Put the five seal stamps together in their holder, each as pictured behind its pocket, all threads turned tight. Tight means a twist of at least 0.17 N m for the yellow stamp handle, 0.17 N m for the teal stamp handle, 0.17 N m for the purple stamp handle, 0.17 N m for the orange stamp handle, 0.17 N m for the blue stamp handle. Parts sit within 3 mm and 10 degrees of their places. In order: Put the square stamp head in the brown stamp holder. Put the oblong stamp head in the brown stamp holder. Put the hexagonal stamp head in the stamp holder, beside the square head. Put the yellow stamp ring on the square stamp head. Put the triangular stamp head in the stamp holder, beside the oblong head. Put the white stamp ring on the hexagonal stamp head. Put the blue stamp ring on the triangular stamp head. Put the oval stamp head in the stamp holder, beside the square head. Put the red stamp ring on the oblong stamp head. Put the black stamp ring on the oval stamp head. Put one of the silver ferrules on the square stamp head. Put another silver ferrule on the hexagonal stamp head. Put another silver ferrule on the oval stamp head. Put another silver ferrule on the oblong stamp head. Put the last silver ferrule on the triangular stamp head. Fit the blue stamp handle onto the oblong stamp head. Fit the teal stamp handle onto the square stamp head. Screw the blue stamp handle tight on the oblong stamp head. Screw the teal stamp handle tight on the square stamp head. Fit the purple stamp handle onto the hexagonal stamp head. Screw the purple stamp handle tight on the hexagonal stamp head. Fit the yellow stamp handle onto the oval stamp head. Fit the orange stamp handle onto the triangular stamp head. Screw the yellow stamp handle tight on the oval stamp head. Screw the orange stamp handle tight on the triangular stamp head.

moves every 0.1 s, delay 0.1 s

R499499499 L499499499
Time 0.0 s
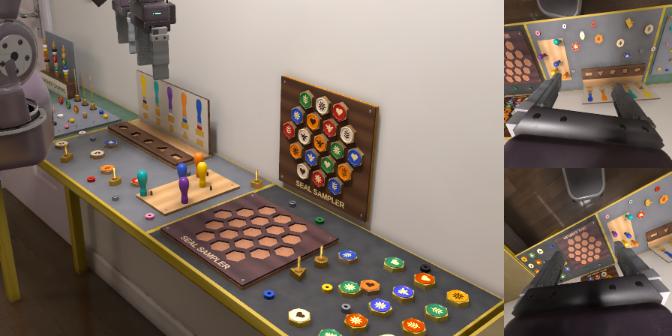C525 R451593556499600499458500591094e421489513 L426602643500600501458500591094e392497605

B503497504
B512490513
R501500498 B524482525
B534474536
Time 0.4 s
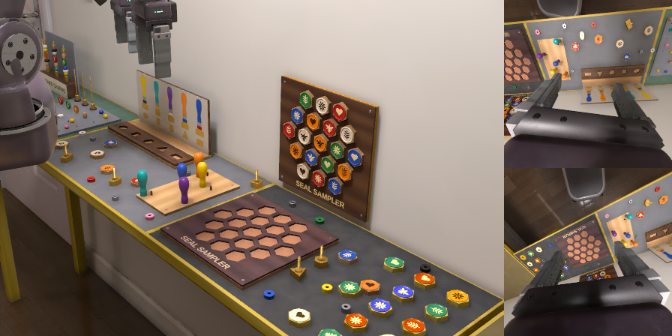C525 R453592558500600499456501590094e424489513 L425602643501600500456500590094e394497605

B541468544
B546465548
B546465549
B543467546
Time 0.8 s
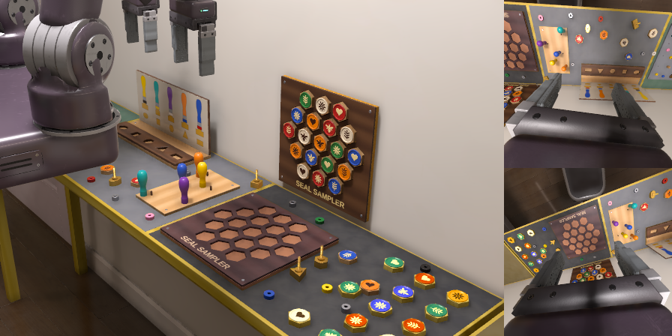C525 R473593563499600499444500583094e446489516 L434602645500600501444499583094e405497603

B536472539
B527479529
B516488518
hold
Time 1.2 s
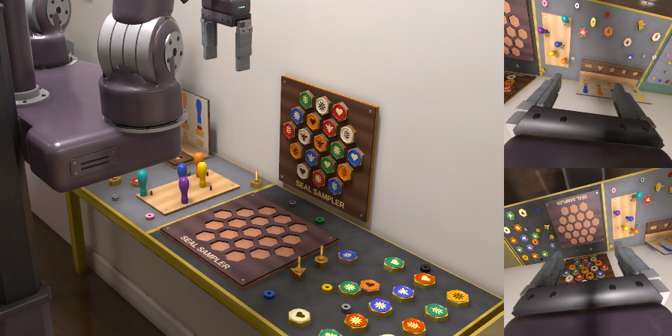C525 R485593570499600499436500577094e466489521 L438602647500600501436499577094e415496602

hold
hold
hold
hold
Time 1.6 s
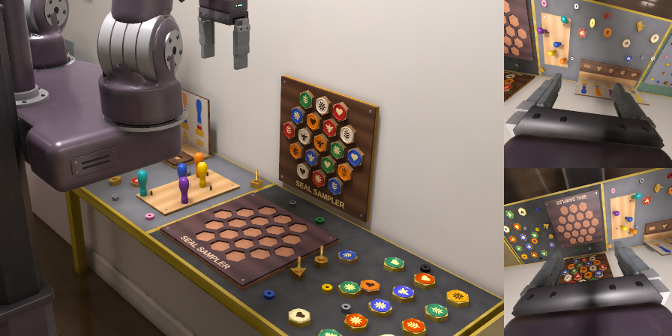C525 R484592571500600499435501576094e468489521 L436602647501600501435500576094e415496602

hold
hold
hold
hold
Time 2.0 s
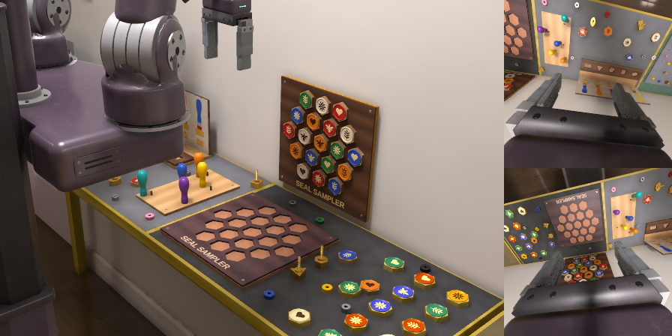C525 R486593572499600499435500576094e468489522 L438602648500600501435500576094e416497602

R499500499 L499500499
R500504499e501505501 L500504499e501505501
R501511499e500512500 L501510499e500512500
R501517498e500518499 L501516499e500518499
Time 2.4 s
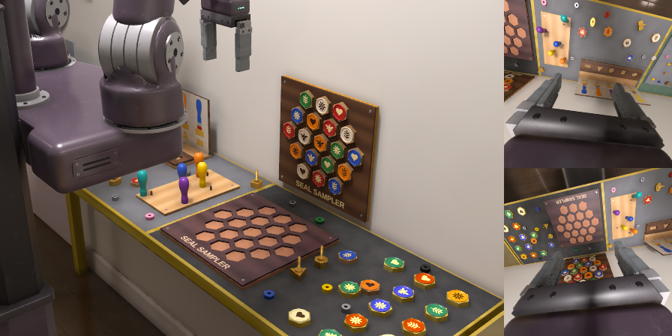C525 R485594572499600499435500576094e468490522 L437604648500600501435500576094e416497603

R500521498e500521501 L500521498e500521500
R499525498e501522503 L499525498e501523503
R499523498e501521502 L499523499e501522502
R499520499e500520500 L500520499e500520501
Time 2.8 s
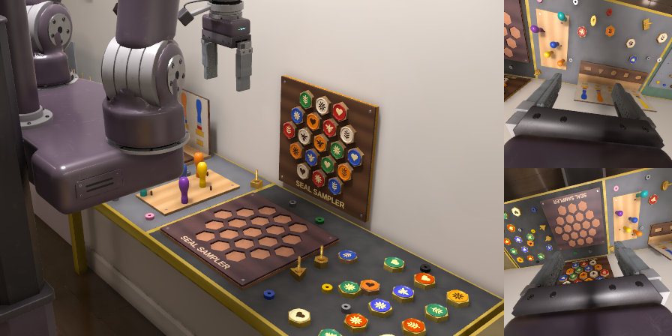C525 R485605571499600499435501576094e468499523 L437614648500600500435500576094e416506603

R500519499e500520500 L500518498e500520500
R500519499e500520500 L500519498e500520500
R500519498e500520500 L500519499e500520500
R500519499e500520500 L499519499e500520500
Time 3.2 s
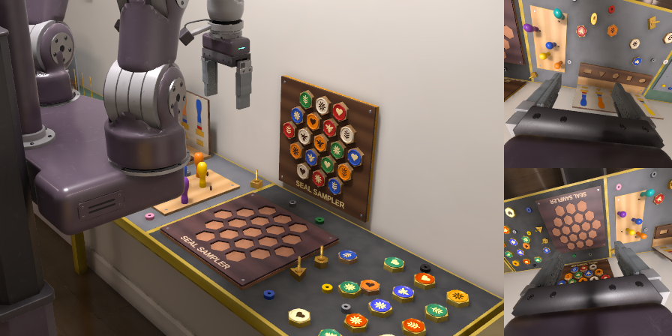C525 R485614571499600499435500576094e468508523 L438623648500600501435500576094e416515603

R500519499e500520500 L499518498e500520500
R499518499e500520500 L500518498e500520499
R499518498e500520499 L500518499e500520500
R500519498e500520500 L500519499e500520500
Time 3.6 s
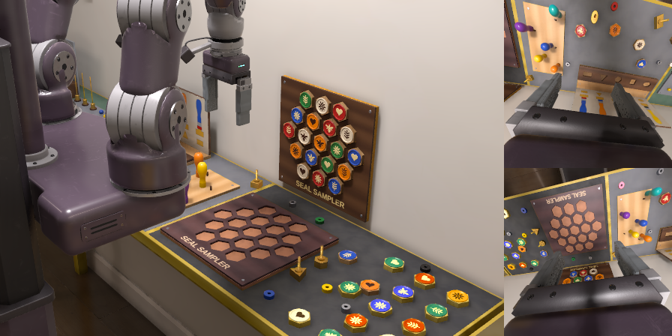C525 R485622572499600499435501576094e468517523 L437632648500600501435500576094e416524603

R500519499e500520500 L500518499e500520500
R500517499e500520499 L500516499e499519499
R500512499e499518496 L499512498e498517497
R500506498e499511497 L499506498e499510498
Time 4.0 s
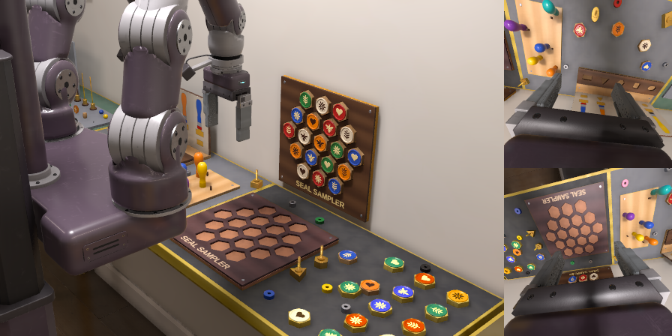C525 R485630572499600499435500576094e468526523 L437640648500600500435500576094e416533603

hold
hold
hold
hold
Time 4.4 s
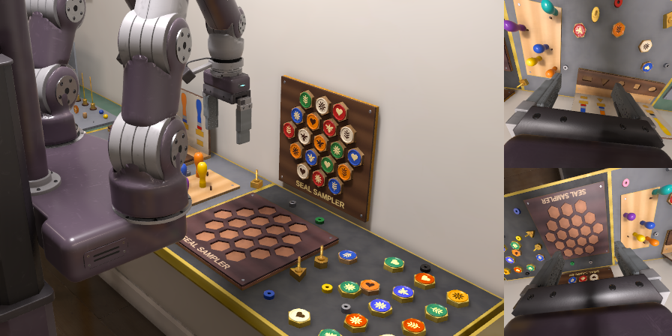C525 R486631571499600499435500576094e468528522 L437641647500600501435500576094e415535602

R500500498 L501499499
R504501495 L506500496
R509503491500500500496 L512501494501499499496
R516505487 L520502491
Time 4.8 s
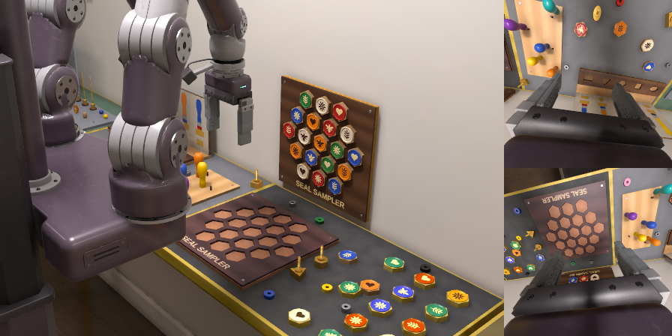C525 R486631571499600499435500576094e468528521 L438641647500600501435500576094e416535602

R522507482500500500496 L527503488501499499496
R529510477500500500496 L535505484501498498496
R533513474500500499496 L541507481502498498496
R535515472500500499496 L544508480502498498496
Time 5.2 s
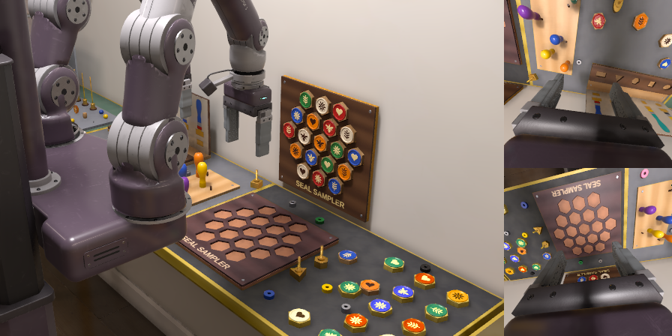C525 R496635564499600499435500576086e473529520 L450643643502600502433500574086e422537601

R536516471500500499496 L545509480502497497496
R536518472500500499496 L545511480502497497496
R535520472500500499496 L545513481502498497496
R535522473500500499496 L544515481502498497496
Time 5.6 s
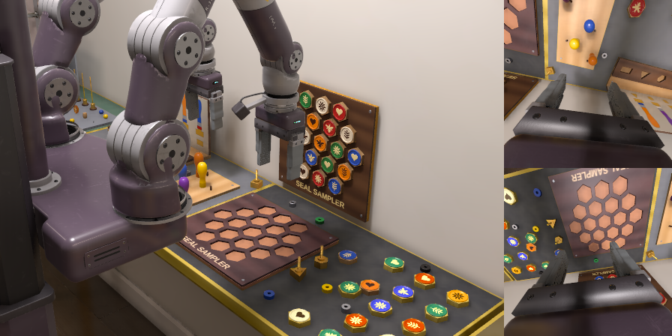C525 R513643551499600500435499576076e482531519 L473648634505600506430499571076e433541598

R534524474500500498496 L544517481502498497496
R531528476500500498496 L542520482502498497496
R528530478499500499496 L539523484502498497496
R522531483499500499496 L532525487502498497496
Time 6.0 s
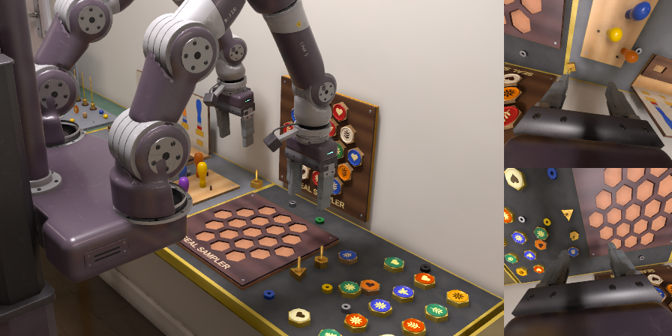C525 R528655541499600500435499576068e495537519 L492656626507599509428499569068e445548596

R515529489500500499496 L523525490501498497496
R507524493500500499496 L513523494501498497496
R503518497500500499496 L505518498501499498496
R500511499500500499496 L501511500500500499496
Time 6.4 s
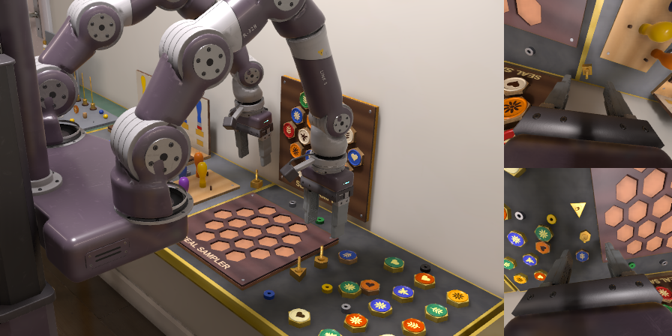C525 R534667536499600500435499576060e506546520 L501667623510599512426500567060e454558594

R499504500500500499496 L499505500500500499496
R499501500500500499496 L499501500500500499496
R499500500500500500496 L499499500500500500496
R499499500500500500496 L499499500500500500496
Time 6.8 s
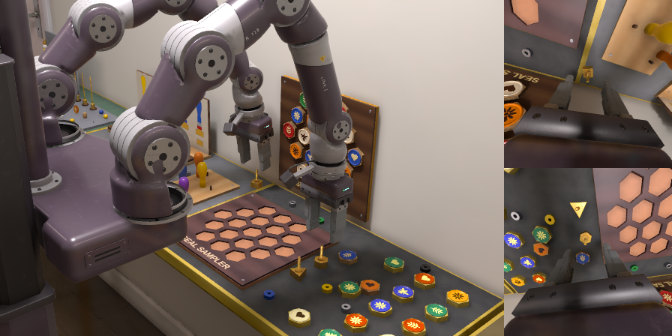C525 R534670536500600500435500576052e507548521 L501669623510599511426500567052e455560595

R499499500500500500496 L499499500500500500496
R499499500500500500496 L499499500500500500496
R499499500500500499496 L499499500500500500496
R499499500500500499496 L499499499500500500496
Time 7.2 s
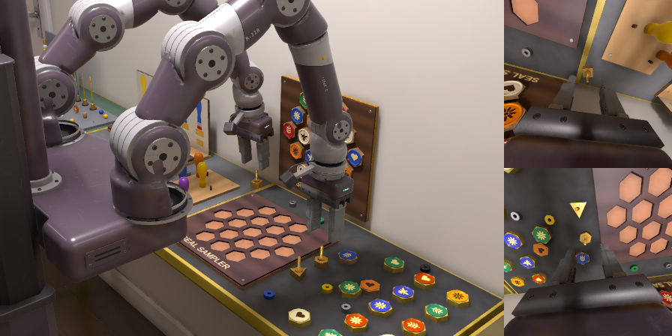C525 R534669536500600500435500576044e508548521 L502669623510599511426500567044e455560595

R499499500500500500496 L499499499500500500496
R499499500500500500496 L499499500500500500496
R499499500500500500496 L499499500500500499496
R499499500500500500496 L499499500500500499496
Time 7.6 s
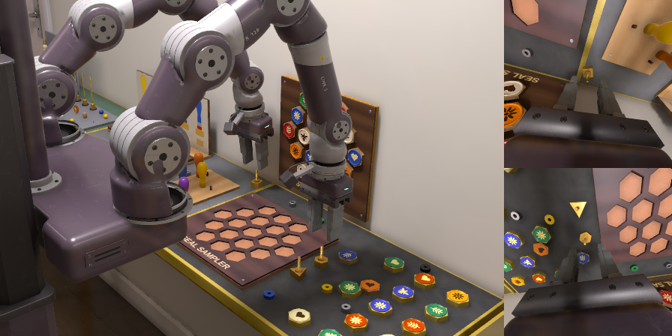C525 R534669536500600500435500576036e507548521 L502669623510599511426500567036e455560595

R499499499500500500496 L499499500500500500496
R499499499500500500496 L499500500500500500496
R499499500500500500496 L499500500500500500496
R499499500500500500496 L498499500500500500496
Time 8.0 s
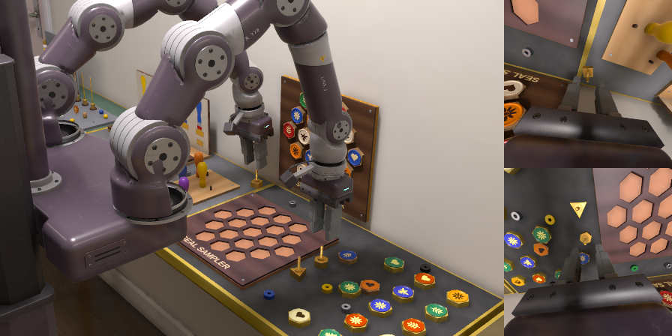C525 R534669536500600500435500576028e507548521 L502669623511599511426500567028e455560595

R499499500500500500496 L499499500500500500496
R499499500500500500496 L499499499500500500496
L500501500
L501503501
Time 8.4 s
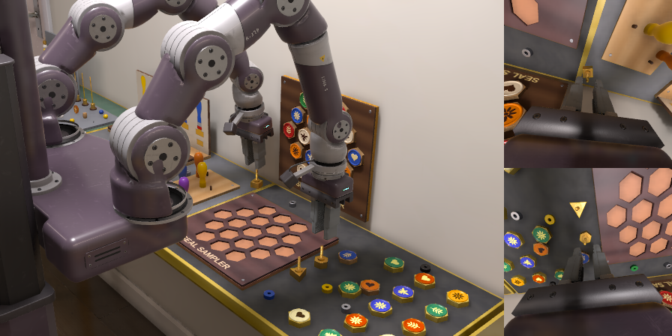C525 R534669536500600500435500576022e507548521 L501669623510599511426500567022e455560595

L501505501
L501507501
L501509501
L500510501
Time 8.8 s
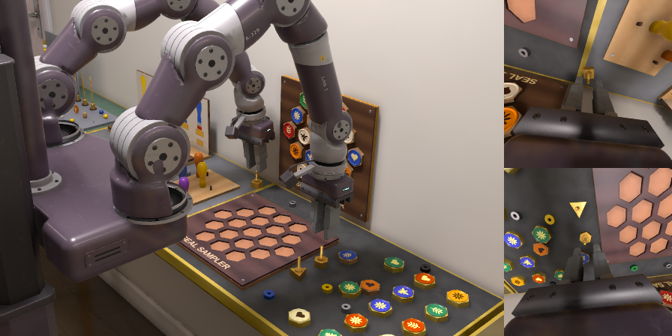C525 R534669536500600500435500576022e507548521 L502672624510599511426500567022e457562596

L499508500
L499506500
L499504499501500500500
hold
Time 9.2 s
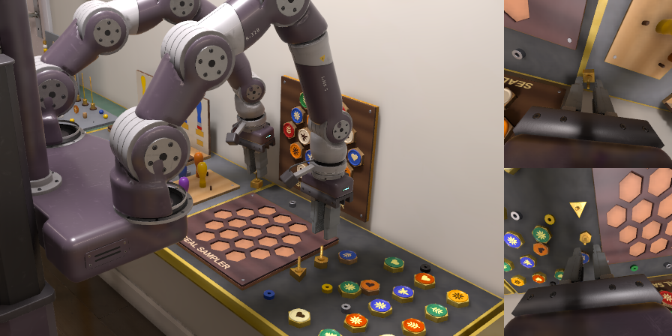C525 R534669536500600500435500576022e507548521 L503676624510599511426500567022e458565597

hold
hold
L499499500500500500478
hold
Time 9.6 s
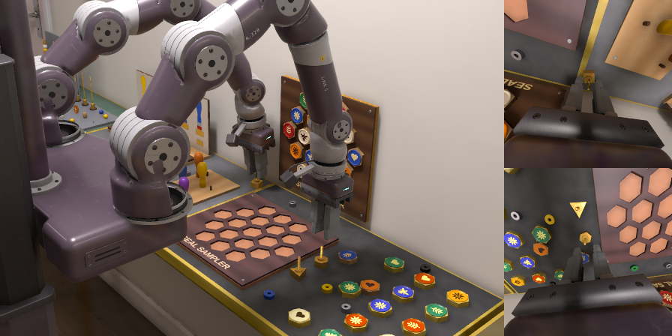C525 R534669536500600500435500576022e507548521 L503676624510599512426499567019e458565596

hold
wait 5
L498498500
hold
hold
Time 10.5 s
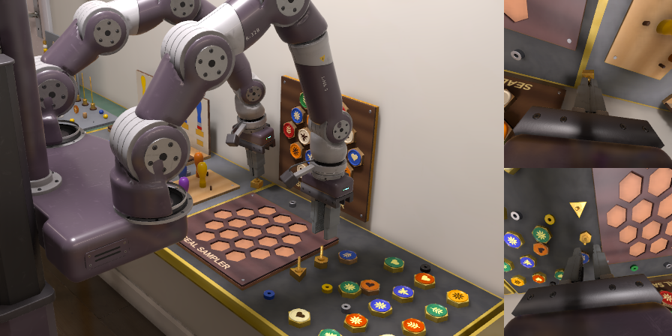C525 R534669536500600500435500576022e507548521 L503676624510599512426499567004e458565596

hold
L498493500500500499506
L497486501
L491481506500501500500
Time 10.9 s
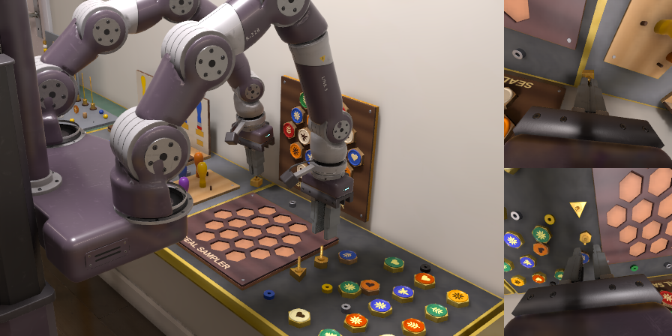C525 R534669536499600500435500576022e507548521 L502674624511599512426500567004e458564596

L484478513500503500500
L476479521500504500500
L468482527500504501500
L464485531500504501500
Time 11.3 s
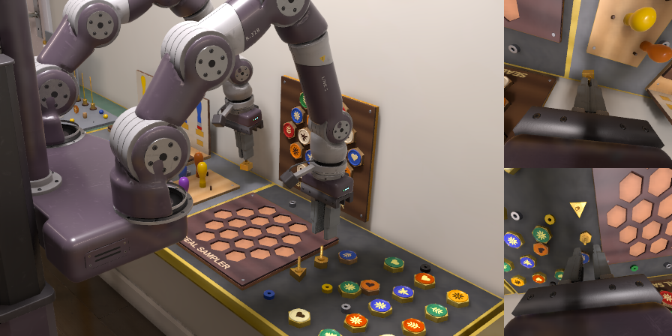C525 R534669536499600500435500576022e507548521 L494666631511599512429500570004e451557598

L462488532500504500500
L461490533500504500500
L461492533500504500500
L461494534500504501500
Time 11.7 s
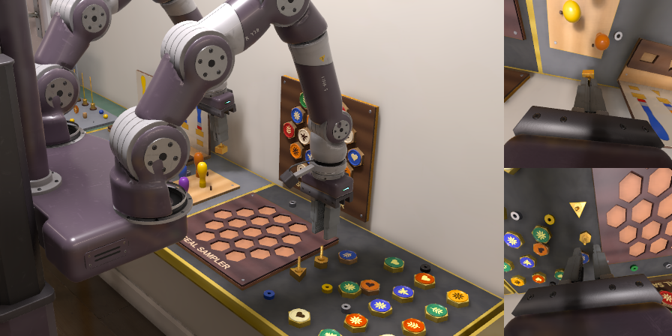C525 R534669536499600500435500576022e508548521 L478661645512599510433500575004e440552606

L460495534500504501500
L460495533501504500500
L461496533501504500500
L461498534500505500500
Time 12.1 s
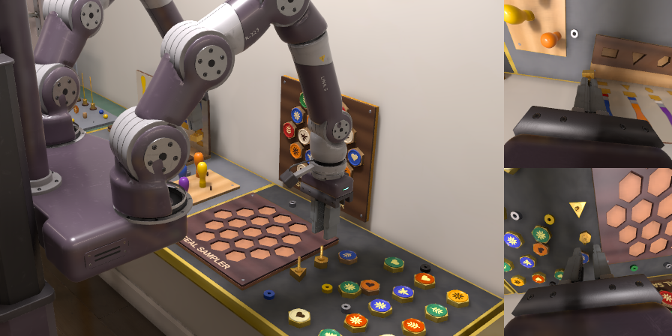C525 R534669536500600500435500576022e508548521 L460659659513599510438500579004e429550613

L461499534500505501500
L461500534501504501500
L461500534501504500500
L460502533501504500500
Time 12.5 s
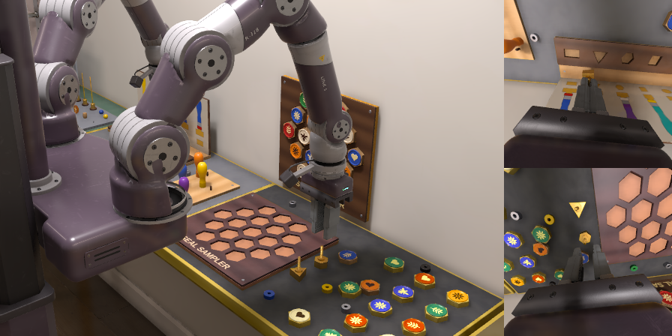C525 R534669536500600500435500576022e508548521 L443659674513599508444500583004e420553622

L461503533501504500500
L461505533500504500500
L462507532500504501500
L467509529501504501500
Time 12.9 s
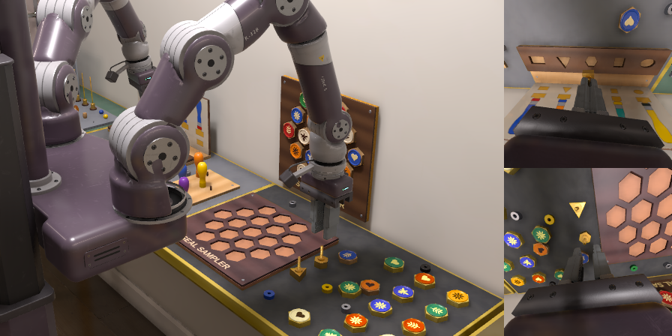C525 R534669536500600500435500576022e508548521 L426661688514599507449501586004e410560630

L473511523501503500500
L481513515501502500500
L489513509501502500500
L495508504
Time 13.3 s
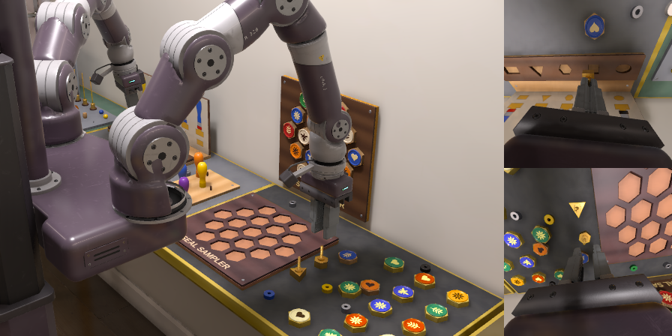C525 R534669536500600500435500576022e508548521 L415666697514599507453501588004e403569636

L499503500
hold
hold
hold
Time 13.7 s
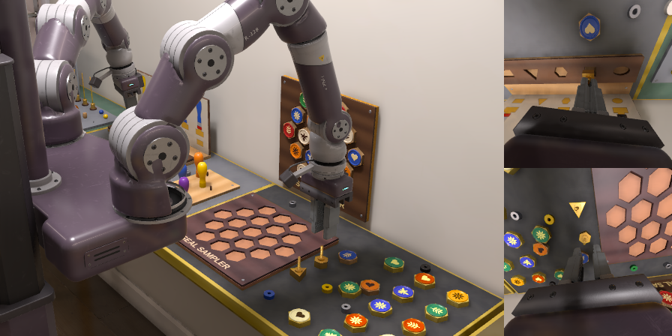C525 R534669536500600500435500576022e508548521 L414668698514599507454500589004e402571638

hold
hold
R500499498 L501499498
R499499497 L501498498
hold
L500498498
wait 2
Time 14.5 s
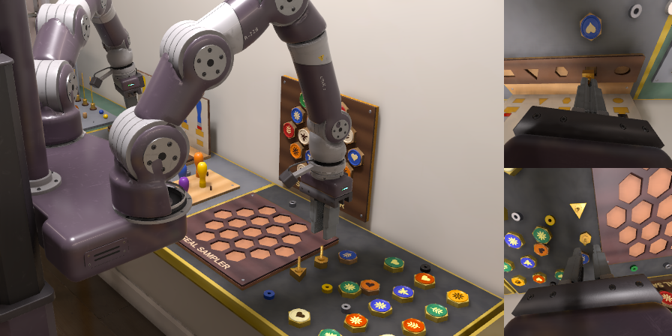C525 R534669536500600500435500576022e507548521 L415668698514599507454500589004e402571637

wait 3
L499501500
L499503501
L499504502
L499504502
L499504501
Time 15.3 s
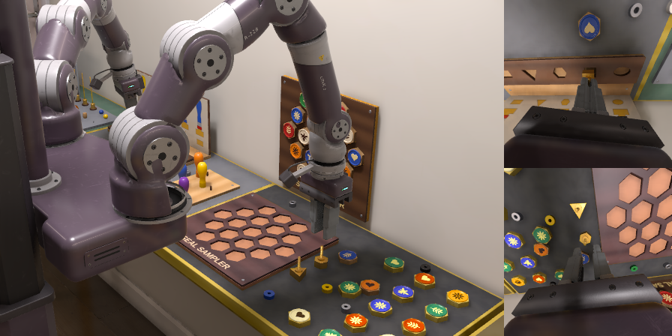C525 R534669536500600500435500576022e507548521 L414670699514599507454500589004e402573638

L500504500
L500503499
L500503499501501501500
L500503499
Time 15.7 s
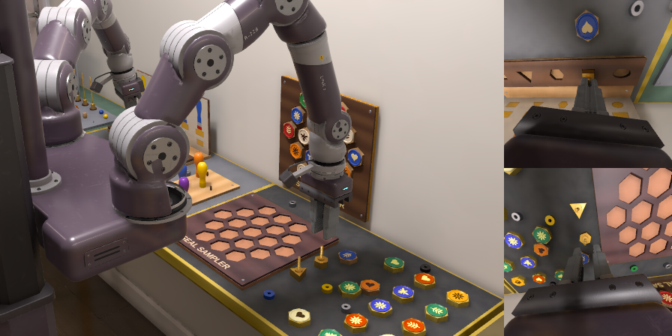C525 R534669536500600500435500576022e507548521 L414672699514599507454500589004e402575639

L500503498500500500500
hold
hold
L500499499
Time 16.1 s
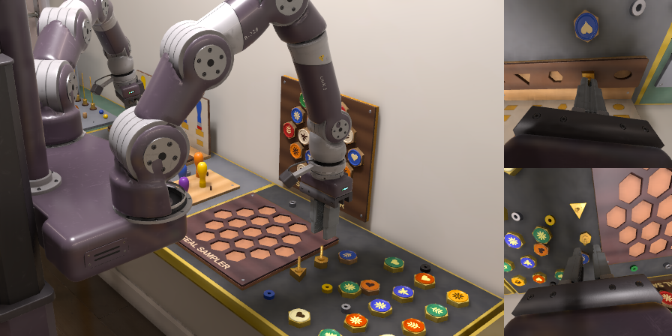C525 R534669536500600500435500576022e507548521 L414674699514599507455500589004e403576639

hold
hold
L500500499500500500516
hold
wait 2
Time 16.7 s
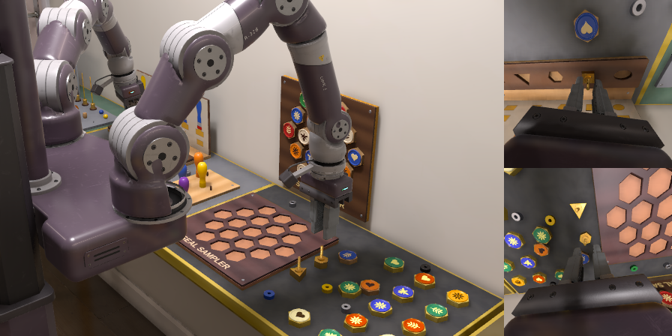C525 R534669536500600500435500576022e507548521 L414674699514599507454500589020e403577640

L500495498
L499488498
L495482494500501501500
L488479487499502502500
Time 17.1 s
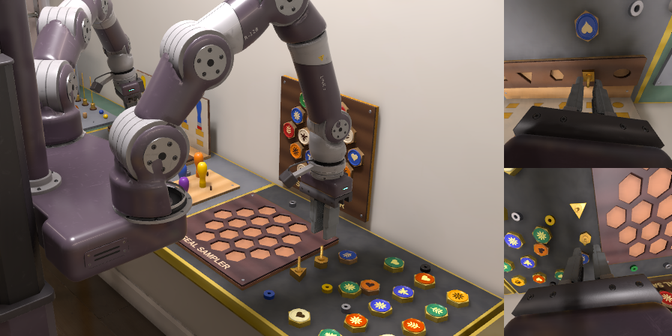C525 R534669536500600500435500576022e507548521 L414671699514599507455500589020e403575639

L479480477499503502500
L469484468498504503500
L462489463498504504500
L460494460498504504500
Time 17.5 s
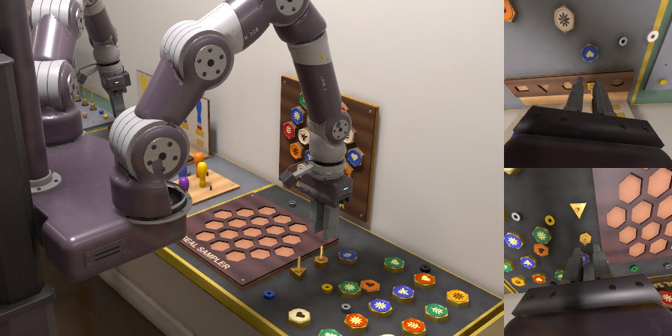C525 R534669536500600500435500576022e507548521 L404664688510599505459499591020e399564633

L460498459498504504500
L459501458497505505500
L462504461497505505500
L467507466498504504500
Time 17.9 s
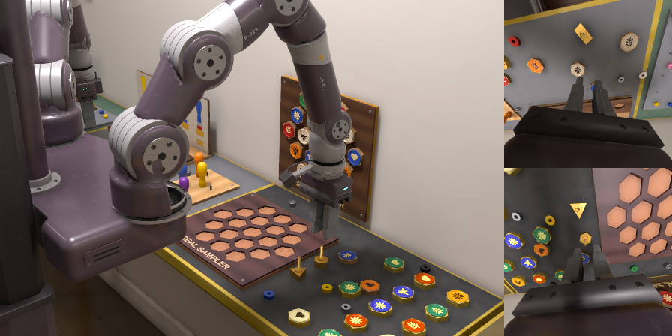C525 R534669536500600500435500576022e507548521 L386664671504600502465500594020e391554626

L474510474499503503500
L483512482499502502500
L491511489499501502500
L496506495
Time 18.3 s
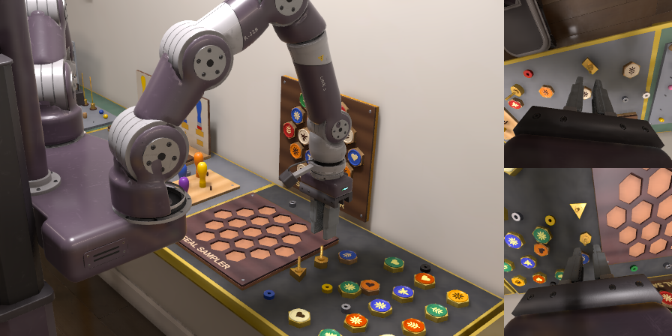C525 R534669536500600500435500576022e508548521 L377669661501600501469500595020e385553623

L498502498
hold
hold
hold
hold
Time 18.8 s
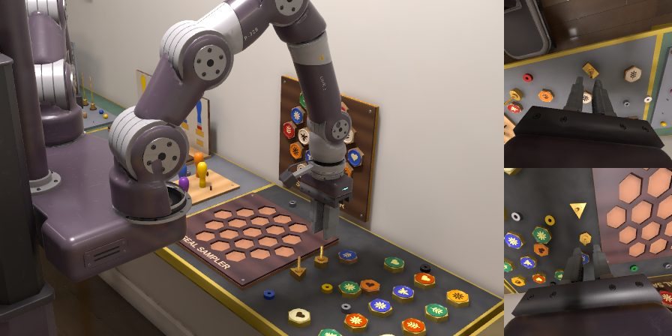C525 R534669536500600500435500576022e507548521 L376670661500600500469500595020e385555624

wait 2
L499501500
L497503500
L496505500
L497506500
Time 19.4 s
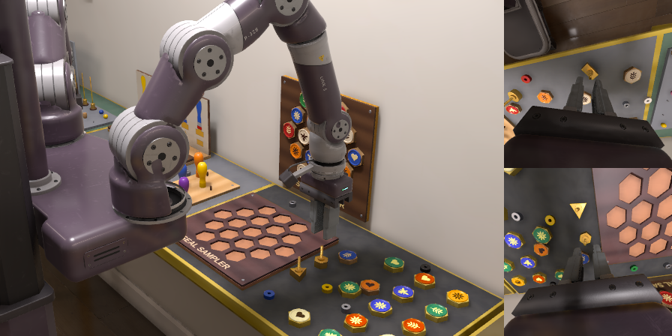C525 R534669536500600500435500576022e507548521 L376671661500600500469500595020e384555624

L498507500
L499508499
L500507499
L500505499
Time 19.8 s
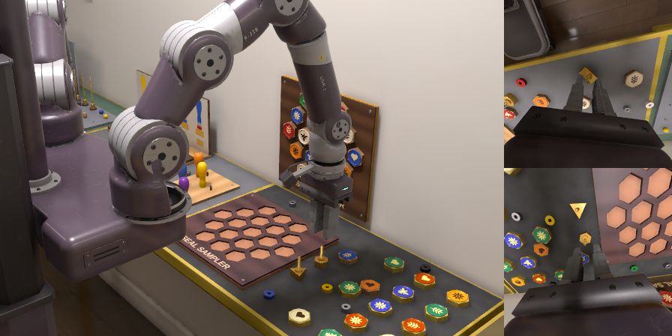C525 R534669536500600500435500576022e507548521 L375675661500600500469500595020e383558626

hold
hold
L500499498500500500480
hold
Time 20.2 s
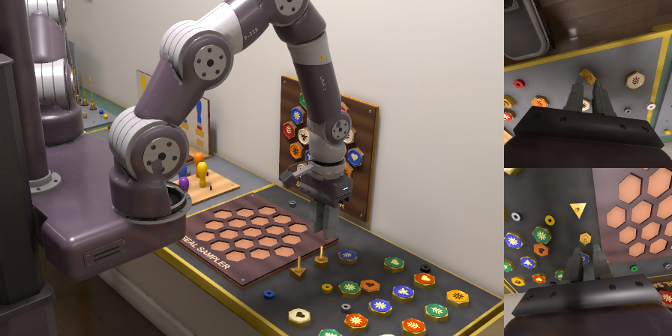C525 R534669536500600500435500576022e507548521 L375676662500600500469500595020e383559627

L500499499
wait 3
R500501498
R500504496
R500507496
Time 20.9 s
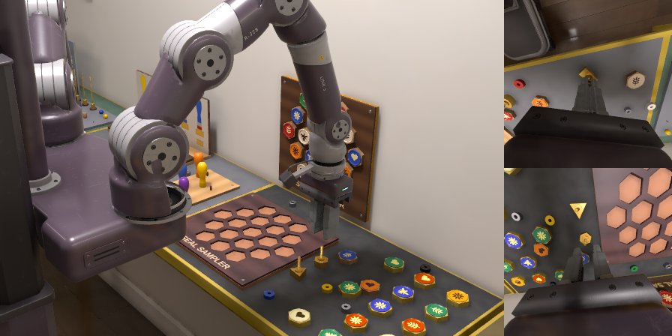C525 R534669536500600500435500576022e508548521 L375676661500600500469500595004e383559627

R500509497
R500510497
R500511497
R500509498
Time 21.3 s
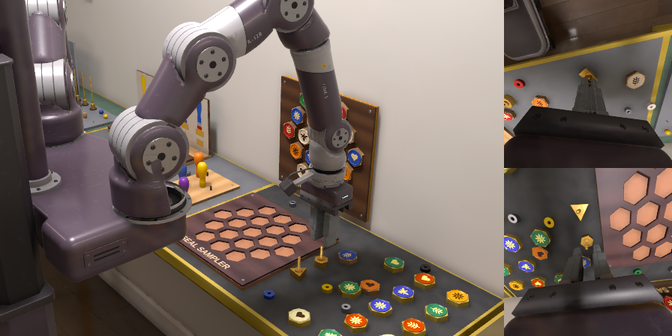C525 R534673535499600500435500576022e510551521 L375676661500600500469500595004e383559627

R500506499
R500503499
hold
hold
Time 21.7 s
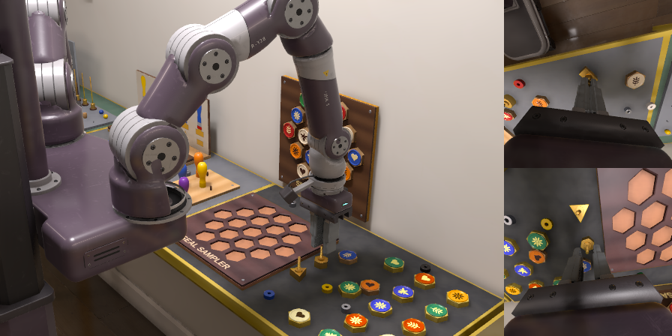C525 R534677535500600500435500576022e512554522 L375676661500600500469500595004e383559627

R500499499501500499478
hold
hold
hold
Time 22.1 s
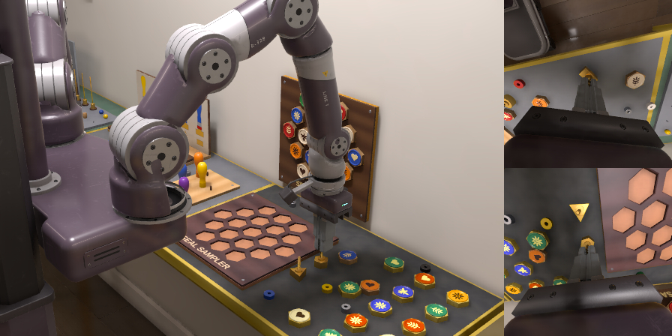C525 R534677535500600501435500576004e511553522 L375676661500600500469500595004e383559627

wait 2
R499496499500500500506 L500493499500500500506
R499491499 L501487499500499500500
R500485498 L507481499500495500500
R500481498 L515478498500491500500
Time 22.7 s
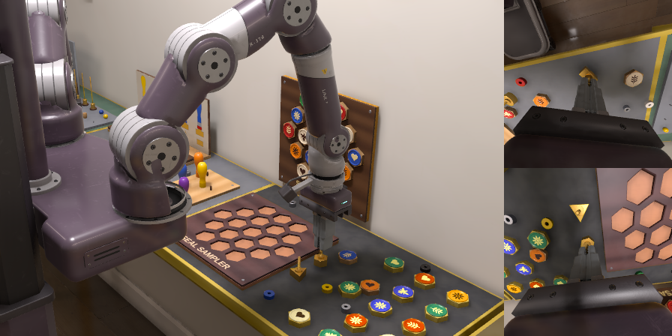C525 R534676535500600500435500576004e510552522 L375674662500600500469500595004e384557626

R500480499 L527479498500488500500
R500480499 L537482499500485500500
R500484499 L543487499500484500500
R500489499 L545490498500483499500
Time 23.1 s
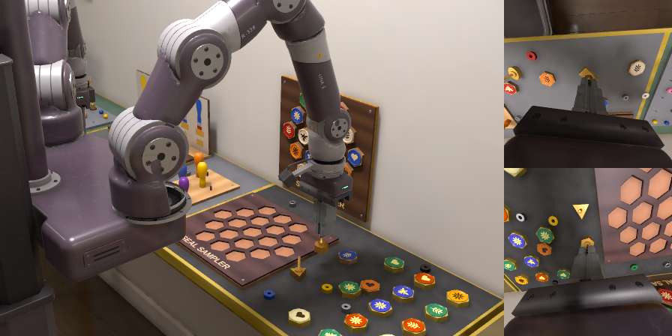C525 R534667535501600500435500576004e506546519 L386665661499600500452500588004e391551622

R500493499 L546492498500483499500
L546494498500483500500
L546496498500483500500
L546498498500483499500
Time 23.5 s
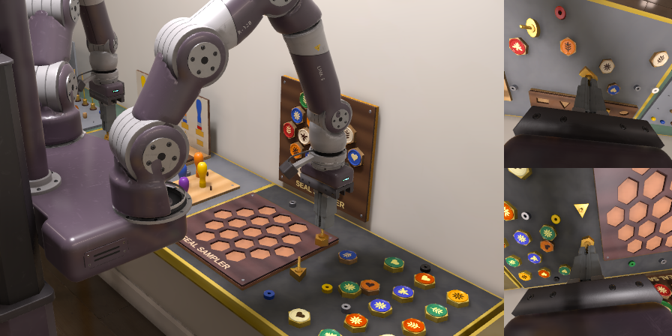C525 R534664535501600500435500576004e504544518 L407662662499600500431499572004e403549620

L546500499500483499500
L546501499500483499500
L547503499500483499500
L546505498500483499500
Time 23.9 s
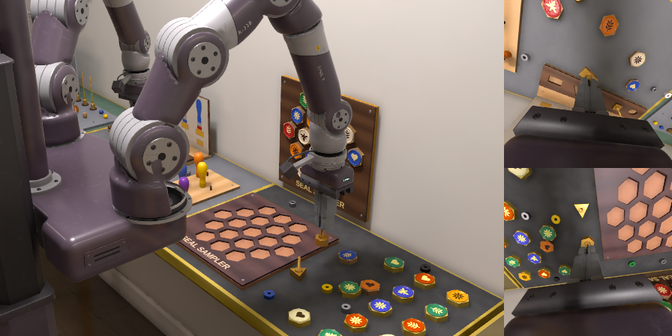C525 R534664535500600500435500576004e504544518 L427662662499600500415499552004e414551620

L540507498500485500500
L532509498500488500500
L522511499501490499500
L513511500501493499500
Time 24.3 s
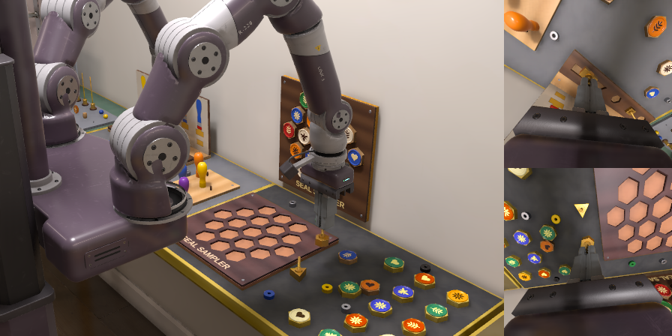C525 R534664535500600500435500576004e504544518 L445665661499600499405499532004e425556620

L506507500500497499500
L501503499
hold
hold
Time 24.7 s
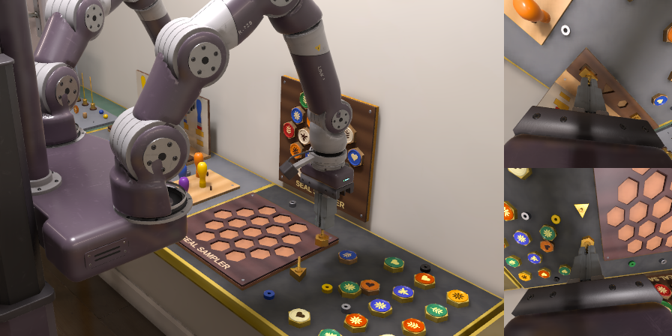C525 R534664535500600500435500576004e504544518 L449669662500600500403500526004e427559622

hold
hold
hold
L499500500
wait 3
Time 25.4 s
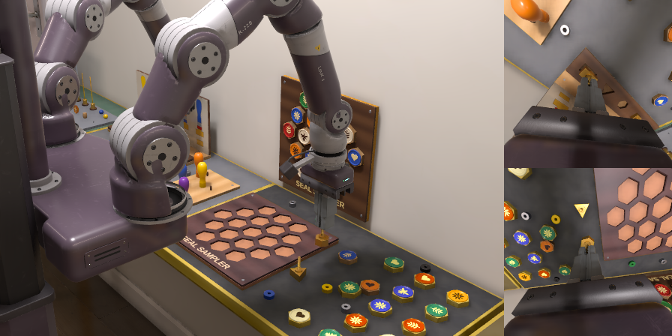C525 R534664535500600500435500576004e504544518 L448669662500600500403500526004e427559622

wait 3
L499501499500499500500
L500503498
L500504498
L500505499
L500505499501499500500
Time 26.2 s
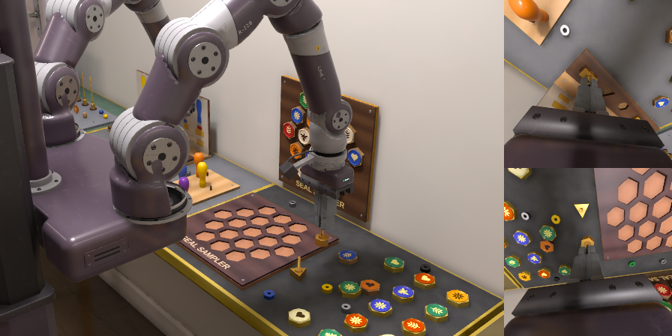C525 R534664535500600500435500576004e504544518 L448671661500600500403500525004e428560622

L500504499
L499503499500500500500
L499502499
L499501499
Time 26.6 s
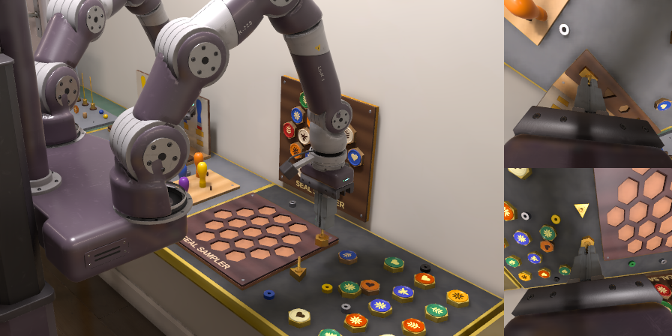C525 R534664535500600500435500576004e504544518 L449673661500600500403500524004e428562623

hold
L499500499
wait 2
L500500499500500500516
hold
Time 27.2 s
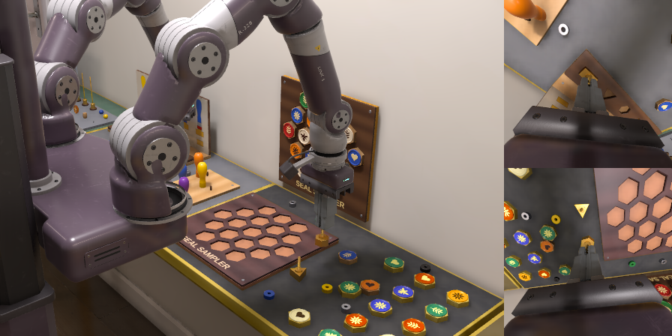C525 R534664535500600501435500576004e504544518 L449674661500600500403500524004e428562623

hold
hold
R501499497 L499495499
R504499493 L499487499500501500500
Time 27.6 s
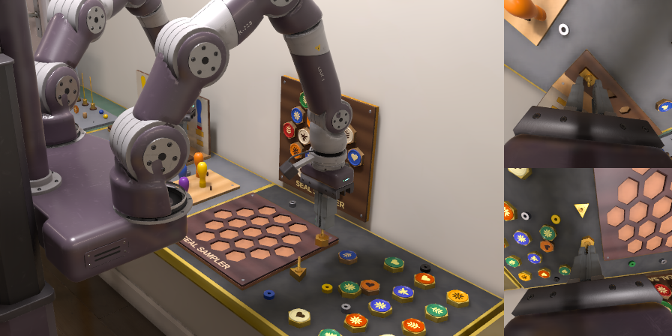C525 R534664535500600500435500576004e504544518 L449674661500600500403500524020e428562623

R508499489 L502480493500504500500
R511499485 L507477483500508500500
R514499482e503501495 L513479470500512500514e507477481
R514499481499500500500e510502491 L519482458500515500500e506487489
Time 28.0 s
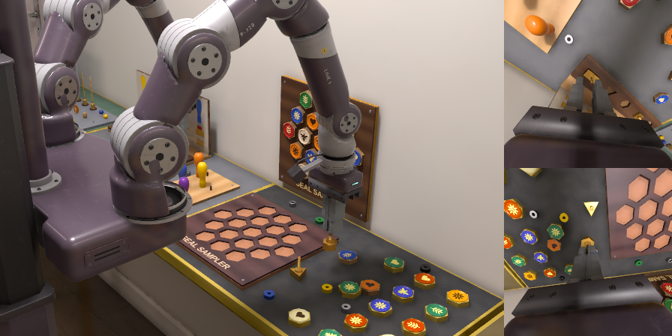C525 R538664530500600501435500576004e506545515 L451666657500600500405500533020e428557619

R513499483 L522486452500517500500
R510500487 L523491449500517500500
R505499492 L522494448499517500500
R501498497 L522496448499517500500
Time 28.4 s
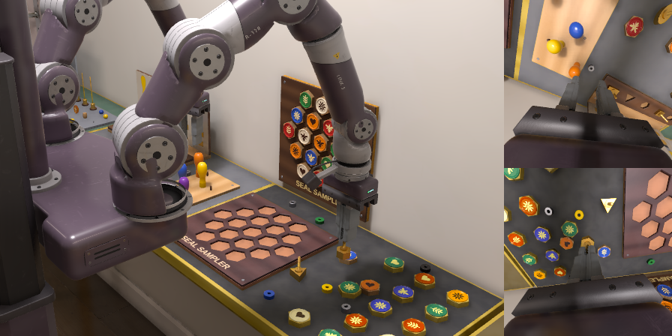C525 R543664523500600500435500576004e510545512 L461661636500600501416499555034e433548607

L522498449499517500500
R499499500 L523499449499517500500
L523499448499517500500
L523500448499517499500
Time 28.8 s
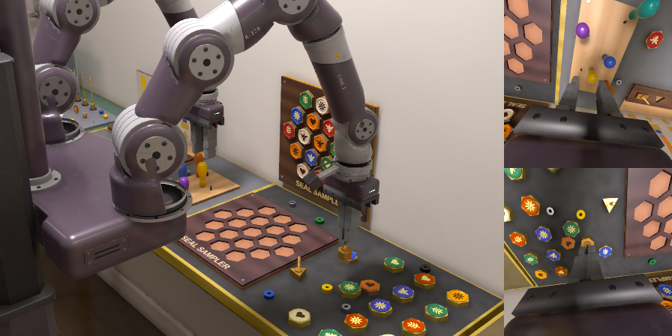C525 R544664523500600500435500576004e510545511 L472660614499600501433499574034e440545594

L523501448499517499500
L522502449499517500500
L522503449499518500500
L523503448499518499500
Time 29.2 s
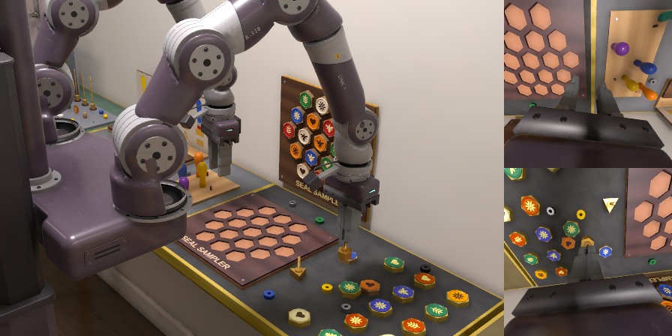C525 R544664523500600500435500576004e510545511 L482661592499600501455498589034e446545581

L523503448498517499500
L523504449498517500500
L521504453499516500500
L518503459499513499500
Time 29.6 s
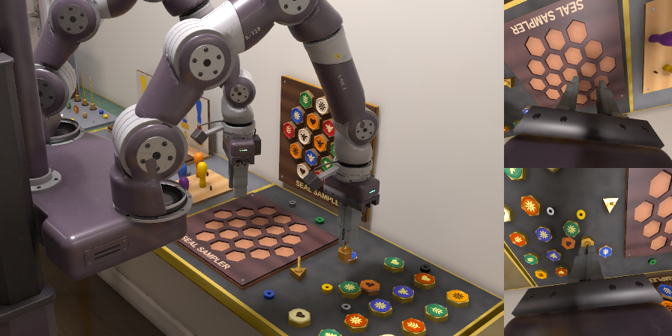C525 R544664523500600500435500576004e510545511 L493663569499600501479499598034e452548568

L514503468499510499500
L510502477499508499500
L506501486499505499500
L502500494
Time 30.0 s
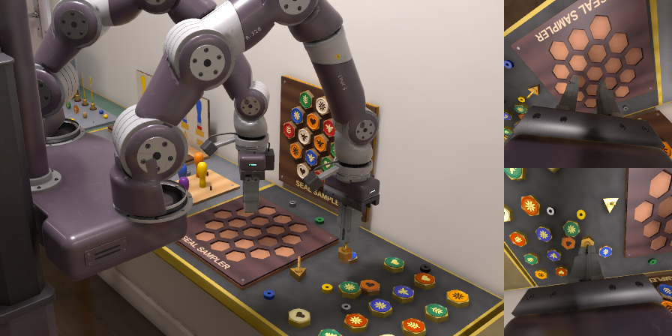C525 R544664523500600500435500576004e510545511 L499664557500600501494499600034e456552560

hold
L499499500
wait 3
R498498501 L498499501
hold
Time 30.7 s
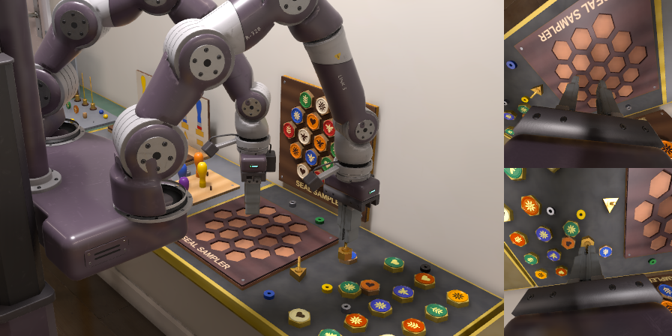C525 R544664523500600500435500576004e510545511 L500664556500600500494500600034e456552559

hold
hold
B500499500
B500493500
B500482500
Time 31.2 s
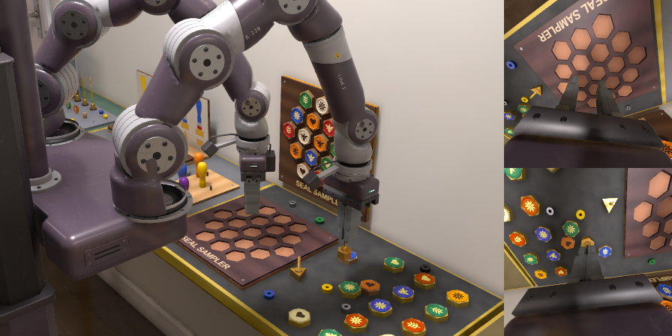C525 R544664523500600500435500576004e510545511 L500664556500600500494500600034e456552559

R500500499 B499468500
B499457501
B499448501
B499443500
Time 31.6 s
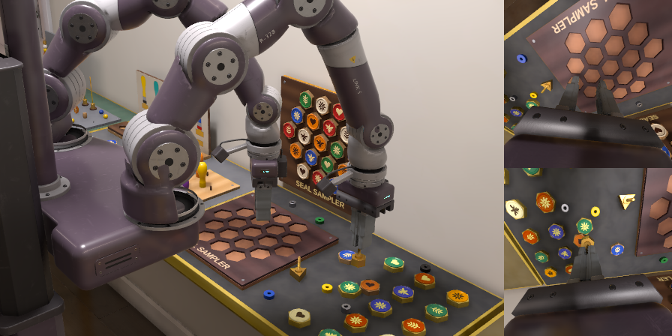C525 R551664514500600500435500576004e518545502 L507664547500600500494500600034e464552550

B499441500
B499443501
B499448501
B499456500
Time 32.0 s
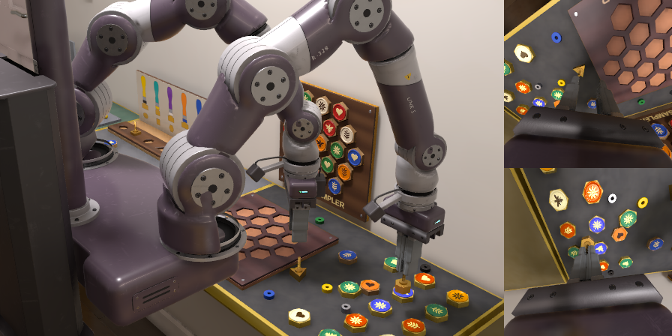C525 R568664494500600500435500576004e534545482 L524664527500600500494500600034e480552530

B500466500
B500478500
hold
hold
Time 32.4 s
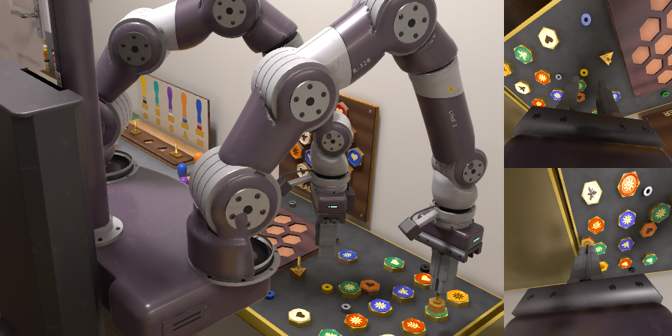C525 R578664482500600500435500576004e544545471 L534664515500600500494500600034e490552518

hold
L499500499500501500500
L501500497
hold
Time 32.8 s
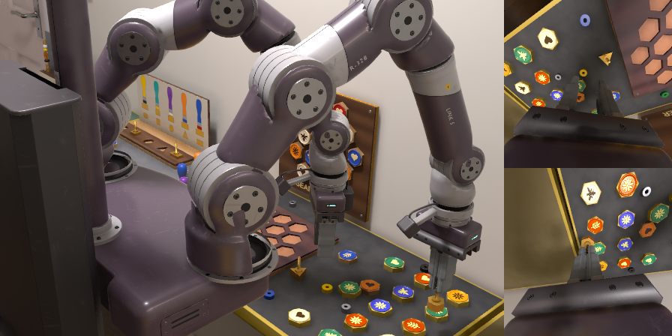C525 R577664483500600500435500576004e544545470 L533664516500600500494500600034e490552518

hold
hold
hold
hold
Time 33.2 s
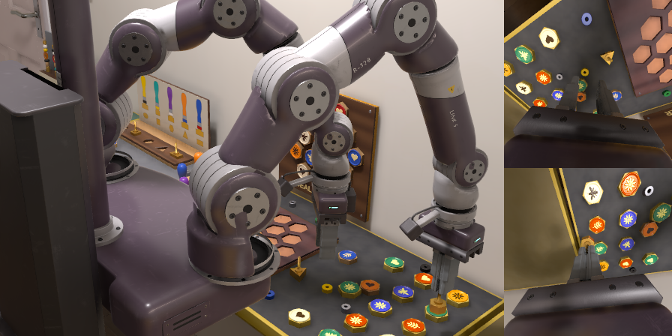C525 R578664482500600500435500576004e544545470 L534664515500600500495500600034e490552518

L499503500
L499507500
L499512500
L499516500
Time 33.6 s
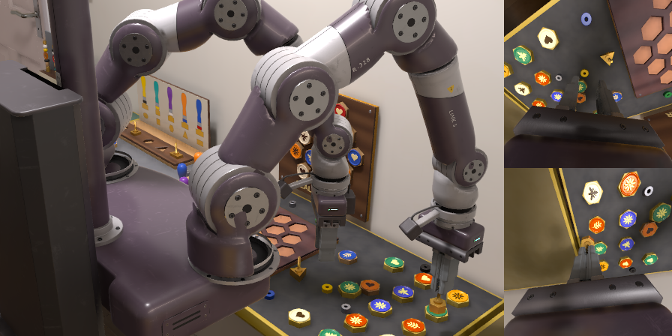C525 R578664482500600500435500576004e544545470 L534666515500600500495500600034e491553518

L498519500
L498519499
L499516499
L499511500
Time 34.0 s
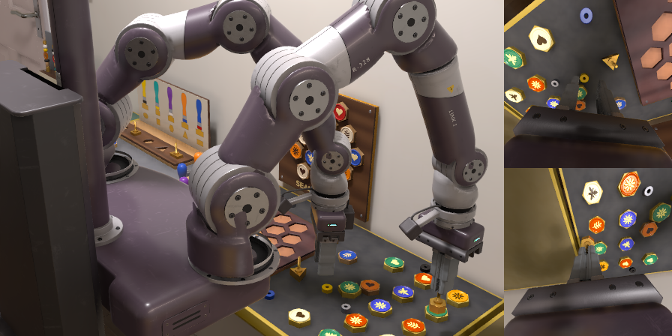C525 R578664482500600500435500576004e544545470 L534674515500600500495500600034e495559518

L498506500
hold
L499500500
hold
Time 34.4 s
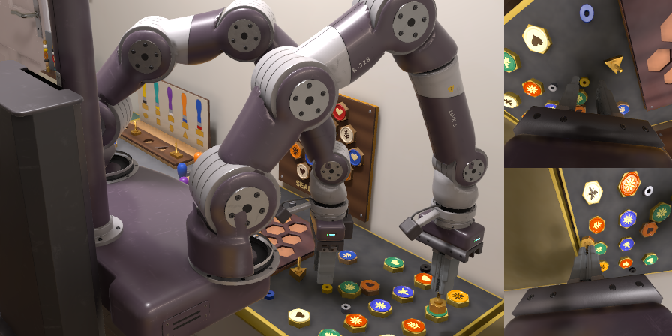C525 R578664482500600500435500576004e544545470 L534677515500600500495500600034e496562517

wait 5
L501501499
L502503497
L503505497
L502507498
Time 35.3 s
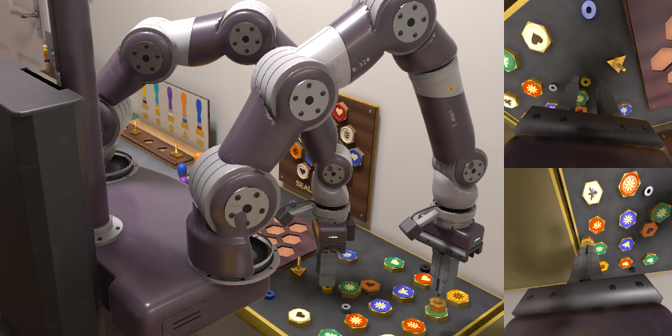C525 R578664482500600500435500576004e544545470 L535679514500600500495500600034e497563517

L501509498
L500508499
L499507500
L499505500
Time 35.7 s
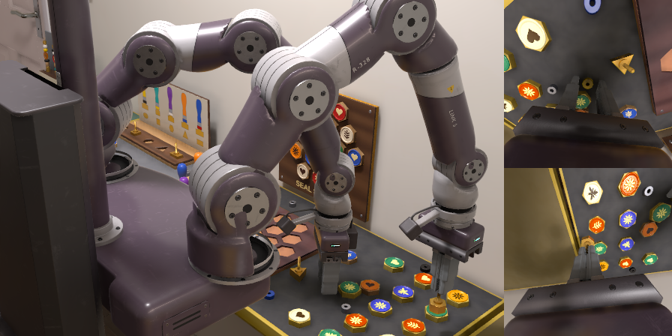C525 R578664482500600500435500576004e544545470 L535682513500600500495500600034e498566516

L499502500
hold
L498500500500500500482
hold
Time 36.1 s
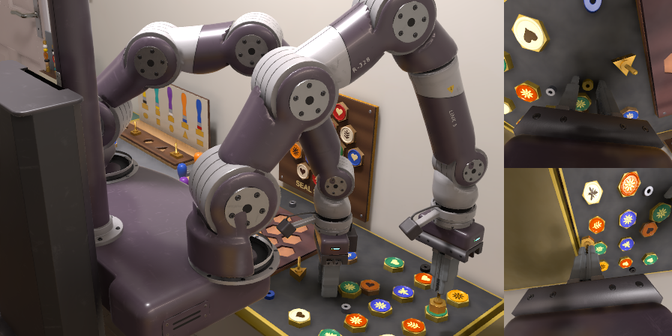C525 R578664482500600500435500576004e544545470 L536684513500600500495500600033e499567516

L499499500
hold
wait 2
L498491501
R498498501 L498483502500499500500
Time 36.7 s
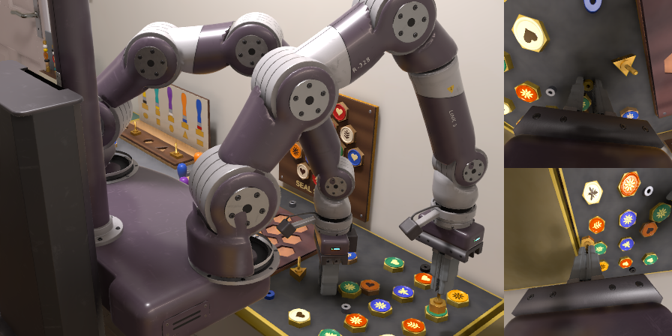C525 R578664482500600500435500576004e544545470 L535683513500600500495500600020e499567516

R494497507 L495476509500496500500
R489497514500501500500 L490473518500494500500
R484496522 L484473531500493500500
R479494529500501500500 L480475541500492500500
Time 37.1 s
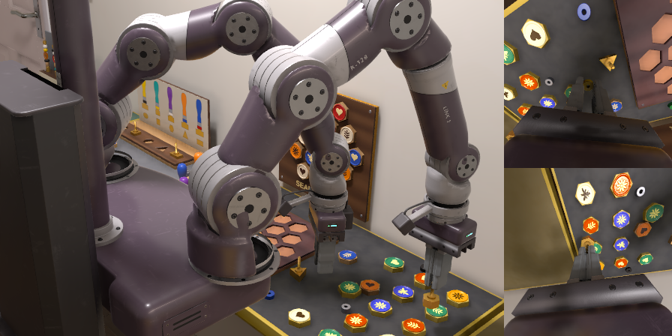C525 R575663486500600500436500577004e543545472 L533673519500600500488500599020e495559519

R474492537501502500500 L477479546500491500500
R470492543501502500500 L476483548500491501500
R468492545501502500500 L476487549501492501500
R467492546501502501500 L476489549501492501500
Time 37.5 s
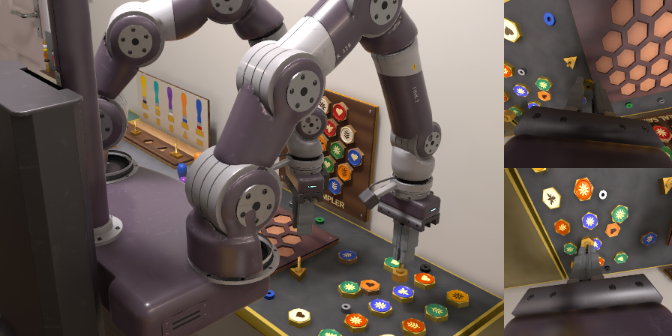C525 R563660503501600499438501578004e535543481 L523665539500600499475501597020e486550531

R467492546501502501500 L476491549501491500500
R468492546501503501500 L476492550501491500500
R468492546 L476493551501491501500
R467492545501502501500 L476494550501491501500
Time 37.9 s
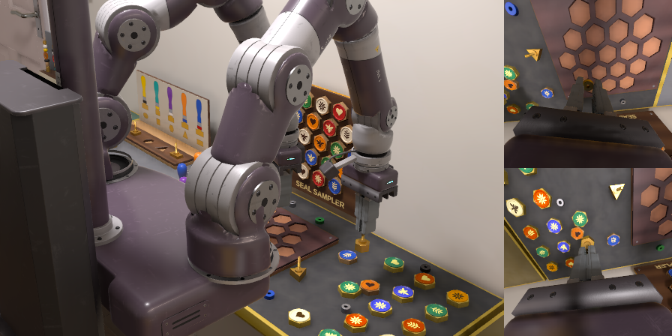C525 R550657523500600499441501581004e526542491 L513661561501600499463501593020e479546543

R467491545501503500500 L476495550501492500500
R468491545 L476495550501492500500
R468492545501502501500 L476496550501491501500
R468492546501503501500 L476497550501491501500
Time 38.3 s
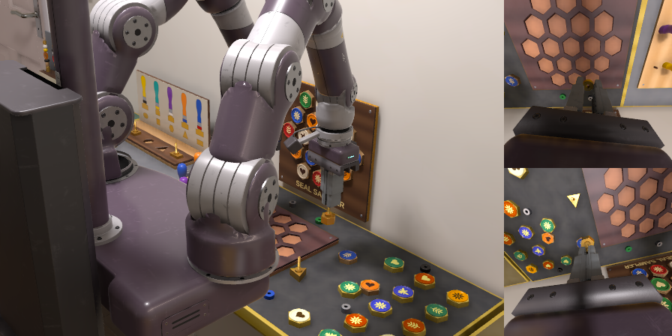C525 R536654542501600499443501582004e516543499 L502659582501600499451501587020e472545555

R469491546 L476498550501491500500
R470492543501502501500 L476498549501492500500
R473493538501502501500 L479498543501493501500
R477494531 L483499535501494501500
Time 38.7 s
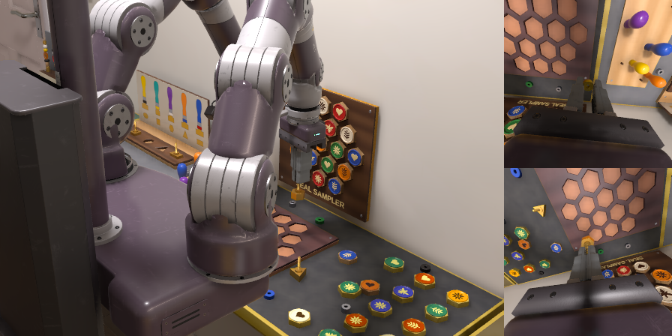C525 R522651561500600499446501584004e509548508 L491658604501600499440501580020e465547567

R483495523501501500500 L488499526501495500500
R489496516 L492499518501496500500
R494497507 L495499509
L498499502
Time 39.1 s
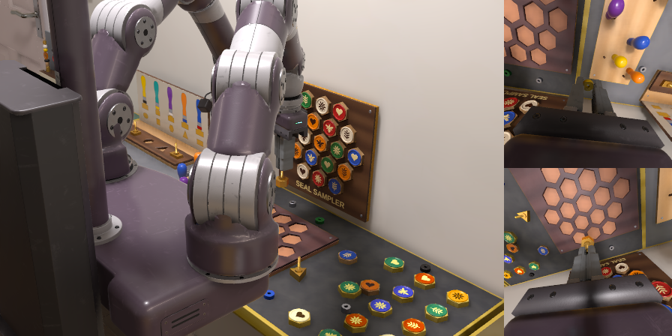C525 R515650571501600500447500585004e504553514 L486658614501600499435501576020e462550573

L500499499
hold
R500499499
hold
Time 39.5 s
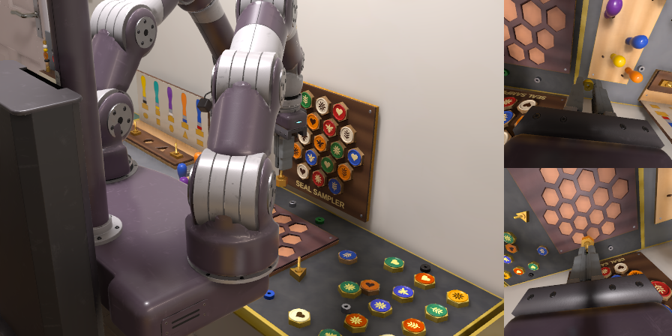C525 R515650571500600500447500585004e504553514 L486658615500600500435500576020e461551573

L500499498
L501499497
hold
hold
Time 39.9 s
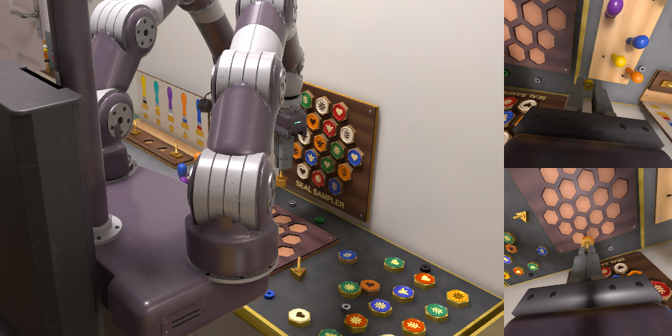C525 R515650571500600500447500585004e504553514 L486658614500600500435500576020e462551573

hold
hold
B500503500
B500510500
B500517500
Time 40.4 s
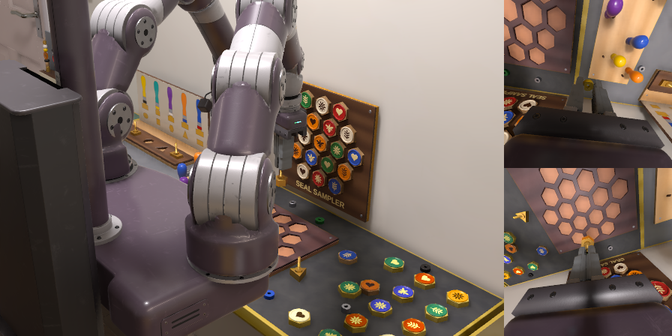C525 R515650572500600500447500585004e504553514 L486658615500600500435500576020e461551573

R498499501 B500524500
B500531500
B500537500
L499499500 B500542500
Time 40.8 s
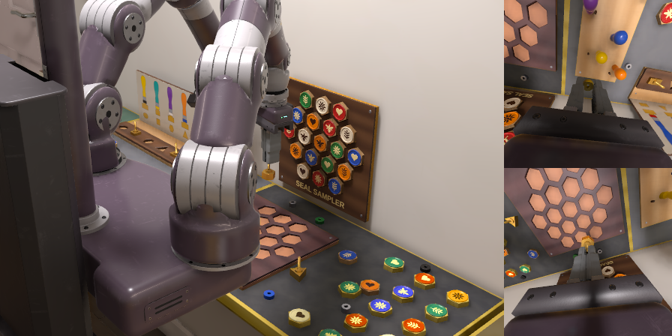C525 R507650581500600500447500585004e497553522 L478658624500600500435500576020e455551581

B500548500
B500553499
B500557499
B500560500
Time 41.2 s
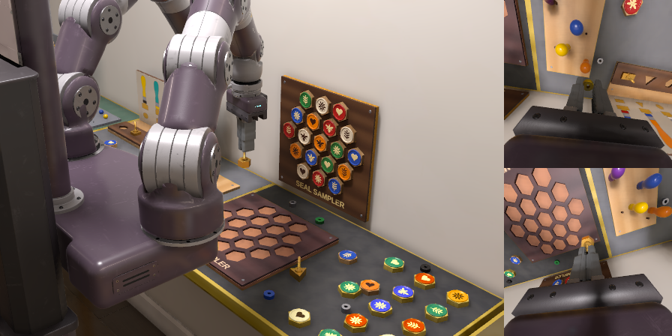C525 R493650597500600500448500585004e484553538 L465658640500600500435500576020e441551597

B500563500
B500566500
B500568500
B501568500
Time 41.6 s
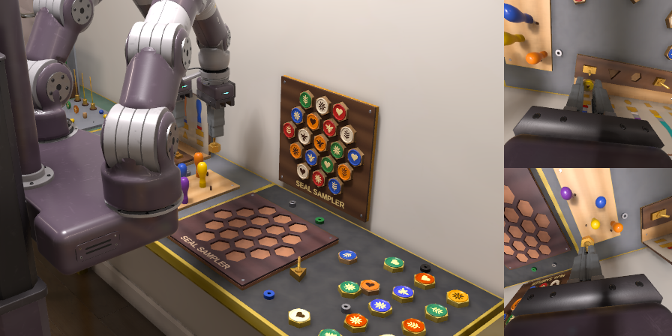C525 R475650619500600500448500585004e466553559 L446658662500600500435500576020e424551618

B501568500
B500568500
B500567500
R499498498500501500500 B500564500
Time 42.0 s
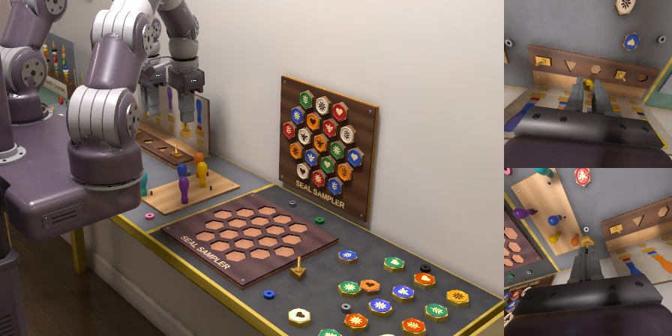C525 R456650642500600500448500585004e447553582 L427658685500600500435500576020e404551641

B500561499
R501499498 B500558499
B500555500
B500550500
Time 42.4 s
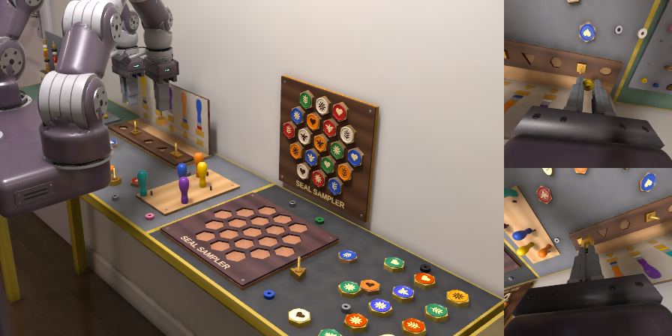C525 R438650662500600500448500586004e429553602 L410658705500600500435500576020e387551662

B500544500
B500538500
B500533500
B500526500
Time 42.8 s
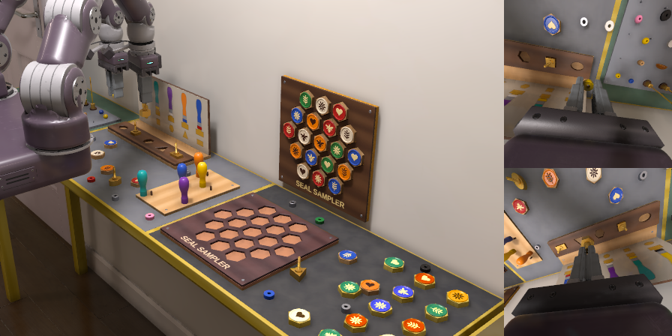C525 R426650677500600500448500586004e416553618 L397658720500600500435501576020e374550677

B500519500
B500513500
hold
hold
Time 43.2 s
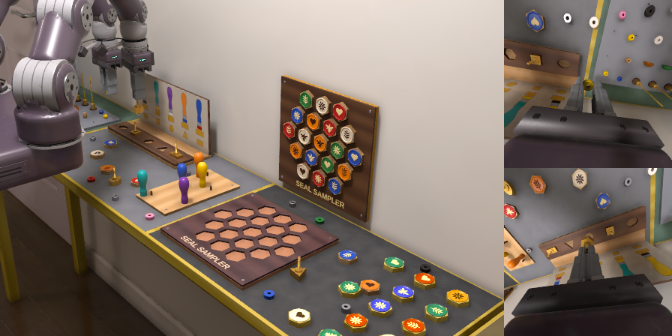C525 R421650682500600500448500586004e410553625 L393658726500600500435501576020e368550684

hold
hold
hold
hold
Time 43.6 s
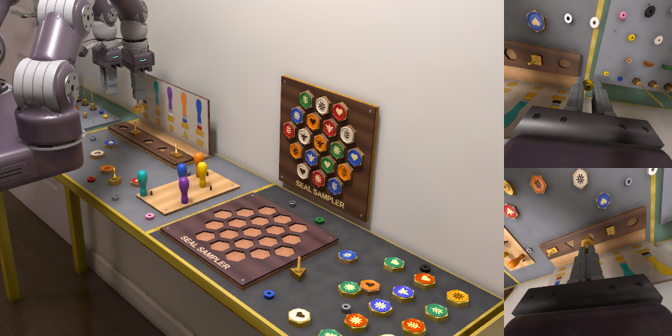C525 R422650682500600500449500586004e410553625 L393658725500600500435500576020e368551684

hold
hold
R502504499
R504510501
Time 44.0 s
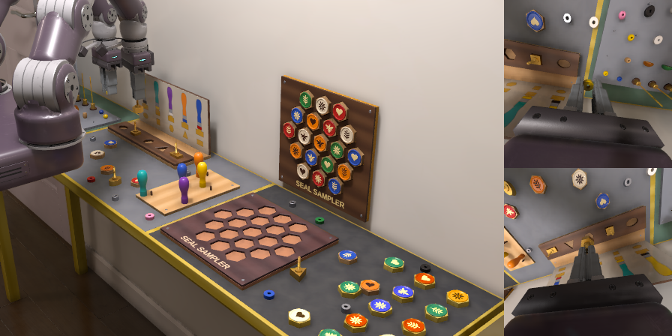C525 R421650682500600500448500586004e410553625 L393658725500600500435500576020e368551684

R506517503
R508523504
R509526504
R508526503
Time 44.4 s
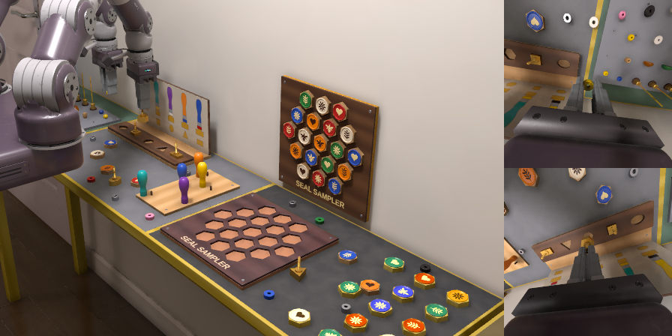C525 R424659684500600499449501586004e412559628 L393658725500600500435500576020e368551684

R506521503501499500500
R504516501
R502509500
R500503499
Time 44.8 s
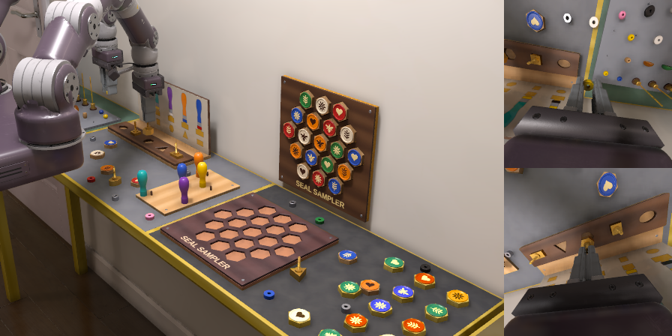C525 R427668685500600500448500585004e414566632 L393658725500600500435500576020e368551684

hold
hold
R500499498
hold
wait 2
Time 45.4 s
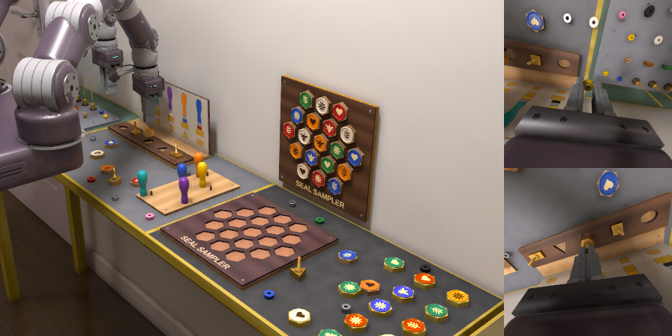C525 R427669685500600500448500585004e414567632 L393658725500600500435500576020e368551684

R500499498
hold
hold
R500499498
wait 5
R499502498500501500500
R498505498500502500500
R499507499
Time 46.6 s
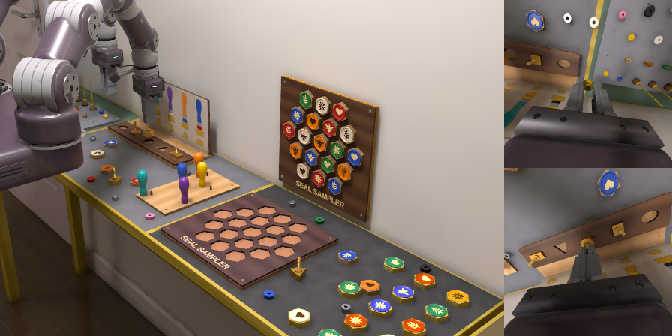C525 R427669685500600500448500586004e414567632 L393658725500600500435500576020e368551684

R500507499
R500506498
R500504498
R500503499
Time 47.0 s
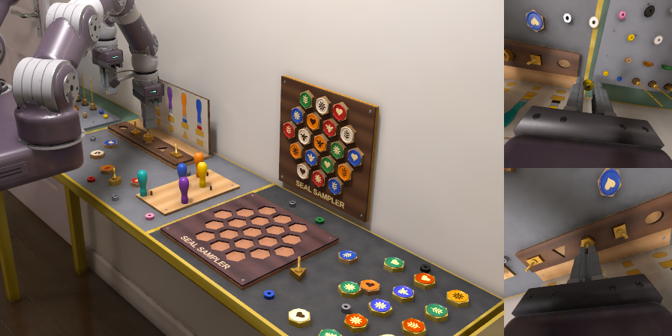C525 R427673685500600500449500586004e414569633 L393658725500600500435500576020e368551684

R500503499
R500502499
hold
hold
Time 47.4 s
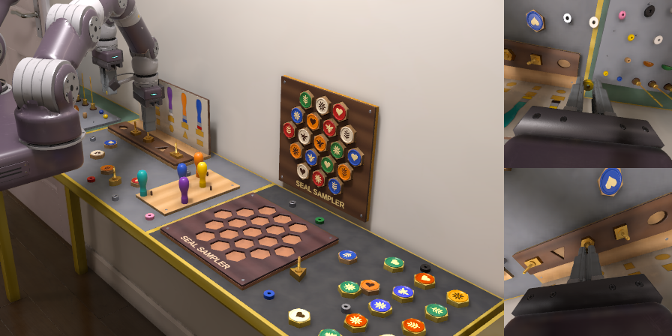C525 R427674685500600500449500586004e415570634 L393658725500600500435500576020e368551684

R499499498
hold
hold
R500499499500500500516
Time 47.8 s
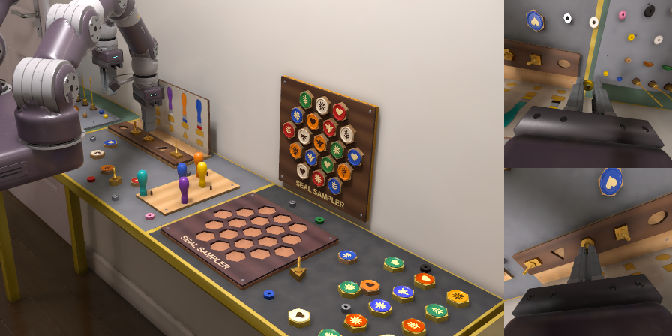C525 R427675685500600500449500586004e415570634 L393658725500600500435500576020e368551684

hold
hold
hold
R500498498 L500499498
R500492498 L503499495
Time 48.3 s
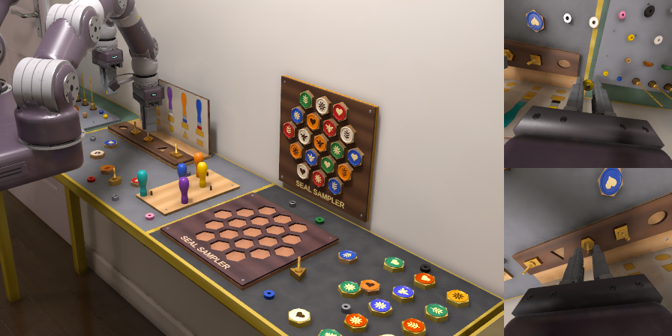C525 R427675685500600500449500586020e415570634 L393658725500600500435500576020e368551684

R501486496 L507499490
R506482488 L511499484
R512482477500499500500 L516499478
R519484466 L521500472
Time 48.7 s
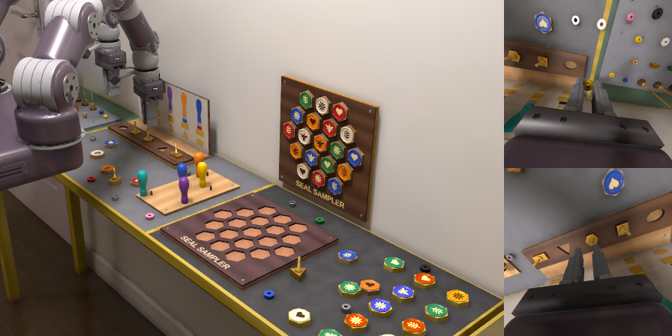C525 R428669682500600500449500586020e415566631 L397658721500600500435500576020e369550682

R524486457500499500500 L524502468
R526489453 L525504466500500500500
R527491451499498500500 L525507466
R528493451 L521511471
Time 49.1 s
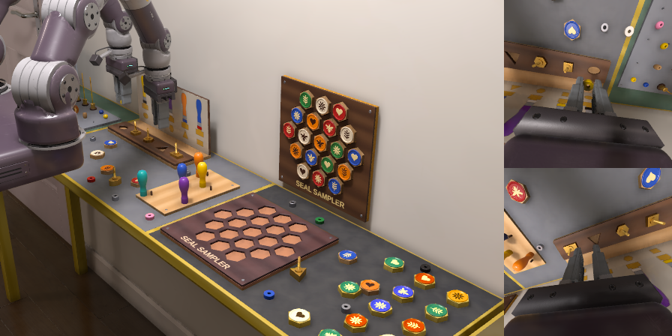C525 R439663664500600501448499585020e421554621 L407660707500600500435500576020e376549676

R528494451499499500500 L517513477
R527496451499498500500 L511514485
R527496451 L505514491
R528496451499499499500 L501509496
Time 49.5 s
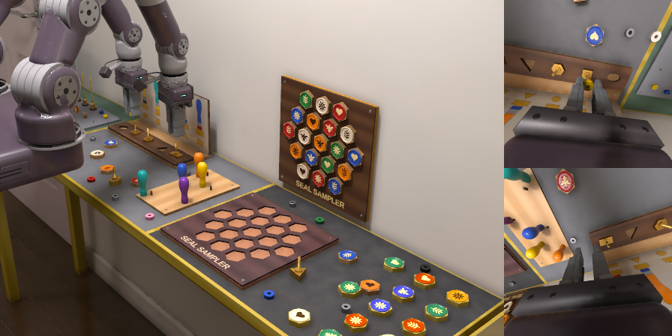C525 R452661643499600501445499584020e428547610 L414666699500600500435500576020e382553672

R528497450499499499500 L500503499
R528498450499498499500
R528498450
R528499450499499500500
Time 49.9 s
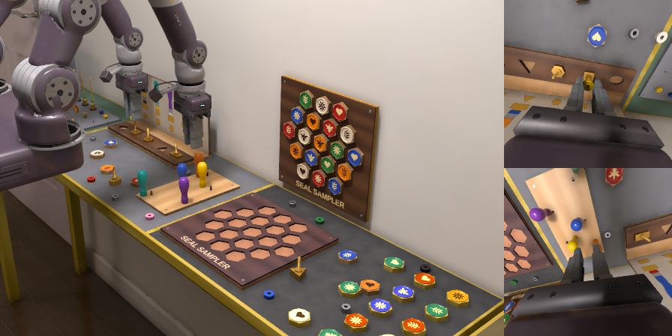C525 R464660622500600501444499583020e435543598 L415668698500600500435500576020e383554673

R527499451498498500500
R527499451
R528500450499499499500
R528500450499499499500
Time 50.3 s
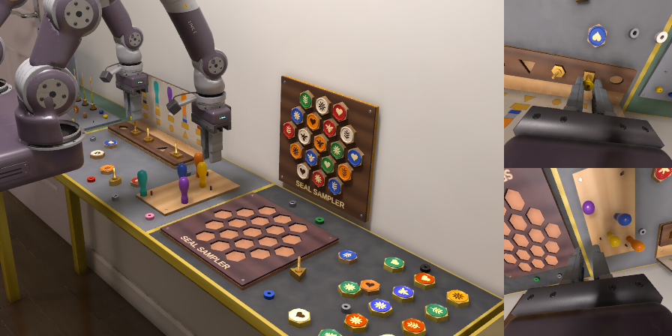C525 R476660602499600501442499581020e442542586 L415668698500600500435500576020e383554673

R528500450499498499500
R528501451
R527502451499499500500
R528502451498499500500
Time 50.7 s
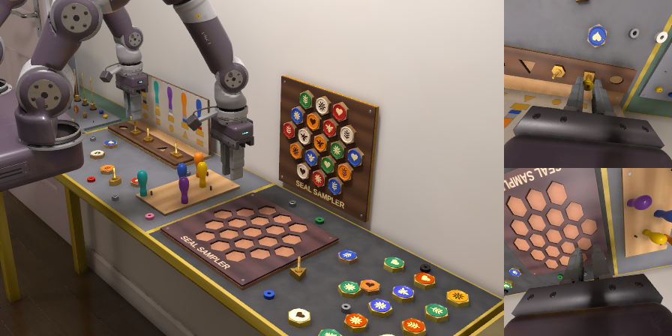C525 R489660581499600501440499580020e449544574 L415668698500600500435500576020e383554673

R528502450498498499500
R527502451499498499500
R527503451
R527504451499499499500
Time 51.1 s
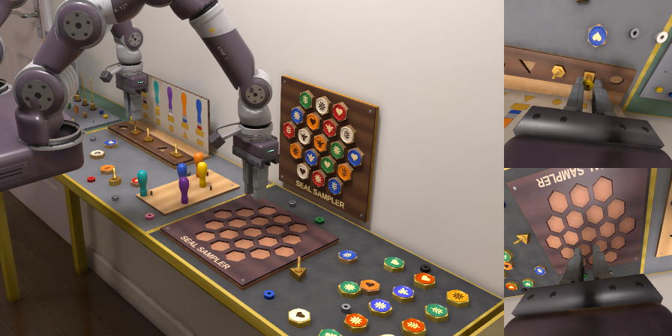C525 R501662560499600501438499579020e456549562 L415668698500600500435500576020e383554673

R527505451499498499500
R527507451
R526508452499499500500
R523509458499498499500
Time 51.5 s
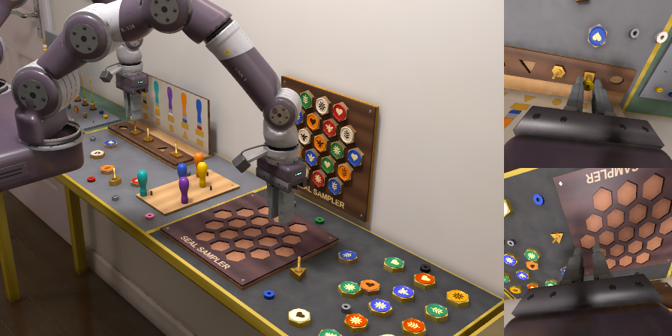C525 R514665539499600501437499577020e462558550 L415668698500600500435500576020e383554673

R519511465
R513513476
R508513485
R504509493
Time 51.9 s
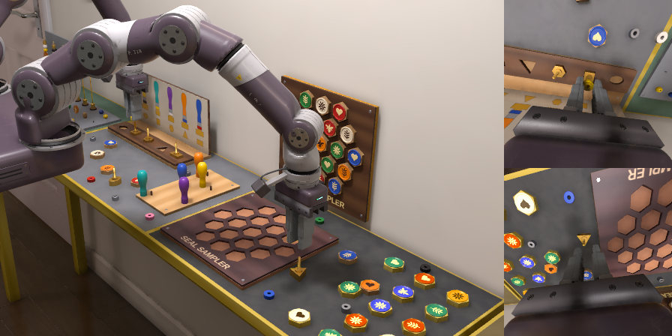C525 R522670526500600501435499576020e467570542 L415668698500600500435500576020e383554673

R501503498
R499500500
hold
hold
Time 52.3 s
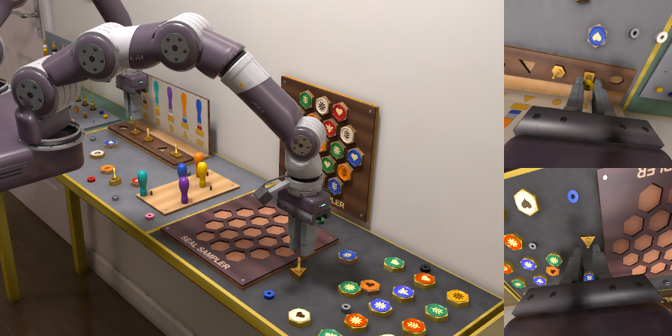C525 R522672525500600501435499576020e468573541 L415668698500600500435500576020e383554673

hold
hold
hold
R498498502 L498500501
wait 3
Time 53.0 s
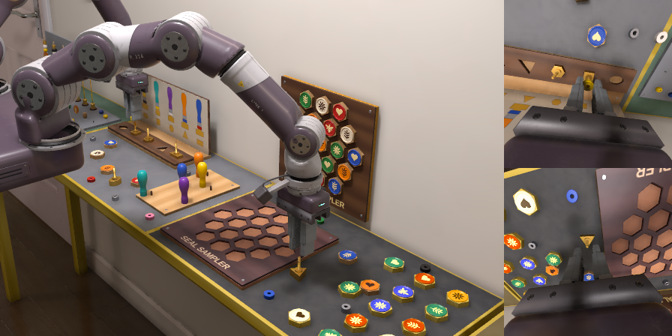C525 R522672525500600501435500576020e468572541 L415668698500600500435500576020e383554673

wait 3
L499500501
L499501502
L499502502
L500502502
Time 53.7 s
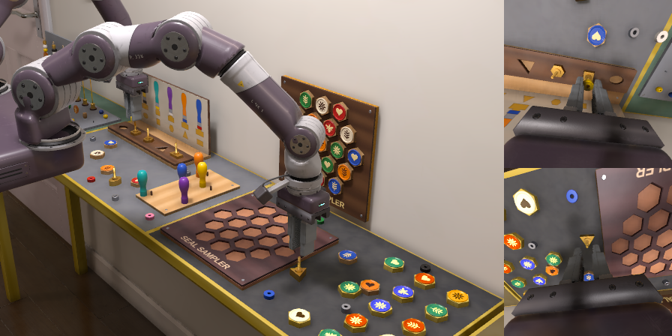C525 R522672525500600501435500576020e468572541 L415668699500600500435500576020e384555673

hold
L499502500
L498506500
L498509500
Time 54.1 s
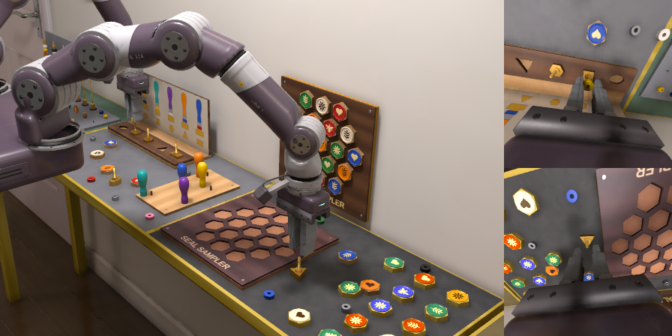C525 R522672525500600501435500576020e468572541 L415670699500600500435500576020e384556674

L499510500
L499511500
L499510500
L499508500
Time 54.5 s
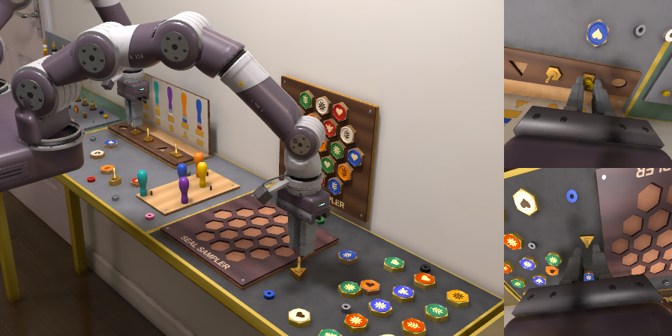C525 R522672525500600501435500576020e468572541 L415674699500600500435500576020e386559675

L499504500
L498502500
hold
hold
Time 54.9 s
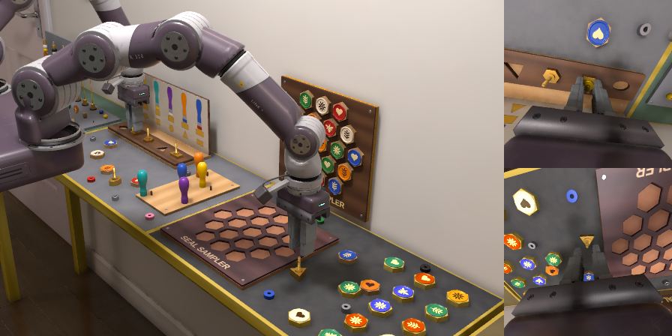C525 R522672525500600501435500576020e468572541 L415677699500600500435500576020e386561676

L499500500
hold
L499500500500500500510
hold
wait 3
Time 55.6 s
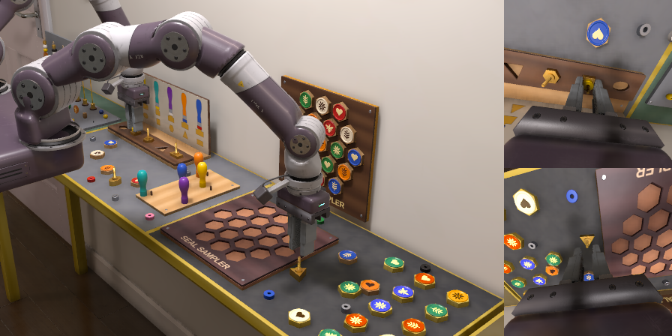C525 R522672525500600501435500576020e468572541 L415677699500600500435500576030e386561676

hold
R499499500 L499498500
R499503500499499500500 L499492500
R499507500 L498486500500499500500
R498509500 L498480500500497500500
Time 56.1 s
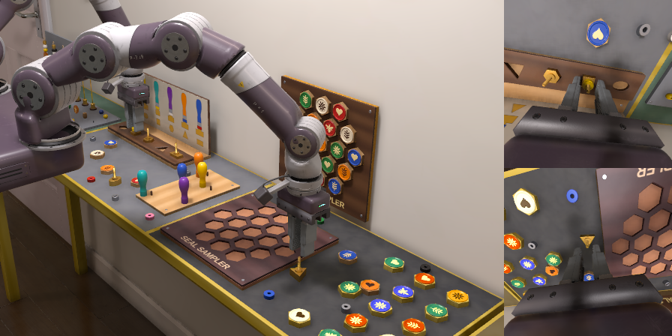C525 R522673525500600500435500576020e469573541 L415676699500600500435500576030e386560675

R498510500 L496478501500494500505
R498508500 L488480502500489500500
R499505500 L479486503500485500500
R499501500500500500500 L474492504500482500500
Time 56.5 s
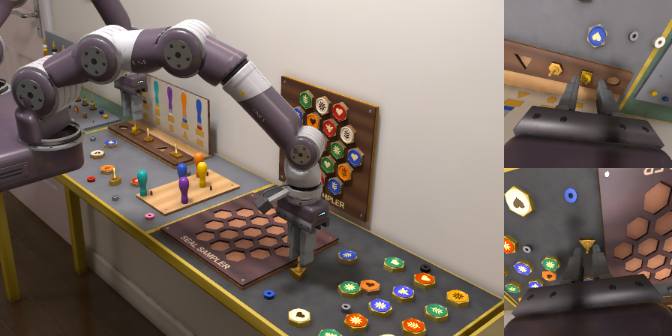C525 R522677525500600500435500576020e469576541 L413667699500600500428500569035e382553673

R499500500500500500480 L471497505500481500500
L471501505500482501500
L472502504500482501500
L472504504500481500500
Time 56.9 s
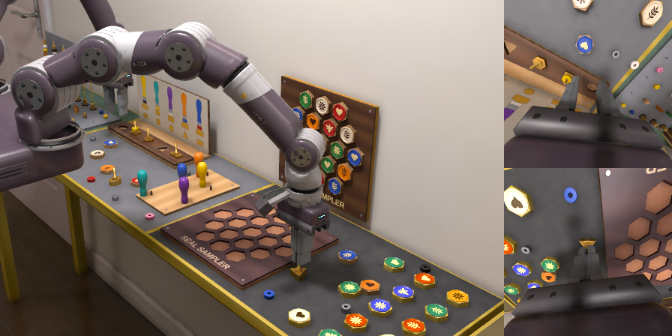C525 R522678525500600500435500576004e470577541 L401666701500600500412500547035e375550674

L471506504500481500500
L471507504500482501500
L472507504500482501500
L473509504501482500500
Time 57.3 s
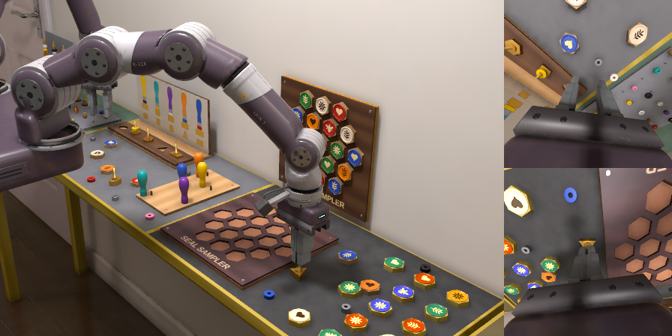C525 R522678525500600500435500576004e470577541 L389668703500600500402500520035e370549678

L474510504501482500500
L477511503500484500500
L482511502500486501500
L488510501500490501500
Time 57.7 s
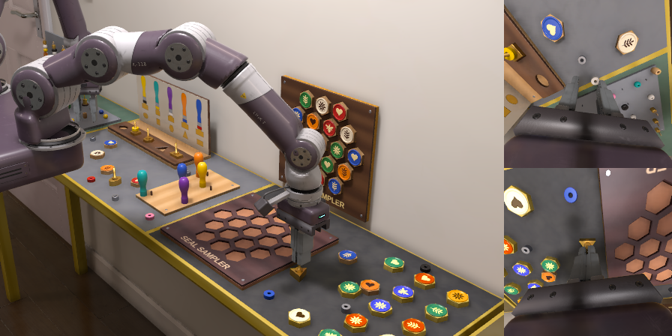C525 R522678525500600500435500576004e470577541 L378673704500600500400500493035e365551682

L493509501500493500500
L496506501500496500500
L498503500
hold
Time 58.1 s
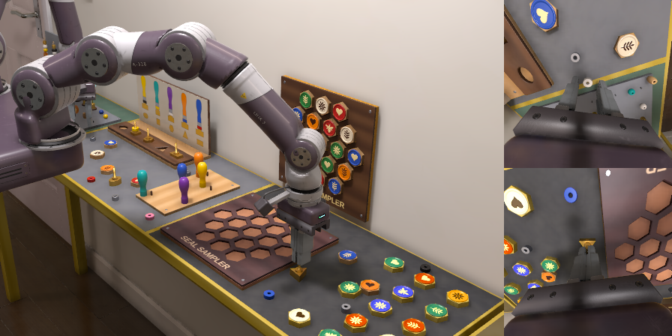C525 R522678525500600500435500576004e470577541 L375677705500600500402500482035e364554685

L499500500
hold
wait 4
L498501501
L498503502
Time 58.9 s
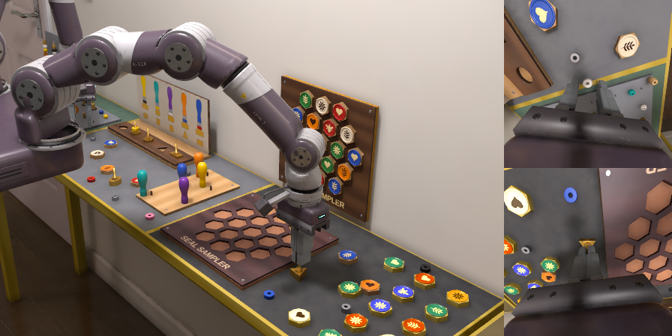C525 R522678525500600500435500576004e470577541 L375677705499600500402499482035e364554685

L498506503
L498508503
L498509502
L499509500501500499500
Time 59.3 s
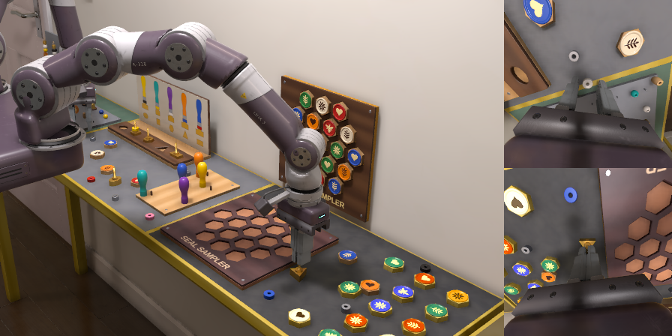C525 R522678525500600500435500576004e470577541 L374680706499600500402499482035e364557686

L499508500
L499505500
L499503501
L499501500
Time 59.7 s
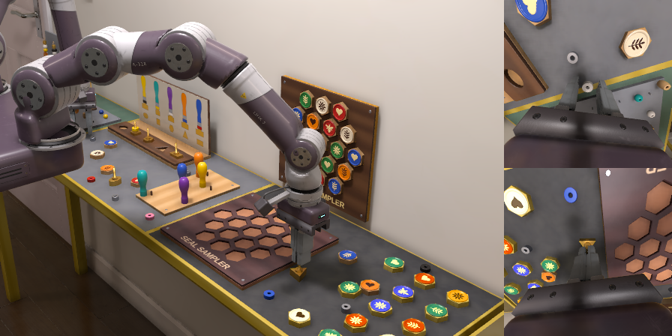C525 R522678525500600500435500576004e470577541 L374684706500600501402500482035e365560688

hold
L499499500500500500482
hold
L499500500
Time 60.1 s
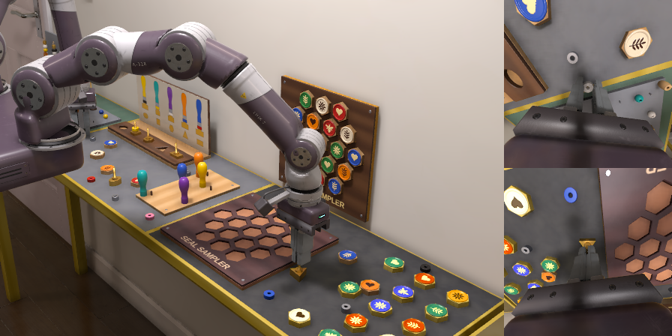C525 R522678525500600500435500576004e470577541 L374684706500600501402500482019e365560688

hold
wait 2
R498492501500500500506 L499494500500501500500
R497484502 L499489500499503500500
R494477508 L501487500500507500500
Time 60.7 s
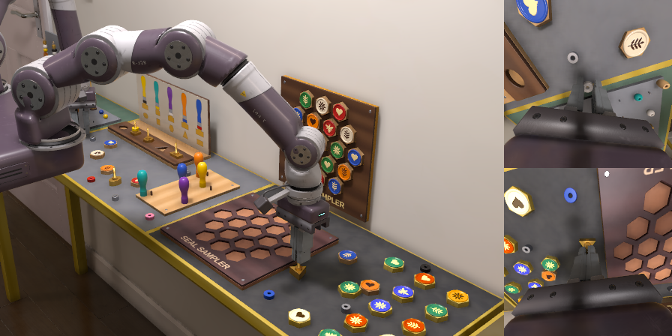C525 R522676526500600500435500576004e470576541 L374682706500600500401500483019e365559688

R489474517500499500500 L503486500500510500496
R483474529 L507485501500514500500
R478476539500499500500 L511485502499517499500
R474480545 L515486502499517499500
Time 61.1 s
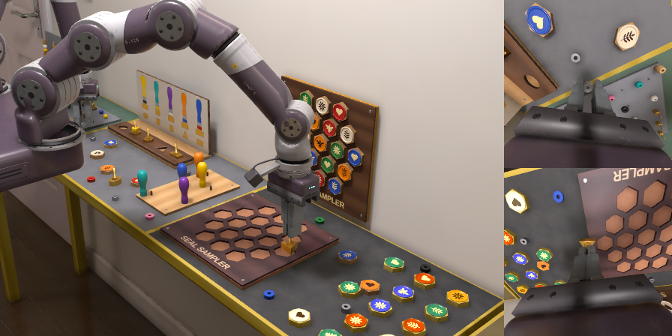C525 R517666535500600499434501575004e465565546 L377676706500600501400500501019e365554685

R472483548501499501500 L517488501500517500500
R472486549501498501500 L518491501500517500500
R472488549 L519492501500517499500
R472490549501499501500 L520493502500518499500
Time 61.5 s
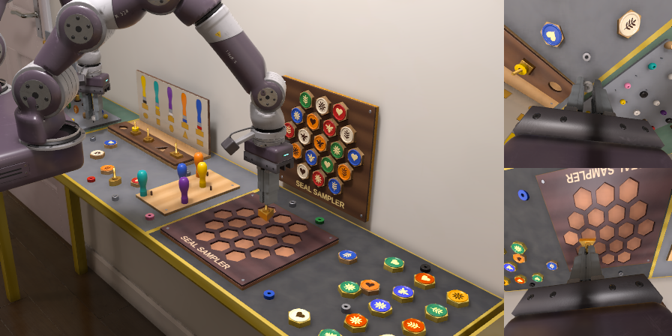C525 R505659555500600499433501574004e458552557 L385671707500600500404500527019e368552681

R472491549501498500500 L520494502500517500500
R471492550 L520496501500517500500
R471493550501499501500e486486527 L520497501500517499500e506502498
R471494550501499501500 L520497501500517499500
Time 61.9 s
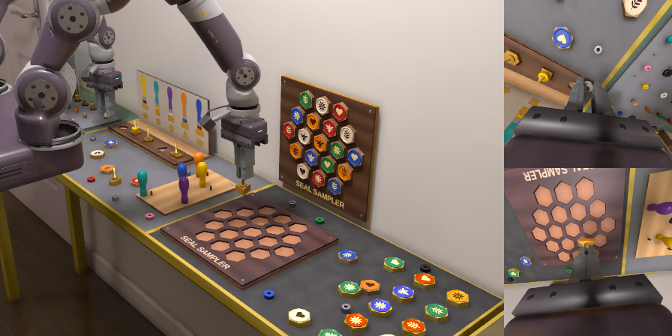C525 R493656576501600499431501573004e450544569 L394669708500600500414500551019e372552680

R471495550501498501500 L520497501500517500500
R471496550 L518498501500515500500
R471496550501499501500 L514498501499512499500
R472497550501499500500 L510499500500509499500
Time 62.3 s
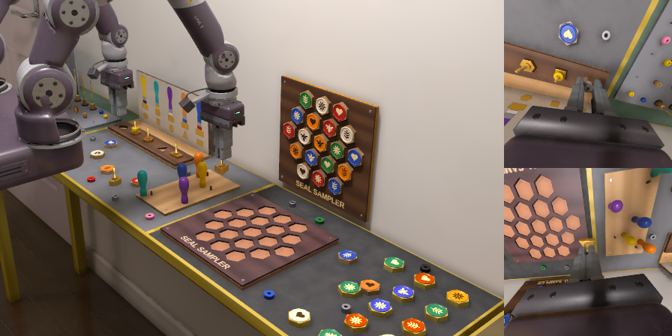C525 R481654598500600499430501571004e443540580 L403668708500600500429500570018e376554679

R471498550501498500500 L507499500500506500500
R471499550 L504499500500504500500
R471499550502499501500
R471500550502499501500
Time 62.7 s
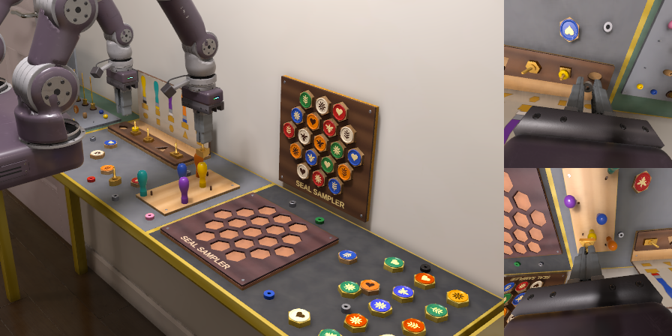C525 R468654619501600499428501570004e436540592 L406668709500600500435500576018e378555678

R472501550501499501500
R472503550501498501500
R471504549
R471506549501499500500
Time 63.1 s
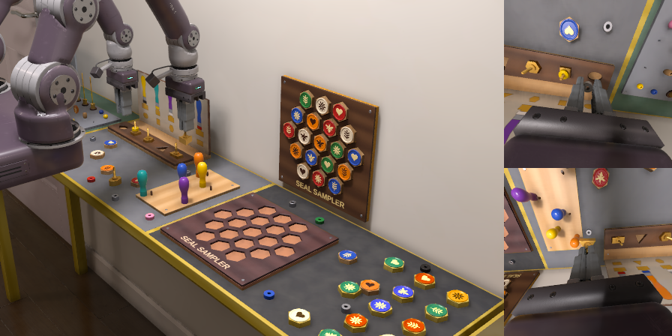C525 R456655640500600499427501568004e430543603 L406668709500600500435500576018e378555678

R472508549501499500500
R472511549501498500500 L499499499
R473514547
R478518539
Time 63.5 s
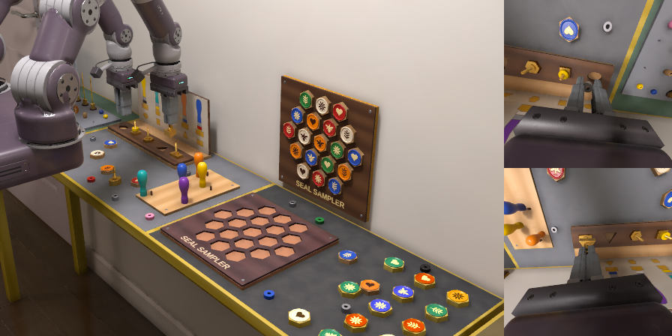C525 R444659661500600499426501567004e424550616 L406668709500600500435500576018e378555678

R483521530502499501500
R490521518
R495519507501499500500
R498512501
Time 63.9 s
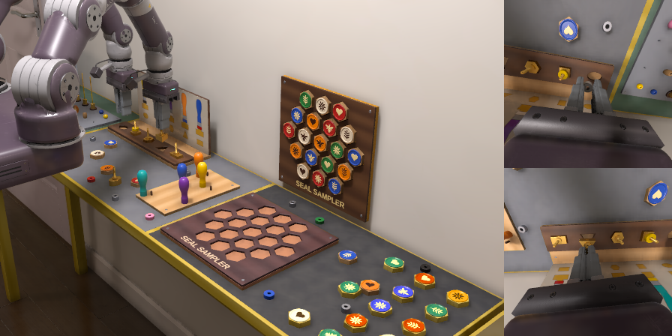C525 R438668673500600499425500566004e421560626 L406668709500600500435500576018e378555678

R500505500
hold
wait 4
R500499498 L501498498
R500499497
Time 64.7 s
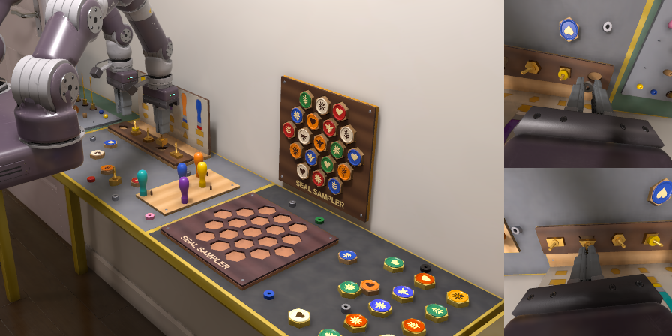C525 R437671673500600500425500566004e421563627 L406668709500600500435500576018e378555678

L500499498
hold
R500499499
hold
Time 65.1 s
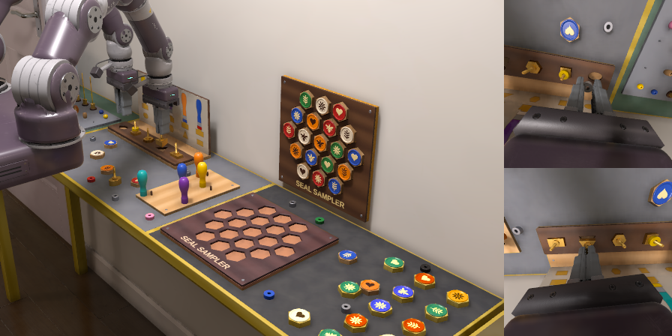C525 R438671672500600500425500566004e421562627 L406668709500600500435500576018e378555678

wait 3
R500502499500499500500
R500504499500498500500
R500505499
R500504499
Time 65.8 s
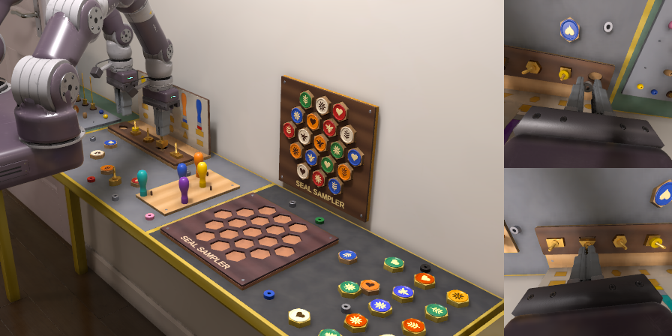C525 R438673672500600500424500564004e421563627 L406668709500600500435500576018e378555678

R500504499
R500504499
R499504499
R499503499
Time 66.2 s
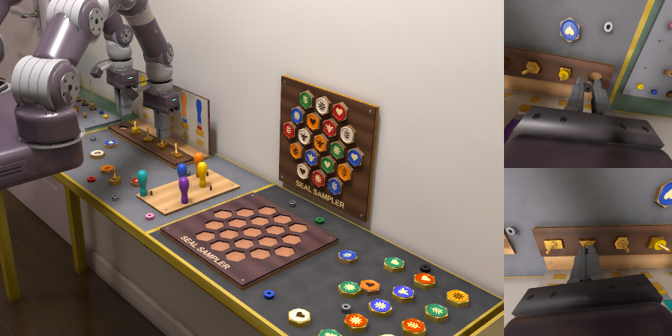C525 R438675673500600500423500564004e422565628 L406668709500600500435500576018e378555678

R500501499
R500500498
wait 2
R500501499500500500516
hold
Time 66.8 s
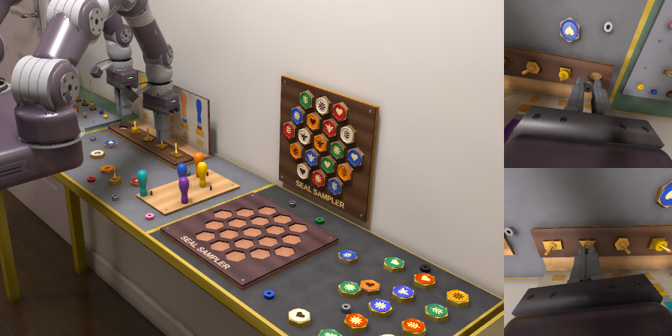C525 R438676673500600500423500564004e422566628 L406668709500600500435500576018e378555678

hold
R500499499
R500495499 L501497497
R500489498 L504495493
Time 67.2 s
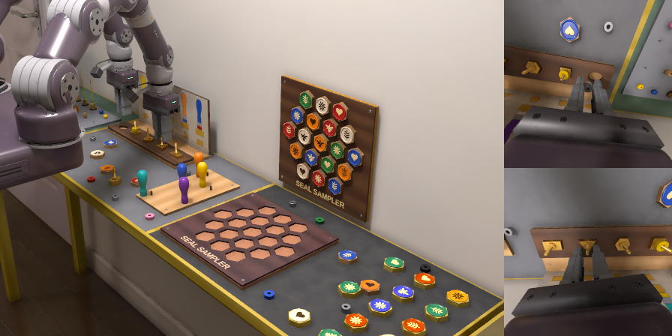C525 R438676673500600500423500564020e422566629 L406668709500600500435500576018e378555678

R501483493 L510493487
R505480484 L515493480
R511481473500501500514 L520493473
R515484462 L526494467
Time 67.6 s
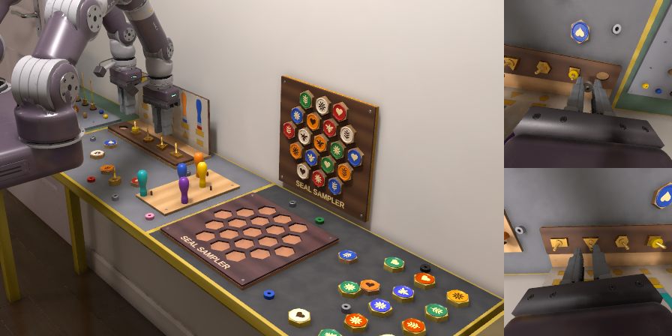C525 R439670670500600500423500564020e422560625 L410666704500600500435500576018e380553674

R518487454500501500500 L527496466
R519490450500502500500 L525499469
R520493449 L519503475
R520495449499501500500 L512508483
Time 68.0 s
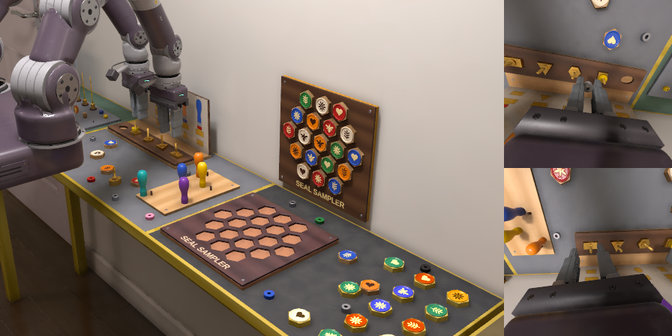C525 R446664651500600501425499566034e426550614 L422665690500600500435500576018e386553666

R520496449 L507508491
R519497449498502499500 L503505497
R520497449
R520498449499501500500 L498500499
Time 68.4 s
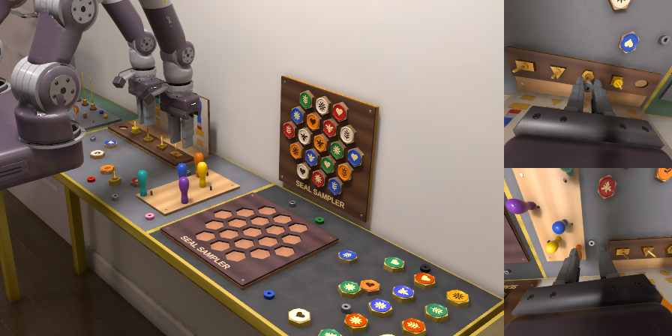C525 R456662630500600501426499568034e432544602 L426668686500600500435500576018e389555664

R520499449499502500500
R520499449
R520499449499501499500
R520500449499501499500
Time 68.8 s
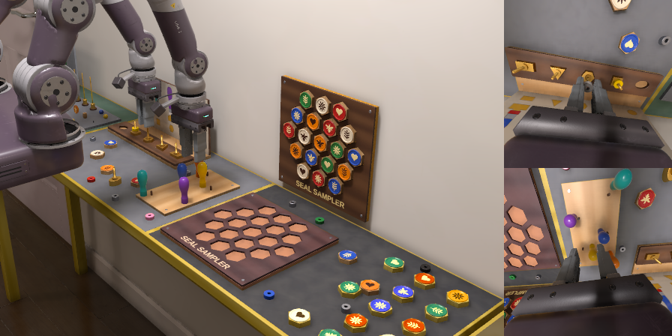C525 R465662608499600501428499569034e438542589 L426668685500600500435500576018e389555664

R520501449499502499500
R519502448
R519502448498501500500
R520502449498502500500
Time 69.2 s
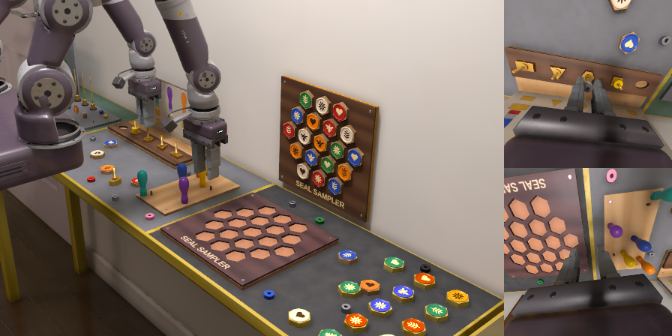C525 R474662586500600501429499570034e444542576 L426668685500600500435500576018e389555664

R520502449
R520502449499501499500
R520503449499502499500
R519504449
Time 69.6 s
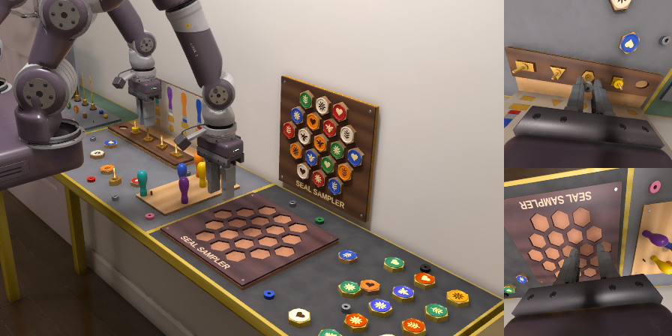C525 R483664565499600501430499572034e449544563 L426668685500600500435500576018e389555664

R519505449
R519505449498501500500
R519506449498502500500
R519507449499502499500
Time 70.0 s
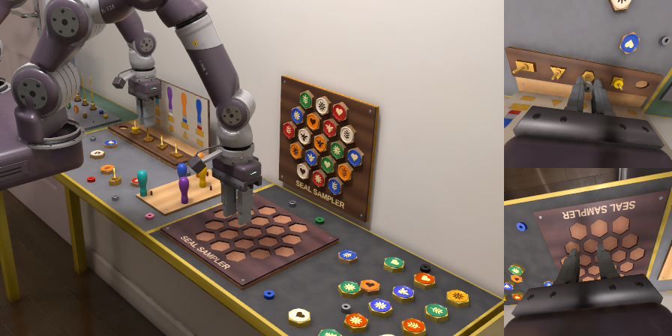C525 R492666543499600501432499573034e454550550 L426668685500600500435500576018e389555664

R519509450
R519511450499501500500
R517512454499502500500
R515514461
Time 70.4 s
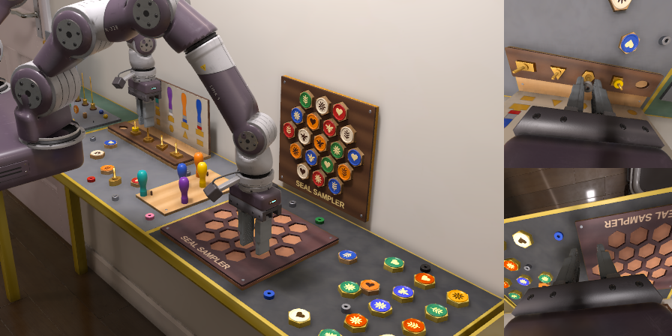C525 R501670522499600501434499575034e459559538 L426668685500600500435500576018e389555664

R511515471
R507515482
R503512490499501499500
R500507497
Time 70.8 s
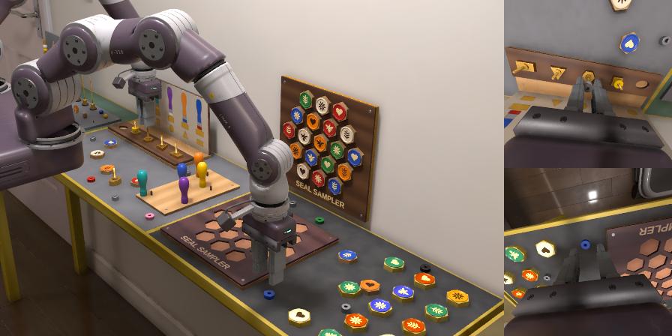C525 R506677509499600501435499576034e462570530 L426668685500600500435500576018e389555665

R500502499
hold
R499499500
hold
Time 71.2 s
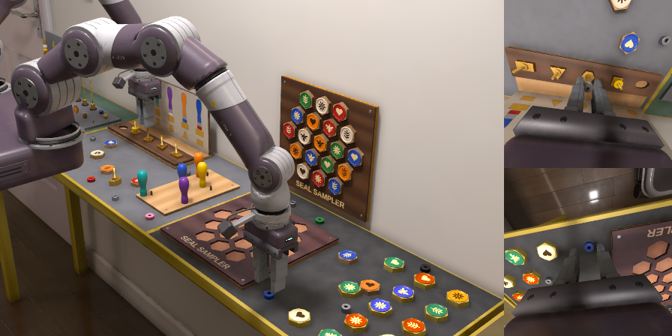C525 R507679508500600500435500576034e462572530 L426668685500600500435500576018e389555665

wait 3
R498499502 L498500502
hold
R498498501
hold
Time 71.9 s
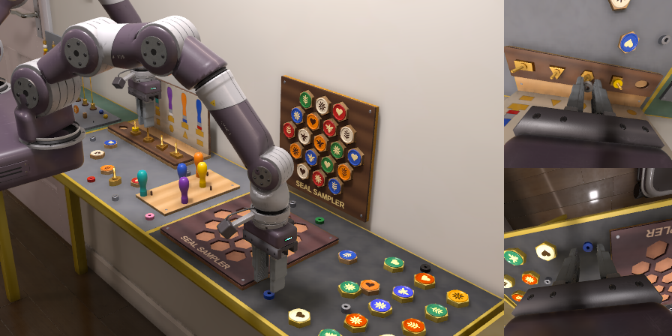C525 R506679508500600500435500576034e462572530 L426668686500600500435500576018e389556665

hold
hold
hold
L498499500
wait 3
L499501500
L499502500
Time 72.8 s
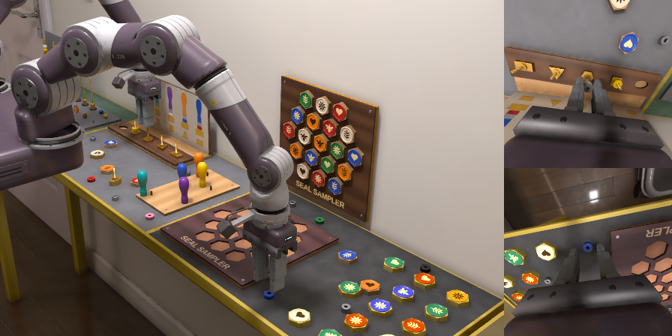C525 R506679508500600500435500576034e462571530 L425668686500600500435500576018e389555665

L499502500
L499503500
L499506500
L499509500
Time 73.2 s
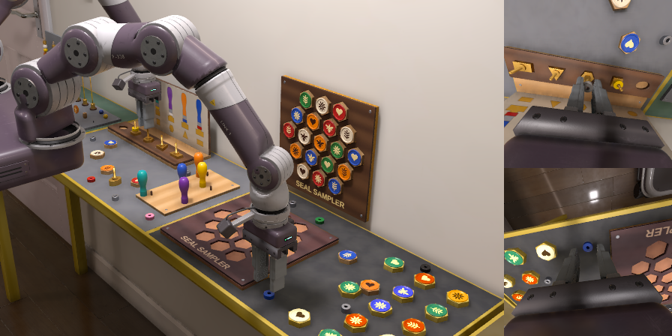C525 R506679508500600500435500576034e462571530 L425670686500600500435500576018e390556665

L499510500
L499511500
L499510501
L499507501
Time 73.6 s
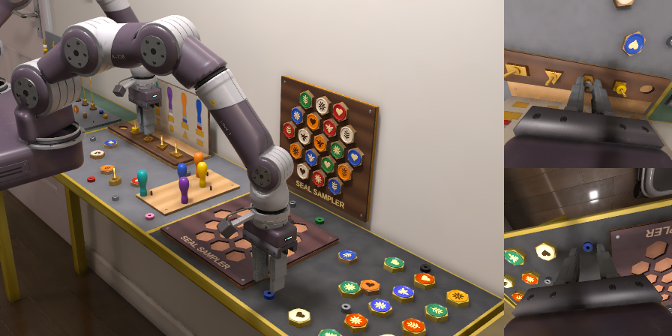C525 R506679508500600500435500576034e462571530 L426674686500600500435500576018e392560666

L498504500
L498502500
hold
hold
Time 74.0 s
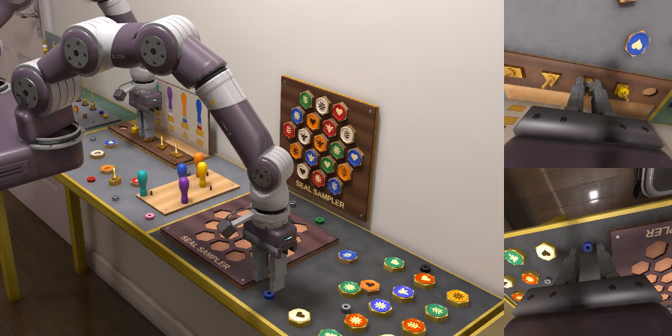C525 R506679508500600500435500576034e462571530 L426677686500600500435500576018e392561667

L499501500500500500511
hold
hold
hold
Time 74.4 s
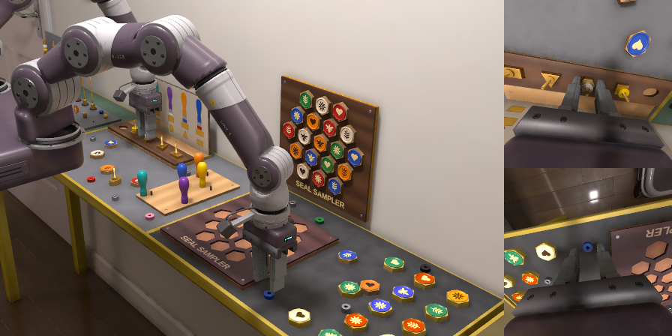C525 R506679508500600500435500576034e462571530 L426677686500600500435500576029e393562667

R499501500 L498495500
R499506500 L498489500
R499509500 L499480499500499500500
R498511500 L498472496500497500500
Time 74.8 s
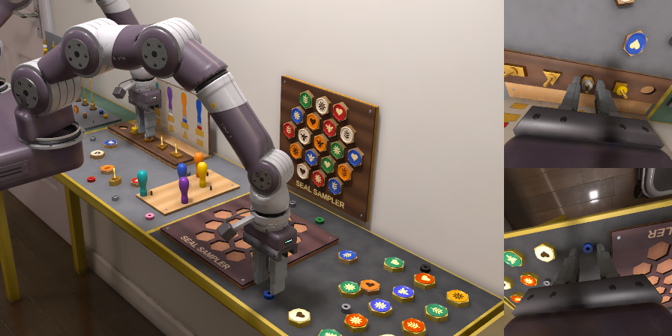C525 R506681508500600500435500576034e463572530 L425674686500600500435500576029e392560666

R498509500 L496469486500493500493
R499507500 L492473469500488500500
R499504500 L489480456500485500500
L488488449500484501500
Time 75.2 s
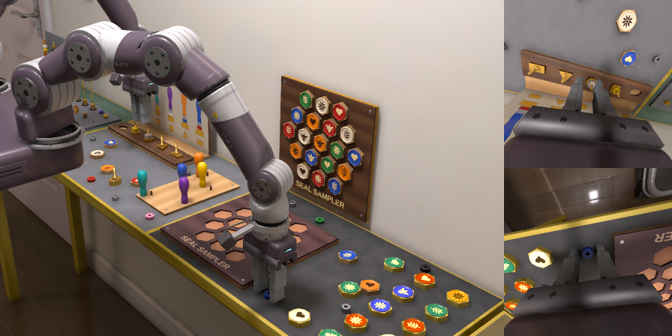C525 R506686508500600500435499576034e464576529 L424662676501600501425500567022e387550660

R499499500499500499482 L487496446499484501500
L487501445499484500500
L486505445499484500500
L486507445499484500500
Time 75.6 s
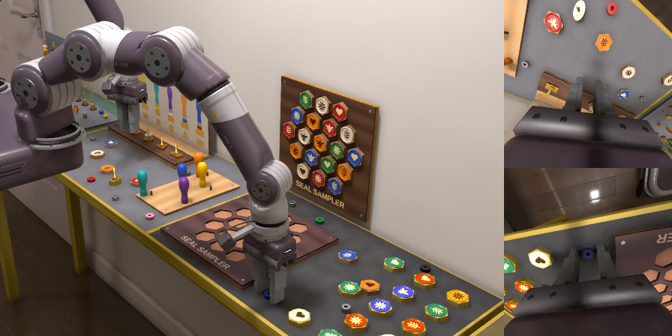C525 R506686508500600499435501576034e464576529 L419661652500600501412500547022e384544646

L488510450499485500500
L490513457499486500500
L491514467499489500500
L493515478499492500500
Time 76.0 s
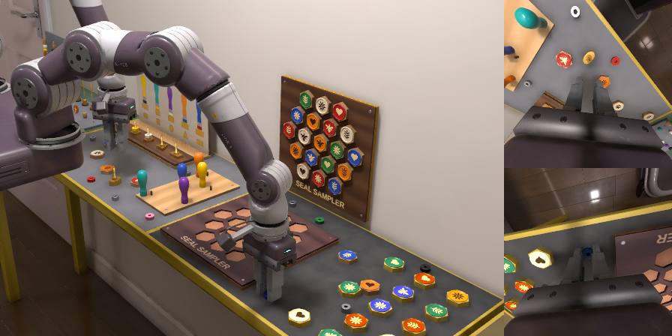C525 R506686508500600499435501576020e464576529 L415666632500600501404500527022e385545634

L496513488499495500500
L498507495
L498503499
hold
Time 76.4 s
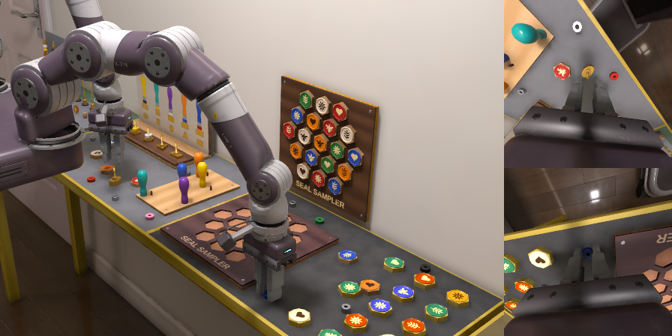C525 R506686508500600499435501576020e464576529 L414670627500600500402500521022e388548629

hold
hold
hold
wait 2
L500503500e499505499
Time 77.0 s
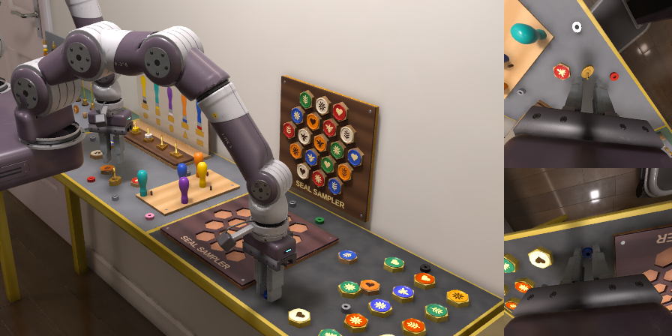C525 R506686508500600500435501576020e464576529 L414670627500600500402500521022e388549630

L501508500
L501510500
L500510500
L499508500
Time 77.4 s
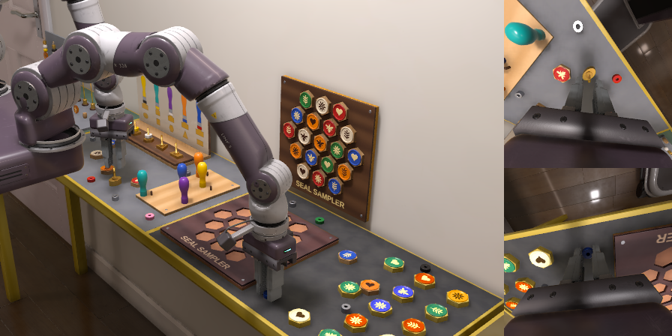C525 R506686508500600499435501576020e463576530 L415674627500600500402500521022e389551629

L499505500
L499503500
hold
hold
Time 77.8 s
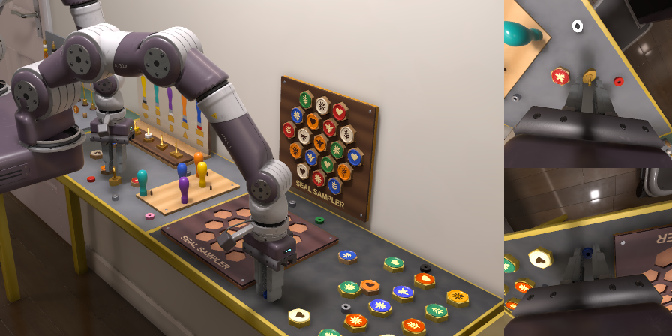C525 R506686508500600499435501576020e463576530 L415676627500600500402500521022e391554629

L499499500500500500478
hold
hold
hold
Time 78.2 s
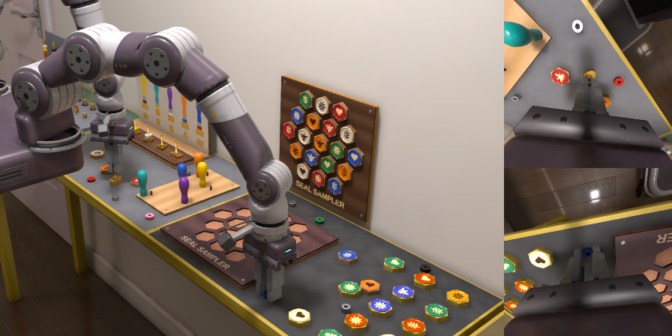C525 R506686508500600500435501576020e463576530 L415676627500600500402500521004e391554629

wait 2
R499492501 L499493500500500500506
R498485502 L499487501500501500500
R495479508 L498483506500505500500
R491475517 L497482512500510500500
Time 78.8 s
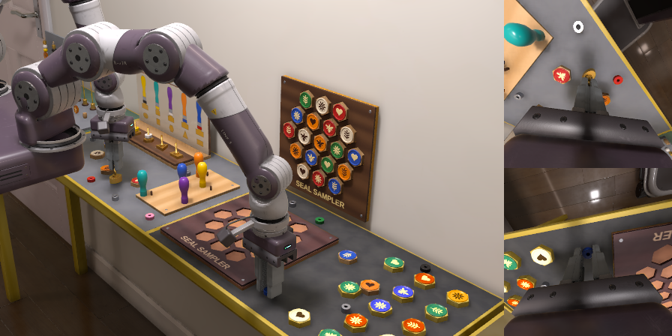C525 R506683509500600499435501576020e463574530 L415674627500600500402500522004e389552629

R487475529 L497483520500514500500
R483477539501500501500 L496485527500516500500
R481481545 L496487531500517500500
R480484548 L496489533500518500500
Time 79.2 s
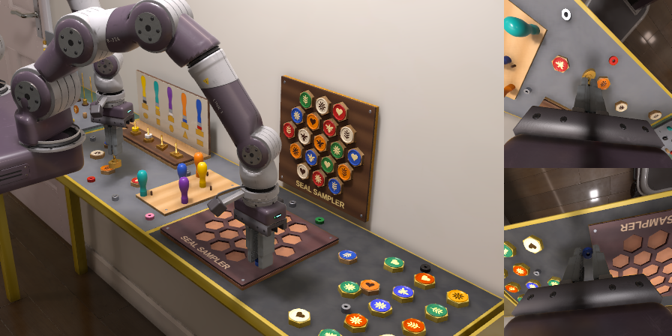C525 R501673520501600499435501576020e459561538 L414667635500600500408500540004e384546635

R479487549 L496492535500519500500
R478489549 L496493535501519500500
R478490550 L495495535501518500500
R479491550 L495496535501518500500
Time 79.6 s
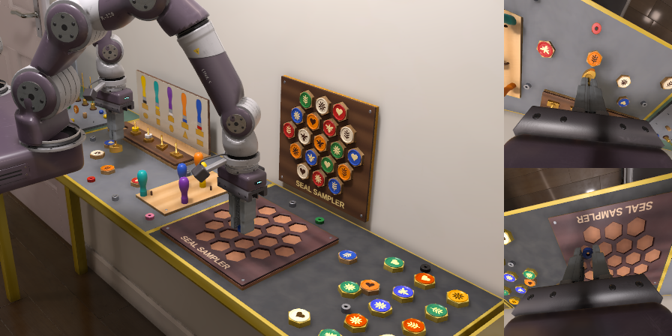C525 R492667541500600499435501576020e453551550 L412663650500600499423501564004e381544644

R479492550 L496496535500519500500
R478493550 L496497535500519500500
R478494551 L496498536501518500500
R478494551 L495499536501518500500
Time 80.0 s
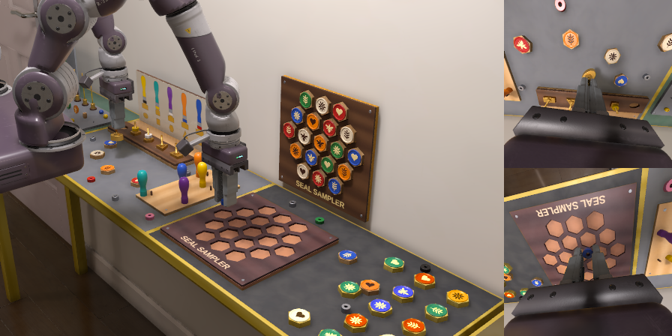C525 R483664562500600499435501576020e448545563 L411661665500600499444501583004e379544652

R478495551 L495499536501518500500
R478496550 L496500536501518500500
R478496550502500500500 L496501535500519500500
R478497551 L496501535500519499500
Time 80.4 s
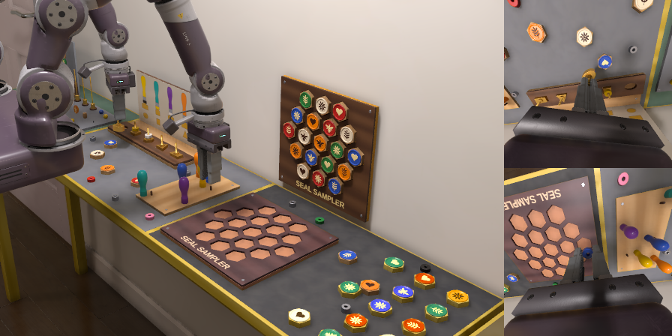C525 R474662584500600498435502576020e442542575 L409661681500600500469500595004e378545661

R478497551 L495502535501518500500
R478497551 L496504535501518500500
R478498551 L497505535501518500500
R479499551 L496506534501518500500
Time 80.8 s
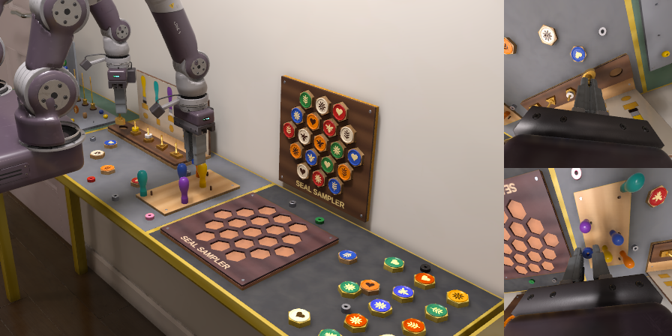C525 R465660605501600499435501576020e435541587 L407662696500600499496501600004e377549670

R479499550 L496508529500517500500
R478500550 L497509524500514499500
R478501550 L498510516501510499500
R479501551 L499510508501507500500
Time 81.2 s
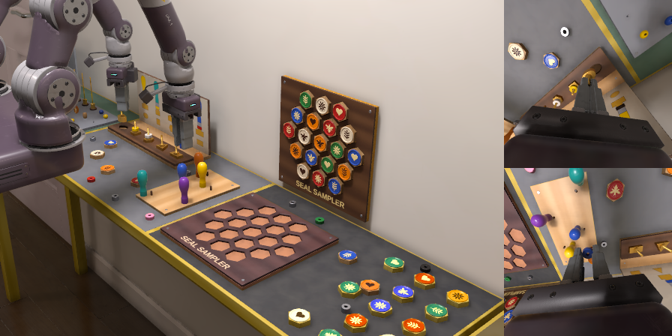C525 R455660627501600498435502576020e430544599 L405666710500600499521501598004e376554678

R479502550 L499506503
R478504550 L500502500500501500500
R478505550502500501500 L500500499
R479507548
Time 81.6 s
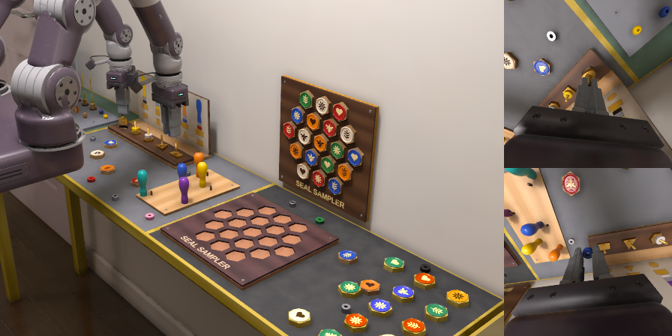C525 R446662649501600498435502576020e424549611 L405669712500600500528500596004e377557680

R482509543
R485510535
R490512525
R494513515
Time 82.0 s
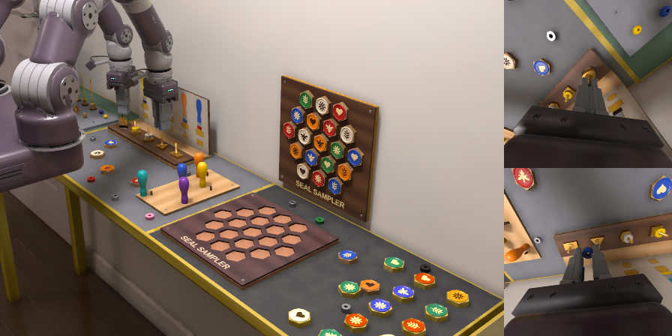C525 R438666667500600499435501576020e420558622 L405669712500600500528500596004e377557680

R497509506
R499504501
hold
R500500499
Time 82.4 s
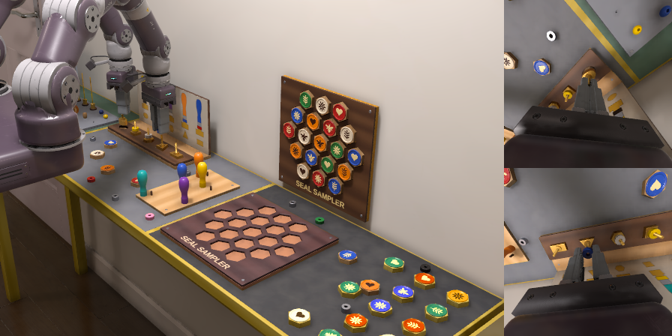C525 R436670672500600500435500576020e420562625 L405669712500600500528500596004e377557680

hold
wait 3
R500499498 L500499498
R500499497 L501499497
hold
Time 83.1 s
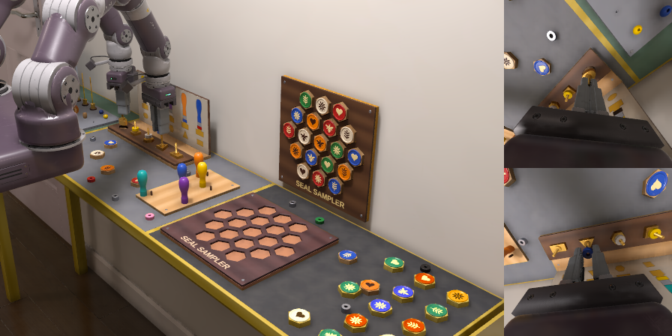C525 R436670672500600500435500576020e420562625 L405669712500600500527500596004e377557680

hold
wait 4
L499501500501499500500
L499503501501498500500
L499504500
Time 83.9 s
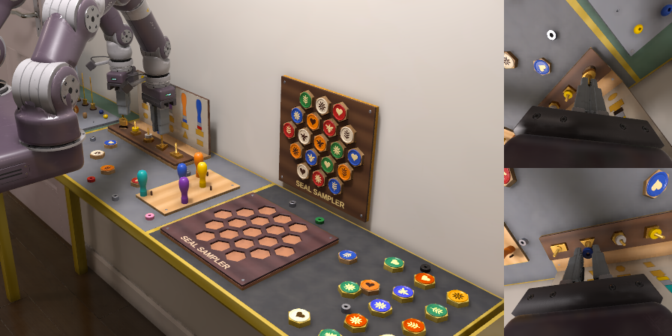C525 R436670671500600500435500576020e420562625 L405670712500600500527500596004e377557680

L499504500
L499504499
L500504499
L500504498
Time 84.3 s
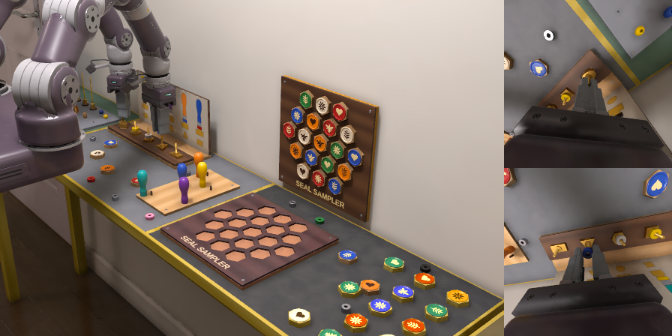C525 R436670671500600500435500576020e420562625 L405672713500600500526500597004e378559681

L500506499
R501500500
L499505499
hold
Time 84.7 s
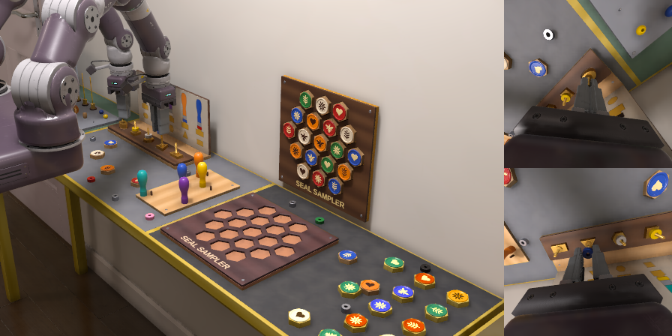C525 R437670671500600500435500576020e420562625 L405673712500600501526499597004e378560681

hold
hold
L499501499
L499499499
L499498499500497500500
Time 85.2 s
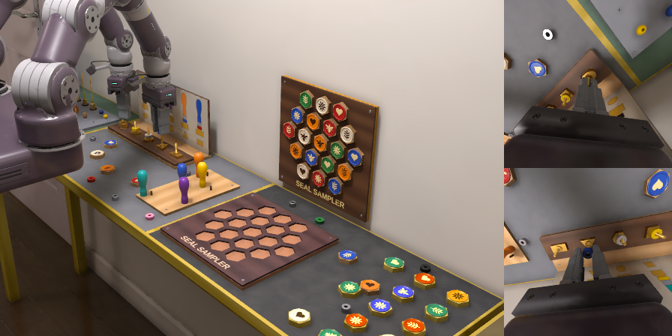C525 R437670671500600500435500576020e420562625 L405673713500600500526500597004e378560681

L499497498500495500500
hold
hold
hold
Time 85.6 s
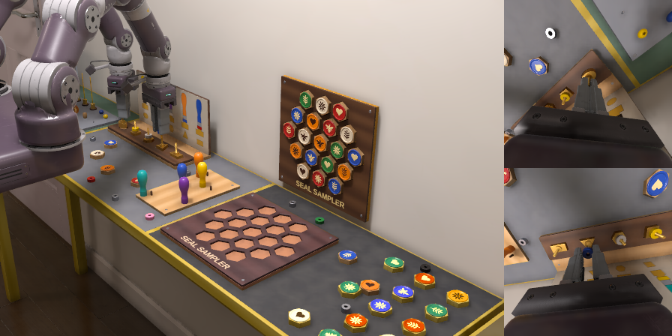C525 R437670671500600500435500576020e420562625 L405672712500600500521500598004e378559681

L501499499500498500500
L501498498500496500500
L501498498
hold
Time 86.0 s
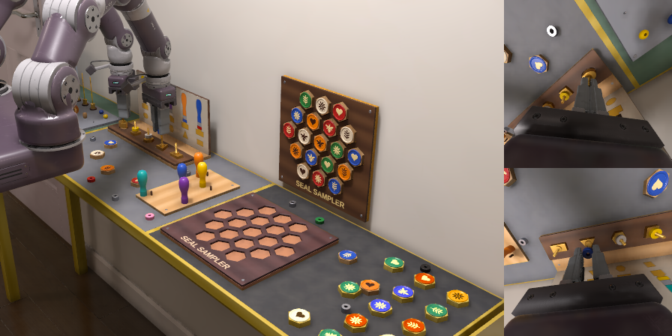C525 R437670671500600500435500576020e420562625 L405672712500600500518500598004e378559681

L500499498
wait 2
L500500499
L500501499
L500502499
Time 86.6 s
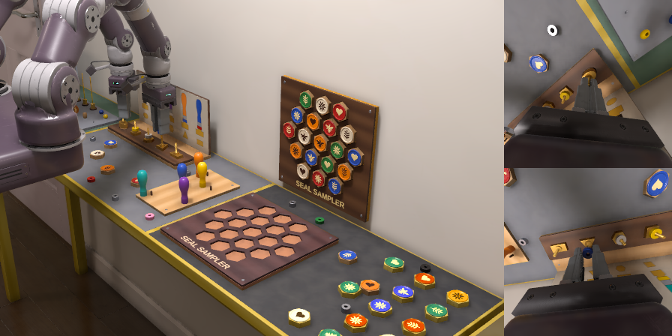C525 R437670671500600500435500576020e420562625 L406673712500600500518500598004e378559681

L499502499
L499503499
L500502499
L500501498
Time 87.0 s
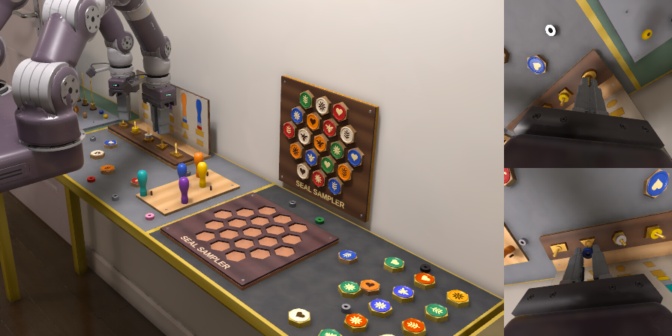C525 R437670671500600500435500576020e420562625 L405674712500600500518500598004e379560681

hold
hold
R500500499
R500502499
R500503499
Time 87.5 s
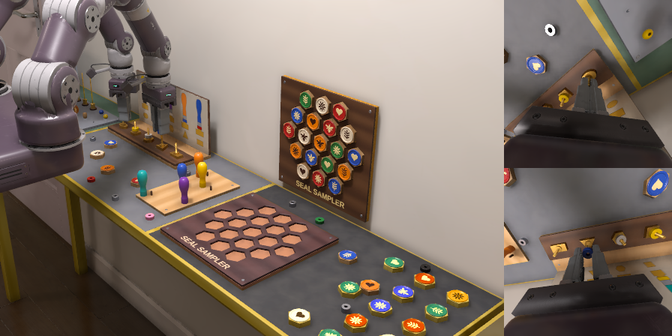C525 R437670671500600500435500576020e420562625 L405675712500600500518500598004e379561681

R500503499
R499505498
R499508498
R500511499
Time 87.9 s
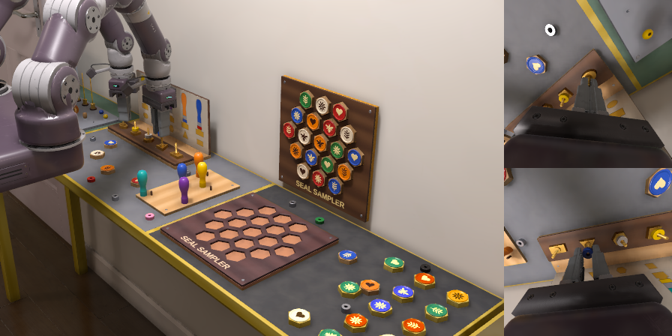C525 R437672671500600500435500576020e420564626 L405675712500600500518500598004e379561681

R500511499
R500509499
R500507499
R500505499
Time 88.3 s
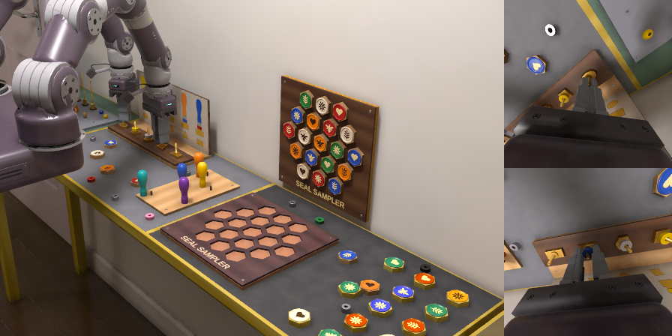C525 R437677671500600500435500576020e421567627 L405675712500600500518500598004e379561681

R500503498
hold
hold
R500500498500500500510 L500500499500500500516
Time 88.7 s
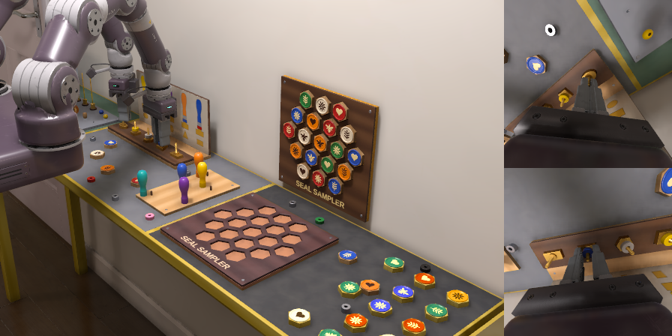C525 R437679671500600500435500576020e421568628 L405675712500600500518500598004e379561681

hold
L500499499
hold
R499495499 L499495499
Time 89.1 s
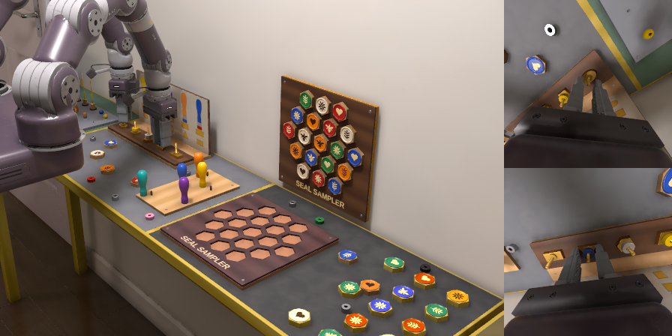C525 R437679671500600500435500576030e421568628 L405675712500600500518500598020e379561681

R499488499 L499488499500499500500
R502479497 L494482500500497500500
R506472494501500499500 L484480502500494500500
R515473485501500498505 L472481505501491500514
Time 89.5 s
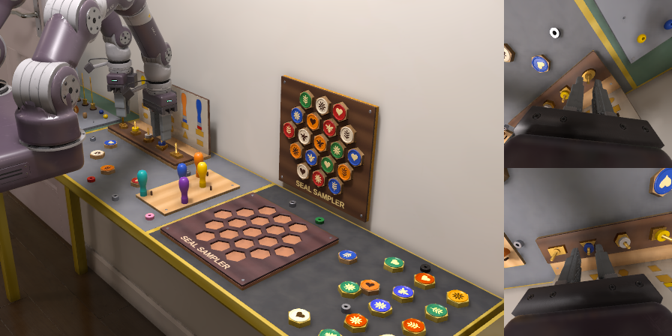C525 R437674671500600500435500576030e421565626 L404671712500600500516500599020e377558680

R527479474502500497500 L461485507500488500500
R536487467503500497500 L454490508500487500500
R540494465503500496500 L451494509500487501500
R541499465502500496500 L451497509500487501500
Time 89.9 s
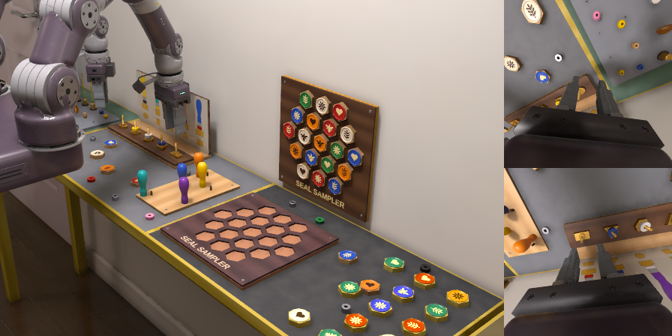C525 R450665660504600505435499576035e425555617 L386664716501600500497500600034e366551681

R541502465502500496500 L451499509500486501500
R541504464502500496500 L450500509500486501500
R541505463502500496500 L450500509500487501500
R540506464503500496500 L450501510500487501500
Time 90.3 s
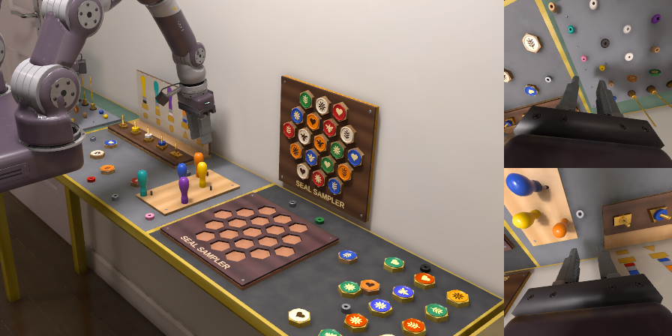C525 R468666645509599508435500576035e434553609 L364664720501600500477500597034e354548683

R540508464503500496500 L450502510500487501500
R538508467502500496500 L450503510501487501500
R532506472502500496500 L450503510501487501500
R525505477501500497500 L450503510500487501500
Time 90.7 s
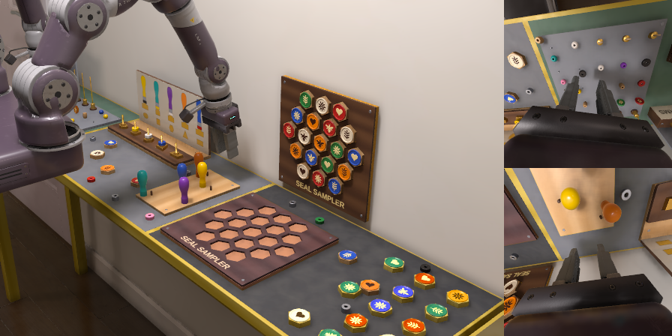C525 R485669632514598513435499576035e444555600 L342665724501600500458500591034e341549686

R518504483501500497500 L450504509500487501500
R511503489 L454505509500487501500
R505501495 L461504508500489501500
L469503506501492501500
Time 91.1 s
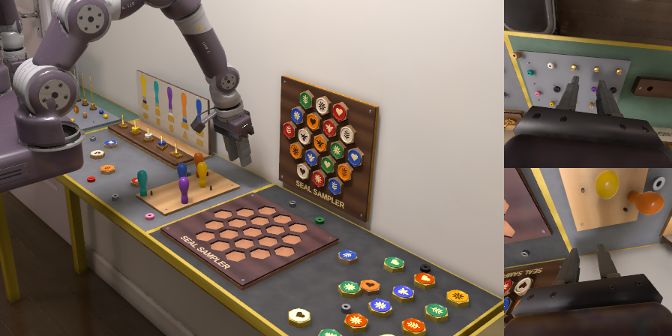C525 R491671626517598514435500576035e449557595 L322667728501600500441501581034e329552689

L477502504501494501500
L486501502500496501500
L494500500
L498499499
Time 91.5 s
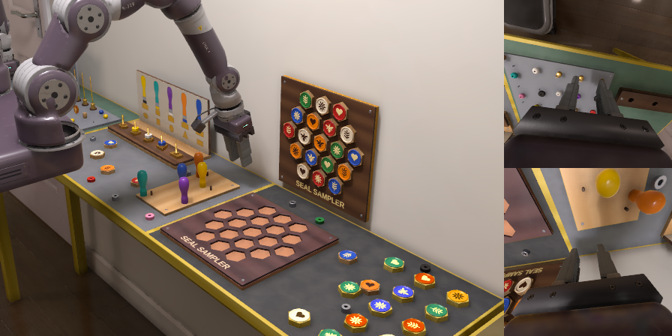C525 R492671626517597514435500576035e449557595 L314668730500600500435500576034e323554691

hold
hold
B500498500
B500493500
B500485500
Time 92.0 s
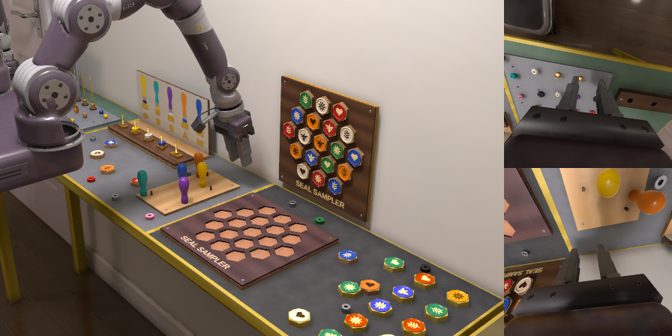C525 R492671626517597514435500576035e449557595 L313668730500600500435500576034e323554690

B500476500
B500468500
B500461500
B500454500
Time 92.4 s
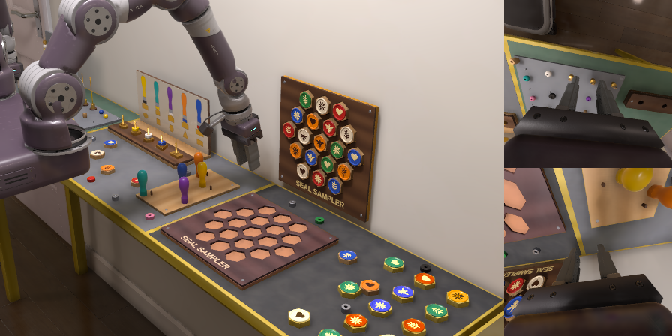C525 R498671618517597514435501576035e455557588 L320668722500600500435500576034e330554683

B499448500
B499443500
B500439500
B500436500
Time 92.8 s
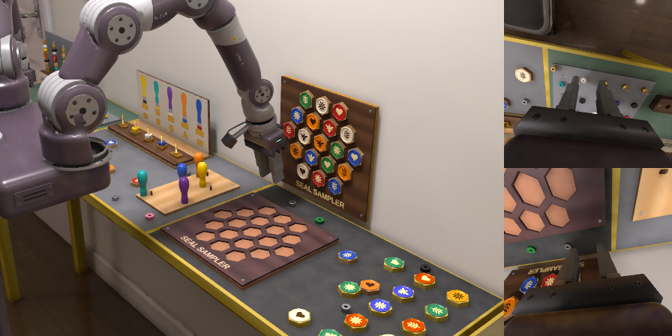C525 R510671604517598514435500576035e470557571 L332668708500600500435500576034e344554666

B499433500
B499431500
B500430500
B500430499
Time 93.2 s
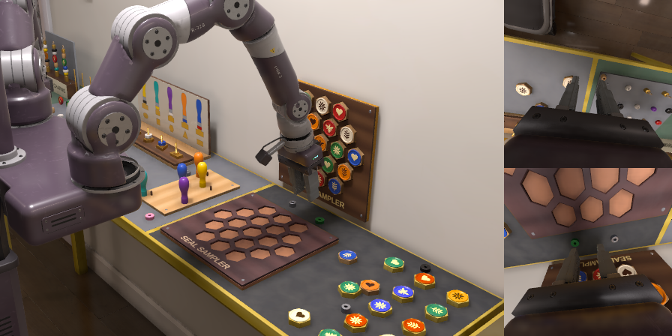C525 R531671579517598514435500576035e488557548 L353668682500600500435500576034e363554643

B499431499
B499434500
B500438500
B500441500
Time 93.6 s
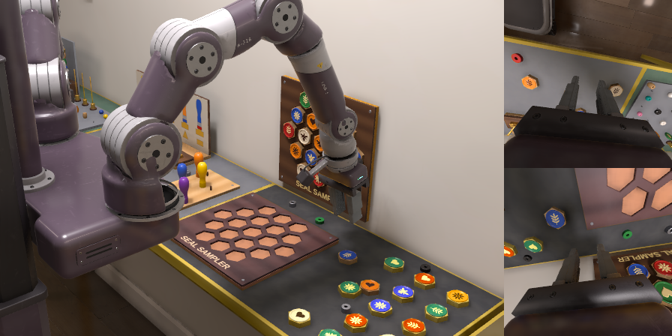C525 R551671555517598514435500576035e508557525 L373668659500600500435500576034e382554620

B500446500
B500452500
B500458500
B500465500
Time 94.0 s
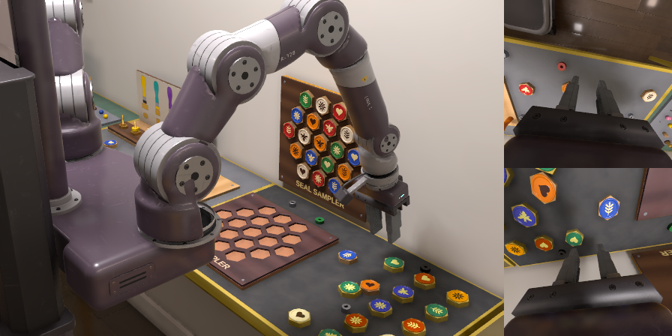C525 R566671536517598514435500576035e523557506 L388668640500600500435500576034e398554602

B500473500
B499480500
B499488500
hold
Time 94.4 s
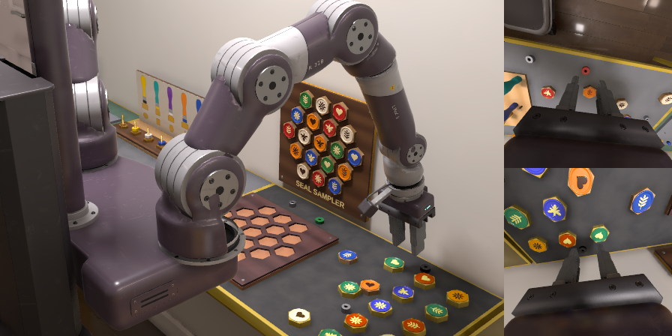C525 R575671526517598514435500576035e531557497 L397668631500600500435500576034e406554592

hold
hold
hold
hold
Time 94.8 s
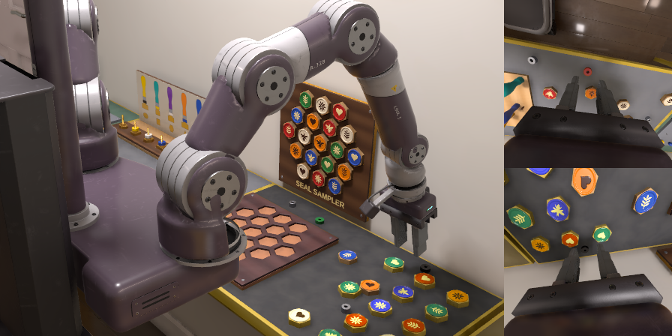C525 R575671526517597514435500576035e532557496 L397668630500600500435500576034e406554591

R504501500 L502503497
R508502503 L503509496
R512504506 L504512497
R515506507 L503513497
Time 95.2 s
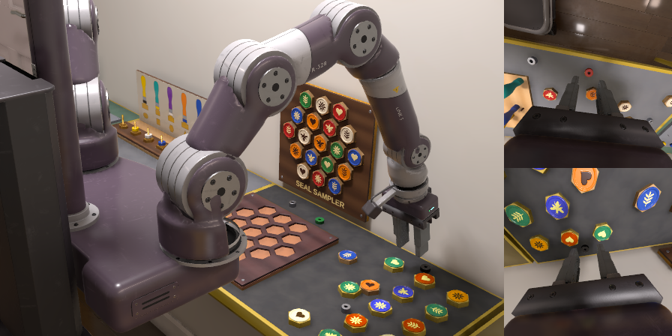C525 R577672527517598514435500576035e533558496 L397670630500600500435500576034e407555592

R517508508 L502513497
R516510507 L501512498
R511511505 L501508498
R506510502 L500503499
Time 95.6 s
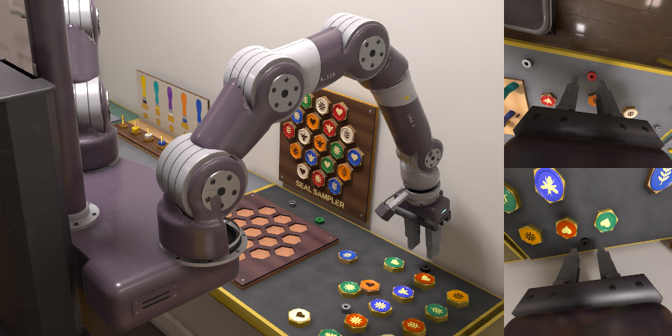C525 R583676531517598514435500576035e537565499 L399676629500600500435500576034e407559595

R502506500
R501502499501500500500
hold
hold
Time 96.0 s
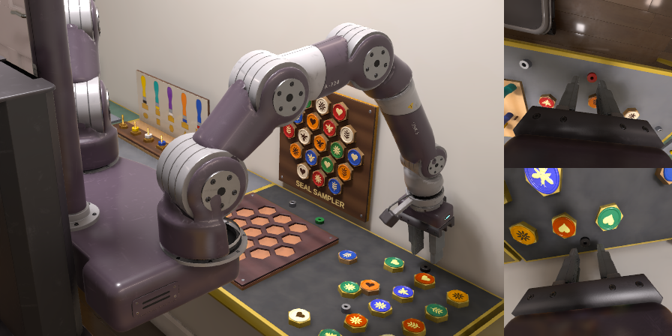C525 R585679532517598515435500576035e539568499 L399677629500600500435500576034e407560595

hold
hold
R499499499
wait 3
L498501499
L496503500
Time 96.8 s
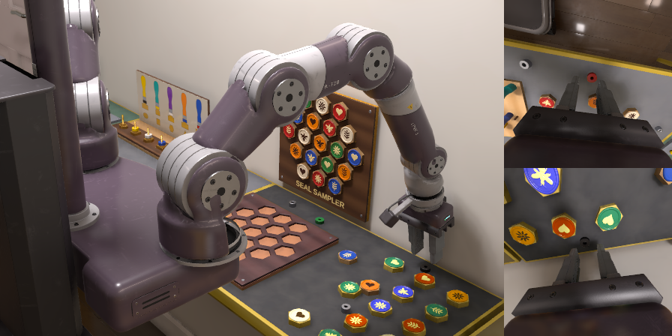C525 R585679532517597515435500576035e539568499 L399677629500600500435500576034e407560595

L496505500
L496507500
L497509500
L499509499
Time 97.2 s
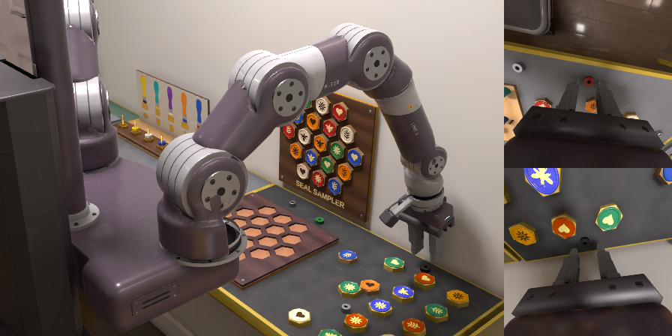C525 R585679532517597515435500576035e539568499 L397680630500600500435500576034e405562596

L500507499
L500505499
hold
L500500499
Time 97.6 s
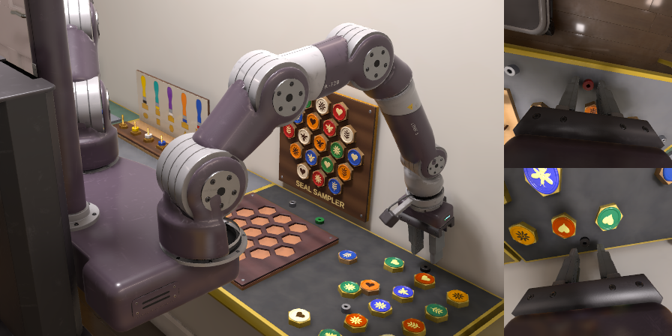C525 R585679532517597515435500576035e539568499 L397684630500600500435500576034e405565598

L500499499500500500482
hold
hold
hold
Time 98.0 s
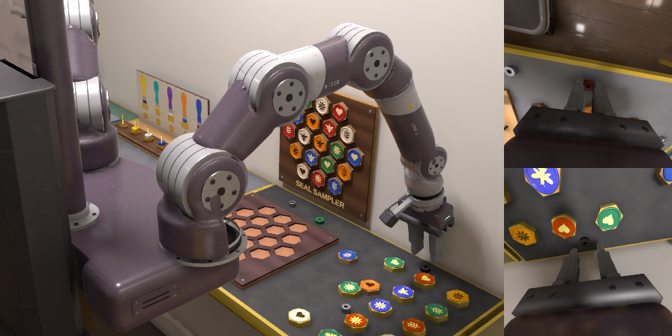C525 R585679532517597515435500576035e539568499 L397684630500600500435500576019e405565598

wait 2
L500492499
L501485500
L507479503
L515475507500500500506
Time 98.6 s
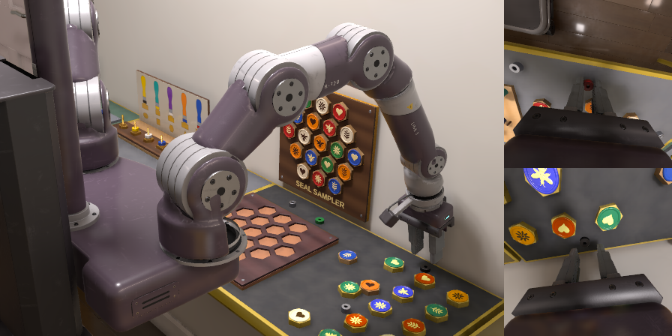C525 R585679532517597515435500576035e539568499 L397680630500600500435500576019e405563597

L526474513
L535476519
L540480523
L543484524
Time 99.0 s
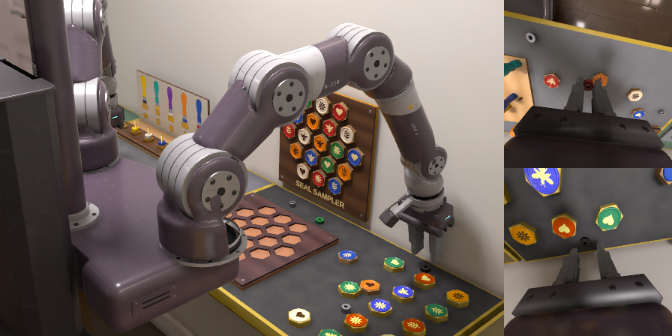C525 R585679532517597515435500576035e539568499 L410669637499600500435500576019e413557595

L545487525
L545490525
L546494525
L545496525
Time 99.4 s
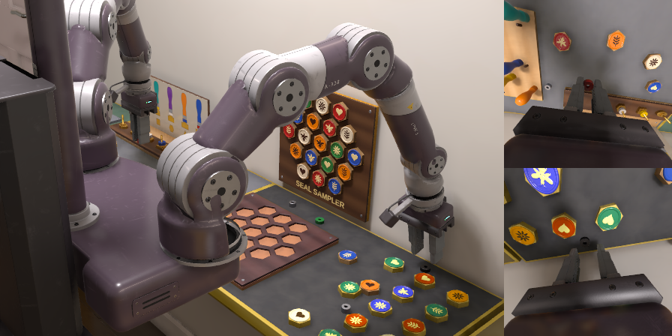C525 R585679532517597515435500576035e539568499 L429664649499600499435500576019e424559598

L540500523
L534504519
L524508513
L515510508
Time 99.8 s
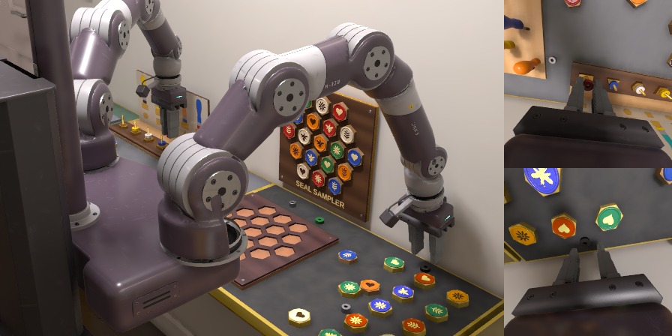C525 R585679532517597515435500576035e539568499 L446665659500600499435500576019e434567603

L506508503501500500500
L501504500
hold
hold
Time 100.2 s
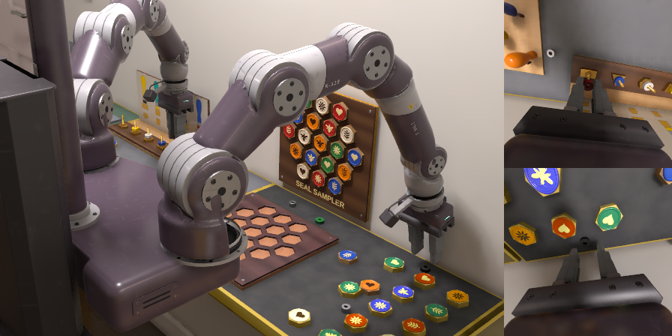C525 R585679532517597515435500576035e539568499 L449668660500600500435500576019e436571605

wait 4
L499500498
hold
L498501498
L498501497
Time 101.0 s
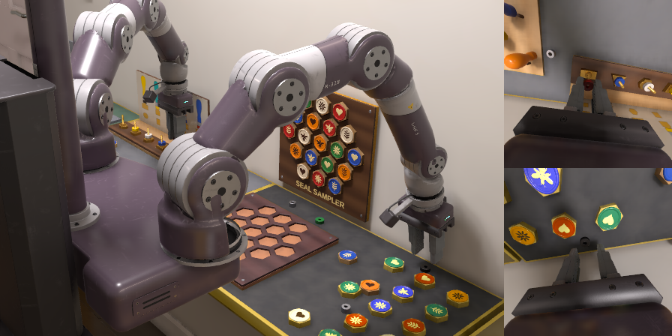C525 R585679532517597515435500576035e539568499 L448669660500600500435500576019e436571605

L499501498
L499501499
L499505498
L500509498
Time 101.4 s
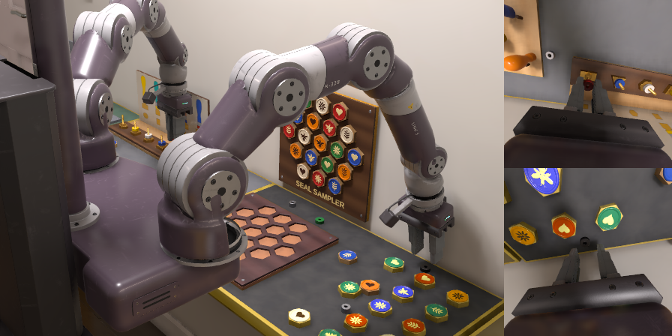C525 R585679532517597515435500576035e539568499 L448670660500600500435500576019e436572605

L500510499
L500510499
L500509499
L500507499
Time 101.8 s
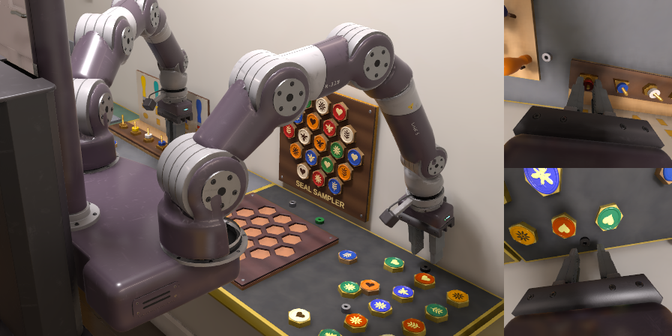C525 R585679532517597515435500576035e539568499 L448674660500600500435500576019e436575606

L499505499
L499502499
hold
hold
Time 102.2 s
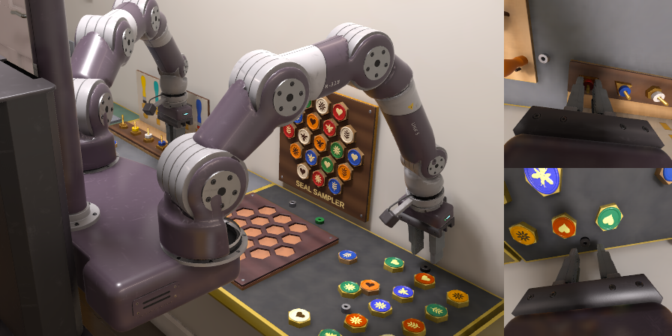C525 R585679532517597515435500576035e539568499 L448677660500600500435500576019e436576607

L500500499500500500510
hold
hold
hold
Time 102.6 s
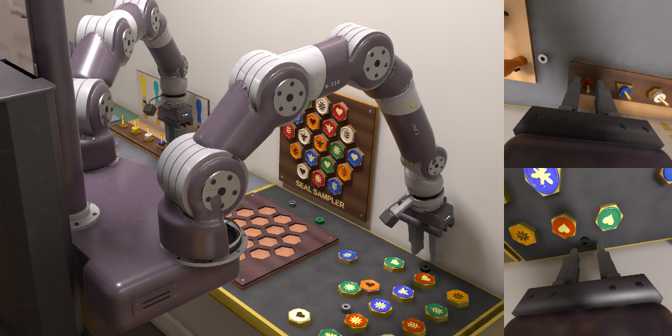C525 R585679532517597515435500576035e539568499 L448677660500600500435500576029e436577607

R500502498 L499495498
R501506497 L499489498
R502509497 L502480497
R501511497 L505473495500500499500
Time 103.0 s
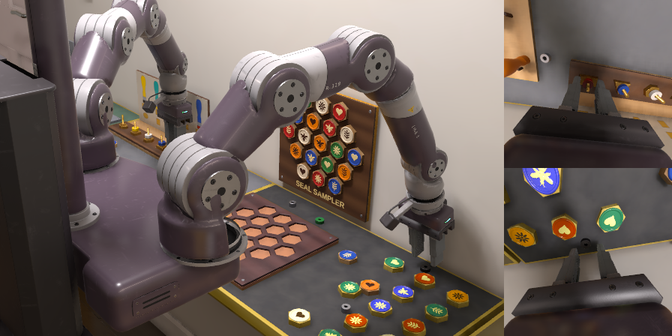C525 R585681531517597515435500576035e539569499 L448674660500600500435500576029e436575606

R501510498500501499500 L513472488501500498500
R501506498 L526476476502500498500
R500504498 L536483468502500498500
L540490464502500498500
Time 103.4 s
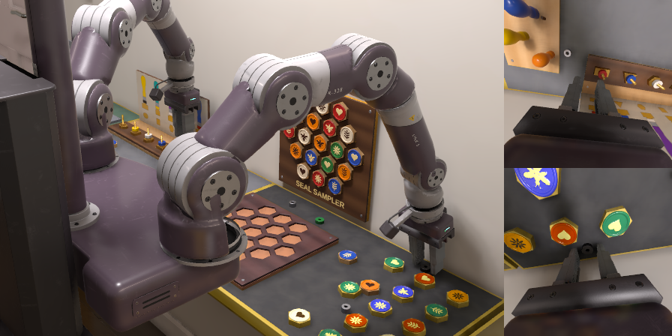C525 R586685531517597514435500576035e540572500 L456664653502600503435499576029e439565600

R500500500500500500482 L541495462502500497500
L542498462501500497500
R499499499 L541500462501500497500
L541503462502500497500
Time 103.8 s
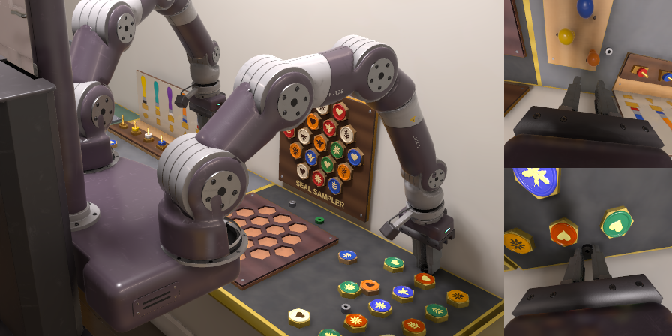C525 R586685531517597514435500576019e541572500 L475662637506600506435499576029e447557590

L542504463502500497500
L542505462502501497500
L541507463502501496500
L540509463502500496500
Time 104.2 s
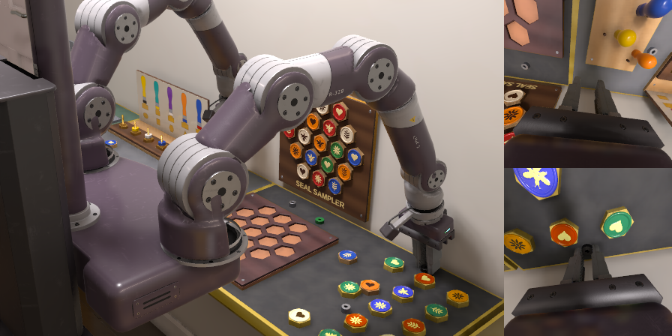C525 R586685531517597514435500576019e541572500 L494664621510599510435499576029e457555581

L541510463502500497500
L541512463502500497500
L538514466501500497500
L532515471501500497500
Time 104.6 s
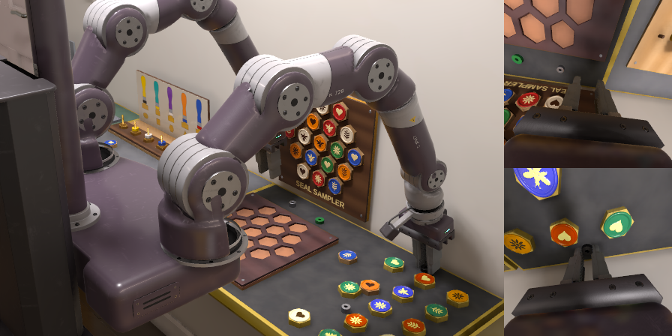C525 R586685531517597514435500576019e541572500 L512669606514598513435499576029e468558573

L523516479501500497500
L515517486
L508513492501501498500
L502507497
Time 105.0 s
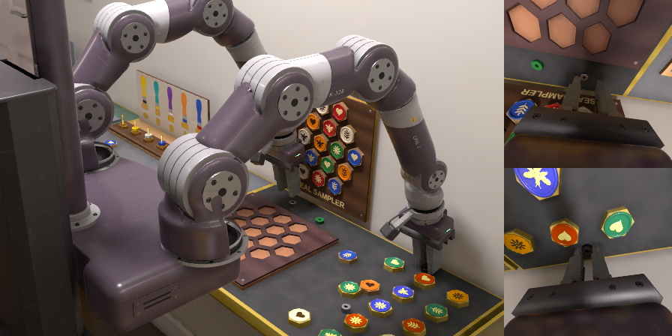C525 R586685531517597514435500576019e541572500 L521676598516598514435500576029e475564568

L500502499
hold
L499500500
hold
hold
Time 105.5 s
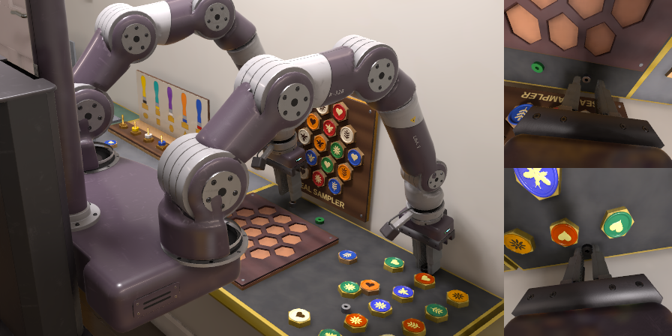C525 R586685531517597514435500576019e541572500 L522677598517597515435500576029e476566568

hold
R499499500
R498499501 L498499500
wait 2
L499499500
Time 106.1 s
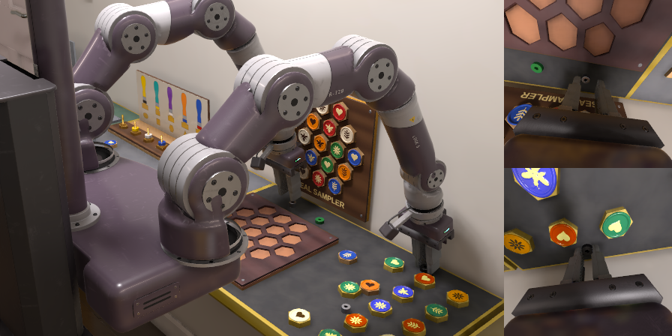C525 R586685531517597514435500576019e540572500 L522677598517597515435500576029e476565568

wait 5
L501501500
L502503499
L502505499
L502506499
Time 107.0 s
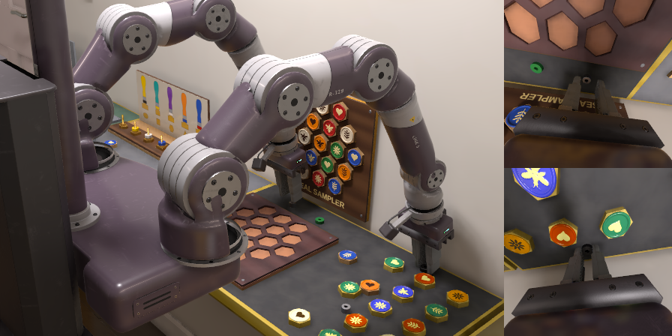C525 R586685531517597514435500576019e540572500 L522678598517597515435500576029e477566568

L501507499
L500507499500499500500
L500506500
L499505500
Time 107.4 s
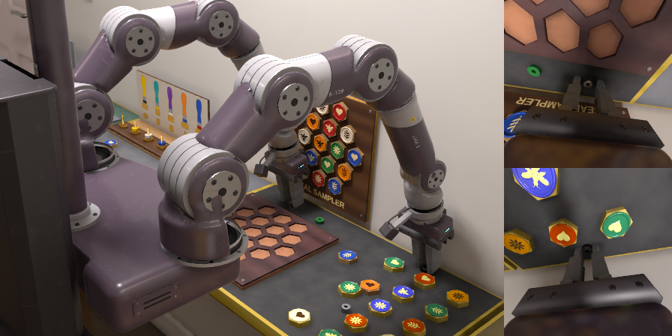C525 R586685531517597514435500576019e540572500 L523682598517597515435500576029e478569568

hold
hold
L499499499500500500471
hold
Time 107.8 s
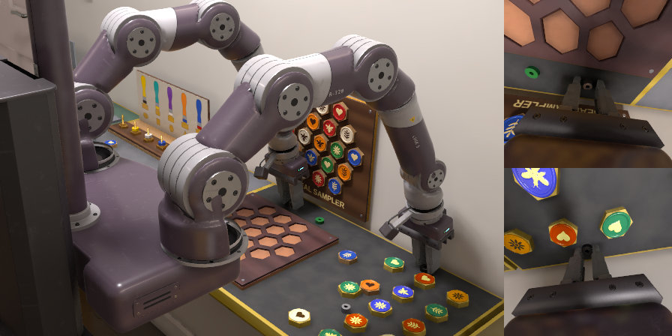C525 R586685531517597514435500576019e540572500 L523683598517597515435500576028e479570569

hold
hold
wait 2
R499491500 L499492500500500500506
R497482500 L499484500
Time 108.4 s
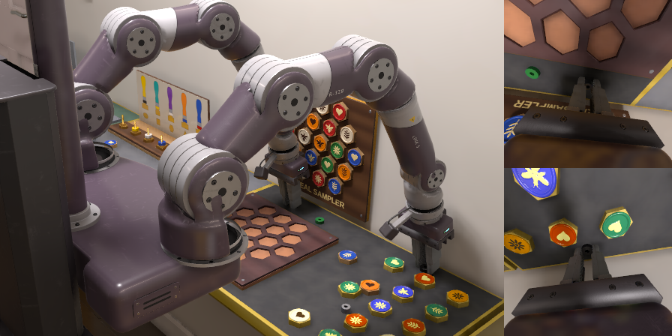C525 R586685531517597514435500576019e540572500 L523683598517597515435500576014e479570569

R491474502 L497476498
R484469506500500500496 L496468496
R472467511 L491461493
R462469516 L487456490
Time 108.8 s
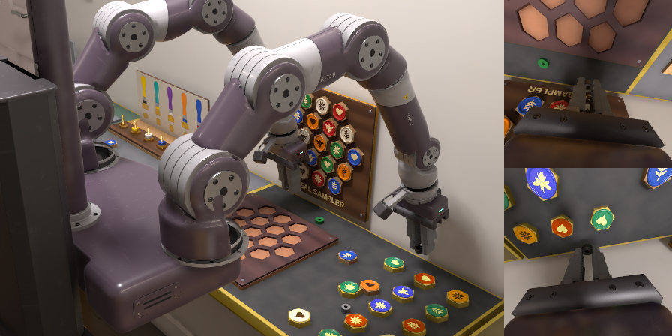C525 R581673533518597515436500576019e536564499 L522671597517597515435500576015e475563566

R455473519 L483456485
R451478520500499501500 L480459483
R450482521 L480466483
R451485521 L482473484
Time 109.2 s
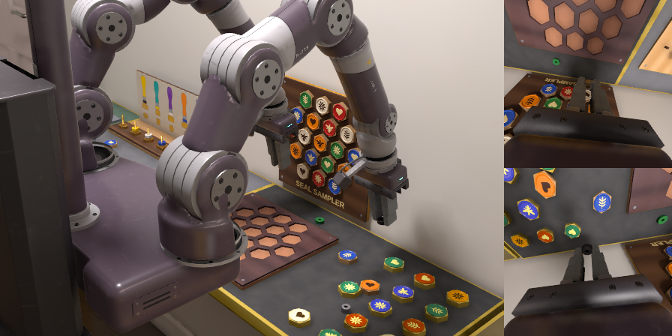C525 R562662541518597515435501576018e522552502 L515653590517597515435500576015e465547559

R456489519 L486481487
R463493515 L490487491
R472495512 L495493495
R480497508 L498497498
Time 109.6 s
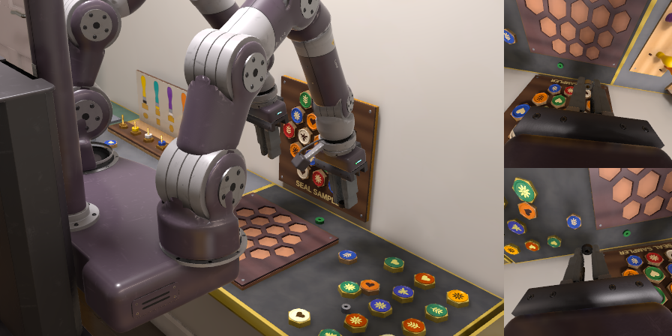C525 R544658548518597514435501576018e511546504 L509646585517597515435500576015e458540554

R489499504
hold
hold
hold
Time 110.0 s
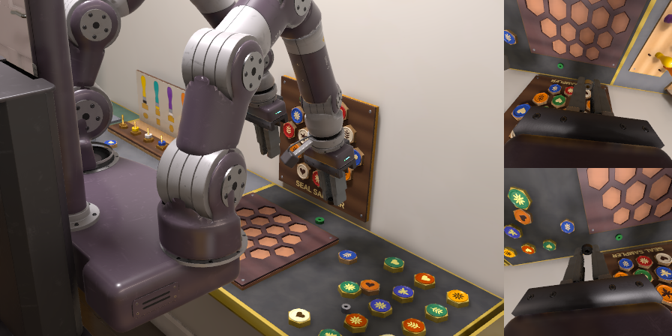C525 R540658550517597514435500576018e508546505 L509645585517597515435500576015e457540554

hold
B500503500
B500508500
B500513500
B500519500
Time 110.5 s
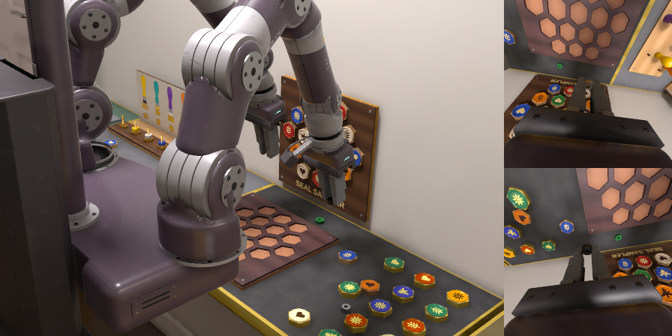C525 R540658551517597515435500576018e507546506 L509645586517597515435499576015e456540555

B500525500
B500530500
B500534500
B500539500
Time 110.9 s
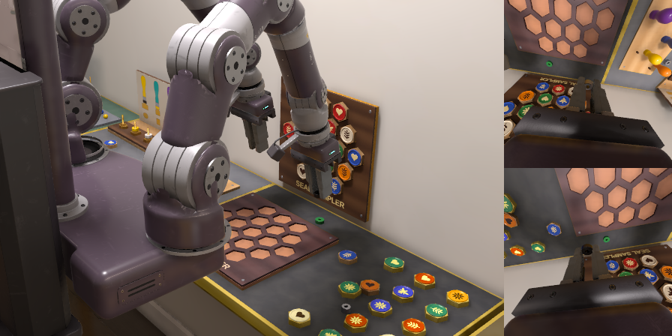C525 R533658559517597515435500576018e500546514 L502645594517597515435500576015e449540563

B500544500
B501548500
B501552500
B500556500
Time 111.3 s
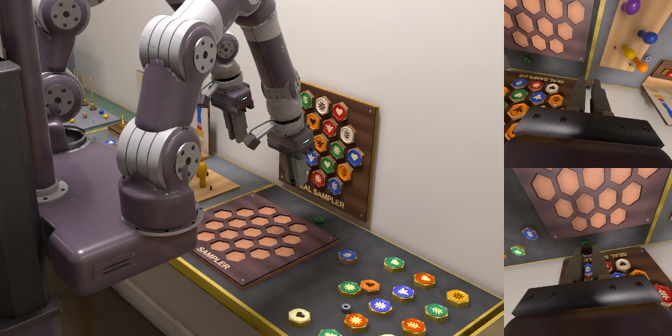C525 R521658573517597515435500576018e488546529 L490645608517597515435500576015e437540578

B500559500
B500563500
B500565500
B500568500
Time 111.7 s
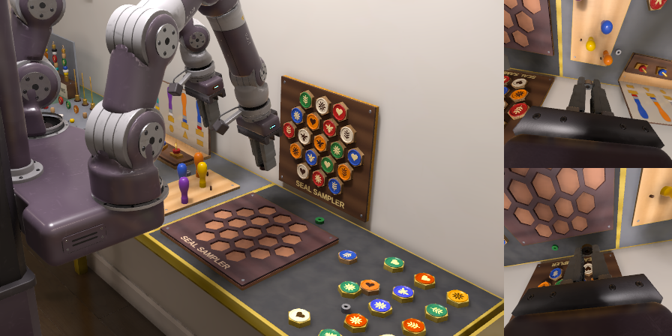C525 R504658593517597515435500576018e471546549 L473645628517597515435500576015e421540597

B500570500
B500571500
B501572501
B501573501
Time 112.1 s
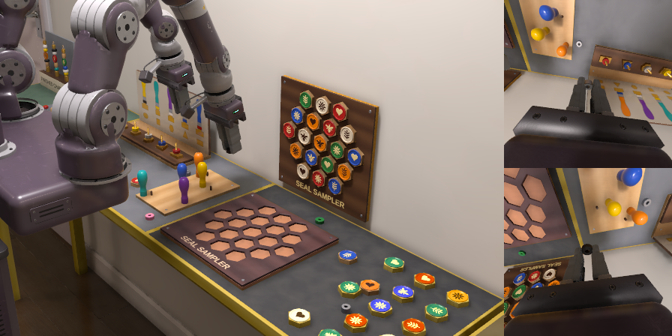C525 R484658617517597514435500576018e451546572 L453645652517597515435500576015e401540621

B500573500
B500573500
B500573500
B500572500
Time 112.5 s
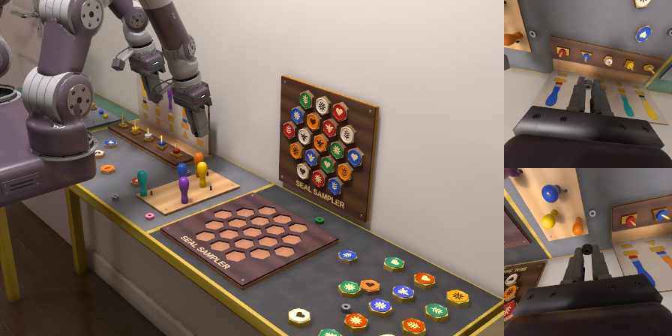C525 R463658642517597514435500576018e431546597 L432645677517597515435500576015e380540646

B500570500
B501568500
B501566500
R500499499 B500564500
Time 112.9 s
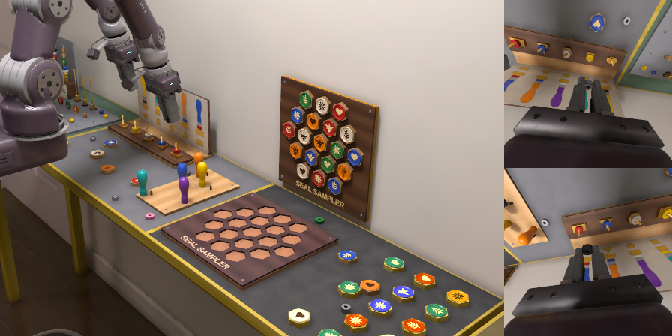C525 R443658666517597514435500576018e411546621 L412645701517597515435500576015e360540670

B500561500
B500558500
B500554500
B500550500
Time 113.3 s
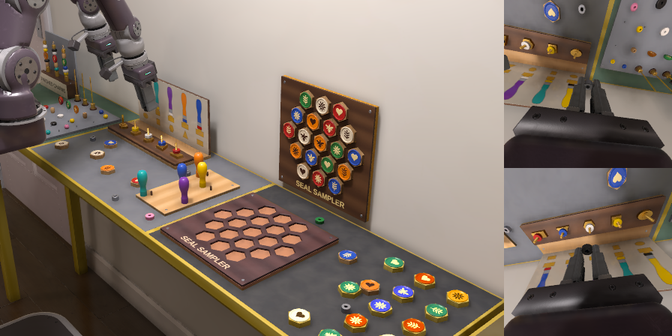C525 R426657687517597514435500576018e393546642 L394645722517597515435500576015e342540690

B501546500
B501541500
B500536500
B500532500
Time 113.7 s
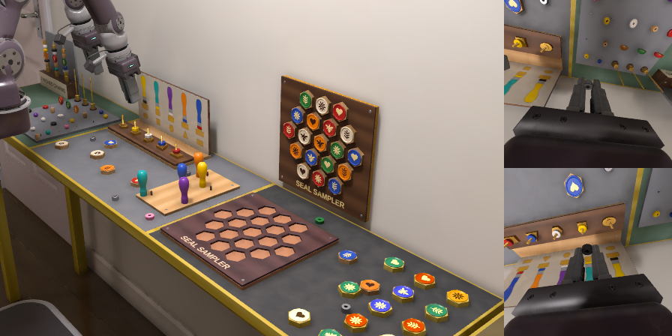C525 R412658703517597514435501576018e380546657 L381645738517597515435500576015e329540706

B500527500
B500521500
B500516500
B500511500
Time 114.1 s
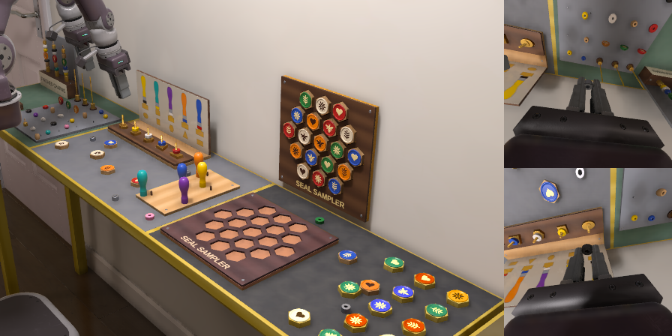C525 R405658712517597514435501576018e372546667 L373645747517597515435500576015e321540715

hold
hold
hold
hold
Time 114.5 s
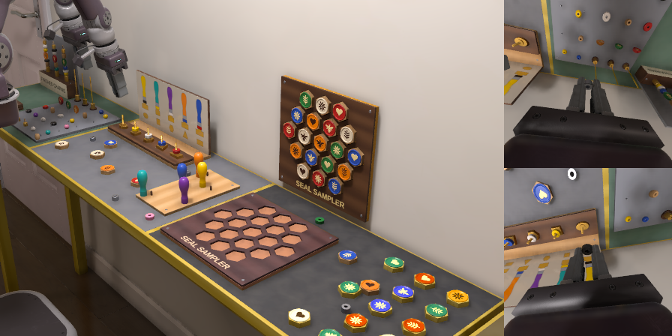C525 R403658714517597514435500576018e370546669 L372645749517597515435500576015e320540717

hold
hold
R499501499500502500500
R500504498500504500500
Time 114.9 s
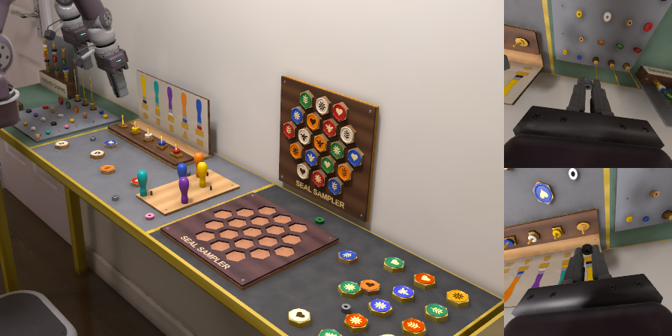C525 R403658714517597514435500576018e370546669 L372645749517597515435500576015e320540717

R501507497500507500500
R501509497500509500500
R501511497501512500500
R501514497501514500500
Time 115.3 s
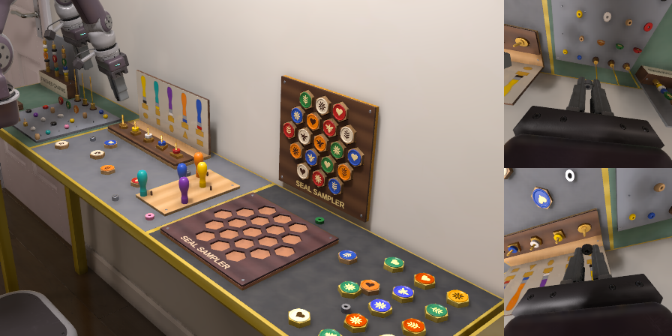C525 R404661713518598512443500582018e371548670 L372645749517597515435500576015e320540717

R501514497500513499500
R501512497500511499500
R500509497500509500500
R500507498500506500500
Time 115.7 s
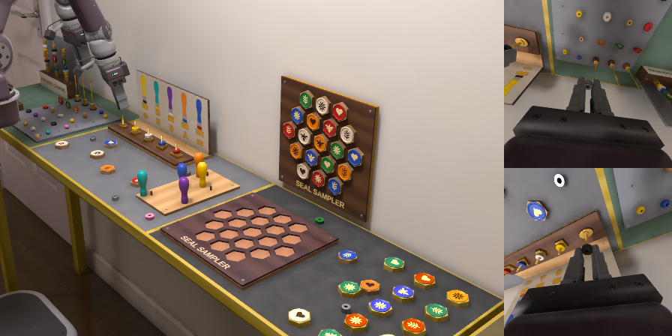C525 R404667712521597509460500591018e372553673 L372645749517597515435500576015e320540717

R500504499
R500502499501501500500
R499500499
R499499499500500500500
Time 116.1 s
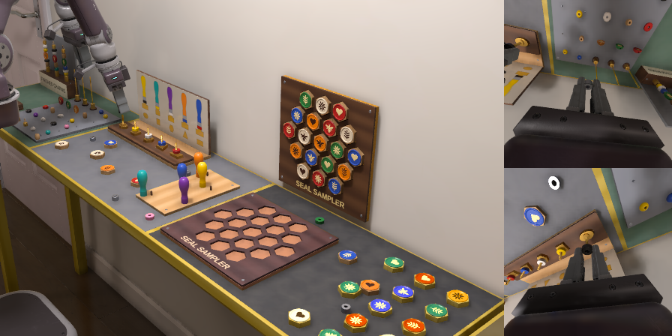C525 R404669711521597508465500594018e372555674 L372645749517597515435500576015e320540717

hold
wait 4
R499501500
R499502500
R500503499
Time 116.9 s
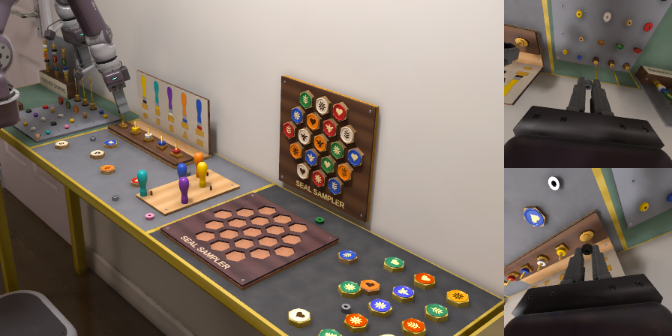C525 R404670711521597508465500594018e372555674 L372645749517597515435500576015e320540717

R500503499
R499506499
R499509500
R500510500
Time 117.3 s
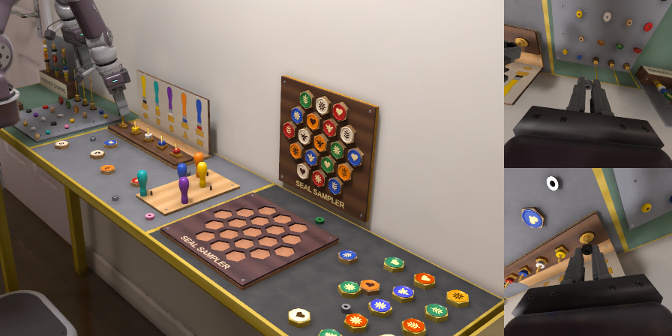C525 R404672711521597508465500594018e373556675 L372645749517597515435500576015e320540717

R499511499
R499510499
R500507500
R499504499
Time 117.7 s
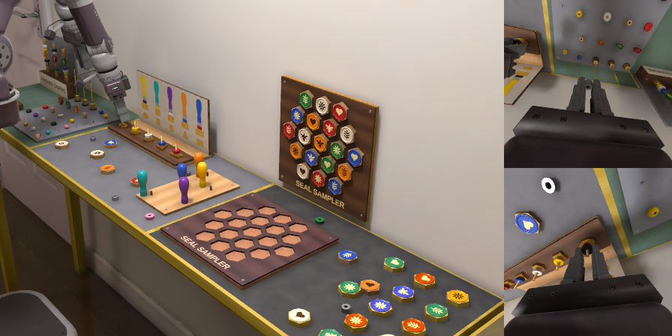C525 R404677711521597508465500594018e374560676 L372645749517597515435500576015e320540717

R499502499
hold
hold
R500500500
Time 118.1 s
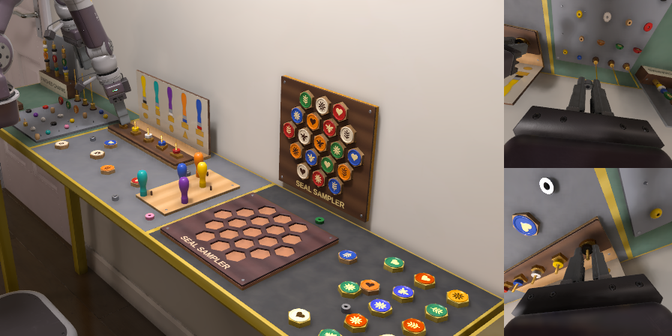C525 R404678711521597508465500594018e374561677 L372645749517597515435500576015e320540717

hold
R500500500500500500511
hold
hold
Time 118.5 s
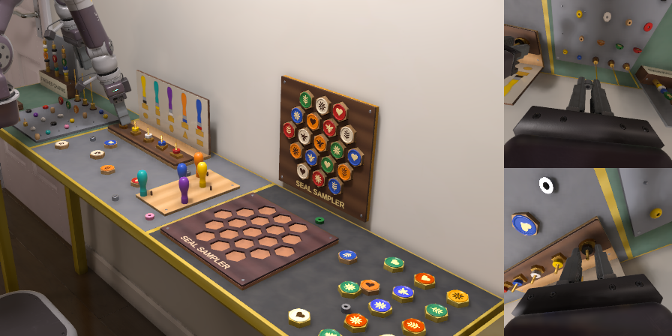C525 R404678711521597508465500594029e374561677 L372645749517597515435500576015e320540717

R499499499
R499498499 L499498499
R499492499 L500493499
R499485498 L501488497
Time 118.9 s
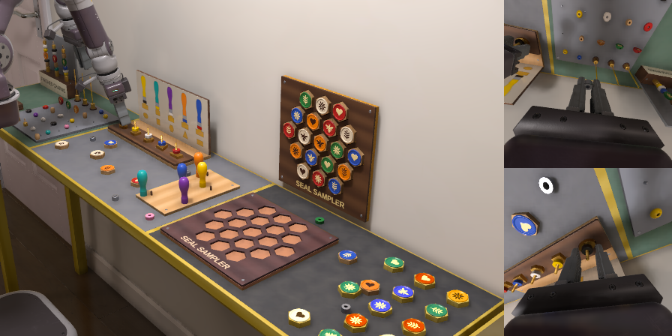C525 R404678711521597508465500594029e374561677 L372645749517597515435500576015e320539717

R500477494500499501500 L508487489
R501473487499498501500 L515490479
R503475472499497502500 L523495470
R504481456499496503500 L528501464
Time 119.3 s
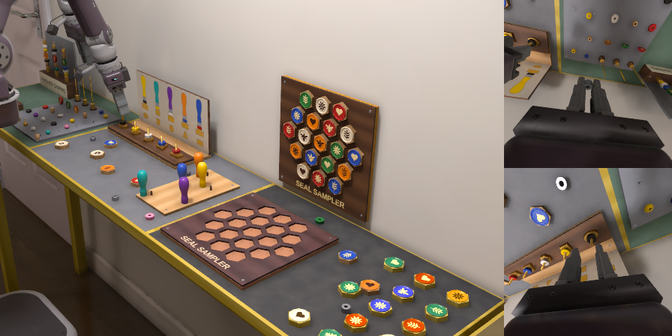C525 R405669709520598508464500593029e373554672 L376641744517597515434499576015e319538714

R506488447499496503500 L530506461
R506493444498495503500 L531510461
R506497443498495502500 L530513462
R506499443497495502500 L530515462
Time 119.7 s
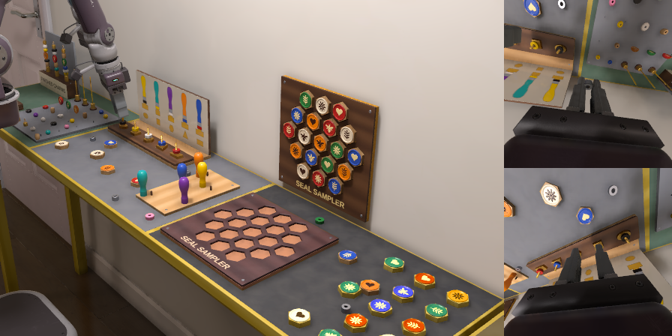C525 R408663685515599508456499590029e376544660 L391644726516598515434499576015e328542708

R506500443497495503500 L529516462
R506501443498496503500 L529519463
R506503442498496503500 L528523465
R507504442497495502500 L525525467
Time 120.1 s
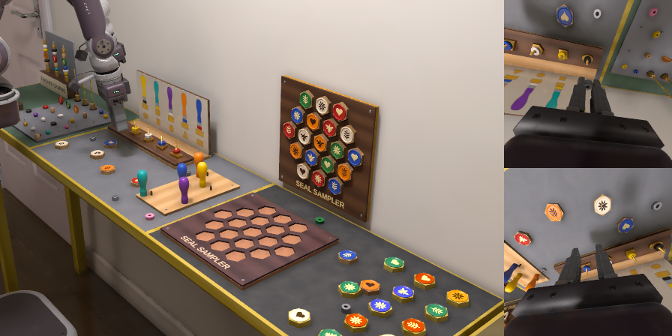C525 R411664661510599507450499587029e382541648 L404652710516598515434499576015e339551701

R506506441497495502500 L521526473
R505508441497495503500 L515526480
R505509442497495503500 L508523488
R505510442496495502500 L504519495
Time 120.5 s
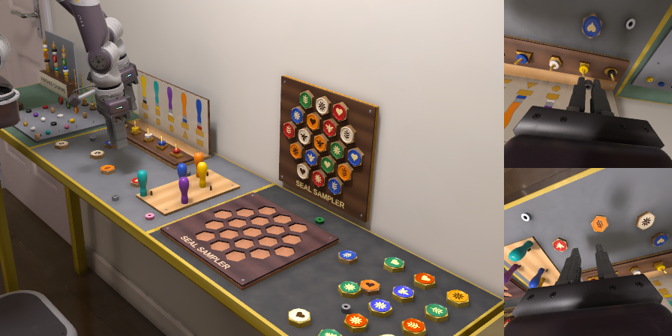C525 R414666636505600505444499583029e386542632 L413663700516598515435499576015e348563694

R504512443496495502500 L501512498500501499500
R504514444496496502500 L499505500
R503515451497496502500
R502516460497497502500
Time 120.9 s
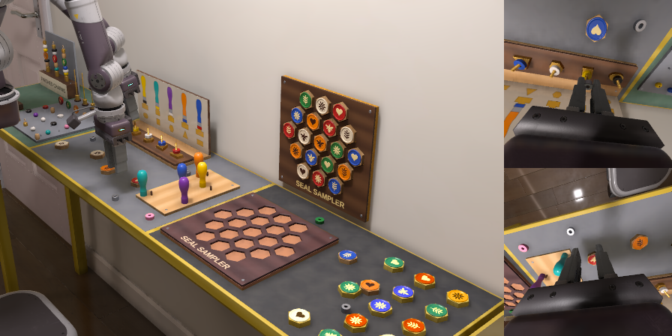C525 R417672613502600503438499579029e391547618 L414668699517597515435500576015e351568693

R502516472497497501500
R501515483
R500510492498499500500
R499504498
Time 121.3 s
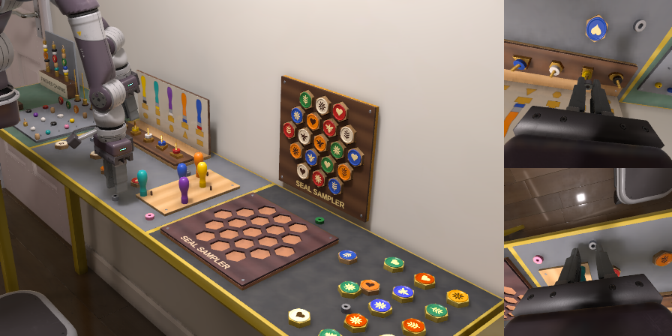C525 R419679602500600501435500576029e396554609 L414668699517597515435500576015e351568694

hold
hold
hold
hold
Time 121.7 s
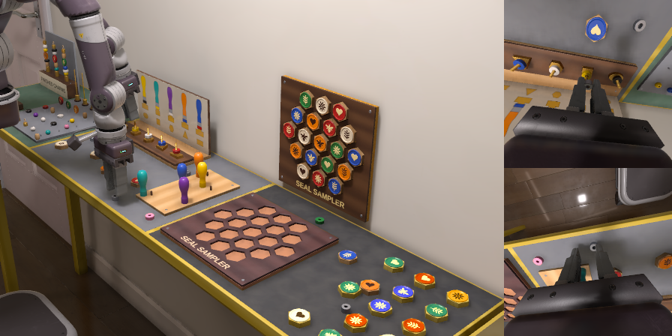C525 R419679602500600500435500576029e397555609 L414667699517597515435500576015e351568693

hold
R499499500
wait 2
L500500500
L501501500
L502501501
L502501501
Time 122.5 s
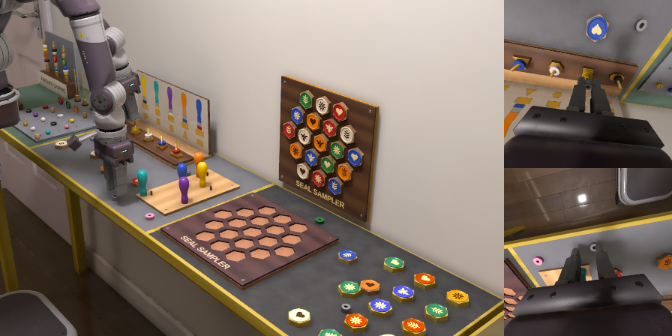C525 R419679602500600500435500576029e397555609 L415668699517597515435500576015e351568693

hold
L499501500
L499504500
L499508500
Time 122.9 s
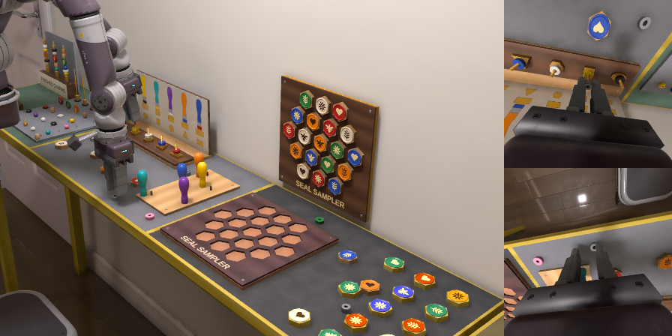C525 R419679602500600500435500576029e397555609 L415669699517597515435500576015e352569694

L499509501
L499509501
L499507500
L499504500
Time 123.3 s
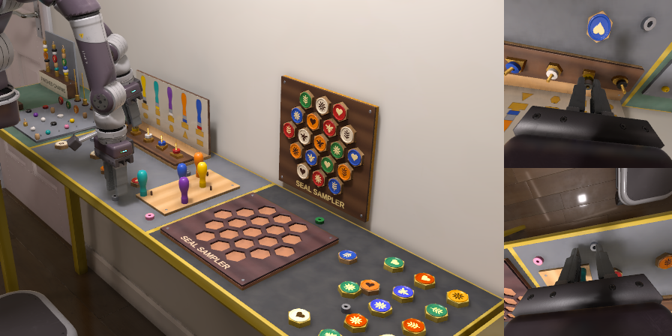C525 R419679602500600500435500576029e397555609 L416672699517597515435500576015e353572694

L498501500
hold
L498500500
hold
L498500500500500500510
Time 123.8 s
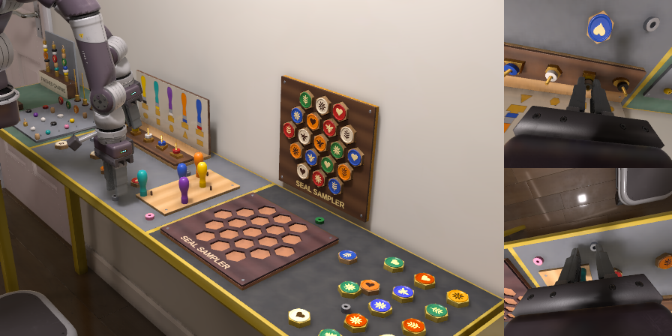C525 R419679602500600500435500576029e397555609 L416674699517597515435500576015e353573694

hold
hold
hold
L499498500
R497501502 L499493500
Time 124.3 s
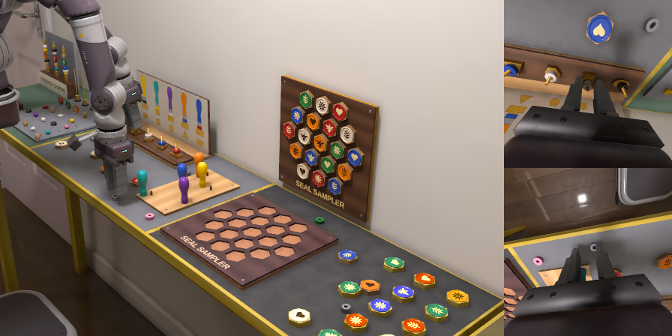C525 R419679602500600500435500576029e397555609 L415674699517597515435500576025e353573693

R495503505 L499487500499502500500
R495505506 L498486501499506501500
R496507505 L497487502499510501505
R497508503 L494487504499514502500
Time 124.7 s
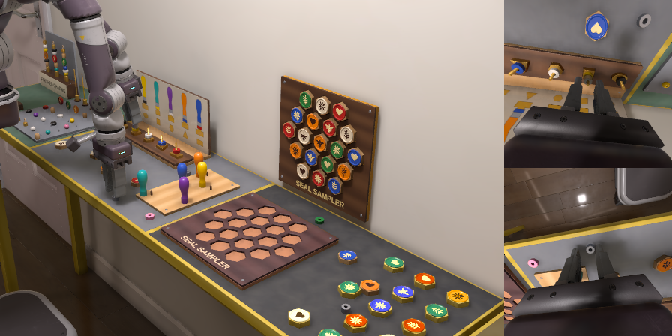C525 R417682604500600500435500576029e397556610 L415670699517598513440500580025e352570694

R498508501501500500500 L492486506499516502500
R498506501 L490487508499517502500
R498504500 L488489510499517502500
R499502500 L487491511499517503500
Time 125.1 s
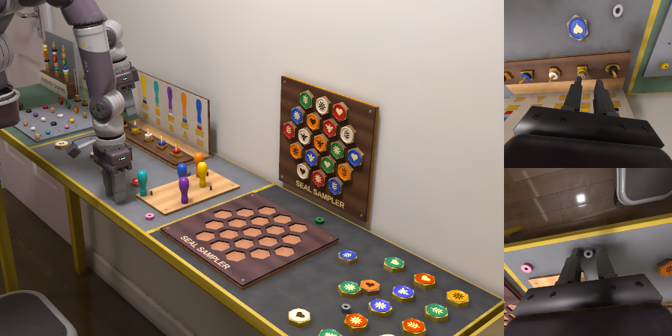C525 R417685604500600500435500576029e399559609 L412664702517598507461500592030e349564697

R499500500500500500471 L486493511499518503500
L486494511499518503500
L486495512499517503500
L486495512500517502500
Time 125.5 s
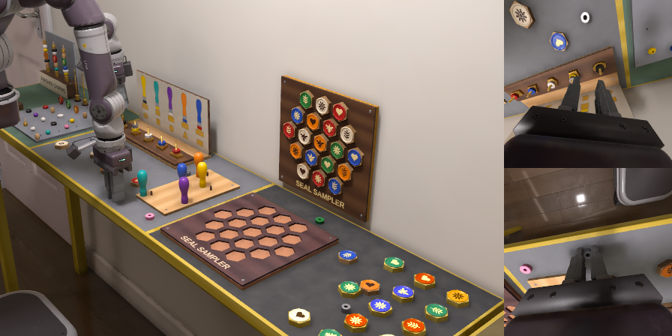C525 R417686604500600500435499576015e400560609 L406662707514599501487500599030e346560702

L485496512500517502500
L486496512500517503500
L486497513500518503500
L486498513501518503500
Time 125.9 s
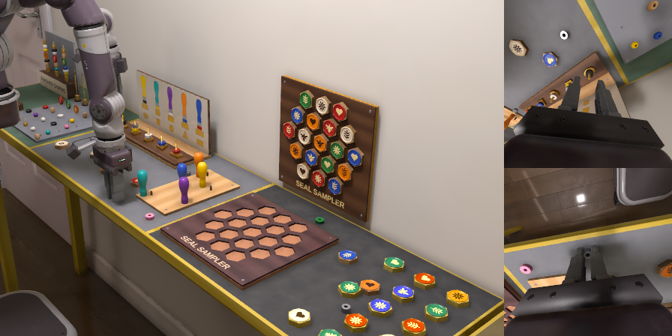C525 R417686604500600500435499576015e400560609 L401660712511599498510500599030e344557706

L485498512501517503500
L485498512501517502500
L485498513501517502500
L486498513501517502500
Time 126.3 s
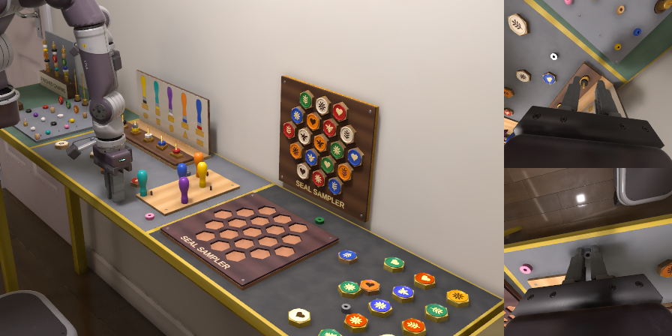C525 R417686604500600500435499576015e400560609 L394660718506600497540500592030e342555709

L486499513501517502500
L485500513501517502500
L485499513502517502500
L487499511502515502500
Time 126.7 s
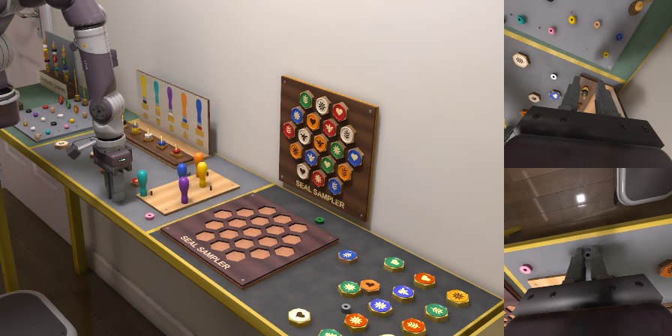C525 R417686604500600500435499576015e400560609 L388660724502600498562500578030e339554712

L490500509501512502500
L492500507501509501500
L494500506501506501500
L496499503501503500500
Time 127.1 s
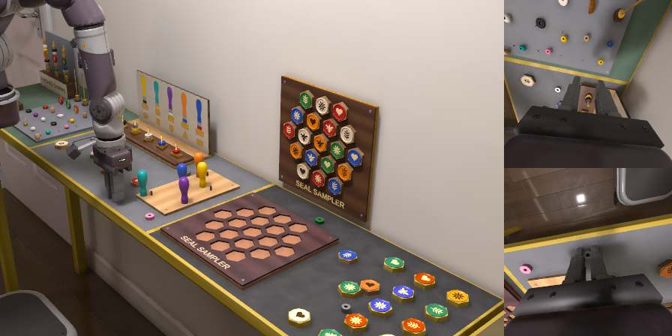C525 R417686604500600500435499576015e400560609 L385660727500600499575500566030e338553714

hold
L498499500500500500500
L499499500
R499498501500500500506
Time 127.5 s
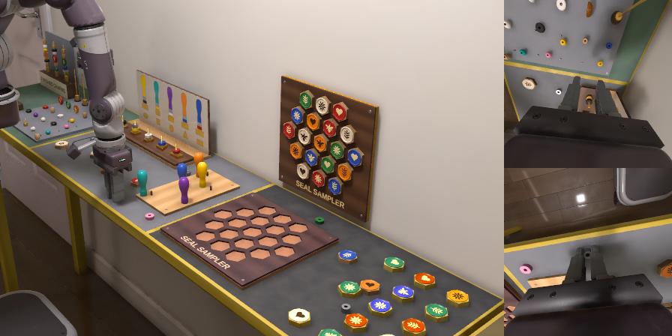C525 R417686604500600500435499576015e400560609 L384660728500600500576500565030e338553714

R499493501
R499487502
R499480508
R500476517
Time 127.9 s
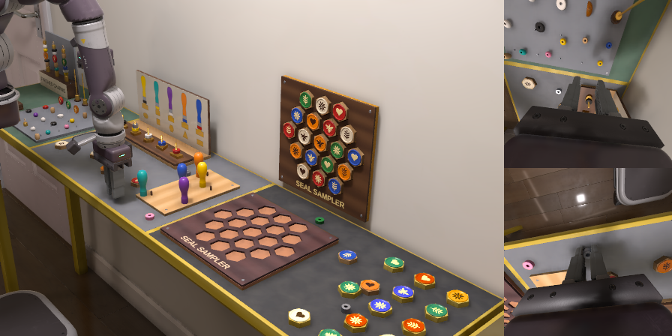C525 R417683605500600500435500576015e398558610 L384660728500600500576500565030e338553714

R502475530
R504477540
R505480546
R504483550
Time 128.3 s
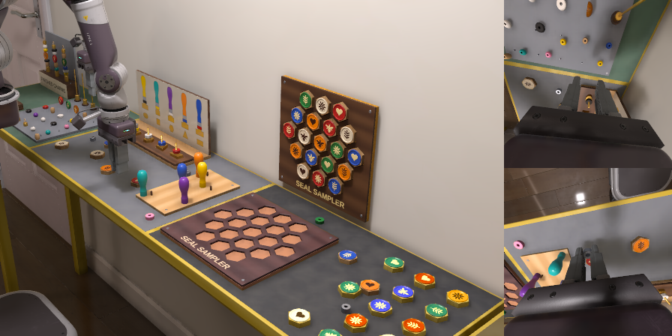C525 R419672619500600499435500576015e394549620 L384660728500600500576500565030e338553714

R504486551
R505489552
R505491552
R504493552
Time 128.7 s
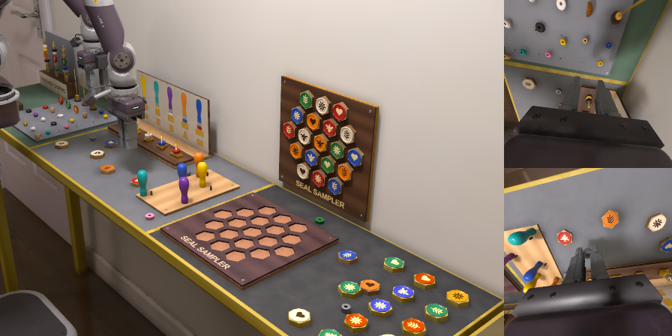C525 R421666641500600499435501576015e391546634 L384660728500600500576500565030e338553714

R505494553
R505496553
R505498553
R504500551
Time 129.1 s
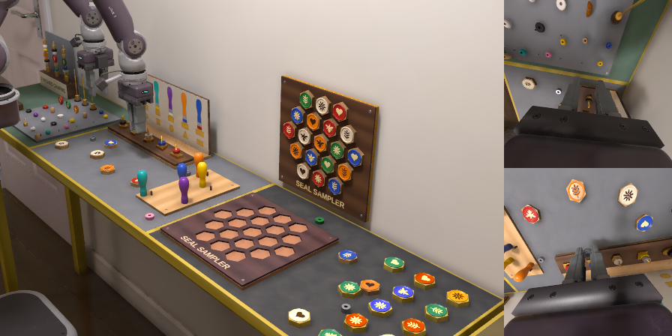C525 R423664663500600499435501576015e390547647 L384660728500600500576500565030e338553714

R504503546
R503506539
R503510527
R502512516
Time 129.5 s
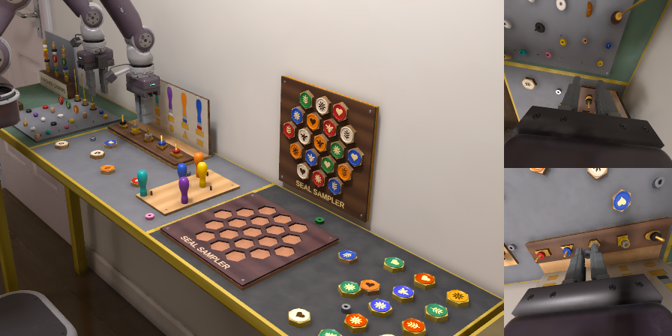C525 R425667682500600499435500576015e390551658 L384660728500600500576500565030e338553714

R500508508
R499503502
R499501500
hold
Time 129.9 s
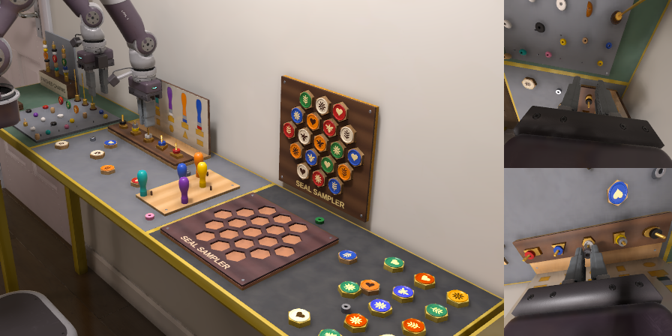C525 R425670685500600500435500576015e392555661 L384660728500600500576500565030e338553714

hold
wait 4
R499500500
R499502501501500499500
R499503501
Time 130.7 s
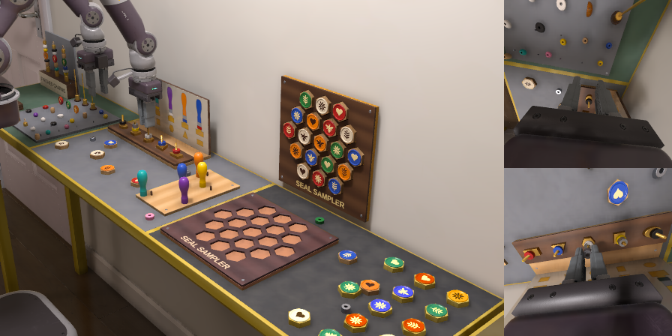C525 R425670685500600500435500576015e392555661 L384660728500600500576500565030e338553714

R498503500
R499505500
R499507500
R499509500
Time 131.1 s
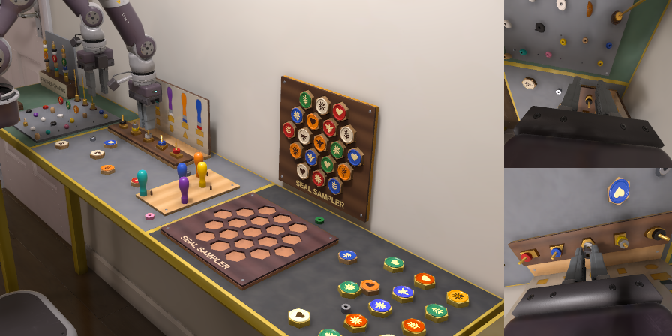C525 R425673685500600501435500576015e393557662 L384660728500600500576500565030e338553714

R499509500
R499506500
R499503500
hold
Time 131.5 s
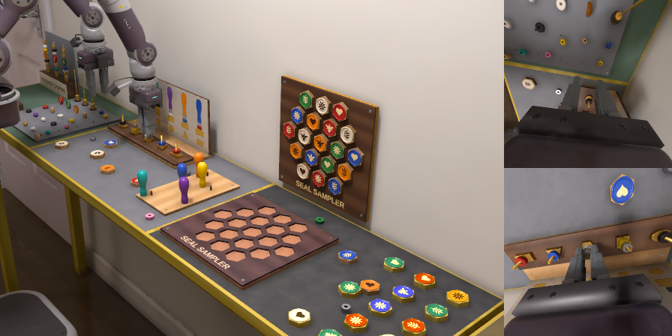C525 R425676685500600501435500576015e394559663 L384660728500600500576500565030e338553714

R499500499
hold
hold
hold
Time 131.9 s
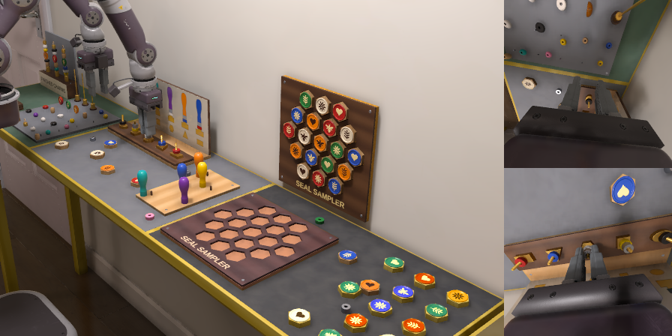C525 R425677685500600501435500576015e394560663 L384660728500600500576500565030e338553714

R499499500500500500510
hold
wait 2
R499498500
R499491500
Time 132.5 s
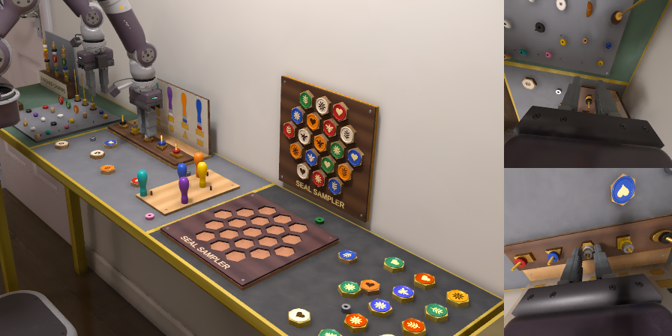C525 R425677685500600501435500576025e394560663 L384660728500600500576500565030e338553714

R499484498500499500500
R502478491500496500500
R506474482499492500505
R512476470499489500500
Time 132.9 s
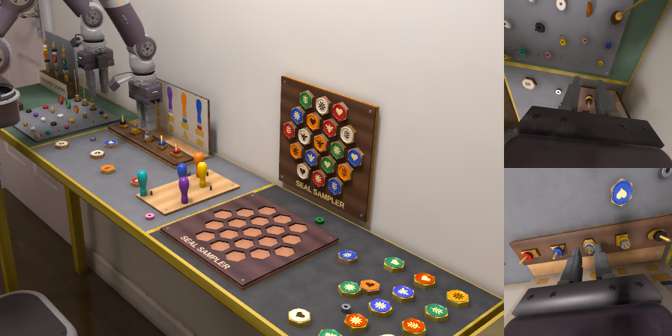C525 R426671683500600501433500574025e393555660 L384660728500600500576500565030e338553714

R516481458499487500500
R518486452500486500500
R518490450499485500500
R519492450499485500500
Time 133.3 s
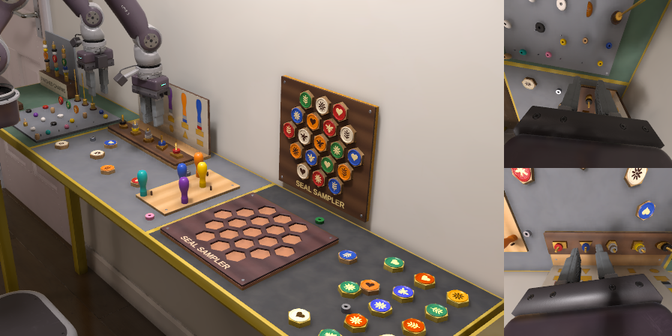C525 R432663670500600501422500562030e393549649 L384660728500600500576500565030e338553714

R520494450499486500500
R519496450499486499500
R519497450499486499500
R519498450498486500500
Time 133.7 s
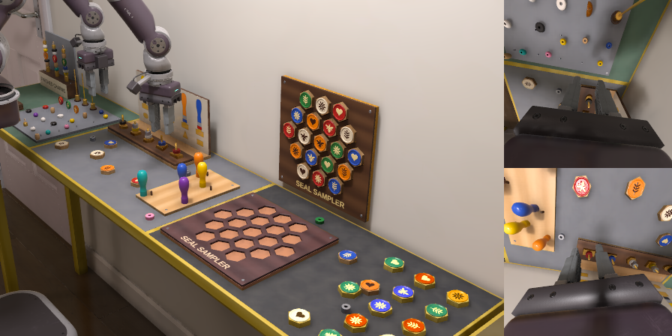C525 R442660646500600501409499541030e397549636 L384660728500600500576500565030e338553714

R519499450498485500500
R519499450499485499500
R519500450499486499500
R519500449499486499500
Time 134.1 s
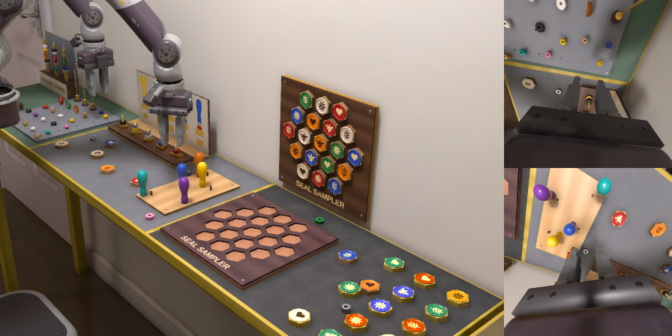C525 R451660625500600501402499520030e402552625 L384660728500600500576500565030e338553714

R519501449499486500500
R519502450499486500500
R519502451499486499500
R517502457499487499500
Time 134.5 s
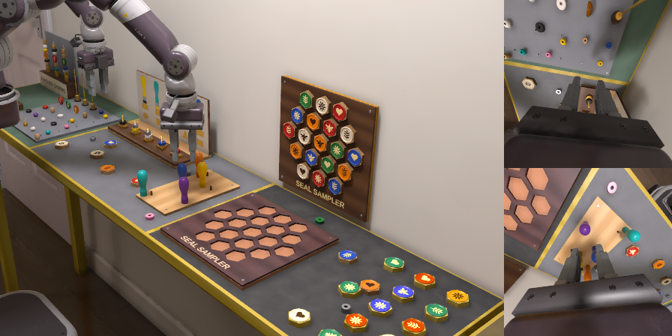C525 R460661603499600501400499499030e407559613 L384660728500600500576500565030e338553714

R513503465499490499500
R508505477499493499500
R504507486499496499500
R502504494
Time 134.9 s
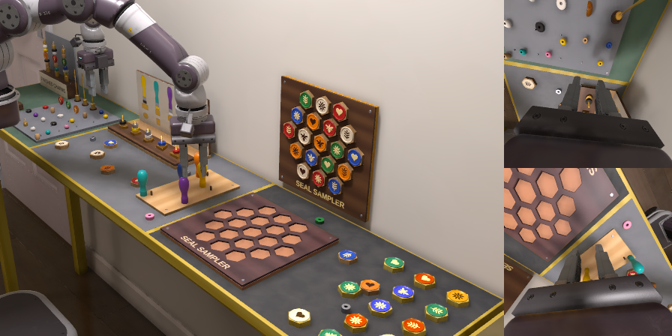C525 R466663588499600501401500483030e410567605 L384660728500600500576500565030e338553714

hold
R499499500499500500500
hold
hold
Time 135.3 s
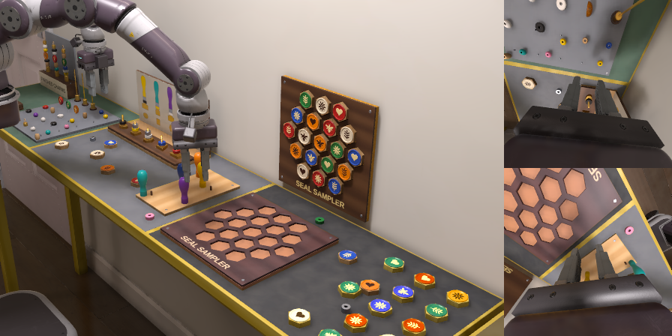C525 R467664586500600500402500482030e411569604 L384660728500600500576500565030e338553714

hold
B500496500
B500489500
B500481500
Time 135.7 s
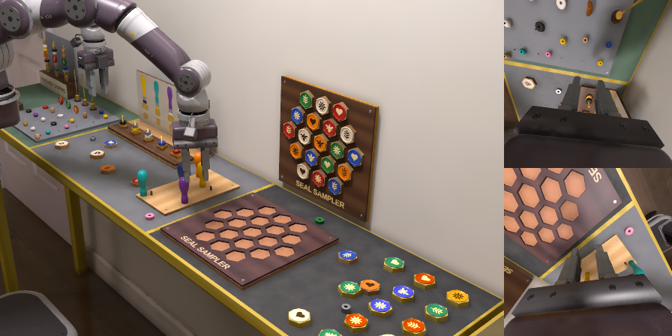C525 R468664586500600500402500482030e411569604 L385660727500600500576500565030e338553714

B499473500
B499465500
B500459500
B500453500
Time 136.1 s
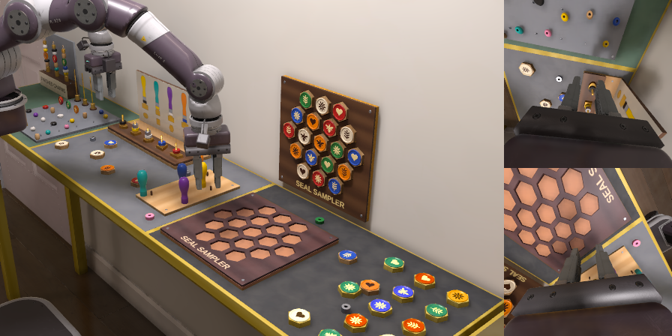C525 R476664575500600500402500482030e419569595 L393660717500600500576500565030e345553705

B499448500
B499444500
B499441500
B499438500
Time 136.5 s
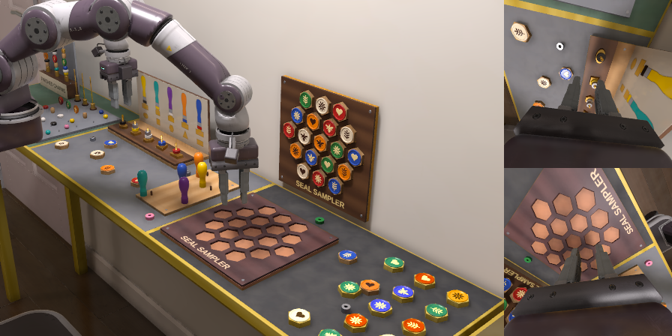C525 R491664557500600500402500482030e433569578 L408660699500600500576500565030e360553688

B499436499
B499435499
B499436500
B499438500
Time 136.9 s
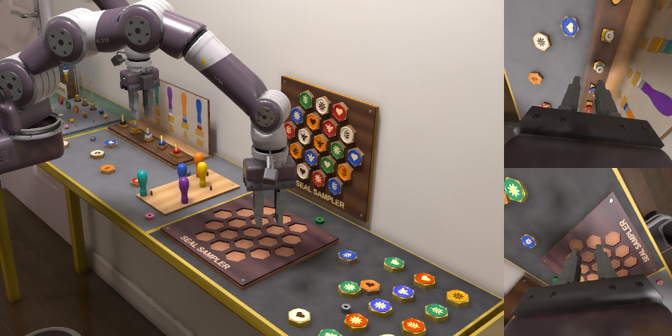C525 R509664535500600500402500482030e451569556 L426660677500600500576500565030e378553666

B499440500
B499443500
B499448500
B500453500
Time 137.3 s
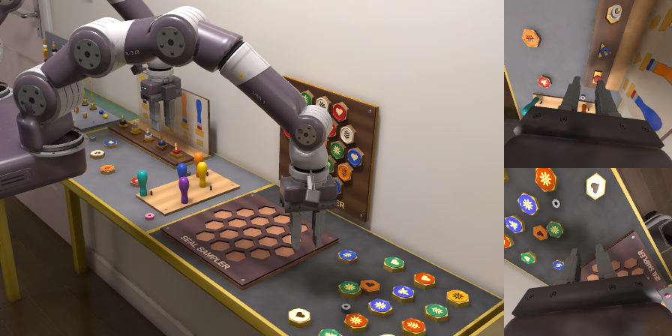C525 R526664515500600500402500482030e467569535 L443660656500600500576500565030e394553645

B500459500
B499465500
B499473500
B500480500
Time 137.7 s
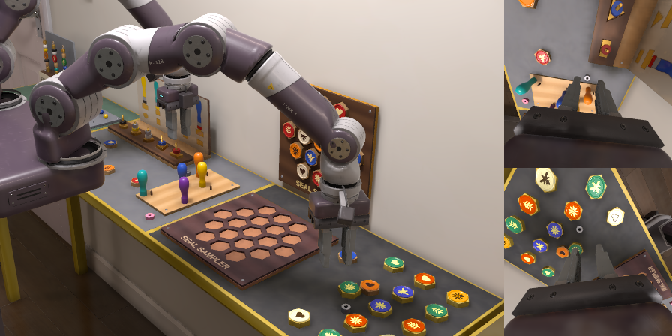C525 R537664502499600500402499482030e479568521 L454660643500600500576500565030e406553631

B500488500
hold
hold
hold
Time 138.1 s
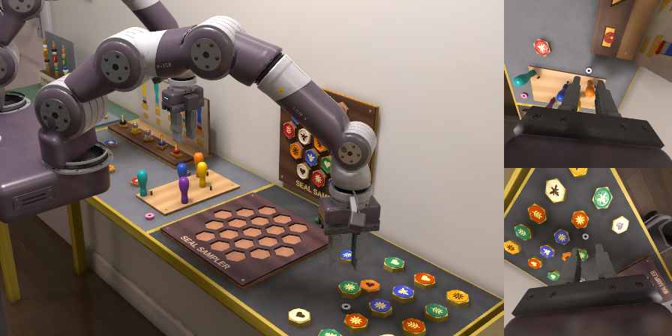C525 R539664498499600500402500482030e483568517 L456660640500600500576500565030e410553627

hold
hold
R500504499 L500504499
R500508500 L499510500
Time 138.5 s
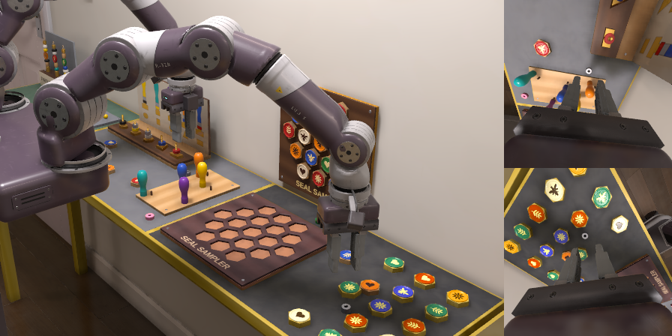C525 R539664498500600500402500482030e483569517 L456660640500600500576500565030e410553627

R500514500 L499517500
R500518500 L500522499
R501521499 L500524498
R501522499 L500524499
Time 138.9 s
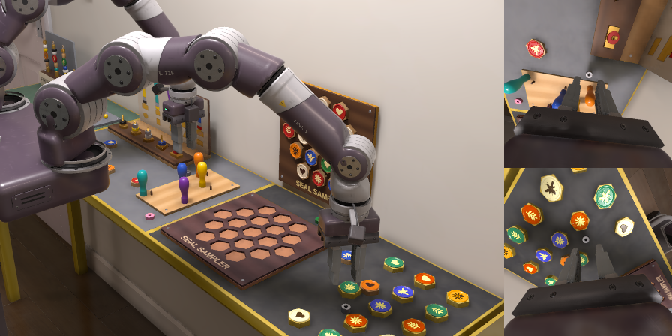C525 R540671498499600500402499482030e485573516 L457668640500600500576501565030e413557627

R500518500 L499521499
R500512500500499499500 L499515500
R499506500 L499508500
R498502500 L499503500
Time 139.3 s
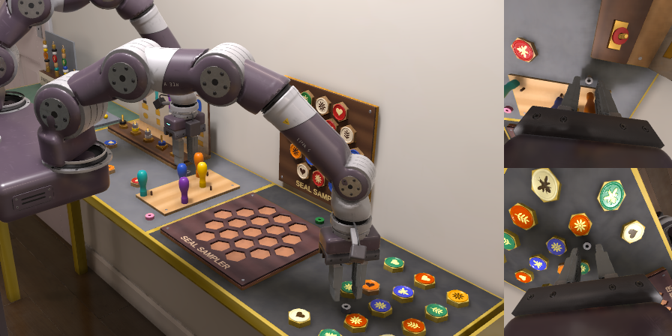C525 R540679498500600500402500481030e487579515 L457677639499600500576501565030e417564628

hold
R499499500
hold
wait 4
R498498501
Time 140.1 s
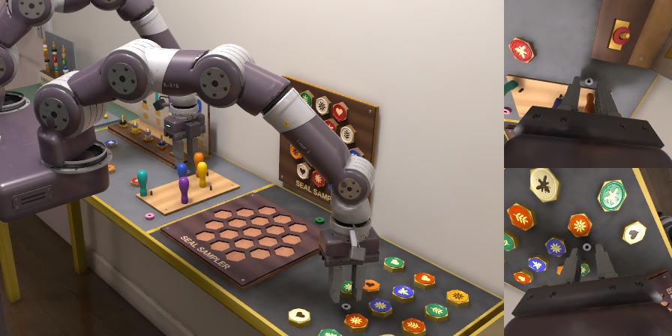C525 R540680498500600500402500481030e487580515 L457677639500600500576500565030e417565628

hold
hold
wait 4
L499503501
L499508502
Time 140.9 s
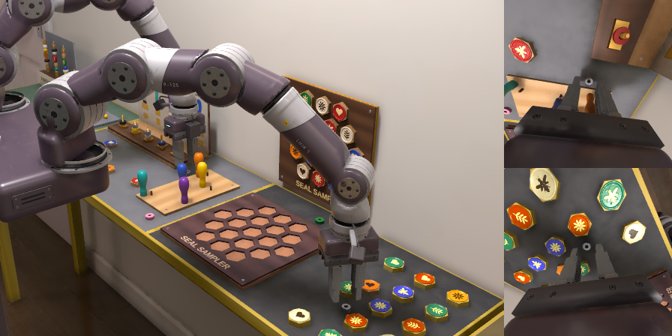C525 R540679498500600500402500481030e487580515 L457677639500600500576500565030e417565628

L499511502
L499510501
L499508500
L499506500
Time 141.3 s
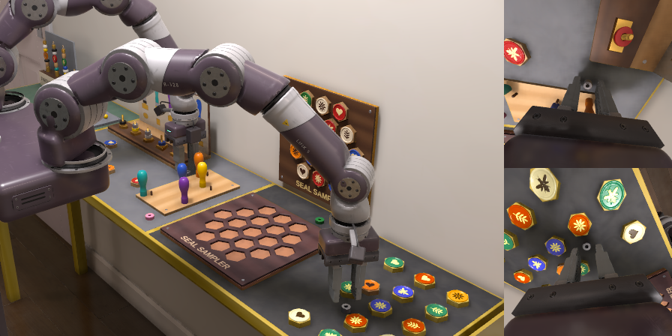C525 R540679498500600500402500481030e487580515 L457682640500600500576500565030e419568629

hold
hold
L498500500501500499470
hold
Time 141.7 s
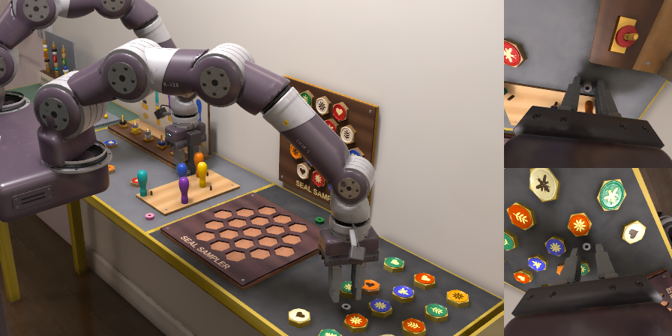C525 R540679498500600500402500481030e487580515 L457683640500600500576500565030e419569629

L499499500500500500500
hold
hold
hold
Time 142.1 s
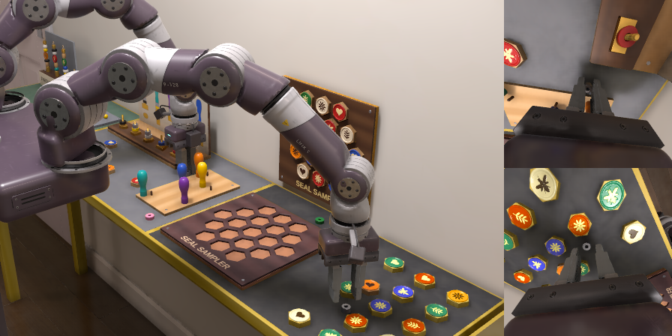C525 R540679498500600500402500481030e487580515 L457684640500600500576500565015e419569629

R500503499
R500507498
R500510498
R500510498
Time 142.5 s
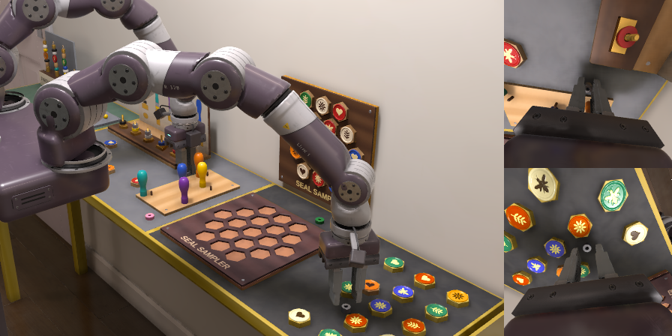C525 R540681498500600500402500481030e487582515 L457684640500600500576500565015e419569629

R500507499
R499504500499501499500
hold
R498500500500500500500
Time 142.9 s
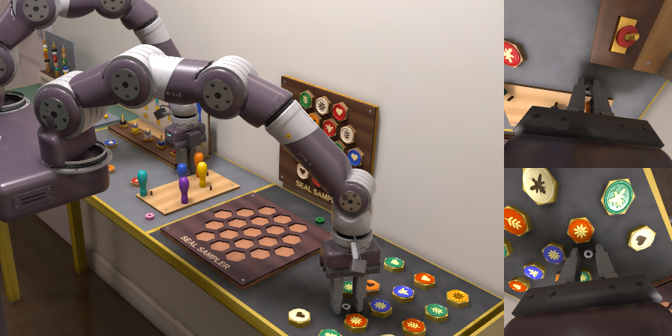C525 R541685497500600500402500482030e488585515 L457684640500600500576500565015e419569629

hold
R499499500500500500470
hold
hold
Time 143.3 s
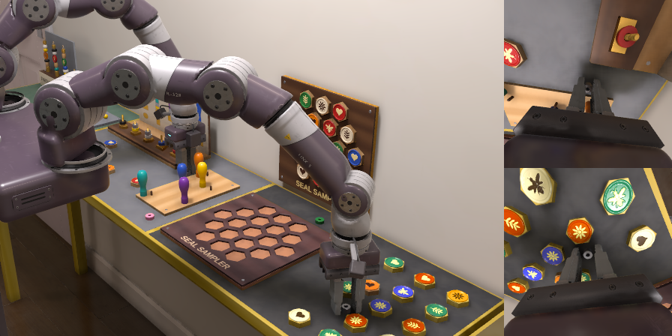C525 R541686497500600500402500482016e488585515 L457684640500600500576500565015e419569629

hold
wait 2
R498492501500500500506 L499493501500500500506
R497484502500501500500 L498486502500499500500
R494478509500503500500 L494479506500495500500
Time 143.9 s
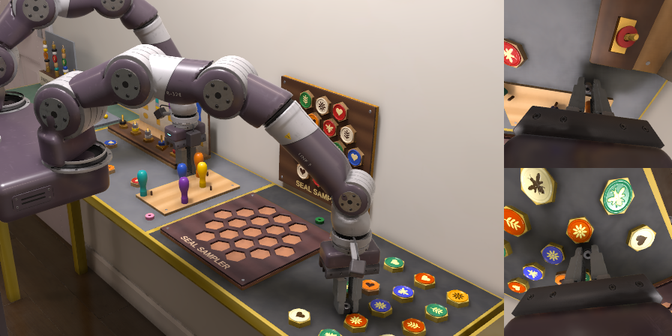C525 R541685497500600500402500482016e488584515 L457683640500600500576500565016e419568629

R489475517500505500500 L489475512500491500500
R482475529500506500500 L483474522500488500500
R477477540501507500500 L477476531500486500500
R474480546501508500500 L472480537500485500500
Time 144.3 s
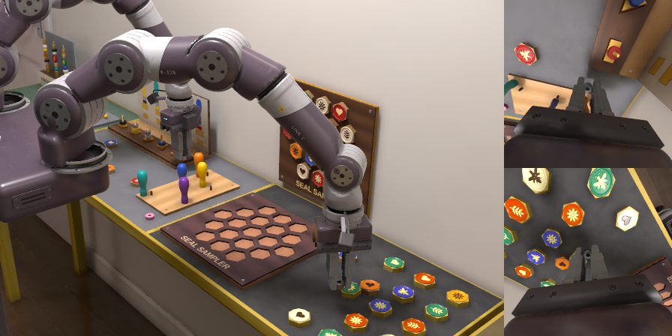C525 R537675505501600499401501489016e484572519 L453673645501600500567499574016e413560631

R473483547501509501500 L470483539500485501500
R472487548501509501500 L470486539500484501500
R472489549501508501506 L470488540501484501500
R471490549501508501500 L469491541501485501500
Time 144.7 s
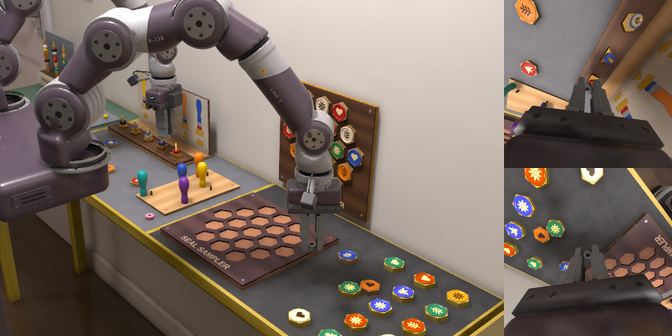C525 R525668525501600499400501502016e477558531 L441665662501600500548500588016e403553640

R471491550501509501506 L469493542500484500500
R472492550501509500500 L469495541500484500500
R472493550501509500500 L469495541501484501500
R471494549501509501500 L469497542501484501500
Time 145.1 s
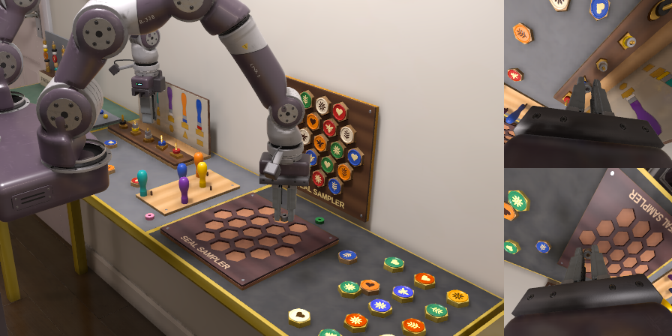C525 R513664546501600499401501515016e470550543 L428662680501600499526500596016e395552649

R471494549501508501500 L469499542501485501500
R471495550501508501500 L469501542501485500500
R471496550501509500500 L469503541501484500500
R472496550501509500500 L473506536501486501500
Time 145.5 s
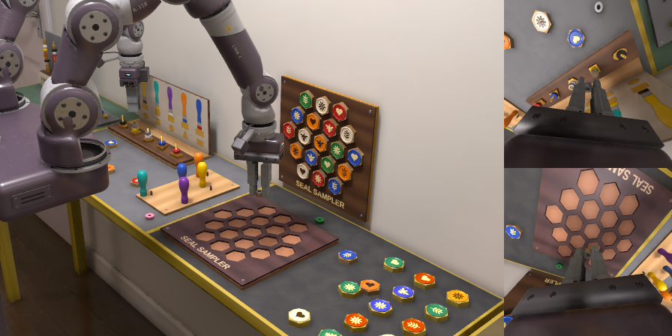C525 R500662567500600499404501528016e463546555 L414661698500600500503500600016e387553658

R472497550502509501500 L478509530500489501500
R472497550502509501500 L485512520500491500500
R472498550501509501500 L491513512501493500500
R472498550501508501500 L495509505
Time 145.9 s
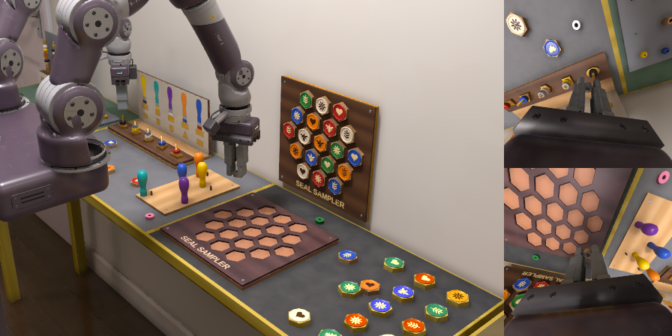C525 R488660588500600499409501541016e455545566 L404665711500600499485501599016e383559667

R471499549502508501500 L498503501
R471500549502509500500 L500500499
R472500550501509500500
R472500550501509501500
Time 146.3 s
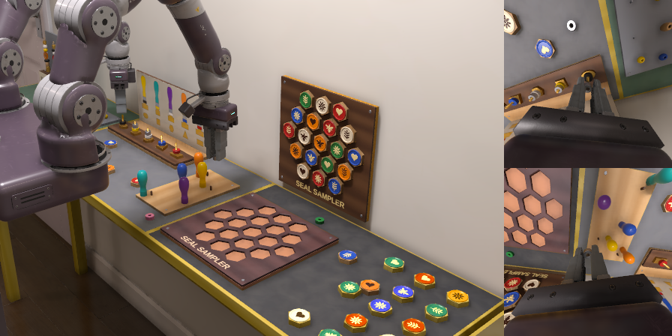C525 R476660610501600499415501552016e448546578 L403668712500600500482500598016e382561668

R472501550501509501500
R472503549502508501500
R472504549502508501500
R472505549501509500500
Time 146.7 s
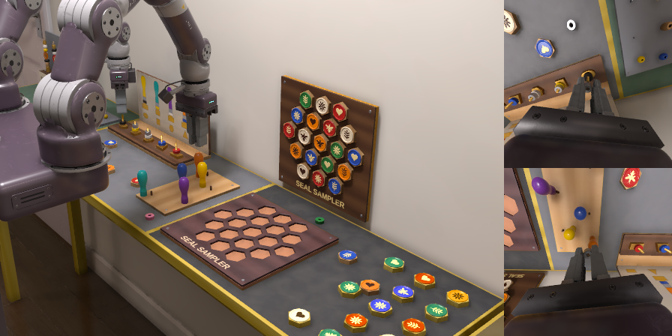C525 R465661629500600499421501562016e442552589 L403668712500600500482500598016e383561668

R472507548501509500500
R475509542502508500500
R480510535502506501500
R486512525501505501500 L500499498
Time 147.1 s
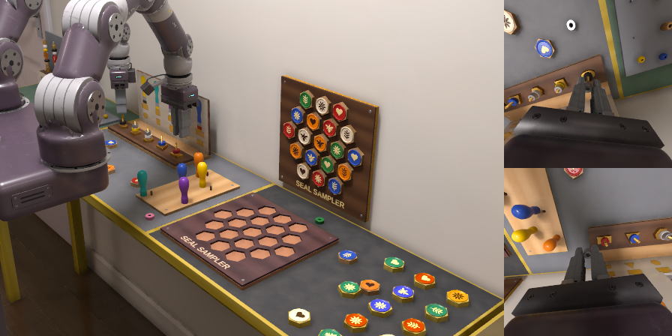C525 R452664651500600499431501572016e435561601 L403668712500600500482500598016e383561668

R492513515501504500500
R496509507
R498504501
hold
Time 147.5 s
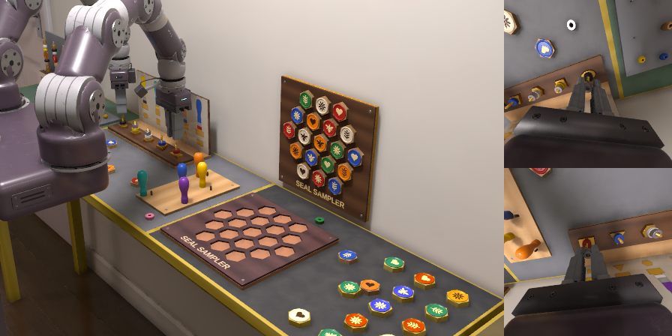C525 R448669659500600500435500576016e433568606 L403668712500600500482500598016e383561668

R500500499
hold
hold
hold
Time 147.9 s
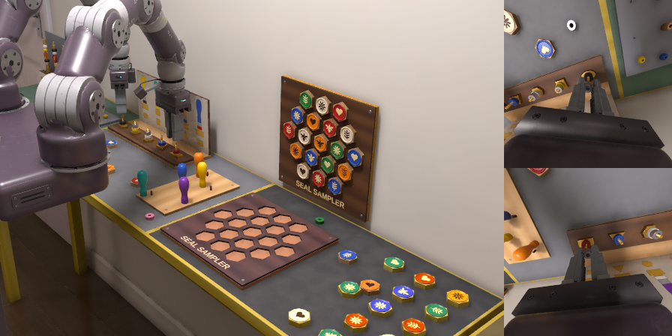C525 R447670659500600500435500576016e433568606 L403668712500600500482500598016e383561668

hold
R501499497 L500498498
hold
hold
R500499498 L500499498
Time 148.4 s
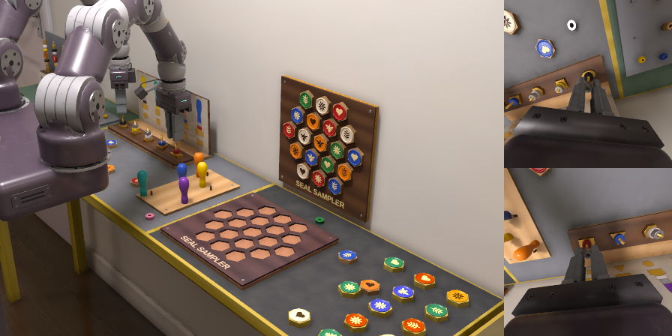C525 R448670659500600500435500576016e434568606 L403668712500600500482500598016e383561668

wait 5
L499500499
L498501499
L498501499
L498501499
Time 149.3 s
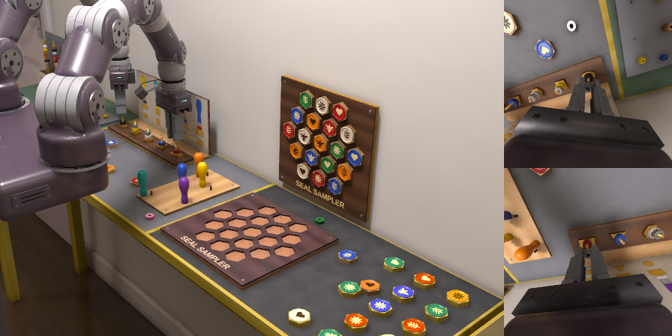C525 R448670659500600500435500576016e434568606 L403669712500600500482500598016e382561668

L498501499
L499501499
L499504499
L500507498
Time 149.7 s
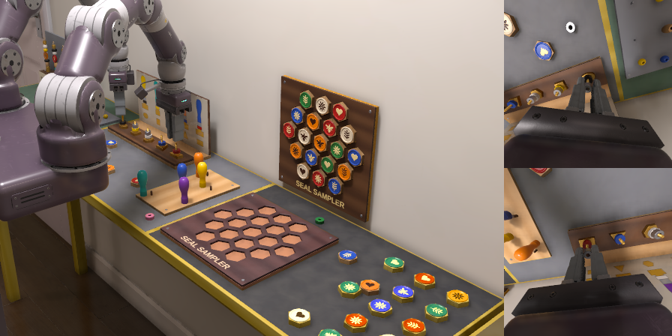C525 R448670659500600500435500576016e434568606 L402670712500600500482500598016e382562669

L500509498
L500509498
L500506499
L500503499
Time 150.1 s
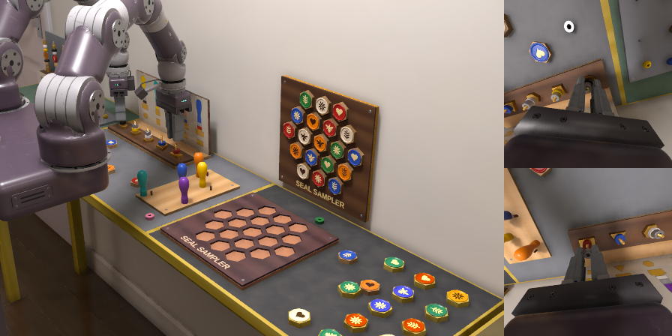C525 R448670659500600500435500576016e434568606 L402674712500600500482500598016e383564670

hold
hold
hold
R500501498
R500502497
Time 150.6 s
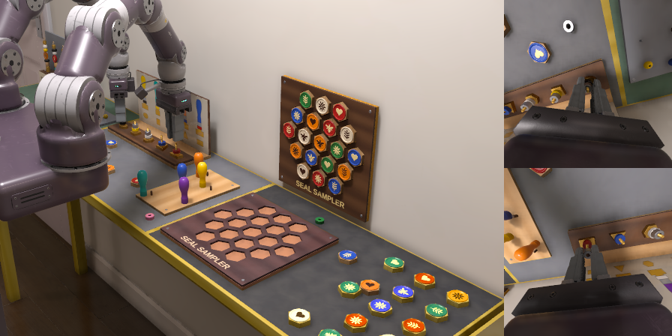C525 R448670659500600500435500576016e434568606 L402675712500600500482500598016e383565670

R500503497
R500503498
R499505498
R499507499
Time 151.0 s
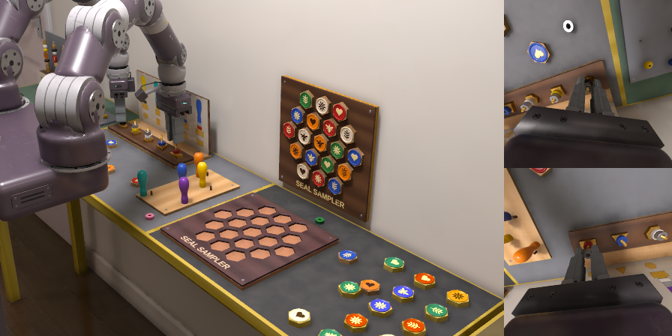C525 R448672658500600500435500576016e434569606 L402675712500600500482500598016e383565670

R500509499
R500510499
R500507498
R500503499
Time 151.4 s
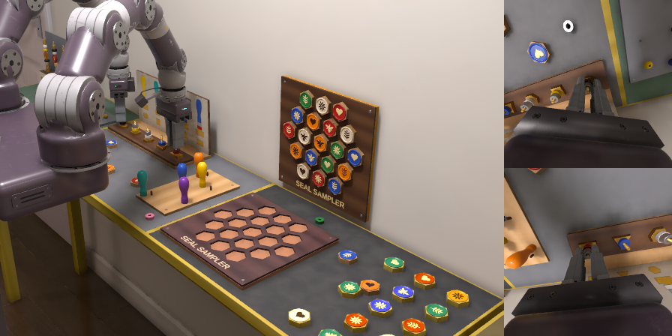C525 R448676658500600500435500576016e434571607 L402675712500600500482500598016e383565670

R500501499
hold
hold
R500500498500500500510 L500499499500500500510
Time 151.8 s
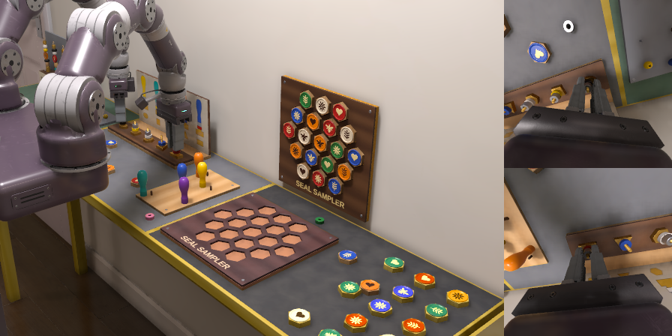C525 R448676658500600500435500576016e434572608 L402675712500600500482500598016e383565670

R500500498500500500509
R500500499
hold
R499496499 L499496499
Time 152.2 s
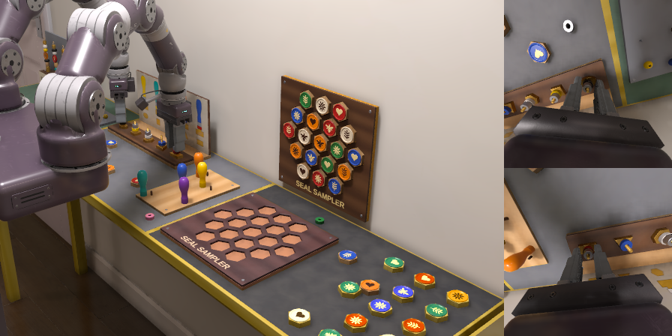C525 R448677658500600500435500576025e434572608 L402675712500600500482500598026e383565670

R500490499 L500491499
R500483496 L499485498500498500500
R501477490 L498480497500496500500
R503475480500500500512 L493482492500493500504
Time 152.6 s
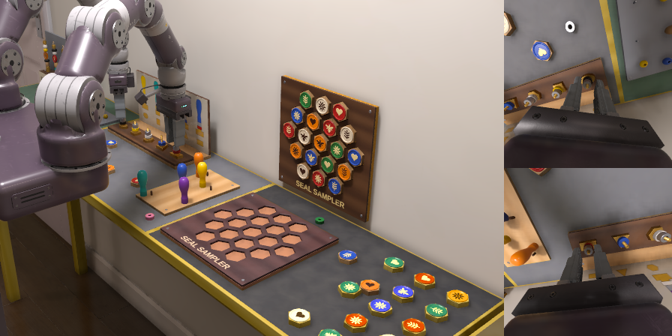C525 R448672657500600500435500576025e434569606 L402670712500600500480500598026e382563669

R506476468 L486488485500488500500
R507481459 L480496480500485500500
R508487454 L479502480500485500500
R509492452 L479508480500485501500
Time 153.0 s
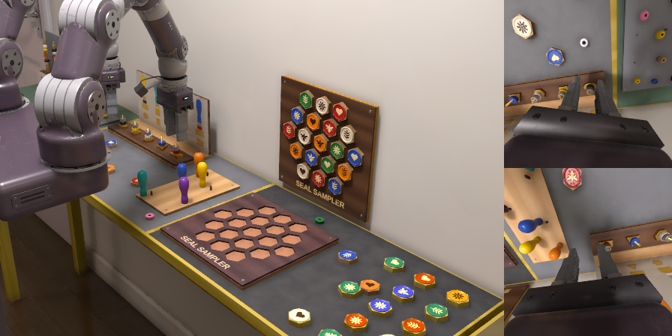C525 R451663643500600501435500576037e435557597 L395667706500600500462500593030e379556665

R509496451 L479511480500484501500
R508500454 L482512482500486500500
R507503460 L486513485500488500500
R506506469 L489513489500490500500
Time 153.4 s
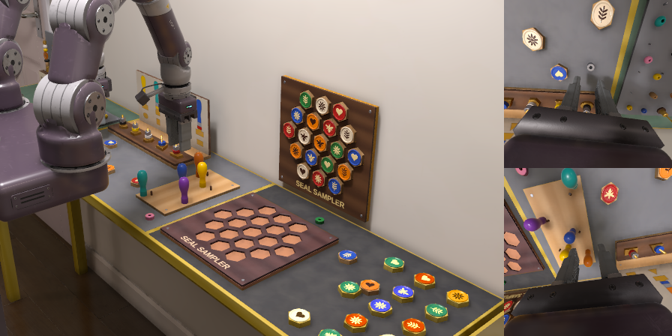C525 R454661626500600501435499576037e437548586 L388671699500600500445500583030e375555664

R504510479 L494512494500492500500
R502510488 L497509497500495501500
R501506495 L499504499
hold
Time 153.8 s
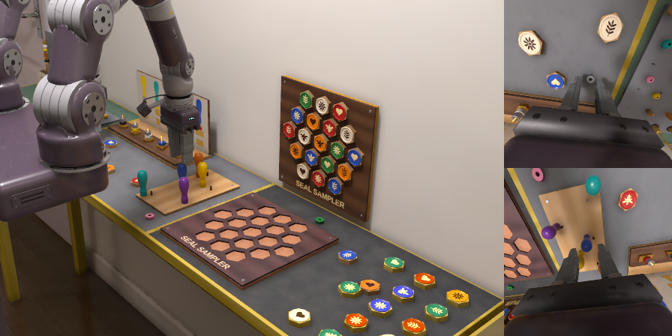C525 R456666616500600500435500576037e439548583 L385677696500600500435500576030e375558665

L500499498
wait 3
R500500499
hold
hold
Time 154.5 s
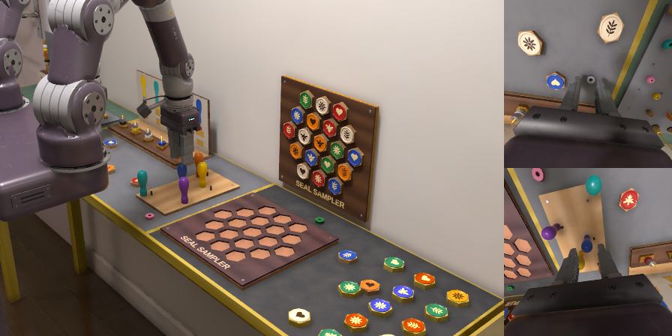C525 R456666616500600500435500576037e439548584 L385677696499600500435500576030e375558666

hold
L499501500
L497503500500500499500
L497505500
L497507500
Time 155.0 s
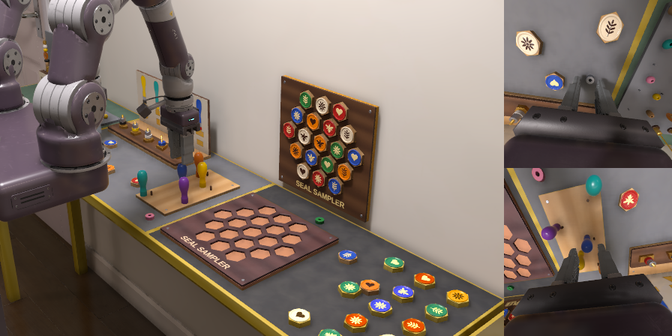C525 R456666616500600500435500576037e439548584 L385678696500600500435500576030e374559666

L498508500
L499508499
L500507499
L500504499
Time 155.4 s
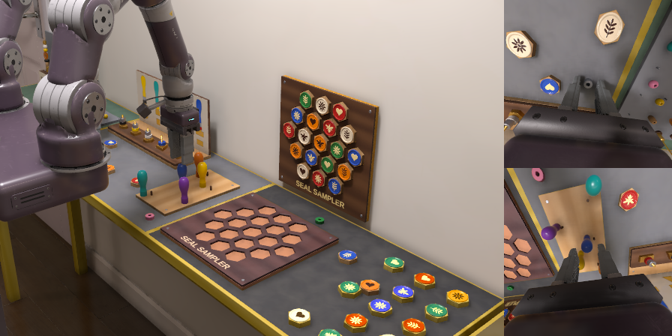C525 R456666616500600500435500576037e439548584 L384682696500600500435500576030e374562668

L500502498
hold
L500499499
L500499499500500500470
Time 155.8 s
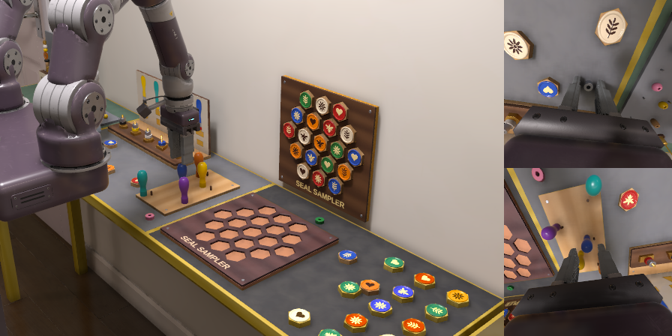C525 R456666616500600500435500576037e439548584 L384684696500600500435500576030e375563669

hold
hold
hold
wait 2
R500505498
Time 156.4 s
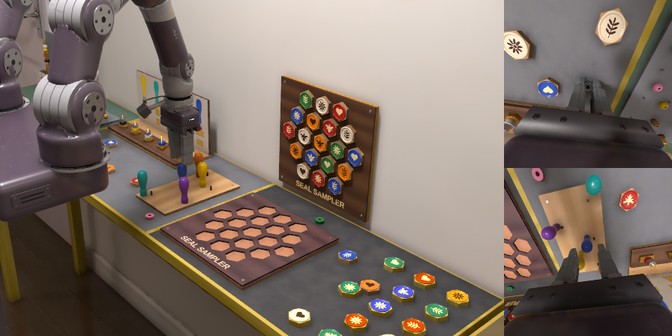C525 R456666616500600500435500576037e439548584 L384684696500600500435500576015e375563669

R500511497
R500515497
R500515498
R501512499
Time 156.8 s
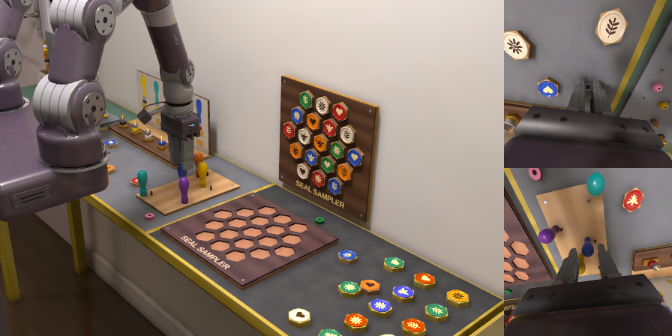C525 R456670616500600500435500576037e440551586 L384684696500600500435500576015e375563669

R500508498
R500504499
hold
hold
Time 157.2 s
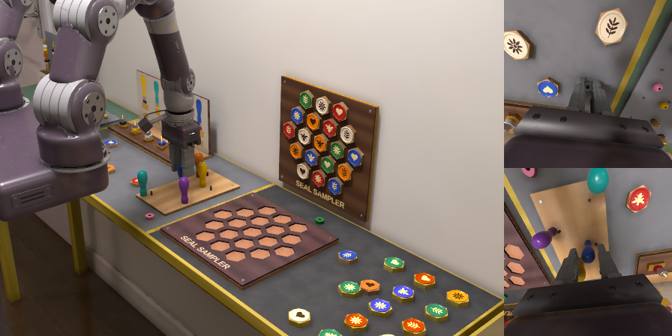C525 R456674616500600500435500576037e442554588 L384684696500600500435500576015e375563669

R499499498500500500463
hold
R500500499
hold
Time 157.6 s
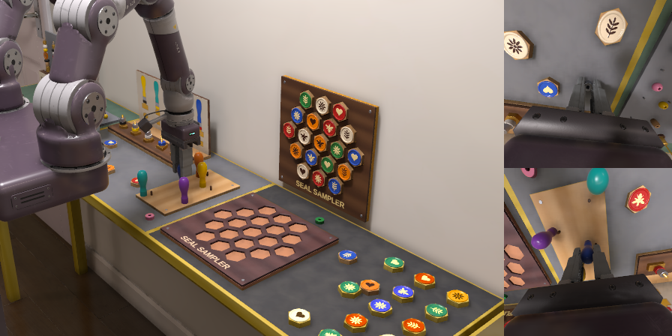C525 R456674615500600500435500576022e442554588 L384684696500600500435500576015e375563669

hold
hold
R500492499500500500506 L500492499500500500506
R500484499500499500500 L501485499
R500478498500496500500 L507479495
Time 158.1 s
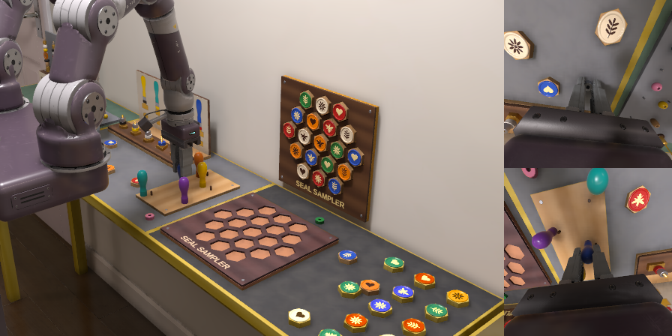C525 R456673616500600500435500576022e441553587 L384683696500600500435500576016e374562668

R500476497500493500500 L515475492
R502475497500488500500 L526474487
R505475497500484500500 L535476483
R509476496500482500500 L541480481500500500500
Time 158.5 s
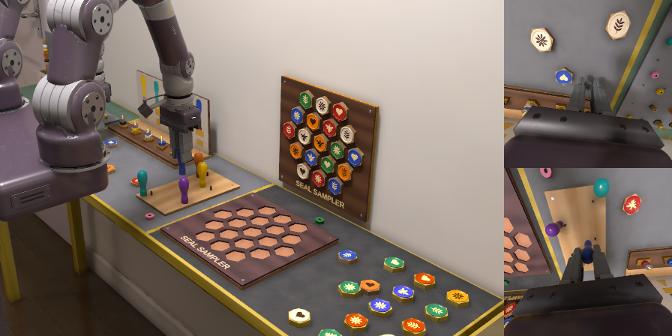C525 R457663615500600500427500568022e439546582 L390673693500600500435500576016e377555662

R511477494500481500500 L544484479
R515480492500482500500 L546487479
R518484490499482500500 L546490478
R521488490499481499500 L547493477
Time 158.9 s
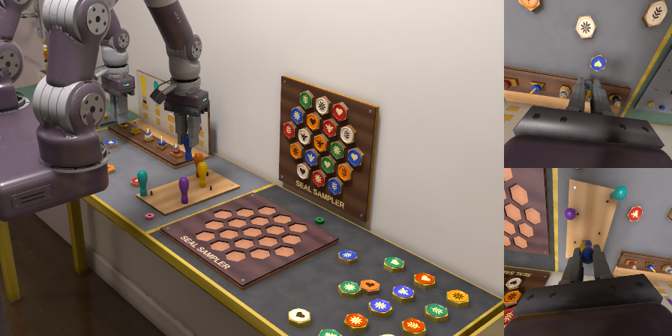C525 R462654613500600500411499545022e439541576 L410665685500600501435499576016e387551653

R523491490500481499500 L547496478
R523495489500482500500 L541500481
R523498489499482499500 L534504484
R523500490499482499500 L524508488
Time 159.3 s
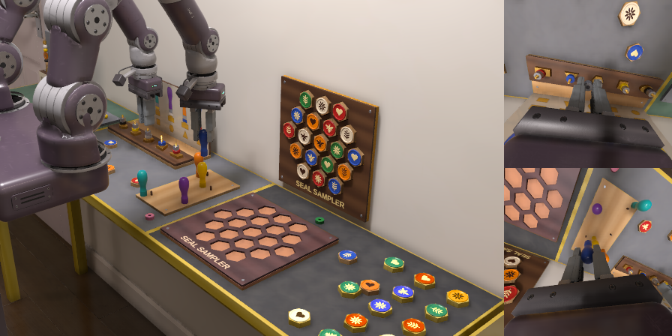C525 R472650609499600500402499518022e443540572 L429664677500600500435499576016e397552648

R523501490500482499500 L515510492
R523503489500481499500 L507507496
R523505490500481499500 L502504498
R522507490500482499500 L500501500
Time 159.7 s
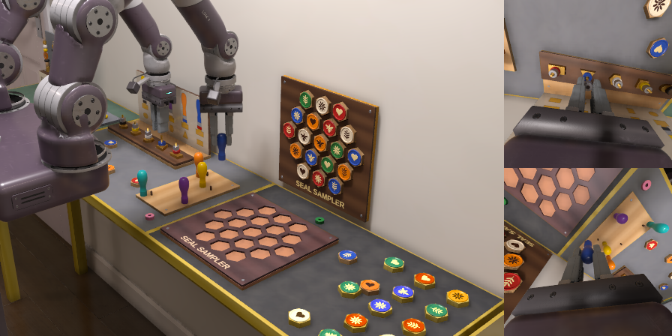C525 R482651605500600500401500490022e448542571 L437667673500600500435500576016e402556646

R522508490500482499500
R521510490499481499500
R520511491499482499500
R517511493500485499500
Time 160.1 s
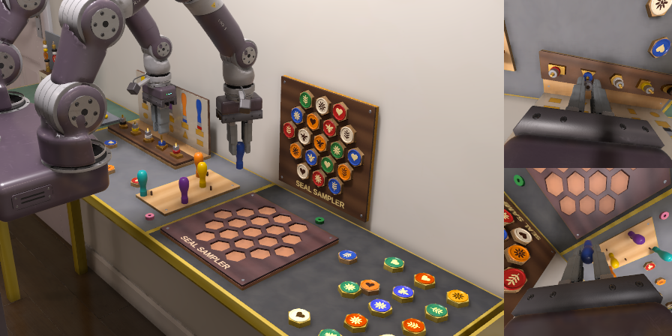C525 R492655601500600500407500462022e455546571 L437668673500600500435500576016e402557647

R512510494500487500500
R507508496500490500500
R503507498500493499500
R501503499
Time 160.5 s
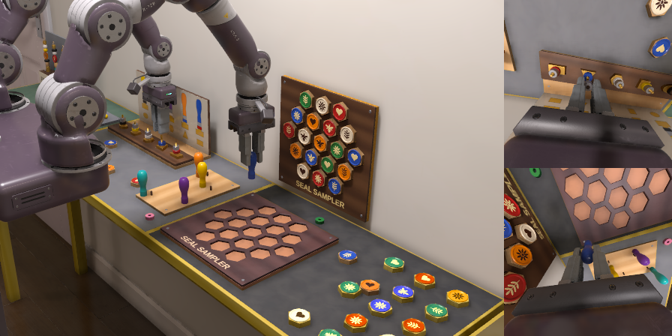C525 R498660599499600500417499444022e460550571 L437668673500600500435500576016e402557647

R500500499
R499499499500500500500
hold
hold
hold
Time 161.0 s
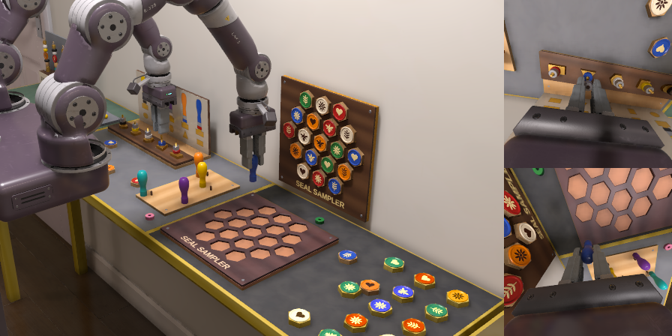C525 R499661599500600500419500442022e461551571 L437668673500600500435500576016e402557647

R499499500
R499499501 L498500500
hold
L499499500
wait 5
L500501499
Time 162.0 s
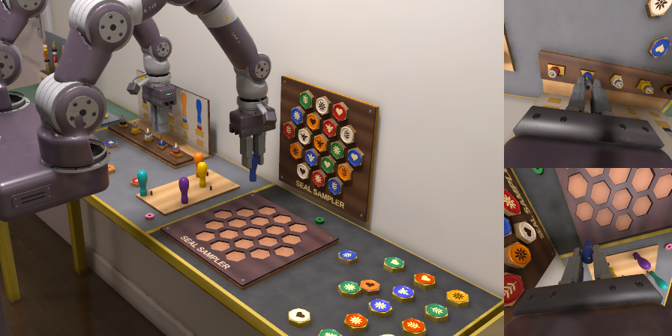C525 R499661599500600500419500442022e461551571 L437668673500600500435500576016e402557647

L500502498
L500502498
L499503498
L499506499
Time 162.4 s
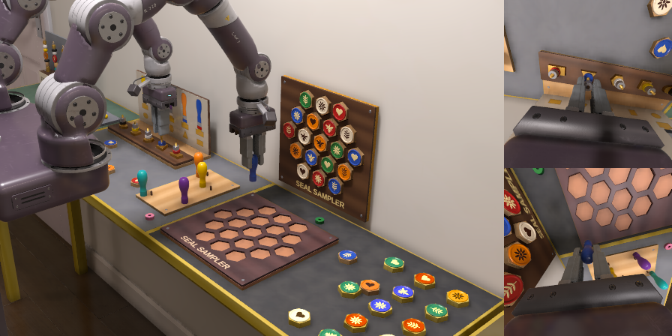C525 R499661599500600500419500442022e461551571 L437669673500600500435500576016e403557647

L499508500
L499509500
L499509499
L499507499
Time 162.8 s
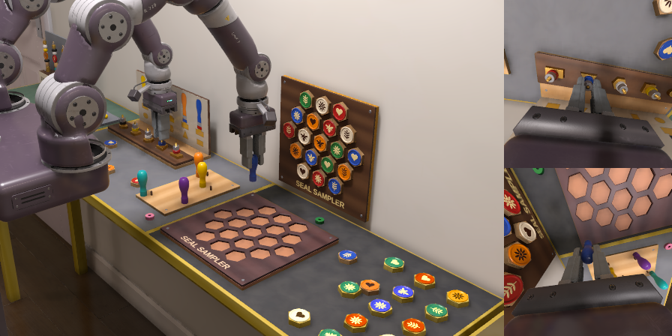C525 R499661599500600500419500442022e461551571 L437673673500600500435500576016e404560648

L499503500
L499501500
hold
hold
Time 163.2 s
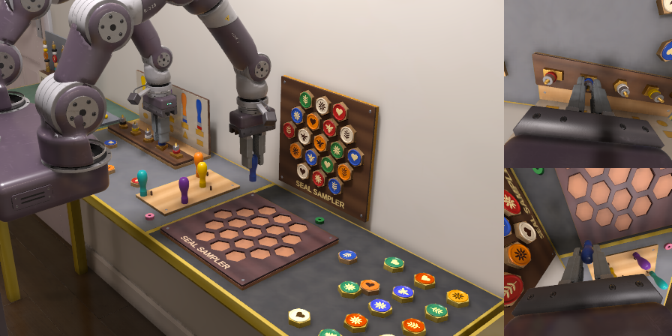C525 R499661599500600500419500442022e461551571 L437675673500600500435500576016e405561648

L499500500500500501510
L499500500500500501509
hold
hold
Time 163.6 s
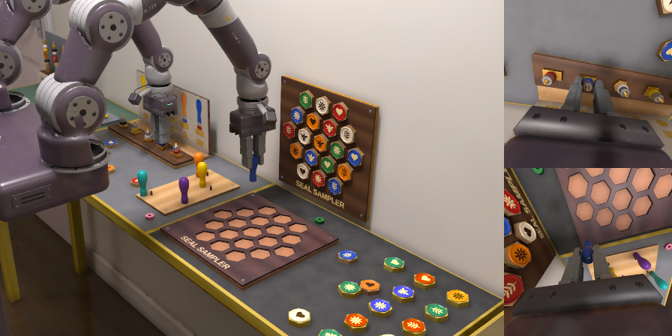C525 R499661599500600500419500442022e461551572 L437675673499600500435500576025e405561648

L499498499
L499493499
L499487498
L499480494
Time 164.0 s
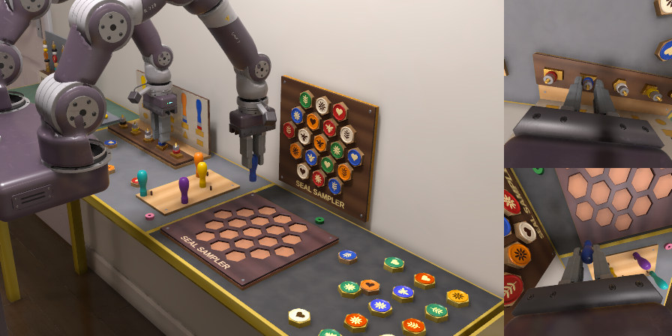C525 R499661599500600500419500442022e461551571 L437673673500600500435500576025e404561648

L498476486500500500512
L498476474
L497479463
R499499499 L496483456
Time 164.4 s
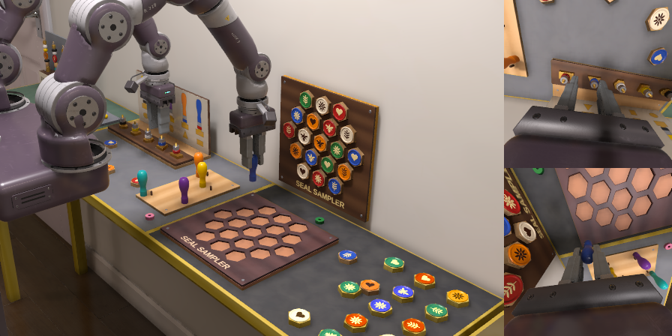C525 R499661599500600499419500442022e461551571 L437663665500600500435500576037e401553642

L496487452
L496491451
L496493451
L496496451
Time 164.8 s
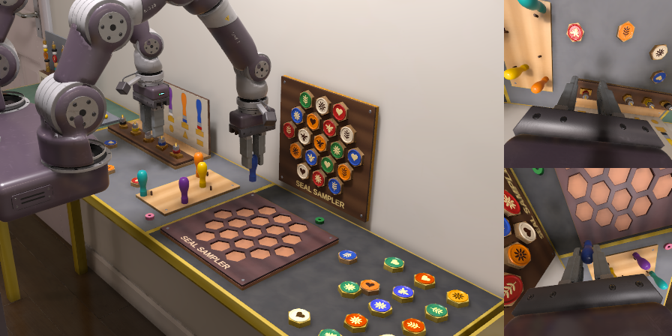C525 R499661599500600500419500442022e461551571 L436658644500600501435499576037e399545630

L495498450
L495500450500501500500
L496503451
L496506457499500500500
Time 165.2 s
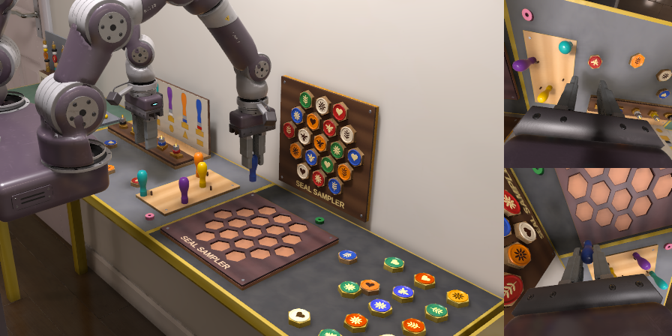C525 R499661599500600500419500442022e461551572 L435658622500600502435499576037e397542618

L496508464
L497510475
L498511485
L499508493
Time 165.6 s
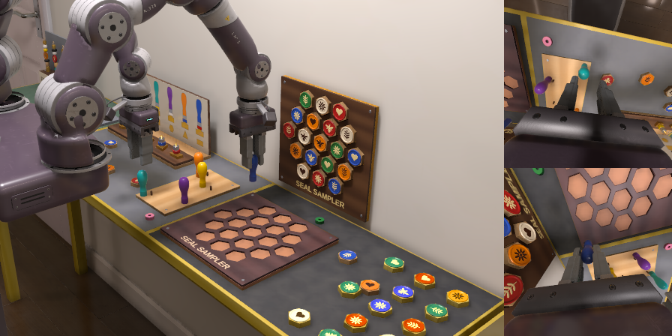C525 R499661599500600500419500442022e461551572 L434662609500600501435499576037e399544609

L499504497
hold
hold
hold
hold
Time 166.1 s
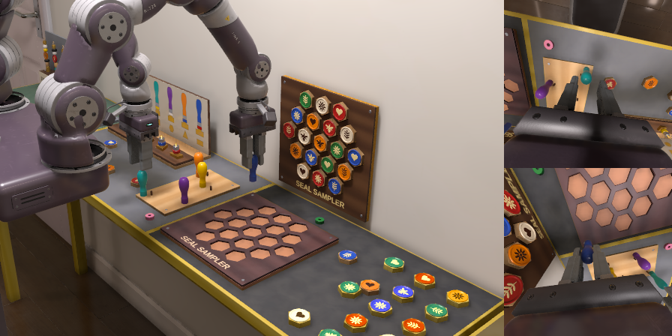C525 R499661599500600500419500442022e461551572 L434664608500600500435500576037e401546608

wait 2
L499506499
L500512498
L500515498
L500515498
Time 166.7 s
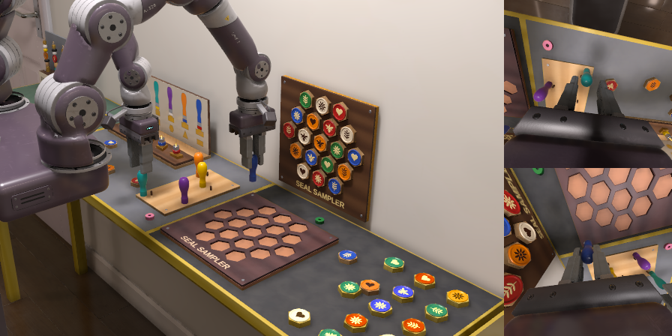C525 R499661599500600500419500442022e461551572 L434666607500600500435500576037e403548608

L500512499
L499508500
L498504500
hold
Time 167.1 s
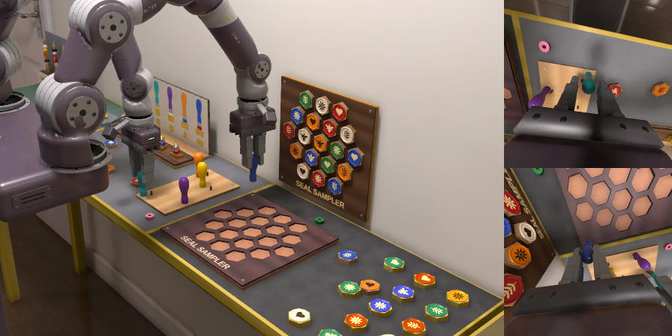C525 R499661599500600500419500442022e461551572 L435672607500600500435500576037e406552608

hold
L499499500500500500463
hold
hold
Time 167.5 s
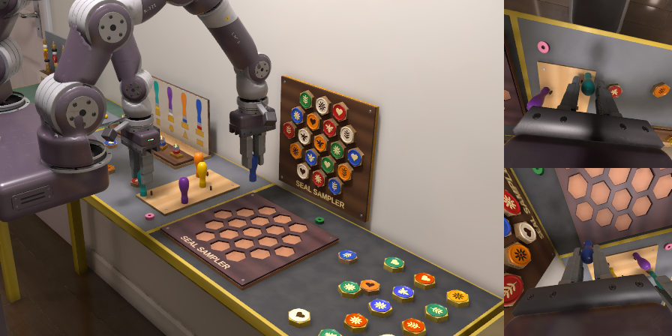C525 R499661599500600500419500442022e461551572 L435673607500600500435500576022e406552608

hold
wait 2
L499493500500500500506
L499486501500499500500
L497480505500495500500
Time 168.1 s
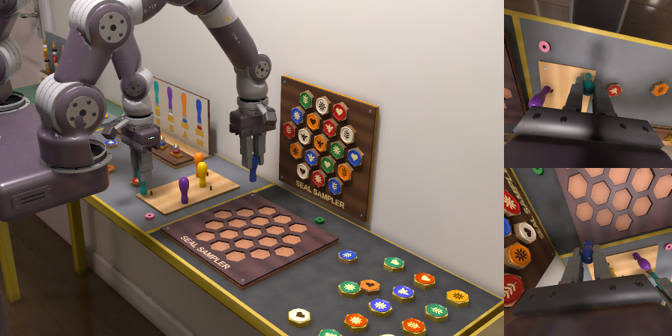C525 R499661599500600500419500442022e461551572 L435671607500600500435500576022e406551608

L497476512500491500500
L494476524500488500500
R498498501 L492478534500485500500
R495496505 L491481541500483500500
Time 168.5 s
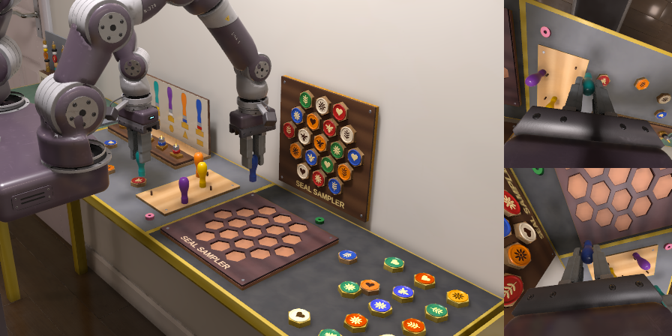C525 R499661599500600500419500442022e461551572 L433661614500600499424501566022e399544612

R491493509 L490484545501482500500
R485490516 L490488546501482501500
R480489523 L490490546501482501500
R473490531 L490492547501482500500
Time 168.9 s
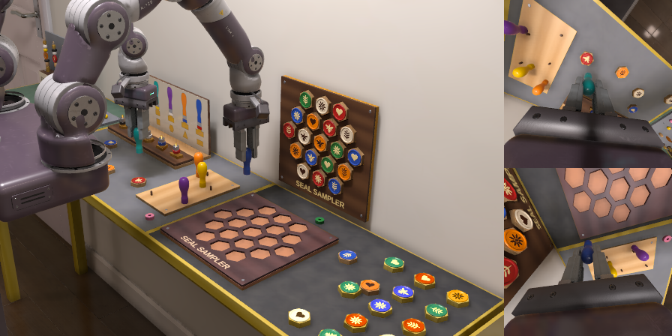C525 R494658604500600499419500442022e458549573 L429655634500600499410501543022e393540621

R468490537 L490494548501482500500
R465490540 L490495547501482501500
R465490542 L490496547502482501500
R464492541501500501500 L490497547502482500500
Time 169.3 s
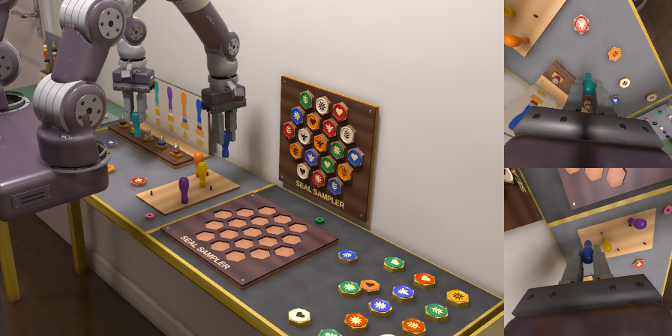C525 R480654620501600499419500442022e450548580 L425652654500600499401500517022e389539631

R464494541 L490499547501483500500
R464496542 L490500548501483500500
R464498542 L491501548501482500500
R464500542 L491503547501482501500
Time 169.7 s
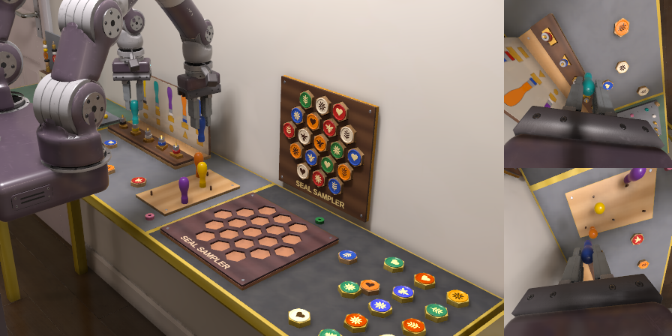C525 R465652639501600499419500442022e441550589 L420652675500600499400500490022e387542642

R465503540 L490504546501482501500
R470508535 L491507540501484500500
R476513528 L493509533502487500500
R486516517 L496511522502490500500
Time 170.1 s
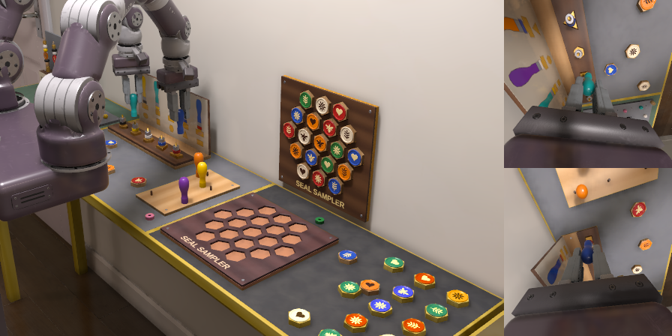C525 R450654655501600499419500442022e434556599 L416654694500600499406500466022e387548653

R494517507 L498512513501493500500
R498511501 L499508505501496500500
R500504499 L500504500
R500501498 L500500498500500500500
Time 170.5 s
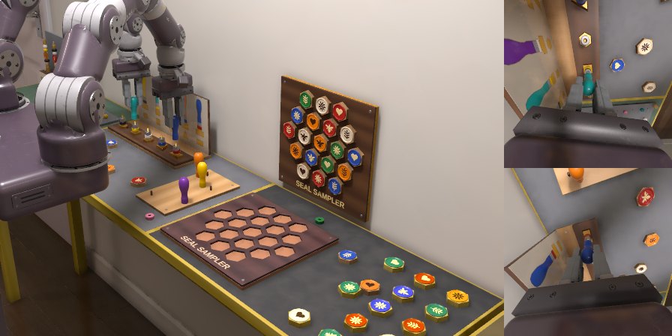C525 R448660659500600499419500442022e433562603 L415659700500600500410500457022e387552658

hold
L500499499
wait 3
R500499498 L500499498
R501499497
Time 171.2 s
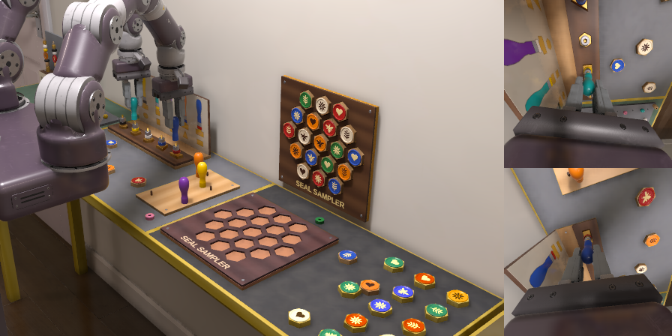C525 R448661658500600499419500442022e433562603 L415659699500600500409500457022e387553658

hold
L500498498
hold
hold
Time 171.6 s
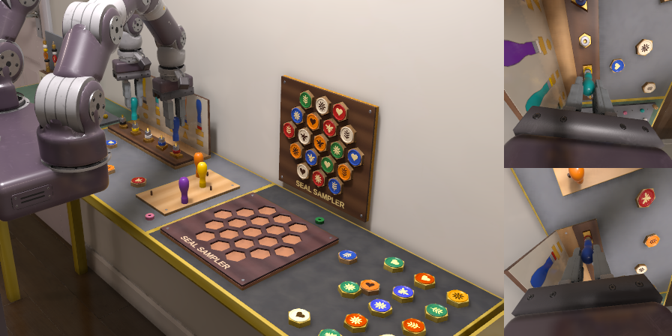C525 R448661658500600499419500442022e433562603 L415659699500600500409500457022e387553658

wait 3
R499500499501500500500
R499502500
R499503500
R499503499
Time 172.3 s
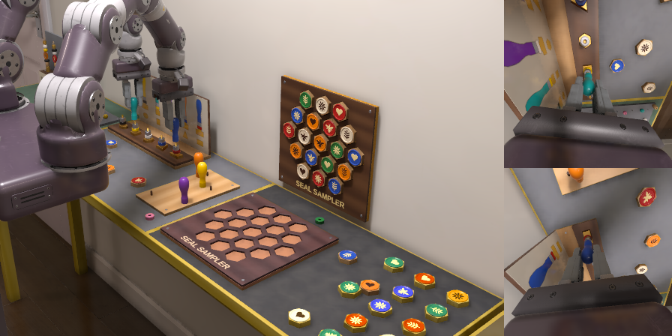C525 R448662658500600500419500442022e433563603 L415659699500600500409500457022e387553658

R500503499
R500503499
R500503499
R500503498
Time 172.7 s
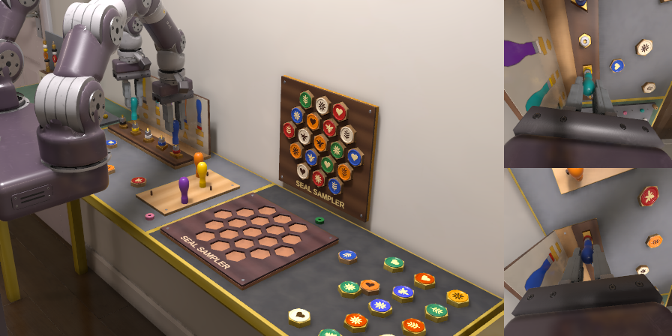C525 R448663658500600500419500442022e433564604 L415659699500600500409500458022e387553658

hold
R500500499
hold
hold
L500501499
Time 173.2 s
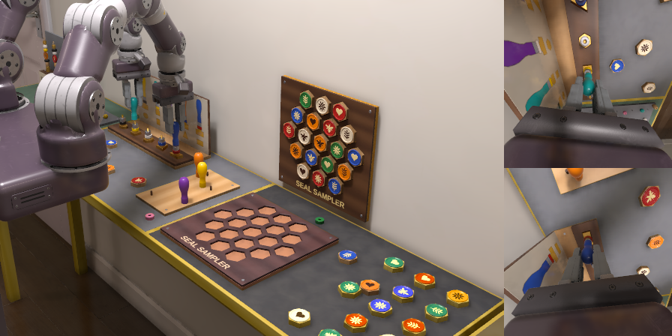C525 R448664658500600500419500442022e433564604 L415659699500600500409500458022e387553658

L500502500
L500502499
L500502499
L500503499
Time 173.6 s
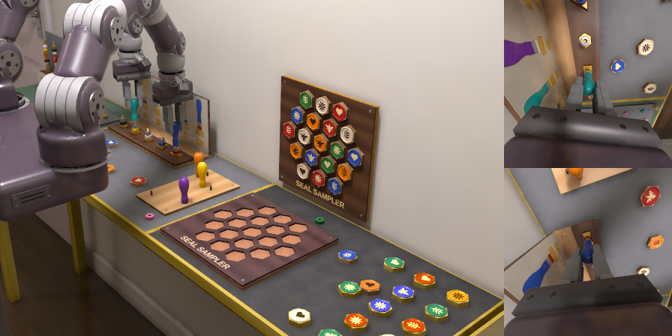C525 R448664658500600500419500442022e433564604 L415660699500600500409500458022e387553659

L500504499
L500504499
L500503499
hold
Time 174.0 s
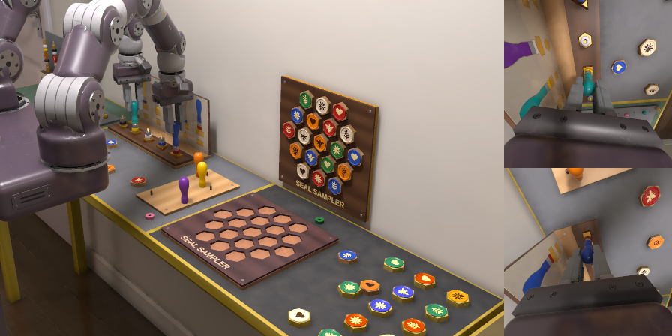C525 R448664658500600500419500442022e433564604 L415662699500600500409500458022e388554659

hold
L500502498
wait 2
R500500499500520501500 L500502499500521500506
R500500499500541501500 L500502499500543500500
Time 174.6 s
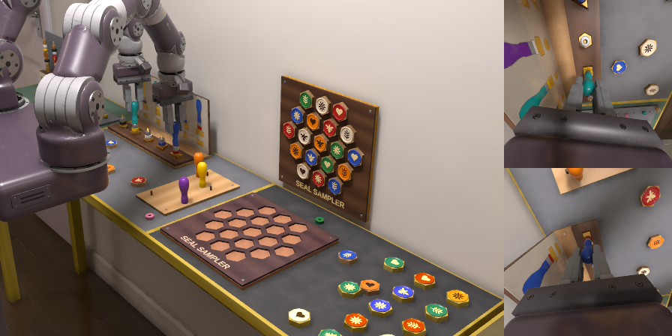C525 R448664658500600500419500442022e433564604 L415662699500600500410500457022e388555659

R500500498500548501500 L500502499500550499500
R500499498501548500500 L500501499500550499500
R500499499500548500500 L500501499500551500500
R500499499500548501500 L500501499500551500500
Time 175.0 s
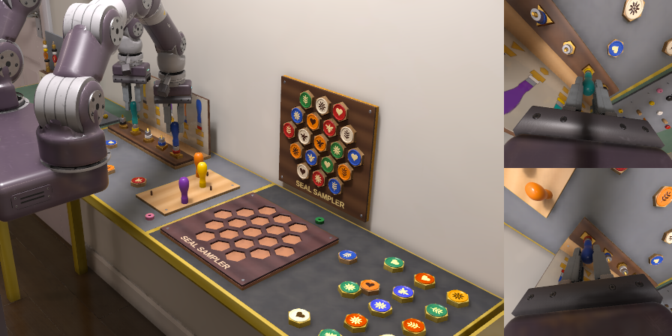C525 R448664658500600500400500505022e433564604 L415662700500600500403500525022e388555659

R500499499501548501500 L500501499500551499500
R500499499501548501500 L500501498500551499500
R499500499501548501500 L500502498500551500500
R500500499500548501500 L500501498500551500500
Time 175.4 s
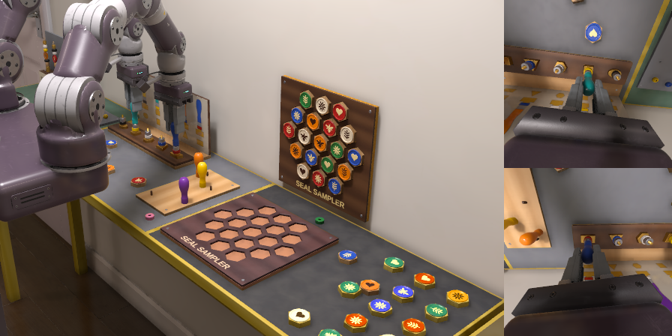C525 R448664658500600500429500571022e433564604 L415662700500600500448500585022e388555659

R500500499500547501500 L500501498500551500500
R500500499501548500500 L500502499500551500500
R500500498501548500500 L500502499500551499500
R500500499500548501500 L500502498500551499500
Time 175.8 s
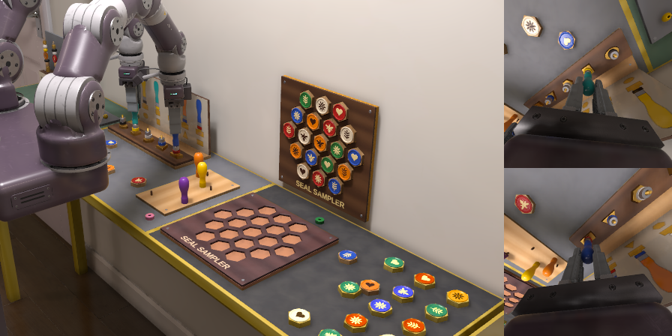C525 R448664658500600500494500600022e433565604 L415662700500600500521500598022e388555660

R500500499500548501500 L499502498500551500500
R500500499500548500500 L499502499500551500500
R500500499500548500500 L500501498500551499500
R499500499501548500500 L500501498500551499500
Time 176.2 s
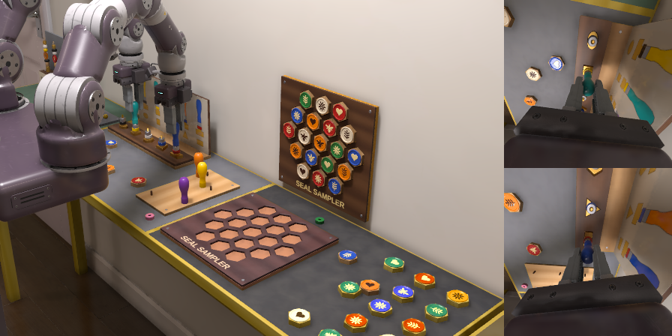C525 R448664658500600500563500578022e433565604 L415662700500600499583500556022e388555660

R499500499501548500500 L500501498500551499500
R500500499500545501500 L500501499500548499500
R500500499500530501500 L500501499500531500500
R500500499500513500500 L500501499500514500500
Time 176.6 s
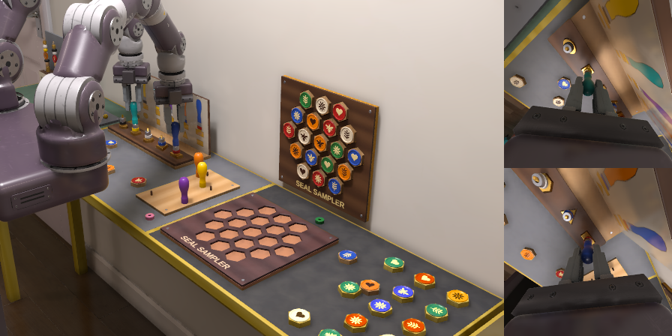C525 R448664658500600500598500518022e433565604 L415662700500600499599500484022e388555660

L500501498
R500500498500501500500
hold
hold
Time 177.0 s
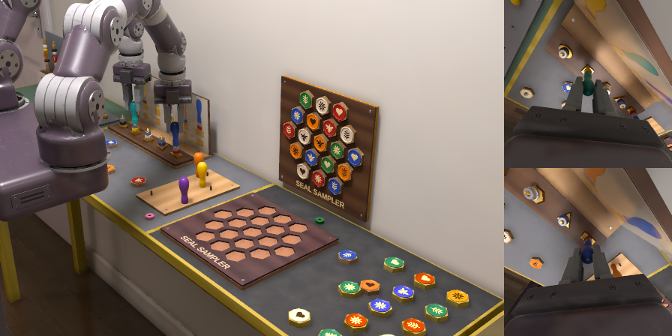C525 R448664658500600500600500506022e433565604 L415662700500600500596500472022e388555660

R500500499500500500510 L500501498500500500510
R500500499500500500507 L500501498500500500507
hold
hold
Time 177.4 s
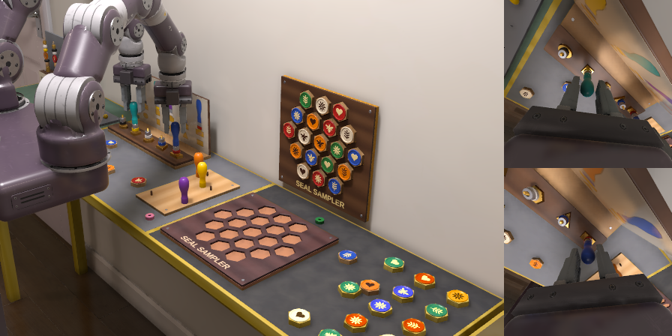C525 R448665658500600499600500505029e433565604 L415663700500600499596500472029e388555660

R499498498500496500500 L499499498501497500500
R499499498500477499500 L499499499501477500500
R500499499500456499500 L500499499500456500500
R500499499500447500500 L500499499500447500500
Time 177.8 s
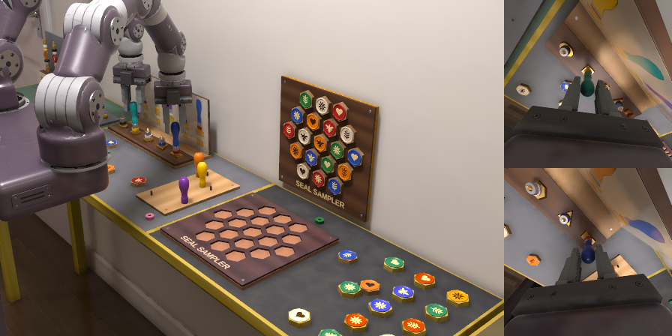C525 R448665658500600499598500520029e433565604 L415663699500600500599500487029e388555660

R500499499500446500500 L500499499500446501500
R500499499500445500500 L500499499500446501500
R500499498500445500500 L500499498501445500500
R500499498500446500500 L500499498501445500500
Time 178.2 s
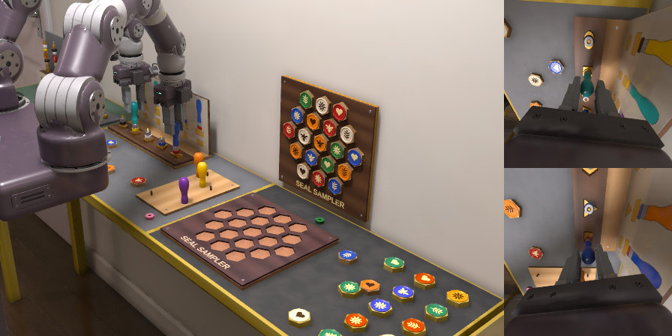C525 R448665658500600500552500585029e433565604 L415663700500600499578500563029e388555660

R500499499500446499500 L500498499500445501500
R500499499500445499500 L500498499500445501500
R500499499500445500500 L500499499500446500500
R500499498499445500500 L500499498500446500500
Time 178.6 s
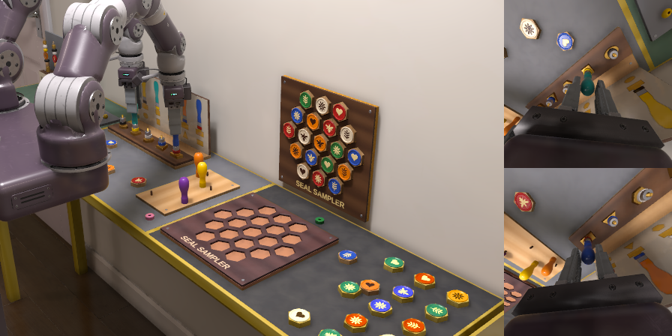C525 R448664658500600500472500596029e433564604 L415662700500600500505500600029e388555660

R500500498500445499500 L500499499500445501500
R499500499500445499500 L500499499500445501500
R500499499500446499500 L500499498501446500500
R500499499500446500500 L499499498501446500500
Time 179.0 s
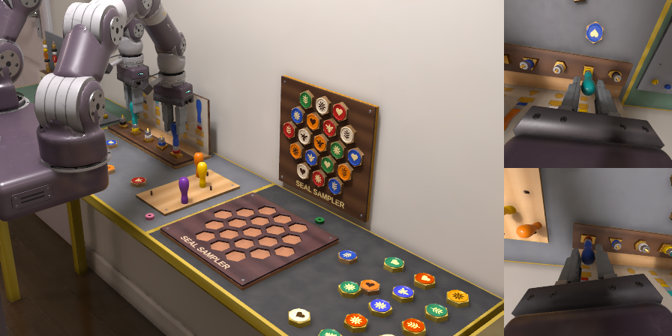C525 R448665658500600500410500543029e433564604 L415663700500600500430500571029e388555660

R500499498499446500500 L500499499500445500500
R500499498499445499500 L500499499500445500500
R500499499500445499500 L500499499500446501500
R499499499500446500500 L500499499500446501500
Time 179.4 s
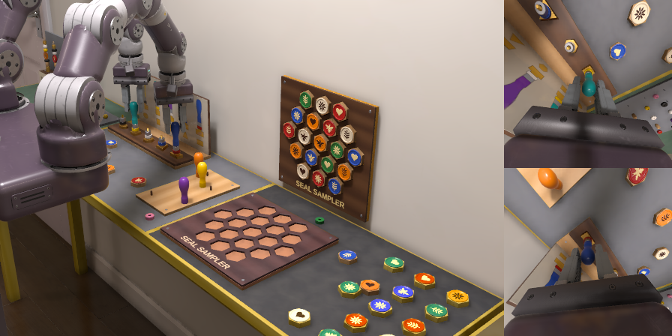C525 R448665658500600500407500463029e433565604 L415663700500600500400500496029e388555660

R500499498500446500500 L500499499501445500500
R500499498500445499500 L500499498501445500500
R500499499500445499500 L500498498500445500500
R499499499500446500500 L500498499500446500500
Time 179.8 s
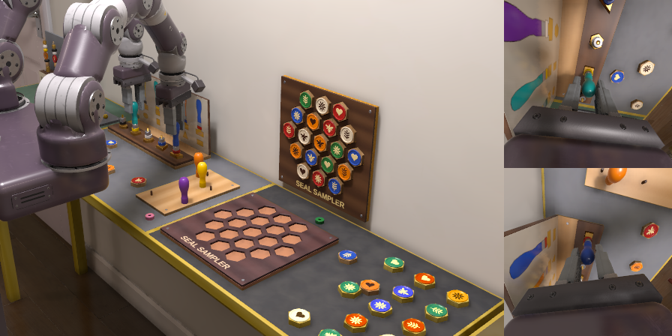C525 R448665658500600500465500406029e433565604 L415663700500600500436500423029e388555659

R500499499500445500500 L499499499500446501500
R500499499500445499500 L499499498500445501500
R500499498500449499500 L500499498501448500500
R500499498500467500500 L500499499501467500500
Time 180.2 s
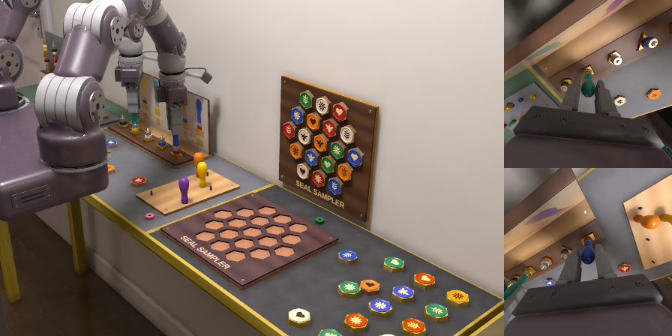C525 R448665658500600500546500411029e433565604 L415663700500600499513499401029e388555660

R500499499500486500500 L500499499500486500500
R500499499500496500500
hold
hold
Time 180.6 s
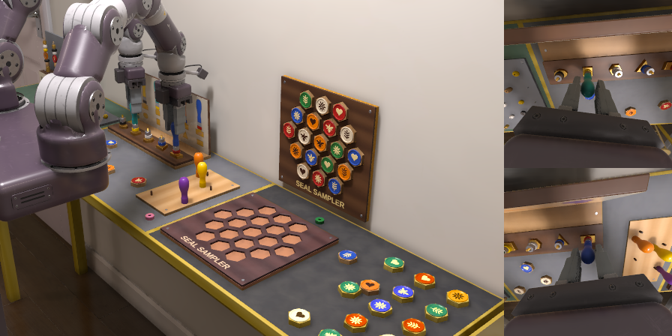C525 R448664658500600499571500430029e433565604 L415663700500600500544500410029e388555660

R500499498501500500490 L500499498500500500489
hold
hold
hold
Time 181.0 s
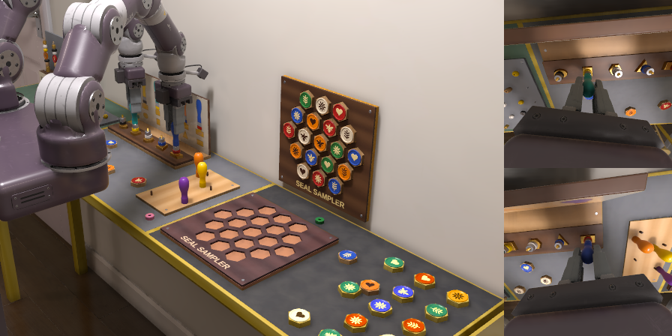C525 R448664658500600500571500430022e433564604 L415663699500600500544499410022e388555660

R500499499500504500500 L500499499501504500500
R500499499500523500500 L500499499500523500500
R500499499500544500500 L500499499500544500500
R500499499500553501500 L500499499500553499500
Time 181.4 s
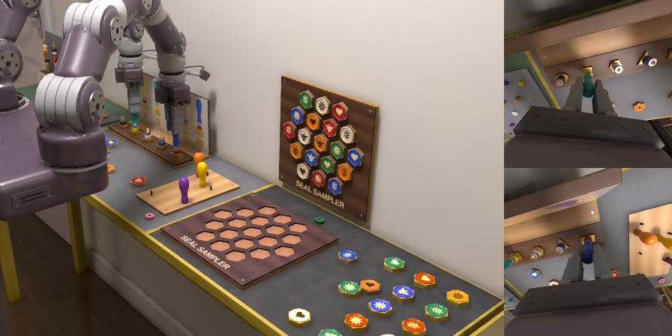C525 R448664658500600500552500415022e433565604 L415663699500600499521499402022e388555660

R500499499501555501500 L500499499500554499500
R499500499501555500500 L500499499500554499500
R499500499500554500500 L500499499501555499500
R500500499500554501500 L500499500501555499500
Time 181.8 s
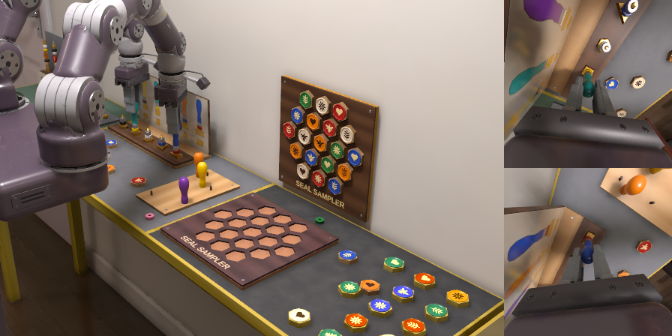C525 R448665658500600500472500404022e433565604 L415663699500600500442500419022e388555660

R500500499500555501500 L500499500500555500500
R500500498501555501500 L500499499500554500500
R500500498501555500500 L500499499500554499500
R500500498500555501500 L500499499500555499500
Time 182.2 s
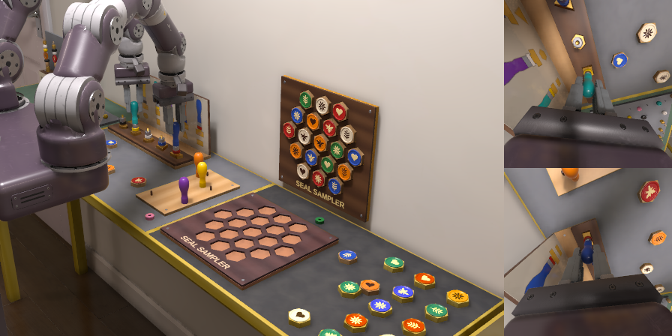C525 R448665658500600501410500456022e433565604 L415663700500600500401500488022e388555660

R500500499500554501500 L500499499500555499500
R500500498500554501500 L501499499500555500500
R499500498501555501500 L500499498500555500500
R499500498501555501500 L500499498500555499500
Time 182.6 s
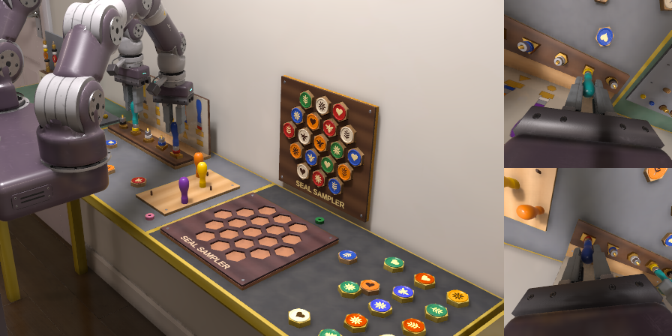C525 R448665658500600500407500537022e433565604 L415663700500600500425500566022e388555660

R499500499500555501500 L500499499500554499500
R500500499500555501500 L500499499500554500500
R500500499501555501500 L500499499500555500500
R500500498501554500500 L500499499501555500500
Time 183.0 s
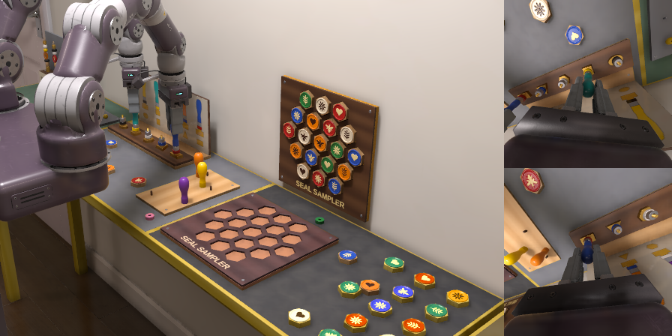C525 R448665658500600500465500594022e433565604 L415663699500600499498501600022e388555660

R500500499500554500500 L500499499501555499500
R500500499500555501500 L500499499500555499500
R500500499501555501500 L500499499500554499500
R499500499501555500500 L500499499500554499500
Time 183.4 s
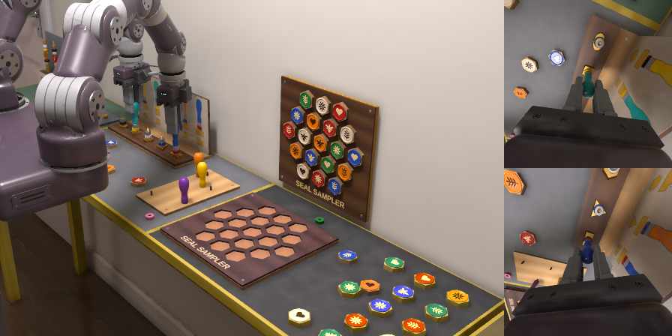C525 R448665658500600500536500593022e433565604 L415663699500600499565501576022e388555660

R499500499500555500500 L500499499501555499500
R500500499500554501500 L500499499500555499500
R500500499501551501500 L500499499500551499500
R500500499501534500500 L500499499500533499500
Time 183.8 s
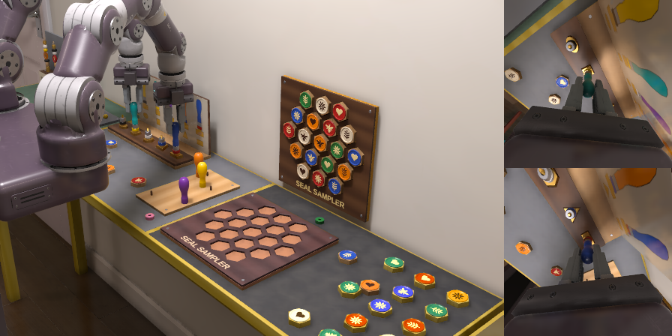C525 R448665658500600499596500527022e433565604 L415663699499600499600501493022e388555660

R500500499500514500500 L500499499500514499500
R500500499500504500500 L500499499500504500500
hold
hold
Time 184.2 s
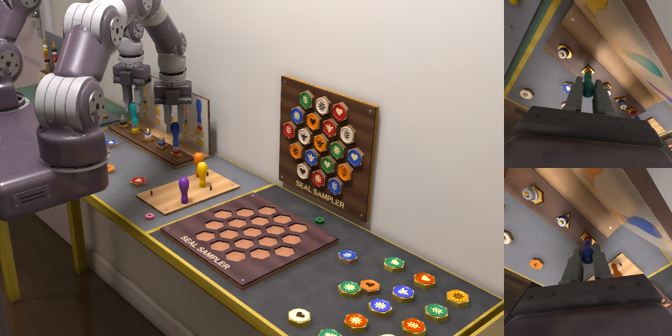C525 R448665658500600500600500505022e433565604 L415663700500600499596500472022e388555660

R500500499500499500510 L500499498500500500510
R500500499500499500507 L500499499500500500507
R500499499
hold
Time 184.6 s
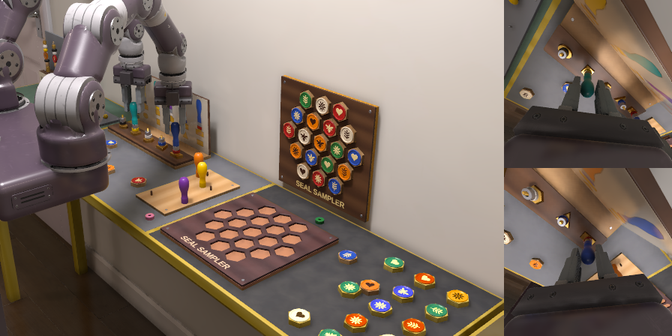C525 R448665658500600499600500505029e433565604 L415663700500600499596500472029e388556660

R499498499500496499500 L500499498501496500500
R500498499500477499500 L500499498501477500500
R500499499500457500500 L500499498500457500500
R500499499500447500500 L500499499500447500500
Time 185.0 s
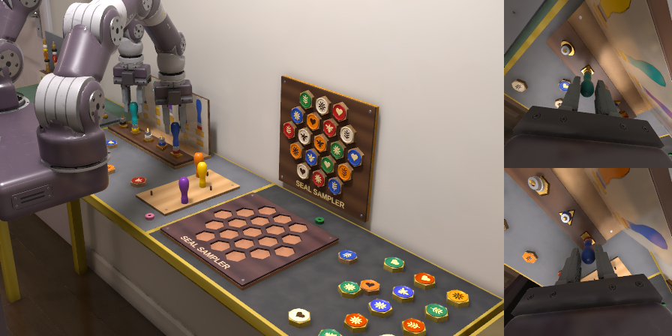C525 R448665658500600499596500529029e433565604 L415663699500600500600500496029e388555660

R500499499500445500500 L500499499500445500500
R500499498500445500500 L500499499500445501500
R500499498500446500500 L500499499500446501500
R500499499500446500500 L500498498501446501500
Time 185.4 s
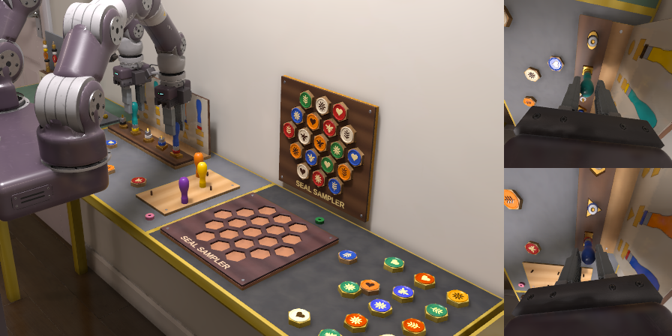C525 R448665658500600500543500590029e433565604 L415663700500600499571500571029e388556660

R500499499500446499500 L499498498501445501500
R500499498500445499500 L500499499500445500500
R500499498500445500500 L500499499500446500500
R500500499499446500500 L500499499500446501500
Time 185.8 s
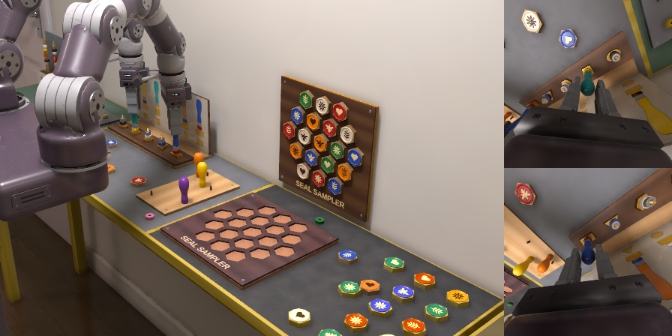C525 R448665658500600500462500593029e433565604 L415663700500600500495500600029e388555660

R500500499500446499500 L500499499500445501500
R499499499500445499500 L500499498501445500500
R499498498500445500500 L499499498501446500500
R500499498499445500500 L499499499500446500500
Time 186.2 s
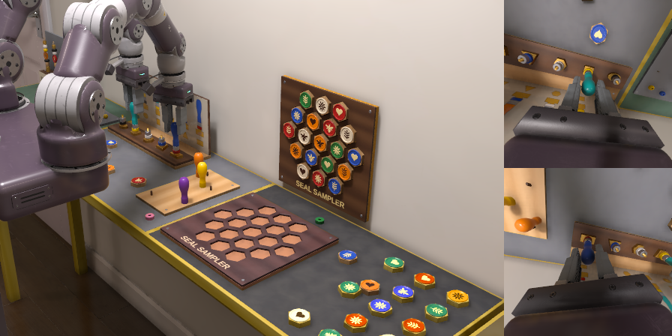C525 R448665658500600500406500535029e433565604 L415663699500600500423500564029e388555660

R500499498500446499500 L500499499500445500500
R500499499500446499500 L500499499500445501500
R500499499500445499500 L500499498500445501500
R500499499500445500500 L500499498501446500500
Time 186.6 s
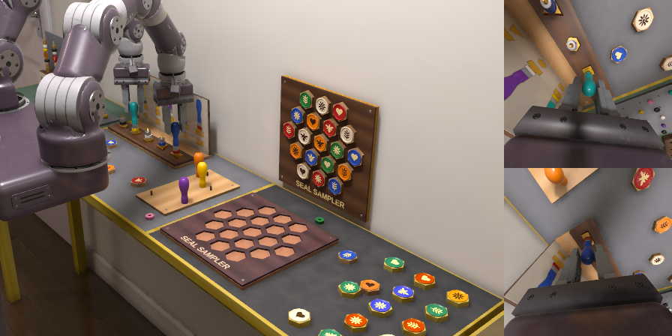C525 R448665658500600500411500454029e433565604 L415663700500600500401500486029e388555660

R500499498500445500500 L500499499501446500500
R500499498500446499500 L500498499500445500500
R499499499500446499500 L500498499500445500500
R499499499500445499500 L500499499500446501500
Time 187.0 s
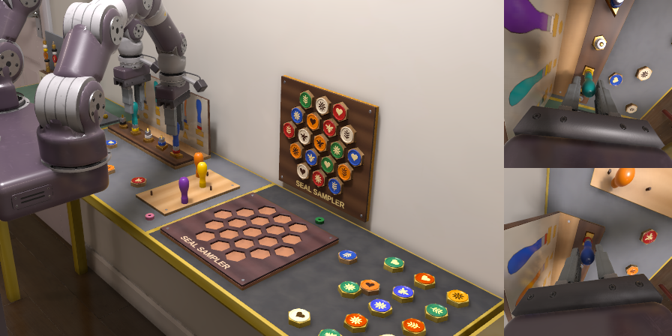C525 R448665658500600500474500403029e433565604 L415663700500600500444500417029e388555660

R500499499500445499500 L500499498500446501500
R500499498500446500500 L500499498501445500500
R500499498500449500500 L500499499501449500500
R500499499500466499500 L499499499500467501500
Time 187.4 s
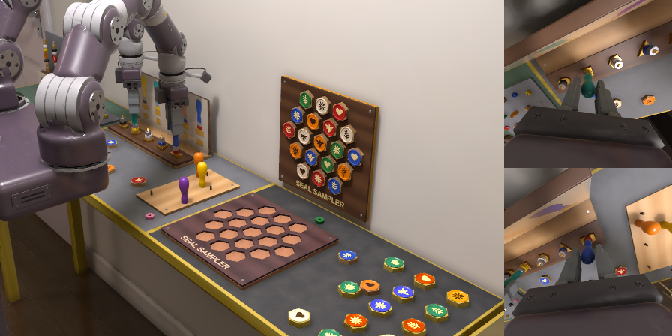C525 R448665658499600500553500415029e433565604 L415663700500600500522500403029e388555660

R500499499500486499500 L500499499500485500500
R500499499500496500500
hold
hold
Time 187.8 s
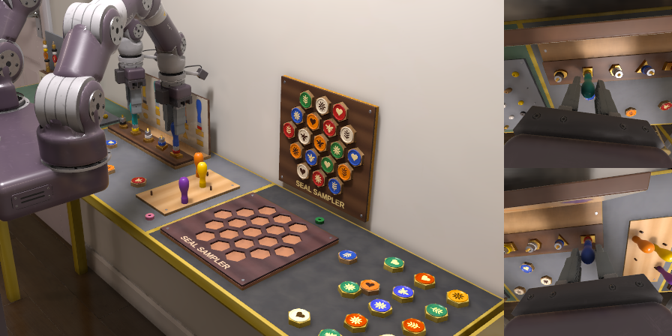C525 R448665658500600500571500430029e433565604 L415663700500600500544500410029e388555660

R500499499500501500491 L499498498500500501491
hold
L500499499
hold
R500499498501504500500 L500499499501504499500
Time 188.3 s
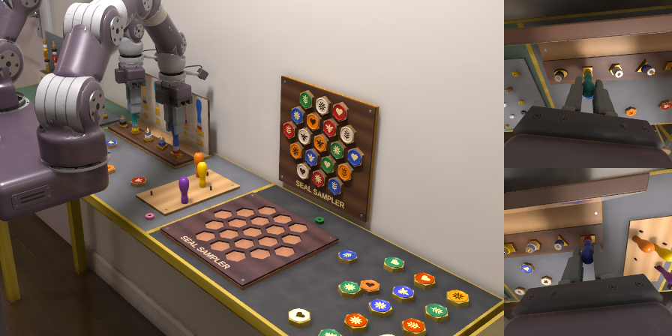C525 R448665658500600499570499429023e433565604 L415663700499600499544500410023e388556660

R500499498501523500500 L500499499500523499500
R500499499500543501500 L500499499500544500500
R500500499500552501500 L500499499500553500500
R500500499500555500500 L500499499500555499500
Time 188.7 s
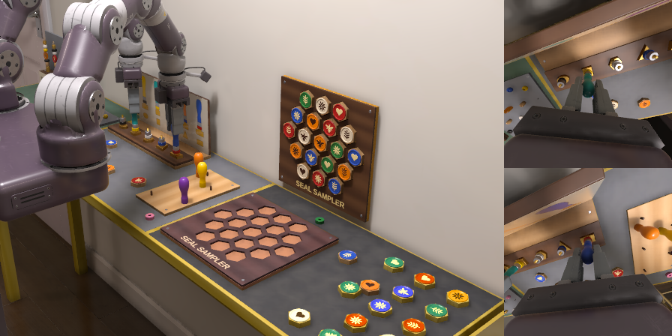C525 R448665658500600500543500410023e433565604 L415663700500600500511500401023e388555660

R499500499500555500500 L500499499500555499500
R499500499501555500500 L500499499500555499500
R500500499501555500500 L500499499500555500500
R500499498500554501500 L500499499501554500500
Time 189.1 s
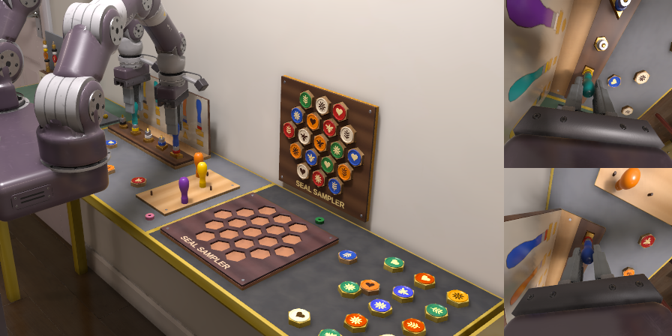C525 R448665658500600500462500408023e433565604 L415663699500600500433500426023e388555660

R500500498500554501500 L500499499500554499500
R500500498501555501500 L500499499500555499500
R500500498501555500500 L500500499500555499500
R500500498500555501500 L500500499500554500500
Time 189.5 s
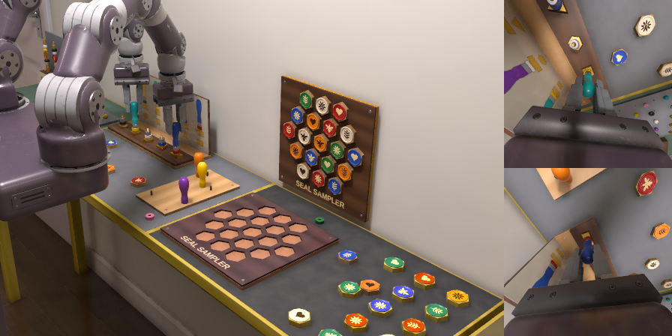C525 R448665658500600500406500466023e433565604 L415663700500600500400500499023e388555660

R500500499500554501500 L500500499500554500500
R500500499500554501500 L500500499500555499500
R500500499500555501500 L500500499500555499500
R500500498500555501500 L500500499500555500500
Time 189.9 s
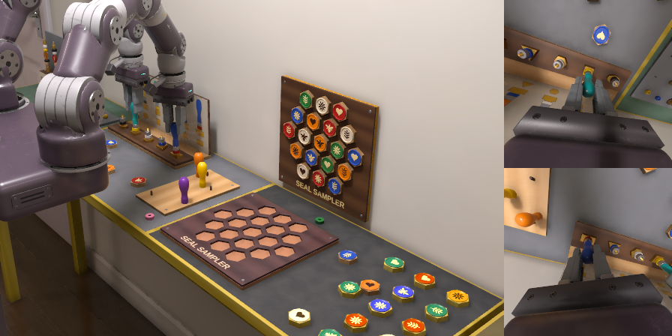C525 R448665658500600500411500546023e433565604 L415663700500600500432500573023e388555660

R499500498501554500500 L500500499500555500500
R500500499501554500500 L500500498500554500500
R500500499500555501500 L500500498501554499500
R500500499500555501500 L499500499500555499500
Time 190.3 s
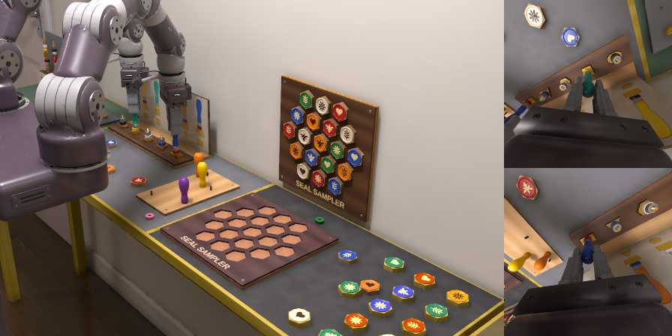C525 R448665658501600500474500597023e433565604 L415663700500600499508501600023e388556660

R500500499501555500500 L499500499500555500500
R499500499501554500500 L500500499500555500500
R499500499501554501500 L500500499500555499500
R500500499500555501490 L500500499500554499490
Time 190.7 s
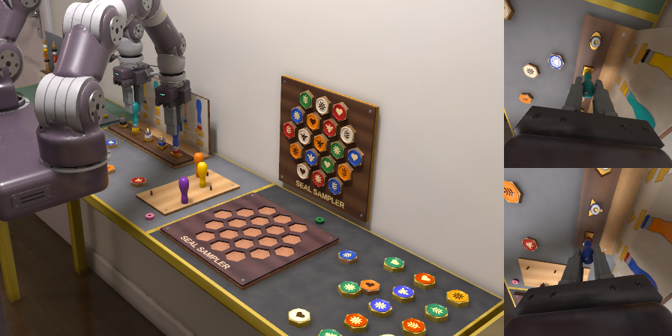C525 R448665658500600500554500584023e433565604 L415663699500600499579501561023e388556660

R500500499500555500490 L500500499501554499490
R500500499500551500490 L500499499501551499490
R500500498501533500500 L500499499500534500500
R500500498500514500500 L501499499500514500500
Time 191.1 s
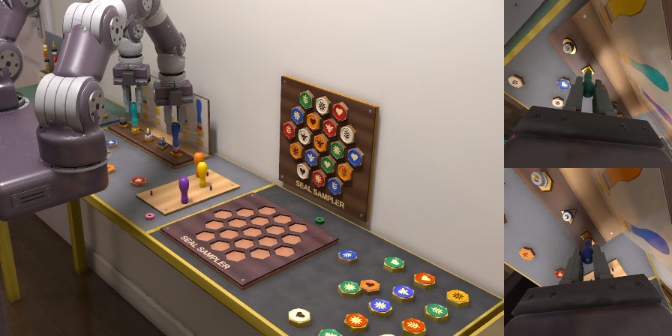C525 R448665658500600499598500518022e433565604 L415663699500600500599500484022e388556660

R500500499500504500500 L500499499501504500500
R500500499500501500500
hold
hold
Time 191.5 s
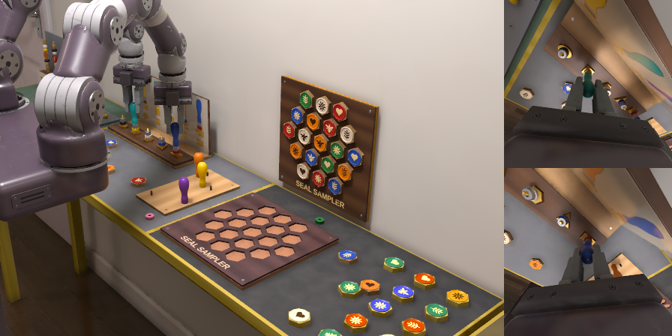C525 R448665658500600500600500505022e433565604 L415663699499600500596500472022e388556660

hold
hold
L500500500
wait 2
R500500499500500500510 L500500500501500499510
R500500499500500500508 L500499500501500499507
R500499499
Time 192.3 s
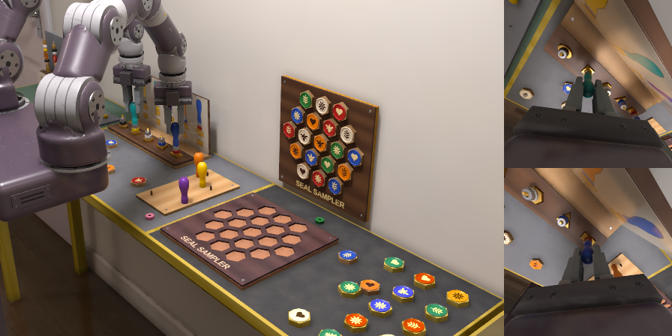C525 R448665658500600500600500505032e433565604 L415663700500600499596500472027e388556660

hold
R499498498500487499500 L500499498500488501500
R499499498500465499500 L500499498500467501500
R500499499500451500500 L500499499500453500500
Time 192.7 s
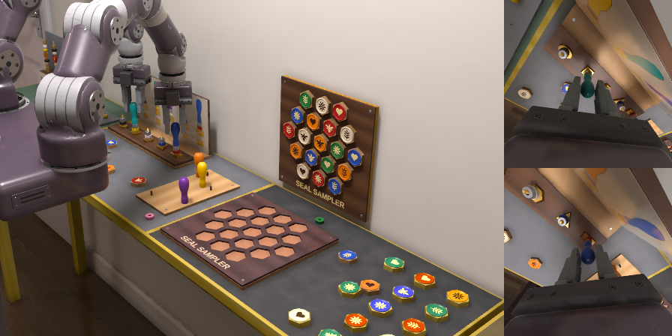C525 R448665658500600500599500512030e433565604 L415663700500600500598500479029e388556660

R500499499500446500500 L500499499501448500500
R500499499500445500500 L500499498501447501500
R500499499500446499500 L500499498500448501500
R500499498500446499500 L500499499500448500500
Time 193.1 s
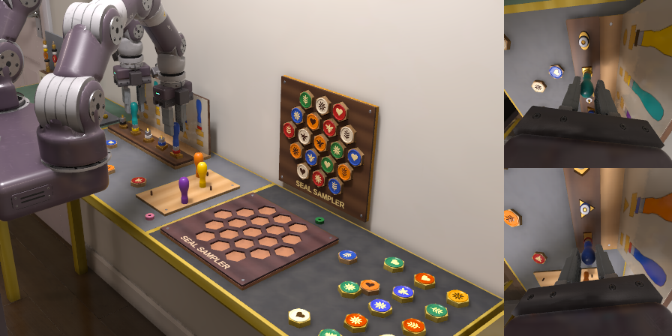C525 R448665658500600500561500579030e433565604 L415663700500600500586500552029e388556660

R500499498499446500500 L500499499500447500500
R500500499499445500500 L499499499500447500500
R500500499500445500500 L500499499500448501500
R500499499500446500500 L500499498500448501500
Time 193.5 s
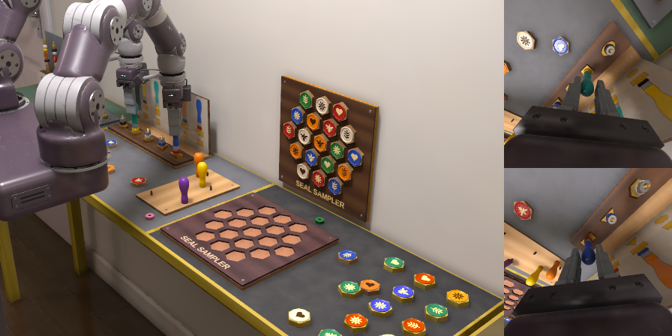C525 R448665658500600499483501599030e433565604 L415663700501600500523500597029e388556660

R500498498500446499500 L500499498501447501500
R500499499500446499500 L500499499501447500500
R499499499500446500500 L500498499500448500500
R500499498500446500500 L499499499500448500500
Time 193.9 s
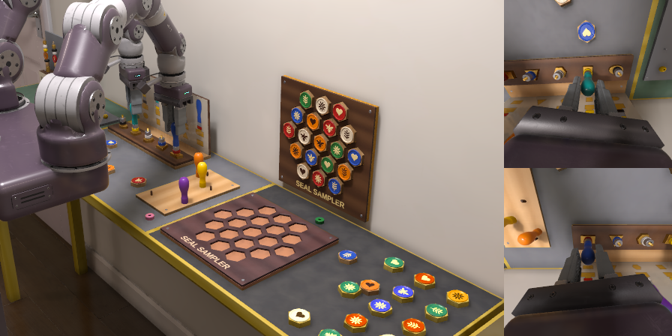C525 R448665658500600500416500554030e433565604 L415663700500600500446500584029e388556660

R500499498500445499500 L500499499500447501500
R500499498500445499500 L500499498500447501500
R499499499500446500500 L500499498500448500500
R500499499499446500500 L500499499501448500500
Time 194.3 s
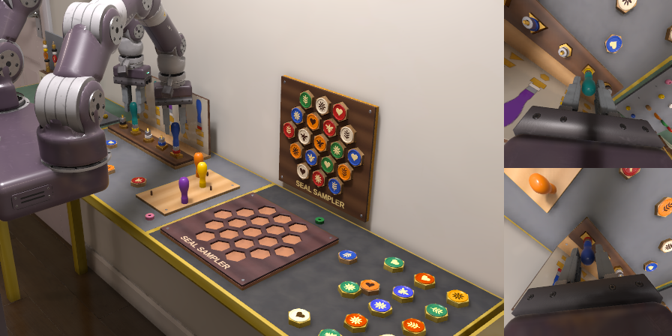C525 R448665658500600500403500474030e433565604 L415663700500600500402500519029e388556660

R500500499500445499500 L500499499501447500500
R500499499500446499500 L500499499500447500500
R500499498500446499500 L499498498500448500500
R500499499500457500500 L499498498500459501500
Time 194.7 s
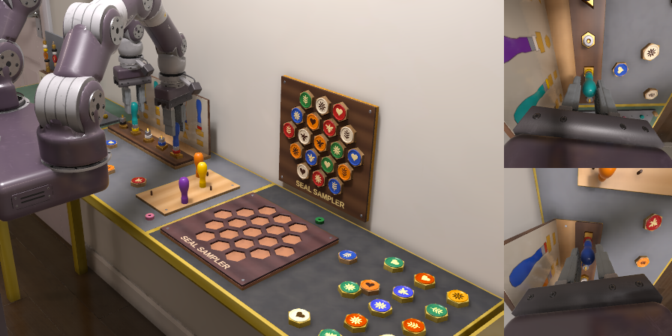C525 R448665658500600500453500412030e433565604 L415663700500600500418500443029e388556660

R500499499500477500500 L500499499500478500500
R500499499500492500500 L501499499501492500500
hold
L500499498500500500500
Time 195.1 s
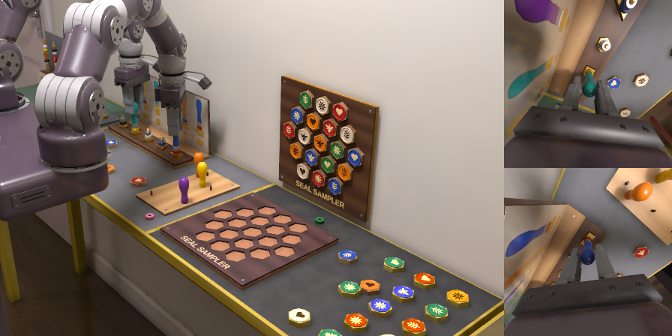C525 R448665658500600499493499400030e433566604 L415663700500600500447500415029e388556660

hold
R500499498501500500491 L499499499500500500491
hold
hold
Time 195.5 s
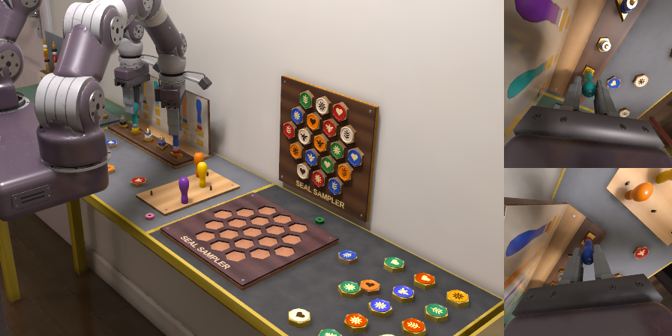C525 R448665658499600500493500400023e433565604 L415663700500600500447500415023e388556660

hold
R499499499500511500500 L500499499500510500500
R499499499500529500500 L500499499500527500500
R500499499500541500500 L500499499500538500500
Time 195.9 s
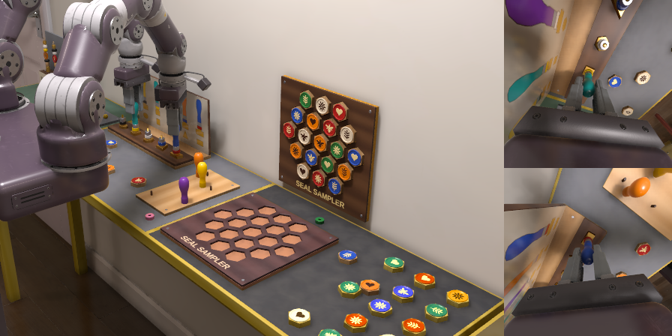C525 R448665658500600500481500402023e433565604 L415663700500600500437500422023e388556660

R500499499500545500500 L500499499500541500500
R500499498500546500500 L500499499500542499500
R500499498501546501500 L500499499500542499500
R500499499501546501500 L500499499500542500500
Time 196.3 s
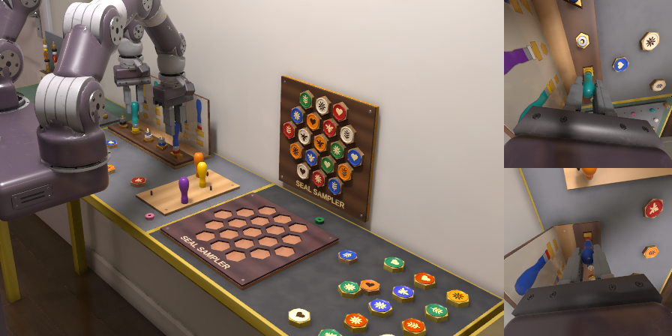C525 R448665658500600500423500436023e433565604 L415663700500600500403500474023e388556660

R500499499500546501500 L500499499500542500500
R500499499500543500490 L500498499500539500490
R499499498500537500490 L499498499501534500490
R499499498500530500490 L499499499501527500490
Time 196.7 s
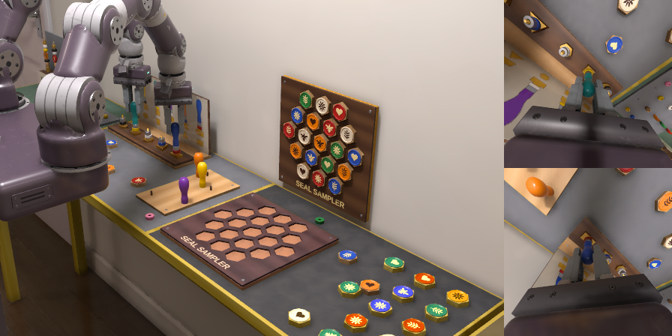C525 R448665658500600500400500490022e433565604 L415663700500600499404500527022e388556660

R500499498500522501500 L499499498500520500500
R500499498500515501500 L500498499500513500500
R500499499500509500500 L500498499500508500500
R499499499500504500500 L500499499501504500500
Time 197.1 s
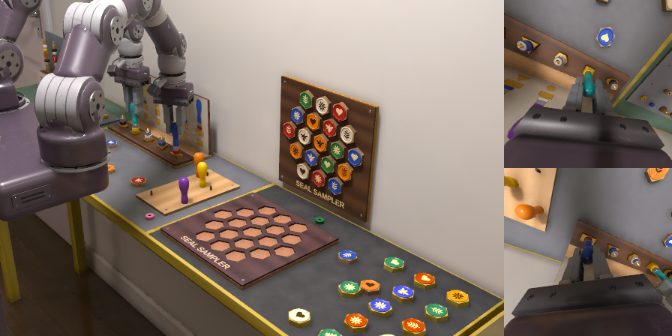C525 R448665658500600500404500528022e433565604 L415663700500600499418501558022e388556660

hold
hold
R500499498500518500508 L499498499500518500508
R500499498500535500500 L499498499500535500500
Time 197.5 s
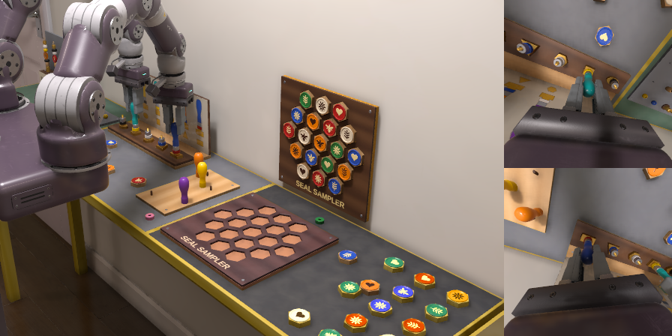C525 R448665658500600500406500533022e433565604 L415663700500600500422500562022e388556660

R500499498500540501500 L500498499501540500500
R500499498501541501500 L500499499501541500500
R500499499501542500500 L500499499500542500500
R499499499500541500490 L500499499500541500490
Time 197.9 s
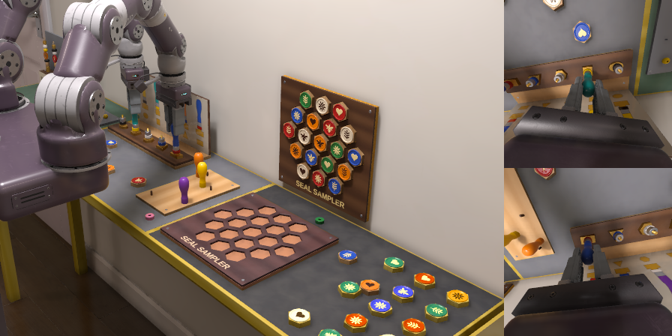C525 R448665658500600500442500581023e433565604 L415663700500600500472500596023e388556660

R499499499500536501500 L500499499500536500500
R500499499501530500490 L499499499500530500500
R500499499501523500490 L499499499500523500500
R500499498500517500490 L500499499501517500500
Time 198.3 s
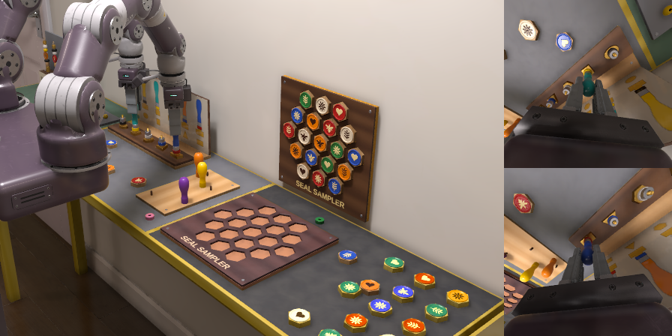C525 R448665658501600500488500599022e433565604 L415663700500600499522501598022e388556660

R500499498500511500500 L500499499501512500500
R500499499500507500500 L500499499500508500500
R500499499500504500500
hold
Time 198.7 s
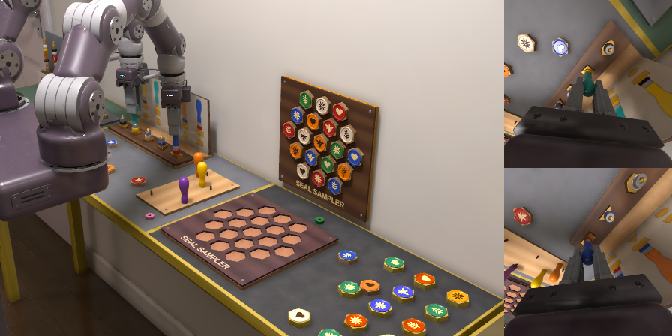C525 R448665658500600500502500600022e433565604 L415663700500600499536501593022e388556660

hold
R500499498500501500511 L500499499501501500510
hold
hold
R500499499
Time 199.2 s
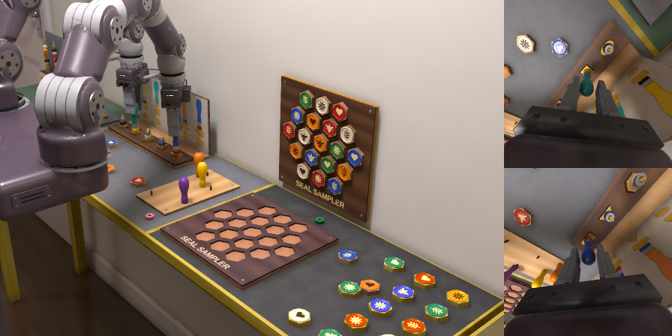C525 R448665658500600499503501600033e433565604 L415663700500600500536500593032e388556660

R500496499 L499494498
R500490499 L499488499
R500483497501499500500 L501481497500498500500
R500476493501497500500 L502475495500495500500
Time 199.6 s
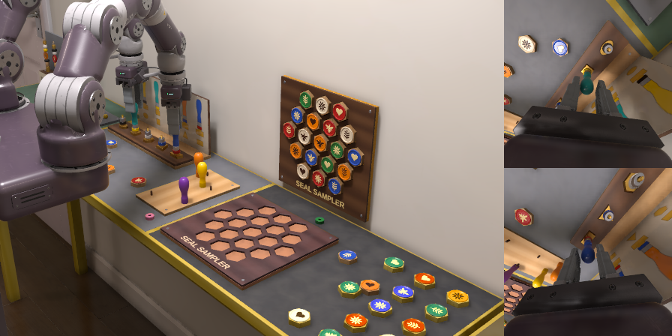C525 R448664658500600500504500600033e433564604 L415661700500600500537500593032e388554659

R502475483500493500505 L506473487500491500505
R505481468499489500500 L513476476500486500500
R507489457499486500500 L517482468500483500500
R508495452500485500500e504474476 L519488465500483500500e503495489
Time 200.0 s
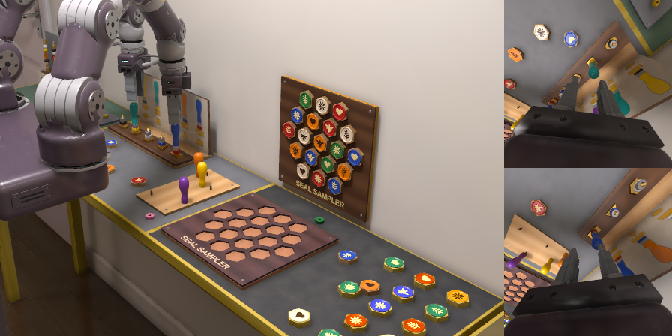C525 R449654651500600500493500600038e433555597 L418651694500600500524500597037e387547653

R508500451500485500500 L520494464499483500500
R508503451499484500500 L521497463500482500500
R508505451499484500500 L521499463500482500500
R508507451499485500500 L520501463500483500500
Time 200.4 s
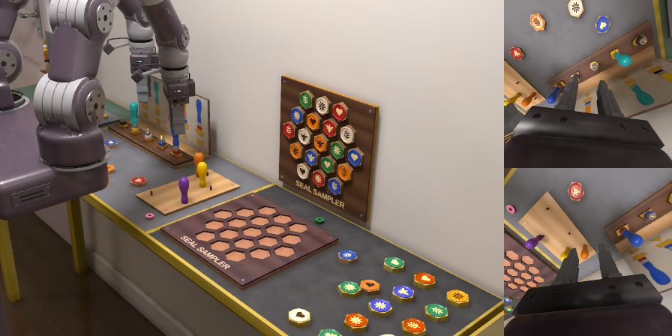C525 R453654631500600501470499596038e435545586 L427648679500600500497500600037e390544644

R508510451499485499500 L520503463500483500500
R508512452499484499500 L520505463499483500500
R507513456499485500500 L520507463499483499500
R506514463499488500500 L520509464500483499500
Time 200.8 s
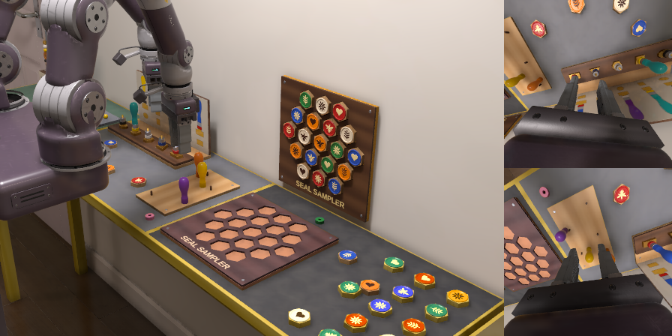C525 R457658610500600501449499586038e437541576 L437649663500600500471499596037e395544636

R505515472499490499500 L519511465500483500500
R503515482499492499500 L519514466499482500500
R501511491499495500500 L516518471499484499500
R500506496 L511520479500487499500
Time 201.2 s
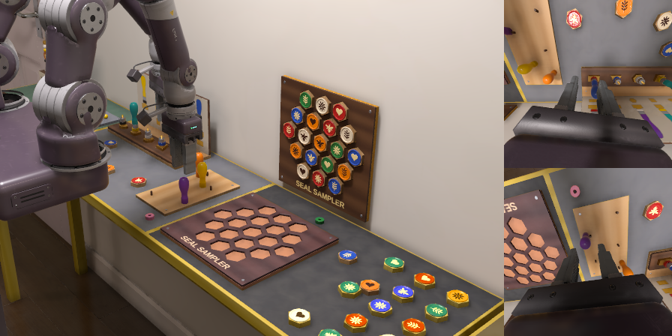C525 R459664598500600501436500577038e441543574 L446654648500600500447499585037e401547630

R499502499 L506520487500491500500
L502518494500495500500
L500512499
L498505500
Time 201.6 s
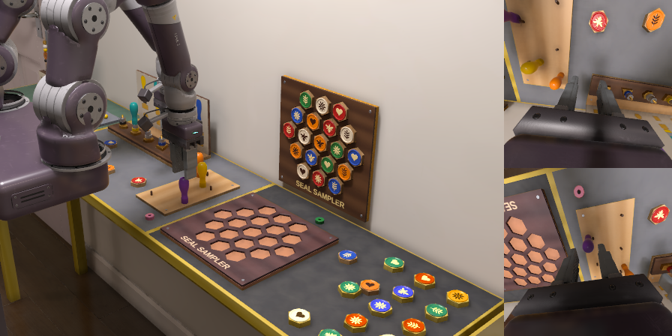C525 R459666597500600500435500576038e442544574 L449663642499600501435499576037e407552628

hold
hold
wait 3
R499500501
L499500500
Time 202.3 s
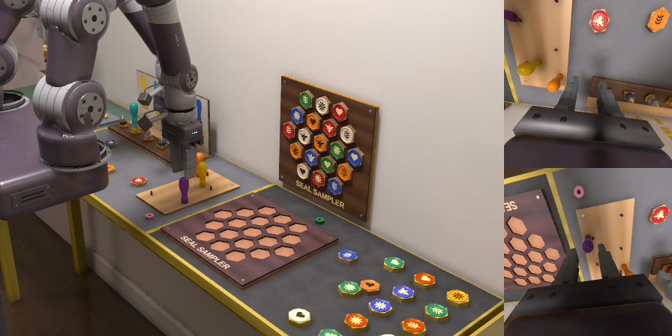C525 R459666597500600500435500576038e442544574 L449664642500600500435499576037e408553628

R499499500
L499499500
hold
hold
hold
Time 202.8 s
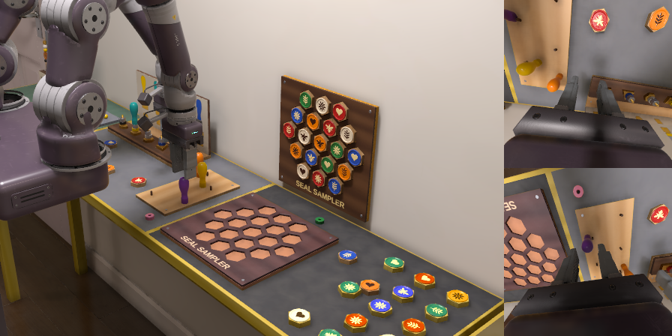C525 R459666597500600500435500576038e442544575 L449664642500600500435499576037e408553628

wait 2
R499505499
R499511498
R499514499
R499515499
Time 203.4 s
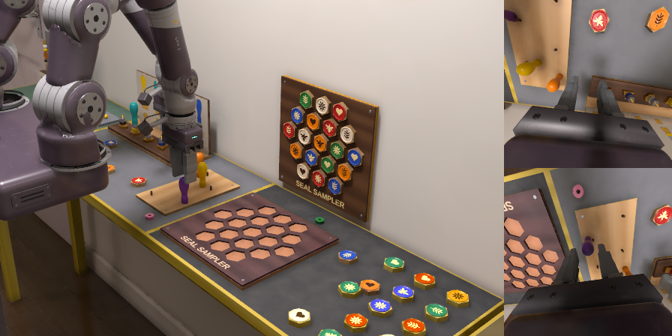C525 R459669597500600500435500576038e443546576 L449664642500600500435499576037e408553628

R499512499
R499508499
hold
R499501500
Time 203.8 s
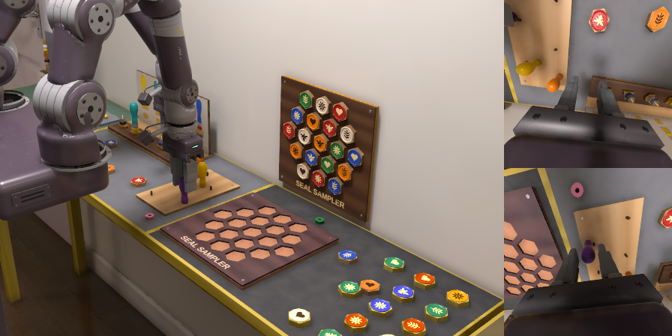C525 R459674597500600500435500576038e446550579 L449664642500600500435499576037e408553628

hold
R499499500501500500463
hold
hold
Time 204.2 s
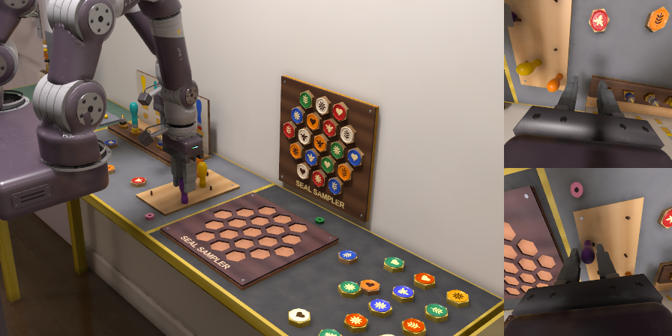C525 R459675597500600501435500576023e446550579 L449664642500600500435500576037e408553628

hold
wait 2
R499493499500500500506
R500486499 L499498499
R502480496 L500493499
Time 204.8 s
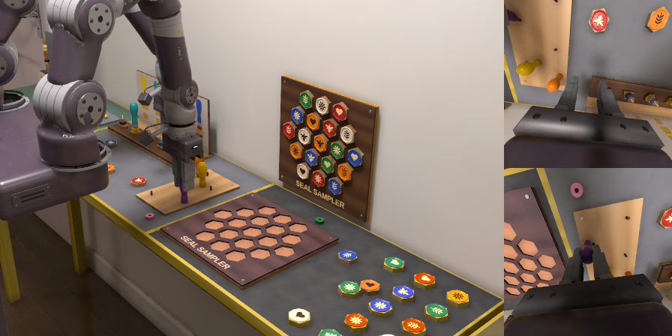C525 R459674597500600501435499576022e445549578 L449664642500600500435499576037e408553628

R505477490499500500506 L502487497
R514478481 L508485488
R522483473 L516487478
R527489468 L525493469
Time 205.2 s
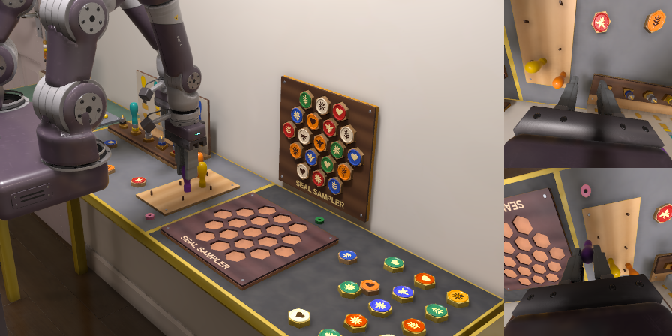C525 R462664593500600501435499576022e444543571 L451660640500600500435500576037e407551626

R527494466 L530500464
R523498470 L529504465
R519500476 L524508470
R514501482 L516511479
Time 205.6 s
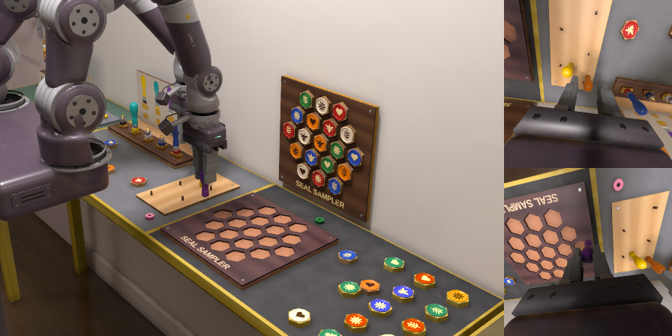C525 R474661579499600501435499576022e449541562 L463659626499600501435499576037e413555618

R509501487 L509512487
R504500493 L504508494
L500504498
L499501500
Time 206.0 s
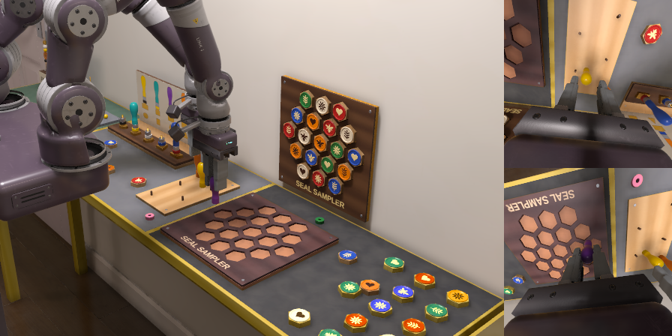C525 R479662574499600501435499576022e452541559 L469664619499600501435499576037e418560615

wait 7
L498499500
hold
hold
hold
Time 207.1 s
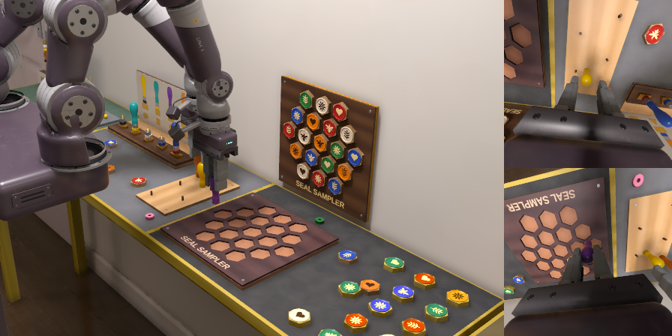C525 R479662574500600500435499576022e452541559 L469664619500600500435500576037e418560615

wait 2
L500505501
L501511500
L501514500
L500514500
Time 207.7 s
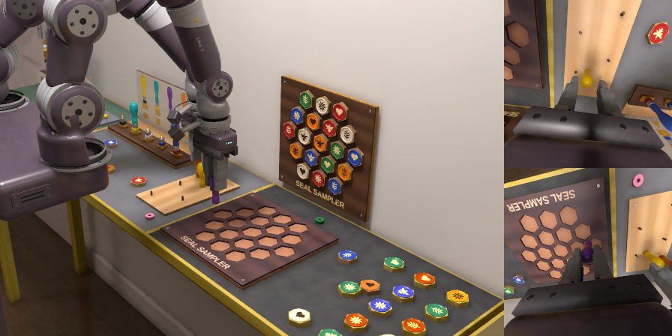C525 R479662574500600500435499576022e452541559 L469667619500600500435499576037e419562615

L499512500
L499507500
L499504500
hold
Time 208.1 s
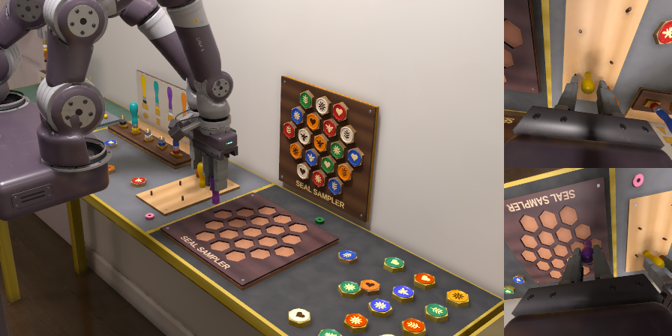C525 R479662574500600500435499576022e452541559 L470672619500600500435499576037e421566615

hold
L499499500500500499463
hold
L498499500
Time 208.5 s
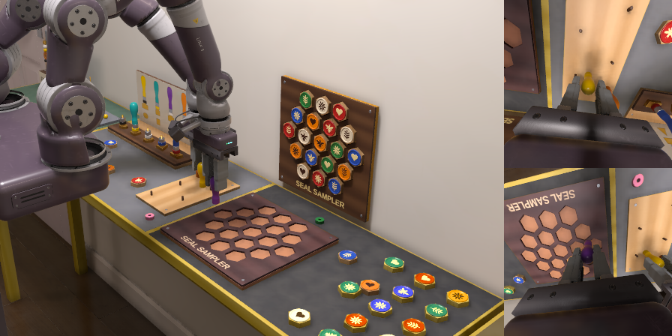C525 R479662574500600500435499576022e452541559 L470673619500600500435500576023e421566615

hold
hold
hold
R499497504500498499500 L499492500499500500506
R500495507500494499500 L499484501
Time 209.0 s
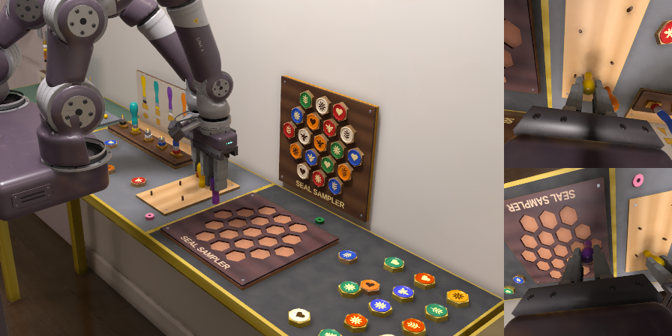C525 R479662574500600500434500576022e452541559 L469672619500600500435500576021e421566615

R500493511500491500500 L497476503500496500500
R500491514500488500500 L496470505500492500500
R501489518500485500500 L492465513500489500500
R501488521500483500500 L487463521500487501500
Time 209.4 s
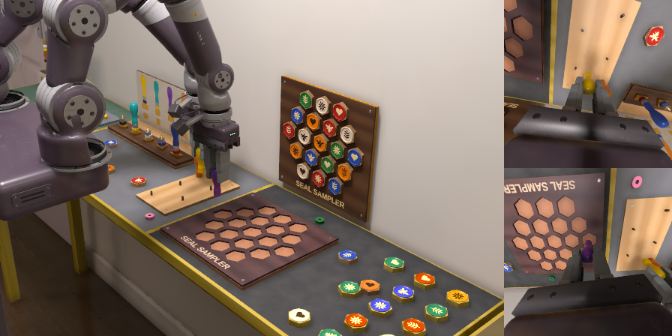C525 R479659579500600500423500564022e450540560 L469661621501600500429501570022e417559616

R501487522500481500500 L483466529500486501500
R501487522500481500500 L480471533501486501500
R501487522500481500500 L478476536501486500500
R501487522500481500500 L477479538500485500500
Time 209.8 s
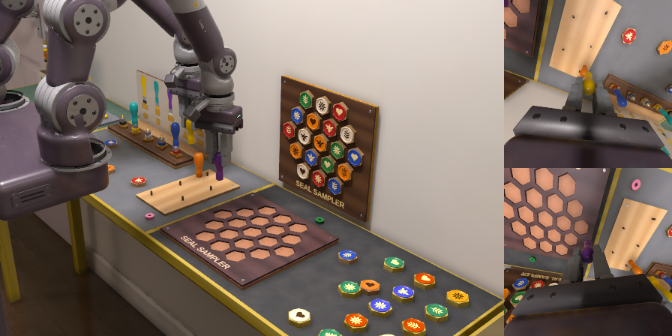C525 R480654589500600500408500540022e448539563 L461647634501600500416501554022e408549621

R502487522501481500500 L476482539500485501500
R502487522501481500500 L476485539501486501500
R502487522500482500500 L479489535501488501500
R502487521500482499500 L483493529500490501500
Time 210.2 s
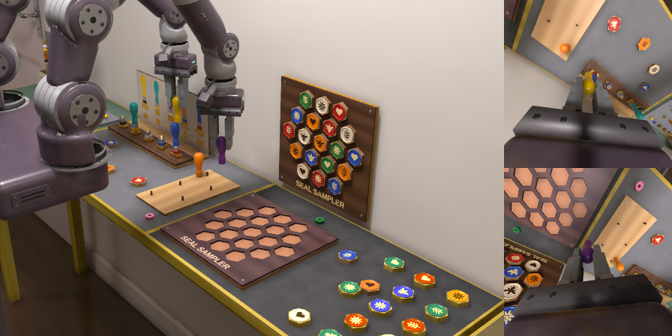C525 R481648599500600500401500512022e447539567 L451640651501600500406501535022e400543628

R501488521500481499500 L487495522500492500500
R501488521500481500500 L490497515501495500500
R502489518501484500500 L494498507501497500500
R501491515501487500500 L498499502
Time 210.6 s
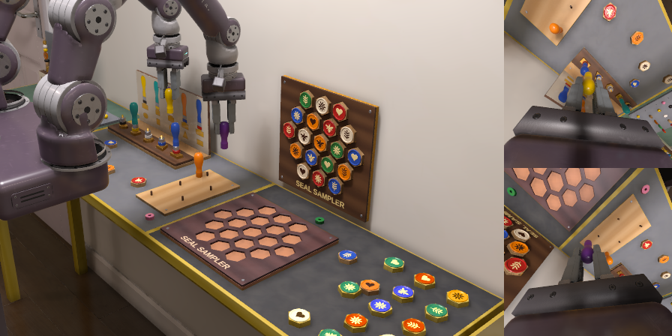C525 R482643608500600500401500483022e446539570 L446639659500600500403500525022e396542632

R501493511500490500500
R500494507500493500500
hold
R499498501
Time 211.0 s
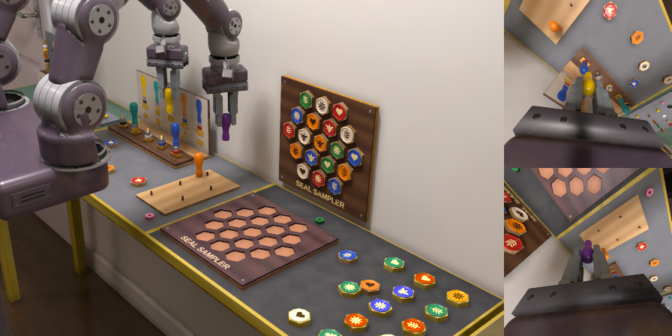C525 R483641613500600500405500470022e446539572 L446639660500600500403500524022e396542633

R499499500500500500500
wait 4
L500499499
hold
hold
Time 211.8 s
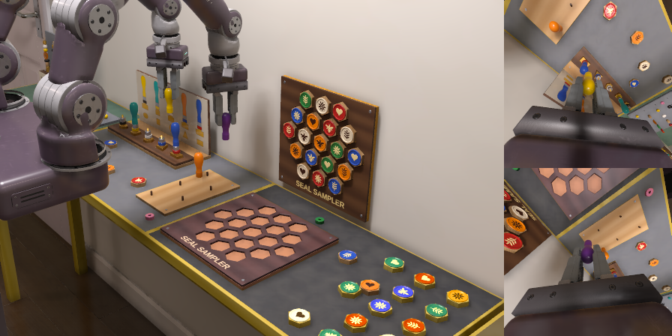C525 R483641613500600500405500470022e446539572 L446639659501600500403500524022e396542633

L499499499
hold
B500503500
B500510500
R499499500 B501520500
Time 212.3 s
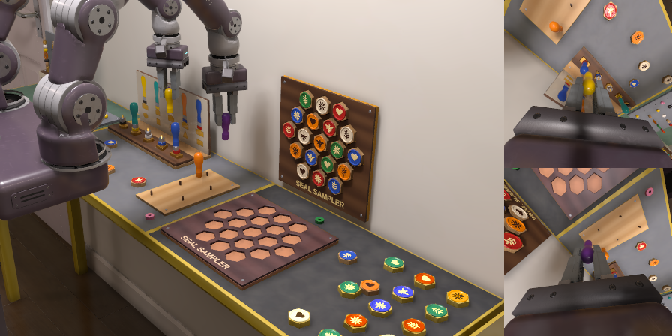C525 R483641613500600500405500470022e446539573 L446639660500600500403500524022e396542633

B501531500
B501540500
B501548501
B501555501
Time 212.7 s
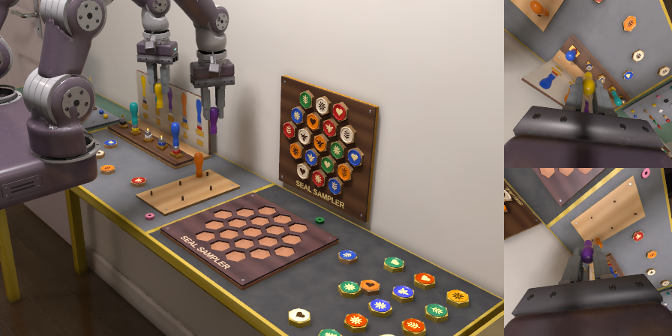C525 R473641625500600500405500470022e438539582 L436639671500600500403500524022e388542643

B502561500
B502565500
B502567500
B502566501
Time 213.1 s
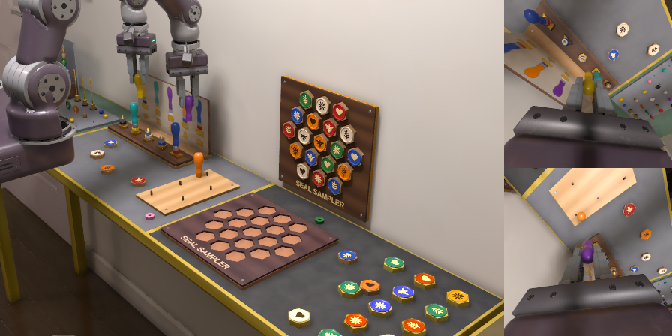C525 R456641646500600500405500470022e422539603 L419639693500600500403500524022e371542663

B502564501
B501561500
B501556500
B501550500
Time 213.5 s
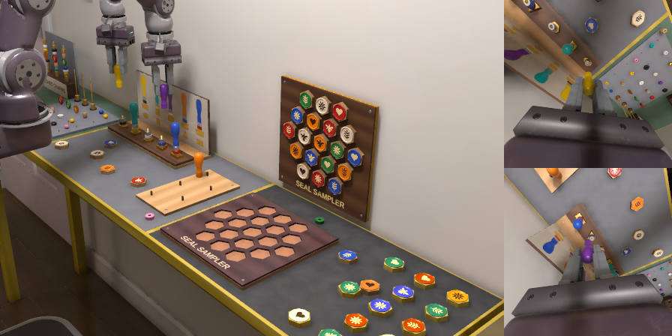C525 R438641669500600500405500470022e404539625 L401639715501600500403501524022e353542685

B501542500
B501532500
B501522501
B500512500
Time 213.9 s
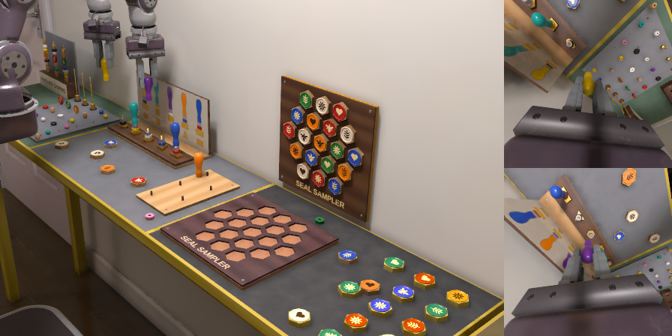C525 R427641682500600500405500470022e392539640 L390639728501600500403501524022e342542700

hold
hold
hold
hold
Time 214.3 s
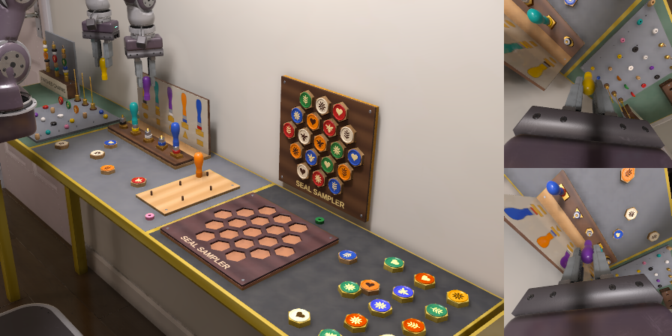C525 R427641682500600500405500470022e390539642 L390639729501600500403500524022e340542702

hold
hold
hold
hold
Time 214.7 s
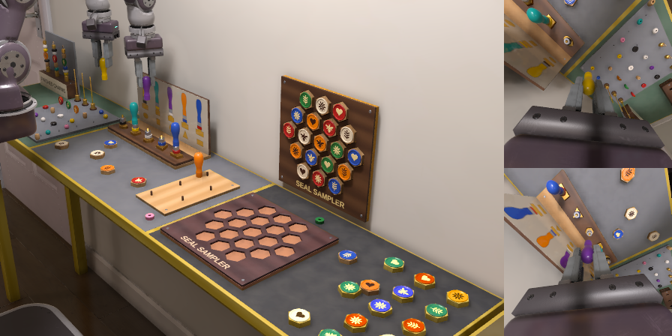C525 R427641683500600500405500470022e390539642 L390639729501600500403501524022e340542702

R499505500
R498511501
R497519502500499500500
R497525502
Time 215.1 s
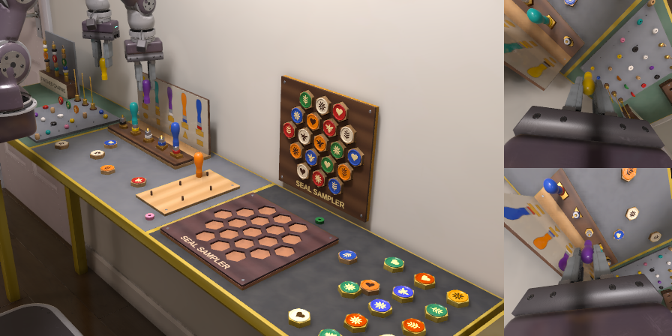C525 R426644683500600500405500470022e391541643 L390639729501600500403500524022e340542702

R497527502500498499500
R497528502
R498523501
R499517501501499500500
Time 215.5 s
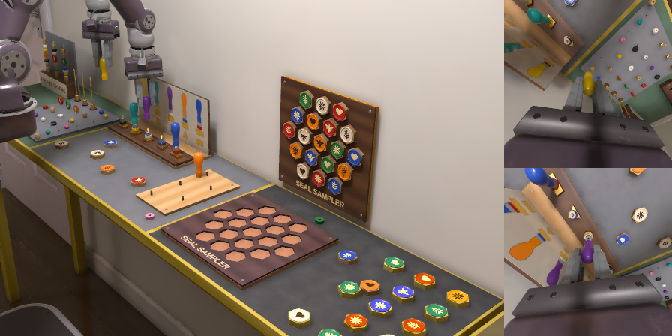C525 R425657684500600499405500468022e394547648 L390639729501600500403501524022e340542702

R499510500
hold
R499500499
hold
hold
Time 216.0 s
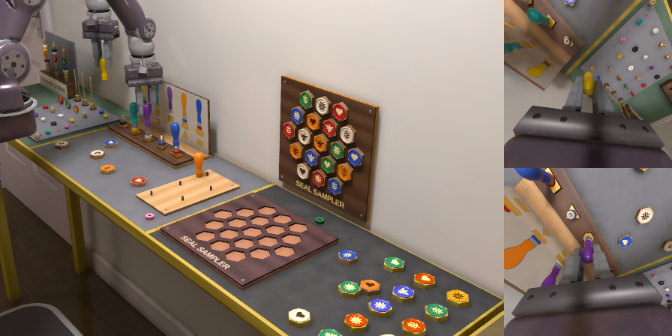C525 R425661684500600500406500467022e395549650 L390639729501600500403500524022e340541702

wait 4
R498500501
R498502502
R499503502
R499503501
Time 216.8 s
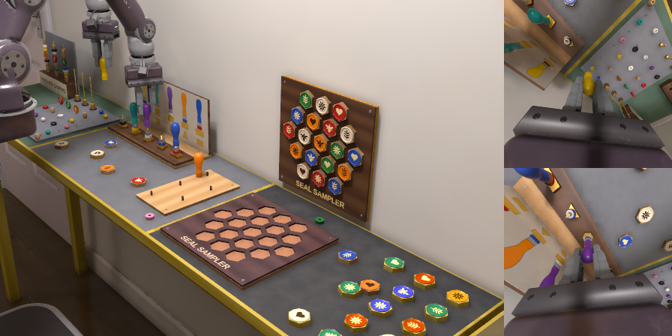C525 R425661685500600500406500467022e396550650 L390639729501600500403501524022e340542702

R499503500
R499503499
R500503499
R500504499
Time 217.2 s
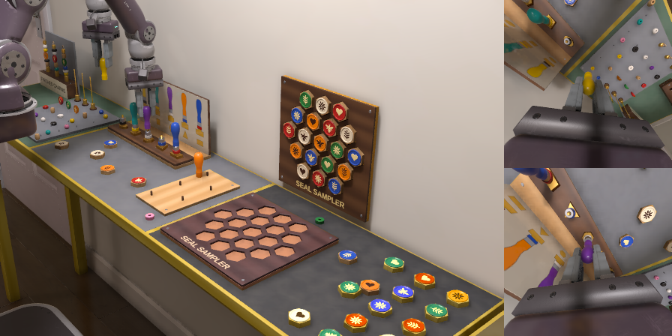C525 R425663685500600500406500467022e396551651 L390639729501600500403500524022e340542702

hold
hold
R499500500
hold
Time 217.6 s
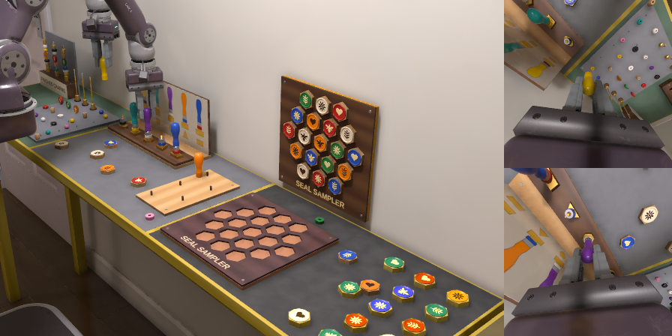C525 R425664685500600500406500467022e396552652 L390639729501600500403501524022e340542702

R499500499
hold
R499500499500504500500
R499500499500521500500
R499500499500540500500
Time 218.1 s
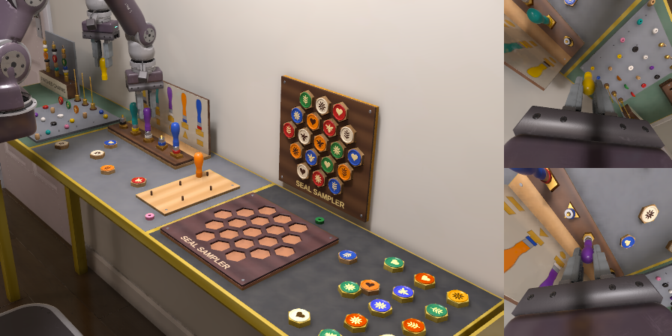C525 R425664685500600500405500469022e396552652 L390639729501600500403501524022e340542702

R499500499500549501500
R499500499500550501500
R498500499501550501500
R498500499501550501500
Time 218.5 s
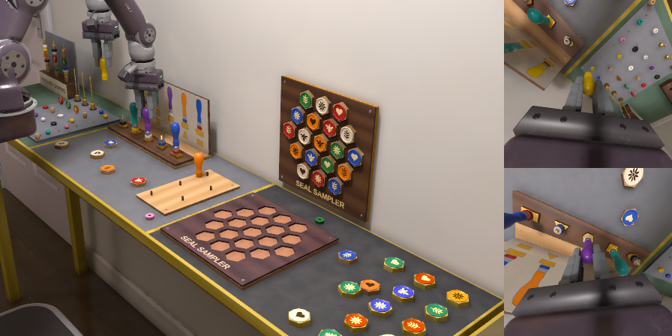C525 R425664685500600500406500535022e396552652 L390639729501600500403500524022e340542702

R499500499501551501500
R499500499501551500500
R499500499500550500500
R499500499500550501500
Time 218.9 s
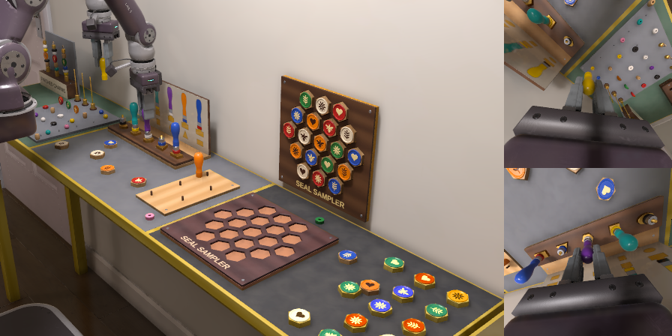C525 R425664685500600500457500590022e396552651 L390639729501600500403501524022e340542702

R499500499501551501500
R499500499501551500500
R499500500500550500500
R499500500500550501500
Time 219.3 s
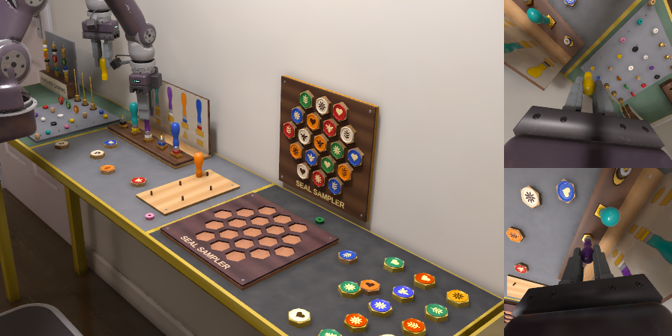C525 R425664685500600500532500595022e396552651 L390639729501600500403500524022e340542702

R499500500501551500500
R499500499501551500500
R499500499501550500500
R499500500500550501500
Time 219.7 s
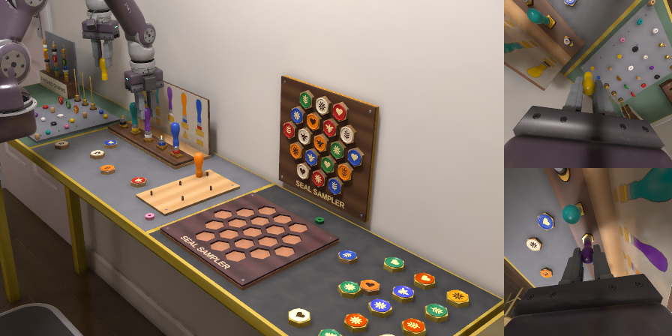C525 R425664685500600500589500545022e396552651 L390639729501600500403501524022e340542702

R499500500500550501500
R499500500501547500500
R499500500501531500500
R499500500500514500500
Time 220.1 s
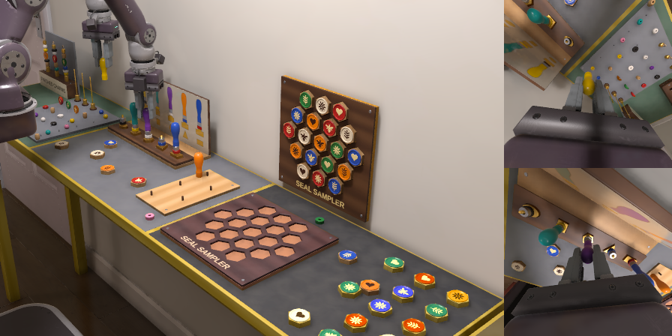C525 R425664685500600500596500473022e396552651 L390639729501600500403500524022e340542702

hold
hold
hold
R499500500500500500510
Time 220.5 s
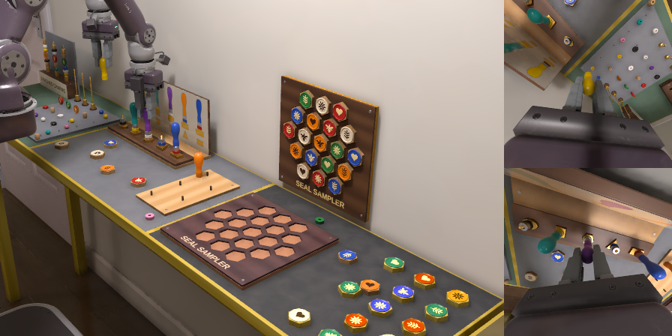C525 R425664685500600500592500461022e396552651 L390639729501600500403501524022e340542702

R499500500500500500507
hold
hold
R499499499500487500500
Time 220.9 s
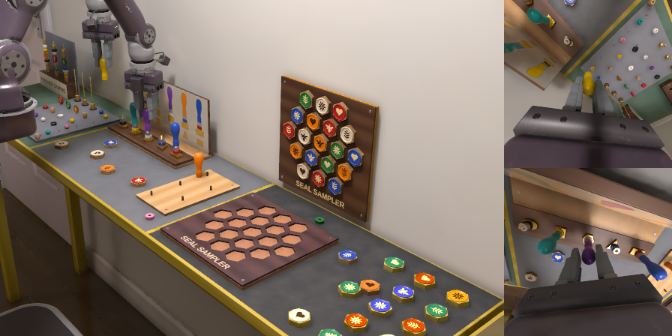C525 R425665685500600500592500461029e396552652 L390639729501600500403500524022e340542702

R499499499500465500500
R500499500500450500500
R500499500500446500500
R499499499500445500500
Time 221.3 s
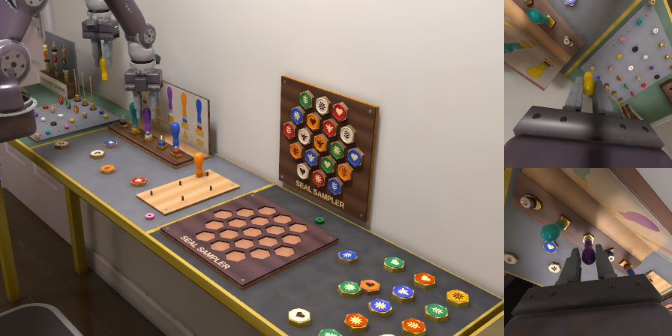C525 R425665685500600500600500505029e396552652 L390639729501600500403501524022e340542702

R499499499500445499500
R499499499500445499500
R499499500499446500500
R499499500499446500500
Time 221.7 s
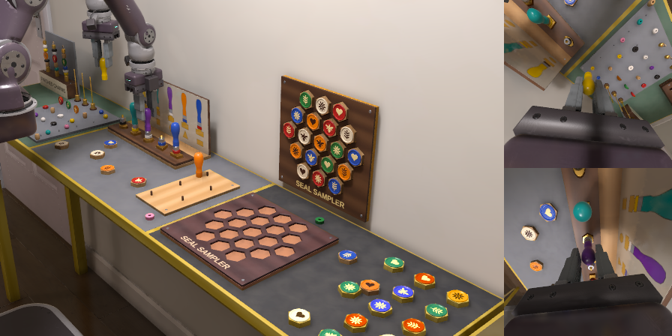C525 R425665685500600500563500577029e396552651 L390639729501600500403500524022e340542702

R499499500500445500500
R499499499500445500500
R500499499500445499500
R500499499500446499500
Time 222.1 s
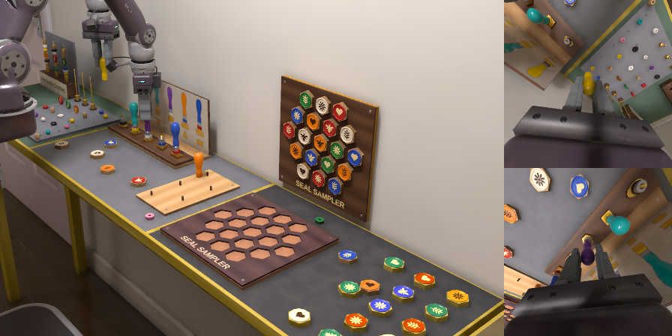C525 R425664685500600500486500599029e396552651 L390639729501600500403500524022e340542702

R499499499499446500500
R499499500499445500500
R499500500500445499500
R499500499500445499500
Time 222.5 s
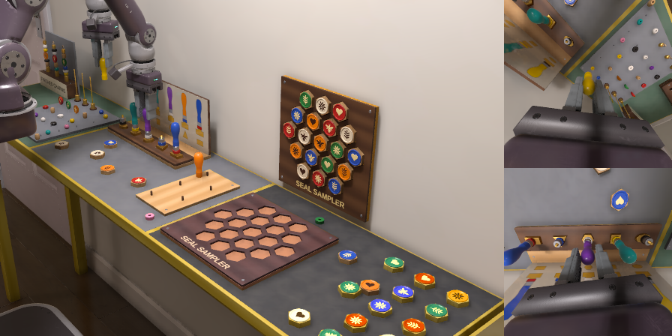C525 R425664685500600500417500556029e396552651 L390639729501600500403501524022e340542702

R499499499499446500500
R500499500499446500500
R500499500500445499500
R499499499500445499500
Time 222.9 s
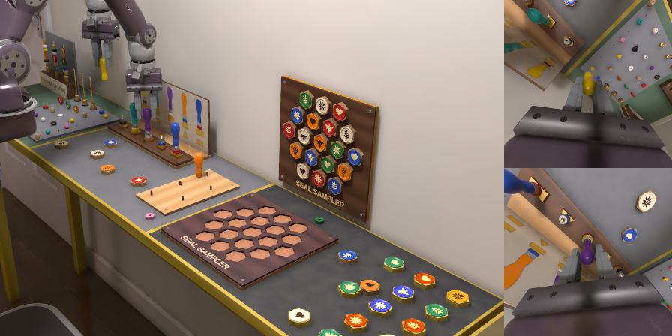C525 R425665685500600500401500487029e397552652 L390639729501600500403501524022e340542702

R499499499500446500500
R499499499500446500500
R499499499500445499500
R499499500500445499500
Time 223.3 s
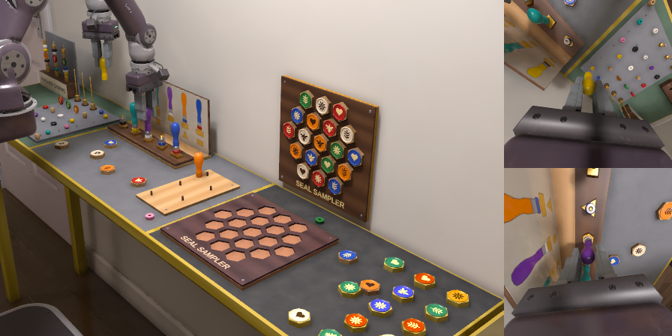C525 R425664685500600500452500412029e397552651 L390639729501600500403501524022e340542702

R499499500499446499500
R499499499499457499500
R499499499500477500500
R500499499500492500500
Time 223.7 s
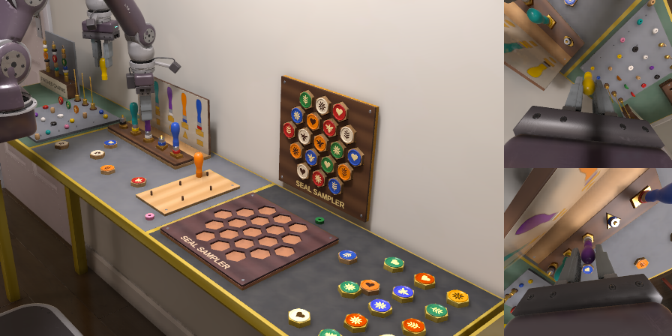C525 R425664685500600500526500403029e396552652 L390639729501600500403500524022e340542702

hold
hold
R499499500500500500489
hold
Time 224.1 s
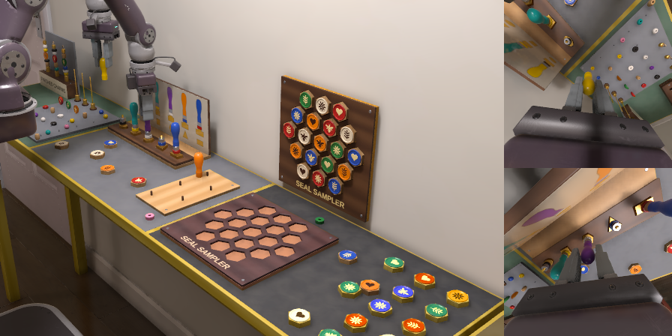C525 R425664685500600500533500406029e396552651 L390639729501600500403500524022e340542702

hold
hold
R499499500501504500500
R499499500501523500500
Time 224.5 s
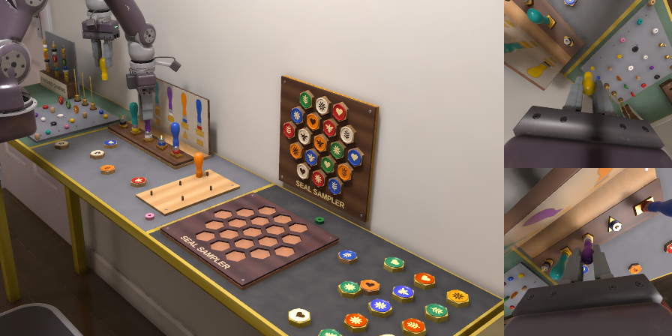C525 R425664685500600499533499405022e396552652 L390639729501600500403500524022e340542702

R499499500501544500500
R499500500501553500500
R499500500501554501500
R499500500501554501500
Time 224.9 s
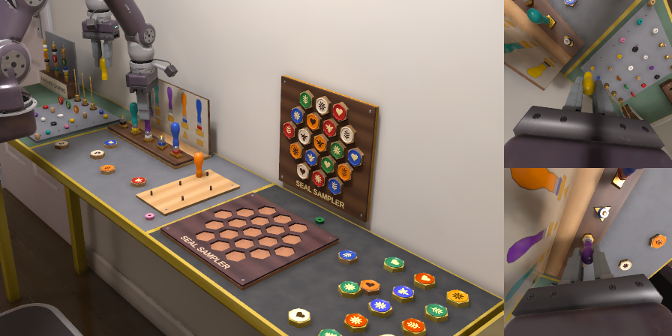C525 R425664685500600500469500405022e396552652 L390639729501600500403501524022e340542702

R499500500501554500500
R499500499501555500500
R499500499501555500500
R499500499501555501500
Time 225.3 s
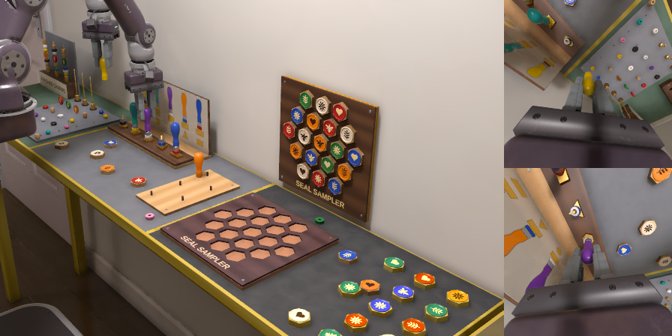C525 R425664685500600500409500459022e396552651 L390639729501600500403501524022e340542702

R499500500500554501500
R499500500500554501500
R499500499501555500500
R499500499501555500500
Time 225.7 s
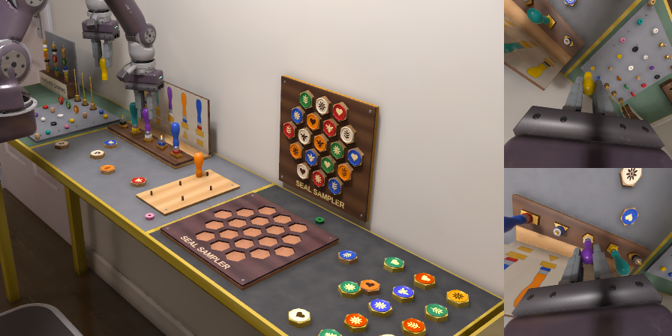C525 R425665685500600499408500539022e396552652 L390639729501600500403500524022e340542702

R499500499501554501500
R499500500501554501500
R499500500501555500500
R498500500501555500500
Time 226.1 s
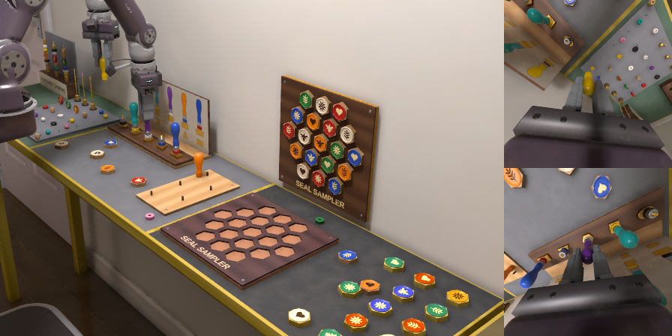C525 R425665685500600500467500594022e396552651 L390639729501600500403500524022e340542702

R499500500501555500500
R499500500501554501500
R499500500501554501500
R499500500501555500500
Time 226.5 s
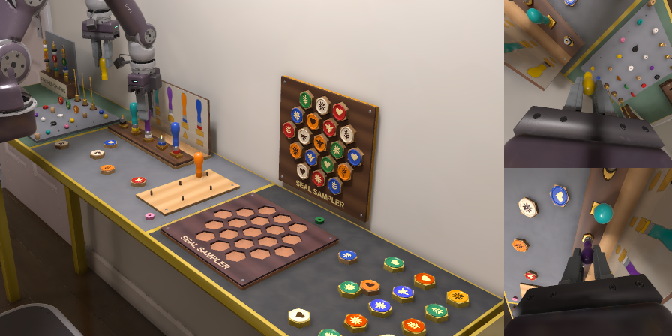C525 R425665685500600500548500588022e396552652 L390639729501600500403500524022e340542702

R499500500501555500500
R499500500501554500500
R499500500501554500500
R499500500501554500500
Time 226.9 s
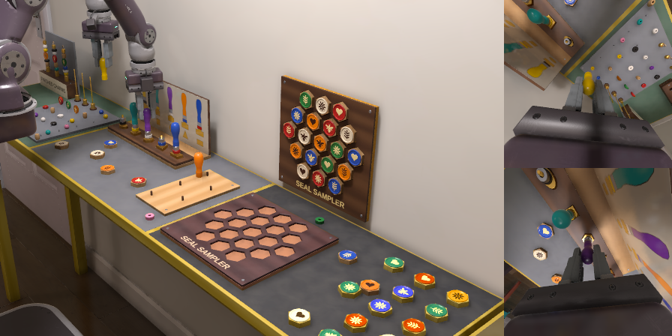C525 R425665685500600500597500524022e396552652 L390639729501600500403501524022e340542702

R499500500501551500500
R499500500501534500500
R499500500500515500500
hold
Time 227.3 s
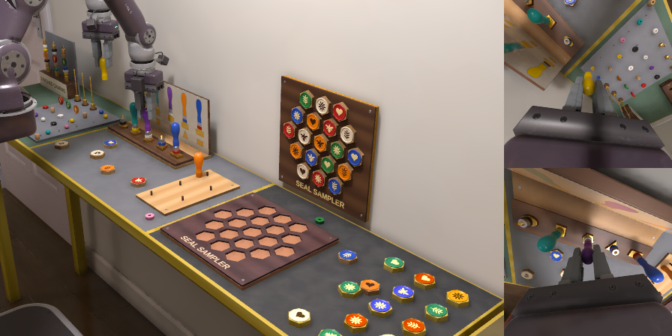C525 R425665685500600500593500464022e396552651 L390639729501600500403500524022e340542702

hold
hold
R499500500501500500510
R499500500501500500507
hold
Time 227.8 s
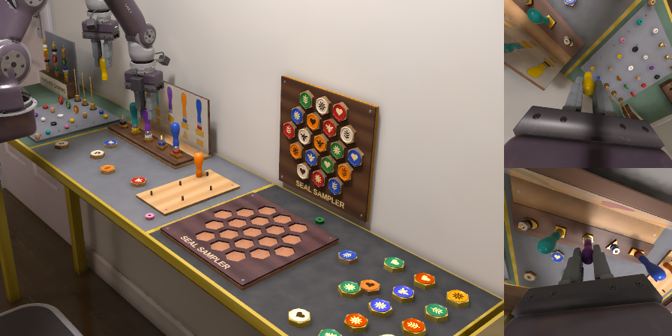C525 R425665685500600500592500462027e396552652 L390639729501600500403500524022e340542702

R499499499500499500500
R499499499500487500500
R499499499500465500500
R499499499500450500500
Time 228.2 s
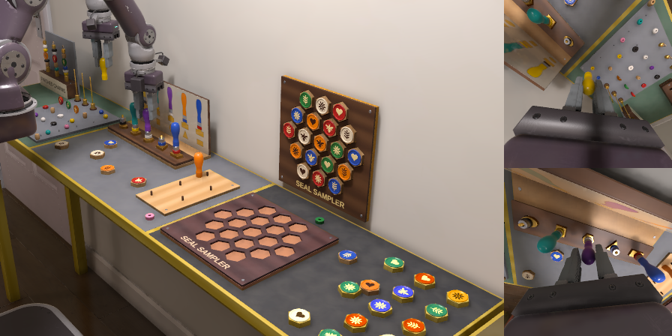C525 R425665685500600500595500469029e396552651 L390639729501600500403501524022e340542702

R499499500500446499500
R500499500500446499500
R499499499499445500500
R499499499499445500500
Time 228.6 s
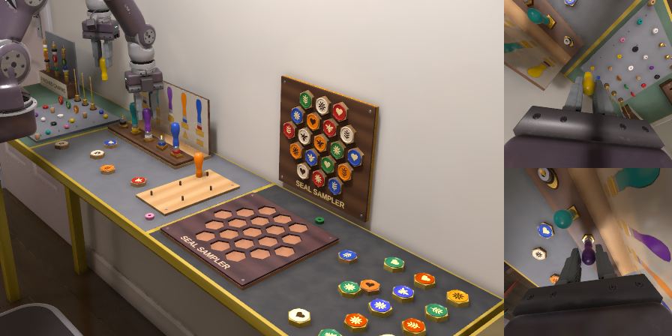C525 R425665685500600500589500546029e396552651 L390639729501600500403500524022e340542702

R499499500500445500500
R500499500500446500500
R500499499500446499500
R499500499500445499500
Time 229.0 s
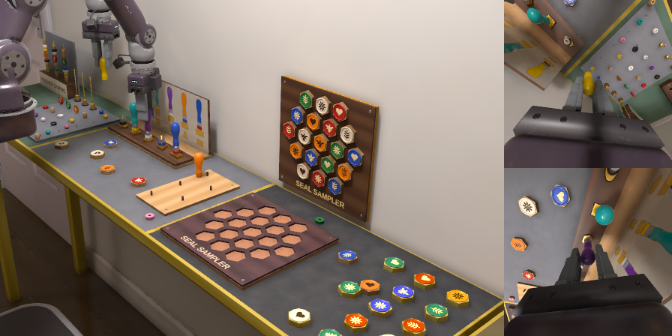C525 R425665685500600500526500597029e397552651 L390639729501600500403501524022e340542702

R499499499499445500500
R499499500499446500500
R499499500500446500500
R499499499500445499500
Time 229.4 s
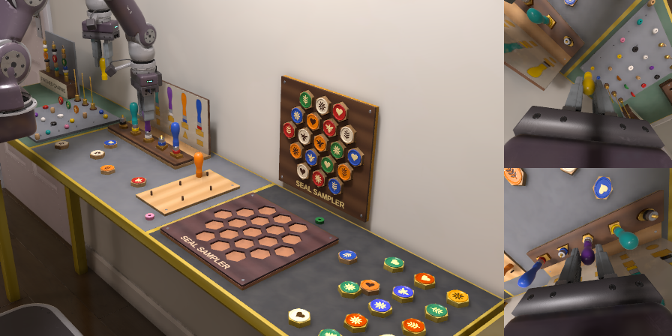C525 R425665685500600500446500584029e396552652 L390639729501600500403501524022e340542702

R499499499500445499500
R499499499499445500500
R500499499499446500500
R500500500500446499500
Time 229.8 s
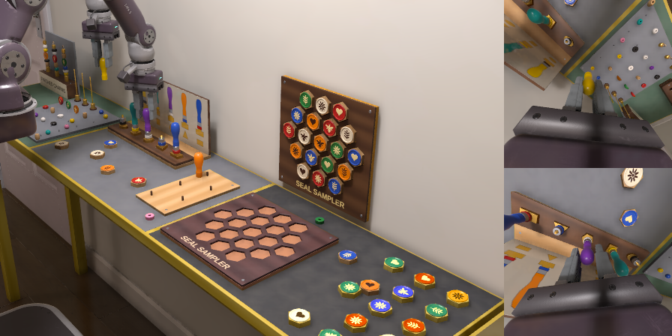C525 R425665685500600500401500516029e396552651 L390639729501600500403501524022e340542702

R499500500500445499500
R499499499499445500500
R499499499499446500500
R499499499500446499500
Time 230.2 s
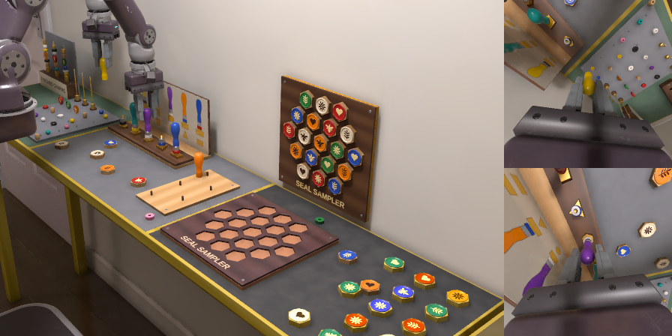C525 R425665685500600500422500438029e397552652 L390639729501600500403501524022e340542702

R499499500500445499500
R499499500500445500500
R499499499500446500500
R500499499500457500500
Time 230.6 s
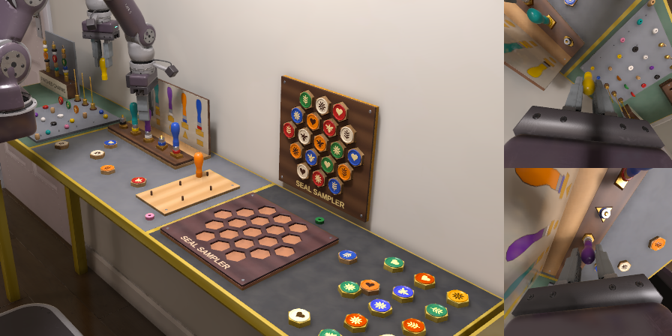C525 R425665685500600500493500400029e396552652 L390639729501600500403501524022e340542702

R500499499500477500500
R499499500500492500500
hold
hold
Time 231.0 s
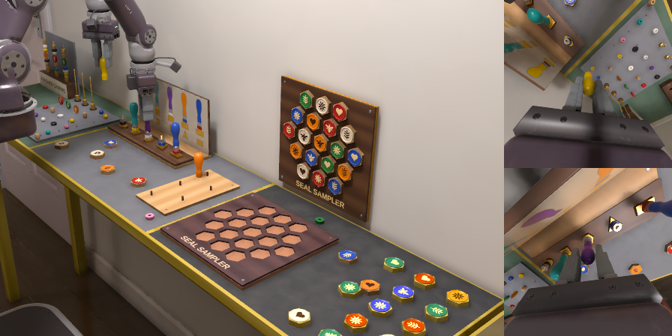C525 R425665685500600500534500406029e397552651 L390639729501600500403500524022e340542702

R499499499500500499491
hold
hold
hold
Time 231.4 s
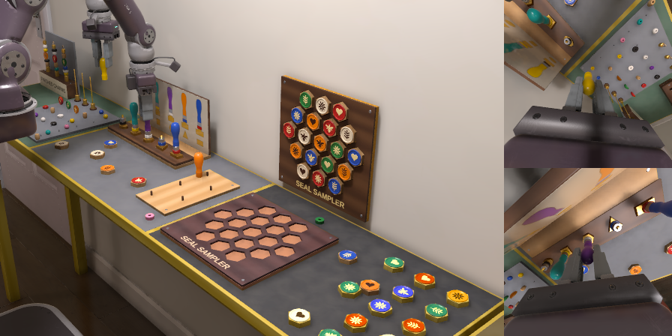C525 R425665685500600500534500406023e396552651 L390639729501600500403500524022e340542702

R500499499500504500500
R500499499500523500500
R499500499500544500500
R499500500501553500500
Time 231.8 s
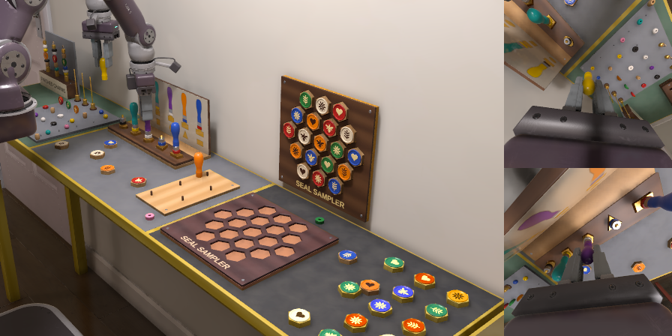C525 R425665685500600500520500402023e396552651 L390639729501600500403501524022e340542702

R499499500501554501500
R499499499500555501500
R499500499500555500500
R499500499500554500500
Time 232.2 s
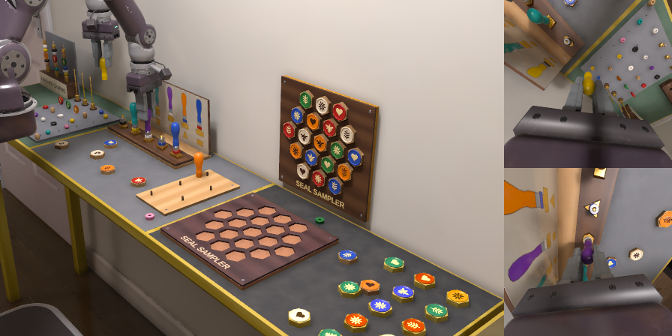C525 R425665685500600500442500419023e396552651 L390639729501600500403500524022e340542702

R499500499501554500500
R499500499501555501500
R499500499500555501500
R499500499500555501500
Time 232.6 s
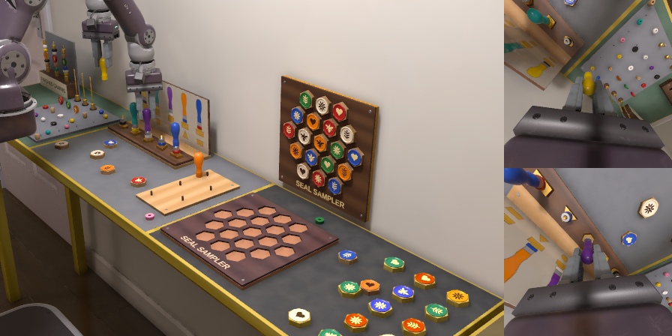C525 R425665685500600500401500488023e396552651 L390639729501600500403501524022e340542702

R499500500500555500500
R499500499501554500500
R499500499501554500500
R499500499500555501500
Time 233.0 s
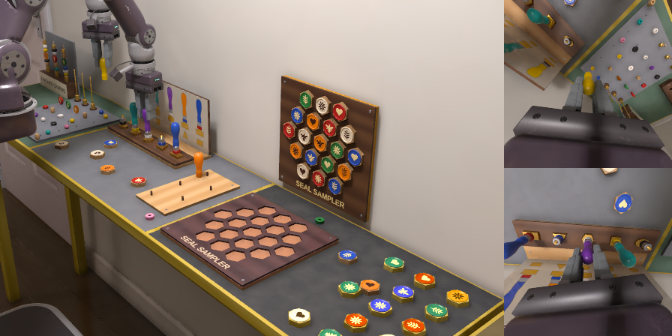C525 R425665685500600500424500565023e396552651 L390639729501600500403501524022e340542702

R499500500500555501500
R499500500501555500500
R499500500501554500500
R499500499501554500500
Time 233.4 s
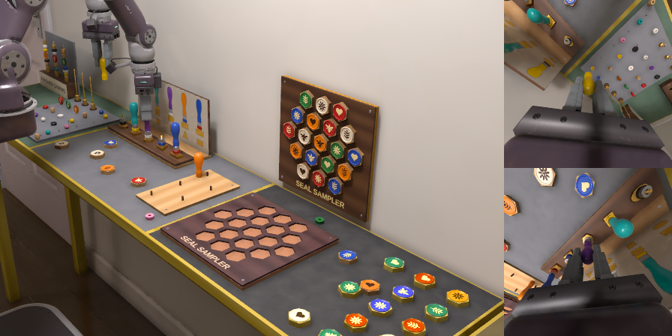C525 R425665685500600500498500600023e396552652 L390639729501600500403500524022e340542702

R499500499501555500500
R499500499501555501500
R499500500500555501500
R499500500500555500500
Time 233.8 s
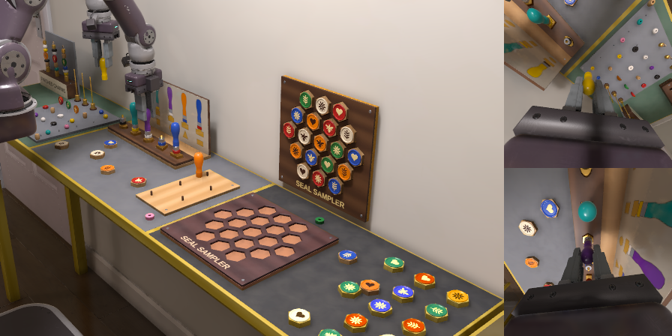C525 R425665685500600500572500569023e396552651 L390639729501600500403501524022e340542702

R499500500500554500500
R499500499501554500500
R499500499501551500500
R499500500500534500500
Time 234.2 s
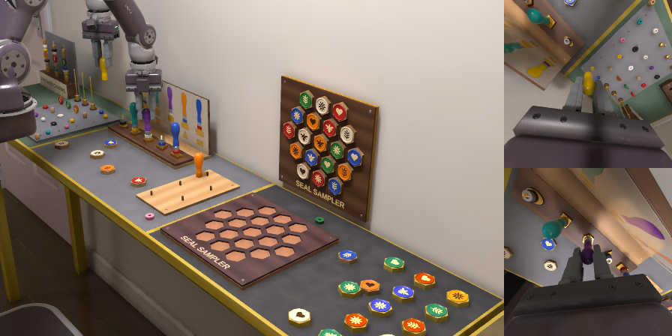C525 R425665685500600500600500494022e396552651 L390639729501600500403501524022e340542702

R499500500500514500500
R499500500500504500500
hold
hold
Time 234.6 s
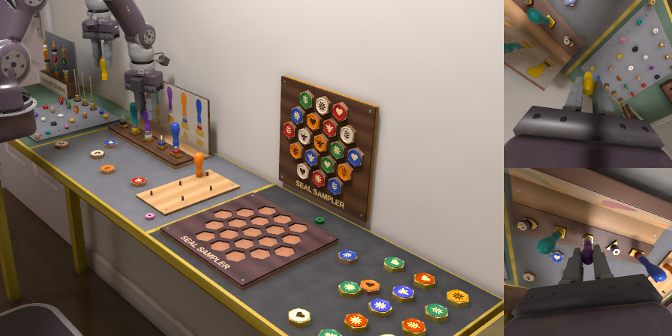C525 R425665685500600500593500462022e396553652 L390639729501600500403501524022e340542702

R499500499500499500507
hold
R499499500
hold
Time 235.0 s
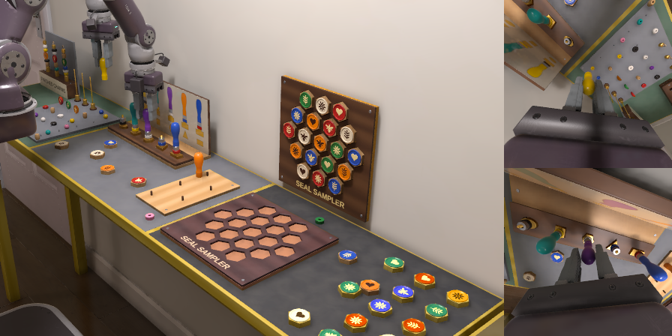C525 R425665685500600500593500462029e396553652 L390639729501600500403500524022e340542702

R500499500500496500500
R500499499500478500500
R499499499500459500500
R499499500500450500500
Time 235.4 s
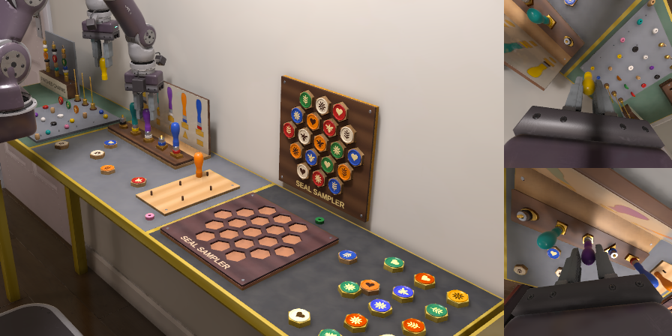C525 R425665685500600500599500485029e396553652 L390639729501600500403501524022e340542702

R499499500500448500500
R499499499500448500500
R499499499500449500500
R499499499500449499500
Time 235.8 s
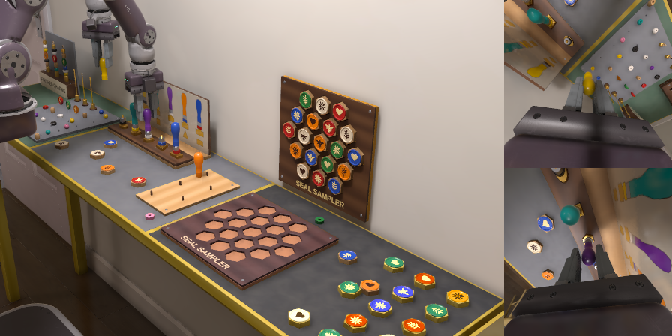C525 R425665685500600500581500559029e397553651 L390639729501600500403501524022e340542702

R500499500500449499500
R499499500499448500500
R499499499499448500500
R499500499500448500500
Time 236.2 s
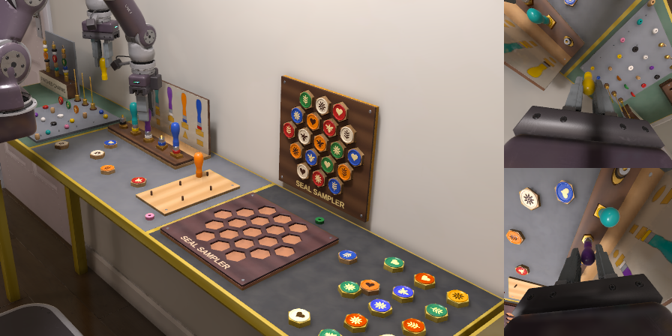C525 R425665685500600500515500599029e396553652 L390639729501600500403501524022e340542702

R500500499500449499500
R500499499500449499500
R499499500499449500500
R499499500499449500500
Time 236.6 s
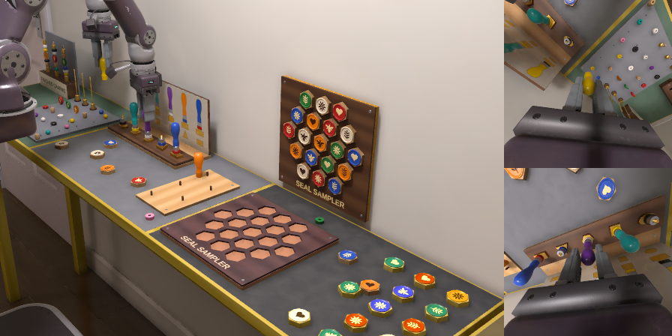C525 R425665685500600500449500586029e397553651 L390639729501600500403500524022e340542702

R499499500500448500500
R499499499500448499500
R499499499500449499500
R499499499499449500500
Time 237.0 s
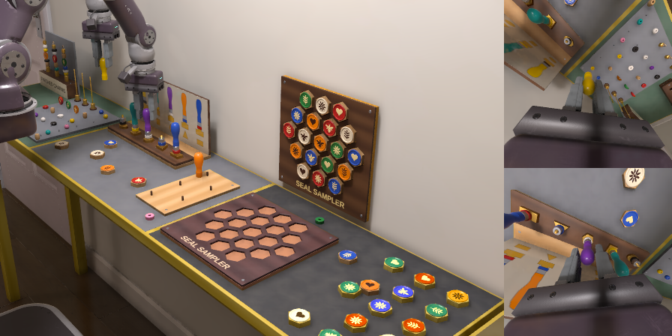C525 R425665685500600500403500525029e396553651 L390639729501600500403500524022e340542702

R500499500499452500500
R499499500500468499500
R499499499500486499500
R499499499500496500500
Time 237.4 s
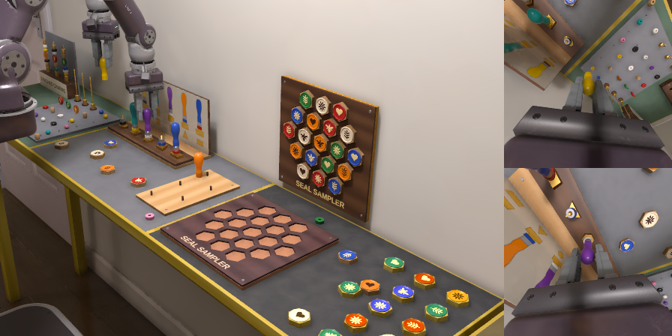C525 R425665685500600500409500459029e396553652 L390639729500600500403500524022e340542702

hold
hold
R499500499500500500491
hold
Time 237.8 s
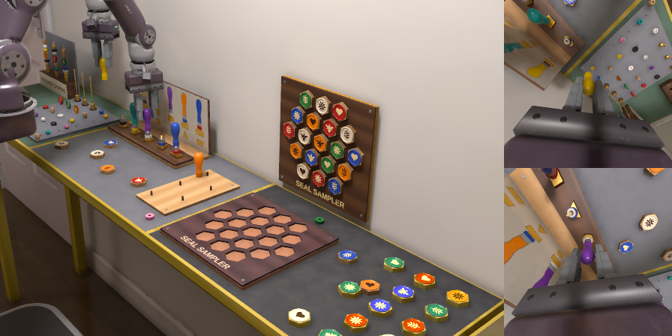C525 R425665685500600500410500457027e396553652 L390639729501600500403501524022e340542702

hold
hold
R499499499500504500500
R499499499500521500500
R499499499500540500500
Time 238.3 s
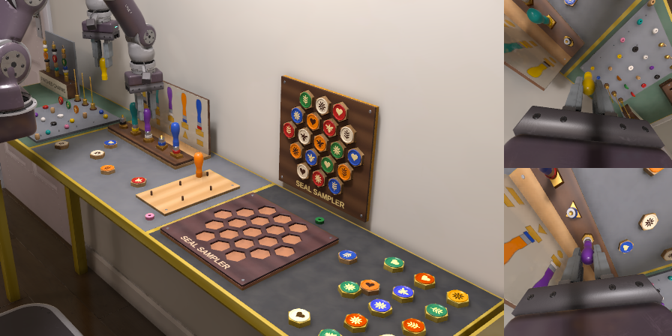C525 R425665685500600500409500459023e396553652 L390639729501600500403500524022e340542702

R499499500500548500500
R499500500501549500500
R499500499501550500500
R499500499501550501500
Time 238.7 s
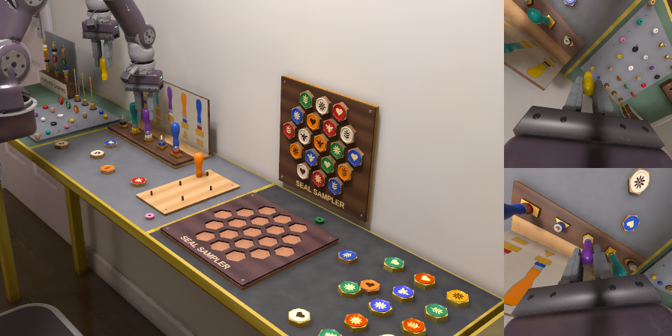C525 R425665685501600500403501525023e396553652 L390639729501600500403501524022e340541702

R499500499500550501500
R499500500500550501500
R499500500501550500500
R499500500501549500500
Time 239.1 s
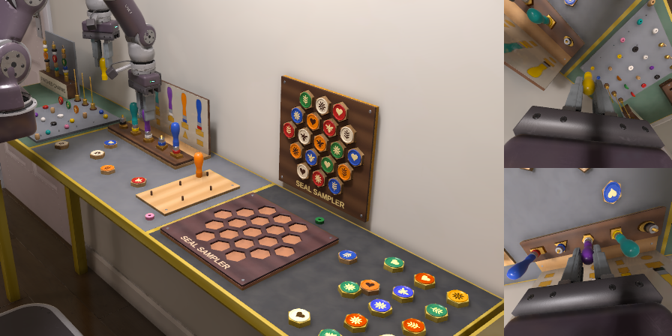C525 R425665685500600499447500585023e396553652 L390639729501600500403500524022e340542702

R499500499501549501500
R499500500501550501500
R499500500500550500500
R499499500500549500490
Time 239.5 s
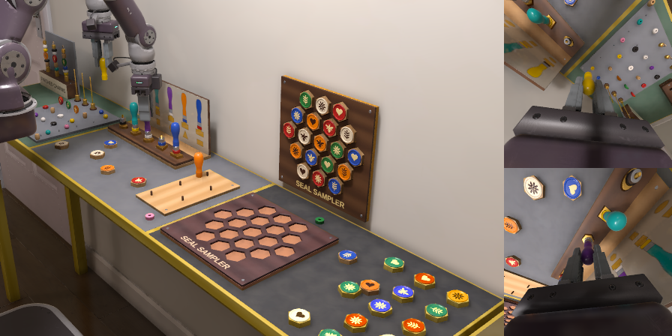C525 R425665685500600500519500598023e397553652 L390639729501600500403501524022e340542702

R499499499501544500490
R499499499501537500490
R499499499501528500500
R499499499500521500500
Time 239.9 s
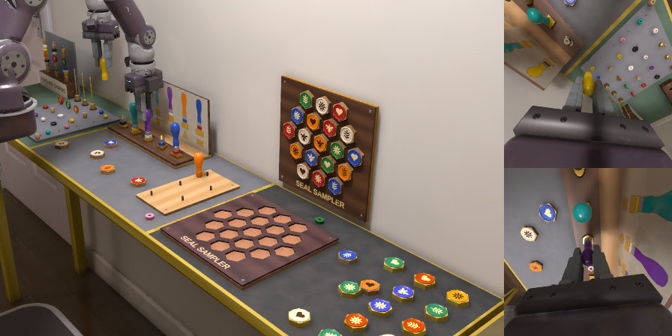C525 R425665685500600500575500566022e396553652 L390639729501600500403501524022e340542702

R499499499500513500500
R499499499500507500500
R499499499500504500500
hold
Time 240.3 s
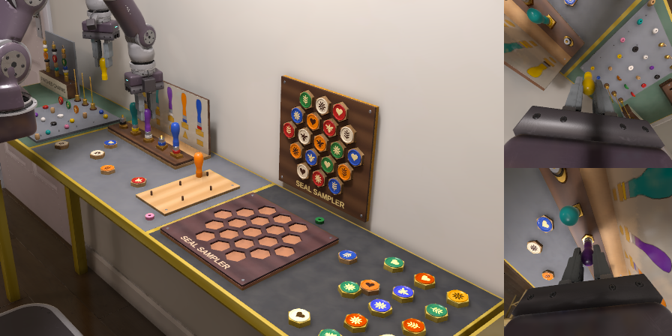C525 R425665685500600500587500549022e396553652 L390639729501600500403500524022e340541702

hold
R499499499500502500511
hold
hold
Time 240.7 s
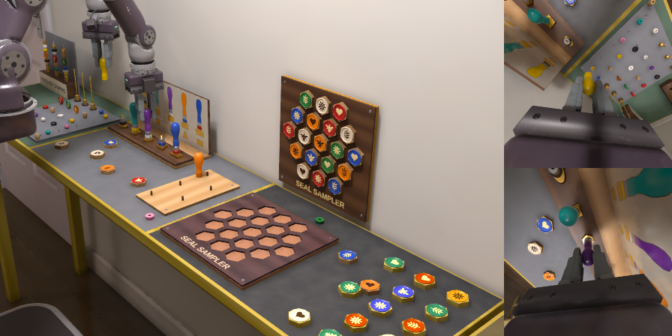C525 R425665685500600500588500548033e396553652 L390639729501600500403501524022e340541702

R500499500500500500500
R500496500
R499489499
R499484498500498500500
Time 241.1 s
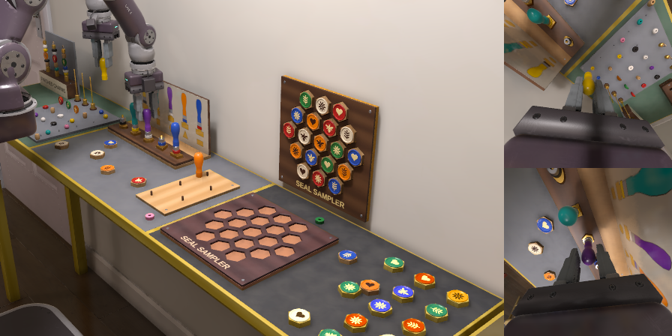C525 R425665685500600500588500547033e396552651 L390639729501600500403500524022e340542702

R501481497500494500500
R504482493500489500505 L501500497
R508483488500485500500 L504502493
R512486483500483500500 L509505488
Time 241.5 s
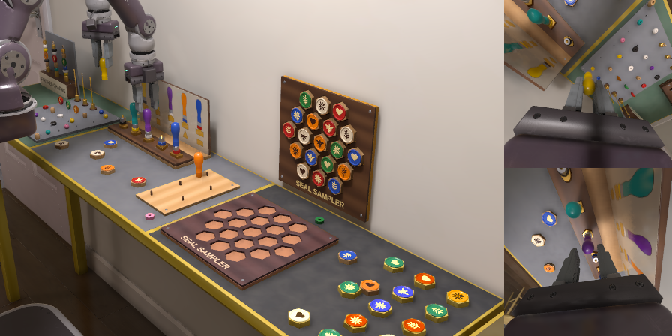C525 R426657684500600500583500555038e395548648 L390639729501600500403501524022e340542702

R514490480500482500500 L514508482
R515493478499482500500 L518514477500499500500
R515495478499482500500 L520520473
R514496478499481499500 L519525474
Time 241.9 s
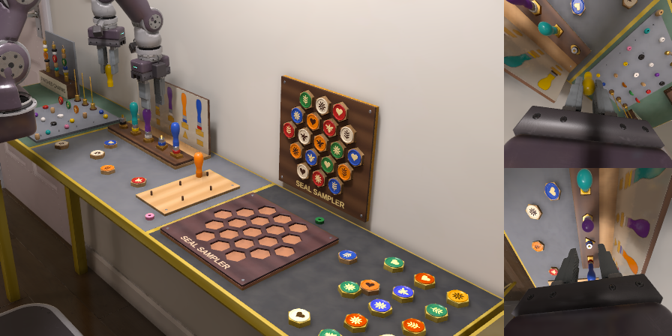C525 R432653676500600500566500576038e396545642 L396643722500600500403500523022e345545700

R514497478499481499500 L515527479
R515498478499482500500 L509525486
R515499478500482500500 L504520493
R514500478500481500500 L501514498500499500500
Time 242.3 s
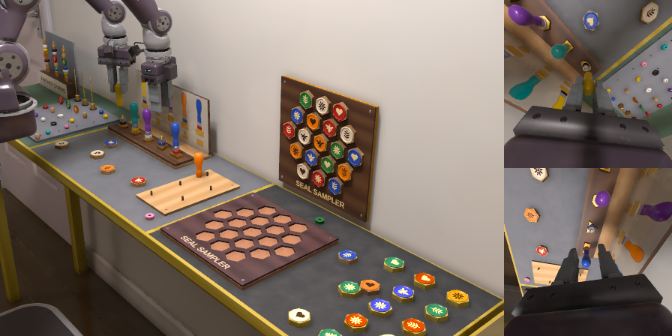C525 R439652666500600500542500591038e399544637 L403654713500600500403500523022e353552697

R514500478499481499500 L499507500
R515501478499481499500 L499502500
R515502479499482499500
R514502479499482500500
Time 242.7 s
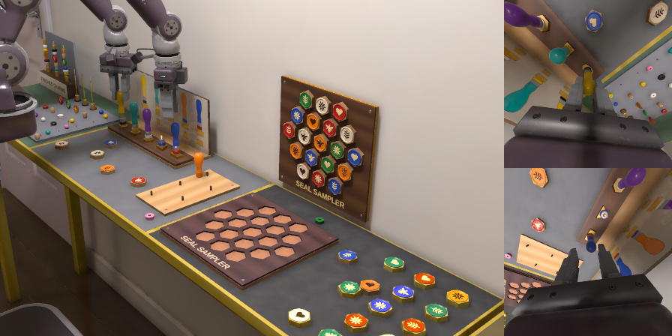C525 R446652657500600500514500599038e403545633 L404659712500600500403500522022e355555697

R514502479500481500500
R515504478500481499500
R515505478499482499500
R514505479499482499500
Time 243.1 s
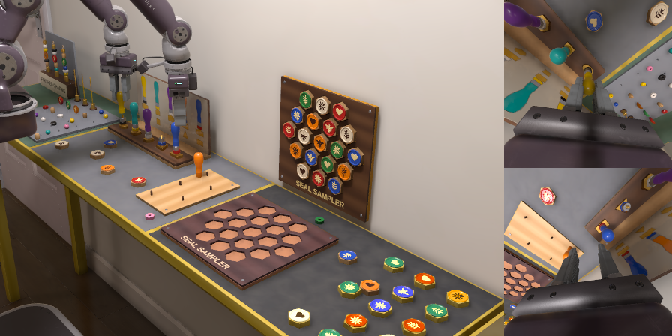C525 R453654647500600501485499599038e408547628 L404659712500600500403500522022e355555697

R513506480499481500500
R513508480499481500500
R513509480500482499500
R512511483500483499500
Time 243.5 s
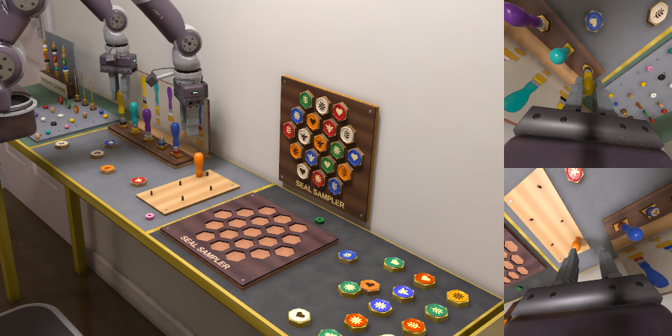C525 R460658638499600500458500591038e413550624 L404659712500600500403500522022e355555697

R509512487499485499500
R506512491499488499500
R501511496500492500500
R499508499500495500500
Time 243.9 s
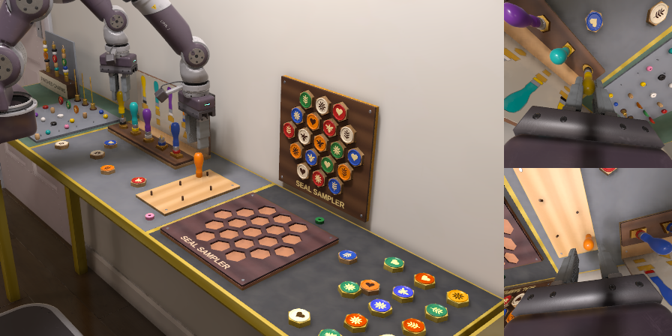C525 R465663632500600500438500579038e417555622 L404659712500600500403500522022e355555697

R499504500
R499502500
hold
hold
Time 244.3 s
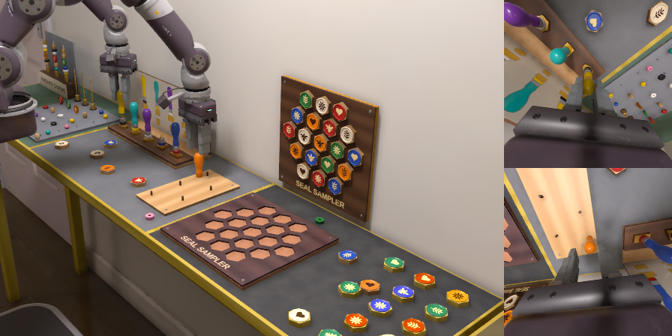C525 R465666632500600500435500576038e419557622 L404659712500600500403500522022e355555697

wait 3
R498498500 L498499500
hold
L498499501
hold
hold
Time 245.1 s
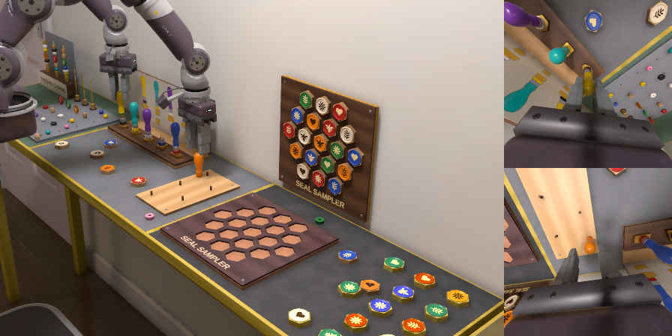C525 R465666632500600500435500576038e419556622 L404659712500600500403500522022e355555697

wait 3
L499501500
L500502501
L500503501
L499503501
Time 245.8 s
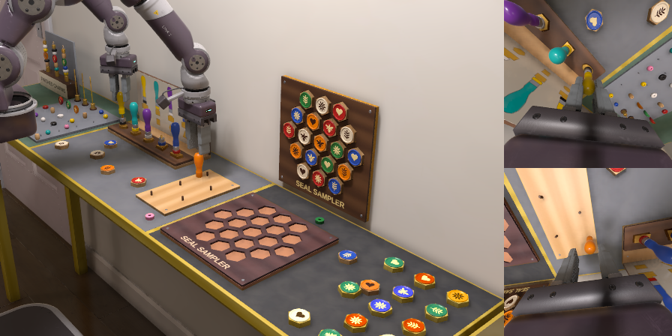C525 R465666632500600500435500576038e419556622 L404659713500600500403500522022e355555697

L499503501
L499504500
L498504500
L498503500500500499500
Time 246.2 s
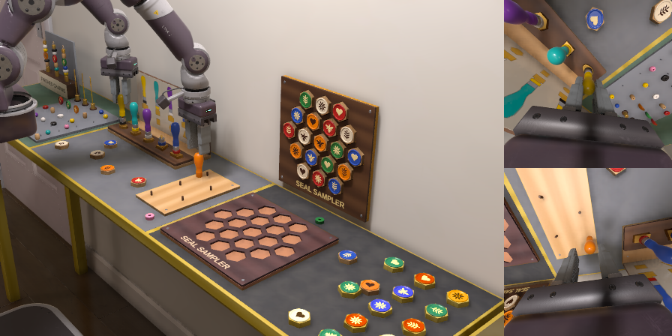C525 R465666632500600500435500576038e419556622 L404661713500600500403500522022e356556698

hold
L499501500
hold
hold
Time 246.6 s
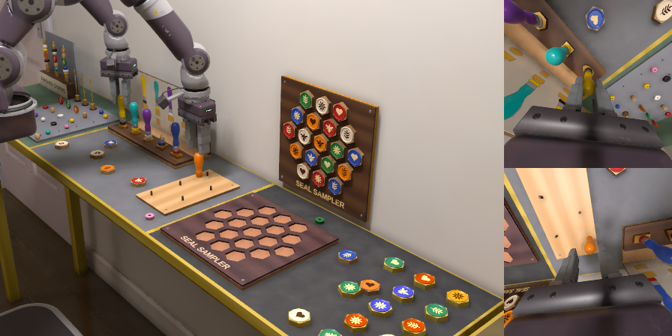C525 R465666632500600500435500576038e419556622 L404662713500600500402500522022e356557698

R499505502 L499501500500500500490
R499511503
R499514503
R499514503
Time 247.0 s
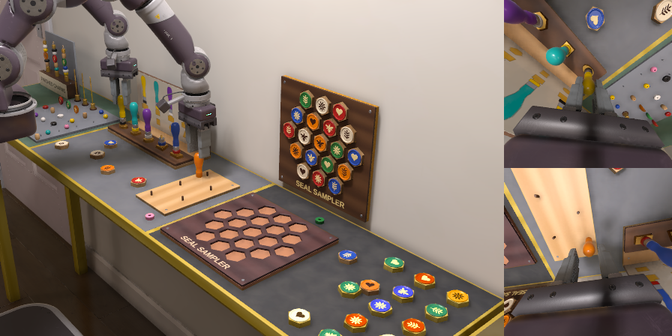C525 R465670633499600500435500576038e420558622 L404662713500600500402500522021e356557698

R498511502
R499507500
R499503500
hold
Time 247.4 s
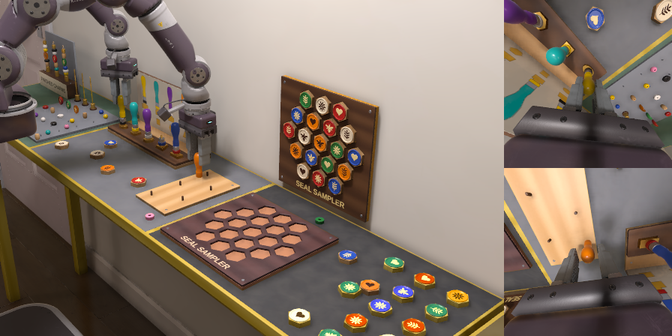C525 R465674633499600500435500576038e422562623 L404662713500600500403500522021e356557698

R499499500
R499499500500500499463
hold
R499499501500500500500
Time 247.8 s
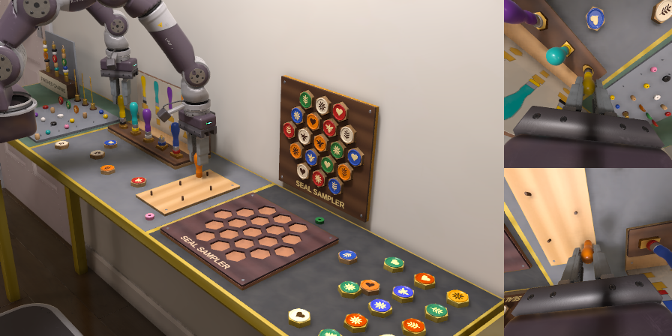C525 R465675633500600500435500576022e422562623 L404662713500600500403500522021e356557698

hold
R499499500
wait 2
R498492500500500500506 L498501500500500500506
R497486500500499500500
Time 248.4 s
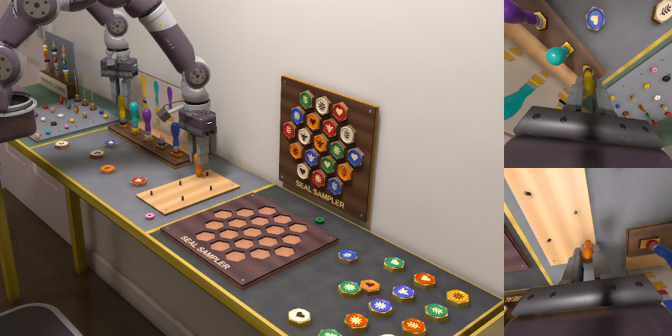C525 R465675633500600500435500576022e422562623 L404662713500600500403500522021e356557698

R493482499500496500500
R489481498500492500500
R481480502500487500500
R475479508500484500500
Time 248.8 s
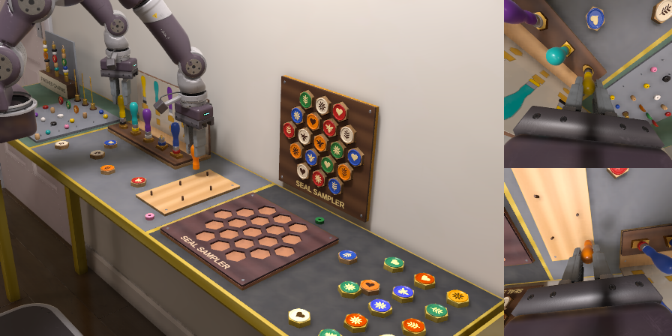C525 R462668633500600500430500572022e418556622 L404662713500600500402500522022e356557698

R473481514499483500500
R472485519499482501500
R473488523500482501500
R474490525500482501500
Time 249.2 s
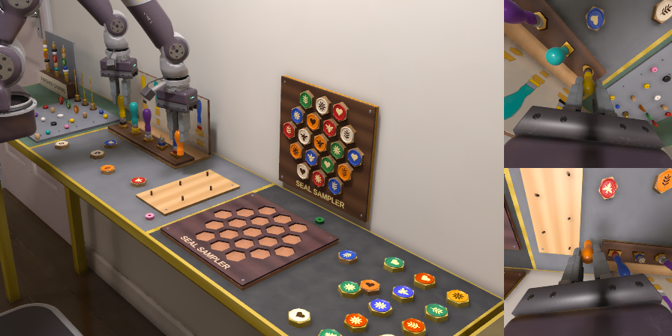C525 R451660638501600500414501552022e409548624 L404662713500600500402500522022e356557698

R475493527500482501500
R476495529500482501500
R478496531500482500500
R480498532501482500500
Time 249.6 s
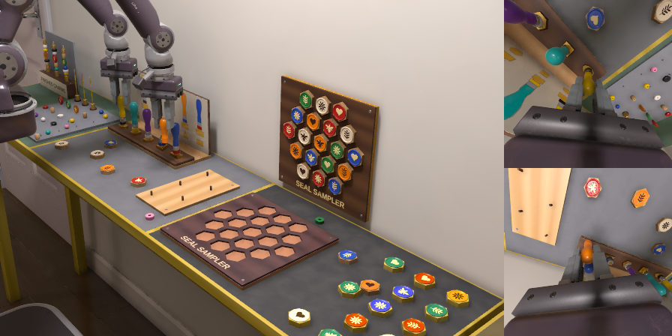C525 R441657649500600499404500527022e402544630 L404662713500600500402500522022e356557698

R484500534501482501500
R489502534500482501500
R495505531500484500500
R501506526501487500500
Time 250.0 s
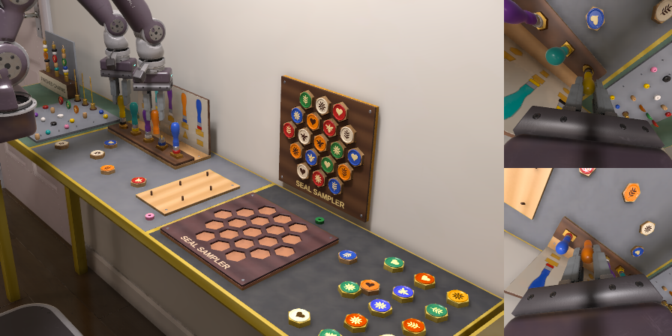C525 R434657663500600499400500500022e399545637 L404662713500600500402500522022e356557698

R505506519501490500500
R506506512501493500500
R503504505
R500502501500499499500
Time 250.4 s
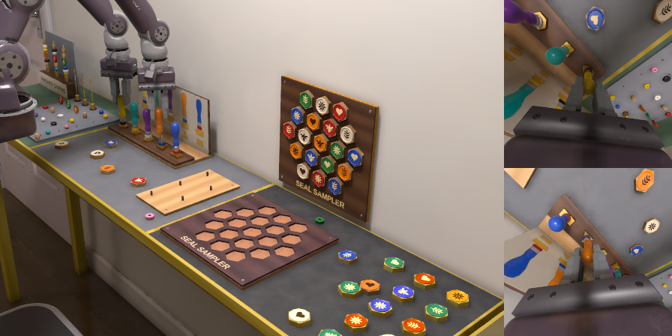C525 R436660672499600500401499484022e401549643 L404662713500600500402500522022e356557698

hold
hold
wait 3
R500500499
hold
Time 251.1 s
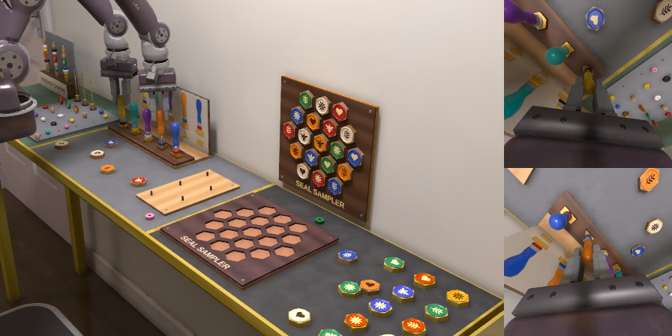C525 R436661672500600500401500483022e401549643 L404662713500600500402500522022e356557698

hold
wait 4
R499500501
R500502501
R500502501
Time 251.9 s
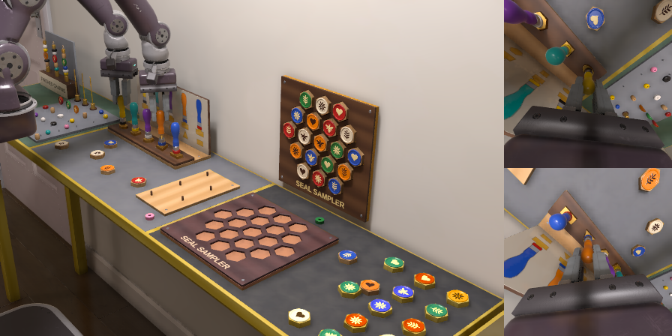C525 R436661672500600500401500483022e401550643 L404662713500600500402500522022e356557698

R499502500
R499503500
R499504500
R499504500
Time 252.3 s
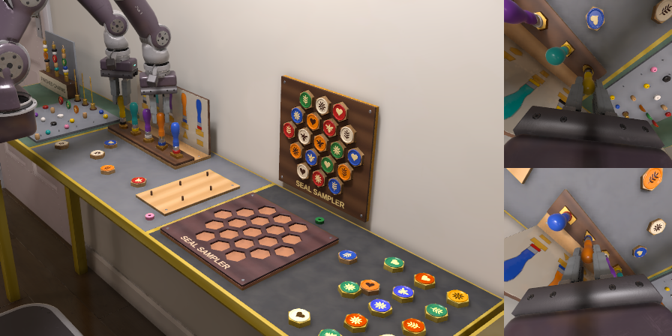C525 R437663672500600500401500483022e402551644 L404662713500600500402500522022e356557698

R499504500
R500502500
hold
R499500500
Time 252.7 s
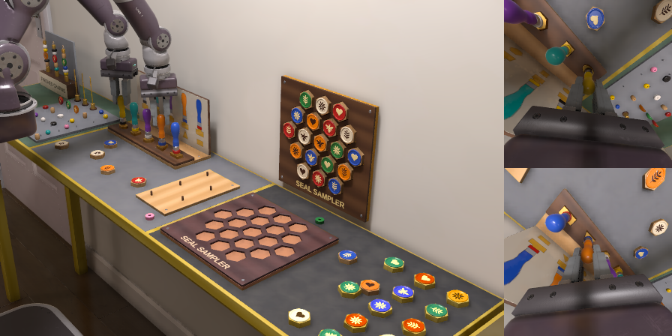C525 R437664672500600500401500483022e403552644 L404662713500600500402500522022e356557698

hold
R499499500
hold
R499499500500503500500 L499501500500504500500
R499499500501521500500 L499501499500522500500
R499499499501540500500 L499500499500540500500
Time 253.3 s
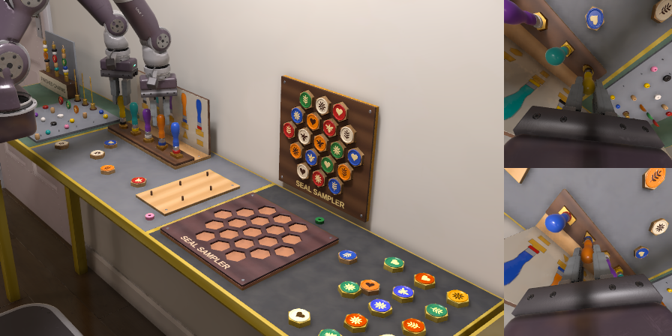C525 R437664672500600500401500485022e403552644 L404662713500600500403500525022e356557698

R499499499501549501500 L498500499500549500500
R499499500501550501500 L498500499499551500500
R498499500500550501500 L498500499499550500500
R498499500500550501500 L498500499500550500500
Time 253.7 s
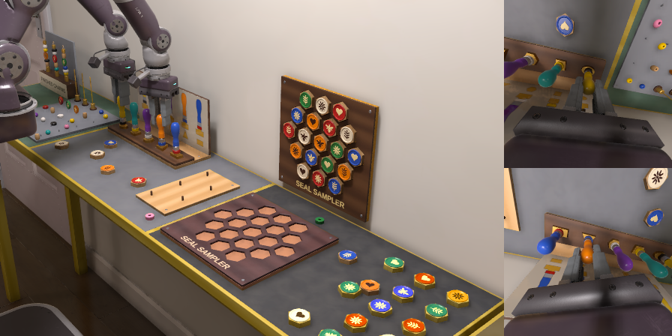C525 R437664672500600500414500550022e403552644 L404662713501600500440501580022e356557698

R498499499501550500500 L498500499500551500500
R498499499501550500500 L498500499500551501500
R498499500501550501500 L498500499500550501500
R499499500501551501500 L499500500499550500500
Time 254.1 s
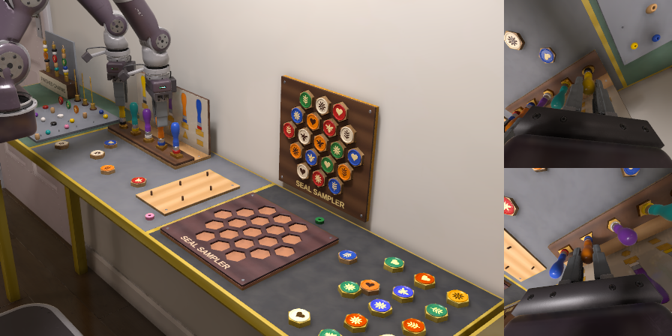C525 R436664672500600500472500596022e402552644 L404662712500600500513500599022e356557697

R499499500501551500500 L499500500499550500500
R499499500501550500500 L498500500499550500500
R499499501501550500500 L498500500500551500500
R499499501500550500500 L499500500500551500500
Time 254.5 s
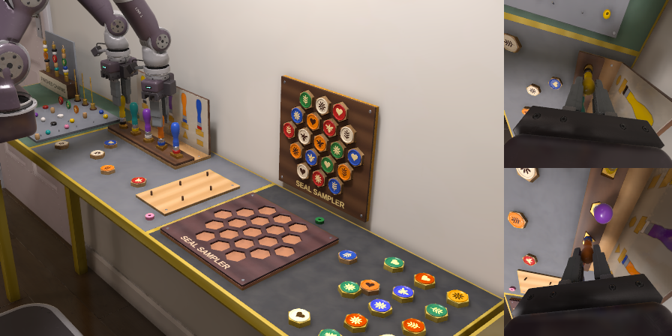C525 R436664672500600500547500588022e403552644 L404662712500600500578500563022e356557698

R499499500500550500500 L499500500500550500500
R499499500501550500500 L499500500499550500500
R499499500501550500500 L499500500499550499500
R499499500501551500500 L499501500499550499500
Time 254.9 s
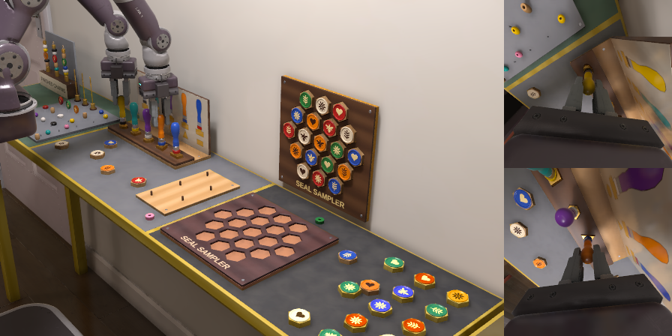C525 R436664672500600500595500532022e403552644 L404662712499600500600501491022e356557698

R499499500501551500500 L499501500500551499500
R499499500500547500500 L499501500500547500500
R499499500500531500500 L500501500500531500500
R499499500500513500500 L500501500499514500500
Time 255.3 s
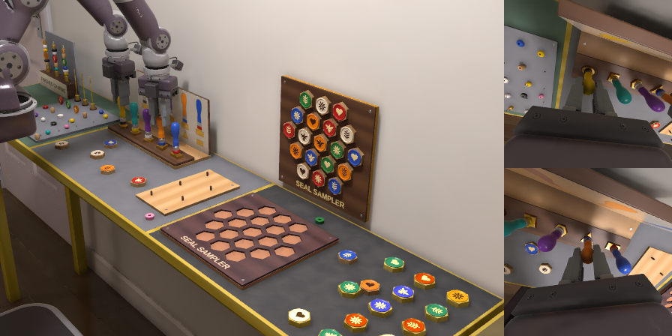C525 R436664672500600500591500458022e403552644 L404662712500600501567501426022e356557697

R499499500500504500500
L499501499500500499500
hold
hold
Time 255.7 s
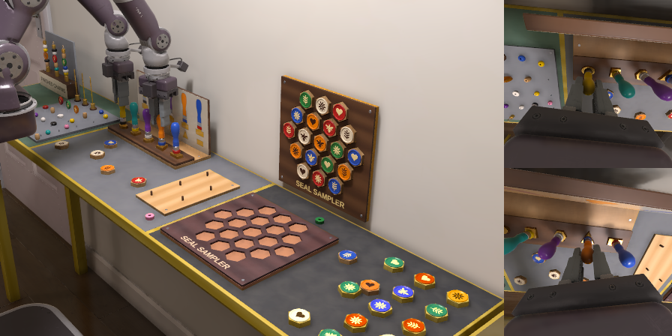C525 R436664672500600500585500447022e403552644 L404662712500600500557501418022e356557697

R499499500500500500510 L499501500500500500510
R499499500500500500507 L499501500500500500507
hold
hold
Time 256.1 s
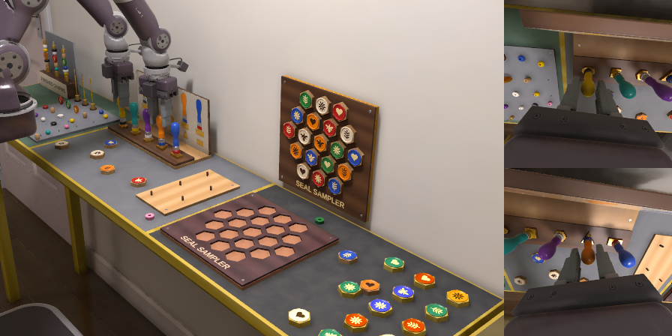C525 R436664672500600500585500447029e403552644 L404663712500600501557501418029e357557697

R499499500500496500500 L499498500500496500500
R499499500500477500500 L499498500500476500500
R499500500500457500500 L499499500500456500500
R499500500500447499500 L499499499500447500500
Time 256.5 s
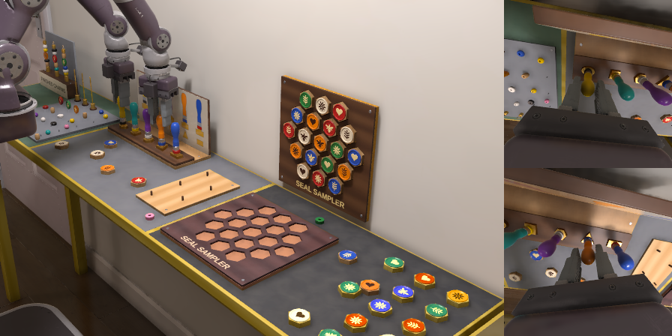C525 R436664672500600500592500461029e403552644 L404662712500600500569501427029e356557697

R499499500500445499500 L499499499500446500500
R499498499499445500500 L499499500501445500500
R499499499499446500500 L499500500501445500500
R499500500500446500500 L499500500500445500500
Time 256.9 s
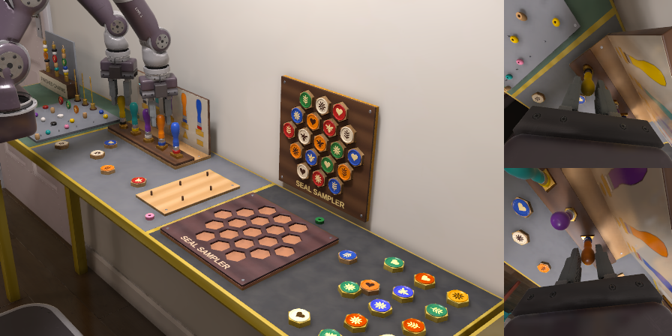C525 R436664672500600500592500540029e403552644 L404662712500600500600500501029e356557698

R499499500500445500500 L499499500500445500500
R499499500500445500500 L499499500501446500500
R499499500499446499500 L499499499501446501500
R499499500499446499500 L499499499500446500500
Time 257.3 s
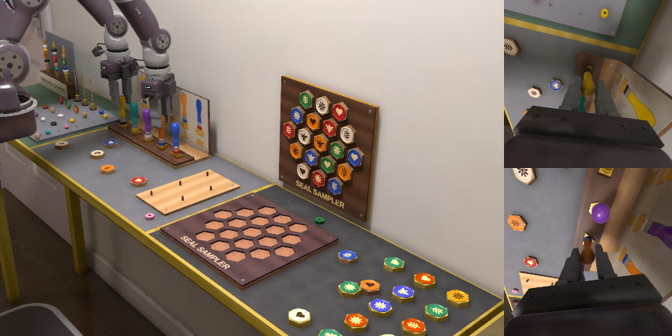C525 R436665672500600500532500595029e403552644 L404662713500600500567500574029e356557698

R499499500500445500500 L499499500500445500500
R499499499500445500500 L499499500500445500500
R499499499499446500500 L499499500500446500500
R499499500499446499500 L499499500500446500500
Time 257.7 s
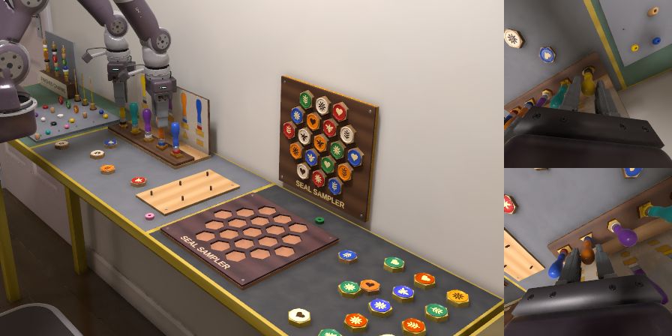C525 R436665672500600500451500587029e403552644 L404662712500600500490500599029e356557698

R499499500500445499500 L499499500501445500500
R498499500500445500500 L499500500501445500500
R499499500499445500500 L499500499500445500500
R499499500499446499500 L499499499500446500500
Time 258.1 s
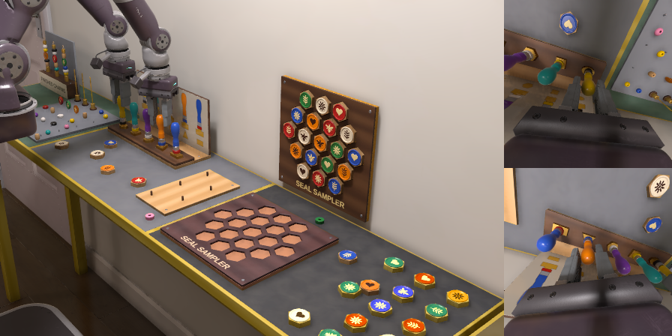C525 R436664672500600501403500523029e403552644 L404662712500600500420500559029e356557698

R499499500500446499500 L499499500500446500500
R499499499500445500500 L499499500500445500500
R499499499499445500500 L499499500501445500500
R499499500499445499500 L499499500501445500500
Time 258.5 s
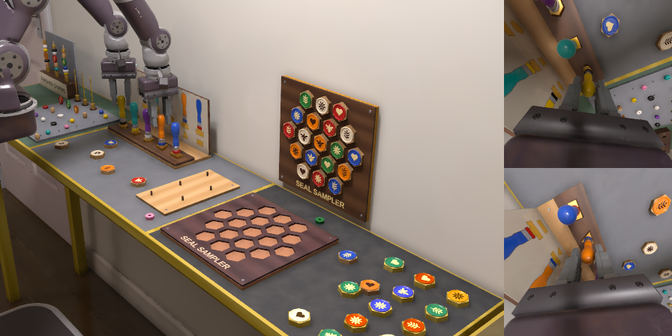C525 R436664672500600500417500444029e403552644 L404662712500600500402500481029e356557698

R499499500500445499500 L499499500500445500500
R499499500500446500500 L498499500500446500500
R499499500499449500500 L499499500501449500500
R499499500500466499500 L499499499501466500500
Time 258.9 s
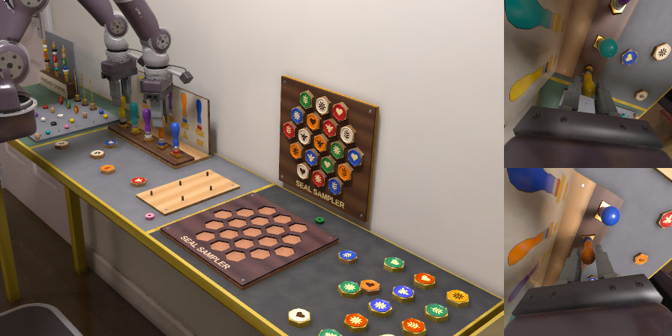C525 R436664672500600500486500401029e403552644 L404662713500600500448500415029e356557698

R499499500500486500500 L499499499500486500500
R498499499500497500500
hold
L499500500500500500500
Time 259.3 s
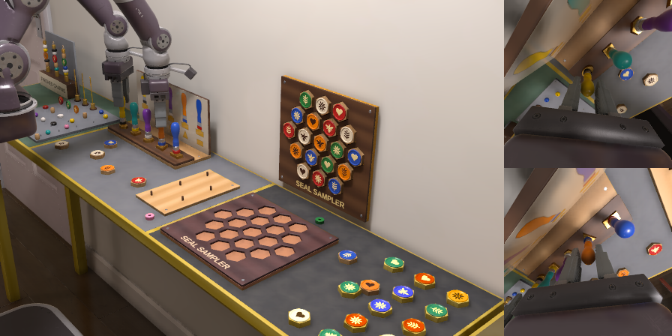C525 R436664672500600500518500402029e403552644 L404662712500600500477500403029e356557698

R499499500500500500490 L499499500500500500490
L499499500
hold
hold
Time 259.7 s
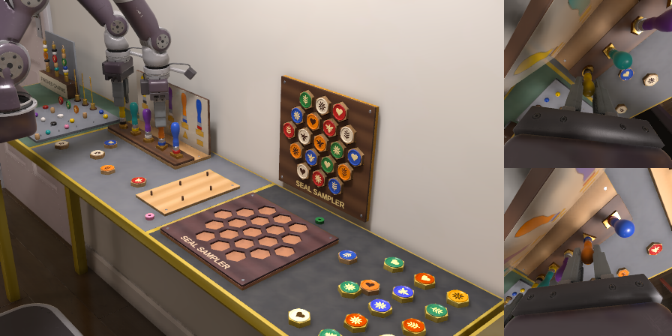C525 R436664672500600500518500402022e403552644 L404663712500600500477500403022e357557698

R499499500500504500500 L499499500500504500496
R499499500500523500500 L499499500500523500500
R499499500500544500500 L499499500500543499500
R499499500501553500500 L499499500500553499500
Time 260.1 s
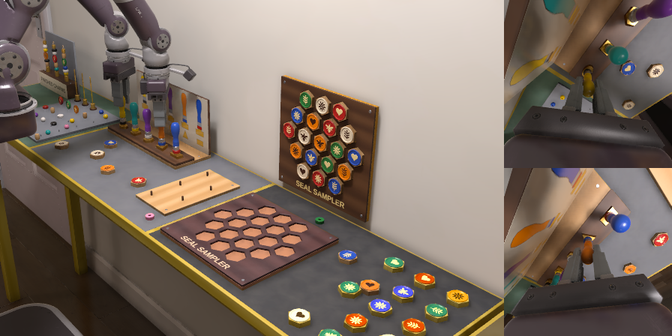C525 R436664672500600500493500400022e403552644 L404663712500600500455500411022e357557698

R499499500501554500500 L499499500500555499500
R499499500500554500500 L499499500500555500500
R499499500500555500500 L499499500499554500500
R499499500501555500500 L499499500499554500500
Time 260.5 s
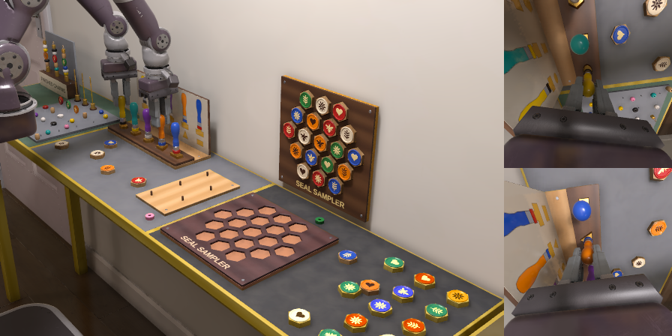C525 R436665672500600500422500437022e403552644 L404663712500600500404500473022e356557697

R499499500501555501500 L499499500500555499500
R499499500501555501500 L499499500500555499500
R499500500501554500500 L499499500499555500500
R498500500501554500500 L499499500499555500500
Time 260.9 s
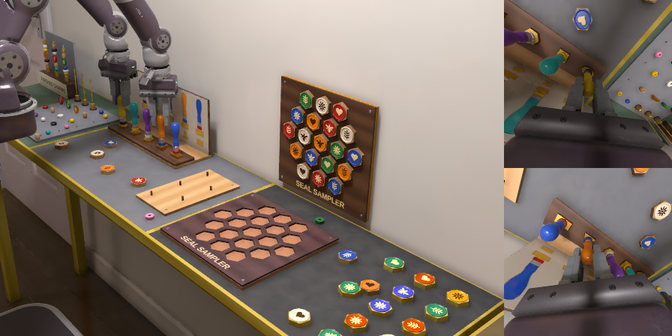C525 R436665672500600500401500516022e403552644 L404663712500600500415500553022e356557698

R498500500501555500500 L499499500500555499500
R498500500501555501500 L499499499500555499500
R499500500501555501500 L499499499499554500500
R499500500501555501500 L500499499499555500500
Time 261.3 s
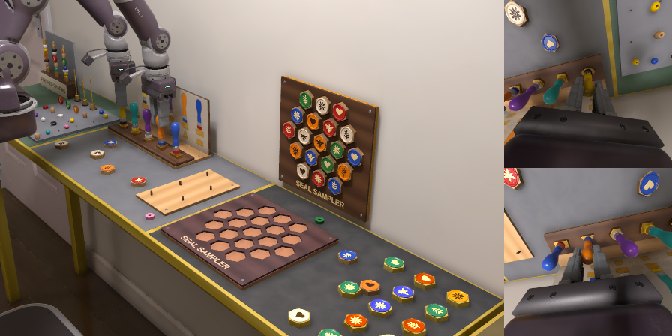C525 R436665672500600500445500584022e402552644 L404663712500600500483500599022e356557698

R499500500501555500500 L499500500499555500500
R498500500501555500500 L499500500499554499500
R499500500501554500500 L499500499499554499500
R499500500501554500500 L499500499500555500500
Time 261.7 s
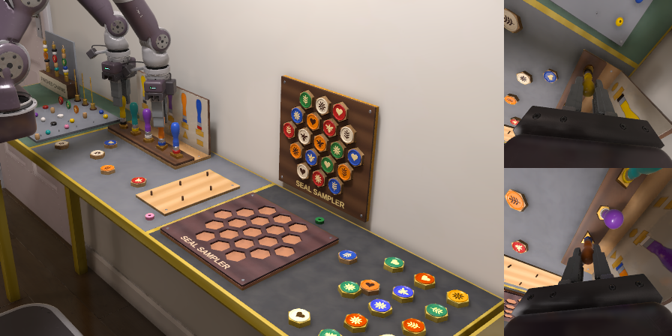C525 R436665672500600500525500597022e403552644 L404663713500600500561500579022e357557698

R499500500501555500500 L499500499500555500500
R499500500501555500500 L499500500499555500500
R499500500501555500500 L498500500499555500500
R499500500501555500500 L498500500499555499500
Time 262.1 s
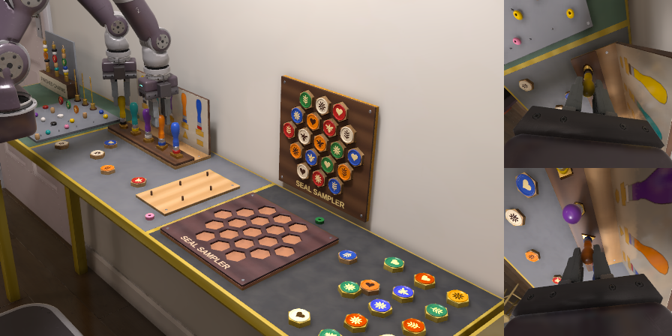C525 R436665672500600499588500547022e403552644 L404663712499600500600501508022e357557698

R499500500501555500500 L499500500500555499500
R499500500501554500500 L499500499500555500500
R499500500501551500500 L499500499500551500500
R499500500501534500500 L499500500499533500500
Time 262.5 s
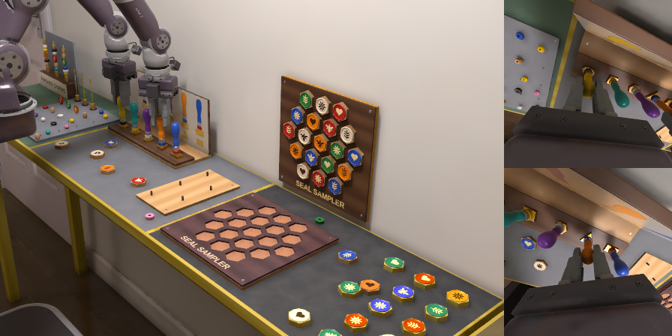C525 R436665672500600500594500467022e403552644 L404663712500600501573501432022e357557697

R499500501500515500500 L499500500499514500500
L499500500500504500500
hold
hold
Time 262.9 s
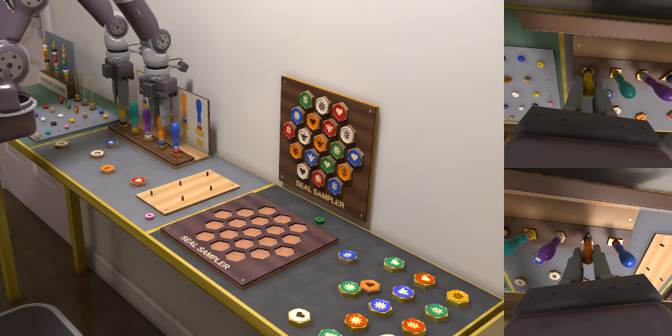C525 R436665672500600499584500446022e403552644 L404663712499600500556501417022e357557698

R499500500501499500510 L499500500500500499510
R499500500501499500507 L499500500500500500507
R499499500500500500500 L499499500500500500500
hold
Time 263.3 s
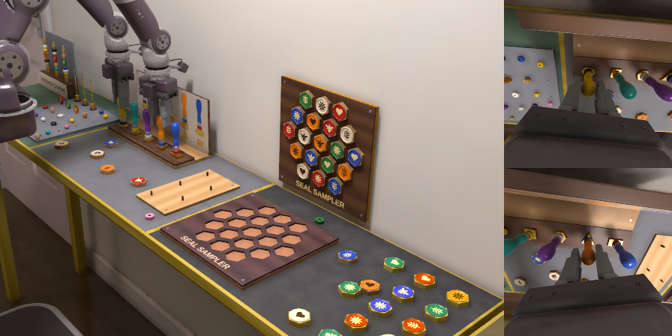C525 R436665672500600500585500447029e403552644 L404663713499600500556501417029e357557698

R499498499500487500500 L499499499500488500500
R499499499500465500500 L499499500500465500500
R499499500500451500500 L499499500500450500500
R499499500500446499500 L499499500501446500500
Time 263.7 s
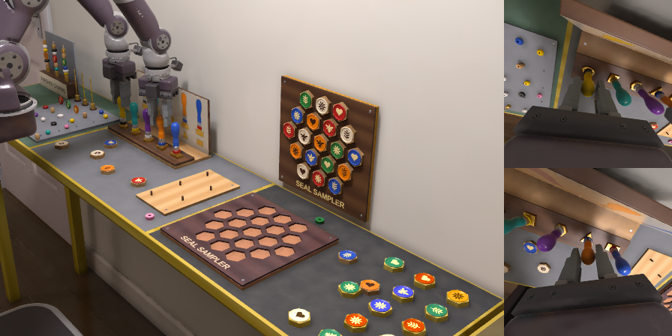C525 R436665672500600500598500478029e403552644 L404663712500600500581500441029e357557698

R499499500500445499500 L499499500501445500500
R499499500499445500500 L499499499500445500500
R499499500499445500500 L499499499500446500500
R499499500500445500500 L499499500501446500500
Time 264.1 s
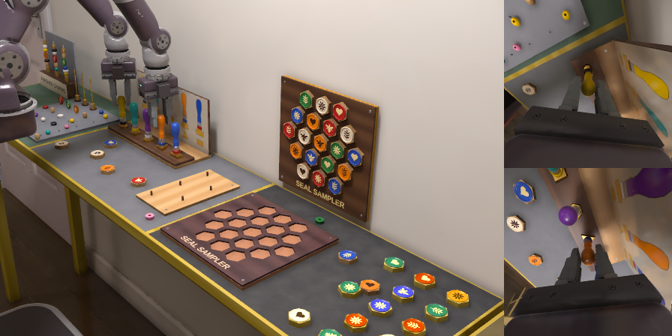C525 R436665672500600500582500558029e403552644 L404663712500600500598500520029e357557698

R499499500500446500500 L499499500501445500500
R499499499500446499500 L499499500500445500500
R499499499499445499500 L499500500500445500500
R499499500499445500500 L499500500500446500500
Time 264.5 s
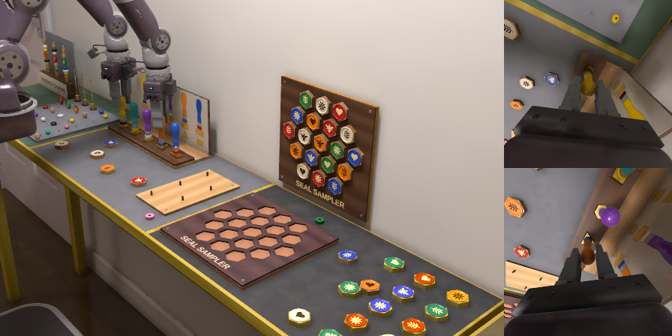C525 R436665672500600500512500599029e403552644 L404663712500600500551500586029e357557698

R499500501499446500500 L499499500500446500500
R499500500500446500500 L499499500500445501500
R498499499500445500500 L499499499500445501500
R499498499500445499500 L499499499501446500500
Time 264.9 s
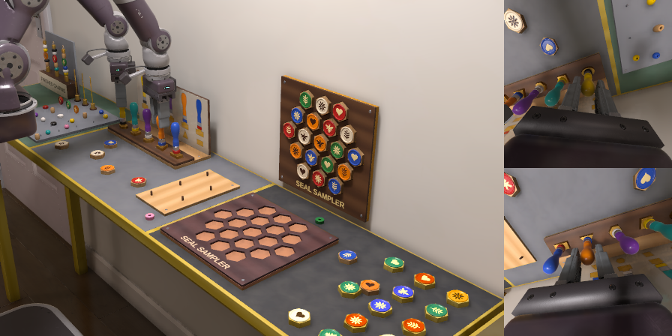C525 R436665672500600500435500576029e403552644 L404663712500600500471500596029e357557698

R499499500499445499500 L499499500501446500500
R499499500499446500500 L499499500500445500500
R499499500499446500500 L499499500500445500500
R499499500500445499500 L499499500501445500500
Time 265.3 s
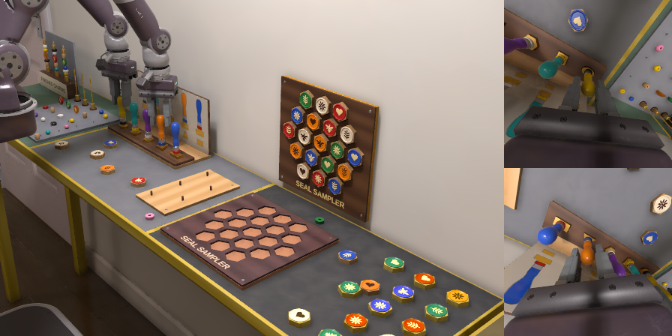C525 R436665672500600500400500503029e403552644 L404663712500600500410500543029e357557698

R499499500500445499500 L499499500501445500500
R499499499499446500500 L499499499500446500500
R499499500499446500500 L499499500500446500500
R499499500500445500500 L499500500501445500500
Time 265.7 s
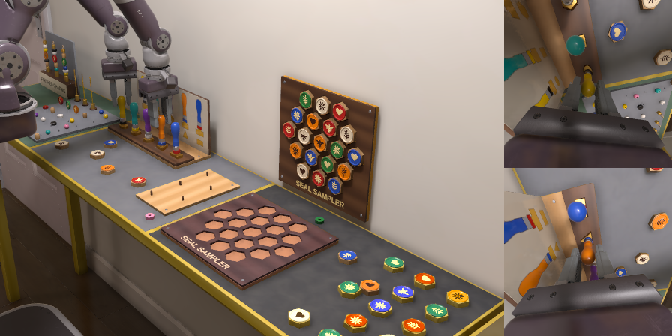C525 R436665672500600500430499428029e403552644 L404663712500600500407500462029e357557698

R499499500500445499500 L499500500501445500500
R499499499500445499500 L499499499501446500500
R498499499500457500500 L499499500500457500500
R499499500500478500500 L499499500500477500500
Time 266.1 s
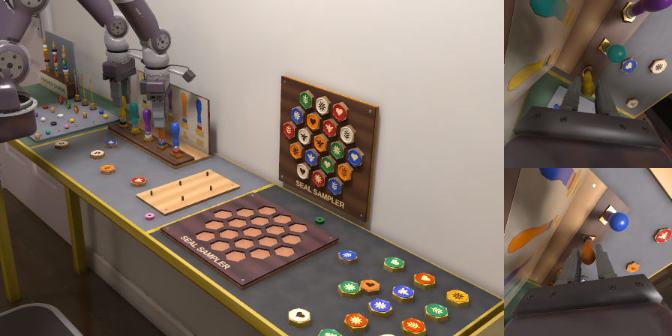C525 R436665672500600500504500400029e403552644 L404663712500600500464500407029e357557698

R499499500500492500500 L499499500500492500500
R499499500
hold
R499499500500500499491 L498499500500500500491
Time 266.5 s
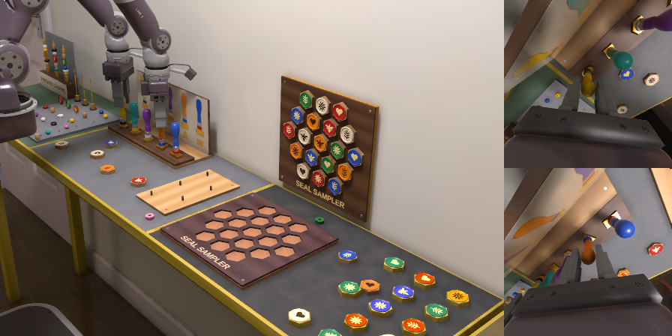C525 R436665672499600500517500402029e403552644 L404663712500600500476500403029e357557698

hold
hold
hold
R499499500500504500500 L499499499500504499500
R499499500500523500500 L499499499500523499500
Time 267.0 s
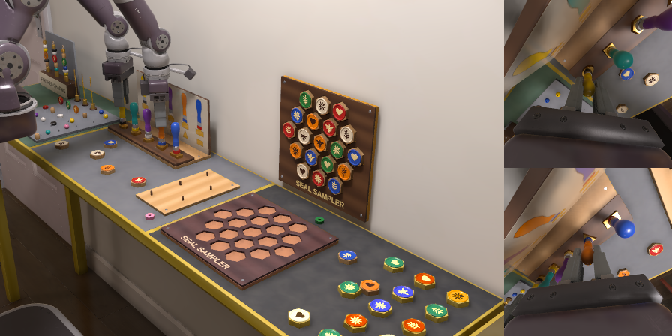C525 R436665672500600500517500402023e403552644 L404663713500600500477500403022e357557698

R499499500500544500500 L499499500500544500500
R499499500501553500500 L499499500500553500500
R499499500501554500500 L499499500500554500500
R499499500501555501500 L499499500499555499500
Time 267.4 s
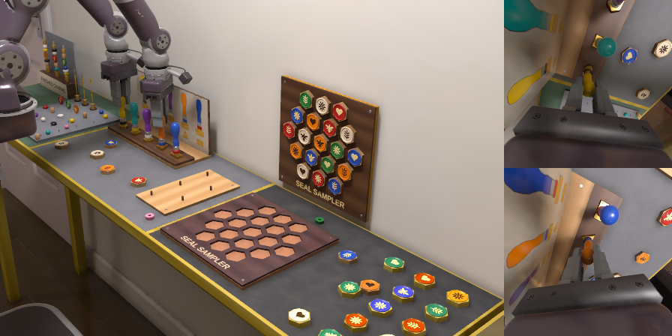C525 R436665672500600500463500407023e403552644 L404663712500600500429500429022e357557698

R499499500501555501500 L499500500499555500500
R499499500500554500500 L499500500500555500500
R499499500500554500500 L499500500500555500500
R499499500501555500500 L499500500499554500500
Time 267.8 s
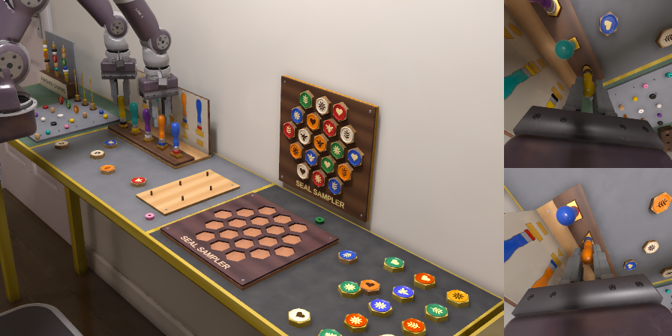C525 R436665672500600500407500464023e403552644 L404663712500600500400500505022e357557698

R499499500501555500500 L499500500499554500500
R499499500501554501500 L499500500499555499500
R498499500501554501500 L499500499499555499500
R498500500500555500500 L499500499500554500500
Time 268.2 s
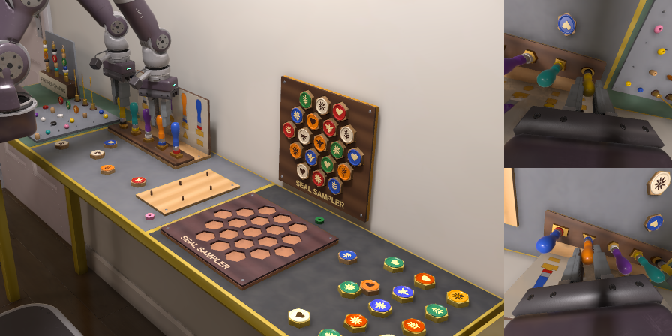C525 R436665672500600500411500545023e403552644 L404663713500600500437500577022e357557698

R499500500500555500500 L499500500500555500500
R499500499501554501500 L499500500499555500500
R499500499501554501500 L499500500499554500500
R499500500501554500500 L499500499500554499500
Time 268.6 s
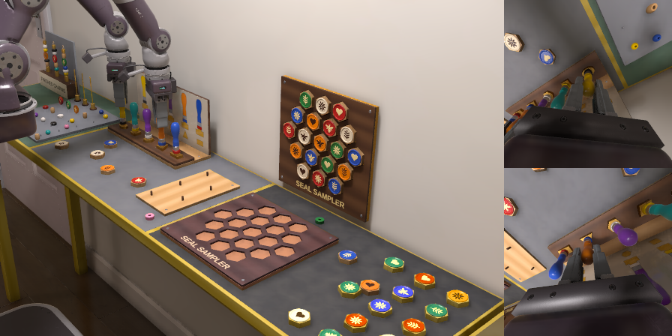C525 R436665672500600500473500596023e403552644 L404663712500600500515501599022e357557698

R498500500501555500500 L499500499500555499500
R498500500501555500500 L499500500500555500500
R499500500500554500500 L499500500499555500500
R499500500500554501500 L499500500499555500500
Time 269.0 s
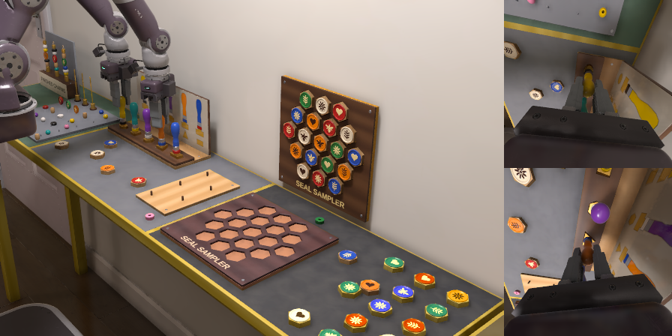C525 R436665672500600500553500585023e403552644 L404663712500600500583500556022e357557698

R499500500501554500500 L499500500500554499500
R499500500501555500500 L499500499500554499500
R499500500501555500500 L499500499500555500500
R499500500501555500500 L499500500499555500500
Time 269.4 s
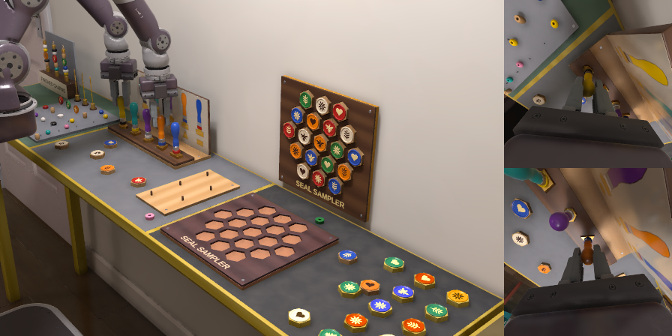C525 R436665672500600500598500518023e403552644 L404663712500600500597500477022e357557698

R499500500500551500500 L499500500499551500500
R499500500500533500500 L500500500500533499500
R499500500500514500500 L500500500500515499500
hold
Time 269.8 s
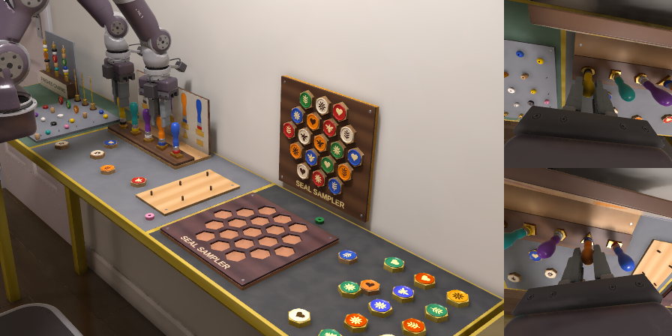C525 R436665672500600500587500451022e403552644 L404663712500600500560500420022e357557698

hold
hold
R499500499500500500507 L499499499500500500507
hold
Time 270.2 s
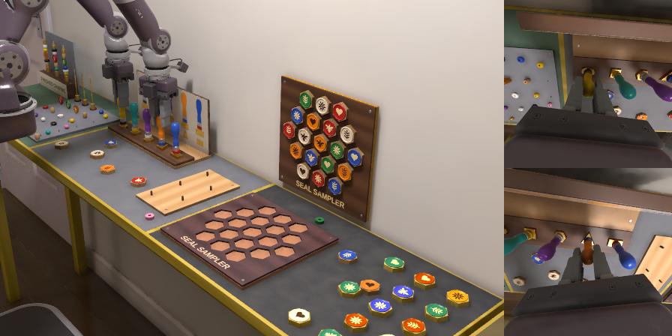C525 R436665672500600500585500448022e403552644 L404663713500600500556500417022e357557698

hold
L499499500
R498498500500488500500 L499499500500488500500
R498498500500466500500 L499499500500466500500
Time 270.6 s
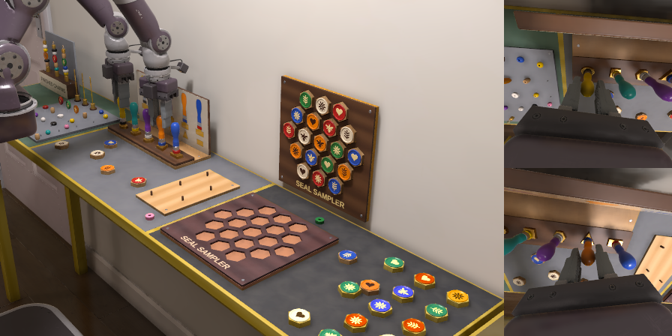C525 R436665672500600500585500448029e403552644 L404663712500600500556500417029e357557698

R499499500500452500500 L499499500500452500500
R500499500500448500500 L499500500501448500500
R499499500500448499500 L499500500501448500500
R499499500500448499500 L499499499500448500500
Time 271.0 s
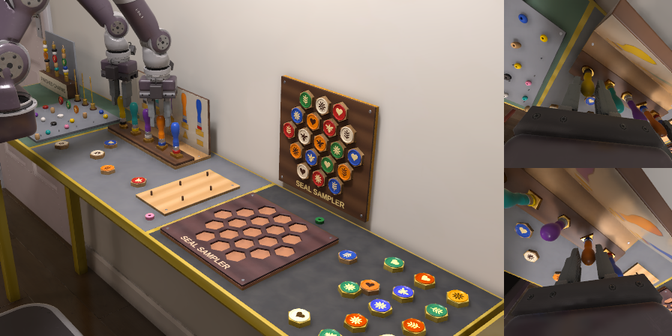C525 R436665672500600500600500508029e403552644 L404663712500600500594500466029e357557698

R499499500499448500500 L498499500500448500500
R499499500499448500500 L499499500500448500500
R499499500500447500500 L499499500500448500500
R499499499500447500500 L499499500501448501500
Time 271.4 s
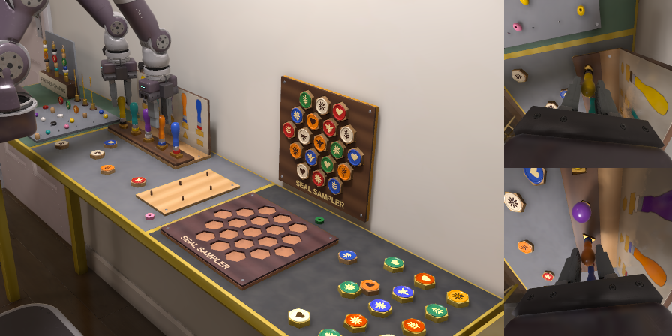C525 R436665672500600500564500577029e403552644 L404663712500600500590500544029e357557698

R499499499500448500500 L499499500501448501500
R499499500500448499500 L499499499500448500500
R499499500499448499500 L499499499500447500500
R499499500499447500500 L499499500500447500500
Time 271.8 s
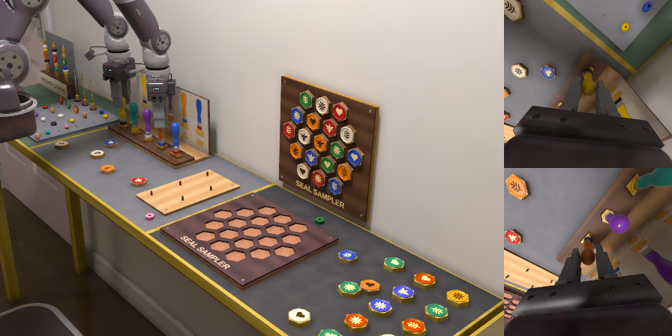C525 R436665672500600501489499599029e403552644 L404663712500600500532500595029e357557698

R499500500499447500500 L499500500501448500500
R499500500500448500500 L499500500501448500500
R499499500500448500500 L499499500500448500500
R499498499500448499500 L499499500500448500500
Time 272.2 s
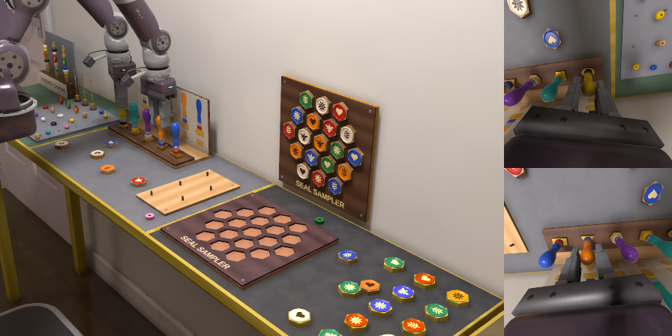C525 R436665672500600500421500562029e403552644 L404663712500600500454500589029e357557698

R499499499499448499500 L499499500500448500500
R499499500499447499500 L499499499500448500500
R499499500500458500500 L499499500501458500500
R499499500500478500500 L499499500501477500500
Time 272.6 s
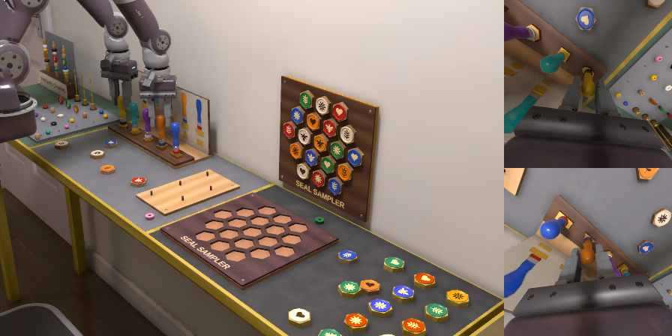C525 R436665672500600500401500486029e403552644 L404663712500600500405500530029e357557698

R499499500500492500500 L499499499500492500500
hold
hold
R499499500500501500491 L499499500500500500491
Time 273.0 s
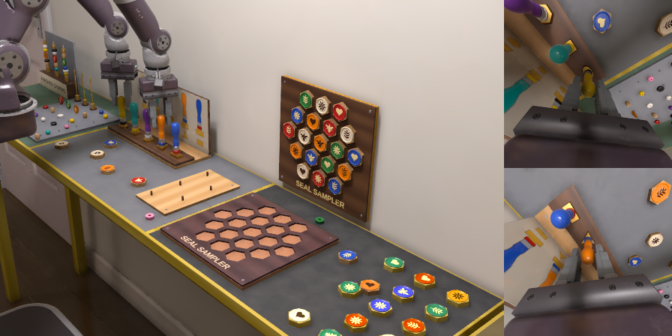C525 R436665672500600500406500466029e403552644 L404663712500600500400500509029e357557698

hold
hold
hold
R499499499500503499500 L499499500500504499500
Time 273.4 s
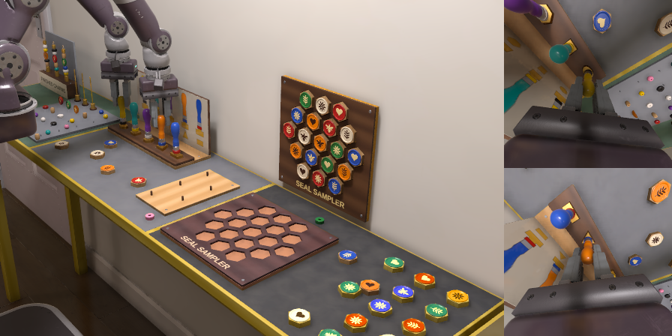C525 R436665672499600500406500467023e403552644 L404663712500600500400500509023e357557698

R499499499500521500500 L499499500500522499500
R499499500500541500500 L499499500500541500500
R499499500500550500500 L499499500500549500500
R499499500501551500500 L499499500499550500500
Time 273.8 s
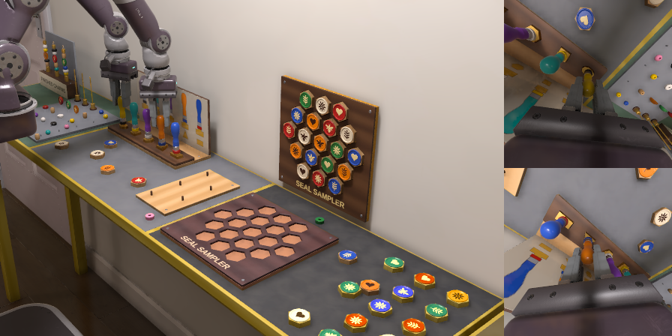C525 R436665672500600500400500508023e403552644 L404663712500600500413500549023e357557698

R499499500501551500500 L499499500499551500500
R498499500501551500500 L499499500500551499500
R498499500501551501500 L499500500500551499500
R499500500501551501500 L499500499500550500500
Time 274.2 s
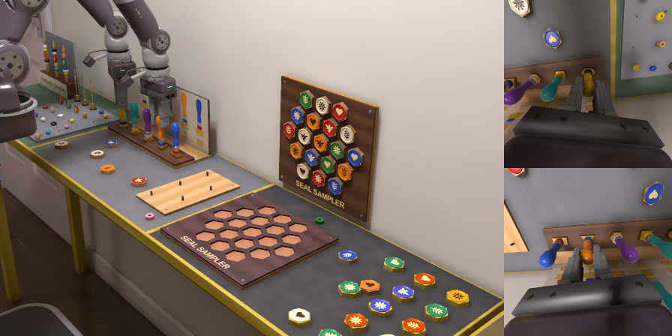C525 R436665672501600500434500575023e403552644 L404663712500600500471500596023e357557698

R499500500501551500500 L499500499500550500500
R499500500500551500500 L499500500499551500500
R499500500501552501500 L499500500499551500500
R499500500501551501500 L499500500499550499500
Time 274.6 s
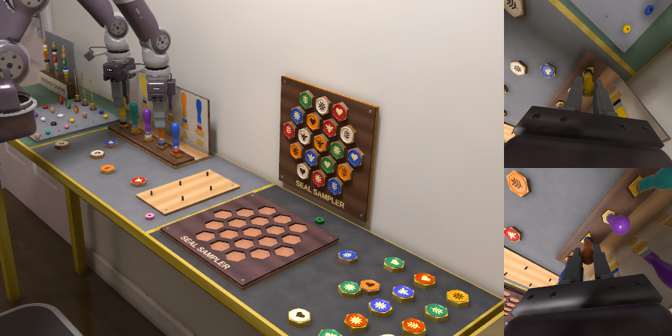C525 R436665672500600500506500600023e403552644 L404663712499600500546501589023e357557698

R498500500501551500500 L499500499500551499500
R499499500501550500490 L499499500500550500490
R499499499500545500500 L499499500500544500490
R499499500500538500500 L499499500500537500490
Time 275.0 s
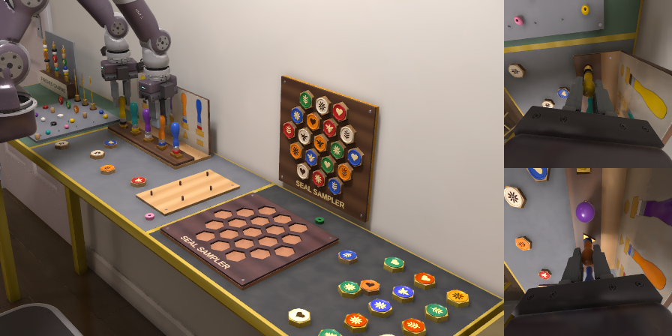C525 R436665672500600500573500569022e403552644 L404663712499600500594501534022e357557698

R499499500500529500500 L499499500500529499500
R499499500500522500500 L499499500500522499500
R499499500501514500500 L499499500500514500500
R499499500501508500500 L499499500500508500500
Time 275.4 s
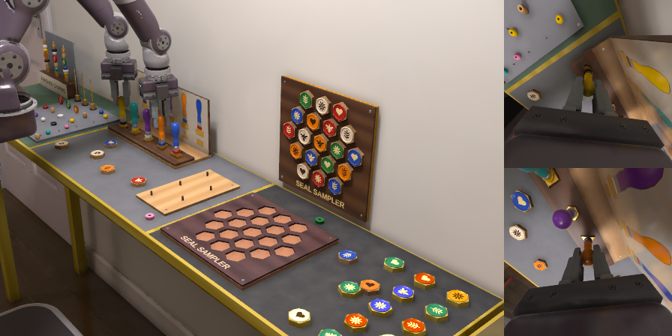C525 R436665672500600500593500536022e403552645 L404663712500600500600500496022e357557698

hold
hold
R499499500500501499510 L499499500500502500511
hold
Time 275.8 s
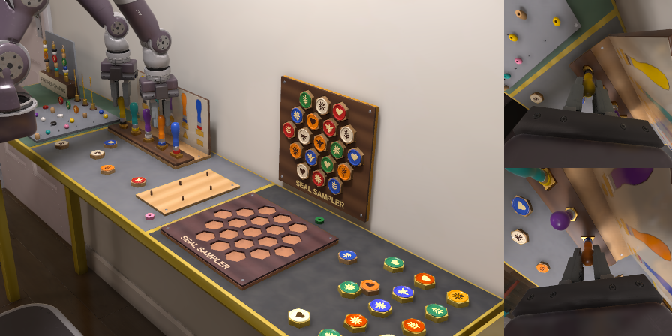C525 R436665672500600500595500532023e403552644 L404663712500600500600500492022e357557698

R499499499500501500500
hold
R499498500 L499498499
R499492500 L499492499
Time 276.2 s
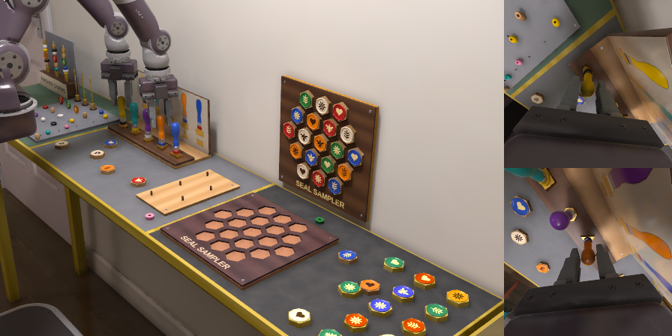C525 R436665672500600500595500531032e403552644 L404663713499600500600501491033e357557698

R498485500 L498485500500499500500
R497481498500496500500 L497481499500495500500
R497478497500491500510 L496478498500491500509
R494476493499486500500 L492476496500487500500
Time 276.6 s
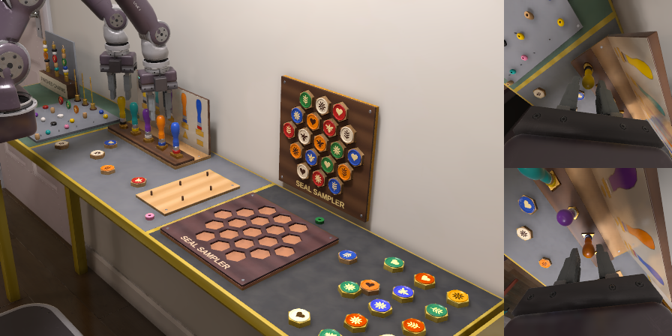C525 R436659672500600500594500535032e401549643 L404657712500600500600500496033e355554697

R490474489499484500500 L487475494500484500500
R486477484500483500500 L481477491500483500500
R484481480500483500500 L477480488500483500500
R482485478499483500500 L475485487500483501500
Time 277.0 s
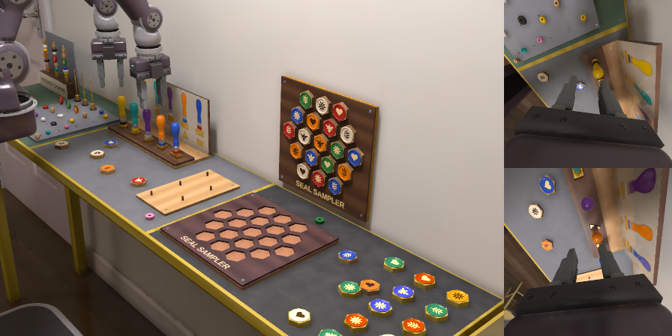C525 R432649666500600500582499557042e395541637 L398647709500600500598500520042e348546694

R482489478499483500500 L474489487500483501500
R484493480500485500500 L476492488500485500500
R486496482500488501500 L480495490500488500500
R489497487499491501500 L484497493499491501500
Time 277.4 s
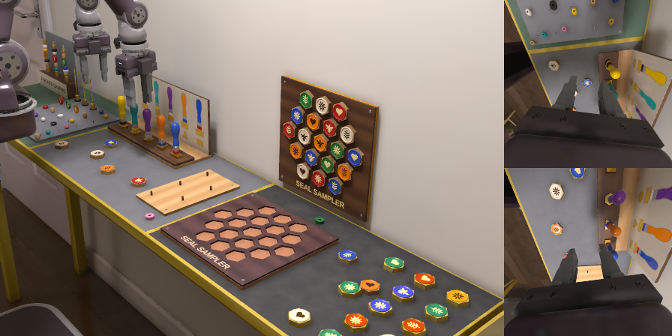C525 R425645657501600501566499575042e387535629 L387642703501600500591499542042e339539691

R492498491499494500500 L489499495499494501500
R495499495 L494500497500497501500
R498499498500499500500 L497499499500499500500
hold
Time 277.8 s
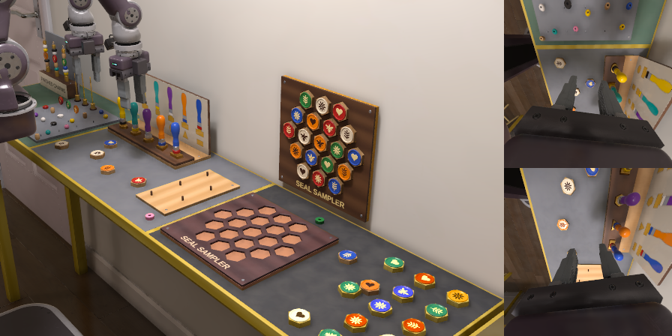C525 R422644654500600500560500580042e385534627 L384642702500600500587500549042e336537689

hold
hold
hold
hold
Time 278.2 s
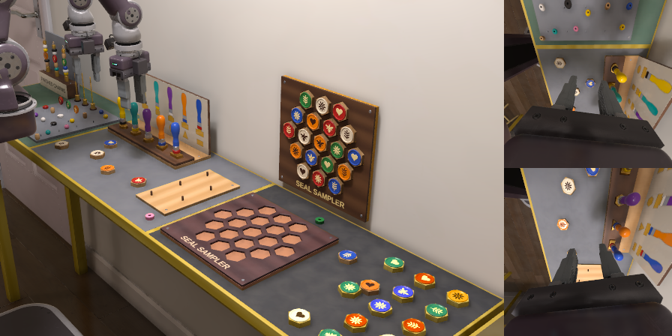C525 R423644654500600500560500580042e385534627 L384642702500600500587500550042e335537690

hold
hold
hold
hold
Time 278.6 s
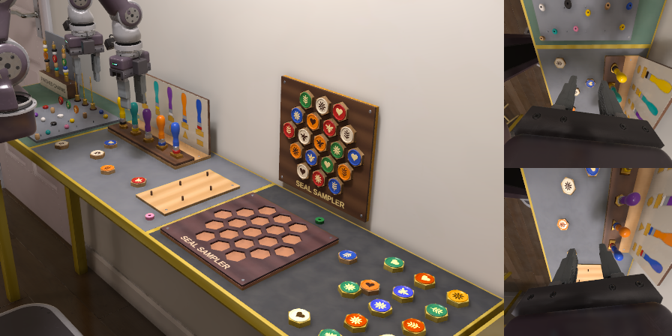C525 R423644654500600500560500580042e385534627 L384642702500600500587500549042e335537690

done
